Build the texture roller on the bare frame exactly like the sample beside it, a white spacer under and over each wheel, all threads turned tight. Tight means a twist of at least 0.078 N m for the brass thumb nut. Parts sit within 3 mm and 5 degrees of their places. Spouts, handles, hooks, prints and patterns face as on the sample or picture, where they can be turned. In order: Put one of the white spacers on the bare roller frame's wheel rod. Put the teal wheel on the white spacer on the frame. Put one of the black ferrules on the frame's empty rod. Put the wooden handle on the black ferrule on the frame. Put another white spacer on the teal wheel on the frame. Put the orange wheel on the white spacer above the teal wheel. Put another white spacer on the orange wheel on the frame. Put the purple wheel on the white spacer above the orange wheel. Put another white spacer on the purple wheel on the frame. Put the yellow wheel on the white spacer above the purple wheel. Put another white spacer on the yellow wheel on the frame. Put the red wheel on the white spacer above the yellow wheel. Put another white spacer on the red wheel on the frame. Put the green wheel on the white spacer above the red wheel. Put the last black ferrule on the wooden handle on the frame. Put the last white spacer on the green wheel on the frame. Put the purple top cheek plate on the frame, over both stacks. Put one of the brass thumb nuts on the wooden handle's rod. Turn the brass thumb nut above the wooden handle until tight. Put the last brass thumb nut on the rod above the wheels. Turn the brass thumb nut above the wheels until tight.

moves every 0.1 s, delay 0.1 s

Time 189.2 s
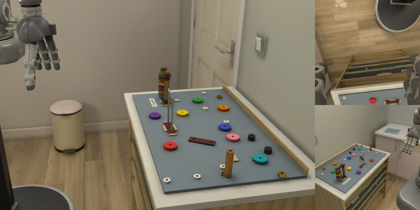C524 R412590521500600500501500600152t500408676i530590678m500590678r470590678e348471577

hold
B500500497
B501500489
B502500478
B503500467
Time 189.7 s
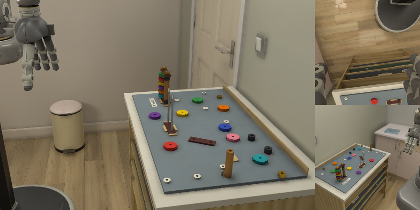C524 R411590519500600500504500600152t500408676i530590678m500590678r470590678e348471577

R499500499 B503500458
B504500449
B505500442
B506500435
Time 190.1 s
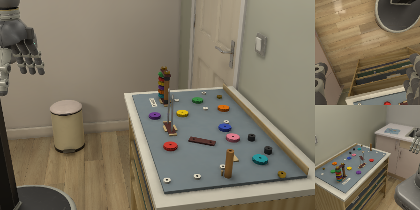C524 R398590508500600500517500598152t500408676i530590678m500590678r470590678e344471574

B506500429
B506500426
R499500500 B506500424
B507500423
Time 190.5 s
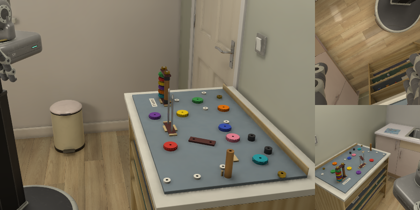C524 R375590495500600500539500592152t500408676i530590678m500590678r470590678e338471571

B507500423
R500500500 B506500425
B506500429
B506500434
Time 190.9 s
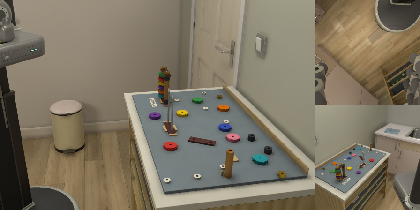C524 R348590486500600500559500581152t500408676i530590678m500590678r470590678e330471569

B505500441
B504500449
B503500458
R501500500 B503500468
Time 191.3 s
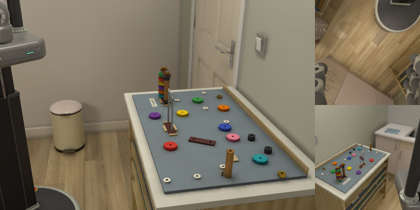C524 R327590485500600500572500569152t500408676i530590678m500590678r470590678e323471569

B502500478
B501500489
R501499500 B504500497
B514500501
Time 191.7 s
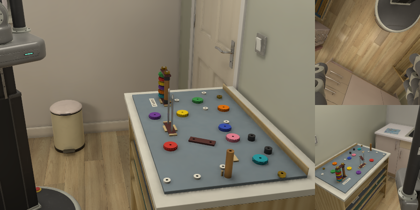C524 R321590485500600500576500565152t500408676i530590678m500590678r470590678e321471570

B527500501
B540500500
B550500499
B556500499
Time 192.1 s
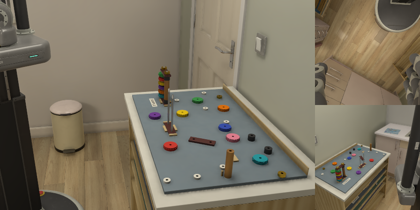C524 R331590474500600500576500565152t500408676i530590678m500590678r470590678e328471561

B559500499
B558500499
B552500499
R499500501 B543500500
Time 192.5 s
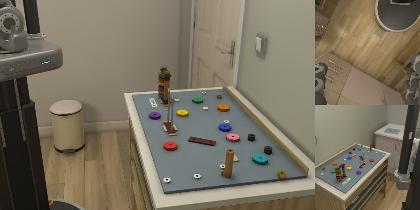C524 R348590454500600500576500565152t500408676i530590678m500590678r470590678e345471542

B532500500
B519500500
B507500502
B503500510
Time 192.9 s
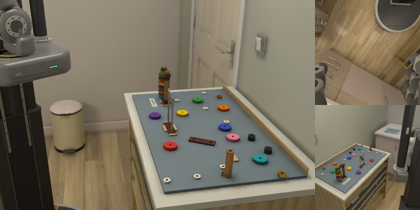C524 R355590445500600500576500565152t500408676i530590678m500590678r470590678e354471530

B507500522
R502500499 B513500534
R504501498 B518500544
R502500500 B522501552
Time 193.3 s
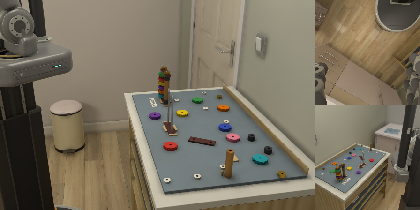C524 R367590441500600500571500571152t500408676i530590678m500590678r470590678e359471527

B525501560
R502500500 B527501566
B529502572
B530502576
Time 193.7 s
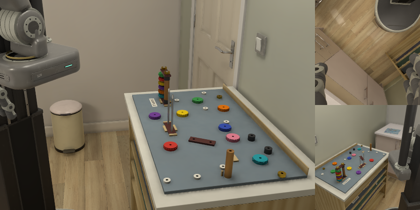C524 R401590436500600500556500583152t500408676i530590678m500590678r470590678e375471519

B530502575
B530502574
B530502572
B528502567
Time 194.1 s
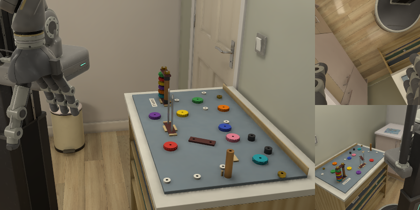C524 R442590438500600500535500594152t500408676i530590678m500590678r470590678e397471512

B525501559
B521501551
B517501544
B513501534
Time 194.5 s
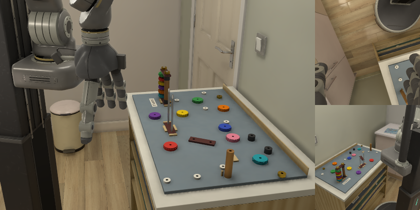C524 R473590445500600500518500598152t500408676i530590678m500590678r470590678e416471511

R498500500 B509500521
B504500509
R498499499
hold
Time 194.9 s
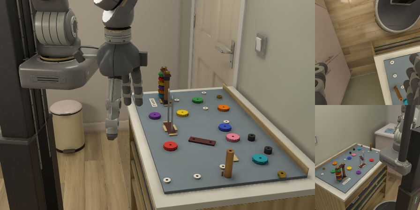C524 R481590449500600500512500599152t500408676i530590678m500590678r470590678e424471511

R500500500
hold
hold
hold
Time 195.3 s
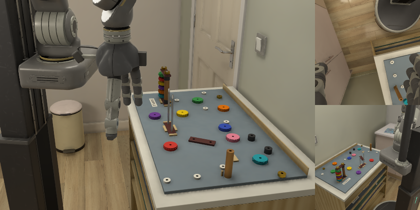C524 R481590449500600500513500599152t500408676i530590678m500590678r470590678e423471511

R500501500
R500507500e500507500
R500515500e500516500
R500522500e500521500
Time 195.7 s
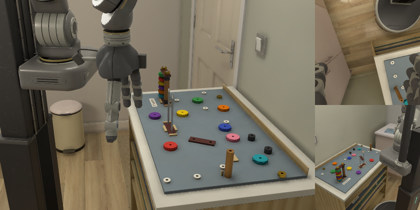C524 R481593449500600500512500599152t500408676i530590678m500590678r470590678e423472511

R500525500e500522498
R500524500e500521498
R500520500e500520500
R500515501e500519503
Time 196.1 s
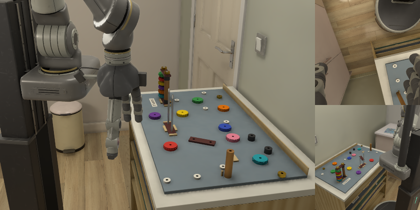C524 R481603449500600500512500599152t500408676i530590678m500590678r470590678e423481510

R500507501e500513504
R500501500
hold
hold
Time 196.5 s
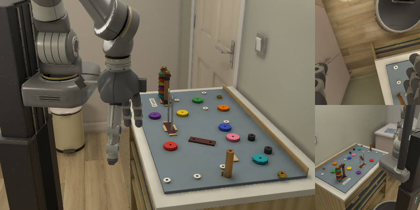C524 R481606449500600500513500599152t500408676i530590678m500590678r470590678e423487512

R500501500
hold
Ri500504498r500504498
Ri500515493r500515493
Ri500524487r500524487
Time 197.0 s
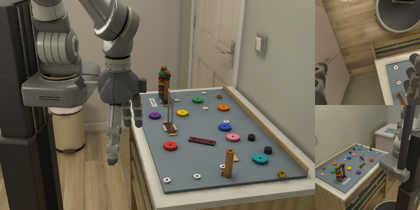C524 R481606449500600500513500599152t500408676i530591678m500590678r470591678e423487511

Ri500527483r500527483
Ri500520485r500520485
hold
hold
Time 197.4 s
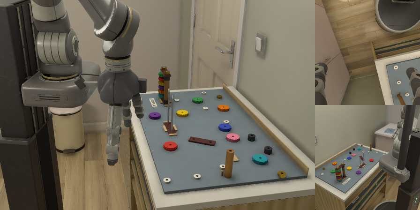C524 R481606449500600500513500599152t500407676i530620661m500590678r470620661e423487511

hold
R505506507500503500500t500503500m500498500
R512513514500507500500t500511500m500489500
R519520523500511500500t500512500m500488500
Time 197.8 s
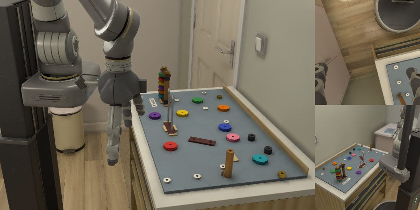C524 R482607450500600500514500599152t500408676i530624657m500590678r470624657e424487511

R524525529500514500500t500510499m500490499
R526527531500515500500t500508499m500490499
R525526529500514500500t500507500m500489500
R519521523500511500500t500507500m500488500
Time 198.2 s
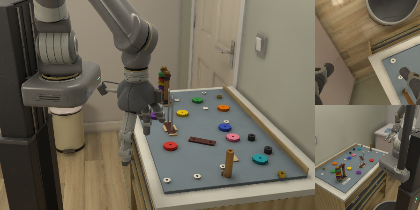C524 R492618461500600500534500594129t500422676i530624657m500574678r470624657e430489509

R514515517500508499500t500507500m500488500
R509511512500506499500t500507500m500488500
R508510510500505499500t500508500m500488500
R508510509500504500500t500508499m500488500
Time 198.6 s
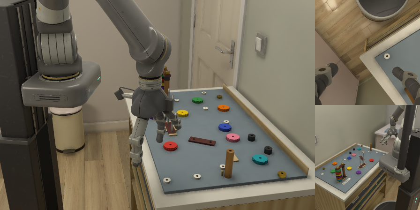C524 R499625469500600500547500588106t500430676i530624657m500559678r470624657e436490506

R508509509500504500500t500509500m500488496
R507509509500505500500t500509500m500488490
R507510509500505500500t500510500m500487483
R507510508500504499500t500510500m500489487
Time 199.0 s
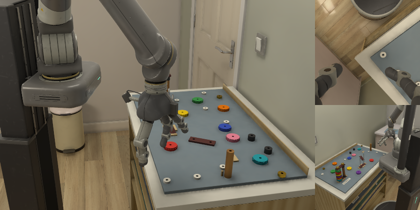C524 R503630473500600500553500585080t500439676i530624657m500543673r470624657e440492505

R507511508500504499500t500510500m500489493
R507511509500505500500t500511493m500497498
R507511509500505500500t500512488m500495499
R507511508500504500500t500512484
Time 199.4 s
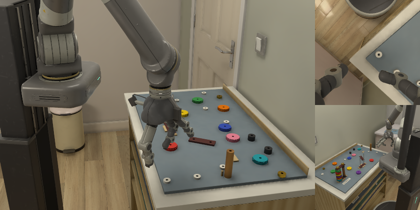C524 R507635477500600500560500580053t500454673i530624657m500530661r470624657e445494503

R506511508500504500500t500512488
R506512507500503500500t500509493m500499500
R506512507500502500500t500507497
R505512506t500497504i500498502m500493497r500498502
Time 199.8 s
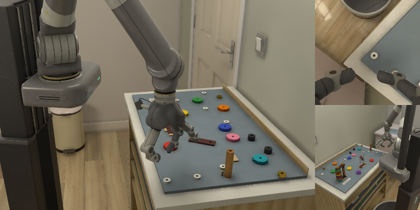C524 R509640480500600500564500577037t500467658i530624657m500527660r470624657e449496502

R504513506t500493504i500501500m500499500r500501500
R504514505t500503499
R504514505t500505497m500503501
R503514503
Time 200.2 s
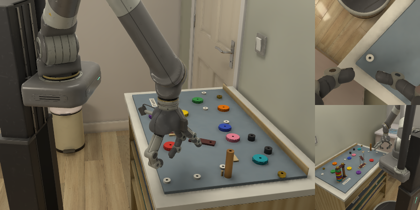C524 R511646483500600500565500576036t500465660i530625656m500525660r470625656e453499500

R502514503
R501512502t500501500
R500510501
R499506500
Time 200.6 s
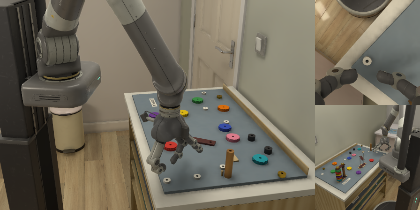C524 R513652484500600500565500576033t500470658i530625656m500527660r470625656e457502498

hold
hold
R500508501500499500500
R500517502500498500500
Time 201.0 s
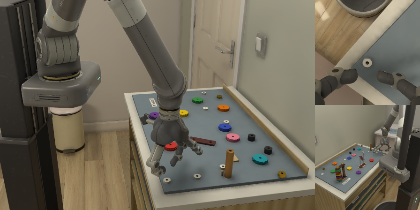C524 R512654484500600500565500576033t500470658i530625656m500527660r470625656e458503498

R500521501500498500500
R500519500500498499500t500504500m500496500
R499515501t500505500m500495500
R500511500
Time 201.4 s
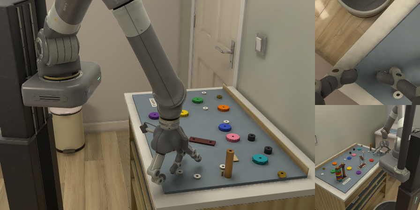C524 R512662484500600501563500578031t500471658i530625656m500526660r470625656e463508495

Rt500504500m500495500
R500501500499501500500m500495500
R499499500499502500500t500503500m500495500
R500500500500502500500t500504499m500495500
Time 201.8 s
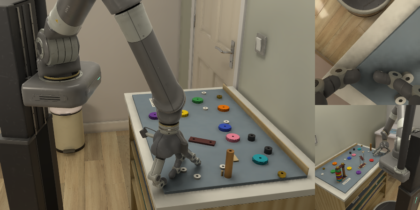C524 R512665484500600500563500578020t500476658i530625656m500520660r470625656e465509494

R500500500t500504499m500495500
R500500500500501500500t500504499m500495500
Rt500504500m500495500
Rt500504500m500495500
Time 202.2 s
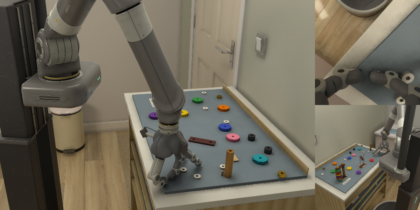C524 R512665484500600500565500576010t500480658i530625656m500514660r470625656e465509495

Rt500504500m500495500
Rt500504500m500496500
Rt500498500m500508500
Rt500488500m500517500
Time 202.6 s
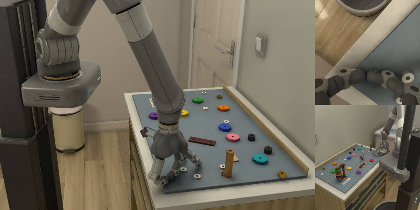C524 R512665484500600500565500576001t500484658i530625656m500508660r470625656e465509495

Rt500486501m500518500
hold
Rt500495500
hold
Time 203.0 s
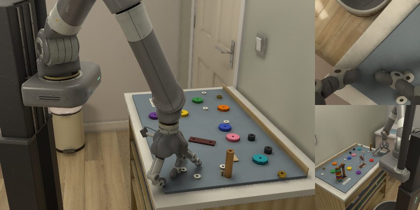C524 R512665484500600500565500576029t500473659i530625656m500525660r470625656e465509495

hold
hold
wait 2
R500490500e491495499
R500480500
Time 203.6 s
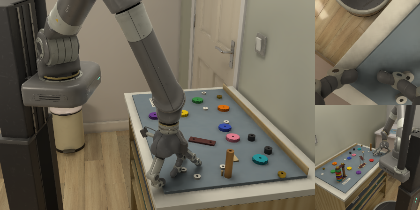C524 R513663484500600500565500576033t500471658i530625657m500527660r470625656e464508495

R499477500
R499479501
R500488500
hold
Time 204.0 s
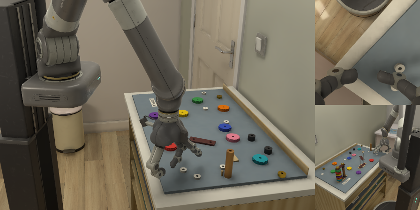C524 R512655484500600500565500576033t500471658i530625656m500527660r470625656e459504497

hold
hold
R506498508500502500500
R514496516500504500500
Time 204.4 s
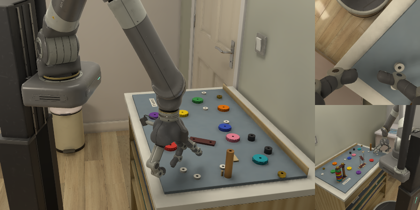C524 R513654485500600500566500575033t500471658i530625657m500527660r470625657e459503498

R522496523500505500500
R525499527500506500500
R522507525500506500500
R517515519500505500500
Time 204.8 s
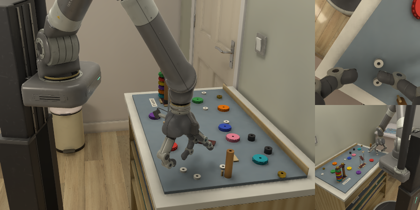C524 R522654495500600500571500570033t500471658i530625657m500527660r470625657e464504502

R510520510500503500500
R504521504500502500500t500506499m500496500
R500517501m500495500
R500511500t500505500m500495500
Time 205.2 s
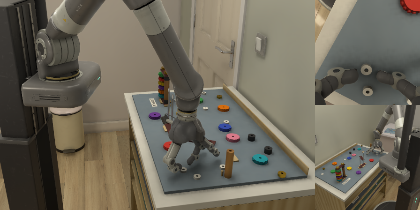C524 R526663499499600500575501566029t500473658i530625657m500525660r470625657e473509503

R500505500500501499500t500503500m500495500
Rm500495500
R499500500500501500500t500502500m500495500
R499500500500502500500t500503500m500495500
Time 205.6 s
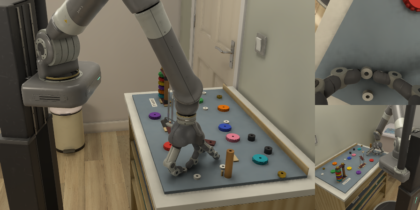C524 R526665499500600500575500566019t500477658i530625657m500519660r470625657e475511502

R500500500t500504500m500495500
R500500500500501500500t500500499i500499501m500499499r500499501
R500500500t500501498i500496503m500496497r500496503
Rt500502498i500492507r500492507
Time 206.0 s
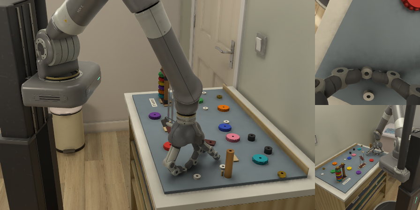C524 R526665499500600500577500564016t500478658i530625657m500517660r470625657e475511503

Rt500503499i500493506m500495498r500493506
Ri500492506r500492506
R500499500i500492506r500492506
R500493500i500493505r500493505
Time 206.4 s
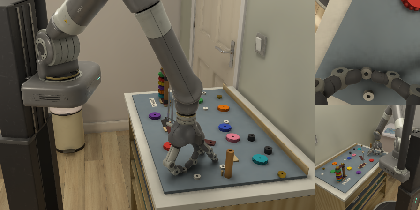C524 R526664499500600500577500564015t500478658i530616664m500516659r470616664e475511503

R499485500i500492505r500492505
R499472503
R499463509i500495503r500495503
R498459519500501500500i500494503r500494503
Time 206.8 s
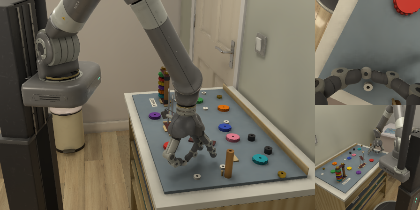C524 R526655500500600500577500564015t500478658i530607670m500516659r470607670e471506505

R496460529500502501500
R495465537500504501500i500495502r500496502
R495470542500506501500
R494474544500507501500
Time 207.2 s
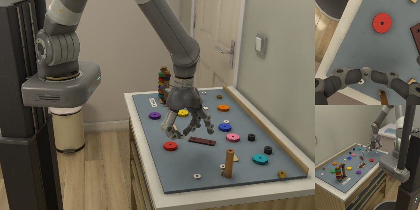C524 R525639513500600499580500560015t500478658i530601673m500516659r470601673e462495516

R494478546500507501500
R494480547500507502500
R494481548500507502500
R493482548501507501500
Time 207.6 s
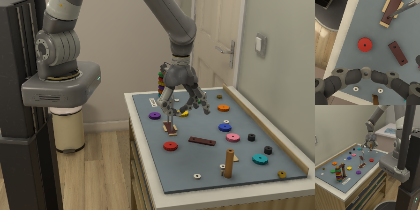C524 R523629534498600498586502551015t500478658i530600673m500516659r470601673e457488529

R493482547501507501500
R494482548500507501500
R494484549500507501500e494496514
R494486549500507501500
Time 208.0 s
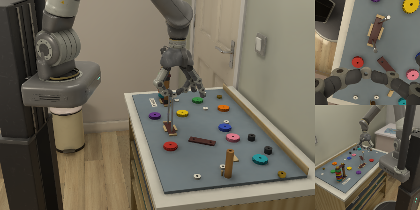C524 R520620556497600498591503541015t500478658i530600673m500516659r470601673e452484539

R494488547501506501500
R494496542501504501500
R495504533
R498511519
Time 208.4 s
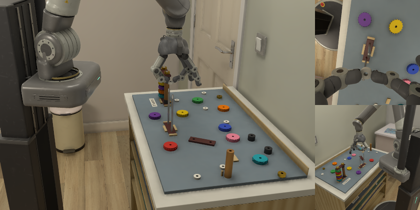C524 R518617576496600498594504534015t500478658i530600673m500516659r470601673e452484545

R500514507
R500510501
R500504500
hold
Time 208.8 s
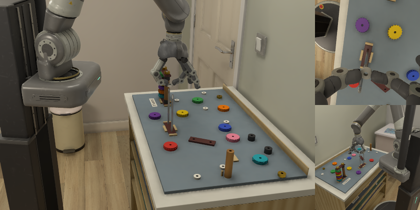C524 R518622579496600499594504534015t500478658i530600673m500516659r470601673e457486545

hold
hold
R499501500499500503500
R498502500498500506500
R500503500
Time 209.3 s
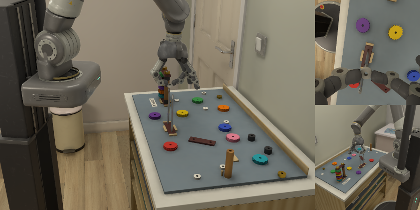C524 R518622579494600498594506534015t500478658i530600673m500516659r470601673e458486545

R500503500500500500500t500504498m500497500r500499500
R498504500502500495500
R498506499503500491500
R499510499503500493500t500504498m500495498
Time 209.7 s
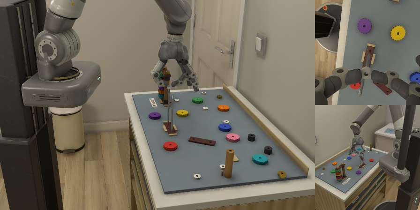C524 R517624579494600498594506534015t500478658i530600673m500517660r470600674e459487545

R500514500
R501523500
R501528501499500500500
R499524501496500499500
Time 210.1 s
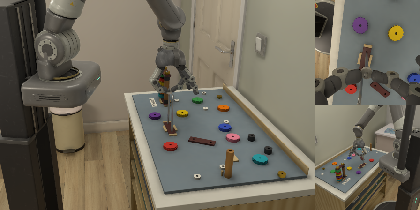C524 R517631579500600501594500534015t500478658i530600673m500517661r470600673e461488544

R499517501493500497500
R499514501490500495500
R499514501488500494500
R499515502486500494500
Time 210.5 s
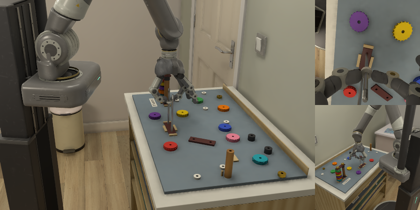C524 R517640579503600491594500534015t500478658i530600673m500517661r470600673e468491551

R499516502485500494500
R500516502485500494500
R500516502486500494500m500494497
R499515501487500493500
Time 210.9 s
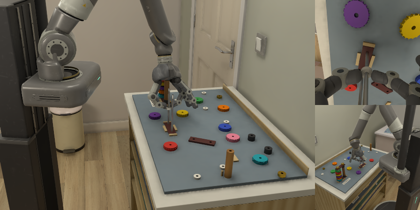C524 R517647580510595470594501533014t500479658i530600673m500516661r470600673e474496566

R499514501488500493500e508517532
R499516501493500492500e507515526
R499519500498500492500t500503499m500496498
R499519500501499494500t500501499m500499499
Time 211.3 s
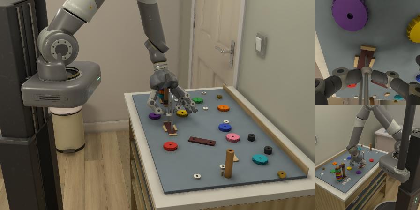C524 R517654580519587455594496533014t500479658i530600673m500516661r470600673e478503580

R499516500501499496500t500499500m500501500
R500509500501499498500t500498500m500502500
R499502500t500496500m500504500
R498493502t500492500i500511494m500510500r500511494
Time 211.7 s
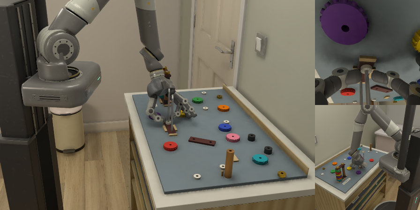C524 R517661580525586456594490534016t500478658i530600673m500517661r470600673e480507585

R496487506t500494500i500518489r500518489
R495485507i500518488r500518488
R496487506i500512491r500512491
R498493503i500508494r500508494
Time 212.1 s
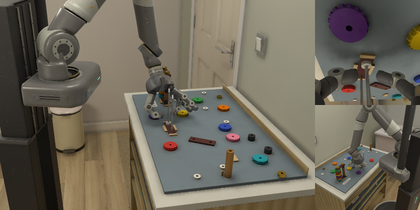C524 R516656582526586456593490534031t500472658i530616664m500526661r470616664e477504584

R499498501i500505496r500505496
Rr500503498
Ri500501499
hold
Rt500493508m500507507
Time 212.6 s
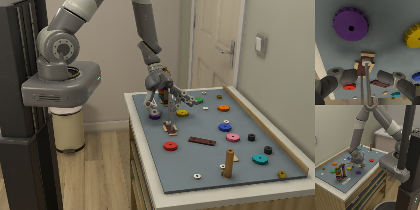C524 R515654583525586456593490534033t500471658i530624657m500527661r470625657e476503583

Rt500476518m500527517
Rt500456520m500548518
Rt500447510m500552508
Rt500464502
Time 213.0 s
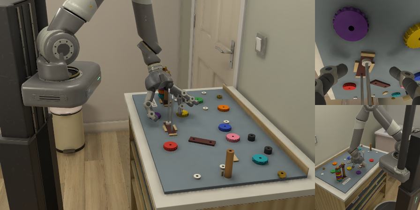C524 R515654583525586456593490534103t500439678i530624657m500565680r470624657e476503583

Rt500480497m500517497
Rt500490497m500506499
hold
R500498500t500501499m500495500
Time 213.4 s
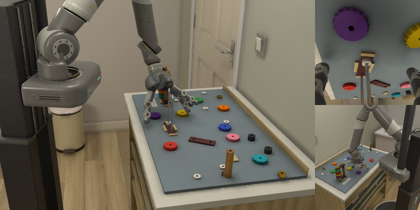C524 R515654583525586456593490534152t500410677i530624657m500591678r470624657e476503583

R500489500500498500500t500511499m500487500
R500478499501496500500t500511500m500488500
R500464499503494502500t500510499m500489499
R500453499504491503500t500508500m500489500
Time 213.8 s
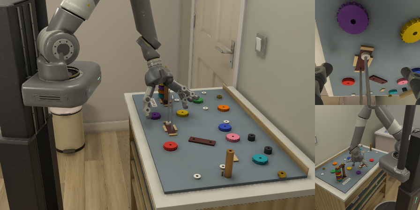C524 R515647583527587458592490538135t500419676i530624657m500578678r470624657e472499581

R501448497504489504500t500507500m500488500
R504447495504488504500t500506500m500488500
R510450491504488504500t500507499m500488500
R516455486504489505500t500507499m500488500
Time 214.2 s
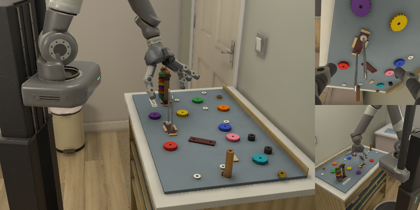C524 R517624582529591469584491553112t500427676i530624657m500563678r470624657e453485565

R526466478504489505500t500508500m500488500
R535477471503489505500t500509500m500488500
R539492467503489505500t500510500m500488500
R541503466503488505500t500510500m500495500
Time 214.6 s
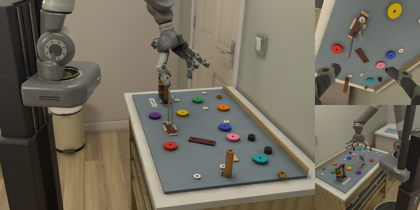C524 R528611571526594480574493567089t500436676i530624657m500548678r470624657e441481556

R540512465503488505500t500510500m500495500
R539516466503488505500t500510500m500496500
R539518467502488505500t500509500
R538519467502488505500m500499500
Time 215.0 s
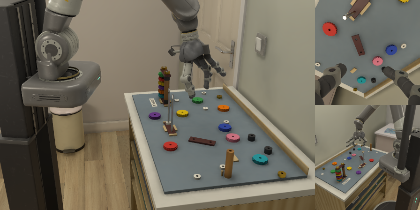C524 R546617555521597489561496579071t500448676i530624657m500542678r470624657e455485550

R538519467502488504500t500506499i500498502m500489498r500499501
R538518467502488504500t500502500i500501500m500499500r500500499
R538518467502488505500t500505500m500502500
R539519468501488505500m500505501r500501499
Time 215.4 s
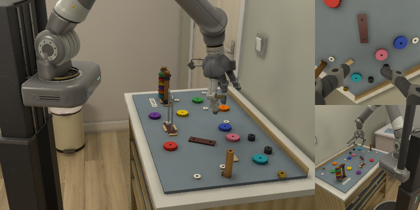C524 R562625540514599496546497589061t500453676i530625657m500537678r470623659e472494538

R539520467501489505500r500505496
R538520468500489505500r500505496
R537522469500488505500r500502498
R536524470500489505500
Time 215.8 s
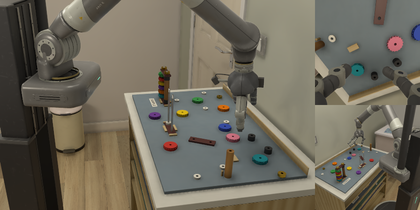C524 R580636523504600500527499596061t500456676i530624658m500541678r470624657e493516524

R533528473500491503500r500501499
R528529477500494502500
R517525486
R508520494
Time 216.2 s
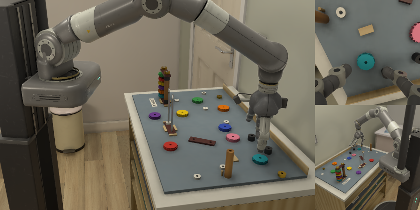C524 R591647513499600501518499598061t500456676i530624658m500541678r470623659e502532520

R502510499
R501502500
hold
R500500500
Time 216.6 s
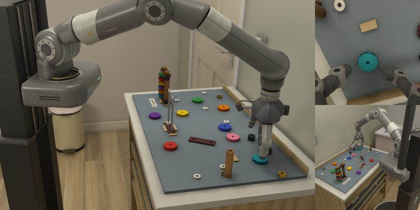C524 R592651513500600500518500598061t500456676i530624658m500541678r470623658e505537520

hold
R500507500500499500500
R500514501
R500518501
R500517500t500503500m500496500
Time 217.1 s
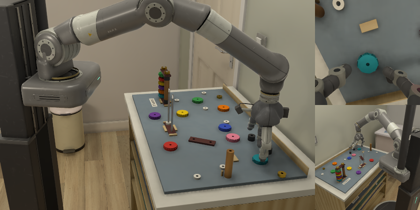C524 R592654513500600500517500599061t500456676i530624658m500541678r470623658e505539520

R499514500t500505500m500495500
R500509500t500505500m500495500
R500505500t500505500m500495500
R500502500t500505500m500495500
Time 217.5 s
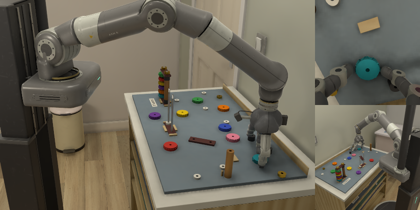C524 R592660513500600500517500599053t500460676i530624658m500536678r470623658e507542519

Rt500505500m500495500
Rt500502499m500496499r500501499
Rt500504499i500498502m500492498r500498501
Rt500505498i500492506m500490497r500493506
R500500500t500506499i500490508m500490498r500492507
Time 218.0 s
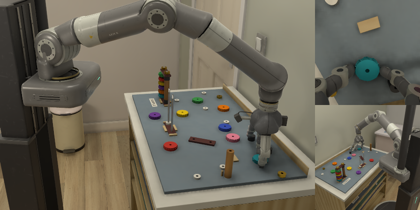C524 R592660513500600500517500599049t500462676i530624658m500534678r470622660e507542519

R500494500t500506499r500493505
R499486501500501500500i500492506r500494504
R498474501500505500500i500492505r500494504
R497464503500510500500i500492505r500493504
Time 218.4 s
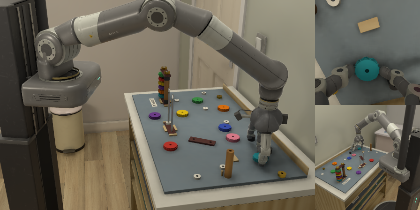C524 R592658513500600500518500598048t500463676i530613666m500534678r470611668e506540520

R491458508500514500500i500492505r500493504
R485457513500516500500i500492505r500494503
R479459517500517500500r500494503
R474463521500518501500
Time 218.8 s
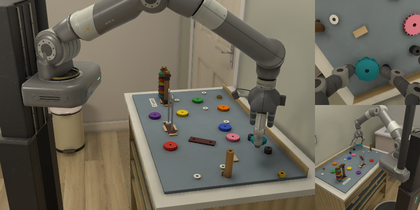C524 R589640516501600500537500593048t500463676i530603673m500534678r470603672e500526523

R470469524500518501500i500499500r500495502
R468473526500517501500r500495502
R466476528500517501500
R465478529500517501500i500497501r500498501
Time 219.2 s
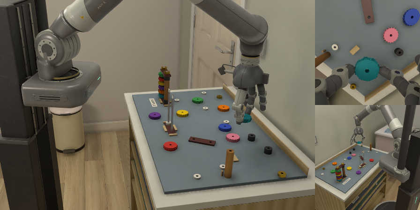C524 R576626527501600500561500580048t500463676i530599675m500534678r470597675e489509530

R465481529500517501500
R464482529501517501500
R464482529501517501500i500497501
R464482530500517501500
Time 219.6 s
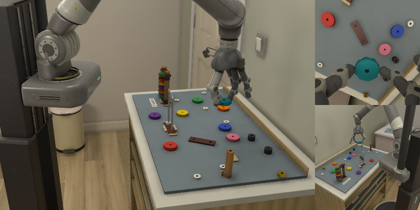C524 R559616542501600500582499558048t500463676i530596676m500534678r470595676e472494541

R464482530500517501500
R464482529500517501500
R464483529501517501500
R464484530501517501500
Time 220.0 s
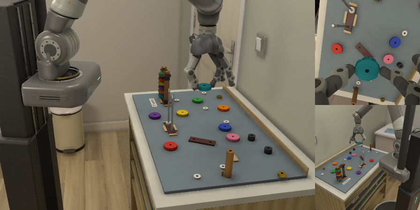C524 R545609554501600499593499537048t500463676i530594676m500534678r470595676e461487547

R464486530500517501500
R463490530500517501500
R463499530500517501500
R466508528501517501500
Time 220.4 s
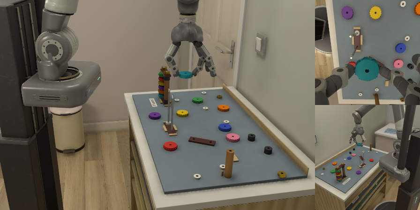C524 R529603568501600500599499511048t500463676i530594676m500534678r470595676e446482552

R474520522501516501500
R484530514500514501500
R493529506500509500500
R498522502501505500500
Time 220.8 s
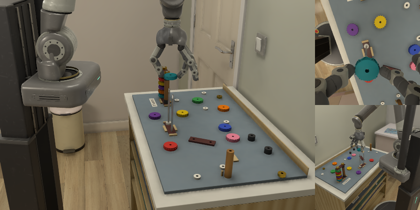C524 R517611579500600499599500486047t500463676i530594676m500534678r470595676e444481554

R499512500
R500505499
hold
R500500500
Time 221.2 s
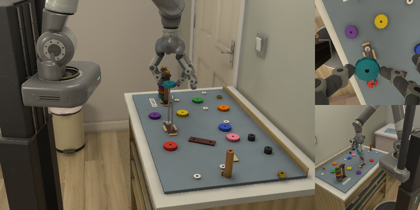C524 R517618579500600500598500482047t500463676i530594676m500534678r470595676e448482554

hold
hold
R500502500
R500504500
R501506500
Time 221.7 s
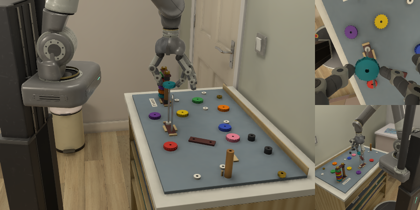C524 R517618579500600500598500482047t500463676i530594676m500534678r470595676e448483554

R500508500
R500510500
R500514500
R500523499
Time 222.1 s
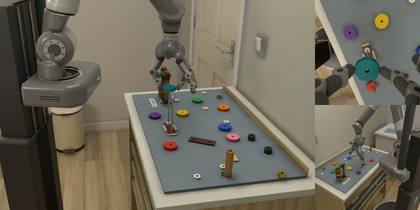C524 R517622579500600500598500482047t500463676i530594676m500534678r470595676e451483555

R500531500
R500530500499500500500e525510503
R500525500497500500500e521510505
R500519501493500500500
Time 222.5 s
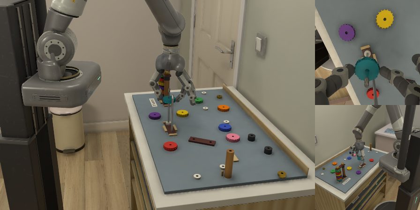C524 R517636579499600498598501482048t500463676i530594676m500534678r470595676e463488556

R500515503489500501500
R500514503487500502500
R500515502486500502500
R500515502485500501500
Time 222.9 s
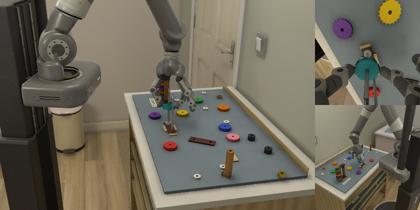C524 R517642580496598483598501482048t500463676i530594676m500534678r470595676e469492564

R500515502485500501500
R501516503485499502500
R501517502486499502500
R500516502488500501500
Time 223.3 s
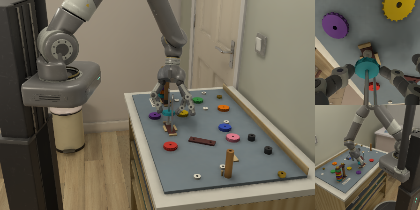C524 R517650580492591459598501482047t500463676i530594676m500533678r470595676e478503581

R500514502490500501500t500505499m500493498
R500514501t500502500m500498500
R500515500t500499500m500501500
R500509499500499500500t500498500m500502500
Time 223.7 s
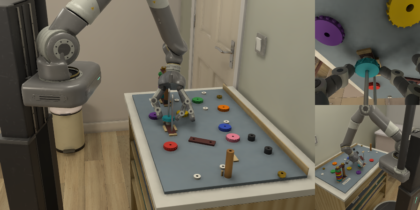C524 R517656580491587451598500482049t500462676i530594676m500535678r470595676e482510588

Rt500496500m500503500
R499500500500499499500t500495500m500504500
Rt500495500i500514493m500506500r500514492
R500500500500500500500i500517491r500517491
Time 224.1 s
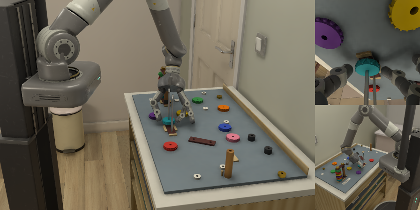C524 R517657580492587451599500483056t500458676i530595676m500538678r470595676e482511589

Ri500517490r500517490
R500498501i500516489r500515490
R500491505501501500500i500513490r500513490
R502483509501503500500i500510492
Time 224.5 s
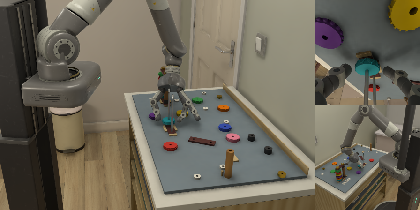C524 R517656581491587451599500483062t500456676i530617663m500542678r470618663e482511589

R506471513503508499500r500505496
R511463515505512499500
R521461509506513499500
R529465501506514499500t500504500m500496500
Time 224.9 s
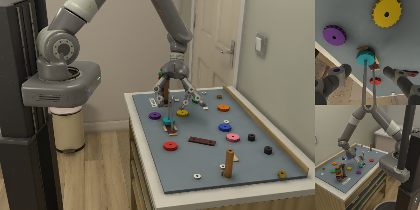C524 R521643587487590457595499470062t500456676i530624657m500542678r470624657e478505584

R537473491506514498500t500512500m500488500
R541483481506514498500t500512500
R542492474506514498500t500508499i500498502m500489498r500499501
R542499471506514497500t500503500i500501500m500497500r500500499
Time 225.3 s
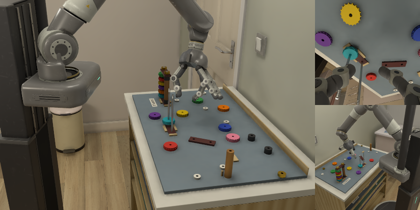C524 R538632581482593469587500450043t500465676i530624657m500531678r470624657e480503575

R540503470505514496500t500507498i500499501m500490497r500499501
R539504469505514495500t500515496i500496503m500478493r500496503
R539505468505514495500t500503500i500500499m500497500r500502498
R539505468505514495500t500496501i500504496m500510503r500503497
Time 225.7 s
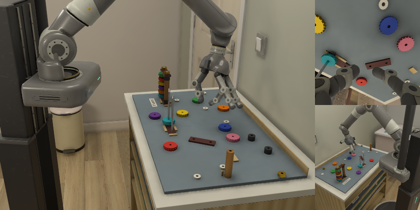C524 R555634567482596481574500432017t500475674i530620661m500515674r470621660e488508567

R539505468505514495500t500493502i500508493
R539505469504514494500i500505496
R539506469504514494500i500504496
R538506469504514494500i500501499
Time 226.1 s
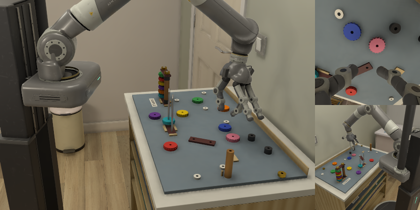C524 R572636553486599490557500418036t500469675i530624658m500529678r470624657e497515558

R538506469503514493500e516520477
R539507469503514493500e516522478
R538510470503514493500
R537513472503513493500
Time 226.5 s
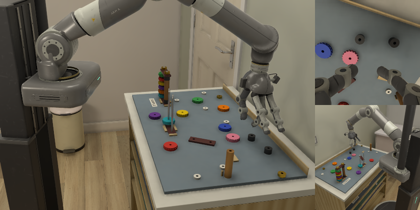C524 R589639538494600498538500407037t500469675i530625657m500529678r470624657e504525549

R533517474502509495500
R528520478500505497500
R517521488500503498500
R507517496500501498500
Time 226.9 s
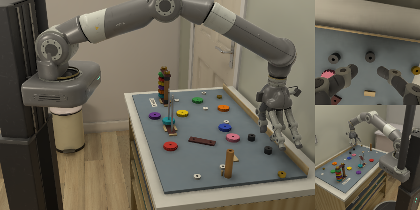C524 R602647527499600500526500403037t500469675i530625657m500529678r470624657e511541542

R501509500
hold
hold
hold
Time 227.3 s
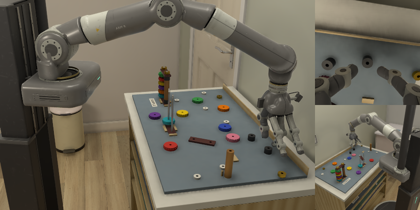C524 R603650527500600500526500403037t500469675i530625657m500529678r470624657e513544541

R500507500
R500515500500499500500
R500519500
R501517500t500503500m500497500
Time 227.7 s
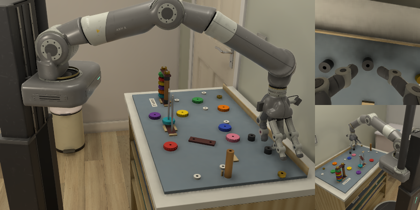C524 R603655527500600500526500404037t500469675i530625657m500529678r470624657e513546541

R500513500t500504500m500496500
R500510500m500496500
Rt500504500m500496500
R500501500500501500500t500504500m500496500
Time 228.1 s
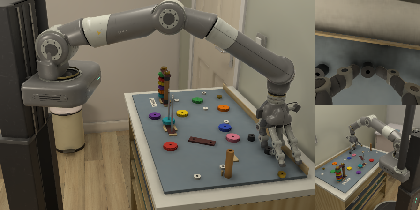C524 R603660527500600500527500404029t500473675i530625657m500525678r470624657e514550540

Rt500504500m500496500
Rt500504500m500496500
Rt500501500i500499501m500498499
Rt500503499i500496503m500493498r500495504
R500499500t500504498i500493506m500492497r500493506
R500493500t500505498i500493506m500491497r500492506
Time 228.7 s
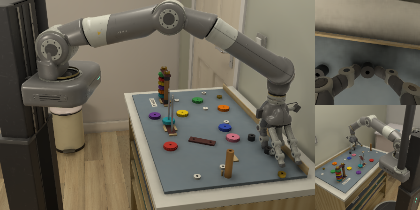C524 R603660527500600500526500403024t500475676i530623658m500523678r470623658e514550541

R499485500i500492506r500492506
R495473502t500505499i500492506r500492506
R489465504500501500500i500492506r500492505
R478463508500505500500i500492505r500492505
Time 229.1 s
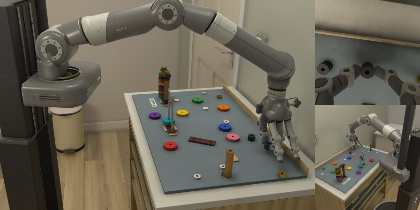C524 R603654527500600500526500403023t500476675i530614666m500522677r470613666e513545541

R469466512500510500500i500492505r500492505
R463470515500514501500r500492505
R460474516500515501500i500494503m500492498r500492504
R458477517500516501500r500492504
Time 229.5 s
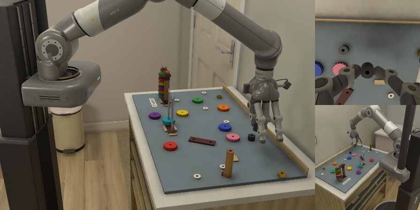C524 R590639533501600500512500401023t500476676i530605672m500522677r470603672e503524546

R457479517500516501500i500495502r500494503
R456480517500516501500i500495502
R456481518500516501500i500495502
R456482517500516502500
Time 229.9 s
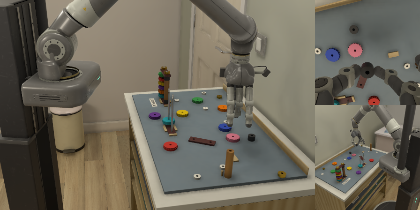C524 R572629541501600500488500401023t500476676i530598675m500522678r470595676e489506553

R456482517500516502500e465474507
R457482517500515501500
R457482517500515501500
R456482518500516501500
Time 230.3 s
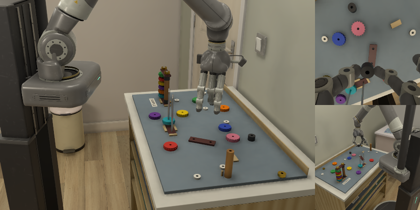C524 R552621549501600500464500407023t500476676i530595676m500522678r470595676e472493557

R456483518500516501500
R456486518500516501500
R456489517500515501500
R462496515500513501500
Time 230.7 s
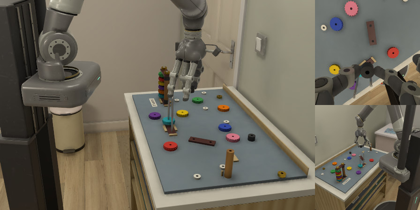C524 R533613558501600500442501418023t500476676i530595676m500522678r470595676e453485558

R471503512500511502500
R485511507500507502500
R495514503
R499510500
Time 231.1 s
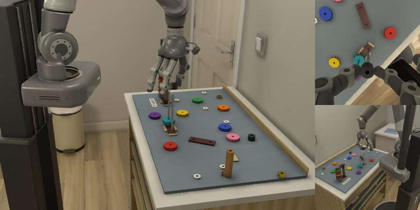C524 R520614563500600500430500429023t500476676i530595676m500522678r470595676e445482557

R500504499
hold
hold
R500503500
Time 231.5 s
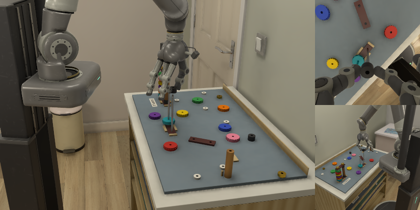C524 R520617563500600500430500429023t500476676i530595676m500522678r470595676e447482558

R499505499
R499506499
R500507500
R500510500
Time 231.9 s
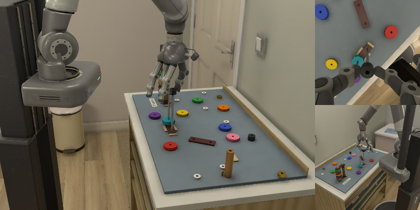C524 R520619563500600500430500429023t500476676i530595676m500522678r470595676e448483559

R500514500
R500524500
R500532500
R500531500
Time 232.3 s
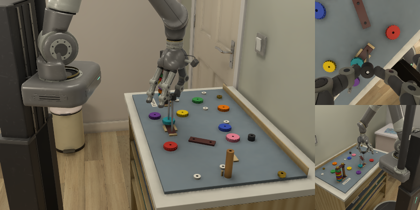C524 R520626563499600500430500429023t500476676i530595676m500522678r470595676e453485561

R500524499502501501500
R500519499505501505500
R501516498508500508500
R503515498510500509500
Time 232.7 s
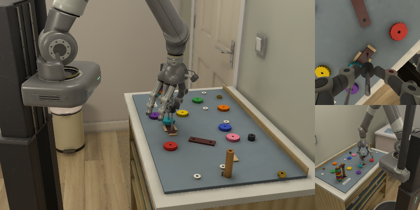C524 R520638563496600503429499430023t500476676i530595676m500522678r470595676e464489562

R502515498510500510500
R502516498510500511500
R502517498511500511500
R502517498511500511500
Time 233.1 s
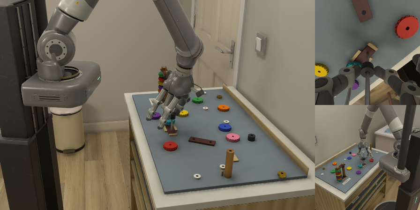C524 R520645563481596518429499429023t500476676i530595676m500522678r470595676e478497556

R501516498510500510500
R501516499508500508500
R501517499506500506500t500504499m500494498
R500517500503500504500t500501500m500498500
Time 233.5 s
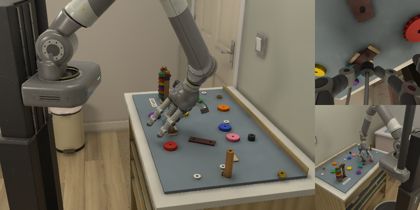C524 R521652562467589532429500429023t500476676i530595676m500522678r470595676e490508549

R500515500t500499500m500501500
R500509500t500498500m500502500
R500502500500499499500t500496500m500503500
Rt500495500m500504500
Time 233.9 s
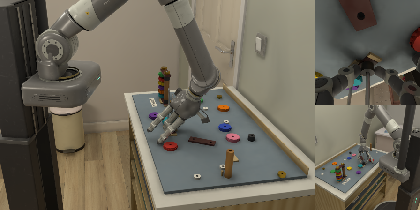C524 R521658562464587535429499429026t500475676i530595676m500524678r470595676e496513547

Ri500511494m500504500r500514492
Rt500497500i500521488r500517491
Ri500520488r500519488
R500499499i500517488r500515489
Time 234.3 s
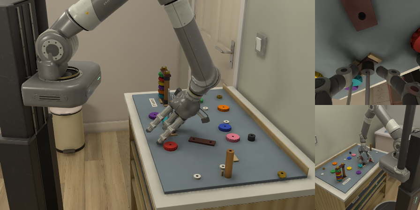C524 R521658562464587534430499429034t500470676i530605671m500528678r470606671e495513547

R503492496i500511492r500512490
R508484492i500507494r500509493
R514476484
R519471476e492492488
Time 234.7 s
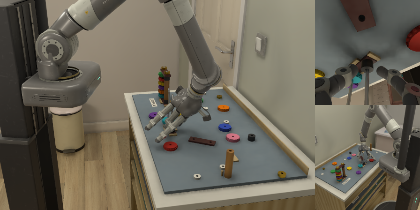C524 R522655560464587534430500429036t500469676i530623658m500528678r470622658e494512547

R522472469498500498500i500501499
R522475465495500495500
R522478463493500493500
R523481462493500492500
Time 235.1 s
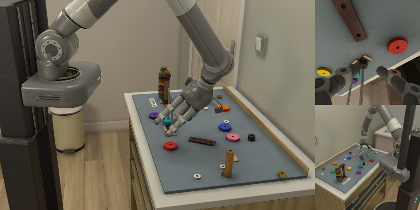C524 R531643547468590531430499429036t500469676i530624657m500528678r470625657e489507543

R523484460493500492500
R524485460492500492500
R523486460492500491500
R522487460492500491500
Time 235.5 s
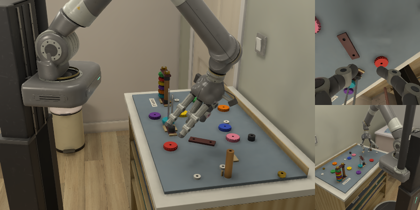C524 R541635529479596520430500429036t500469676i530624657m500528678r470625657e486504541

R523488458492500491500
R523490459492500492500
R523492459492501492500
R523495459492501492500
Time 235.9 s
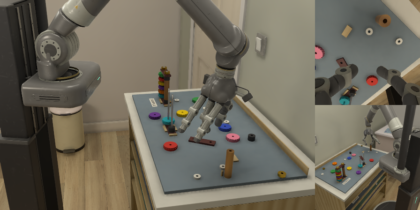C524 R551630510491599508430500429036t500469676i530624657m500528678r470625657e485503539

R521501462495500494500
R517508470497500496500
R511513482
R504513494
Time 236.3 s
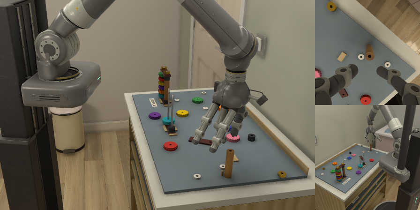C524 R560630493500600500429500429036t500469676i530624657m500528678r470625657e488507534

R500508499
hold
hold
R500500501
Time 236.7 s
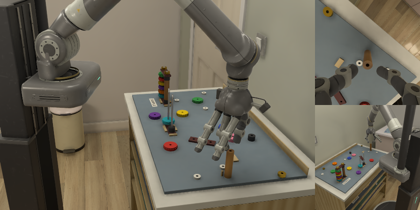C524 R561634491500600500429500429036t500469676i530624657m500528678r470625657e490510533

hold
hold
R500512500500499500500
R499524500e508510493
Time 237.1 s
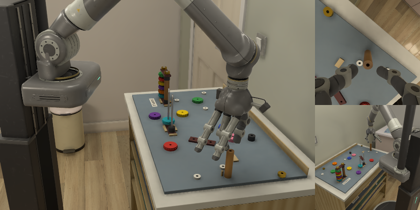C524 R561634491500600500429500429036t500469676i530624657m500528678r470625657e490509533

R500531500
R500530499500500500500t500504500m500495500
R500523501t500505500
R500514500t500505500m500495500
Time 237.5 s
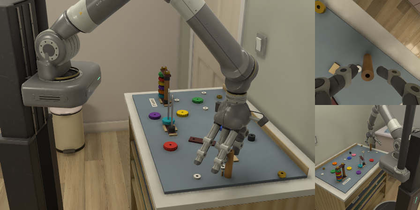C524 R561646491500600500430500429034t500470676i530624657m500527678r470625657e494515531

R499507500t500505500m500494500
R499502500500501500500t500505500m500495500
R500500500t500505500m500494500
Rt500501500m500499500
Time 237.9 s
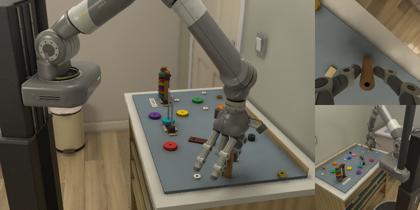C524 R561650491500600500429500429022t500476676i530624657m500521678r470625657e496517530

Rt500503499i500499501m500494498r500499501
Rt500505498i500495504m500490496r500494505
R500499500t500507497i500493506m500487495r500493506
R500492500t500507497i500492506r500492506
R499483501t500508498i500492506r500492506
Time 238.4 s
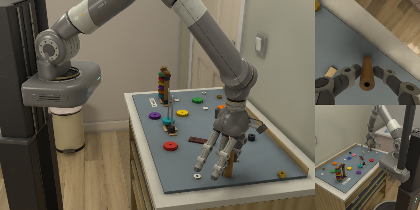C524 R561650491500600500429500429019t500477676i530620661m500519678r470620661e496517530

R497473505t500508498i500492506r500492506
R493465511i500492505r500492505
R487462521i500492505m500487496r500492505
R482464529i500492505r500492505
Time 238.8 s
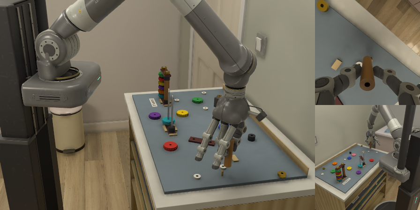C524 R559639494500600500429500429018t500478676i530610668m500519678r470610668e491510533

R479469535i500492505r500492505
R477473538i500492504r500492504
R476475539i500493504
R475477540i500494503r500496502
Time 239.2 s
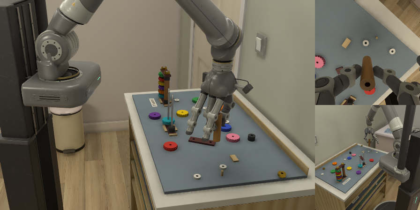C524 R551624509501600500429500429018t500478676i530600674m500519678r470600674e478497543

R475479540r500496501
R475480540
R475479541
R475479541
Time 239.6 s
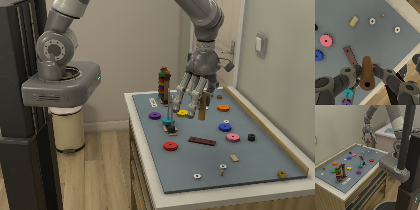C524 R540615527501600499429500429018t500478676i530595676m500519678r470594676e463488550

R475480541
R475482541
R474483542
R474486542
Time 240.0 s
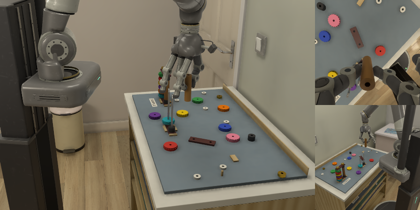C524 R530606545501600499429500429018t500478676i530595676m500519678r470594676e447482553

R478494536
R483502528
R491510516
R497514506
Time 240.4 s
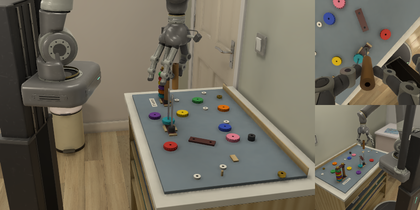C524 R520603562500600499429500429018t500478676i530595676m500519678r470594676e437480554

R499511501
R500504500
hold
R500500500
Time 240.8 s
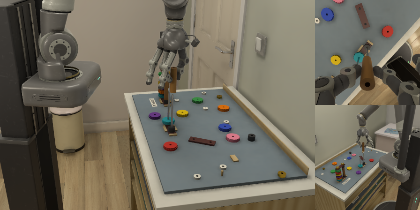C524 R520607563500600500429499429018t500478676i530595676m500519678r470594676e440481555

hold
hold
R500502500
R500505499499500501500
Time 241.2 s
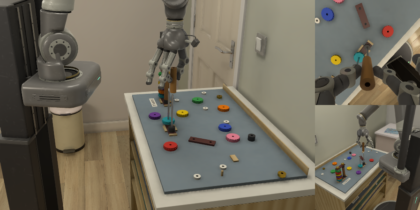C524 R520607563500600500429500429018t500478676i530595676m500519678r470594676e440481555

R500506499
R500507500
R499511500
R499516500
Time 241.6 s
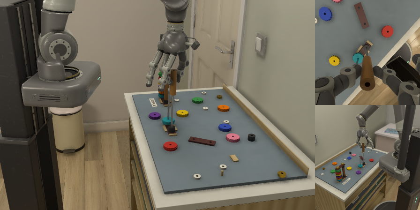C524 R520610563499600499429498429018t500478676i530595676m500519678r470594676e442481555

R500525500
R500534500
R500539500
R500541500
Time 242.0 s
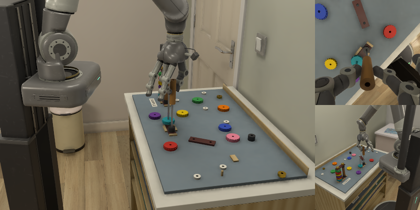C524 R519621563498600499429498429018t500478676i530595676m500519678r470594676e449483558

R500540500
R500536500
R500528500e522511502
R500518500
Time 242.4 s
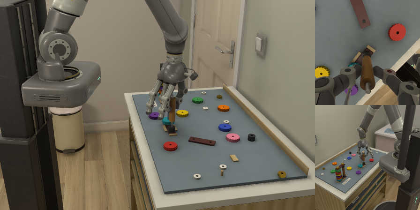C524 R519638563498600499429498429018t500478676i530595676m500519678r470594676e463489562

R499508499
hold
hold
Rt500505499i500501499m500490497r500502500
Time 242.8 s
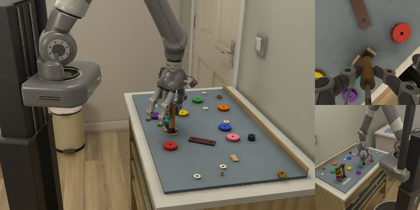C524 R519643563499600499429498429018t500478676i530595676m500519678r470594676e467491562

Rt500490504i500508496m500508503r500509496
R500500500t500462508i500517491m500530506r500519490
Rt500444504i500521487m500562502r500522486
Rt500444497i500518488m500559497
Rt500460492i500515489m500539493r500513490
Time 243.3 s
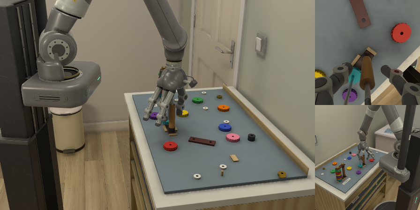C524 R519643563499600499429498429080t500447684i530610668m500550685r470612667e467491562

Rt500479493m500517495
Rt500490496
Ri500502498m500503499
R500496499t500505499i500502498m500493500
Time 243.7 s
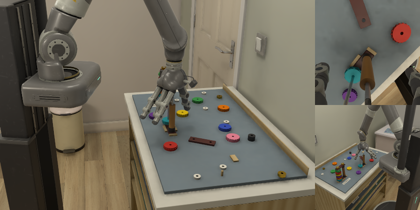C524 R519643563499600499429498429152t500410677i530623659m500589679r470625657e467491562

R501487498t500511499m500489499
R502481491t500510499i500502498m500490499
R505481477500498500500t500509499m500490499
R510487464500495500500t500508500m500488500
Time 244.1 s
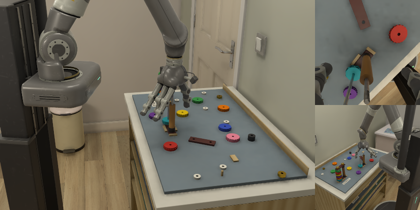C524 R520638562499600499429498429137t500418676i530622659m500579678r470625657e463489560

R513495455500490500500t500507500m500488500
R513501452500486500500t500507500m500488500
R512504451500485500500t500507499m500488500
R511506455500486500500t500507499m500488500
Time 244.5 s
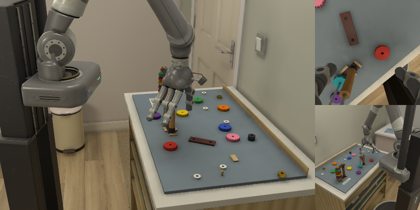C524 R524635543499600499440499420114t500427676i530622659m500564678r470625657e464489552

R509506463500488500500t500508499m500488500
R508506469500490499500t500509500m500488497
R507505471500491499500t500509500m500488492
R508505471499491500500t500510500m500487486
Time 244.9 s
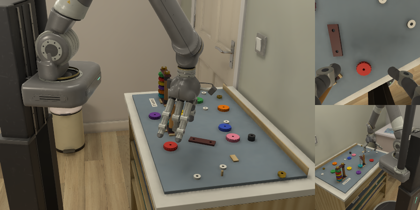C524 R528638525499600500457500410090t500436676i530622659m500549677r470625657e469492544

R508506472499491500500t500510500m500488486
R508506472500491500500t500510500m500489490
R507507472500491500500t500511495m500490496
R506507472500491499500t500512489
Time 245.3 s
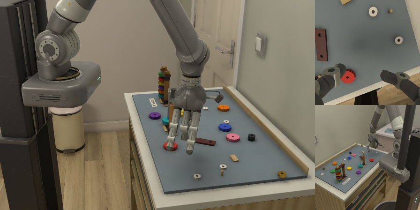C524 R531641513499600500470499404062t500447676i530622659m500532661r470625657e473495537

R507508472500491499500t500512485m500495500
R507509473500491500500t500513487m500497500e508510478
R507511473500491500500t500510492
R507513474500493500500t500507497
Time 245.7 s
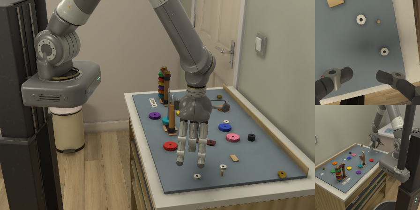C524 R533644500499600500485500401038t500463661i530622659m500525660r470625657e477499528

R506516476t500505499
R505517482500499499500t500505500
R503517490t500505500i500502498m500498499
R500513496t500506499i500500499m500494498r500497502
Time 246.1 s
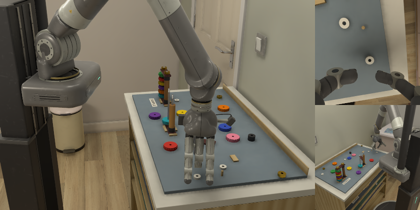C524 R536651490499600500491500400030t500471657i530622659m500524660r470625657e481506520

R500507500t500499500i500503497m500499500r500499500
Rt500500501i500505496m500502501r500501499
Rt500499501i500505496
Ri500504496
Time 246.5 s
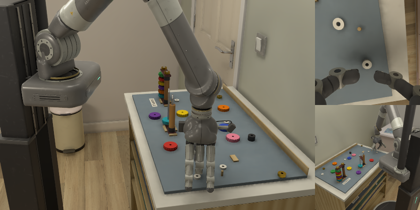C524 R536655489500600500491500400025t500474658i530621660m500522660r470623658e483508518

R500503500i500501499
R499510500500499500500i500502498
R499516499500498500500
R500518499
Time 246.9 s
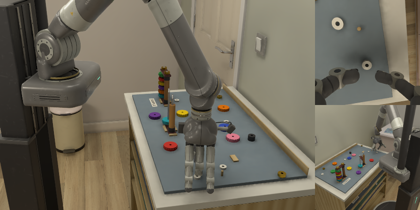C524 R536657489500600500492500400027t500474658i530623659m500524660r470625657e484509518

R501515500t500505500i500502498m500495500
R500512501
R500507500t500505500m500495500
R499503500t500504500m500495500
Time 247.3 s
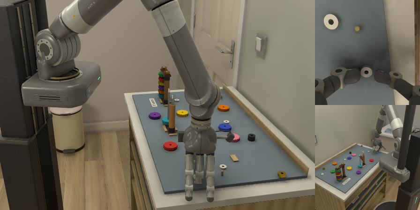C524 R536664488500600500493500400021t500477658i530622659m500521660r470625657e487513516

R500501500500501500500m500495500
R500500500t500498500m500499500
R500500500500501500500t500500499i500501499m500497498r500497502
Rt500501498i500497502m500495497r500493506
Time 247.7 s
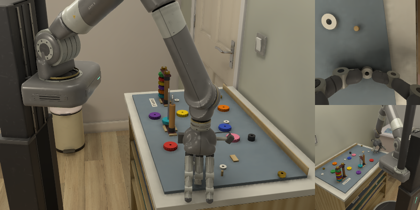C524 R536664488500600500492500400016t500479659i530622660m500518661r470625657e487514516

Rt500502498i500494505r500493506
Rt500503499i500494504r500492506
Ri500497502r500492506
R500497500i500498501r500492506
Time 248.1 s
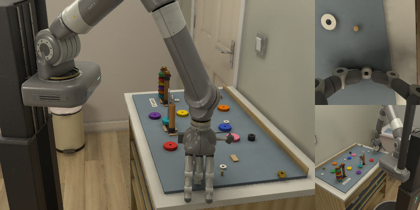C524 R536664488500600500491500400015t500478658i530614666m500516659r470617663e487514516

R500490500i500501499r500492505
R499480502500498500500r500492505
R498468505500494500500
R497461512500490500500t500503498i500504497r500494503
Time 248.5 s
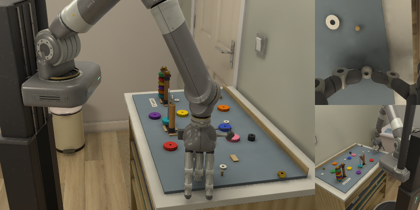C524 R536660489500600500493500400015t500478658i530607671m500516660r470607670e485511517

R494460523500486500500
R493464532500485501500
R491469538500485501500
R490473542500485501500
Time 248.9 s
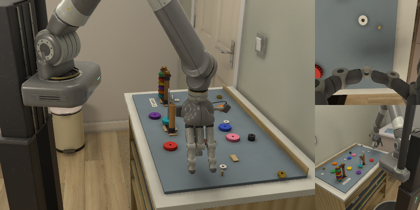C524 R534643498500600500512500401015t500479658i530606672m500517660r470601673e475499525

R489477544500485501500
R489480546501485501500
R489482547501485500500
R489484547500485500500
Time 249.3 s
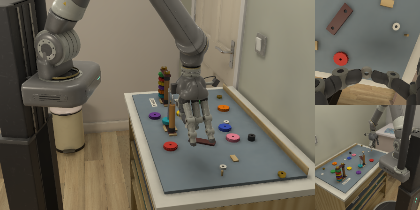C524 R530632518500600500535500406015t500479658i530606672m500517660r470601673e465490535

R488484547500485501500
R488484547501485501500
R489484547501485501500
R489484547501485501500
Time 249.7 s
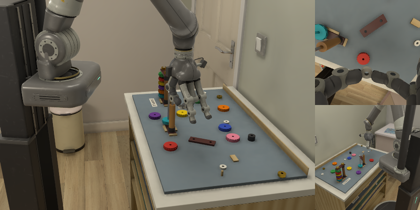C524 R525625539500600499556499417015t500479658i530606672m500517660r470601673e456485543

R488485548500485500500
R488487548500485500500
R488488548501485501500
R489493545501488501500
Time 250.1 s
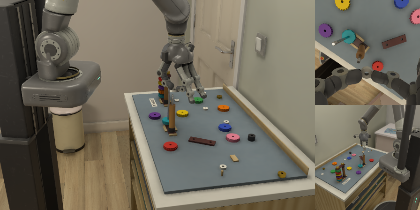C524 R521618561501600499574499433015t500479658i530606672m500517660r470601673e448482549

R491501538501493500500
R494508527501497500500
R497513513
R500513504
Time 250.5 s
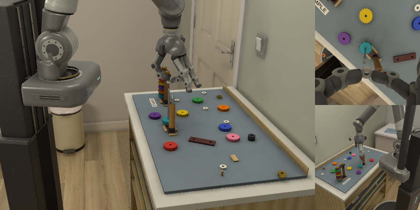C524 R517618578500600499582499443015t500479658i530606672m500517660r470601673e448482553

R500508500e508503496
hold
R500500499500500500500
hold
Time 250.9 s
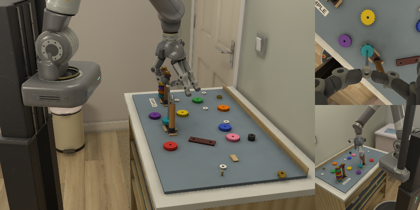C524 R517622579500600500582500443015t500479658i530606672m500517660r470601673e451483552

hold
R500503500
R499505499
R499507500
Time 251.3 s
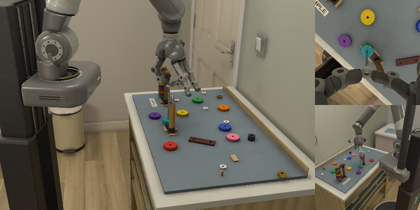C524 R517622579500600500582500443015t500479658i530606672m500517660r470601673e452484552

R500507500
R500508500
R500511500
R500519500
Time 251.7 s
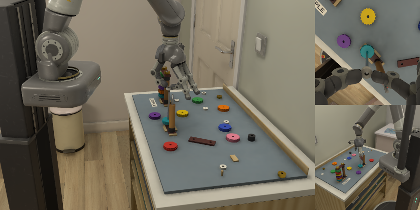C524 R517625579500600500582500443015t500479658i530606672m500517660r470601673e454484552

R500525499
R501524500499500501500
R500519501497500502500
R500515501493500504500
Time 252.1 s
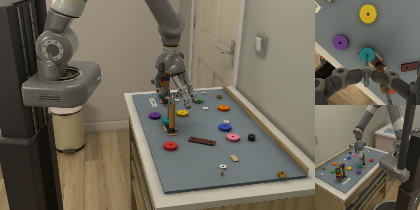C524 R517635579499600499582501443015t500479658i530606672m500517660r470601673e463488553

R501514501490500506500
R501515501488500507500
R501515501487500507500
R501515502487500507500
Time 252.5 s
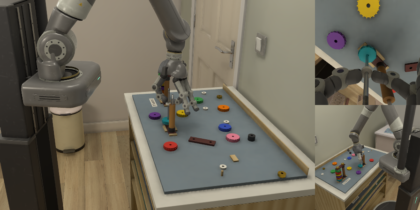C524 R517642579490598486582500442015t500479658i530606672m500517660r470601673e473494559

R501516502488500508500
R501516501488499508500
R501516501488499507500
R500515502491500506500
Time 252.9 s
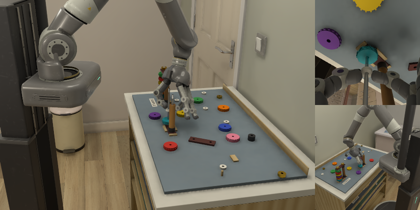C524 R517649579477592468582500443015t500479658i530606672m500517660r470601673e484505570

R500514501494500504500i500504497m500497499r500499500
R500513500497500502500t500501500i500502499m500499500r500499500
R500512500t500499500i500501500m500501500r500501500
R500508500500499500500t500497500m500502500r500501500
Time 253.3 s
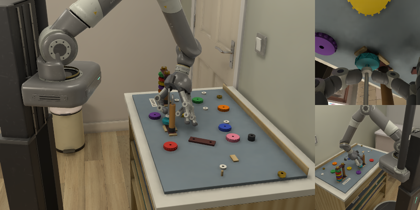C524 R517655579471587459582500443015t500479658i530605672m500517660r470600673e491514576

R500501500t500496500m500504500
R502493503500499499500t500493500i500509494m500509500r500510494
R504487506i500513491r500516490
R504485507i500514489r500516489
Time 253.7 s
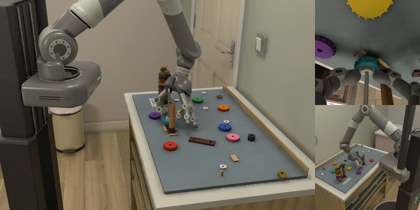C524 R518656580472587459582500443023t500475658i530608670m500521660r470603672e491514577

R504487506i500510492r500513491
R502492504i500508493r500509493
Ri500505496
Ri500504496r500502498
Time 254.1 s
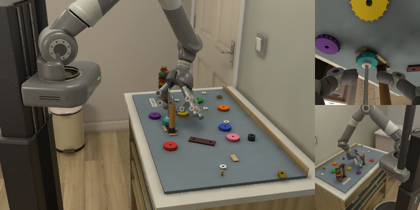C524 R519650582472587459583500444032t500471657i530621660m500526660r470622659e489512577

Rr500504497
Rt500500501
Rt500493508m500508507
Rt500476518m500527518
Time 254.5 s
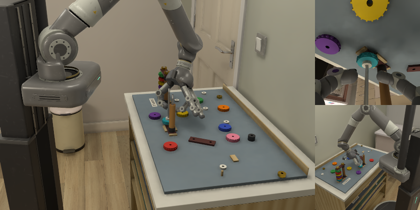C524 R519650582472587459583500444032t500471658i530624657m500526660r470624658e489512577

Rt500456519m500549518
Rt500447510m500552509
Rt500464502m500535500r500500501
Rt500481498m500516498
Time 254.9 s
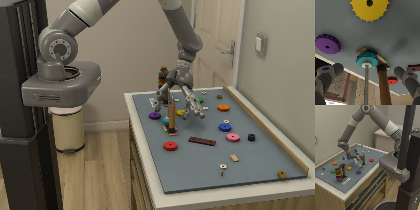C524 R519650582472587459583500444121t500430679i530624657m500574680r470625656e489512577

Rt500490498
Rt500494498
R501499500t500501499m500496500
R503492503t500511499m500488500
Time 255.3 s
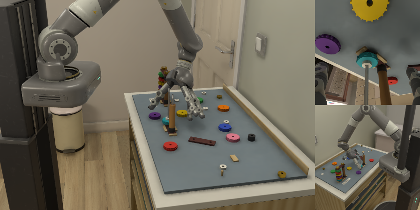C524 R519650582472587459583500444152t500408677i530624657m500590678r470624658e489512577

R507484508
R515479516t500510499m500490499
R522477521t500508499m500490499
R530481524503500498500t500507500m500489500
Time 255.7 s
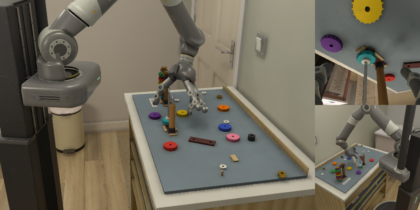C524 R523644586472587459583500444134t500420676i530624657m500577679r470624658e488511577

R536487525507500496500t500507500m500488500
R539492524510500494500t500507500m500488500
R540496524511500493500t500507500m500489500e510507491
R540500523512500493500t500508500m500488500
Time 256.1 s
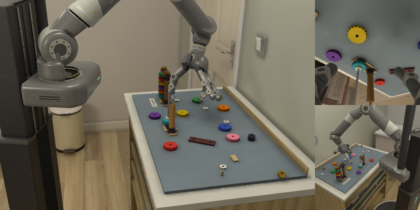C524 R539638597477592467583500444110t500429676i530624657m500562678r470624658e490513578

R542503522512501492500t500508500m500488500
R542504522512501492500t500509500m500488500
R541506522513500492500t500509500m500489500
R540509521513500492500t500510500m500495500
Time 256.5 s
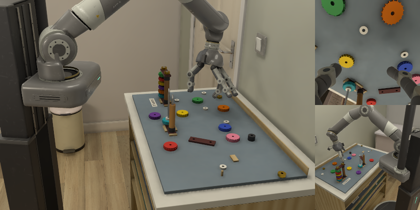C524 R558639607488598483582500443087t500437676i530624657m500548678r470624658e495518575

R539512520512501492500t500510500m500496500
R535517519508500494500t500509500
R529521516505500496500t500511500
R517521510t500502499i500500501m500494499r500500499
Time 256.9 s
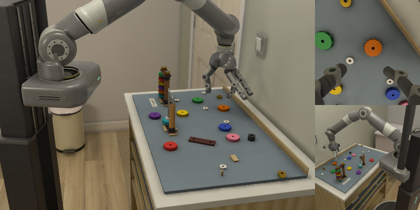C524 R575644615498600497582500443070t500448676i530624657m500542678r470624658e502527573

R507517504t500511498i500495504m500481496r500498502
R501509501t500501500i500499500m500499500r500502498
Rt500503500i500502498m500507501r500505496
Ri500505496r500504496
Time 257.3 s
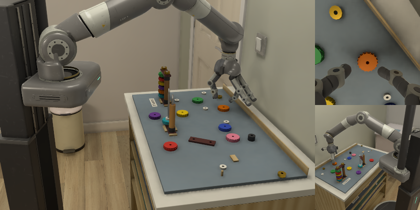C524 R580651618499600500582500443051t500456675i530619662m500530676r470621660e505534575

Ri500505496r500502498
R500501499i500503497
R500508499
R500515499500499500500t500501500i500502498
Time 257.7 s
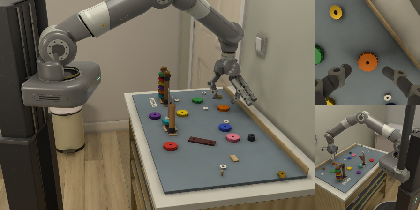C524 R580651618500600500582500443061t500456676i530623659m500541678r470625657e505534575

R500518500i500504496
R500516500t500504500i500503497m500496500
R499513500t500505500m500495500
R500509500t500505500
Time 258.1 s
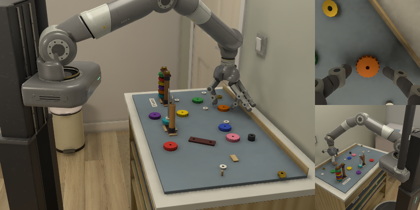C524 R580658618499600500582500443060t500457676i530622660m500540678r470625657e507538575

R500505499t500505500m500495500
Rt500505500m500495500
R499501500500501500500t500505500
R499501500t500501500m500497500
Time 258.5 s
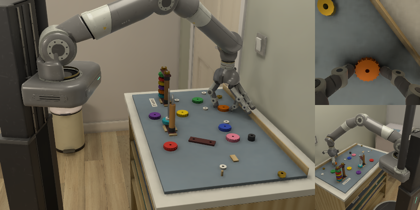C524 R580660618500600500582500443050t500462676i530621661m500535678r470625657e508539576

Rt500503499i500501499m500492498r500495504
Rt500504499i500496503m500490498r500493506
R500500500i500493505r500493506
R500493500t500506499i500493505m500490498r500492506
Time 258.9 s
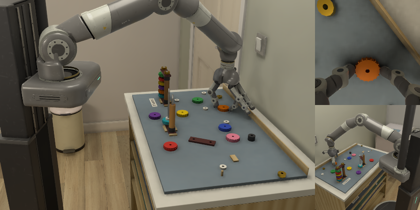C524 R580661618500600500582500443048t500463676i530618663m500535678r470621660e507539576

R498483499i500495504r500492506
R493471497i500497502r500492506
R488461492r500492505
R479459486500501500500r500492505e482459483
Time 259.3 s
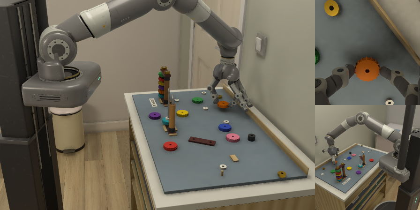C524 R579654617500600500582500443047t500463676i530608670m500534678r470612667e505534575

R471462481i500502499r500492505
R465467476r500492504
R462470475500501501500
R461473474
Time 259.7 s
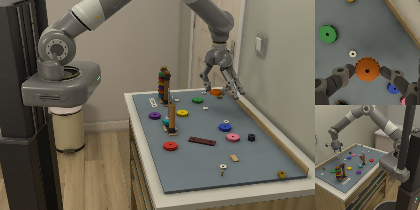C524 R567637610501600500581499442047t500463676i530607671m500534678r470602673e495514567

R461475473r500496502
R460475474500501501500
R460476474
R459477473499501501500
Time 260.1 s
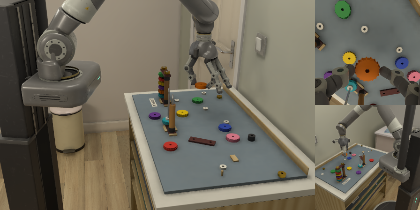C524 R549625599501600501581500441047t500463676i530608670m500534678r470596676e479498559

R459478473
R459479472
R459482472500501501500
R464490476
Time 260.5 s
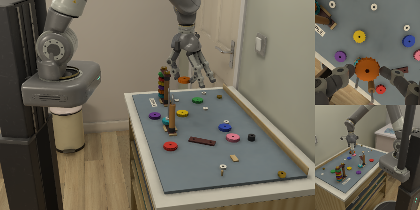C524 R530615587501600500580499440047t500463676i530608670m500534678r470595676e458486554

R471499481
R483508489
R494514495
R499511499
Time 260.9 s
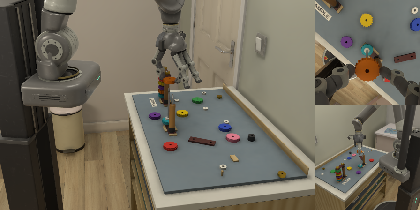C524 R517614580501600500579500439047t500463676i530608670m500534678r470595676e446482553

R500505500
hold
hold
hold
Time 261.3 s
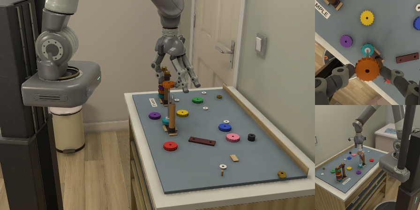C524 R517617579500600500579500439047t500463676i530608670m500534678r470595676e448482553

R501503500
R501505500
R500506500
R500507500
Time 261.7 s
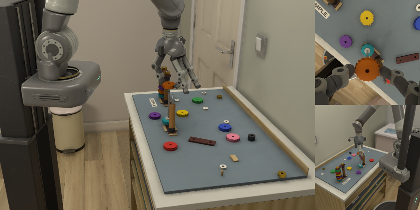C524 R517619579500600500579500439047t500463676i530608670m500534678r470595676e449483553

R500509500
R500512500
R500521499
R500529499
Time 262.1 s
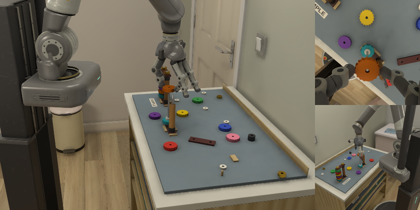C524 R517623579500600500579500439047t500463676i530608670m500534678r470595676e452484553

R500529500499500500500
R500524501498500501500
R500518501495500504500
R501515501491501506500
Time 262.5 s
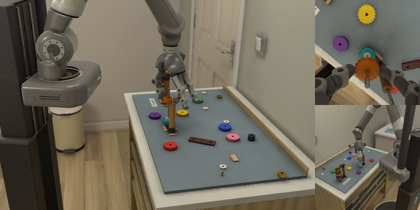C524 R517635579499600498580500439047t500463676i530608670m500534678r470595676e463488554

R502515502489500507500e526517516
R502516502488500508500
R501516502488500508500
R501516502488500508500
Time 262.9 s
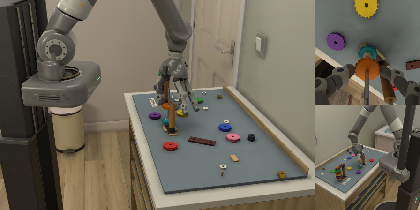C524 R517642579487598484579500439047t500463676i530608670m500534678r470595676e475495561

R501516502488500508500
R501515502489500508500
R501512501491500506500
R500509501494499504500
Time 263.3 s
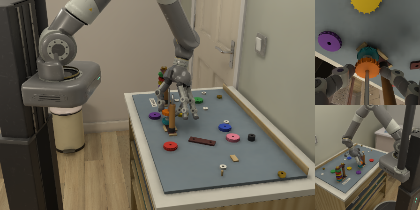C524 R518649580474591467579500439047t500463676i530608670m500534678r470595676e486506570

R500506500496499503500
R501505500497500502500
R500503500498500501500
hold
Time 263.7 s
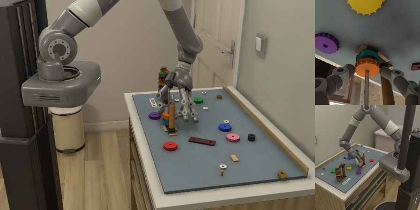C524 R518652580470587461579500439047t500463676i530608670m500534678r470595676e490512574

hold
Rm500491498
Rt500499502i500502498m500499501r500504498
Rt500478506i500507495m500519505r500513493
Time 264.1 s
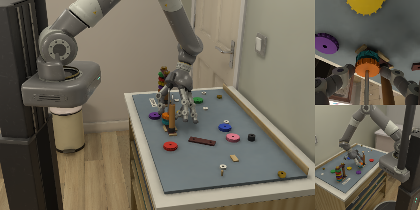C524 R518652580470587460579500439047t500463676i530608670m500534678r470595676e490512575

Rt500458504i500509493m500542504r500521487
Rt500451498i500511492m500548499r500521486
Rt500463495i500509492m500532496r500516489
Rt500480495i500508493m500519495r500510492
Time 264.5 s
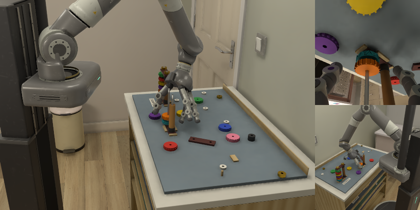C524 R518652580470587460579500439120t500428681i530616664m500572683r470614665e490512575

Rt500491497
Rt500496498
R500499501t500501499m500497500
R503493504t500510499m500488500
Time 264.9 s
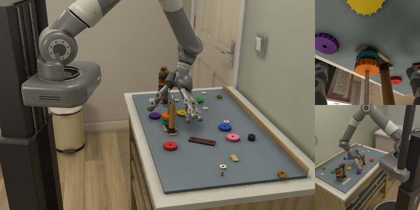C524 R518652580470587460579500439152t500409677i530624657m500590678r470624657e490512575

R507485509t500511500m500488500
R516482517501500499500t500510499m500490499
R525482525503500498500t500508499m500490499
R530487530507499495500t500507500m500489500
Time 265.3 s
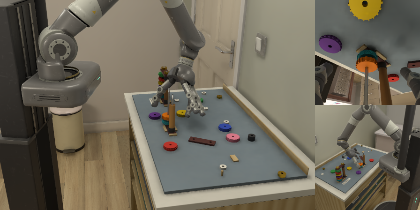C524 R523645586471588462579500439131t500421676i530624657m500575678r470624657e489511576

R531493530511499492500t500507500m500488500
R527497524511499492500t500507500m500487500
R521499518509499494500t500507499m500488500
R516501515507499495500t500508499m500488500
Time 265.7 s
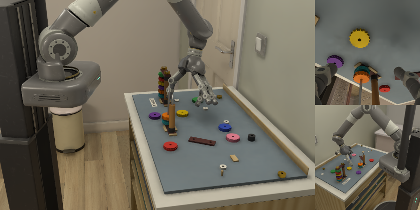C524 R535642597480594472580500440110t500428676i530624657m500562678r470624657e489511575

R514501513506499496500t500508500m500488499
R513502511506500496500t500509500m500488494
R513502510506500496500t500510500m500488488
R512501511506499496500t500510500m500487484
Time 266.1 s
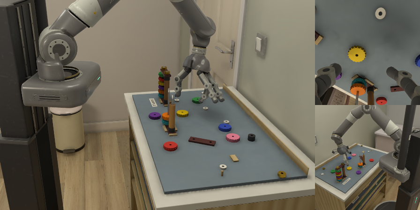C524 R542643603486597481581500441086t500437676i530624657m500546676r470624657e490511574

R512501511505499496500t500510500m500489489
R513502511505500496500t500509498m500490494
R513503511506500497500t500511491m500491498e506504493
R512504511506499497500t500512487m500494499e506504493
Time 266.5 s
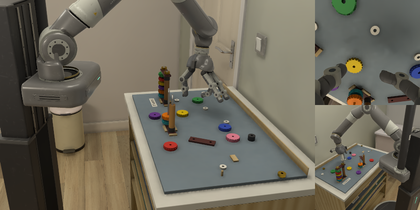C524 R548644608492599488581500442059t500448676i530624657m500531661r470624657e491512572

R512504510505499496500t500512485m500496500e504504496
R511504511505500496500t500512489
R512505511505500497500t500509494
R512507510504500498500t500507498
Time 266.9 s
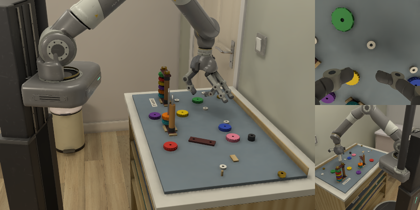C524 R554646613497600496582500442036t500465660i530624657m500524660r470624657e494514570

R511509509503500498500t500505500
R509511509t500498501
R507513507t500503501
R505514504
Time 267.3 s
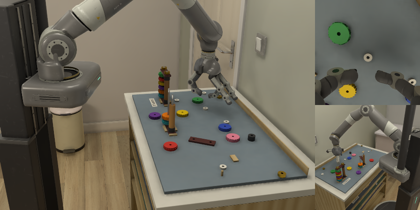C524 R559650617500600500582500443030t500471657i530624657m500524660r470624657e497519571

R502512501
R500507500
hold
hold
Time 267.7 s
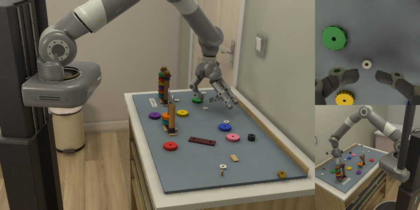C524 R560655618500600500582500443027t500473658i530624657m500524660r470624657e499523573

R500508500500499500500
R500515499500498500500
R500518499
R500516500500499500500t500503500m500496500
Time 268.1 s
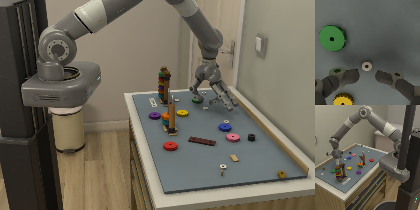C524 R560658618500600500583500444027t500474658i530624657m500524660r470624657e500525573

R499513500t500504500m500495500
R500510500t500504500m500495500
R500505500t500504500m500495500
R500501500500501500500m500495500
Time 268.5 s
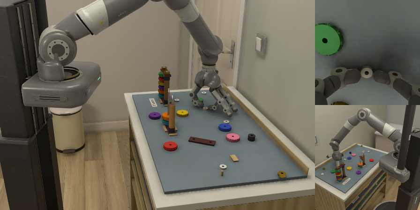C524 R560664618500600500583500445020t500477658i530624657m500520660r470624657e502528574

R500499500500502500500t500499500m500498500
Rt500500498i500499501m500497498r500499501
Rt500502498i500493506m500495497r500493506
R500500499m500496497
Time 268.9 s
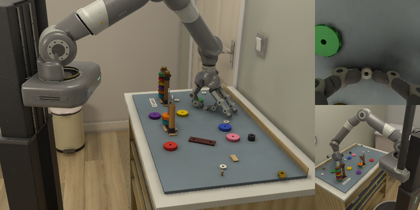C524 R560665618500600500582500443017t500477658i530624657m500517660r470624657e502528575

Rt500504498i500492506m500496498r500492506
Rt500504499i500492506r500492506
R500499500i500492506r500492506
R499493500t500503499i500492505r500492505
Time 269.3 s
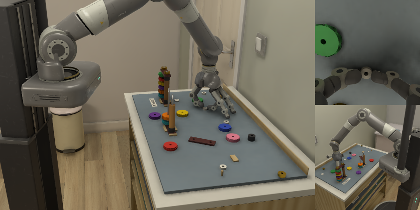C524 R560665618500600500582500443015t500478658i530616664m500516659r470616664e502528575

R498484500i500492505r500492505
R496472496i500492505r500492505
R492462491500501500500i500492505r500492504
R484458484
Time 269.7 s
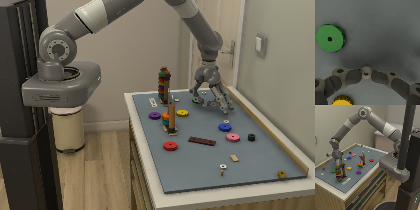C524 R559658617500600500582500443015t500478658i530606670m500516659r470606670e499523573

R477460478
R473464474
R471466471e471466476
R470468469
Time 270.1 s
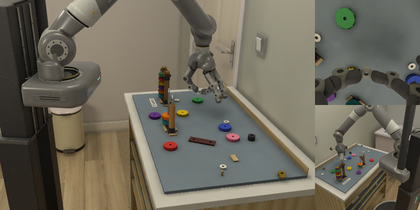C524 R550640609501600500582500442015t500478658i530601674m500516659r470600673e487507566

R468470469
R467473469
R467474468
R467475467
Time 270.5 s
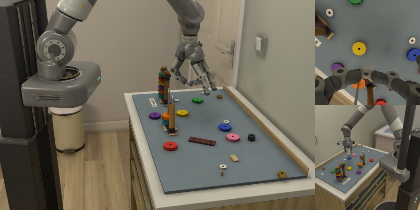C524 R536627596501600500582499443015t500478658i530601674m500516659r470600673e471493557

R467478467
R471487471
R477496477
R487507487
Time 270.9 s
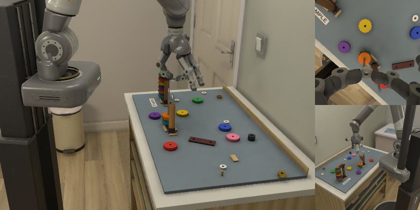C524 R521617582501600500582499442015t500478658i530601674m500516659r470600673e452484552

R495513495
R500511499
R500505500
hold
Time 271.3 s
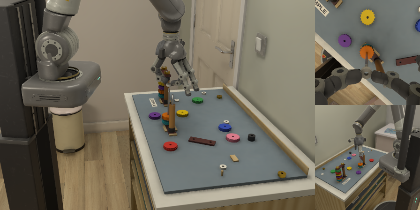C524 R517621579500600500582500443015t500478658i530601674m500516659r470600673e451484552

hold
hold
R500503499
R500505499
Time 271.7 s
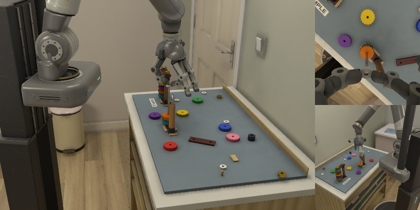C524 R517622579500600500582500442015t500478658i530601674m500516659r470600673e452484552

R500507499
R500508500
R500510500
R500514500
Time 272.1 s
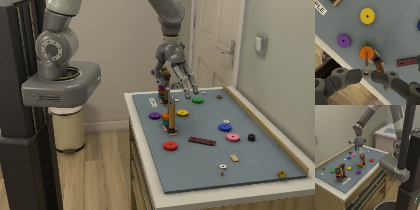C524 R517625578500600500582500442015t500478658i530601674m500516659r470600673e454484552

R500521500
R500527500
R500523500496500502500
R500516501493500504500
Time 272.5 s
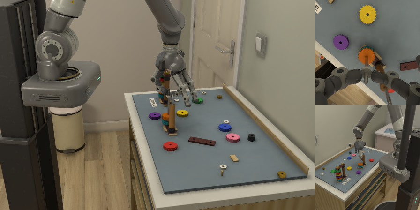C524 R517634578500600500582500443015t500478658i530601674m500516659r470600673e461487552

R501514502490500506500
R501516501488500508500
R501517501487500508500
R501517502486500508500
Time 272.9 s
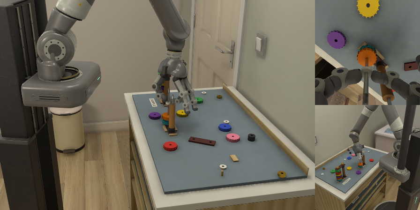C524 R517641579490598486582501442015t500478658i530601674m500516659r470600673e473494559

R501516502487499508500
R501516502488499508500
R500513501490500506500
R500510501492500504500m500497499
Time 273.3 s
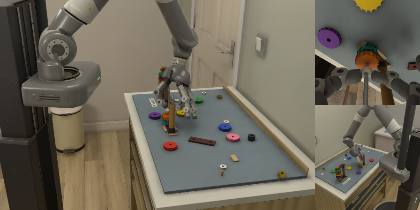C524 R517648579477592468582501443015t500478658i530600674m500516659r470600673e485505569

R500507500494500503500t500501500m500499500e511514508
R500505500496500502500t500499500m500501500
R500502500498499501500t500497500m500502500
R500499501t500496500m500504500
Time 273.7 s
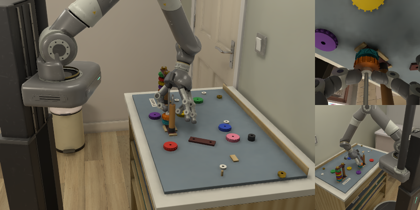C524 R517652579472587459582500442015t500478658i530600674m500517660r470600673e490511573

R501493503500499500500t500493500i500511493m500509500r500511494
R504488506t500495500i500516490m500508500r500514491
R505486507i500516489r500515490
R504487506i500513490r500512492
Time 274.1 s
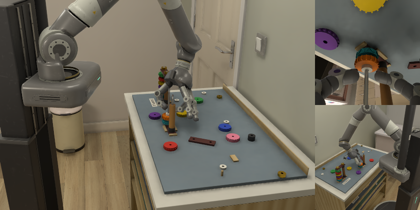C524 R518649580472587458583500444028t500472658i530610669m500524660r470609669e489511574

R502492504i500509493
Ri500506495r500507495
R500500500r500504496
hold
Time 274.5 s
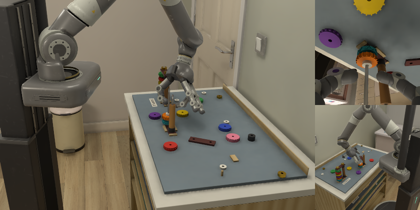C524 R519645582472587458583500444032t500471658i530624658m500526660r470622660e488509574

Ri500504497m500501501r500501499
Rt500493508m500508507r500505496
Rt500475518i500503497m500527517r500505496
Rt500452519m500549518
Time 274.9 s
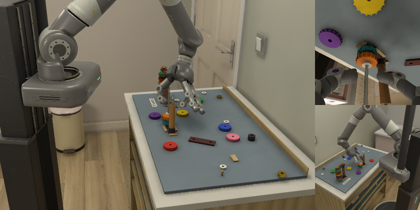C524 R519645582472586458583500444035t500470660i530624658m500528662r470622659e488509574

Rt500451511m500553509
Rt500464502
Rt500481498m500516498
Rt500489497m500505499
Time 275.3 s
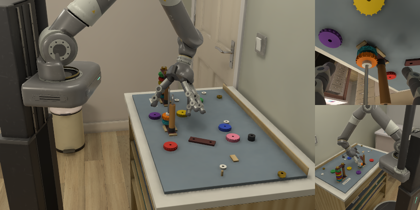C524 R519645582472586458583500444145t500418679i530625657m500586679r470624658e488509574

hold
R500499500t500501499m500496500
R502492503501499500500t500511500m500488500
R504484507502496499500
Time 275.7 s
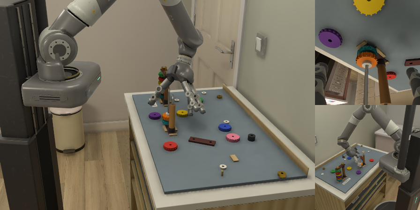C524 R519645582472586458583500444152t500409676i530625657m500589679r470623658e488509574

R505478511505492497500t500510499m500490499
R505473514507489496500t500508499m500490499
R503470515508488497500t500507499m500489499
R499470516508487497500t500506500m500488500
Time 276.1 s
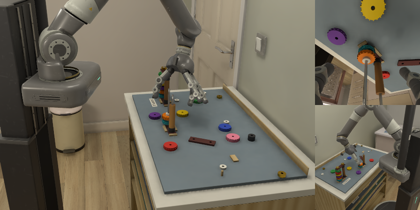C524 R522636587480590462588500453128t500422676i530625657m500574678r470623658e481502572

R491475516508486497500t500507499m500487500
R481482516509487498500t500507500m500487501
R474495511509487498500t500508500m500488500
R470508506509487498500t500508500m500488500
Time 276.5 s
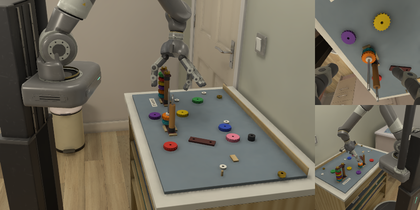C524 R518625594492595471596500473105t500430676i530625657m500558678r470623658e468493567

R471518505510487499500t500509500m500488500
R477525503510486500500t500510500m500490500
R484530501510486501500t500510500m500495500
R489533501510487501500t500510500m500497500
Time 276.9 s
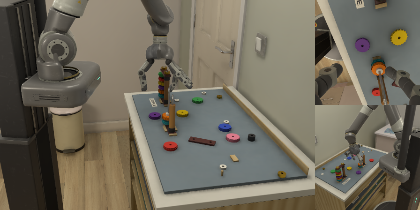C524 R506634598500599485600500497079t500441676i530625657m500543678r470623658e463489564

R493532500509488501500t500509500m500498500
R496529499508489501500t500511500
R499523499506492501500t500502499i500499501m500494499r500501499
R500516499503496500500t500511499i500495505m500480496r500498501
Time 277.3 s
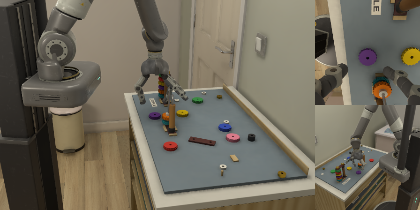C524 R503647598500600497599500514067t500451676i530625657m500541678r470623658e469492562

R499508500t500501500i500500501m500499500r500501498
R499502500501500500500t500504500i500501499m500507501r500504496
Rt500501500r500505496
Ri500502498
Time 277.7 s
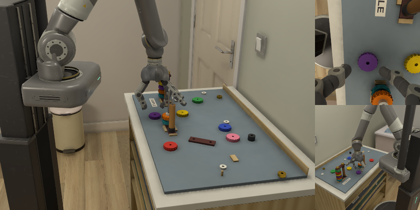C524 R503651598500600500598500518056t500456676i530623658m500536677r470619662e473495562

R500501500r500504496
R500507500r500502498
R501514499500499500500
R501517499
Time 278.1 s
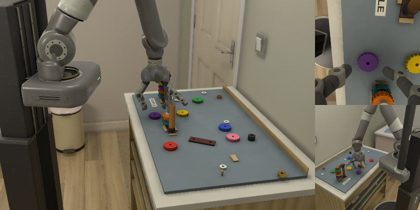C524 R503652598500600500598500517061t500457676i530622659m500541678r470624657e474495563

R500517500t500504500i500502498m500496500
R500514500t500505500m500495500
R500509500t500505500
R500504500t500505500m500495500
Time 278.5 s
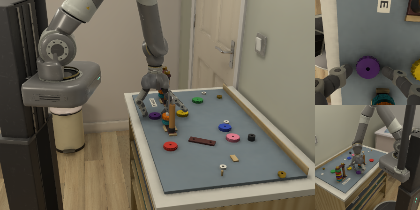C524 R503660598500600500598500518056t500459676i530622660m500538678r470625657e479500567

R500501499500501499500t500505500m500495500
Rt500505500
R500501500t500501500m500499500
Rt500504499i500501499m500494498r500497503
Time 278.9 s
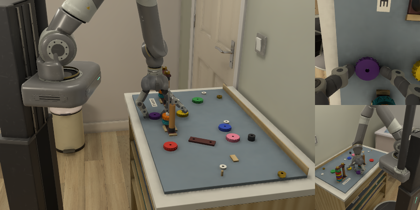C524 R503660598500600500598500518049t500462676i530621660m500535678r470625657e479500568

Rt500506499i500496503m500491498r500493506
R500500500i500493506r500493506
R500494500500500500500i500493506r500492506
R500486500t500507499i500495504r500492506e494492488
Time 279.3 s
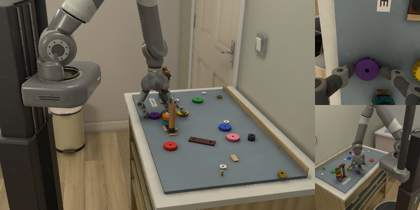C524 R503660598500600500598500518048t500463676i530615666m500534678r470618663e479500568

R500474499i500495503r500492506
R501464498500501500500i500497502r500492505
R502457497500502500500i500497502m500491498r500492505
R503454496i500495503r500493504
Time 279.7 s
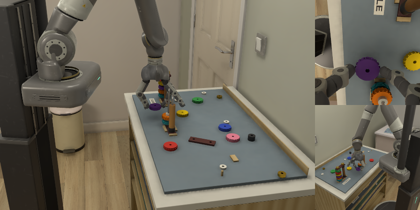C524 R503647597501600500599499517048t500463676i530609669m500534678r470608670e472494561

R506453493500502501500i500497502r500493504
R509453489
R513456484500501501500i500498501r500495502
R516459480500502501500i500499500
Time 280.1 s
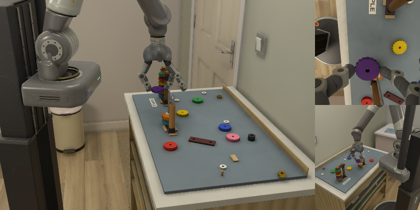C524 R506626593501600500599499514048t500463676i530606672m500534678r470601674e455485553

R519465476i500499500r500497501
R520473474i500498501r500496501
R518487477499501500500i500495502
R514499483
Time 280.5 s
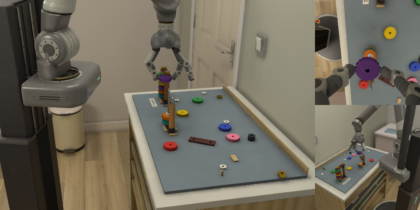C524 R514613582500600500599500513048t500463676i530603673m500534678r470595676e444481551

R508510490i500496502
R503514496500500500500i500495502
R500510500
R500504500
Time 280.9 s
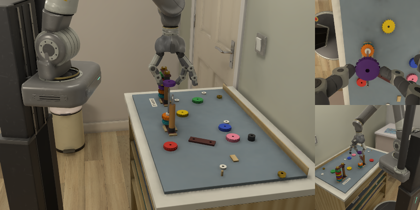C524 R517617579500600500599500512048t500463676i530596676m500534678r470594676e448482549

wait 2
R500500500
hold
R500501500
R500503500
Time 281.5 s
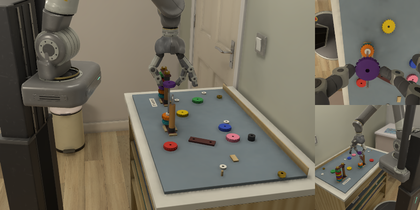C524 R517617579500600500599500512048t500463676i530595676m500534678r470594676e449483549

R500506500
R500507500
R500507500
R500507500
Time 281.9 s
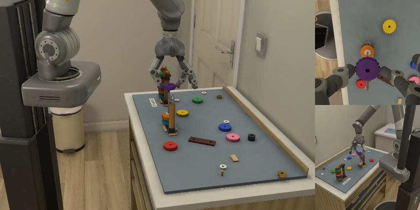C524 R517620579500600500599500512048t500463676i530595676m500534678r470594676e451483549

R500509500
R500516500
R500524500
R500531500
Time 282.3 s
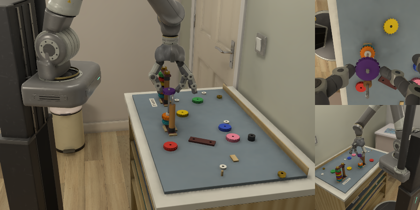C524 R517626579500600500599500512048t500463676i530595676m500534678r470594676e455485548

R500535500
R500534500
R500531500
R499522500
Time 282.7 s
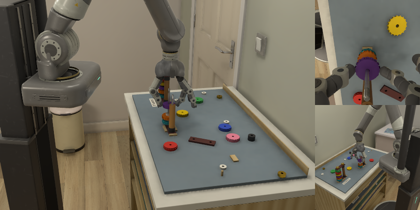C524 R517641579500600500599501512048t500463676i530595676m500534678r470594676e467490549

R499514499
R499506499
R500502500
hold
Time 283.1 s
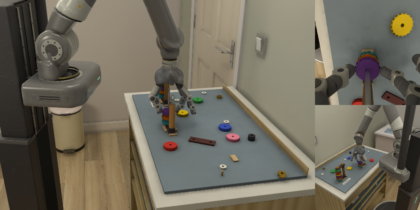C524 R517646579500600500599500512047t500463676i530595676m500534678r470594676e473494550

hold
Rt500505499m500492499r500501500
Rt500498502i500505498m500500502r500505498
Rt500477506i500514493m500518505r500512494
Rt500456504i500523487m500540504r500522488
Rt500454499i500523484m500545499r500518489
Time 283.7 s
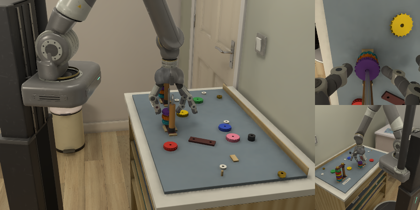C524 R517647579500600500599500512070t500452680i530604672m500545682r470603672e473494550

Rt500466495i500516488m500531496r500516489
Ri500508493m500520495r500505496
Rt500490497i500505496m500511497r500506495
Rt500494498i500504496r500505496
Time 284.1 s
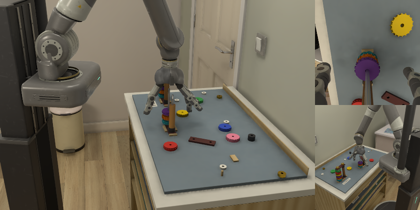C524 R517647579500600500599500512151t500412678i530622659m500587679r470620662e473494550

R500498500t500501498i500502498m500497499r500505496
R501490501t500511499i500501499m500488500
R502482504t500510499m500488500
R507480516500499500500t500510499m500489500
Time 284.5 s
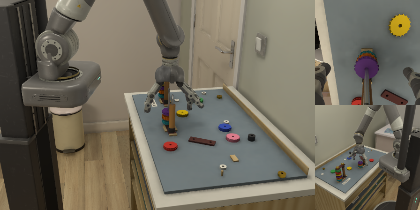C524 R517644579500600500599500512141t500416677i530625657m500581678r470623658e471493550

R514482529500496500500t500508500m500489500
R520489539500490501500t500507500m500489500
R523495543500486501500t500507500m500489500e522514510
R524500545500484500500t500507500m500489500e525518512
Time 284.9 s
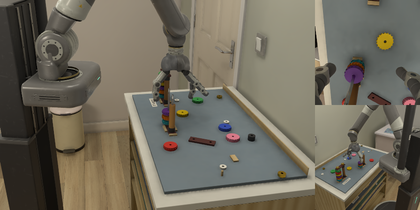C524 R524637593500600500597500522118t500425676i530625657m500567678r470623659e471493553

R523502545500483499500t500507500m500489500
R522504545500482499500t500508500m500489500
R522505544501483500500t500509500m500489500
R521505541501485500500t500509499m500488495
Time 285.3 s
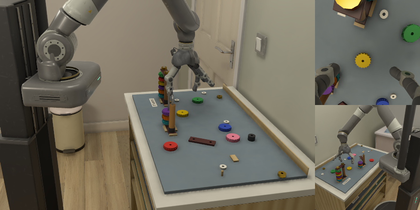C524 R535638612500600499588501548096t500434677i530625657m500553678r470623659e483502559

R520505539500486499500t500509499m500488490
R519505538500485499500t500509499m500487483
R519505538501485499500t500509500m500489487
R520505537501486499500t500510499m500490492
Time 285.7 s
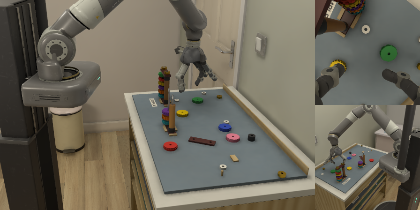C524 R545641630499600499575501567069t500444676i530625657m500536664r470623659e492512568

R519505537501486499500t500512492m500490498
R519506537501486500500t500512488m500494500
R519507537500486500500t500512484m500495500
R519509536500486499500t500511489m500498500
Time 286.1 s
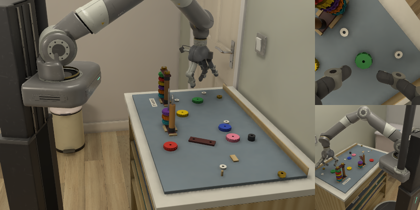C524 R554643646499600500558501581044t500459667i530625657m500526660r470623659e499525578

R518511536501487499500t500509494
R517515533501490499500t500507498
R515520528501494499500t500505500
R509520518t500505501
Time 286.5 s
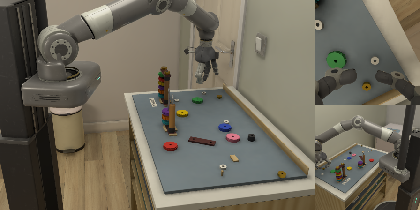C524 R563649661499600500543501590031t500470657i530625657m500524660r470623659e503541590

R504516507
R501508501t500502500
hold
hold
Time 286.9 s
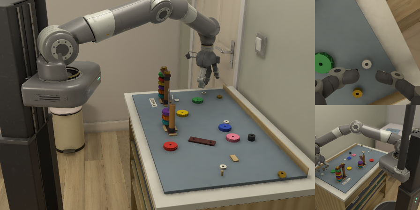C524 R564655664500600500542500591027t500474658i530625657m500524660r470623659e503550595

hold
R500508499500499500500
R500516500
R500519500500499500500
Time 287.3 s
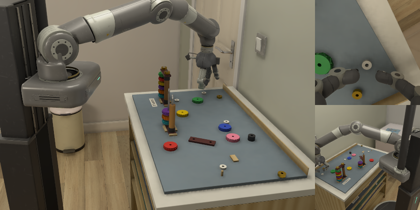C524 R564657664500600500541500591027t500474658i530625657m500524660r470623659e504551595

R500516500500499500500t500503500m500496500
R499513499500499500500t500504500m500495500
R500509500t500504500m500495500
Rt500504500m500495500
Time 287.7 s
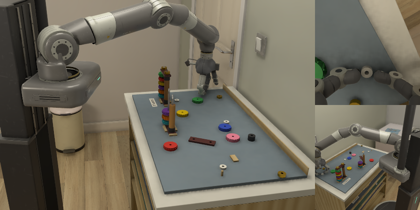C524 R564664664500600500540500592021t500476658i530625657m500521660r470623659e504555596

R500501500500501500500t500503500m500495500
R500500500500502500500t500499500m500495500
Rt500500499i500499501m500497498r500501499
Rt500502498i500494505m500496497r500497502
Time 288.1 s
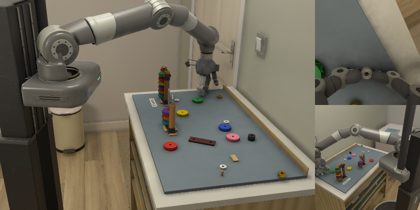C524 R564665664500600500542500591016t500477658i530625657m500517661r470623659e504556597

Ri500493506r500494505
Rt500504498i500492506m500495498r500493505
Ri500492506r500496503
R500499500i500492506r500498501
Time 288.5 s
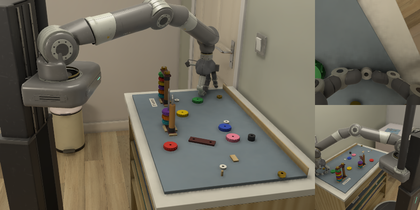C524 R564665664500600500542500591016t500478657i530616664m500517660r470612667e504556597

R500492500t500503499i500492505r500501499e501496496
R500484499i500492505r500502499
R497472493i500493504
R493464487500501500500i500493504
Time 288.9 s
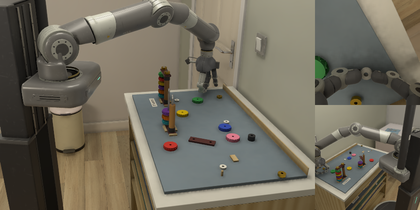C524 R564660664500600500542500591015t500478658i530607670m500516660r470609670e504554595

R488462477
R484466467500501500500
R480470461
R478474459499501501500
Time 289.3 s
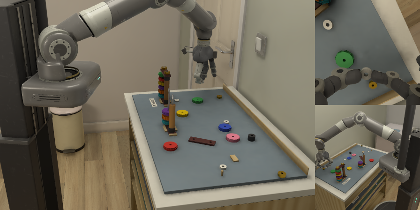C524 R558644653501600500543499590015t500478658i530601673m500516660r470611668e502535585

R478478458499502501500e488462465
R478480457
R478481455500501501500
R477481456500501501500
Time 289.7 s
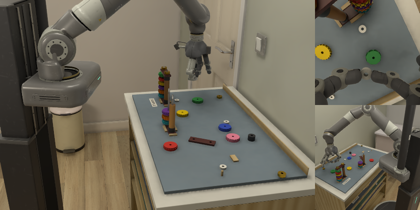C524 R548634634501600500545499590015t500478658i530601673m500516660r470611668e495516569

R477482456499502501500
R477482456
R478482456
R478482456500501501500
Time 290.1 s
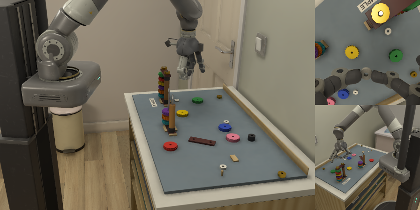C524 R537626615501600500546499589015t500478658i530601673m500516660r470611668e483501557

R477482456500502501500
R477483456
R478485455499501501500
R478488456499502501500
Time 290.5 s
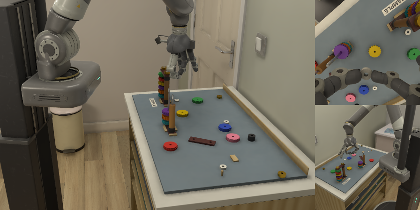C524 R526619596501600500548499588015t500478658i530601673m500516660r470611668e466490547

R480496461
R484503470
R492510482
R498514493
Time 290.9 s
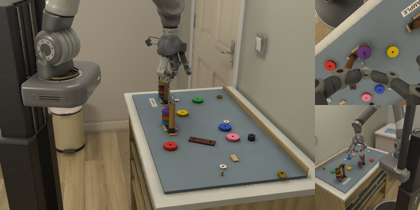C524 R517618580501600500549499587015t500478658i530601673m500516660r470611668e452484545

R500511498
R499505500
R499501500500501500500
R500500500
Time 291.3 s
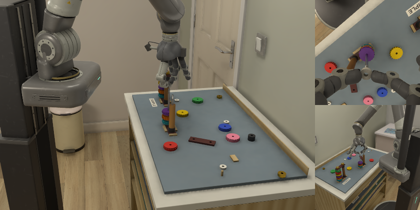C524 R517622579500600500550500587015t500478658i530601673m500516660r470611668e454485544

hold
hold
R500501501497500503500
R501502501495500505500
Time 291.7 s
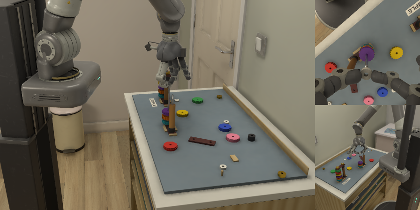C524 R517622579500600499550501586015t500478658i530601673m500516660r470611668e454485544

R501503501496500503500
R500502500
R499503500
R500507500
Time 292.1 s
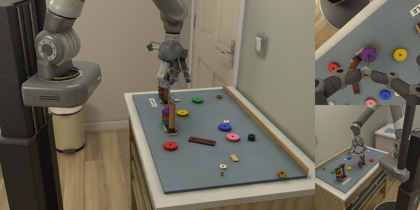C524 R517623580496600495550507586015t500478658i530601673m500516660r470611668e459486544

R500510500e509505496
R500513500
R500522499
R500532500
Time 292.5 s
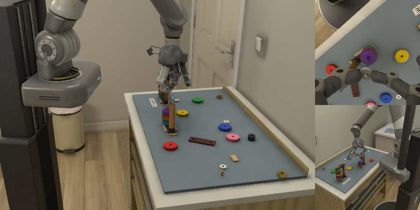C524 R517628580496600495550507586015t500478658i530601673m500516660r470611668e463488543

R500536500
R500535500i500499500m500497499
R500527500t500501500m500499500
R500518500t500499500i500501500m500501500
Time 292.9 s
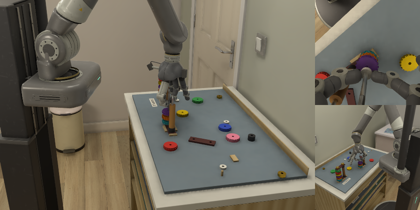C524 R517644580495600495550507586015t500478658i530600674m500516660r470611668e475495544

R500508500500499500500t500498500i500501500m500502500
R500501499500498500500t500496500m500504500
R500494500t500494500i500504498m500508500r500502498
R499490500i500513492m500508500r500508494
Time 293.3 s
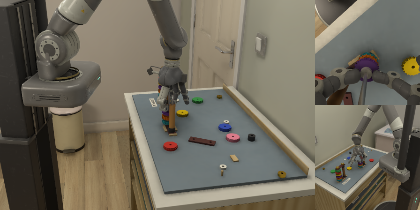C524 R517647579495600495549507587020t500475658i530601673m500519660r470611668e478498544

R499489500i500516490m500506500r500510492
R500490500i500514490r500509492
R500494500i500511491r500505495
Ri500505496
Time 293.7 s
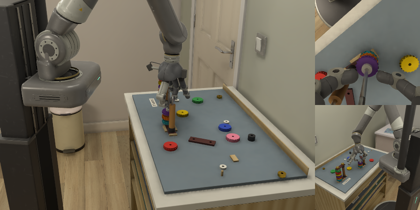C524 R517642580495600495548507587031t500471658i530618663m500526660r470618663e475495544

Ri500505496r500506494
Ri500505496
Ri500503497m500501500r500505496
Rt500493508m500508507
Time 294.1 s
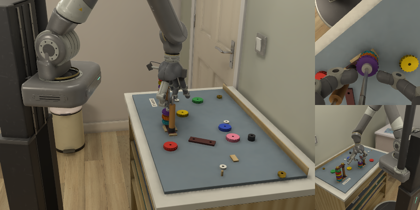C524 R517642580495600495549507587032t500471658i530623659m500526660r470619662e474495544

Rt500475518m500527517r500505496
Rt500452519m500549518r500503497
Rt500451511m500552509r500503497
Rt500464502
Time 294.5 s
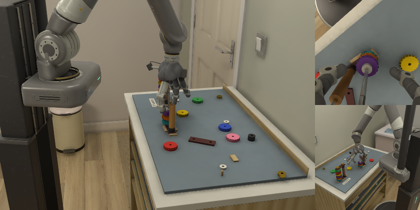C524 R517642580495600495549507587104t500438678i530624657m500565680r470622660e474495544

Rt500481498m500516498r500504496
Rt500490497
hold
R500498500t500501499m500496500r500503497
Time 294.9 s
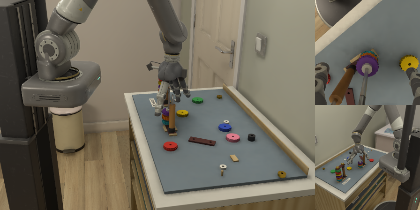C524 R517642580495600495549507587152t500410677i530624657m500590678r470622660e474495544

R500490500t500510499m500488500
R501479500500501500500t500511499
R501467502501502499500t500510499m500490499
R503458505501503499500t500508499m500490499
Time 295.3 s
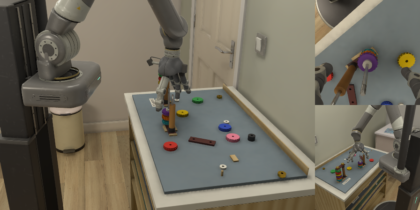C524 R517636580496600495550507587136t500419676i530624657m500579679r470621660e471493543

R506454511501503500500t500507500m500489500
R511456518501503500500t500506500m500488500
R517465527501504500500t500507500m500488500
R521476533501504500500t500507500m500488500
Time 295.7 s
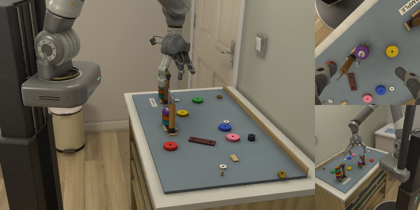C524 R521616586497600497554504584114t500427676i530624657m500564678r470621661e458486545

R521495534501503500500t500508500m500488500
R519513531501503499500t500508500m500488500
R515531524501503499500t500509500m500488500
R511543517501503499500t500509500m500489500e536522507
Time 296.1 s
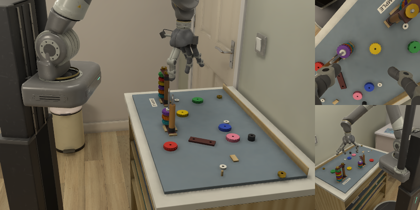C524 R530616600498600498558503581090t500436676i530624657m500550678r470621661e467490548

R507549510501503498500t500510500m500495500e533523507
R503550506501503498500t500510500m500496500
R500548503501503498500t500509500m500498500
R500544501502503498500t500511500
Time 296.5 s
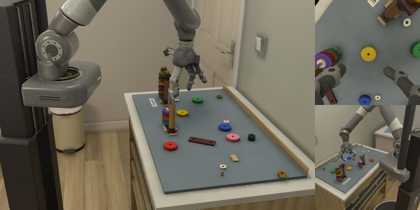C524 R533638604499600498562502578072t500447676i530624657m500542678r470621661e482501552

R500533499t500502499m500494499
R499521498t500511498i500495504m500481496r500501499
R498510499t500501500i500501500m500499500r500504496
R500503500t500503500m500507501r500503497
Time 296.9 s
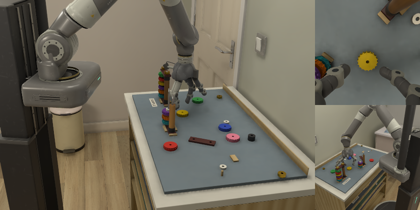C524 R533650604500600500564500577051t500456675i530622659m500530676r470620661e490507554

hold
Rr500503497
R499501499r500503497
R499508500r500503497
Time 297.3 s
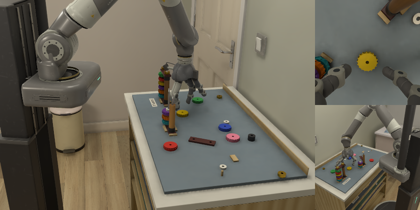C524 R533651604500600500564500577061t500456676i530625657m500540678r470618662e490507555

R500515500r500507494
R500518500
R500516500t500504500m500496500
R500513500t500505500m500495500
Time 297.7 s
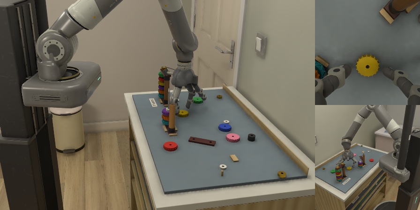C524 R533657604500600500564500577061t500456676i530625657m500541678r470623658e493510556

R500510500
Rt500505500m500495500
Rt500505500m500495500
R500501499500501500500
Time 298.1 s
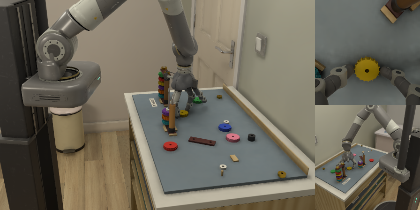C524 R533660604500600500564500577051t500461676i530625657m500535678r470625657e495513557

Rt500501500i500499501r500499500
Rt500503499i500495505m500492498r500497503
Rt500505499i500493506m500490498r500493506
R500500499t500506499i500493506r500493506
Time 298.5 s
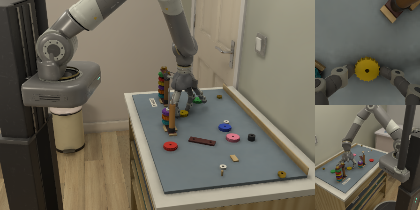C524 R533661604500600500564500576048t500462676i530622659m500534678r470623658e495513557

R500493500i500492506r500490508
R500484500i500492506r500492506
R499471500i500492506
R499460499i500492505r500497502
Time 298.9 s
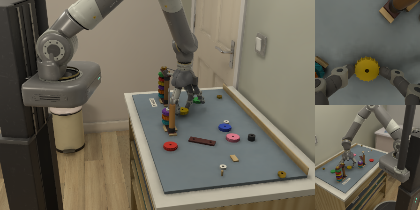C524 R533656604500600500564500576048t500462676i530613667m500534678r470610669e493511556

R498453496i500492505
R496450494
R494450491i500494503
R492451487e467476485
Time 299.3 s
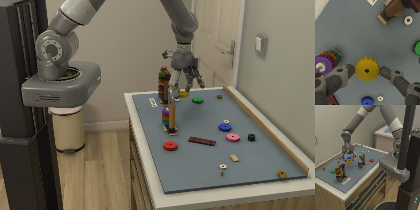C524 R532634602501600500564499577048t500462676i530604672m500534678r470606672e481500552

R488455480500503501500e463476485
R484460473500507501500i500496502e458477489
R480468467499509501500
R478478464499509501500i500496502
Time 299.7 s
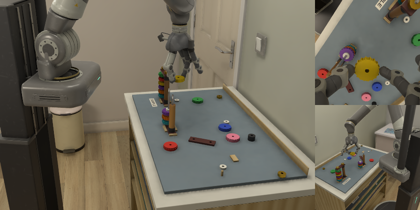C524 R526615592501600500569499572048t500462676i530599675m500534678r470606672e463488546

R480492467500507501500
R485503474
R492512485
R497516494
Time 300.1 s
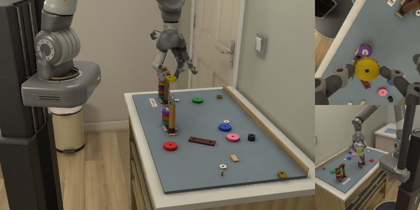C524 R517613580501600500575499566048t500462676i530596676m500534678r470606672e447482546

R500512499
R500505500
hold
hold
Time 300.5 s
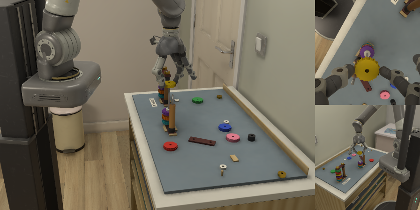C524 R517617579500600500575500566048t500462676i530596676m500534678r470606672e450483545

hold
R500503500
R500506500
R500507500
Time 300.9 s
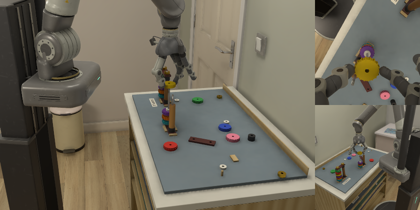C524 R517618579500600500575500566048t500462676i530596676m500534678r470606672e451483545

R500508500
R500509500
R500511500
R500520500
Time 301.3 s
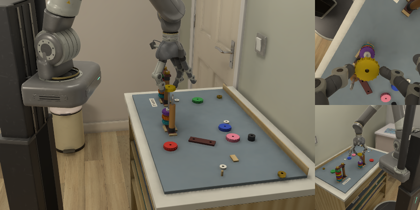C524 R517622579500600500575500566048t500462676i530596676m500534678r470606672e454485544

R500529500
R500533500
R500533500
R500526500
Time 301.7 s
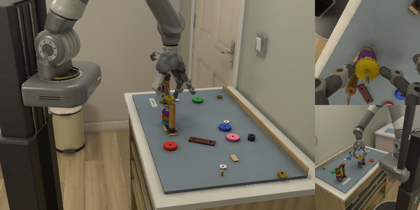C524 R517635579499600500575500566048t500462676i530596676m500534678r470606672e464489543

R500516500
R499507500
hold
hold
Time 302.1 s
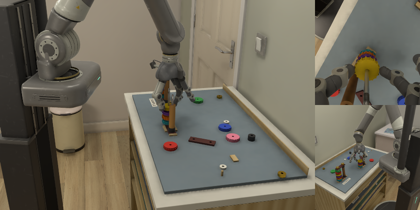C524 R517641579500600500575500566048t500462676i530596676m500534678r470606672e471492544

hold
Ri500499500r500503498
Rt500499502i500504498m500500502r500505496
Rt500476506i500514492m500518505r500510493
Rt500457504i500521487m500541504r500517487
Rt500452498i500520486m500546499
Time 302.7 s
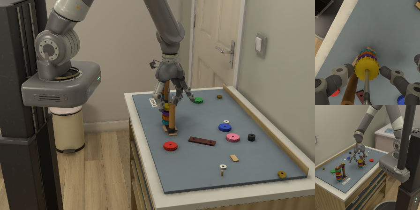C524 R517641579500600500575500566058t500457678i530601674m500538680r470608671e470492544

Rt500465494i500515489m500532496r500507494
Rt500483495i500509493m500520495r500505495
Rt500492497i500506496
Rt500496499
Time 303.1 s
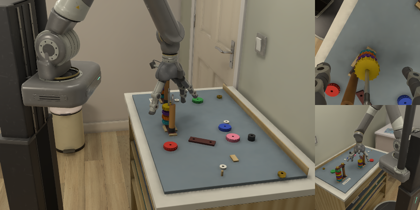C524 R517641579500600500575500566150t500411677i530622659m500585680r470621660e470492544

R500499499500501500500t500501499m500497499
R500491499500502500500t500510500m500488500
R502481497500504500500t500511500m500488500
R507474489500509500500t500510499m500489500
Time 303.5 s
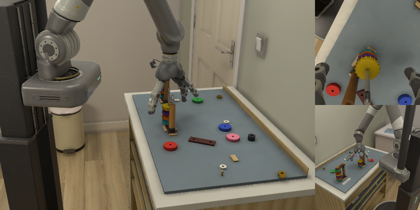C524 R517640579500600500576500565147t500413677i530625657m500583678r470625657e469491544

R512474480500513500500t500508499m500489500
R518481469500515500500t500507499m500489499
R523489461500517500500t500506500m500489500
R525497458500517501500t500507500m500488500
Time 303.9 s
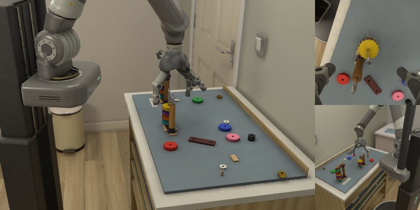C524 R522629570501600500586500551120t500425676i530625657m500568678r470625656e461488542

R526503458500517500500t500508500m500488500
R525506458500517500500t500509500m500488500e514510483
R525507459499517500500t500509500m500488499e515511483
R523508461499516500500t500509500m500488493
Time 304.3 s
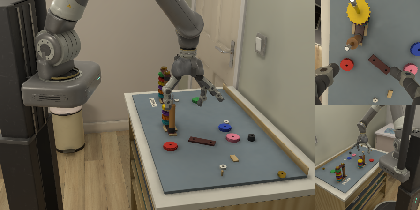C524 R532630551500600500597500526098t500433676i530625657m500554678r470625656e465490535

R521508465500515499500t500509500m500488488
R521507466500514499500t500510499m500487484
R521507465499514499500t500510500m500489489
R520508465499514500500t500509498m500490494
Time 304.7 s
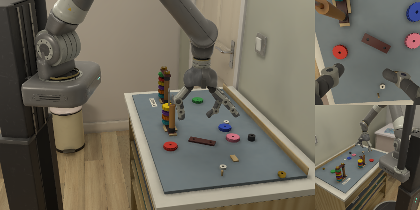C524 R543634532500600500600500499067t500444676i530625657m500534663r470625656e472497527

R520509467500514500500t500512491m500491499
R520511467500514499500t500512487m500495500
R520513467499514499500t500512485m500497500
R519516468499514499500t500511489
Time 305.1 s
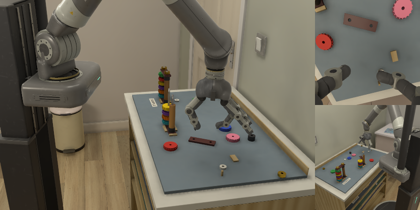C524 R550637518499600500598501480045t500458669i530625657m500526660r470625656e477502522

R518520471500514499500t500508494
R515525475500514499500t500506499
R511528481499513500500t500505501
R506524490499509500500t500499501m500498500
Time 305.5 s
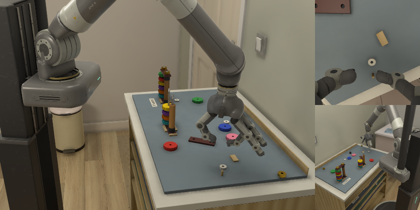C524 R558646505500600500591500458032t500469657i530625657m500525660r470625656e485511517

R502518497500505499500t500500499i500497502m500495498r500498502
R500509500t500503500i500499500m500499500r500500501
Rt500504499i500499501m500497499r500499501
Rt500503500i500502498m500502500r500500499
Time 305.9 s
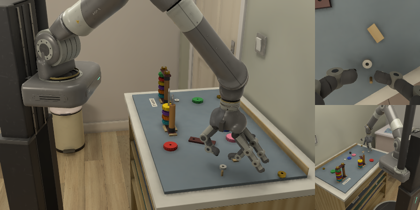C524 R559655502500600500587501450028t500471658i530622658m500522659r470625657e490517515

R500499500m500502500r500501499
Ri500501499r500503497
Rr500503497
R500504500r500504496
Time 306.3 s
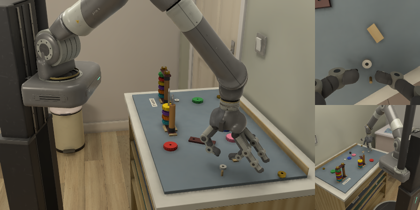C524 R559655502500600500587500450027t500473658i530624657m500523660r470622660e490516515

R500512500500499500500r500503497
R501517500500498500500
R501518500
R500515500t500505500m500496500r500505496
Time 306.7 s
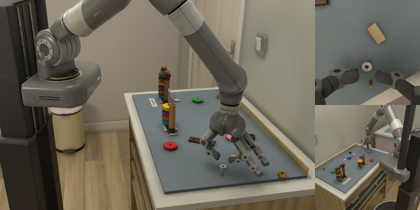C524 R559659502500600500587500451027t500473658i530625656m500524660r470620661e491519515

R499512500
R499507500m500496500
R500503500t500503500m500496500
R500501500500501500500t500503500m500496500
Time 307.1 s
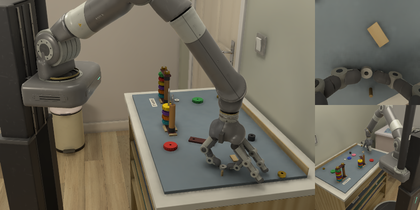C524 R559664502500600500588500452019t500477658i530625656m500520660r470624658e494522514

R500500500500502500500t500503500m500496500
Rt500499500m500499500e499500498
Rt500501498i500497503m500497498r500498502
Rt500502498i500494505m500496497r500493506
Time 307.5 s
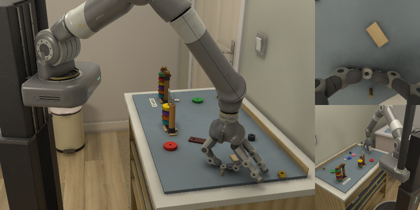C524 R559665502500600500587500450016t500478658i530625657m500518660r470625657e494523513

Rt500503498i500493506m500495498r500492506
Rt500503499i500492506m500496499r500492506
R500496500i500492506r500492506
R500490500i500492506r500492505
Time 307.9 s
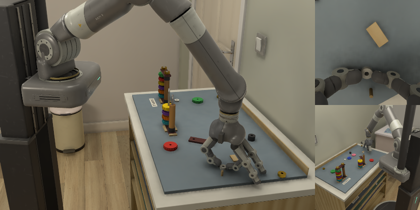C524 R559665502500600500587500450015t500479657i530617663m500517659r470616664e493523513

R499480501i500492505m500495498r500492505
R497468504t500503499i500492505r500492505
R493462511i500492505r500492505
R489461519i500493504
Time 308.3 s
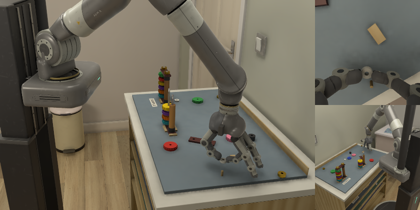C524 R559656503500600500587500450015t500479658i530607669m500517660r470607670e490517515

R485463527
R481467532
R479473535
R478477538
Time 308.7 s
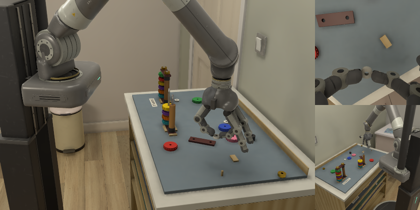C524 R553640514501600500587499450015t500479658i530601673m500517660r470601674e480503523

R477480539500500501500
R476482540
R476483540
R476483540e478485515
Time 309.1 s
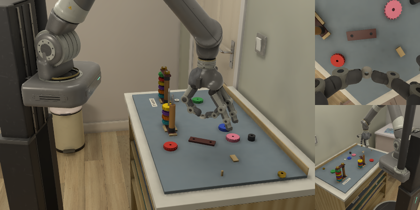C524 R543630532501600500587499450015t500479658i530601673m500517660r470601674e470494533

R476483540
R476484540
R476485541
R477485541
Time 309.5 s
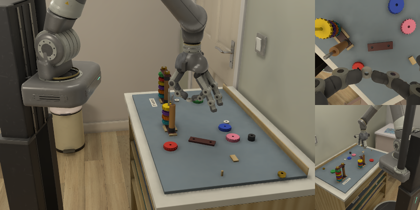C524 R533623550501600499587499450015t500479658i530601673m500517660r470601674e460487541

R476486540
R475489540
R478494537
R482501531
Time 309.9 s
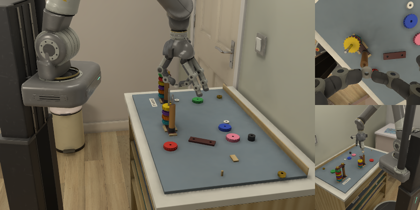C524 R522617569500600499587499450015t500479658i530601673m500517660r470601674e450483549

R488509521
R495513510
R499512503
R500508500
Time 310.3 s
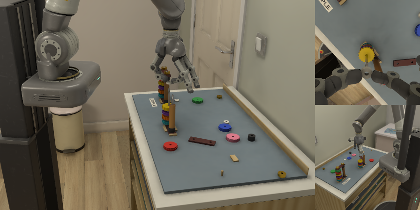C524 R517619579500600499587500450015t500479658i530601673m500517660r470601674e450483551

R500503499
hold
hold
R500502499
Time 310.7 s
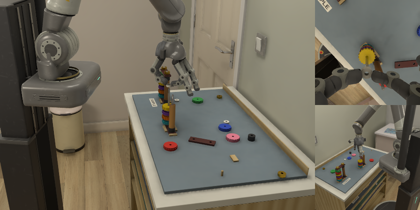C524 R517622579500600500587500450015t500479658i530601673m500517660r470601674e452484551

R499505499
R499506499
R500506499
R501507500
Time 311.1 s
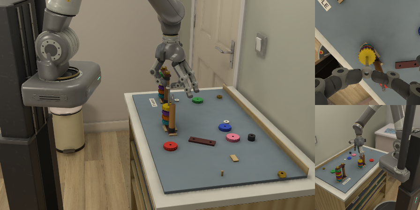C524 R517624578500600500587500450015t500479658i530601673m500517660r470601674e453484551

R500509500
R500516500
R500523500
R500528500
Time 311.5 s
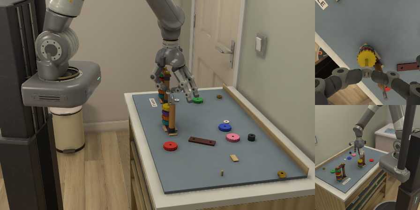C524 R517630578500600500587500450015t500479658i530601673m500517660r470601674e457486551

R500529500m500497499r500499500
R499523500t500501500m500499500
R499515500t500499500m500501500r500501500
R500506500t500497500m500502500r500501500
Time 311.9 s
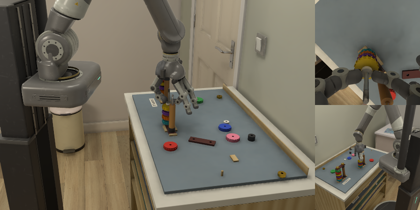C524 R517641578499600500587500450015t500479658i530601673m500517660r470600674e467490552

R500500500500499499500t500496500m500504500
R500495500t500492500i500507496m500508500r500506496
R500490500t500494500i500514491m500508500r500514491
R500488500i500518488r500516489
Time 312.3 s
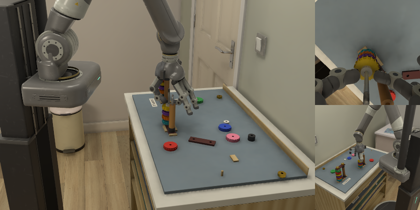C524 R517640578500600500587499451026t500473658i530604671m500523660r470604672e467490552

R500490500t500499500i500515489r500515489
R500494500r500510492
Ri500506495r500507495
Rr500504497
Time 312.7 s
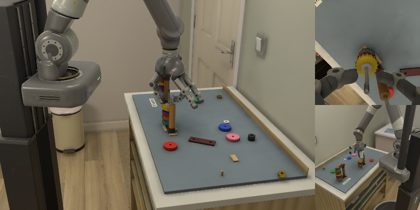C524 R517637579501600500587499451032t500471658i530621659m500527660r470621660e464489552

hold
hold
Rt500493508m500508507
Rt500475518m500527517
Rt500452519m500549518
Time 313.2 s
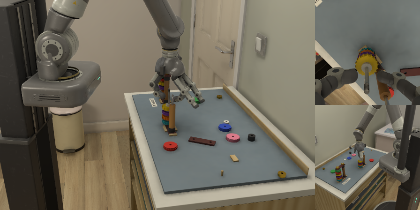C524 R517637579500600500587500451035t500470660i530624657m500528662r470625657e464489552

Rt500451511m500552509
Rt500464502
Rt500481498m500516498
Rt500489497
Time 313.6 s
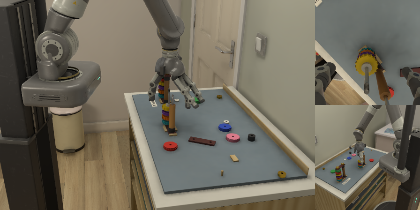C524 R517637579500600500587500451144t500418679i530624657m500585679r470625657e464489552

hold
R500498500t500501499m500496500
R500491499t500510499m500488500
R500484497t500511499
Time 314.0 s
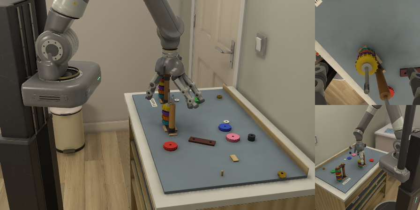C524 R517637579500600500587500451152t500409677i530624657m500589679r470625657e464488552

R500482488t500510499m500490499
R501485478t500508499m500490499
R501495466t500507500m500489500
R502504458t500507500m500488500
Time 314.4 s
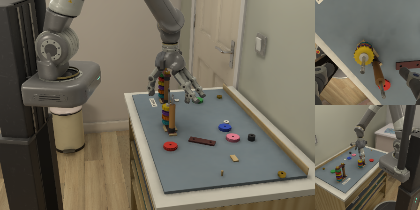C524 R517630573501600500587499451128t500422676i530624657m500573678r470625657e457485549

R502509460t500507500m500488500e504502484
R500511466t500507500m500488500
R501511471t500508500m500488500
R501510474t500508500m500488500
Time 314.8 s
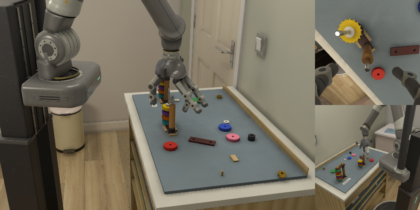C524 R517633556500600500587500451105t500430676i530624657m500559678r470625657e457486543

R501511475t500509500m500488500
R501513475500501500500t500509500m500489500
R501514476t500510500m500495500
R500516477t500510500m500496500
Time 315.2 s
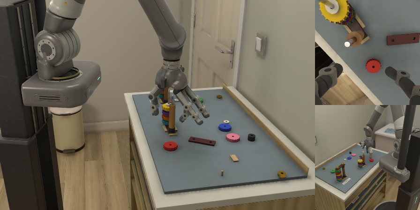C524 R517638545500600500587500451081t500440676i530624657m500544678r470625657e461488538

R500519480499500500500t500509500m500498500
R500521484t500511500
R501519491t500502499m500494499
R500515497t500511498i500496503m500481496r500497502
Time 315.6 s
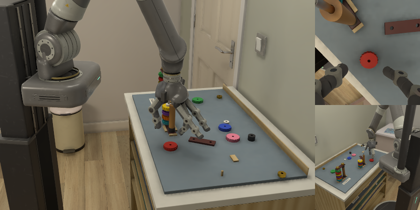C524 R517647536500600500587500450067t500451676i530624657m500541678r470625657e467492533

R500508499t500501500i500501500m500499500r500500499
Rt500503500m500507501r500501499
hold
hold
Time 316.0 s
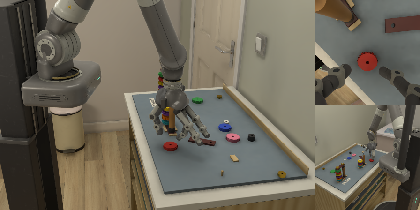C524 R517651535500600500587500450057t500455676i530624657m500536677r470624658e471494532

R500508500t500501500
R500516500
R500518500
R500516500500499500500t500504500m500496500
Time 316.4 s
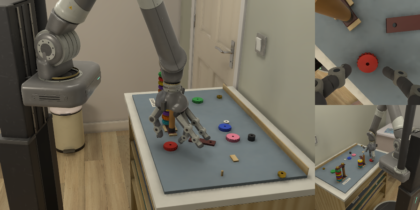C524 R517654535500600500587500450061t500456676i530625657m500541678r470624657e474496532

R499513500t500505500m500495500
R499510500t500505500
R500505501500501500500t500505500m500495500
R500501500t500505500m500495500
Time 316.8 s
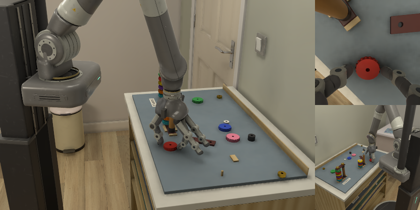C524 R517660535500600500587500451053t500460676i530625657m500537678r470624657e479500532

R500500500500501500500t500505500
Rt500502500i500499501
Rt500504499i500496503m500492498r500495504
Rt500505499i500492506m500491498r500493506
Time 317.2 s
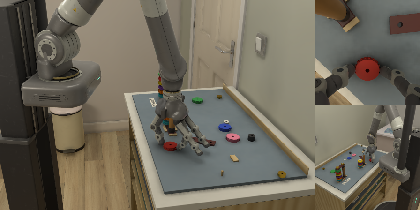C524 R517660535500600500587500450049t500463676i530624657m500535678r470624657e479500532

R499499500t500506499i500493506m500490498r500492506
R500493500i500492506r500492506
R500483500i500492506r500492506
R500470501i500492506r500492505
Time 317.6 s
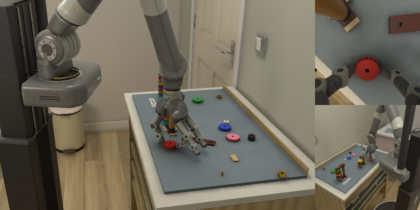C524 R517658535500600500587500450048t500463676i530614665m500534678r470614665e478499532

R499460502i500492505r500492505
R499453505i500492505r500492505
R500449510r500492505
R500449516i500494503r500492505
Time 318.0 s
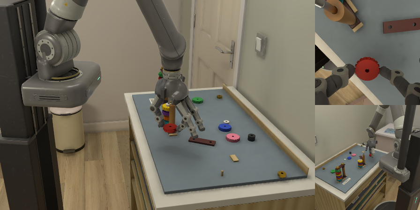C524 R517640537500600500587500450048t500463676i530605672m500534678r470605671e464490535

R500451521
R500456528500498500500
R499461535500495500500i500496502
R499468542501494501500
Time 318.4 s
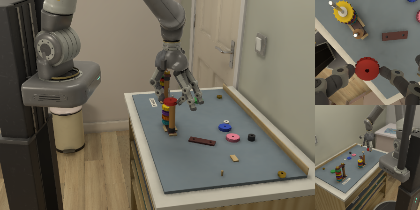C524 R517619547501600499588499452048t500463676i530600674m500534678r470598675e446482543

R499474546501495501500
R499482549500495501500i500497501
R499489549500495501500
R499503541
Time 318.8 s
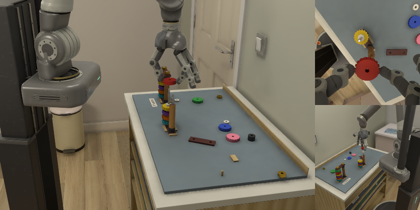C524 R517608568500600499591499459047t500463676i530596676m500534678r470598676e439480549

R499515529
R500521515
R500520505e516505495
R499513501e509503495
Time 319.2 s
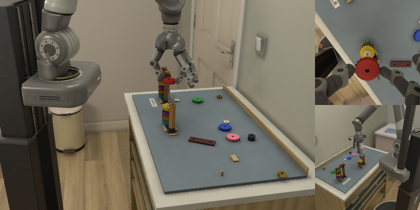C524 R517615579499600499592500460047t500463676i530595676m500534678r470598676e446482550

R500505499
hold
hold
hold
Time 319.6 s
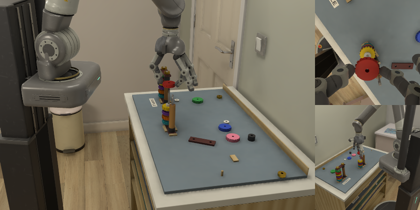C524 R517617579500600500592500460047t500463676i530595676m500534678r470598676e449483549

R500503499
R500506499
R500507500
R500506500
R500506500
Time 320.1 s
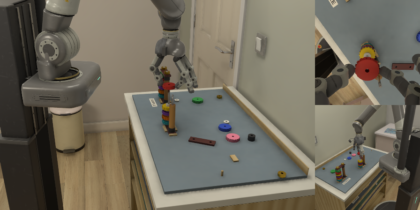C524 R517619579500600500592500460047t500463676i530595676m500534678r470598676e451483549

R500508500
R500514500
R500521500
R500525500
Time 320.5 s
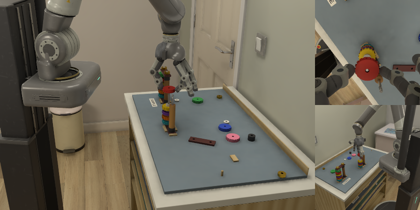C524 R517624579500600500592500460047t500463676i530595676m500534678r470598676e454485548

R500526500
R500521500
R499514500
R499506500
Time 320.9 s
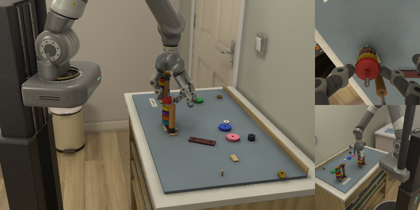C524 R517635579499600500592501460047t500463676i530595676m500534678r470598676e463488548

hold
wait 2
Rr500500499
Rt500499502i500505498m500500502r500504497
Rt500478506i500515492m500518505r500514492
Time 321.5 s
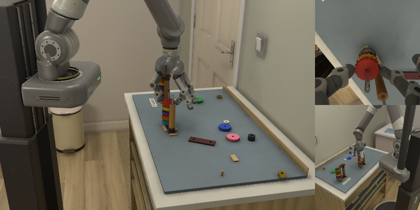C524 R517636579500600500592500460047t500463676i530595676m500534678r470598676e464489549

Rt500457504i500520488m500541504r500519488
Rt500454499i500519488m500546499r500521485
Rt500466495i500515489
Ri500510492m500520495r500509493
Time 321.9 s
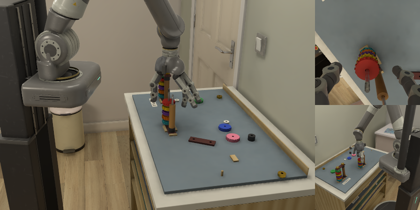C524 R517636579500600500592500460119t500428682i530615665m500570683r470616664e464489549

Rt500490497
Rt500494498i500504496r500501499
R500499500t500501498i500502498m500497499
R501490500t500510499m500489500
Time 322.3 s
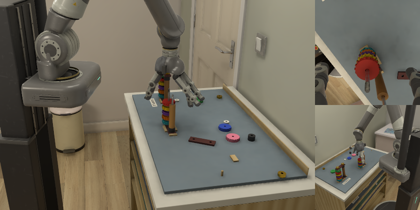C524 R517636579500600500592500460152t500409677i530623658m500590678r470625657e464489549

R502480500500502500500t500510499m500489500
R509471501500504500500t500510499m500489500
R519466502500505500500t500508499m500489499
R533474504500506500500t500507500m500489500
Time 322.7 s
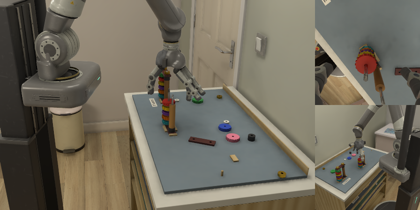C524 R519628579500600500591500458133t500420676i530622659m500576679r470625657e459486548

R544486506500507500500t500506500m500489500
R549498506500506500500t500507500m500488500
R548506506500506500500t500508500m500489500
R541509505500506500500t500508500m500488500
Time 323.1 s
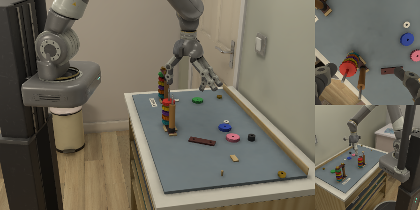C524 R536621581500600500586500449110t500428676i530622659m500562678r470625657e466490548

R534510505500504499500t500509500m500488500e528518500
R530510503500504499500t500509500m500488495
R528511503500504499500t500509500m500488489
R527513504500504499500t500509499m500487483
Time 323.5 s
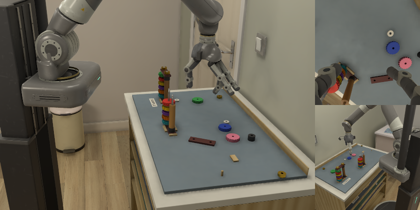C524 R553625582499600500582500443086t500437676i530622659m500547677r470625657e480499548

R526514504500504499500t500510499m500489487
R525515503500504499500t500509499m500490493
R524517503500503499500t500512492m500491498
R522519503501502499500t500512487m500495499
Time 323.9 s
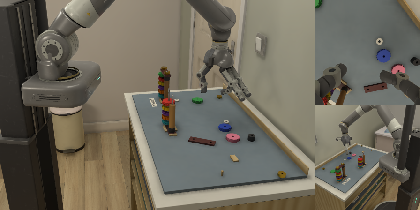C524 R565631583499600499578500437060t500448675i530622659m500531660r470625657e490507550

R520521502t500512484m500496500
R517523502500501499500t500511489
R515525502t500509494
R511527502t500507498
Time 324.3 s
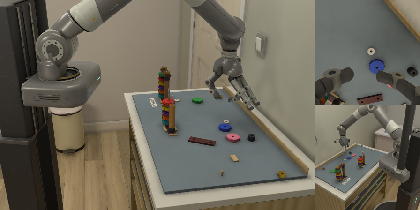C524 R574641584499600500576500436037t500464659i530622659m500525660r470625657e498517552

R507528500t500505500
R503524500t500504501
R501518500t500503501i500504497
R500509500
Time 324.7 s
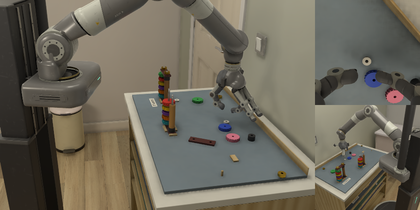C524 R577652584500600500576500436029t500472657i530622659m500524660r470625657e504525554

Ri500502498
hold
hold
R500508500500499500500
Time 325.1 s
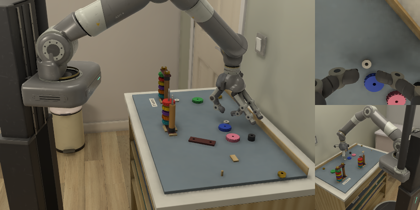C524 R577655584500600500576500436028t500473658i530625656m500524660r470625657e504526554

R500516500500498500500
R500518500e507512497
R500516500500499500500t500504500m500496500e506511497
R500513500t500505500m500495500
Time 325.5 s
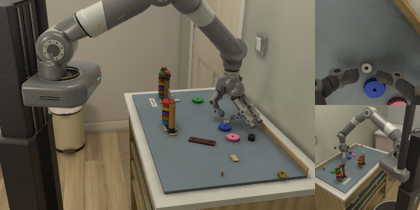C524 R577660584500600500578500437028t500473658i530625656m500524660r470625657e506529553

R500510500m500495500
R500506500t500504500m500495500
R500501500500501500500t500503500m500495500
R500499500500502500500t500498500m500498500
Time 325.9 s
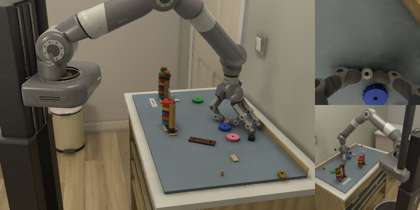C524 R577665584500600500578500437018t500478658i530625657m500519660r470625657e508533554

Rt500500498i500498502m500497498r500498502
Rt500502498i500493506m500495497r500493506
Ri500493506m500496498r500493506
Rt500504498i500492506m500496498r500492506
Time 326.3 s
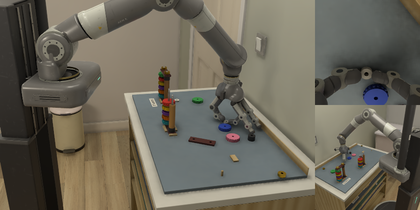C524 R577665584500600500577500436016t500477658i530623659m500517660r470622659e508532554

Ri500492506r500492506
R500500500t500503499i500492506m500496499r500492506
R500494500i500492505r500492505
R498486500t500503499i500492505r500492505
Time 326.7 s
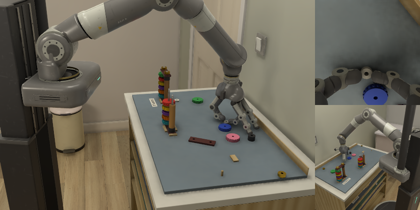C524 R578664584500600500577500436015t500478658i530614665m500516659r470614666e508532554

R495475499t500504499i500493505m500495498r500493505
R491467498i500492504r500492504
R483463498i500495503r500495503
R473463497
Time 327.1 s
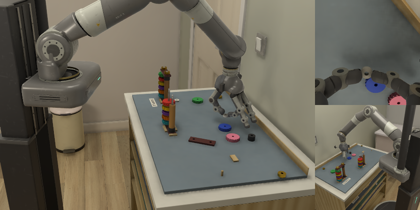C524 R576654584500600500577500436014t500479658i530605672m500517660r470604672e504525553

R467465495500499500500i500498501r500498501
R464468495500498501500
R462471495500498501500
R461473495500498501500
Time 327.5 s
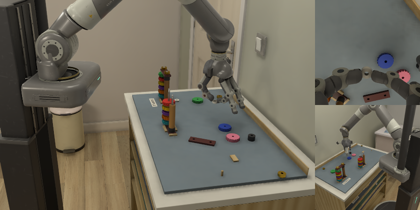C524 R562639583501600500578499437014t500479658i530600674m500517660r470600674e491508551

R459474494500498501500
R458475495500498501500e465473493
R458476495e463475493
R458477494500498501500
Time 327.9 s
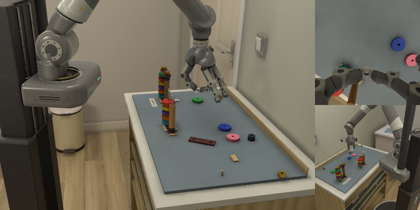C524 R541626581501600500580499440014t500479658i530600674m500517660r470600674e470492548

R458479494
R459482495499498502500
R465491496
R474501497500499501500
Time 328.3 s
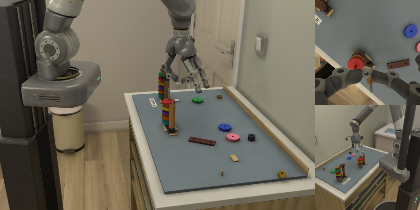C524 R525618579501600500581499442014t500479658i530600674m500517660r470600674e455485549

R485509498
R494512499
R500510500
R501505500
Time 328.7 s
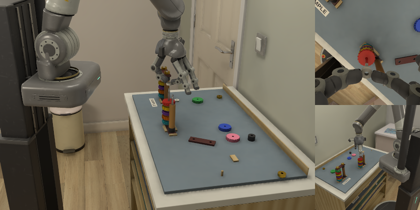C524 R517620579500600500582499442014t500479658i530600674m500517660r470600674e451483549

hold
hold
hold
R499502500
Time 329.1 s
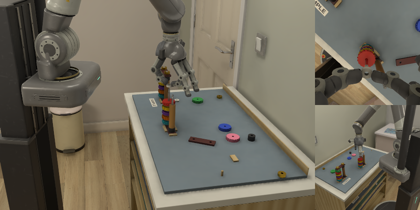C524 R517622579500600500582500442014t500479658i530600674m500517660r470600674e452484549

R499505499
R499507499
R500507499
R500508500
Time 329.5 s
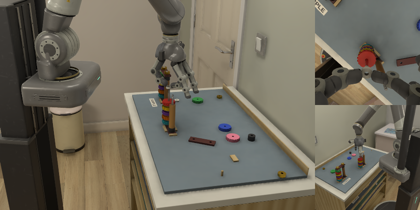C524 R517624578500600500582500442014t500479658i530600674m500517660r470600674e454484549

R500511500
R500519500
R500525500t500503498m500496498
R500522500t500501500m500499500
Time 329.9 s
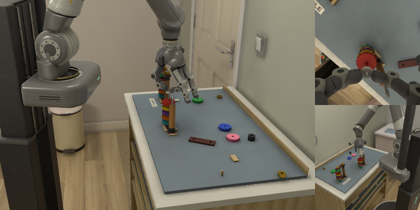C524 R517629578500600500582500442014t500479658i530600674m500517660r470600674e459486549

R500515500t500499500m500501500
R500508500500499500500t500497500m500502500
R499502500500499500500t500496500m500504500
R500495500t500492500i500511494m500509500r500511493
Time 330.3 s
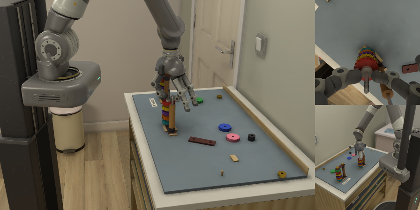C524 R517637579500600500582500443016t500478658i530600674m500517660r470600674e465489549

R500489500t500494500i500516490m500508500r500516490
R500488500i500516489r500516490
R500490500500499500500i500514490r500513491
R500494500i500510492r500510492
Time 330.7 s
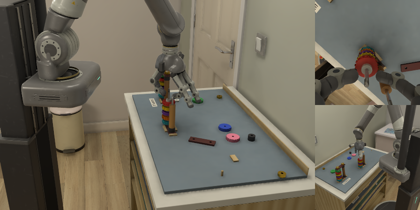C524 R517633579500600500582500443031t500471658i530614665m500526660r470614665e462488549

hold
Ri500503497
Rt500501500r500502498
Rm500501500r500501499
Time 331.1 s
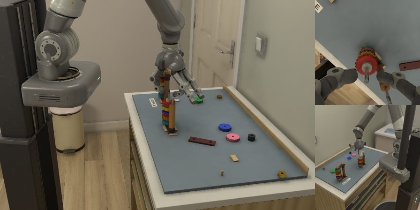C524 R517632579500600500583500444032t500471658i530624657m500526660r470624657e461487549

Rt500493507m500508507
Rt500475518m500527517
Rt500452519m500549518
Rt500451511m500552509
Rt500464502
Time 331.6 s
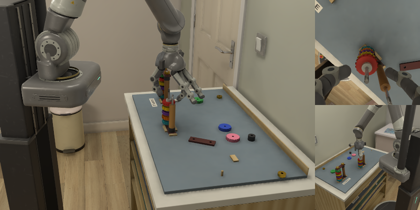C524 R517632579500600500583500444084t500447676i530624657m500555678r470624657e461487549

Rt500481498m500516498
Rt500489497
Rm500502499
R500498500t500501499m500496500
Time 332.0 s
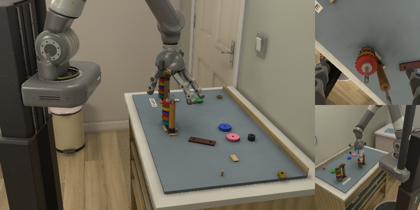C524 R517632579500600500583500444152t500410677i530624657m500590678r470624657e461487549

R500490500t500511500m500488500
R500480501m500489500
R503468505t500510499m500490499
R507460512t500508499m500490499
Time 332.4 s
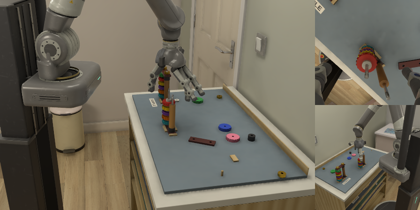C524 R517627579500600500583500444138t500418677i530624657m500579679r470624657e457485549

R513463523t500507499m500489499
R518472534t500506500m500488500
R522483541t500507500m500487500
R524493544t500507500m500487501
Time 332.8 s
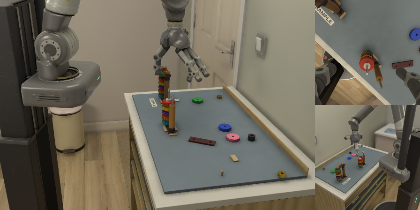C524 R523612588500600500583500444117t500426676i530624657m500566678r470624657e452484552

R525501545500501500500t500508499m500488500e536516510
R525506544t500509500m500488500
R525510543t500509500m500488500
R523512544t500509500m500495500
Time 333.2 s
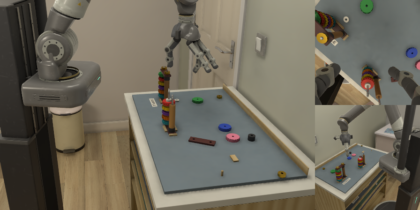C524 R534611607499600499582500443093t500435676i530624657m500551678r470624657e468491556

R522517543t500510500m500495500
R522522540t500510500m500496500
R521528536t500510500
R519533532t500511500
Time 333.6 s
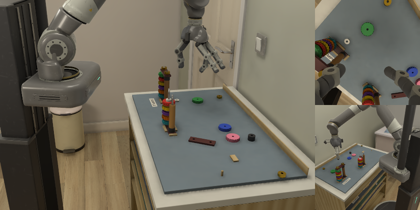C524 R545618626499600499582500443074t500445676i530624657m500543678r470624657e483502567

R515540526t500503500i500499501m500493499r500499501
R511544520t500511498i500496504m500480495r500495505
R507545513t500502500i500501500m500498500r500501500e518528512
R505542507t500503500m500507501
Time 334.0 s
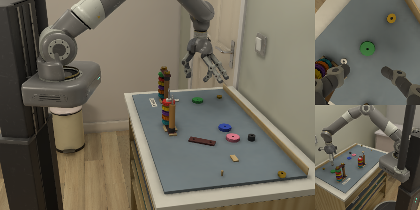C524 R552636638499600499582500443056t500454676i530623658m500534677r470623658e494517577

R502532503
R500520501
R500510499
hold
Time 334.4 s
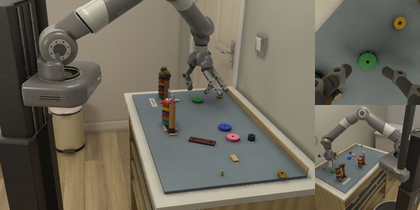C524 R554650640499600499582500443059t500457676i530623658m500540678r470624658e499526580

hold
hold
hold
hold
R499507500
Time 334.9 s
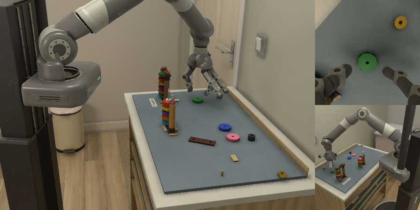C524 R554651640500600499582500443060t500457676i530623658m500540678r470624658e499526580

R499515500
R499519500
R500517500501499500500t500504500m500496500
R500513499t500505500
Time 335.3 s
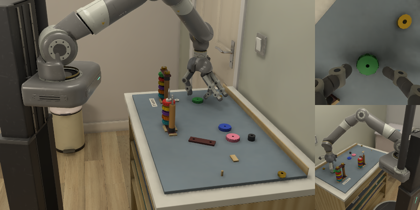C524 R554656640500600499582500443060t500457676i530623658m500540678r470624658e500529581

R500509499t500505500m500496500
R500505500500501500500t500505500m500496500
Rt500505500m500496500
Rt500501500m500500501
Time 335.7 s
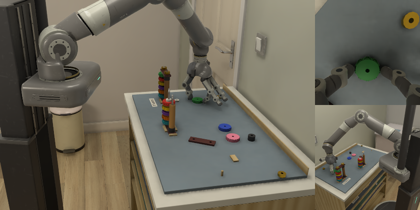C524 R554661640500600500582500443051t500462676i530623658m500536678r470624658e501531582

Rt500502499i500501499m500496499r500500499
Rt500505499i500497502m500491498r500496503
Ri500492506r500492506
R499499500t500506499i500491507m500491499r500493506
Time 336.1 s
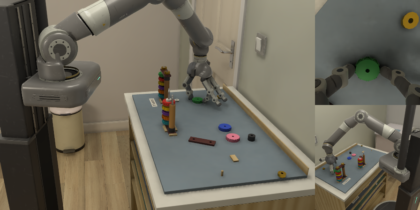C524 R554661640500600500582500443049t500463676i530619662m500535678r470617663e501531582

R500493500i500494504r500495503
R500484499t500506499i500498502r500497502
R497472494500501500500r500496502
R493463488500502500500i500501499m500491498r500494504
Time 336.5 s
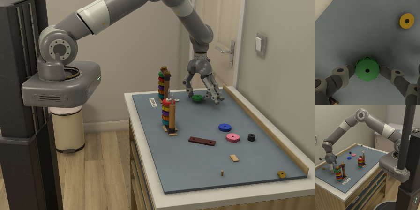C524 R553656640500600500582500443048t500463676i530608671m500535678r470610669e500529581

R488460479500503500500e484466479
R484462471499503500500i500498501r500494503e481464474
R481466465499503500500i500496502r500498501
R479470462500502501500i500495503r500498501
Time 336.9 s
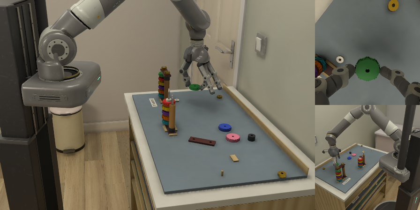C524 R547639629501600500579499439048t500463676i530607671m500535678r470602673e493514573

R478473460500502501500i500495503r500497501
R478474459499503501500
R477475459499503501500
R477476459500503501500r500496502
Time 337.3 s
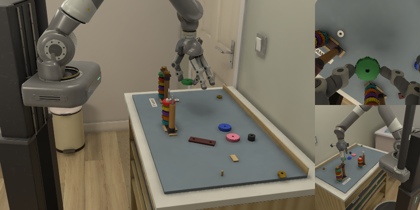C524 R537627612501600500577499436048t500463676i530601674m500535678r470599674e479499561

R477477459500503501500
R477478458499503501500
R476479458499502501500
R477482458500502501500
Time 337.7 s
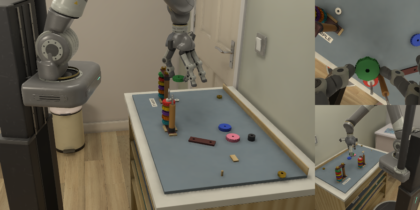C524 R526617594501600500574499433048t500463676i530601674m500535678r470596676e462488553

R480490462500502501500
R484499471
R491509483
R497514493499500501500
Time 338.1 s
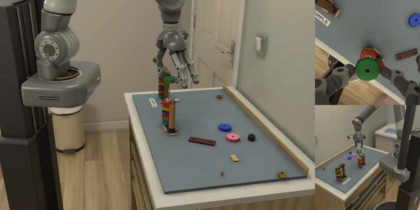C524 R517614580501600501573500431048t500463676i530601674m500535678r470596676e446482550

R500511498
R500505500
hold
hold
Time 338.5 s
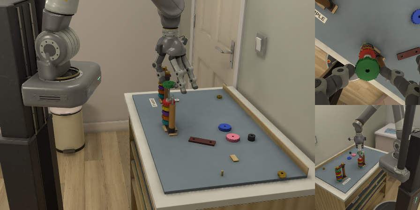C524 R517617579500600500573500431048t500463676i530601674m500535678r470596676e449483550

hold
R500503500
R500505499
R500507499
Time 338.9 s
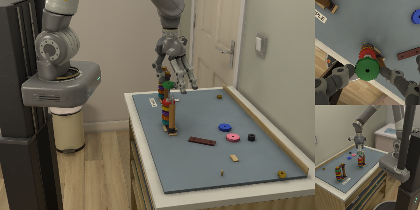C524 R517618579500600500573500431048t500463676i530601674m500535678r470596676e449483550

R500507500
R500508500
R500509500
R500515500
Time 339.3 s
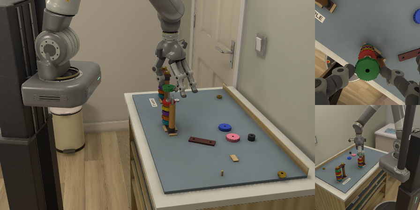C524 R517622579500600500573500431048t500463676i530601674m500535678r470596676e452484550

R500521500t500504499m500493498r500499500
R500520500t500501500m500498500
R500515500t500499500m500501500r500501500
R500507500t500498500m500502500r500501500
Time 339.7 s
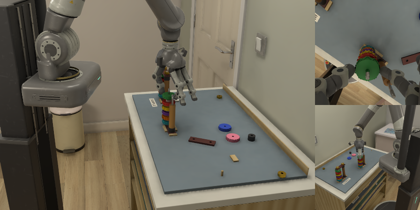C524 R517630579500600500573500431049t500463676i530601674m500535678r470595676e458486549

R500502499500499500500t500497500m500503500
Rt500495500m500504500
R500500500t500495500i500511493m500505500r500514492
Rt500496500i500514491r500517490e500500497
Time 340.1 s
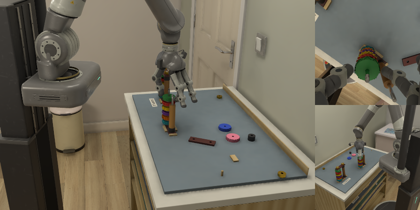C524 R517631579500600500573500432056t500459676i530601674m500539678r470596676e460487549

Ri500514491r500516490
Ri500512491r500516489
R500498500i500510492r500512490
R500490500i500507494r500509493
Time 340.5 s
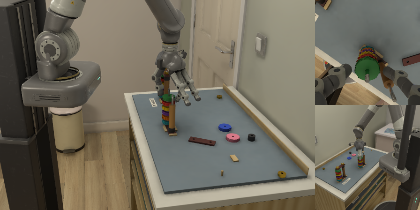C524 R517631579500600500573500432062t500457676i530619662m500542678r470618662e460487549

R501480500i500504496
R506468498i500502498
R514462495500499500500i500503497
R526469491
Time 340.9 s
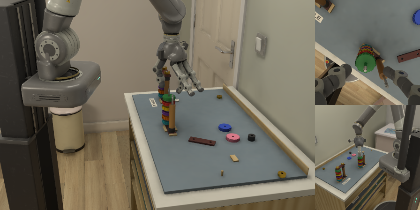C524 R519620578500600500573500432062t500456676i530621660m500542678r470624657e453484549

R537481487t500504500i500503497m500496500
R544495485500499501500t500512500m500488500r500501499
R547506485t500507499i500502498m500490498r500499500
R547514485t500502500i500503497m500498500r500501499
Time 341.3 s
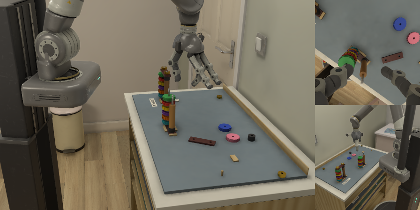C524 R535614572499600500574501433049t500462676i530621660m500535678r470624658e457486546

R545518485500499499500t500502500m500499500e539522489
R544520485t500512497i500502498m500483496r500501499e538524489
R544520485t500503500i500504496m500498500r500503497
R544521485t500506499i500504496m500493499r500502498
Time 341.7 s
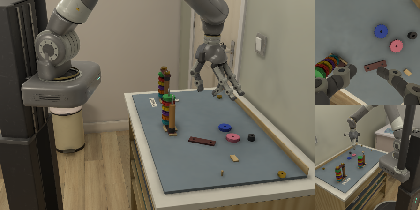C524 R555622564499600500575501434032t500469675i530620662m500525676r470621660e475496541

R544522486500499499500t500499501i500503497m500506502r500505496
R544522485t500499501
R544523486i500503497r500503497
R542524486i500503497
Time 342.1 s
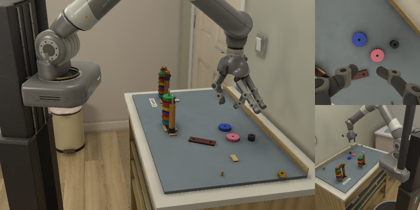C524 R574631557499600500576501435036t500469675i530618663m500529678r470624657e491509538

R540526487500499498500i500503497
R536529488
R529530491499499499500i500505496
R518526495i500506495
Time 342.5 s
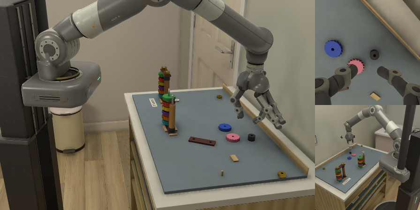C524 R591644551499600500576501435038t500468676i530616665m500529678r470625657e504526537

R507518499i500505496e506514496
R501508500i500505496e502505495
Ri500505496e500500499
R500500501i500505496
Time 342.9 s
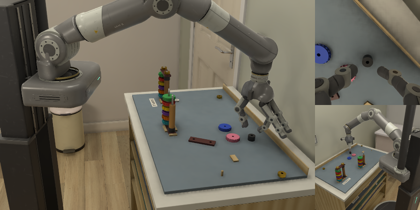C524 R594650549499600499577500436038t500468676i530621661m500530678r470625657e508535536

hold
R500501501
R500508501i500502498
R500515501501499500500
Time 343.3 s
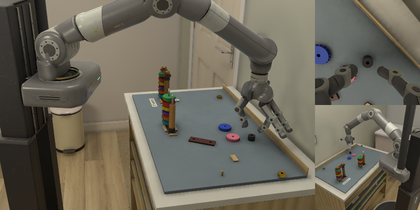C524 R594651550500600499577500436038t500468676i530623659m500530678r470625657e508535537

R501518501
R500517500t500504500i500502498m500497500
R500514500m500496500
R500510500t500505500i500502498m500496500
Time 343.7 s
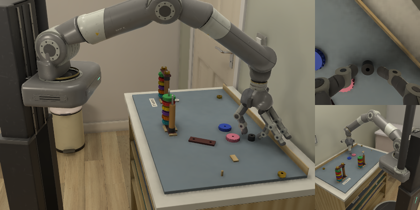C524 R594658550500600500577500436035t500470676i530623659m500528678r470625657e510539536

R500505500t500504500m500496500
R500501500500501499500t500504500m500496500
Rt500504500m500496500
Rt500504500m500496500
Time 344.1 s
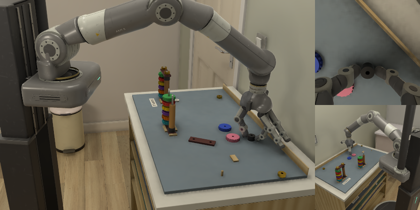C524 R594660550500600500577500436026t500475676i530622659m500524678r470625657e510540536

Rt500501500m500498500
Rt500503499i500500499m500494498r500495504
R500499499t500505498i500495504m500492497r500493506
R500493500i500492506r500492506
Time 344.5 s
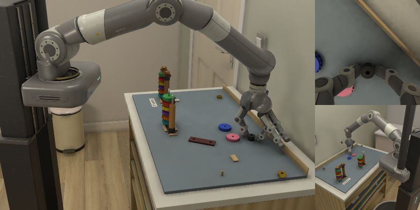C524 R594660550500600500577500436024t500476676i530620661m500523678r470622659e510540536

R499485500t500506498i500493505m500491497r500492506
R495474501i500496503r500492506
R490466501r500492505
R480463503500499501500i500501499r500492505
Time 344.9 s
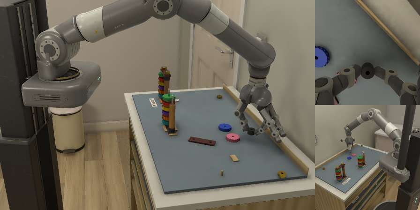C524 R593652550501600500577500436023t500476675i530607671m500522678r470612666e508535536

R469465504500498501500r500492505
R463468505500497500500r500492505
R460471506500497501500r500492505
R458474506500497501500r500492504e470465497
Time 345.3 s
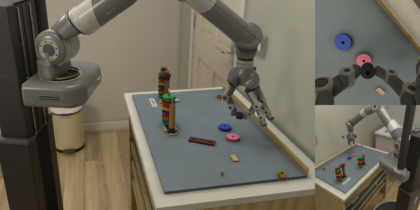C524 R579637553501600500579499438023t500476675i530604673m500522678r470602673e498518536

R457476506500497501500e468467497
R456478506500497501500e467469500
R456479506500497501500i500504497r500498501e466471502
R456479506500497501500e464472503
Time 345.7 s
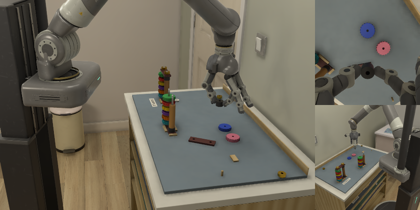C524 R560626556501600500582499442023t500476675i530603673m500522678r470596676e483502536

R455479506500497501500e462474505
R455479507500497502500e461477506
R455480507500497502500
R455483507500497501500
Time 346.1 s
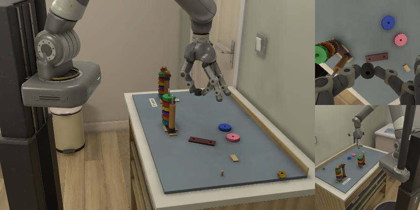C524 R540617560501600500584499446023t500476675i530601674m500522678r470595676e465490539

R455486506500497501500
R462494506
R471502504500499501500
R484510503
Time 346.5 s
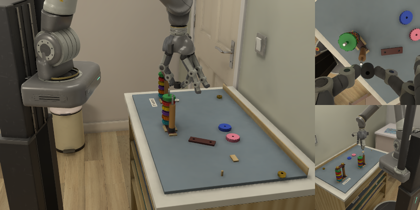C524 R522613563501600499586499449023t500476675i530601674m500522678r470595676e447483545

R495513501501499501500
R500510500
R500505500500500501500
hold
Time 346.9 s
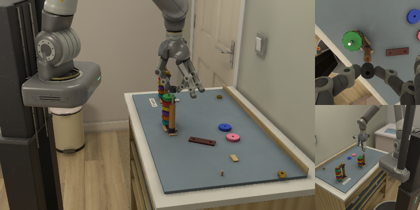C524 R520617563500600500587500450023t500476675i530601674m500522678r470595676e447483545

hold
hold
R501503499
R501506499
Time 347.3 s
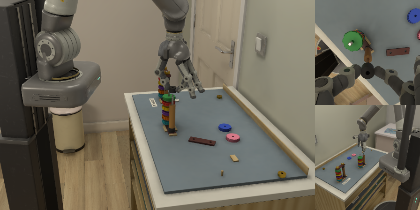C524 R519617564500600500586500450023t500476675i530601674m500522678r470595676e448483545

R500507499
R500506499
R500507500
R500509500
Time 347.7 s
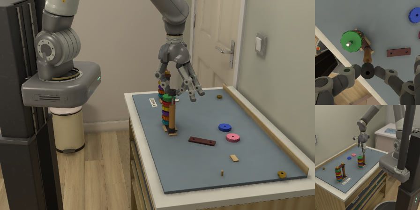C524 R520620563500600500586500450023t500476675i530601674m500522678r470595676e450483544

R500515500
R500520500
R500518500
R499513500
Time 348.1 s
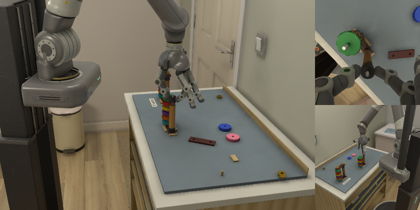C524 R520628563499600500587500450023t500476675i530601674m500522678r470595676e455485543

R499507500
hold
hold
Rt500505499i500509494m500492498
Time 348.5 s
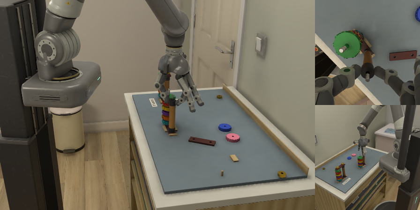C524 R520630563500600500586500450022t500476675i530601674m500522678r470595676e458487542

Rt500495503i500510494m500502502r500505498
Rt500472508i500507495m500523506r500515492
Rt500451506i500514490m500553504r500523486
Rt500441498i500519485m500553500r500521485
Rt500455493m500544494r500514489
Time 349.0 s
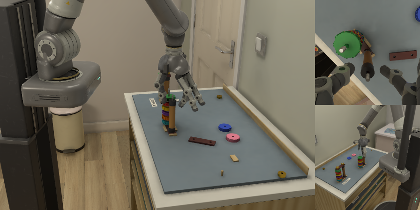C524 R519630563500600500586500450070t500453683i530608671m500546684r470609669e458487542

Rt500476493i500509492r500509493
Rt500489496i500505496
Rt500494498i500504496
R500498500t500500498i500503497m500497499
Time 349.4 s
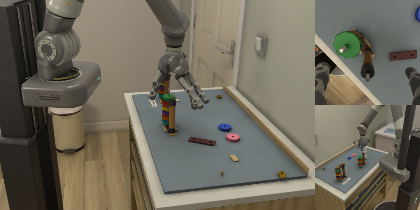C524 R519630563500600500586500450152t500411677i530622660m500589679r470625657e458487542

R500490501500501500500t500510499m500489500
R500480504499503500500t500510499m500489500
R501474515497508501500t500510499m500489499
R503473528496512503500t500508499m500490499
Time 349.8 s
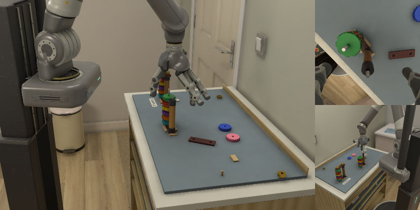C524 R520626564500600499585500448139t500418676i530625657m500580679r470625657e454485544

R505480541496514504500t500507500m500489500
R506488548496515504500t500507500m500488500
R506493551496515504500t500507500m500487500e527511513
R506496552496515504500t500507500m500488500
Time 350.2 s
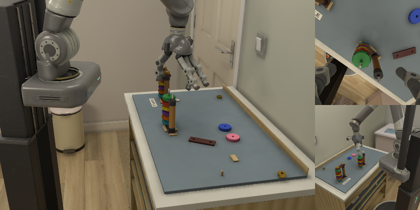C524 R522616580494600494572500431116t500426676i530625657m500566678r470625657e457486550

R505497552497515504500t500508500m500488500
R505497552497515504500t500508500m500488499
R505497551497514504500t500509500m500488494
R506497551498514504500t500510500m500488489
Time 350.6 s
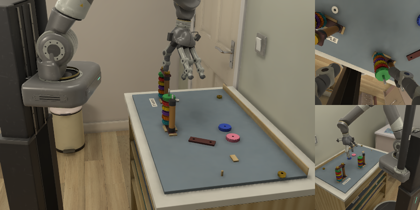C524 R525615603486599490554499416093t500435676i530625657m500551678r470625657e470492558

R506497551499515505500t500510500m500487484
R505499550499515505500t500510499m500489488
R505509547499512504500t500509499m500490494e523526526
R504519543499508502500t500511491m500491498e523528525
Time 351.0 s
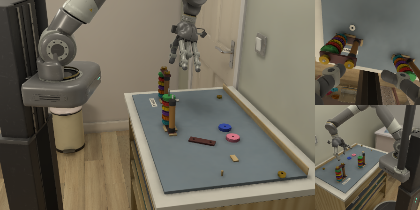C524 R528613626476597491533500406064t500445676i530625657m500533662r470625657e481502570

R503533531500504501500t500512487m500494499
R502544518t500512484m500496500
R501550507t500512489
R501551501t500509494
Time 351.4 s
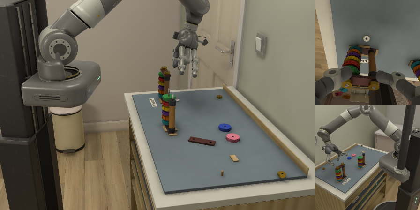C524 R530627641473596492526499403041t500461664i530625657m500525660r470625657e491515580

R500549498t500507499
R500544498t500505501
R500533499t500499501
R500521500t500503500e507511500
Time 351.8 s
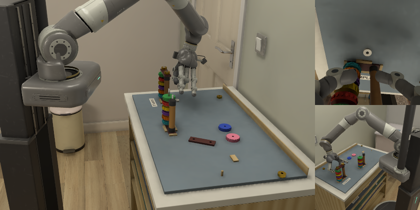C524 R530649641473596492526499403030t500471658i530625657m500524660r470625657e497525584

R500509500
R500502499
hold
hold
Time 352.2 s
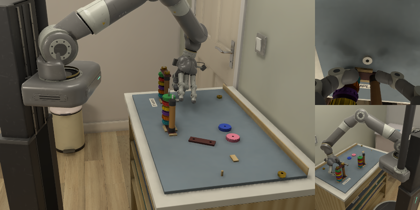C524 R530655641473596493526500403028t500473658i530625657m500524660r470625657e499529584

R500508499500499500500
R500516499
R500518500500499500500
R500516500t500503500m500496500
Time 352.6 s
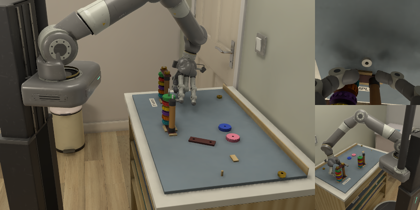C524 R530658641473596492527500404027t500473658i530625657m500524660r470625657e500531585

R499513499500499500500t500504500m500495500
R499510499t500504500m500495500
R500505500t500504500m500495500
R500501501501501499500m500495500
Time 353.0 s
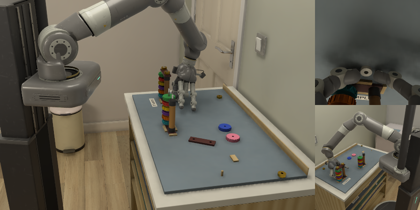C524 R530664640473596492528500404020t500476658i530625657m500520660r470625657e502534586

R500500500501502499500t500504500m500495500
R500499499500502500500t500501500m500499500
R500500500t500501498i500498502m500497498r500498501
Rt500502498i500493506m500495497r500494505
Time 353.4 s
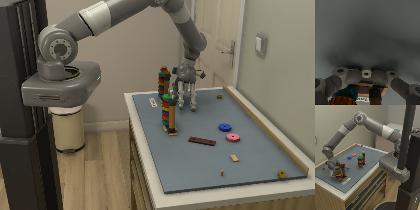C524 R530664641474596493526500403015t500478659i530625656m500516661r470625657e501534586

R499500500t500502498i500493506r500493506
Rt500504498i500493506m500494497r500492506
R499499500i500492506r500492506
R499493500r500492506
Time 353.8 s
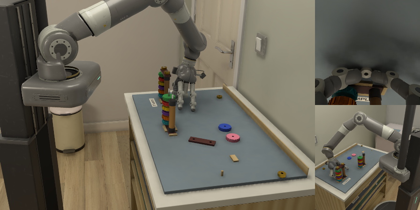C524 R530664640474596492526499403015t500478658i530623659m500516660r470618663e501534586

R499484501i500492506r500492505
R500472500i500492506r500492505
R501461499i500492505r500493504
R500453499i500492505m500495498r500493504e489476489
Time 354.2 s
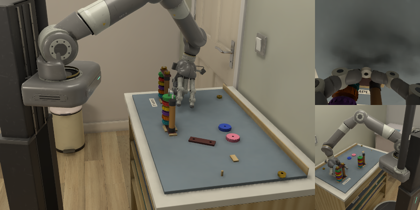C524 R530657641474596493526500403015t500478658i530614665m500516660r470607670e499529585

R500449499500499501500i500492505
R500448497500497501500i500493504
R499449493500494501500i500493504
R496455481499493500500
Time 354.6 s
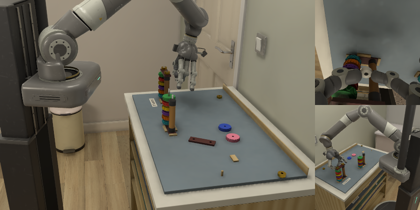C524 R530635640474596493528500404015t500478658i530604671m500516660r470601673e493518580

R495462469499492500500
R494474459499492501500
R493484453500492501500e485477472
R492490450500491501500e484479471
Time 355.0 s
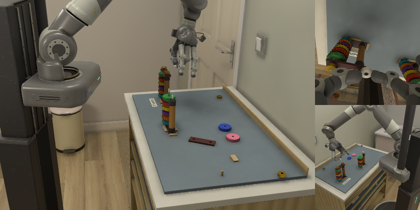C524 R527618628475596490539500408015t500478658i530600674m500516660r470601673e484505572

R492492448499491501500e482481474
R491493449499492501500e480482477
R492494450499492500500e478482479
R492495449499492500500
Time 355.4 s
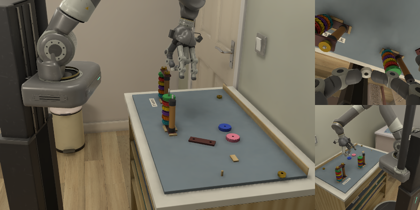C524 R523614605476596487551500414015t500478658i530600674m500516660r470601673e475496560

R492497450499492501500
R493505457499492501500
R494514467499493500500
R497518481499496500500
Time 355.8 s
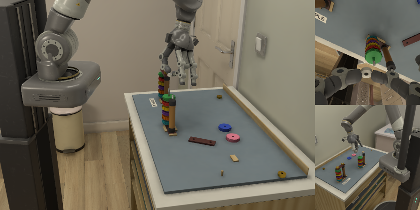C524 R518615582478596483562500422015t500478658i530600674m500516660r470601673e465489552

R499517493500498500500
R500512499
R500506500
R500501500
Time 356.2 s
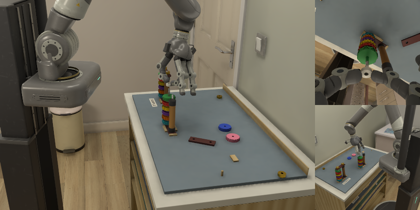C524 R517621579479596483564500423015t500478658i530600674m500516660r470601673e468491552

hold
hold
R500502500
R500504500
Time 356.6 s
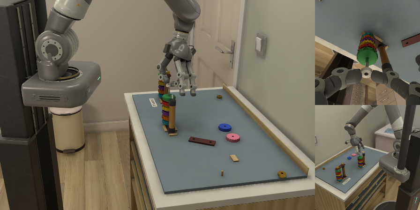C524 R517621579479596483564500423015t500478658i530600674m500516660r470601673e468491552

R500505499
R500506499
R500506500
R500507500
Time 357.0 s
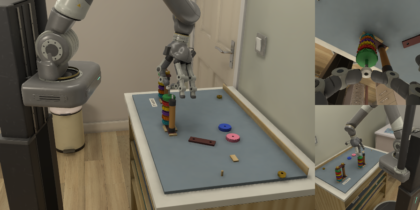C524 R517624578479596483564500423015t500478658i530600674m500516660r470601673e469491552

R500511500
R500514500t500502499m500495498
R500513500t500501499m500498499
R499511500t500499500m500501500
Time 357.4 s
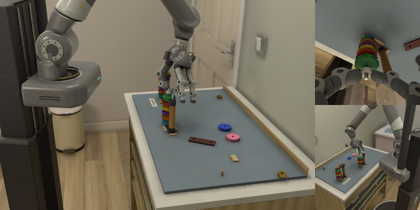C524 R517629579479596482564500423015t500478658i530600674m500516660r470601673e472493552

Rt500498500m500503500
R500501500500499500500t500496500m500504500
Rt500492500i500509495m500510500r500509495
Rt500495500i500515491r500515490
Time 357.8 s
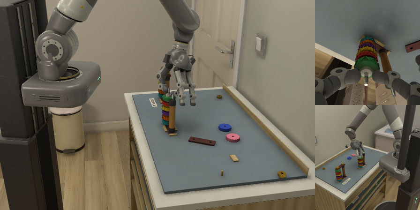C524 R517631579479596482565500424020t500475658i530600674m500519660r470601673e474494552

Ri500518488r500516489
Ri500514490r500514490
R500499500t500498500i500510492m500502500
R502491501500502500500i500506495r500506495
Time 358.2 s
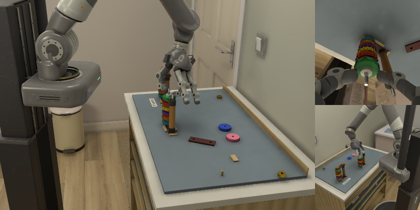C524 R517631579479596482565500424032t500471658i530620661m500527660r470620661e474494552

R504482503500504499500
R508472502501509498500i500502498r500502498
R512466500502513497500e483490491
R518470492503515497500
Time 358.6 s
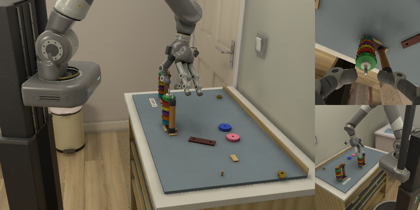C524 R520622580480597485557499418034t500470658i530624657m500528660r470624657e470492552

R524479483503516497500
R526493475502517497500
R526506470501517496500
R524516468501517496500
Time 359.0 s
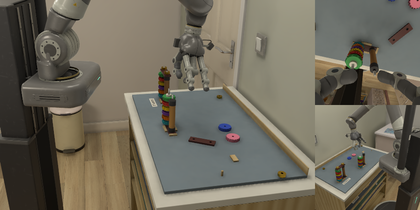C524 R530615571482598493534500406035t500470658i530624657m500528660r470624657e466490548

R521520469501516496500
R519524471501516495500
R518526472501517494500
R516529474501517495500
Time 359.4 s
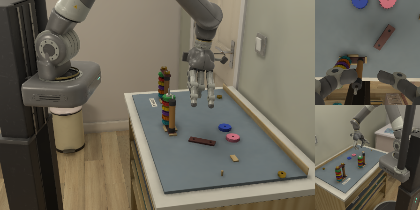C524 R539625557488599499509500400035t500470658i530624657m500528660r470624657e472493542

R515532476500517495500
R513535480499517495500
R509537485499516495500
R506538490499515495500
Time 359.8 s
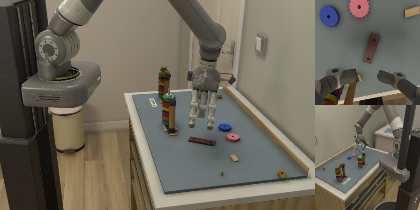C524 R545640547494600501483500402035t500470658i530624657m500528660r470624657e480499539

R503535494499514495500
R501527498499510496500e512510502
R500518500499505498500e508507501
R500508500499502499500
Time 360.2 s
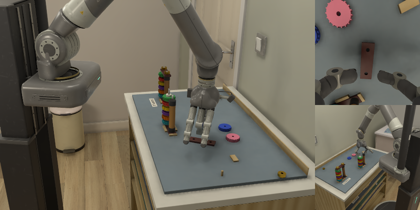C524 R547653545499600500465500406035t500470658i530624657m500528660r470624657e487505538

hold
hold
hold
R500508500500499500500
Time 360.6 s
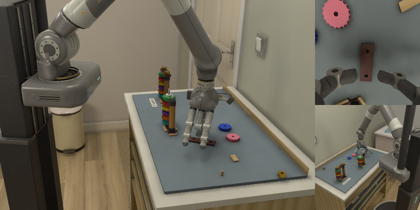C524 R547655545500600500464500407035t500470658i530624657m500528660r470624657e488506539

R500516500500498500500
R500519500
R500517500500499499500t500505500m500495500
R499514500
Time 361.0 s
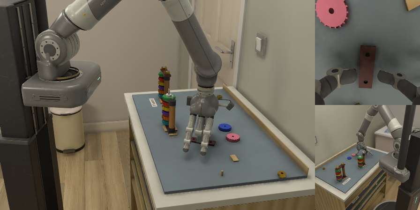C524 R547661545500600500466500406034t500470658i530624657m500528660r470624657e491510539

R500510500t500505500m500494500
R500505500500501500500t500503500m500494500
Rt500499500m500495500
R500500499500501500500i500500501m500498499
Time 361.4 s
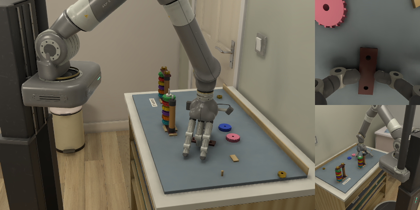C524 R547665545500600500466500406024t500475658i530624657m500522661r470624657e494512539

R500500500500502500500t500501499i500496503m500496497r500495504
Ri500493506r500493506
R500500500t500503499i500492506m500495498r500492506
Ri500492506r500492506
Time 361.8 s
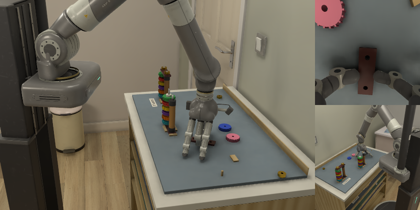C524 R547665545500600500464500407023t500474658i530620661m500521660r470619661e494512539

Ri500492506r500492506
R500499500i500493505r500492505
R500493501t500503499i500492505r500492505
R500486501500499500500t500504499i500492505r500492505
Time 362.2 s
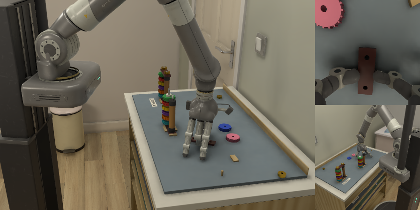C524 R547663545500600500464500407023t500474658i530611667m500520660r470610668e493511540

R500480500500494500500i500493504m500495498r500494504
R499478500501489500500t500505498i500494504m500494498r500494504
R499477500501485500500i500493504r500492504
R499476501500482500500i500493504r500492504
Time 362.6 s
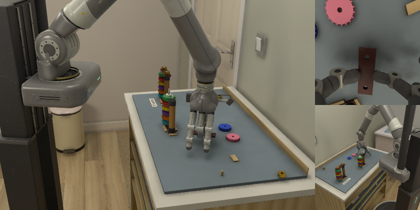C524 R547655545501600500475500403022t500474658i530603672m500520660r470604672e489507539

R498475502500482501500i500493503r500494503e485488490
R498475502500482501500
R497476502500482500500i500497501r500497501
R496476503501482500500
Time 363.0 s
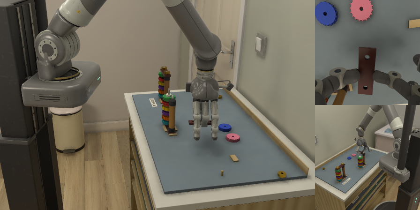C524 R546644545500600500504500400022t500474658i530596675m500520660r470596675e482501535

R496476504501482501500
R495477504500482501500
R494477505500482500500
R493477506500482500500
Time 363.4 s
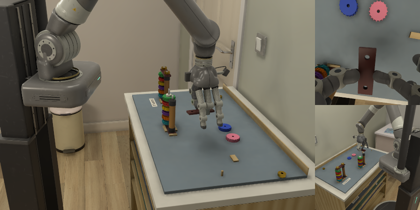C524 R544634547500600500532500405022t500474658i530595676m500520660r470595676e474496534

R492478506500482501500
R492478508501482501500
R491479509501482501500
R489480509500482500500
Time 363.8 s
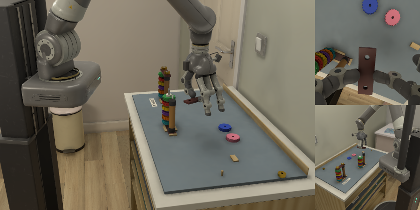C524 R540623551500600501557501418022t500474658i530595676m500520660r470595676e467491535

R488481510500482500500
R487482511500482501500
R487484511500483501500
R486485512500482501500
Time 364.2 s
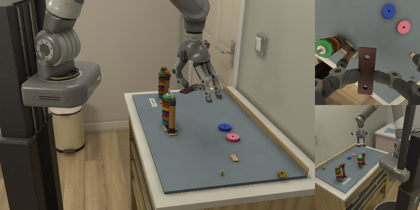C524 R535615556500600501578501437022t500474658i530595676m500520660r470595676e459487537

R485486513500482501500
R484487514501482501500
R483489514501482501500
R483491514500482500500
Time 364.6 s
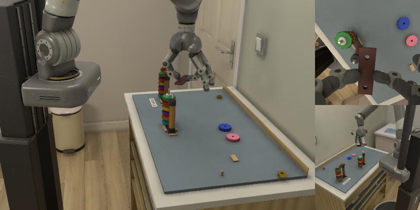C524 R528609562499600501592501462022t500474658i530595676m500520660r470595676e451484541

R483496515500482500500
R483502515500482501500
R486510512500483501500e502500498
R490518510500483501500e509503494
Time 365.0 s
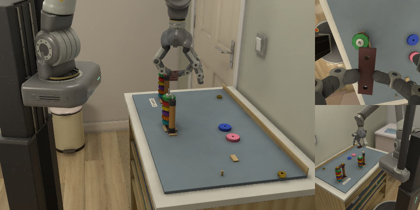C524 R521608569499600500599501489022t500474658i530595676m500520660r470595676e445482544

R494521505500483501500e514505493
R497521503501484500500
R498520501501489500500
R499517500500494500500t500505497i500499501m500495499
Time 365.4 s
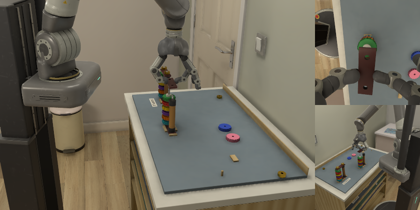C524 R518618571498600500599502514022t500474658i530595676m500520660r470595676e450484541

R501510500500497500500
R500504500
hold
hold
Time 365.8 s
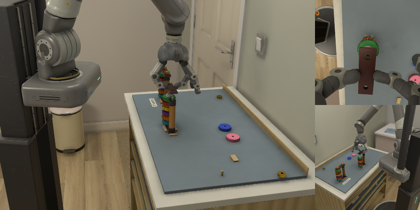C524 R518622571498600500598502518022t500475658i530594676m500521661r470595676e455485539

hold
R501502500500501500500
R501504500
R501506500
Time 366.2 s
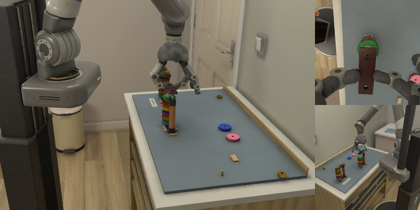C524 R519622571498600500598502517022t500475658i530594677m500521661r470595676e455486539

R500507500
R499508500
R499510500t500503498m500495498
R500512500t500501499m500498499
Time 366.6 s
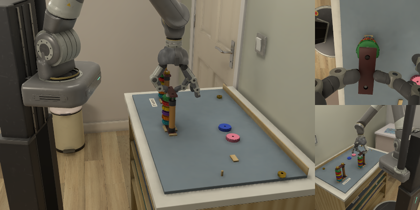C524 R519626571498600500598502517022t500475658i530594677m500521661r470595676e458487539

R501512500t500499500m500501500
R500508500t500498500m500502500
R499502500501499500500t500496500m500504500
Rt500495500m500505500
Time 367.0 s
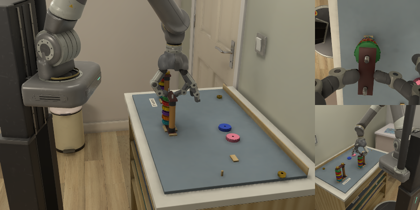C524 R519630571497600501598502517025t500473657i530594677m500522661r470595676e462488538

R500500499t500493500i500515492m500510499r500514493
Rt500496500i500520489m500507499r500520489
Ri500523486
R500499500t500502501i500516489m500498500r500514490
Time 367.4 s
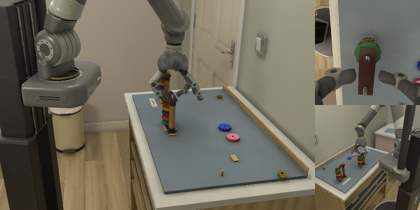C524 R519630571497600501598502518039t500468657i530610668m500530660r470610668e461488537

R501491500i500510492r500511492
R502481499i500505495r500509493
R509475492t500501500i500503497r500505496
R519475483500499500500i500504496
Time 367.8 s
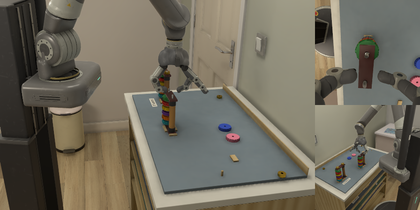C524 R519624570498600501598502518035t500470658i530621661m500528660r470623659e458487538

R530484474500493500500
R536494468499487500500r500501499
R538503466500485500500
R538508467500484500500e527518474
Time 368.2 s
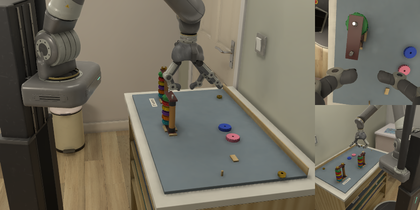C524 R533618558498600501595502531035t500470658i530621660m500528660r470624657e459488534

R539511466499483499500e527521474
R539512466499483499500
R538513467500484499500
R537513468500484499500
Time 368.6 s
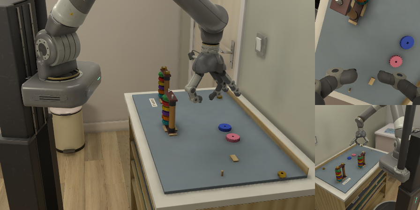C524 R549623542497600500584502555035t500470658i530621660m500528660r470625657e471497522

R537513467500484499500
R537513467500484499500
R538513468499483498500
R538513468499483498500
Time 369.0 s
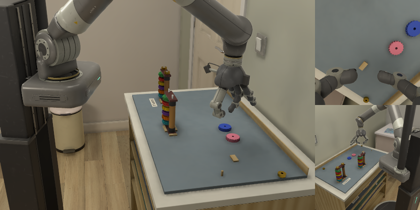C524 R565629527498600500567501574035t500470658i530621660m500528660r470625657e481509513

R537513467500484499500
R538514467500484499500
R538514468500484499500
R537515468499483499500
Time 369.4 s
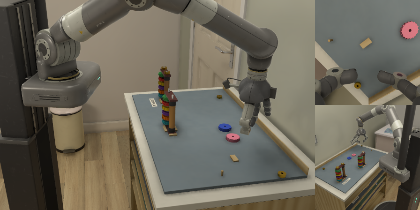C524 R582635511498600500546501589035t500470658i530621660m500528660r470625657e491524507

R536516468499483498500
R535518470500484498500
R530520474500486499500
R526523480500487499500
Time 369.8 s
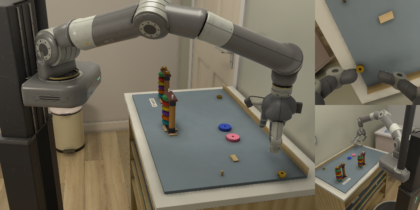C524 R597643497499600500523500597035t500470658i530621660m500528660r470625657e502544507

R520522485499490499500
R510519491499494499500
R504514497499496499500
R501506499
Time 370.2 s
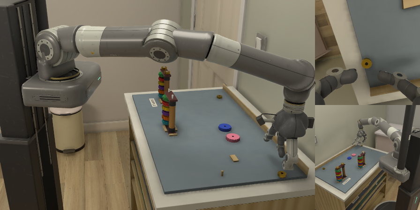C524 R603652491499600500510500600035t500470658i530621660m500528660r470625657e509562511

hold
hold
hold
R501507500
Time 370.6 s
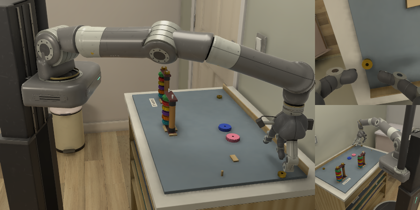C524 R603653491500600500509500600035t500470658i530621660m500528660r470625657e509563511

R501515501500499500500
R501519501500498500500
R501517501
R500513500
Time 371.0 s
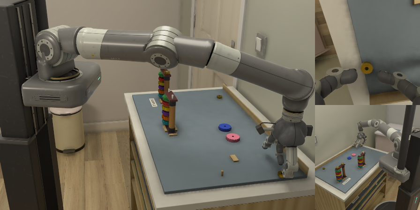C524 R604659491500600500507500600035t500470658i530621660m500528660r470625657e510567511

R499510500t500504500i500504496m500496500
R500505500t500505500m500495500
R500501500500501500500m500495500
Rt500503500i500504496m500495500
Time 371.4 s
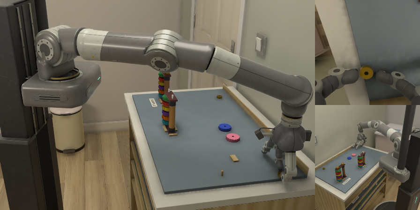C524 R604663491500600500507500600028t500473658i530620661m500524660r470625657e510570512

R500500500500501500500t500503500m500495500
Rt500503500m500495500
Rt500504500m500495500
Rt500504500m500495500
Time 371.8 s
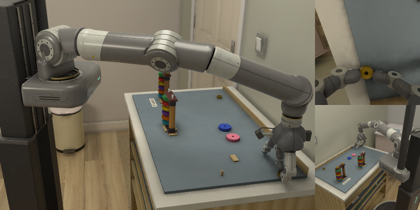C524 R604663491500600500508500600019t500476658i530620661m500519660r470625657e510570512

Rt500500499m500499499
R500499500t500501498i500503497m500496497r500497502
R500493500t500503497i500499501m500493496r500493506
R499483500t500505497i500495504m500492496r500492506
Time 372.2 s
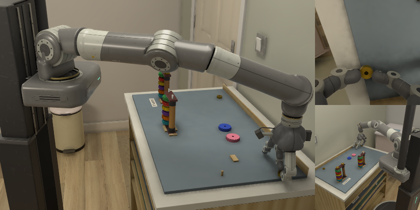C524 R604663491500600500508500600018t500476658i530619662m500518660r470623658e510570512

R496470502t500506497i500494505r500492506e493474491
R492461506i500493505r500492506
R484460512501497500500i500494504r500492505
R477465519501493500500r500492505
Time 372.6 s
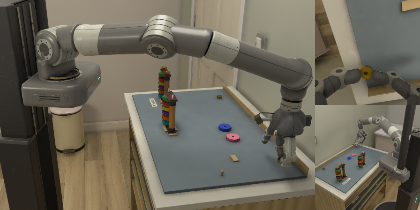C524 R601649493500600500508500600018t500476658i530610669m500518660r470613666e507559509

R470469523500489500500r500492505
R465473527500485501500i500502498r500492505
R462477530500483501500r500492504
R461480531501482501500r500491504e472462494
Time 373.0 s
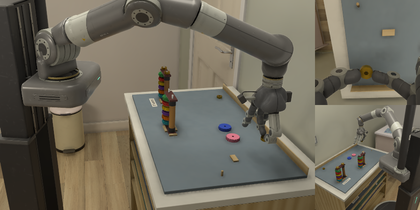C524 R588636505501600499488501599018t500476658i530603673m500518660r470603672e496535504

R460483532501482501500e473467495
R459485532501482501500
R459485533501482501500
R460485533500482501500
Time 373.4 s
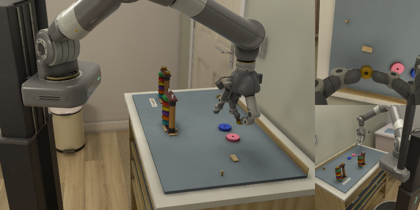C524 R570628520501600500462501592018t500476658i530602674m500518660r470596675e484518503

R460486532500482501500
R460486532501482501500
R460485532501482501500e476479505
R460485533501482501500e476480506
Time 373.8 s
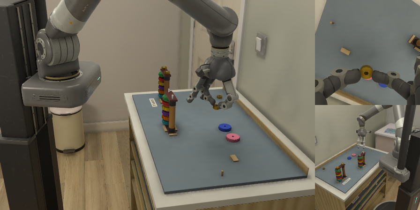C524 R553622534501600499438501578018t500476658i530602674m500518660r470595675e472506507

R460486533501482501500e476481508
R460486533500482501500e476482510
R460488532500482501500
R460490533501482501500
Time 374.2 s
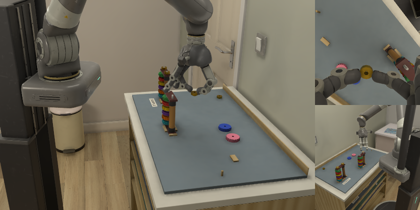C524 R535616549501600499418502558018t500476658i530602674m500518660r470595675e460496511

R463496530501484501500
R469503525501486501500
R480510517501490501500
R492515508501494501500
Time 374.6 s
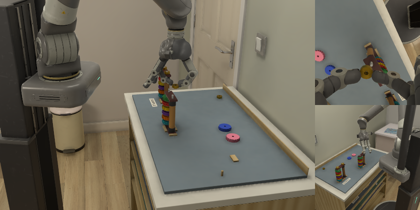C524 R520616562501600499407501537018t500476658i530602674m500518660r470595675e452490516

R498512502
R500506500
hold
hold
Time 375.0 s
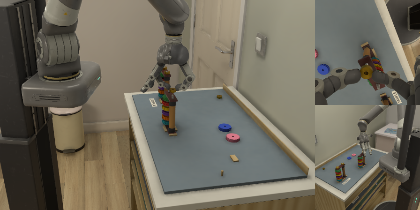C524 R519620563500600500406500534018t500476658i530602674m500518660r470595675e455492516

R501500500
hold
hold
R500502500
R500504500
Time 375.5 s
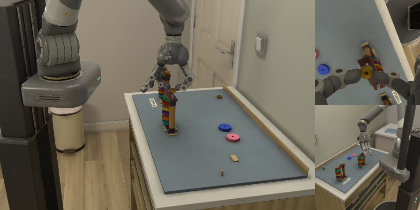C524 R519620563500600500406500534018t500476658i530602674m500518660r470595675e455492515

R500505500
R500506500
R500506500
R500505500
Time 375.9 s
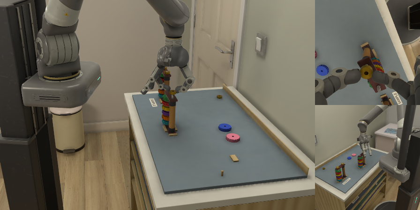C524 R519622563500600500406500534018t500476658i530602674m500518660r470595675e457493515

R500505500
R500505500
R500504500
hold
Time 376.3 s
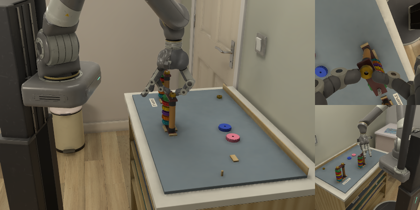C524 R519625563500600500406500534018t500476658i530602674m500518660r470595675e459494515

hold
R500500500500522500500t500506497m500490496r500500501
R500500500500544500500t500508496m500487494
R501500501500550500500
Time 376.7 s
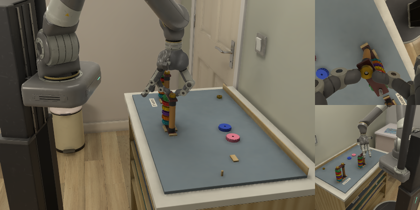C524 R519625563500600500412500547018t500476658i530602674m500518660r470596675e459493516

R501500501500550500500t500509496r500499500
R501500500500550500500r500499500
R501500500500551500500
R501500500500551500500m500486493
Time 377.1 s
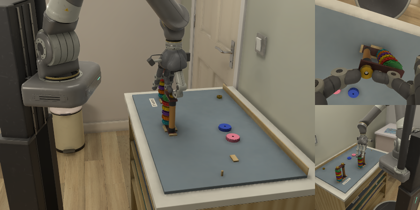C524 R519625564500600500470500595018t500477658i530602674m500518660r470595676e457489526

R501500499500550500500
R501500499500550500500e499497511
R501500499500551500500
R501500499500551500500
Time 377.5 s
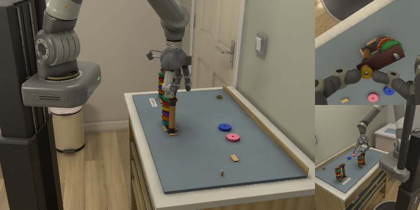C524 R520625563500600500547500588018t500477658i530602674m500518660r470595676e456487533

R501500499500550500500
R500500499500550500500
R500500499501550499500
R500500499501550499500
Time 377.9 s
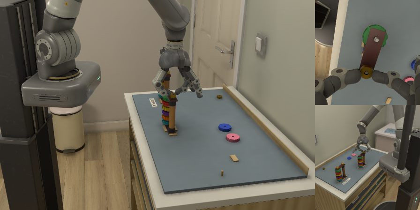C524 R520625563500600500596500529018t500477658i530602674m500518661r470595676e455486538

R500500499500551500500
R500500499500551500500
R499500499500550500500
R499501499500550500500
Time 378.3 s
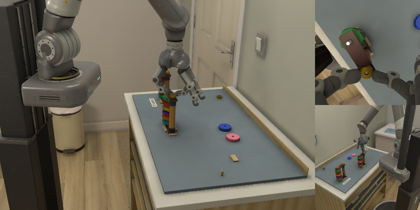C524 R520625563500600500588500453018t500477658i530602674m500518661r470595676e454485543

R499501499500551500500e499500504
R499500499500551500500
R499500500500550500500
R499501501500550499500
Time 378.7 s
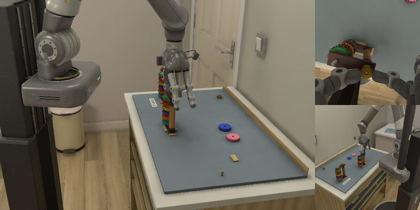C524 R520625562500600500528500404018t500477659i530602674m500518661r470595676e453484545

R499500500500551499500
R499500500500551500500
R499501501500550500500
R500501501500550500500
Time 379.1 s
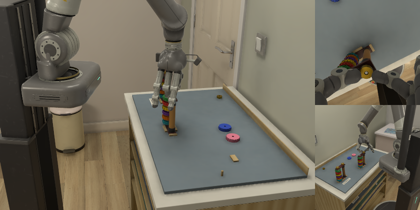C524 R519625563500600500452500412018t500477659i530602674m500518661r470595676e453484549

R499501500500548500500t500507497i500505497m500490495
R500501500500534500500t500502499i500502499m500496499
R500500500500517500500t500499500i500501500m500501500
R500501500500509500500t500498500m500502500
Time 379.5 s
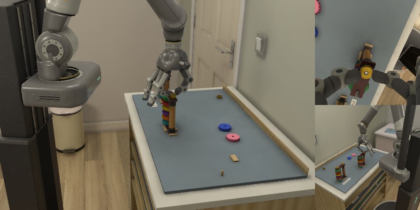C524 R519625563500600500408500461018t500476659i530603674m500518661r470595676e452484551

R500501500500508500500t500496500i500499500m500504500
R500500500500508500500t500495500i500498501m500505500
R500500500500508500500t500498500i500506496m500505500r500510495
R500500500500508500500i500515490r500519489
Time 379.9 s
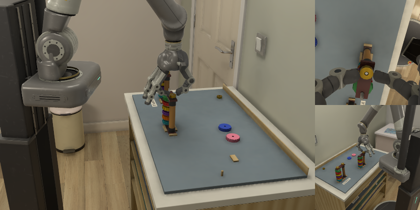C524 R519625563500600500403500475024t500473659i530601674m500521661r470595676e452484552

R500500500500509500500t500501500i500515490r500520488
R500499500500509500500i500513490r500518488
R500500500500508500500i500510492e499500506
R500500500500508500500i500505496r500507494e499500513
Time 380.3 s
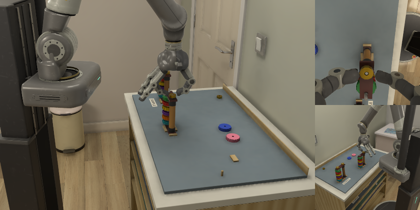C524 R519625563500600500401500489028t500473658i530618663m500524661r470617664e452484552

R500500501500507500500t500501499i500505496r500504496e498500513
Ri500504496
hold
Ri500503497
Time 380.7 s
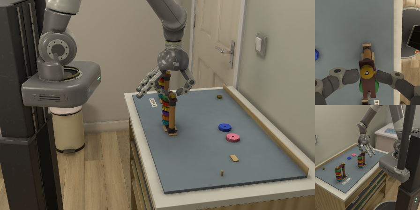C524 R519625563500600500400500498027t500474658i530622659m500524661r470624658e452484557

Ri500505496
R500500500500491500500
R500500500500471500500i500502498
R500500499500456500500
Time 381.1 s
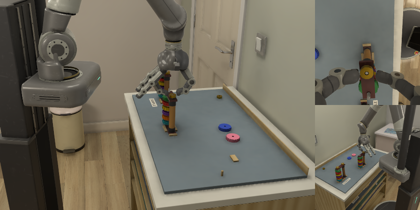C524 R519625563500600500400500492027t500474658i530625657m500524661r470624657e452484556

R500499499500452500500
R500499499500451500500
R501499499500451500500
R501500499500452500500
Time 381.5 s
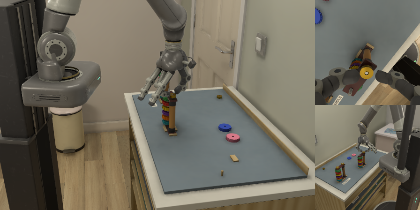C524 R519625563500600500430500428027t500474657i530625657m500524661r470624657e452484554

R501500500500452500500
R500500500500451500500
R500499500500450500500
R501499500500450500500
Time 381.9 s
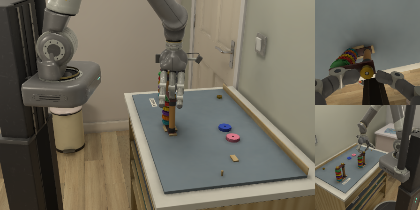C524 R519625563500600500498500400027t500474657i530625657m500524661r470624657e452484552

R501500500500450500500
R501500500500449500500
R501500500500449500500
R500500500500450500500
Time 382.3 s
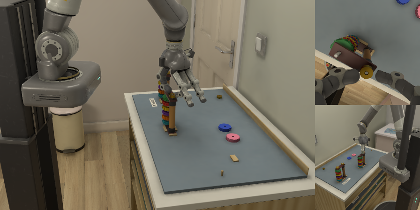C524 R520625563500600500570500428027t500474657i530625657m500524661r470624657e453484550

R500500500500449500500
R500500501500449500500
R500500501500450500500
R500500500500449500500
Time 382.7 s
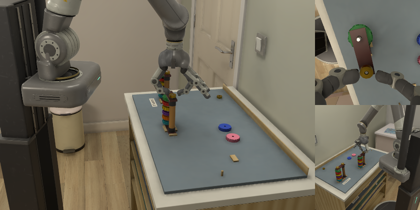C524 R520625563500600500600500499027t500474657i530625657m500524661r470624657e453484547

R500500500500449500500
R500499500500449500500
R499499500500450500500
R499500500500450500500t500504500m500495499e502501490
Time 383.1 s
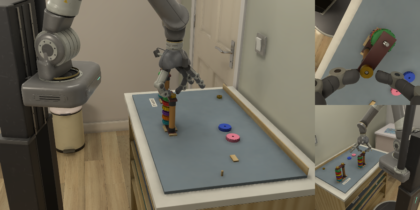C524 R520625563500600500570500571027t500474657i530625657m500524661r470624657e454485544

R499501500500449500500
R500500500500453500500t500504501m500495500
R500500500500472500500t500503500m500495500
R500500500500491500500t500498500m500495500
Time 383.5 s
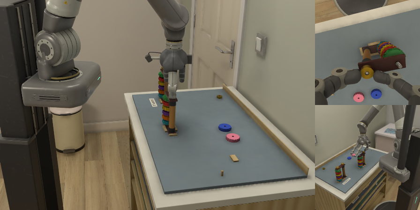C524 R520625563500600500502500600019t500477658i530625657m500520660r470624657e454485540

Rt500500499m500497499
Rt500504497i500495504m500493496r500496503
R500500500500503500500t500507496i500493506m500490494r500493505
R500500500500520500500t500508496i500493506m500489493r500492506
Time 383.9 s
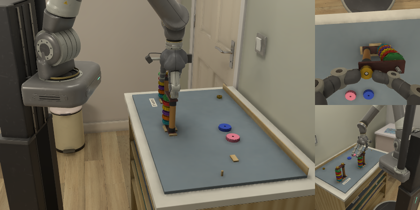C524 R520625563500600500493500600018t500477658i530623658m500518660r470623658e454485540

R500500499500540500500t500509496i500492506m500487493r500492506
R501500499500549500500i500492506r500493505
R501500500500551500500i500492506r500493505
R501500500500551500500i500492505r500493505
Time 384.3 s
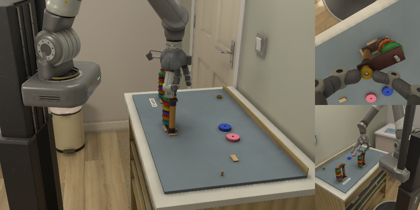C524 R520625563500600500543500590018t500477658i530614666m500518660r470614665e454485543

R500500499500551500500i500492505r500493504
R500500499500551500500i500493504r500492504
R500500499500551500500i500493504r500493504
R501500499500551500500
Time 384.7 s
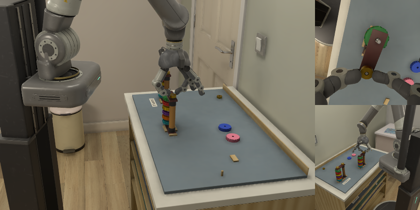C524 R520625563500600500595500532018t500477658i530604672m500518660r470605670e454484546

R500500499500551500500i500496502r500496503
R500500499500551500500i500497501r500495503
R500500499500551499500i500497501r500494503
R499500499500550499500i500497501
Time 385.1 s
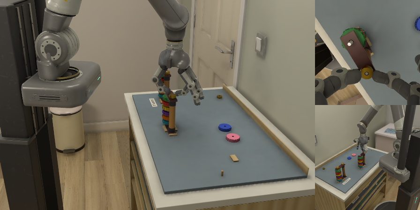C524 R520625563500600500589500455018t500477658i530598675m500518660r470599674e453484549

R499500500500550500500
R499500500500551500500
R500500500500551500500
R499500500500551500500
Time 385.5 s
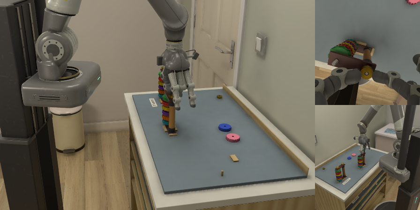C524 R520625563500600500531500405018t500477658i530596676m500518660r470595676e453484552

R499500500500551500500
R499500500500550500500
R499500500500548500500e499500502
R499500500500548500500
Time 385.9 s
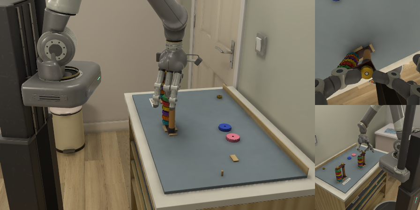C524 R519625563500600500446500416018t500477658i530596676m500518660r470595676e452484554

R500500500500548500500t500507497i500499500m500488494
R500500501500548500500t500503498m500494497
R500500501500549500500t500499500i500501500m500501500
R500500501500536500500t500498500i500501500m500502500
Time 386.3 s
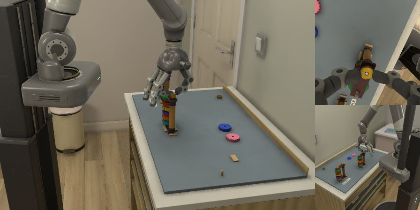C524 R519625563500600500406500466018t500477658i530595676m500518660r470595676e452484556

R500500501499515500500t500497500m500504500
R500500500t500496500m500504500
Ri500508496m500504500r500508496
Rt500499500i500517490r500519490
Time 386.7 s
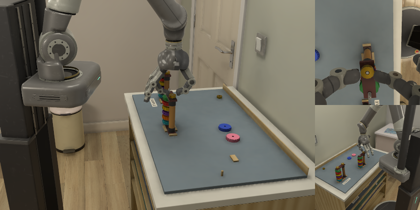C524 R519625563500600500400500498024t500475658i530596676m500522660r470595676e452484557

R500500500500486500500i500517490r500520488
R500500500500465500500i500516489r500518488
R500500499500453500500i500513491r500512491
R500500499500450500500i500510492r500508494
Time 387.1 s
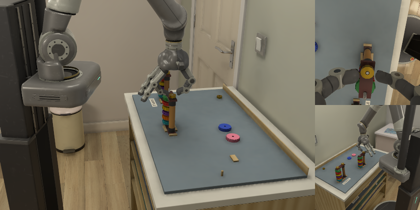C524 R519625563500600500404500473027t500473658i530614665m500524661r470616664e452484557

R500500499500449500500r500504496
R500500499500449500500
R500500500500449500500r500502498
R501500500500450500500
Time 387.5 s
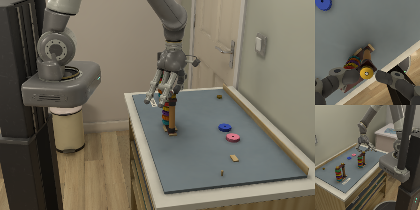C524 R519625563500600500452500412027t500473658i530624658m500524661r470621660e452484554

R501500500500450501500
R501500500500450501500
R501500500500449500500
R500499500500450500500
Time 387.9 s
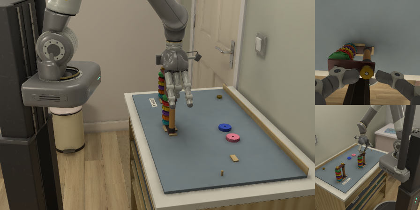C524 R520625563500600500528500404027t500473658i530624657m500524661r470622659e453484552

R500499500500450500500
R501500500500449500500r500503497e502501490
R500501501500450500500
R500500500500450500500
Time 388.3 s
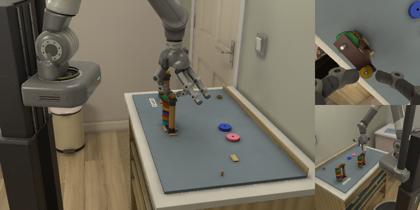C524 R520625563500600500588500452027t500473658i530624657m500524661r470623659e453484549

R500499501500450500500
R500500501500450500500
R500500500500450501500
R500500500500450501500
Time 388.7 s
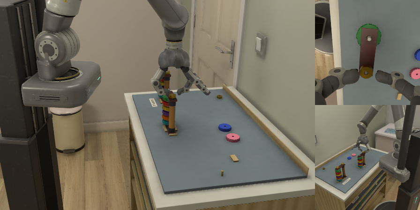C524 R520625563501600500596499528027t500473658i530624657m500524661r470622659e454484546

R500500500500450500500
R499500500500450500500t500501500m500499500r500502498
R499500500500449500500t500505500m500494500
R499500500500450500500
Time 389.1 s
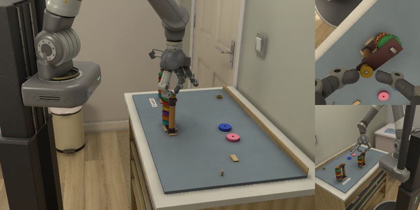C524 R520625563500600500548500588027t500474658i530624657m500524661r470622659e454485543

R499500500500464500500t500504500m500494499r500503497
R500500500500484500500t500499500m500494500
Rt500500499m500497498
Rt500503498i500495504m500493496r500501499
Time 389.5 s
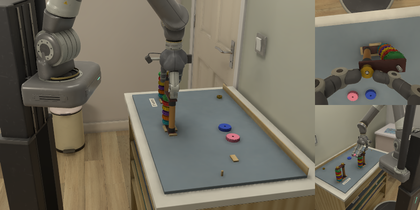C524 R520625563500600500496500600018t500477658i530624657m500519661r470621660e454485540

Rt500507496i500493506m500489494r500497502
R500500499500514500500t500507496i500492506m500488493r500494505
R500500499500535500500t500509496i500492506m500487493r500493505
R501500500500548500500i500492506r500495503
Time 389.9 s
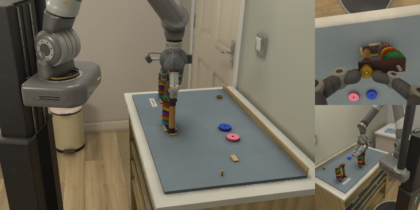C524 R520625563500600500505500600018t500477658i530618662m500518660r470615666e454485541

R501500500500551500500i500492505r500496503
R500500499500551500500i500492505m500486493r500493504
R500500499500550500500i500492505
R500500500500550500500i500492505r500497502
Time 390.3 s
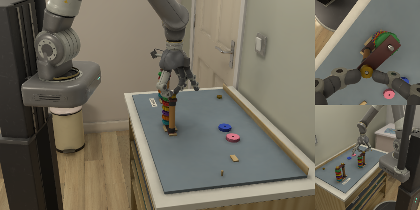C524 R520625563500600500573500568018t500477658i530608669m500518661r470609670e454485545

R501500500500550500500i500492504r500495502
R500500500500550499500i500493503r500496502
R500500500500551499500i500494503
R500500499500551500500r500496502
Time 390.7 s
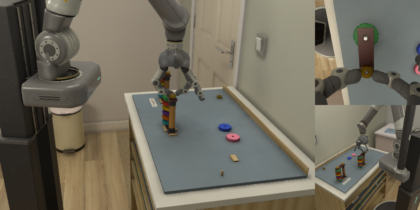C524 R520625563500600500600500497018t500477658i530598675m500518661r470601674e454484548

R500500499500550500500
R500500500500550500500
R499500500500551500500
R499500500500551499500r500498501
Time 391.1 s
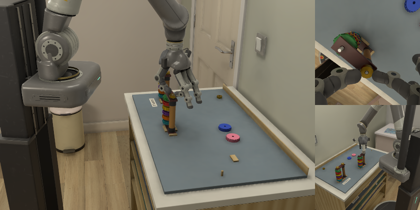C524 R520625563500600500569500427018t500477658i530595676m500518661r470598675e453484550

R500500500500550499500
R499500500500550500500
R499500500500550500500
R500500500500551500500
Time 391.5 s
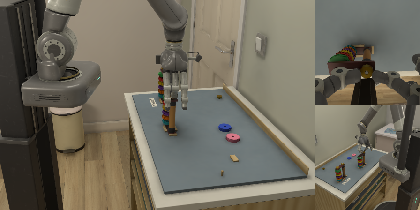C524 R519625563500600500497500400018t500477658i530595676m500518661r470596676e453484553

R500500500500551500500e500500502
R499500500500550500500
R499500499500550500500t500508496m500487493r500499500
R500500500500550500500t500504498m500494497
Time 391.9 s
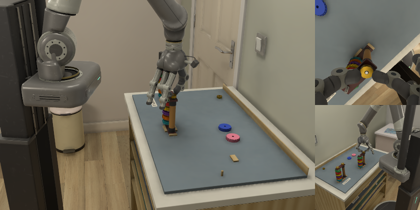C524 R519625563500600500427500432018t500477658i530595676m500518661r470596676e452484555

R500500501500551500500t500499500m500500501r500501500
R500500501500537500500t500498500m500502500r500501500
R500500500500516500500t500497500m500503500
Rt500495500m500505500
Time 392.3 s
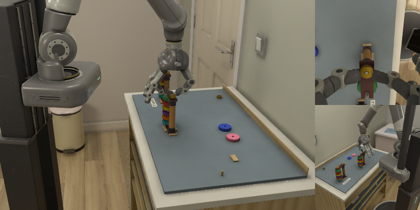C524 R519625563500600500400500495019t500476658i530595676m500519661r470596676e452484557

Rt500498500i500511494m500505500r500510494
Ri500517491m500503499r500516491
R500500499500489500500i500520488r500516490
R500500499500469500500i500516489r500516489
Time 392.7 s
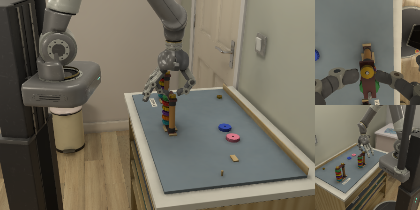C524 R519625563500600500400500498027t500473658i530604672m500524661r470605671e452484557

R500500499500455500500i500512491r500513490
R500500499500451500500t500501500i500508493r500509492
R500500500500450500500i500505496r500505496
R500500500500450500500
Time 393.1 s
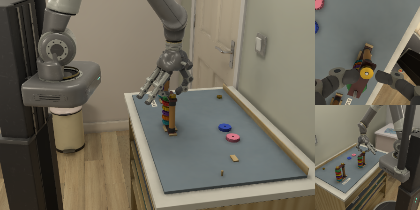C524 R519625563500600500419500442027t500473658i530622660m500524660r470622660e452484555

R501500500500450500500i500502498
R501500500500450500500
R501500500500450500500
R500500500500450500500
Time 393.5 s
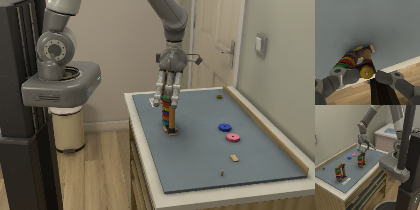C524 R520625563500600500483500401026t500474658i530624657m500524660r470624657e453484553

R500500500500450500500
R500500500500450500500
R501500500500450500500
R501500500500451500500
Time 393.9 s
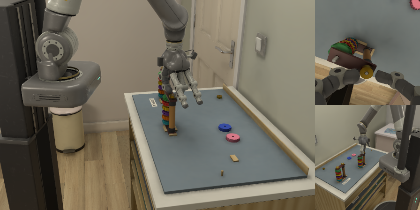C524 R520625563500600500558500418026t500474658i530625657m500524660r470624657e453484551

R500500500500451500500
R500500500500450500500e502501490
R500500501500450500500
R500499500500451500500
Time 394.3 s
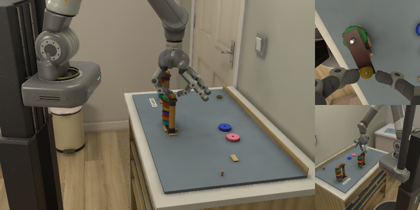C524 R520626563500600500598499482026t500474658i530625657m500524660r470624657e454484548

R499499501500451501500
R499500500500450501500
R500500500500450500500
R500500500500450500500
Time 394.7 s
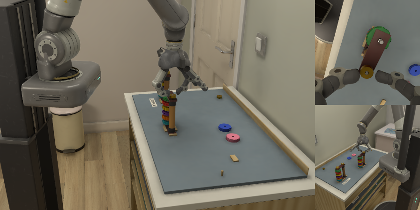C524 R520625563500600500583500556026t500474658i530625657m500524660r470624657e454485545

R499500500500451500500t500505500m500495500
R500500500500451500500
R500500500500460500500m500495500
R500500500500480500500t500499500m500495500
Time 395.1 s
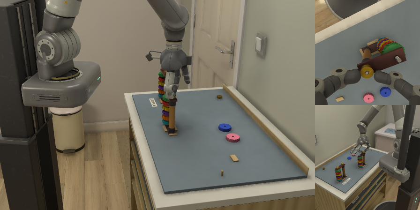C524 R520625563500600500520500598020t500477658i530625657m500521660r470624657e454485541

Rm500499500
Rt500502498i500498502m500495497r500499501
Rt500505497i500493506m500491495r500495504
R500500500500500500500t500509496i500493506m500487493r500492506
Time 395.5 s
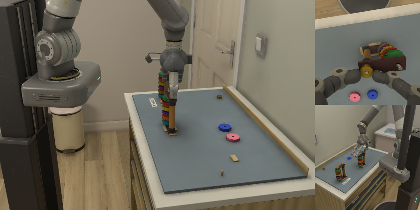C524 R520625563500600500502500600018t500477658i530624657m500518660r470624657e455485541

R500500500500508500500i500492506r500492506
R500500500500528500500i500492506r500492506
R500500500500544500500i500492506r500492505
R500500500500549500500i500492505r500492505
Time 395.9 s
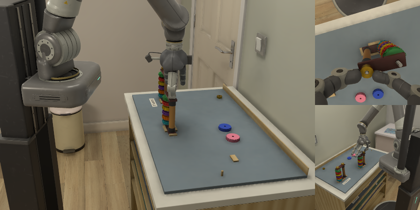C524 R520625563500600500522500598018t500477658i530615665m500519660r470615665e455485542

R501500500500550500500i500492505r500492505
R501500500500550500500i500492505r500492505
R500500500500550500500i500492505r500492505
R500500499500550499500i500492504r500491504
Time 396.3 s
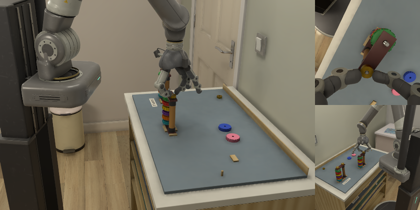C524 R520625563500600500584500555018t500477658i530605671m500519660r470605671e454485545

R500500499500550499500
R500500500501550500500i500496502r500495502
R500500500501550500500i500497501
R500500499500550500500
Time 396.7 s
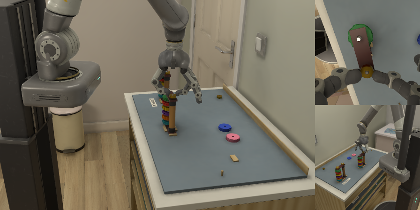C524 R520625563500600500598500480018t500477658i530597675m500519660r470596675e454484548

R500500499499550500500
R500500500500550499500
R500500499500550499500
R499500499500550500500
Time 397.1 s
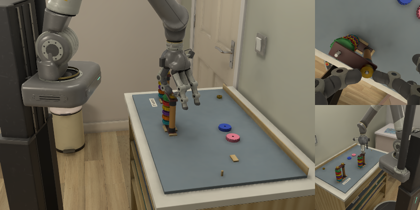C524 R520625563500600500556500417018t500477658i530595676m500519660r470595676e453484551

R499500500500550500500
R499500500500550500500
R499500500500550500500
R500500500500550500500
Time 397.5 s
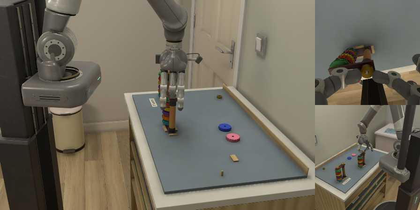C524 R519626563500600500481500402018t500477658i530595676m500519660r470595676e453484554

R500500500500550500500e500500502
R499500500500549500500
R499500500500550500500t500505497m500492496
R500500500500550500500t500501500m500498500
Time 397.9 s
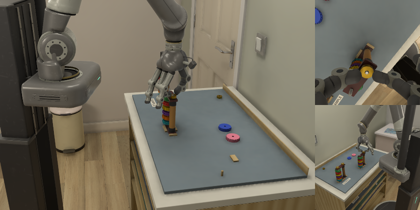C524 R519626563500600500418500443018t500477658i530595676m500519660r470595676e452484555

R500500500500542500500t500499500m500501500
R500500500500522500500t500497500m500503500
Rt500496500m500504500
Ri500510495m500504500r500510495
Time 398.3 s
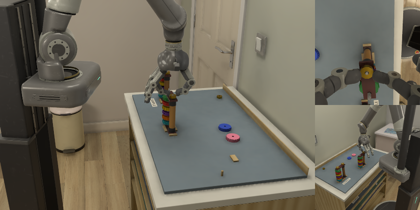C524 R519626563501600500400501498020t500476658i530595676m500520660r470595676e452484557

Ri500519489r500517491
R500500500500491501500i500520488r500517490
R500500499500471500500t500500499i500518488r500515490
R500500499500455500500r500512491
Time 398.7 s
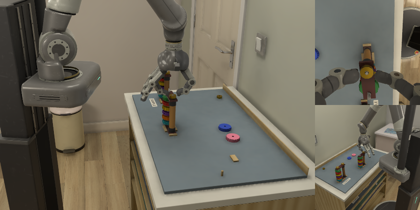C524 R519626563500600500400500493026t500474658i530611667m500523660r470609668e452484557

R500500499500450500500i500507494r500509493
R500500500500450500500i500504497r500507495
R500500500500449500500
R500500499500449500500r500502498
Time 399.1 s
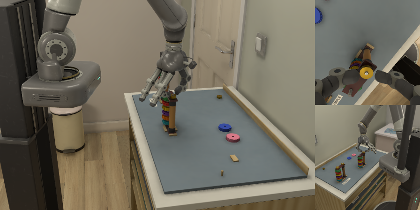C524 R519626563500600500431500428026t500474657i530623658m500523660r470623659e452484555

R501500499500450500500
R501500500500449500500r500501499
R501500501500449500500r500503497
R500500500500449500500r500503497
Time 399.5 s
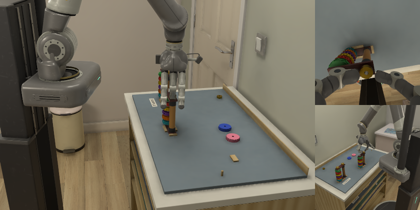C524 R520626562500600500503500400026t500474657i530624657m500523660r470621660e453484553

R500500500500449500500r500504496
R501500500500450500500
R501500501500450500500
R500500501500450500500
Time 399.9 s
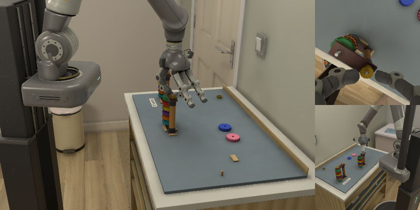C524 R520626563500600500573500432026t500474657i530624657m500523660r470621660e454484550

R500499500500449500500
R500499500500449500500e502501490
R500500501500450500500
R500500500500450500500
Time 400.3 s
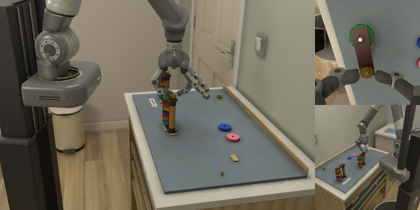C524 R520626563500600500599500514026t500474657i530624657m500523660r470621660e454484546

R499500500500450500500
R499500500500449500500
R500500500500449500500t500505501m500494500r500504497
R500500500500450501500
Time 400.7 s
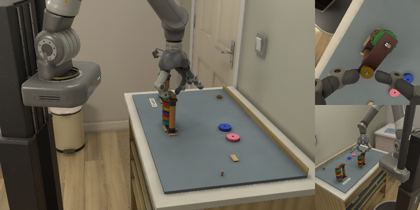C524 R520626563501600500567499574026t500474657i530624657m500523660r470621660e454485544

R499500500499456500500
R500500500500476500500t500504500m500494500
R500500500500493500500t500501499i500499501m500496498r500499500
Rt500504497i500496504m500491495r500494505
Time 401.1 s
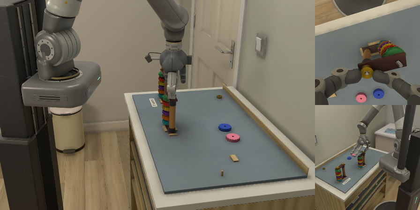C524 R520626563500600500513500599018t500477659i530624657m500519661r470625657e455485541

Rt500506495i500493506m500487492r500493506
R500500500500507500500t500509494i500491507m500483490r500492506
R500500500500527500500t500513492i500491507m500478486r500492506
R501500499500544500500i500494504r500492506
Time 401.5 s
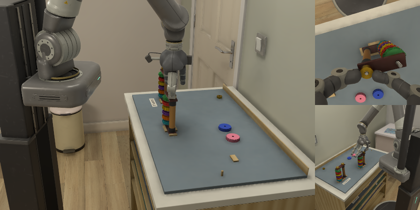C524 R520626563500600500516500599018t500477658i530616665m500518661r470617663e455485541

R501500499500550500500t500515492i500498502m500476486r500492505
R500500499500551500500r500492505
R500500500500551500500i500501499r500492505
R500500500500550500500i500499500r500492505
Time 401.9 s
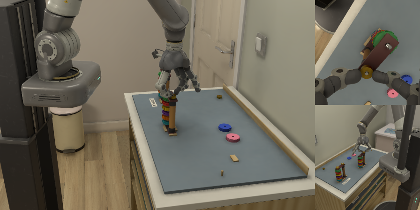C524 R520626563500600500578500562018t500477658i530608670m500518661r470607670e454485545

R500500499500550500500i500497502m500476485r500492504
R500500499500551499500i500495503r500494503
R500500499500551499500
R500500499500550500500r500496502
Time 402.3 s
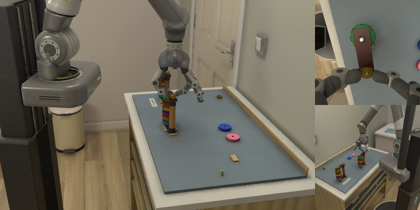C524 R520626563500600500599500489018t500477658i530606672m500518661r470598675e454484548

R500500499501550500500
R500500499500551499500i500498501
R499500499500551500500
R499500500500550500500
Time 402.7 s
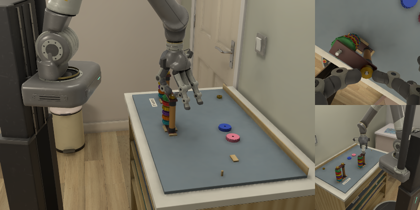C524 R520626563500600500562500422017t500477658i530603673m500518661r470595676e453484551

R500500500500550500500i500498501
R499500500500548500500
R499500500500541500500
R499500500499534500500
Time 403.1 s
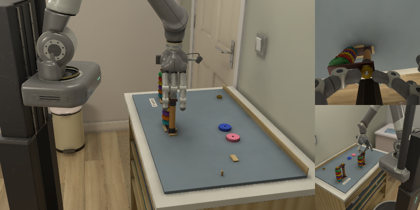C524 R520626563500600501490501401018t500477659i530601674m500518661r470595677e453484553

R500500500499531500500
R500500500500531500500i500498501e499500500
R500500500500531500500
R499500500500531500500
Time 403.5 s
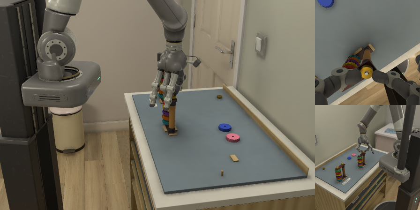C524 R519626563500600500443500418018t500477659i530600674m500518661r470595677e453484555

R499500501500532500500
R500500501500532500500
R500500500500532500500
R500500500500528500500
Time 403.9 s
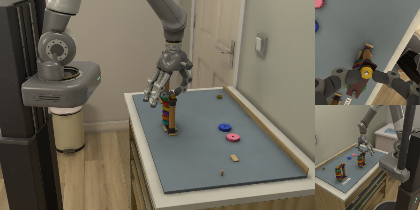C524 R519626563500600500411500454018t500477659i530599675m500518661r470595677e452484556

R500500501500516500500
R500500500
hold
hold
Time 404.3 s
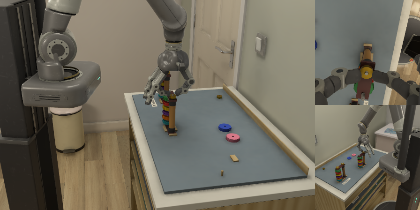C524 R519626563500600500402500478018t500477659i530599675m500518661r470595677e452484557

R500500500500501500500t500510494m500484491
R500500500500502500500t500502499m500496498
Rt500499500m500501500
Rt500497500m500503500
Rt500496500m500504500
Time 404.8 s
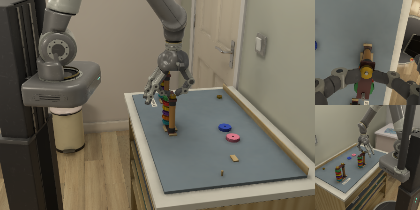C524 R519626563500600500402500480018t500477659i530599675m500518661r470595677e452484557

Rt500494500i500503498m500507500r500504498
Rt500493499i500514491m500509499r500516491
Rt500495499i500519487m500507499r500519489
Rt500498499i500516489r500519488
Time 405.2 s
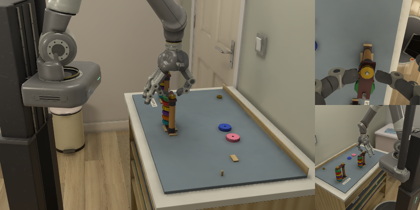C524 R519626563500600500402500480030t500471659i530603672m500525661r470600674e452484557

Rt500501500i500512491m500499500r500514490
R500493500t500502500i500508494r500510492
R501482501i500506496r500506495
R506476509r500504497
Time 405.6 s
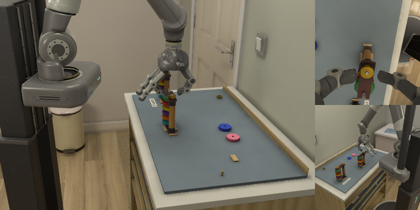C524 R519625563500600500402500480034t500470658i530621660m500527660r470620661e451484557

R513476520i500501499r500502498
R521485531499496500500
R527496540500490500500r500501499
R529505544500486500500i500503498r500503497
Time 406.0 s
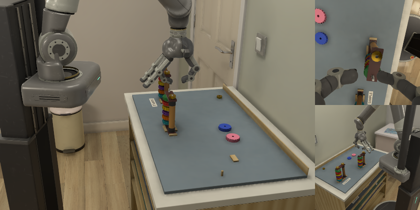C524 R525615571500600500403500478032t500471658i530623659m500527660r470622660e449483558

R529511544500483500500r500505496
R528514543500482500500i500502498
R528515542501483499500i500501499r500503497
R528516542501483499500
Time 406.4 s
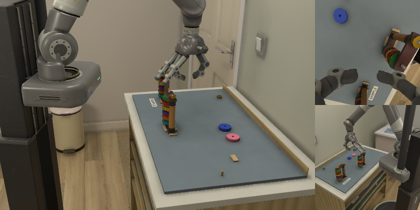C524 R538619590499600499411499455032t500471658i530625657m500527660r470624657e464490566

R528517542501482499500e532524516
R528517543501482499500
R528517542501483499500
R527517542501483499500
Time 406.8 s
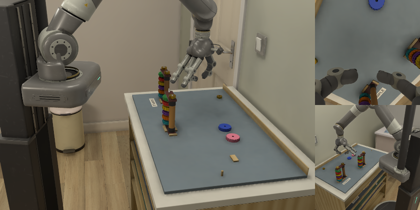C524 R552626608499600500426499432032t500471658i530625657m500527660r470625656e478501574

R527516542500483499500
R528517542500483499500
R528518542501482499500
R528520541501482499500
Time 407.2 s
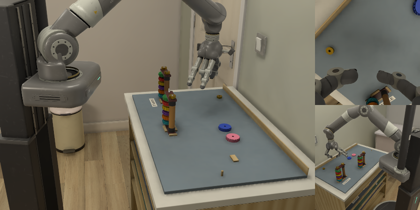C524 R564634627499600499447499415032t500471658i530625657m500527660r470625656e490517584

R528522539501483499500
R525525537501486499500
R521528532501490499500
R515526521501495499500
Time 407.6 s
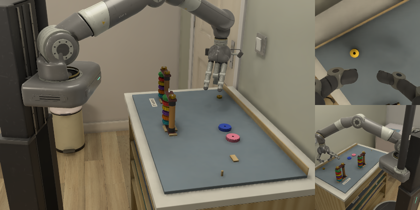C524 R578645646499600499471499404032t500471658i530625657m500527660r470625656e501546596

R508522510
R503513502
hold
hold
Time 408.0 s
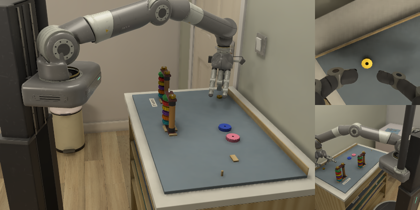C524 R581653650500600500474500403032t500471658i530625657m500527660r470625656e503554598

R500507500500499500500
R500515499500498500500
R500519499
R501516500500499500500
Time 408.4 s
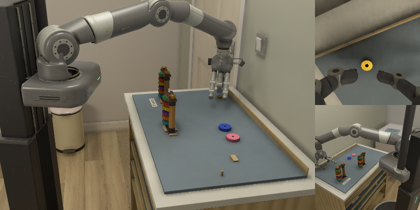C524 R581657650500600500476500403032t500471658i530625657m500527660r470625656e503556598

R500513500
R500510500t500504500m500496500
Rt500505500m500495500
R500501499500501499500m500495500
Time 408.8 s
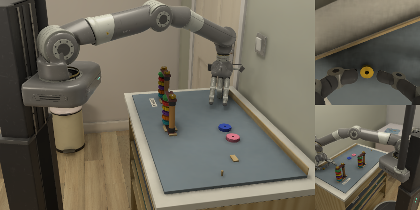C524 R581663650500600500476500403029t500473658i530625657m500525660r470625656e504560599

R500500500500502499500t500503500m500495500
R500500500500502500500t500503500m500495500
Rt500503500m500495500
Rt500504500m500495500
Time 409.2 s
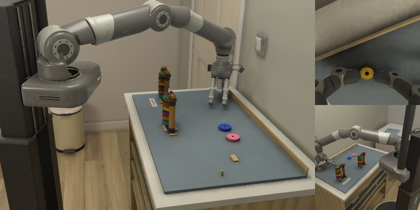C524 R581663650500600500474500403020t500476658i530625657m500519660r470625656e504560599

Rt500500499m500498499r500499501
Rt500501498i500497503m500496497r500496503
R500499500t500503497i500493506m500493496r500493506
R499492500t500504497i500493506m500493496r500493506
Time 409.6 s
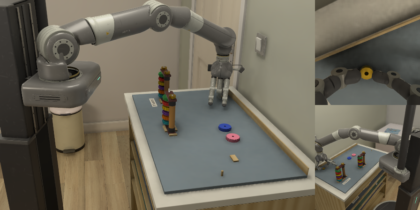C524 R581663650500600500474500403018t500476658i530625657m500518660r470624658e504560599

R499484499t500506498i500492506m500492497r500492506
R496472495i500492506r500492506e499474492
R492464489500499500500i500492506r500492506
R484462480500494500500i500492505m500492496r500492505
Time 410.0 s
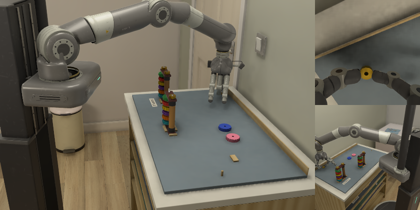C524 R580656649500600500474500403018t500477658i530615665m500518660r470614665e503553597

R476465473500488501500i500492505r500492505
R473470467500485501500i500492505r500492505
R471474465500483501500i500492505r500492505
R470477464500483501500
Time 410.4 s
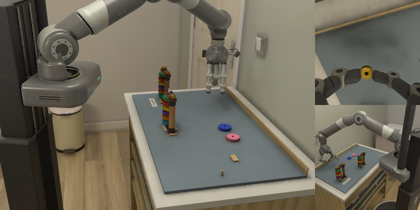C524 R571641639501600500489500401018t500477658i530605671m500518661r470605672e497528587

R469479463499483501500
R469481462499483501500
R469481463499483501500
R469482463499483501500e477470470
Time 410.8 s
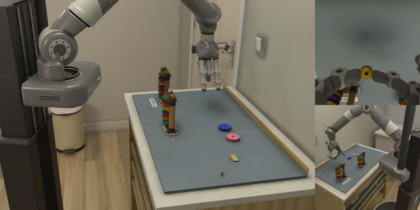C524 R557632623501600500516500401018t500477658i530599675m500518661r470599675e487509575

R469482463500484501500
R470482462500484501500
R470481462499483501500
R469482462499483501500
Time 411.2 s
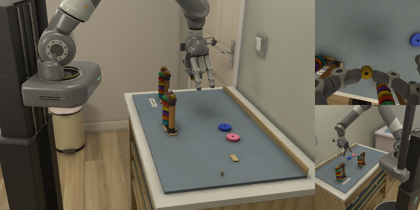C524 R542623607501600501541500409018t500477658i530599675m500518661r470599675e475496562

R469483463499483501500
R469485462499483501500
R469488463500484502500
R473495467500486502500
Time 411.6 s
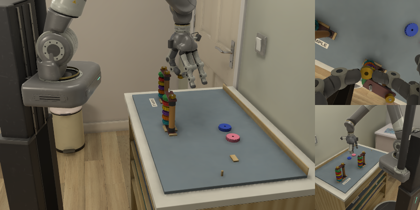C524 R527616590501600500563499423018t500477658i530599675m500518661r470599675e457486554

R479503474499489501500
R489511485499493501500
R496514495500496501500
R500510499
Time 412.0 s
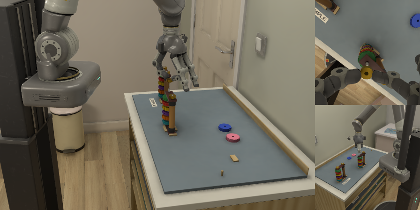C524 R517617579501600500576500435018t500477658i530599675m500518661r470599675e448483551

R500505499
hold
R500500500
hold
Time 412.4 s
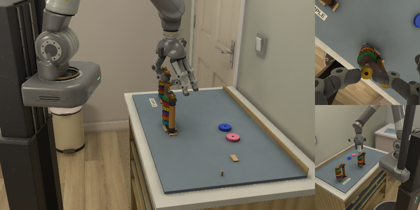C524 R517620579500600500577500436018t500477658i530599675m500518661r470599675e450483551

hold
R500502500
R500505500
R500506500
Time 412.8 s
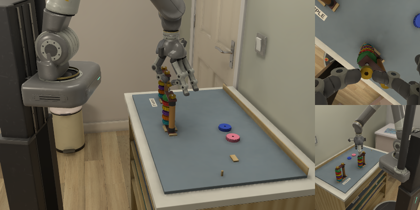C524 R517620579500600500577500436018t500477658i530599675m500518661r470599675e451483551

R500505500
R500505500
R500506500
R500506500
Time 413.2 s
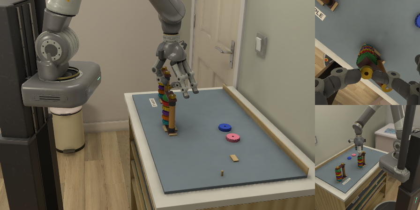C524 R517623579500600500577500436018t500477658i530599675m500518661r470599675e453484551

R500505500
hold
hold
R500500499500521500500t500506497m500490495
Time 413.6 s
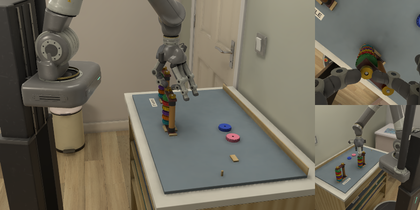C524 R517625579500600500577500436018t500477658i530599675m500518661r470599675e455485551

R500500499500542500500t500508496m500487493
R499500499500548500500
R499500499500548500500t500509496m500486493
R499500500500548500500
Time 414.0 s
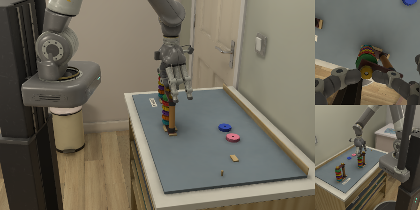C524 R517625579500600500536500407018t500477658i530599675m500518660r470599675e454484553

R500500500499548500500
R499500500499548500500
R499501500500549499500
R499501500500548499500
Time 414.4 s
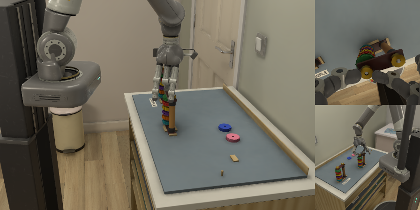C524 R517625579500600500463500407018t500477659i530599675m500518661r470599675e453484556

R499501500500546500500t500507497m500489495
R500501500500532500500t500502499m500496498
R500501500500517500500t500499500m500501500
R500501500500510500500t500498500m500502500
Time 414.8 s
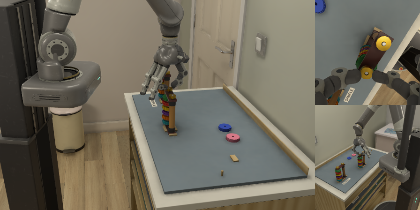C524 R517625579500600500414500448018t500477659i530599675m500518661r470599675e452484558

R500500500500508500500t500496500m500504500
R500500500500508500500t500495500m500505500e502500497
R500500500500509500500t500498500i500508495m500505500r500509495
R500500500500509500500i500514491m500503500r500515491
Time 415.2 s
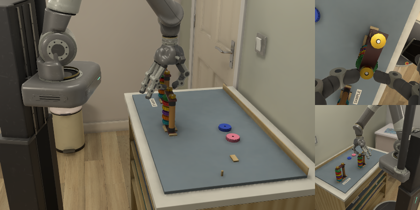C524 R517625579500600500408500461024t500474659i530599675m500522661r470599675e452484558

R500500500500509500500i500515490r500515491
R500500500500509500500i500515489m500500499r500512492
R500500500500508500500i500512491r500507494e497500509
R500500500500507500500t500501500i500509493r500506495e495500513
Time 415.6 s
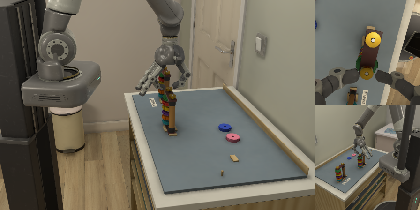C524 R517625579500600500403500477027t500473658i530618663m500524660r470616664e452484560

Rr500507494
R500499500500501500500r500506495
hold
R500500500
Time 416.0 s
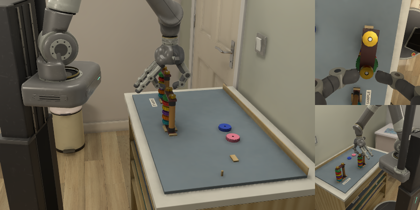C524 R517625579500600500402500482027t500474658i530624657m500524660r470623659e451484561

R500500500500492500500
R500500500500472500500
R500500499500456500500
R500500499500450500500
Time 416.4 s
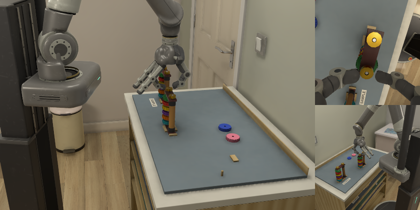C524 R517625579500600500407500463027t500474658i530624657m500524660r470625657e451484561

R500499500500449500500
R501499500500449500500
R501500500500450500500
R501500500500450500500
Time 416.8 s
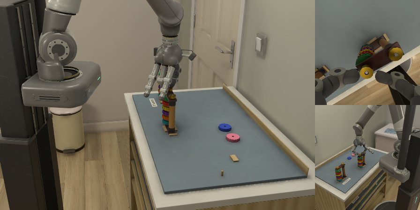C524 R517625579500600500461500408027t500474658i530624657m500524660r470625657e452484558

R501500500500450500500
R500500500500450500500
R500500500500450500500
R500500500500450500500
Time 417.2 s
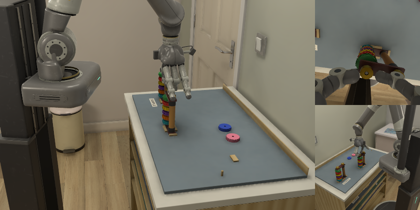C524 R517625579500600500537500407027t500474658i530624657m500524660r470625657e453484556

R501500500500450500500
R501500500500450500500
R500499501500450500500
R499499501500450500500
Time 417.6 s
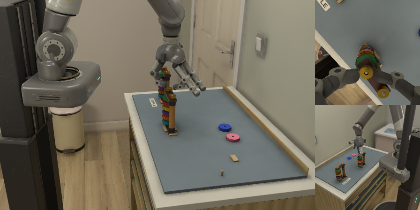C524 R517625579500600500592500460027t500474658i530624657m500524660r470625657e454484554

R500500500500450500500
R500500500500450500500
R500500500500450500500
R499500500499450500500
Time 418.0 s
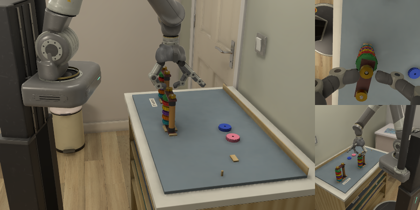C524 R517625579500600500593500536027t500474658i530624657m500524660r470625657e454485551

R499500500499450500500
R500500500500450500500e504502489
R500500500500450501500
R499500499500450501500
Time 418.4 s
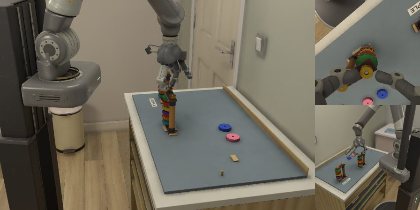C524 R517625580500600500540500592027t500474658i530624657m500524660r470625657e455485548

R499500500500449500500
R499500500500447500500t500505499m500495500
R500500500500447500500
R500500500500454500500m500495500
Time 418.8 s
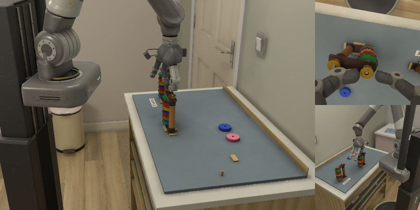C524 R517625579500600500462500592025t500475658i530624657m500523660r470625657e457486543

R500500500500475500500t500498500m500495500
R499500500500493500500t500498500m500499500
R500500500t500501499m500497498r500499501
Rt500506498i500496503m500492496r500496504
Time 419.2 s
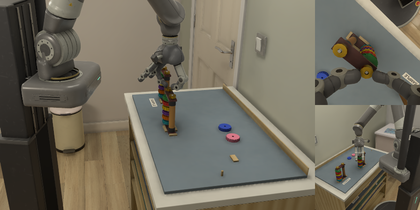C524 R517625579500600500426500568019t500476658i530624657m500518660r470625657e458486541

Rt500509496i500492507m500488494r500492507
R500500500500501500500i500493506r500491507
R500500500500517500500i500492506m500487493r500492507
R500500500500538500500i500491506r500492506
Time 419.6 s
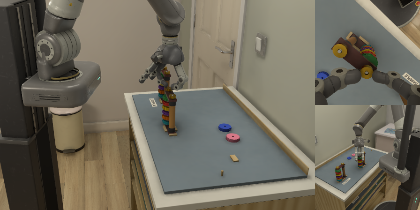C524 R517625579500600500427500568018t500477658i530618663m500518660r470618663e458486541

R500500500500549500500i500493505r500492505
R501500500500551500500i500492505r500492505
R501500500500551500500i500492505r500494504
R501500500500550500500r500493504
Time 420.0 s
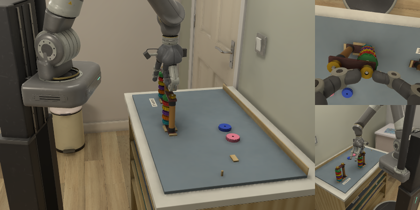C524 R517625579500600500496500600018t500477658i530607671m500518660r470606671e456485546

R501500500500550500500i500495503r500495503
R500500499501550499500
R500500499501550499500
R500500499500550500500
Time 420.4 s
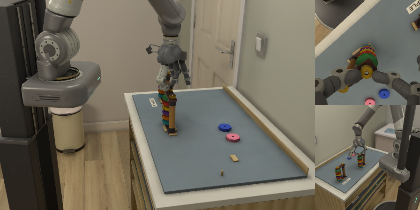C524 R517625579500600500560500580018t500477658i530601674m500518660r470601674e455485549

R501500500500551500500
R500500500500550500500
R500500499500550500500
R500500499500550500500
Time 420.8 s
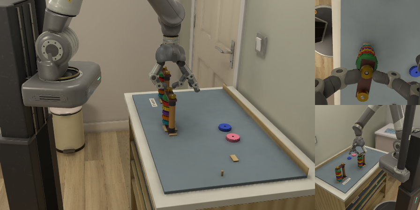C524 R517625579500600500599500514018t500477658i530601674m500518660r470601674e454485552

R500500499500550500500
R500500499500551500500
R499500499500551499500
R499500499500550499500
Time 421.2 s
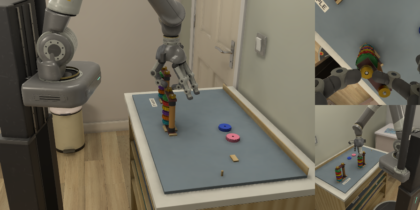C524 R517625579499600500580500440018t500477658i530601674m500518660r470601674e454484555

R499500500500550500500
R500500500500550500500
R500500500500550500500
R499500500500550500500
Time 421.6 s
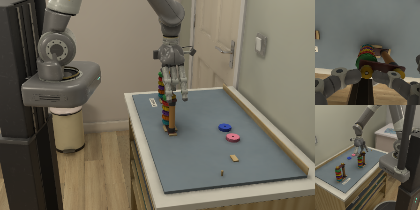C524 R517625579500600500514500401018t500477658i530601674m500518660r470601674e452484558

R499500500500550499500
R499500500500550499500
R499500501500550500500i500499500r500499500
R500500501500551500500t500504498m500494497
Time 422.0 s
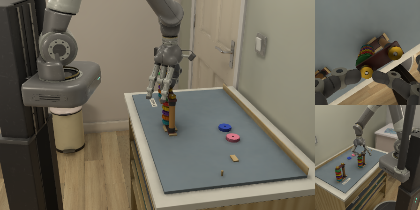C524 R517625579500600500440500420018t500477658i530601674m500518660r470601674e451484560

R500500501500550500500t500499500i500501500m500500501r500501500
R500500500500538500500t500498500i500501500m500502500r500501500
R500500500500518500500t500497500m500503500
Rt500496500i500501499m500505500r500501499
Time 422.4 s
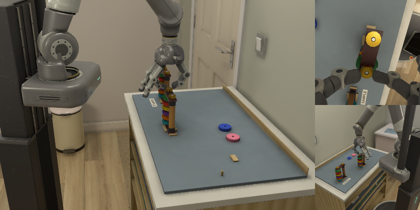C524 R517625579500600500402500478019t500476658i530601674m500519660r470602674e450484562

Rt500498500i500511493m500504500r500511493
Ri500514491r500513491
R500500500500488500500i500514490r500513491
R500500499500468500500i500512491r500513490
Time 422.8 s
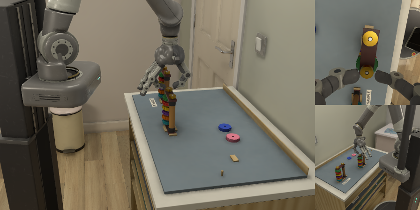C524 R517625579500600500402500482026t500474658i530610669m500523660r470610669e450484562

R500500499500454500500i500510492r500511491
R500500499500450500500i500507494e504500491
R501500500500449500500
R501500500500449500500i500502498
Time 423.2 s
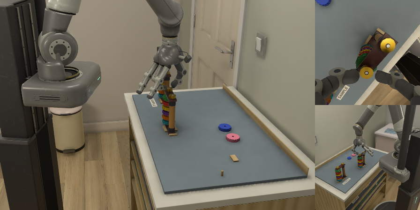C524 R517625579500600500431500428027t500473658i530623659m500524660r470623658e451484560

R500500500500450500500r500501499
R500499500500450500500
R501499500500450500500
R501500500500450500500
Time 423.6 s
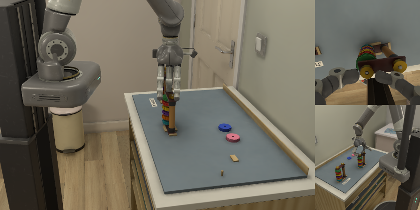C524 R517625579500600500503500400027t500473658i530624657m500524660r470624657e452484557

R500500500500450500500
R500500500500450500500
R501500500500450500500
R501500500500450500500
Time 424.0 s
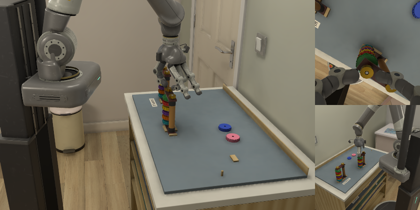C524 R517625579500600500572500431027t500473658i530624657m500524660r470625657e453484555

R500500500500450500500
R499500501500451500500
R500500501500450500500
R500500500500450500500
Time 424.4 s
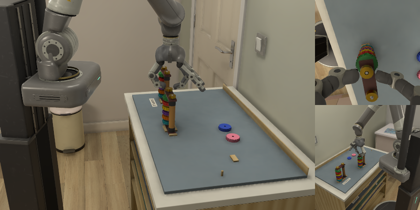C524 R517625579500600500600500502027t500473658i530624657m500524660r470625657e454484553

R500500500500450500500
R499500500500450500500
R500500500500450500500
R500500500499450500500
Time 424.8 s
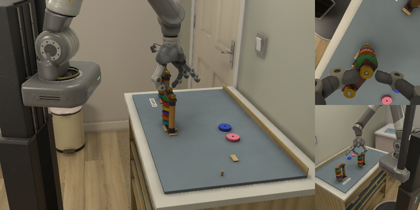C524 R517625579500600500570500572027t500473658i530624657m500524660r470625657e455485550

R499500500500450500500e504502489
R499500500500450500500
R500500499500449500500
R499500500500448500500
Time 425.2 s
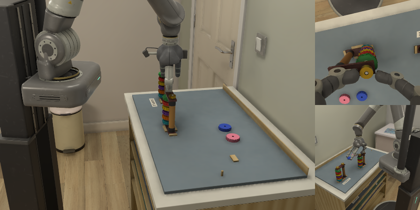C524 R517625579500600500498500600027t500473658i530624657m500524660r470625657e456485545

R499500500500447500500
R500500499499448500500t500505500m500495500
R500500499500448500500
R500500500500458500500t500505500m500495500
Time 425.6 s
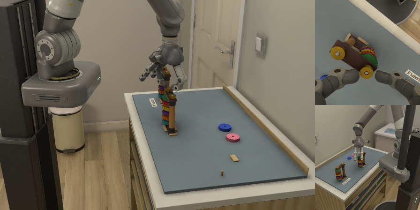C524 R517625579500600500419500559023t500475658i530624657m500521660r470625657e458487539

R500500499500479500500t500499500m500495500
Rm500499500
Rt500502498i500498502m500495497r500498502
R500500500t500505497i500493506m500491495r500494505
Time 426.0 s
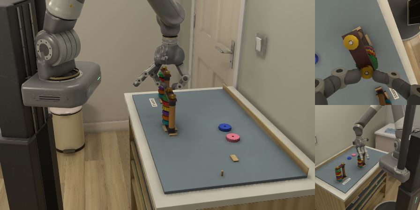C524 R517625579500600500406500533018t500476658i530624657m500518661r470625657e459487538

Rt500507496i500493506m500488493r500493506
R500499500500509500500i500492506r500492506
R500499500500530500500t500509496i500492506m500487493r500492506
R500500501500546500500i500492506r500492506
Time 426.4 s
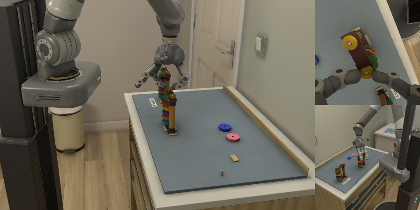C524 R517625579500600500408500539018t500477658i530617663m500518660r470618663e459487538

R500500501500552500500i500492505r500492505
R501499500500553500500i500492505m500486493r500492505
R501499500500553500500i500492505r500492505
R501500500500552500500i500492505r500492505
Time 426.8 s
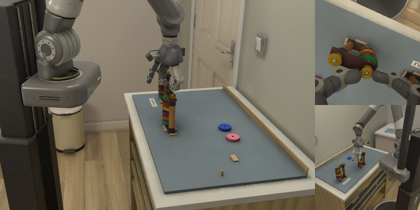C524 R517625579500600500461500592018t500477658i530607670m500518661r470608669e457486544

R500500500500551500500r500492504
R500500500500551500500r500493503
R501500500500550500500
R501500499500550500500r500497502
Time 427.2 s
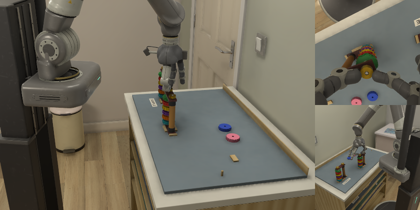C524 R517625579500600500539500592018t500477658i530600675m500518661r470598675e456485548

R500500499500550500500
R500500499500550500500
R500500499500550500500
R500500499500550499500
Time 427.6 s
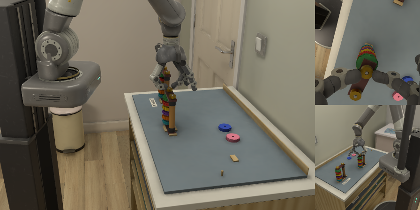C524 R517625579500600500596500529018t500477658i530599675m500518661r470595677e455485552

R500500499500550499500
R500500499501550500500
R500500499501550500500
R500500499500551500500
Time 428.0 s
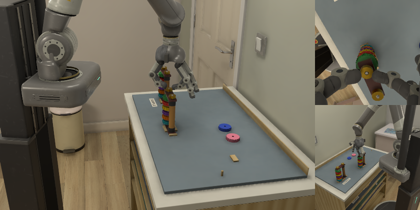C524 R517625579500600500593500462018t500477658i530599675m500518661r470595677e454484554

R499500500500550500500
R499500500500550500500
R499500500500550500500
R499500500500550500500
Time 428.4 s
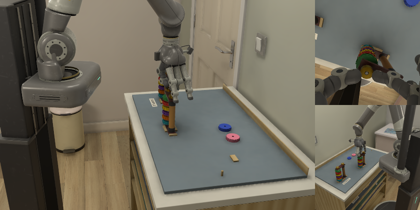C524 R517625579500600500529500404018t500477658i530599675m500518661r470595677e453484558

R499500500500550500500
R499500500500550500500
R500500500500550500500
R500500501500550500500
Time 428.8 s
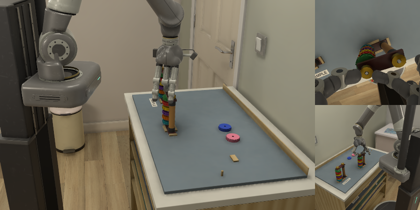C524 R517625579500600500462500407018t500477658i530599675m500518661r470595677e452484559

R499500501500550500500t500505498m500491496
R499500501500550500500t500501500m500498500e499500503
R500500501500544500500t500499500m500501500
R500500500500525500500t500497500m500503500
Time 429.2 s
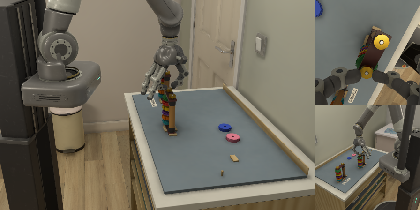C524 R517625579500600500408500461018t500477658i530599675m500518661r470595677e451484561

Rt500496500m500504500
Ri500506497m500505500r500507496
Ri500514491m500504499r500517491
R500500499500497500500t500500499i500518488m500502499r500522486
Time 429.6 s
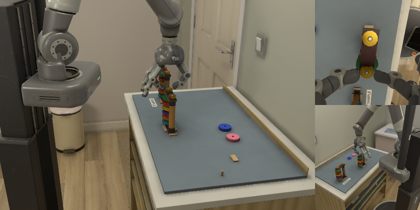C524 R517625579500600500402501482025t500474658i530601674m500522661r470596676e451484562

R500500500500480500500i500516489r500519487
R500500500499461500500i500511491r500510491
R501500499499452500500i500506495r500509492
R501500499500450500500i500505496r500505496
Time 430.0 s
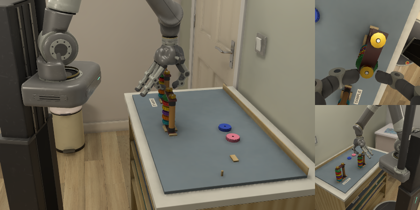C524 R517625579500600500412500453027t500474657i530620662m500524660r470618663e451484561

R500500499500450500500r500503497
R500500500500450500500i500503497r500505496
R501500500500450500500i500503497r500504496
R501500500500451501500
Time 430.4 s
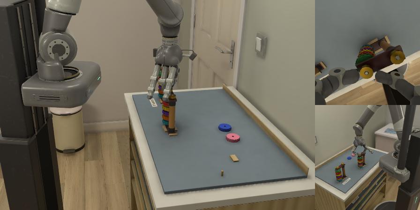C524 R517625579501600500471500404027t500474657i530622659m500524660r470621660e452484559

R500500500500451501500i500504496
R500499500500450500500
R501499500500450500500
R501500500500450500500
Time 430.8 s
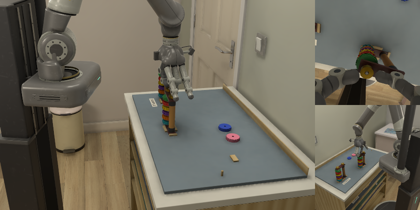C524 R517625579500600500546500411027t500474657i530622659m500524660r470625657e453484557

R500500500500450500500
R500500501500451500500
R500500501500451500500
R500500500500451500500
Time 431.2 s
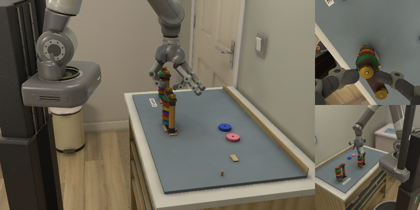C524 R517625579500600500595500469027t500474657i530622659m500524660r470625657e454484554

R500500500500450500500
R500500501500450500500e504501490
R500500501500450500500
R500500500500450501500
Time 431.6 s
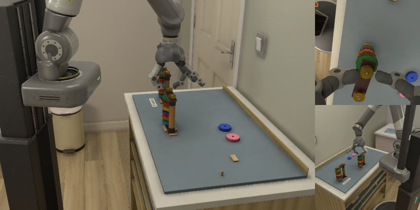C524 R517625579501600500590500544027t500474657i530622659m500524660r470625657e455485551

R499500500500449501500
R499500500500448500500
R499500500500448500500
R499500500500448500500
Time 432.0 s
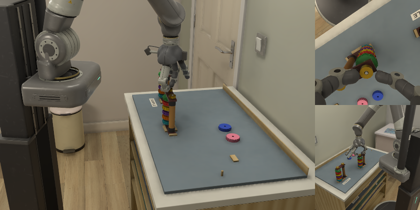C524 R517625579500600500531500595027t500474657i530622659m500524660r470625657e456485547

R500500500500448500500
R500500499500448500500
R499500499500448500500t500504501i500503497m500496500
R499500499500448500500t500505501m500495500
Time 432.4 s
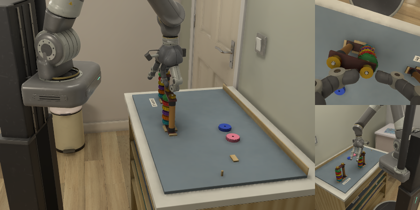C524 R517625579500600500452500588027t500474657i530622659m500524660r470625657e458486543

R500500500500451500500m500495500
R500500500500471500500t500504500i500503497m500495500
R500500500500491500500t500498500m500495500
Rt500500498i500503497m500497498r500499501
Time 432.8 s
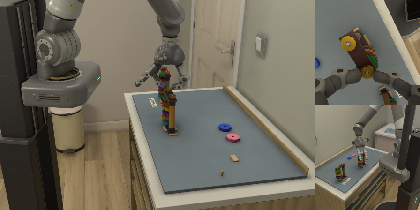C524 R517625579500600500408500540018t500477659i530621660m500519661r470625657e459487538

Rt500504497i500500499m500493496r500495505
R500500499500503500500t500508496i500497503m500490494r500493506
R500499500500521500500t500508496i500494505m500489494r500493506
R500500500500541500500t500509496i500494504m500487494r500492506
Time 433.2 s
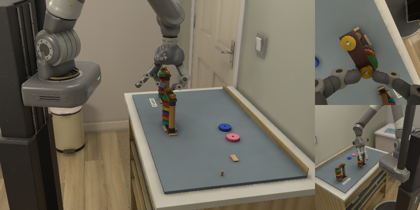C524 R517625579500600500408500540018t500477658i530617664m500518660r470621660e459487539

R501500501500550500500i500493505r500492506
R501500500500553500500i500495504m500487493r500492506
R500500500500553500500i500493504r500492505
R500500500500552500500i500497502r500492505
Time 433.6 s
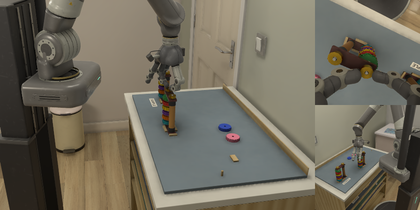C524 R517625579500600500457500590018t500477658i530611668m500518661r470612668e457486544

R501500500500552500500
R501500500500552500500r500494503
R500500500500552500500
R500500499500552500500r500496502
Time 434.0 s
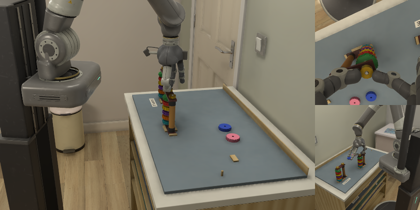C524 R517625579500600500536500593018t500477658i530604673m500518661r470603673e456485548

R500500499500551500500r500495502
R500500500500551500500
R500500500500550500500
R500500499500549500500r500498501
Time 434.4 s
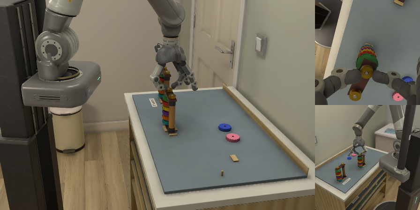C524 R517625579500600500592500539018t500477658i530605672m500518661r470597675e455485552

R500500499500549499500
R500500499500550499500
R500500500500550500500
R500500500500550500500
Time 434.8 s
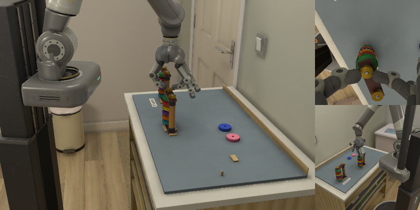C524 R517626579500600500593500463018t500477658i530605672m500518661r470595676e454484555

R500500500500549500500
R499500500500550500500
R499500500500550499500
R499500500500550499500
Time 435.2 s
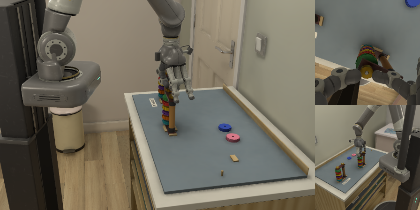C524 R517626579500600500541500409018t500477658i530605672m500518661r470595676e453484557

R499500500500549500500
R500500500500549500500
R500500500500550500500e499500502
R499500500500550500500
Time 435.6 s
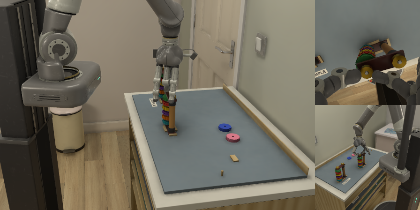C524 R517626579500600500465500406018t500477658i530605672m500518661r470595676e452484560

R499500500500550500500t500506497i500502499m500490495
R500500501500550500500t500502499i500501500m500497499
R500500500500546500500t500499500m500501500
R500500500500528500500t500497500m500503500
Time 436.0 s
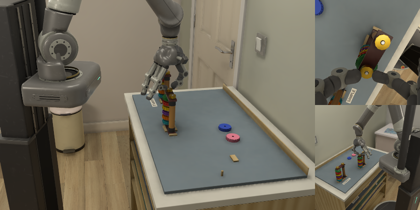C524 R517626579500600500406500466018t500477659i530606672m500518661r470595676e451484562

R500500500500509500500t500496500m500504500
Ri500506496m500505500r500508496
Rt500499500i500512491r500517491
R500500500500496500500i500509493r500517490
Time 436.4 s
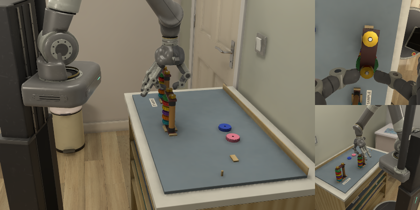C524 R517626579500600500402500482025t500474658i530605672m500522661r470597675e451484562

R500500500500479500500i500513490r500516489
R500500499500460500500r500514489
R500500499500452500500i500509493r500511492
R500500499500451500500i500505496
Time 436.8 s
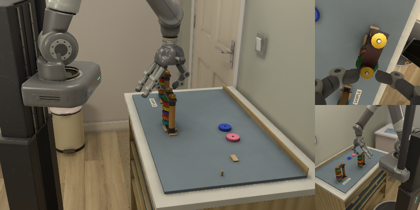C524 R517626579500600500413500451027t500474658i530617664m500524661r470618662e451484561

R501499500500451500500i500505496r500503498
R501499500500452500500
R500500500500451500500
R500500500500451500500
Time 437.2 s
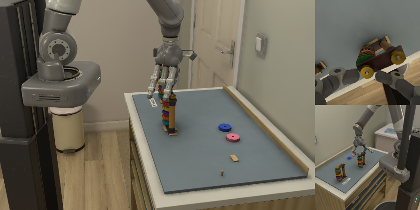C524 R517625579500600500470500405027t500474658i530623658m500524661r470625657e452484559

R500500500500451500500r500501499
R501500500500450500500
R501500500500449500500
R500500500500449500500r500502498
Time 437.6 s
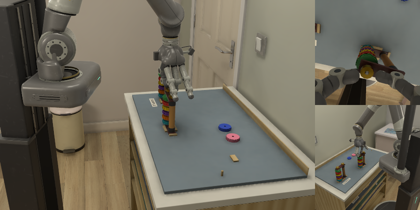C524 R517626579500600500545500411027t500474658i530624657m500524661r470623658e453484557

R500500500500449500500
R500500500500448500500
R501500501500448500500
R500500501500449500500
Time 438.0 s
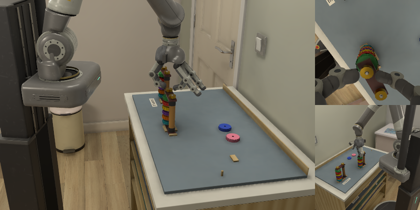C524 R517626579500600500596500471027t500474658i530624657m500524661r470623659e454484554

R500499500500449500500
R499500500500449500500e504501490
R500500500500449500500
R500500500500449500500
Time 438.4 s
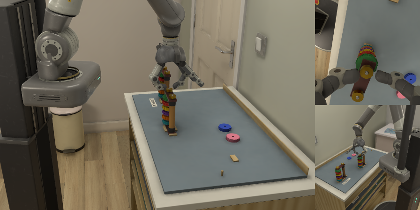C524 R517626579500600500587500548027t500474658i530624657m500524661r470623659e455485551

R499500501500449500500
R499500500499449500500
R500500500499449500500
R500500500500449500500
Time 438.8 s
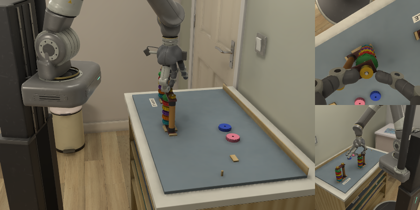C524 R517626579500600500526500596027t500474658i530624657m500524661r470623659e456485547

R499500500500449500500
R499500499500449500500t500501499m500498499r500502498
R499500499500449501500t500505499m500494499
R500500499500449500500
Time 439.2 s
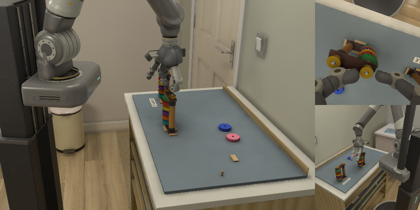C524 R517626579501600500449500586027t500474658i530624657m500524660r470623659e457486543

R500500500500463500500t500504500m500495500
R499500500500484500500t500503500m500495500
Rt500500499m500497499r500502498
Rt500503497i500496503m500493496r500499500
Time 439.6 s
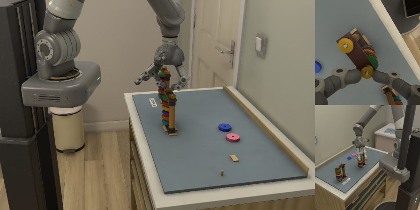C524 R517625579500600500412500548018t500477658i530624657m500519661r470622659e459487539

Rt500506496i500493506m500489494r500495504
R500500500500514500500t500511494i500492506m500483490r500494505
R501500500500534500500t500513493i500492506m500480488r500495504
R501500500500546500500t500515493i500492506m500477487r500496503
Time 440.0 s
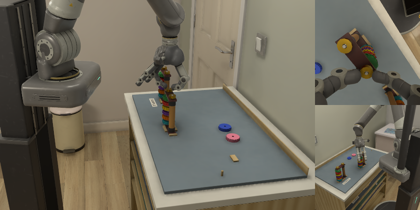C524 R517626579500600500417500555018t500477658i530618662m500518660r470614666e458487540

R500500500500549500500i500492505r500496503
R500500500500549500500t500515492i500492505r500496502
R501500500500549500500i500492505m500477486r500497502
R501500500500549500500i500492505r500498501
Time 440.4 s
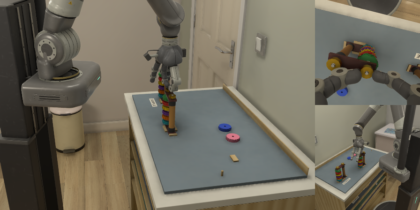C524 R517626579500600500475500597018t500477658i530608669m500518661r470609669e457486545

R501500500500548500500i500492505r500495503
R500500500500548500500i500493503r500496502
R500500500500549500500i500496502r500496502
R501500499501549500500i500497501r500496502
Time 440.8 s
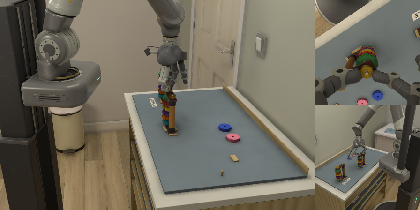C524 R517626579500600500548500588018t500477658i530599675m500518661r470605672e456485549

R501500499501549500500i500497501r500496502
R500500499500549500500
R500501500500548500500r500496502
R500500500500548500500
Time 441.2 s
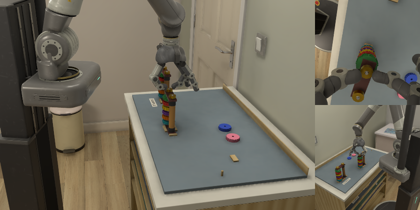C524 R517626579500600500598500521018t500477658i530594676m500518661r470600674e455485553

R500500499500549500500
R500500499500549500500
R499500499500549500500
R499500500500549499500
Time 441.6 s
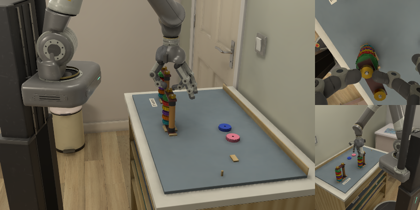C524 R517626579500600500590500456018t500477658i530594676m500518661r470598675e454484555

R500500500500549499500
R500500500500549500500
R499500500500549500500
R499500500500543500500
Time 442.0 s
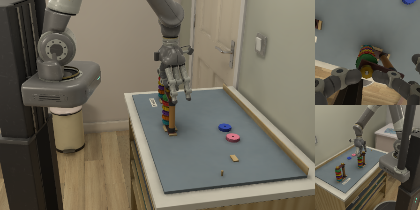C524 R517626579500600500525500403018t500477658i530594676m500518661r470598675e453484558

R499500500500536500500
R500500500500533500500
R500500500500532500500
R499500500500531500500e500500500
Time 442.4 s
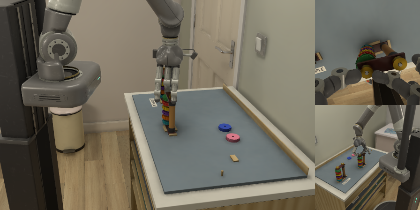C524 R517626579500600500475500403018t500477658i530594676m500518661r470598675e452484559

R499500500500531500500
R500500500500532500500
R500500501500532500500
R499500501500532500500
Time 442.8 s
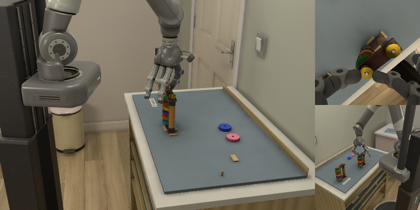C524 R517626579500600500433500426018t500477658i530594676m500518661r470598675e452484560

R499500500500532500500
R500501499500524500500
R500500500500511500500
hold
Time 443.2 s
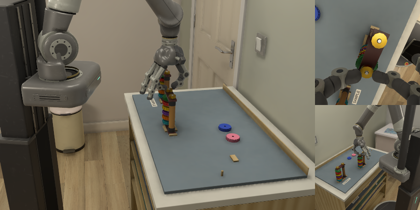C524 R517626579500600500408500461018t500477658i530594676m500518660r470598675e451484562

hold
Rt500510495m500483491r500499500
R500500500500502500500t500503499m500495498
Rt500499500m500501500r500501500
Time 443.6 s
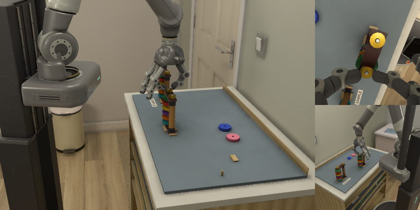C524 R517626579500600500407500463018t500477659i530594676m500518661r470597676e451484562

R500501500500502500500t500498500m500502500r500501500
R500501500500502500500t500496500m500504500
R500498500t500493500i500507497m500508500r500506497
R500490500500501500500t500493500i500519490m500509500r500515491
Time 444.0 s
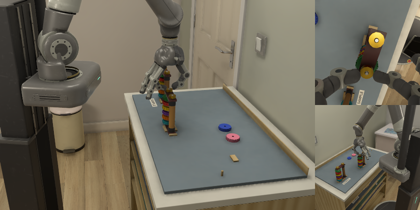C524 R517626579500600500406500466023t500475659i530594676m500521661r470598675e451484562

R500482500i500520489r500515490
R500473499i500516489r500514491
R500466499t500499500i500512491r500513490
R500464500i500509492r500510492
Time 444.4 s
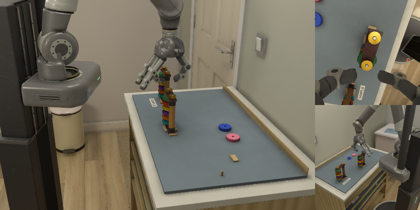C524 R517616579501600500406501466036t500469658i530616664m500529661r470616664e446482560

R500466500i500506494r500507494
R501472500
R500480500i500503497
R500489500i500503497
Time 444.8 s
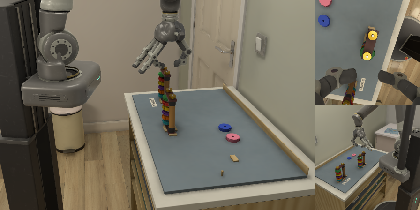C524 R517602579501600500406501467037t500469658i530619662m500529661r470624657e437480556

Ri500503497
Ri500503497
Ri500503497
hold
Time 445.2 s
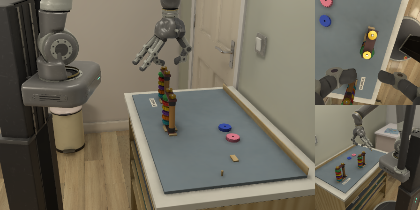C524 R517601579500600500406500466037t500469658i530616664m500529661r470624657e435480555

Ri500505496
hold
Ri500506495
Ri500505496
Ri500505496
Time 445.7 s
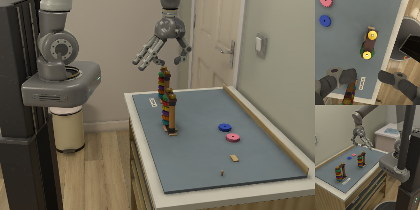C524 R517601579500600500406500466037t500469658i530620661m500529661r470624657e435480555

hold
hold
Ri500502498
hold
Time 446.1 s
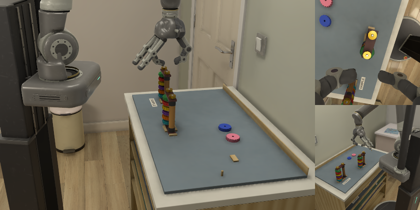C524 R517601579500600500406500466037t500469658i530623659m500529661r470624657e435480555

hold
hold
hold
hold
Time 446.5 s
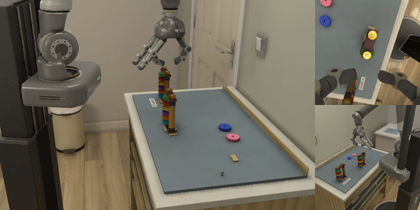C524 R517601579500600500406500466037t500469658i530623659m500529661r470624657e435480555

done
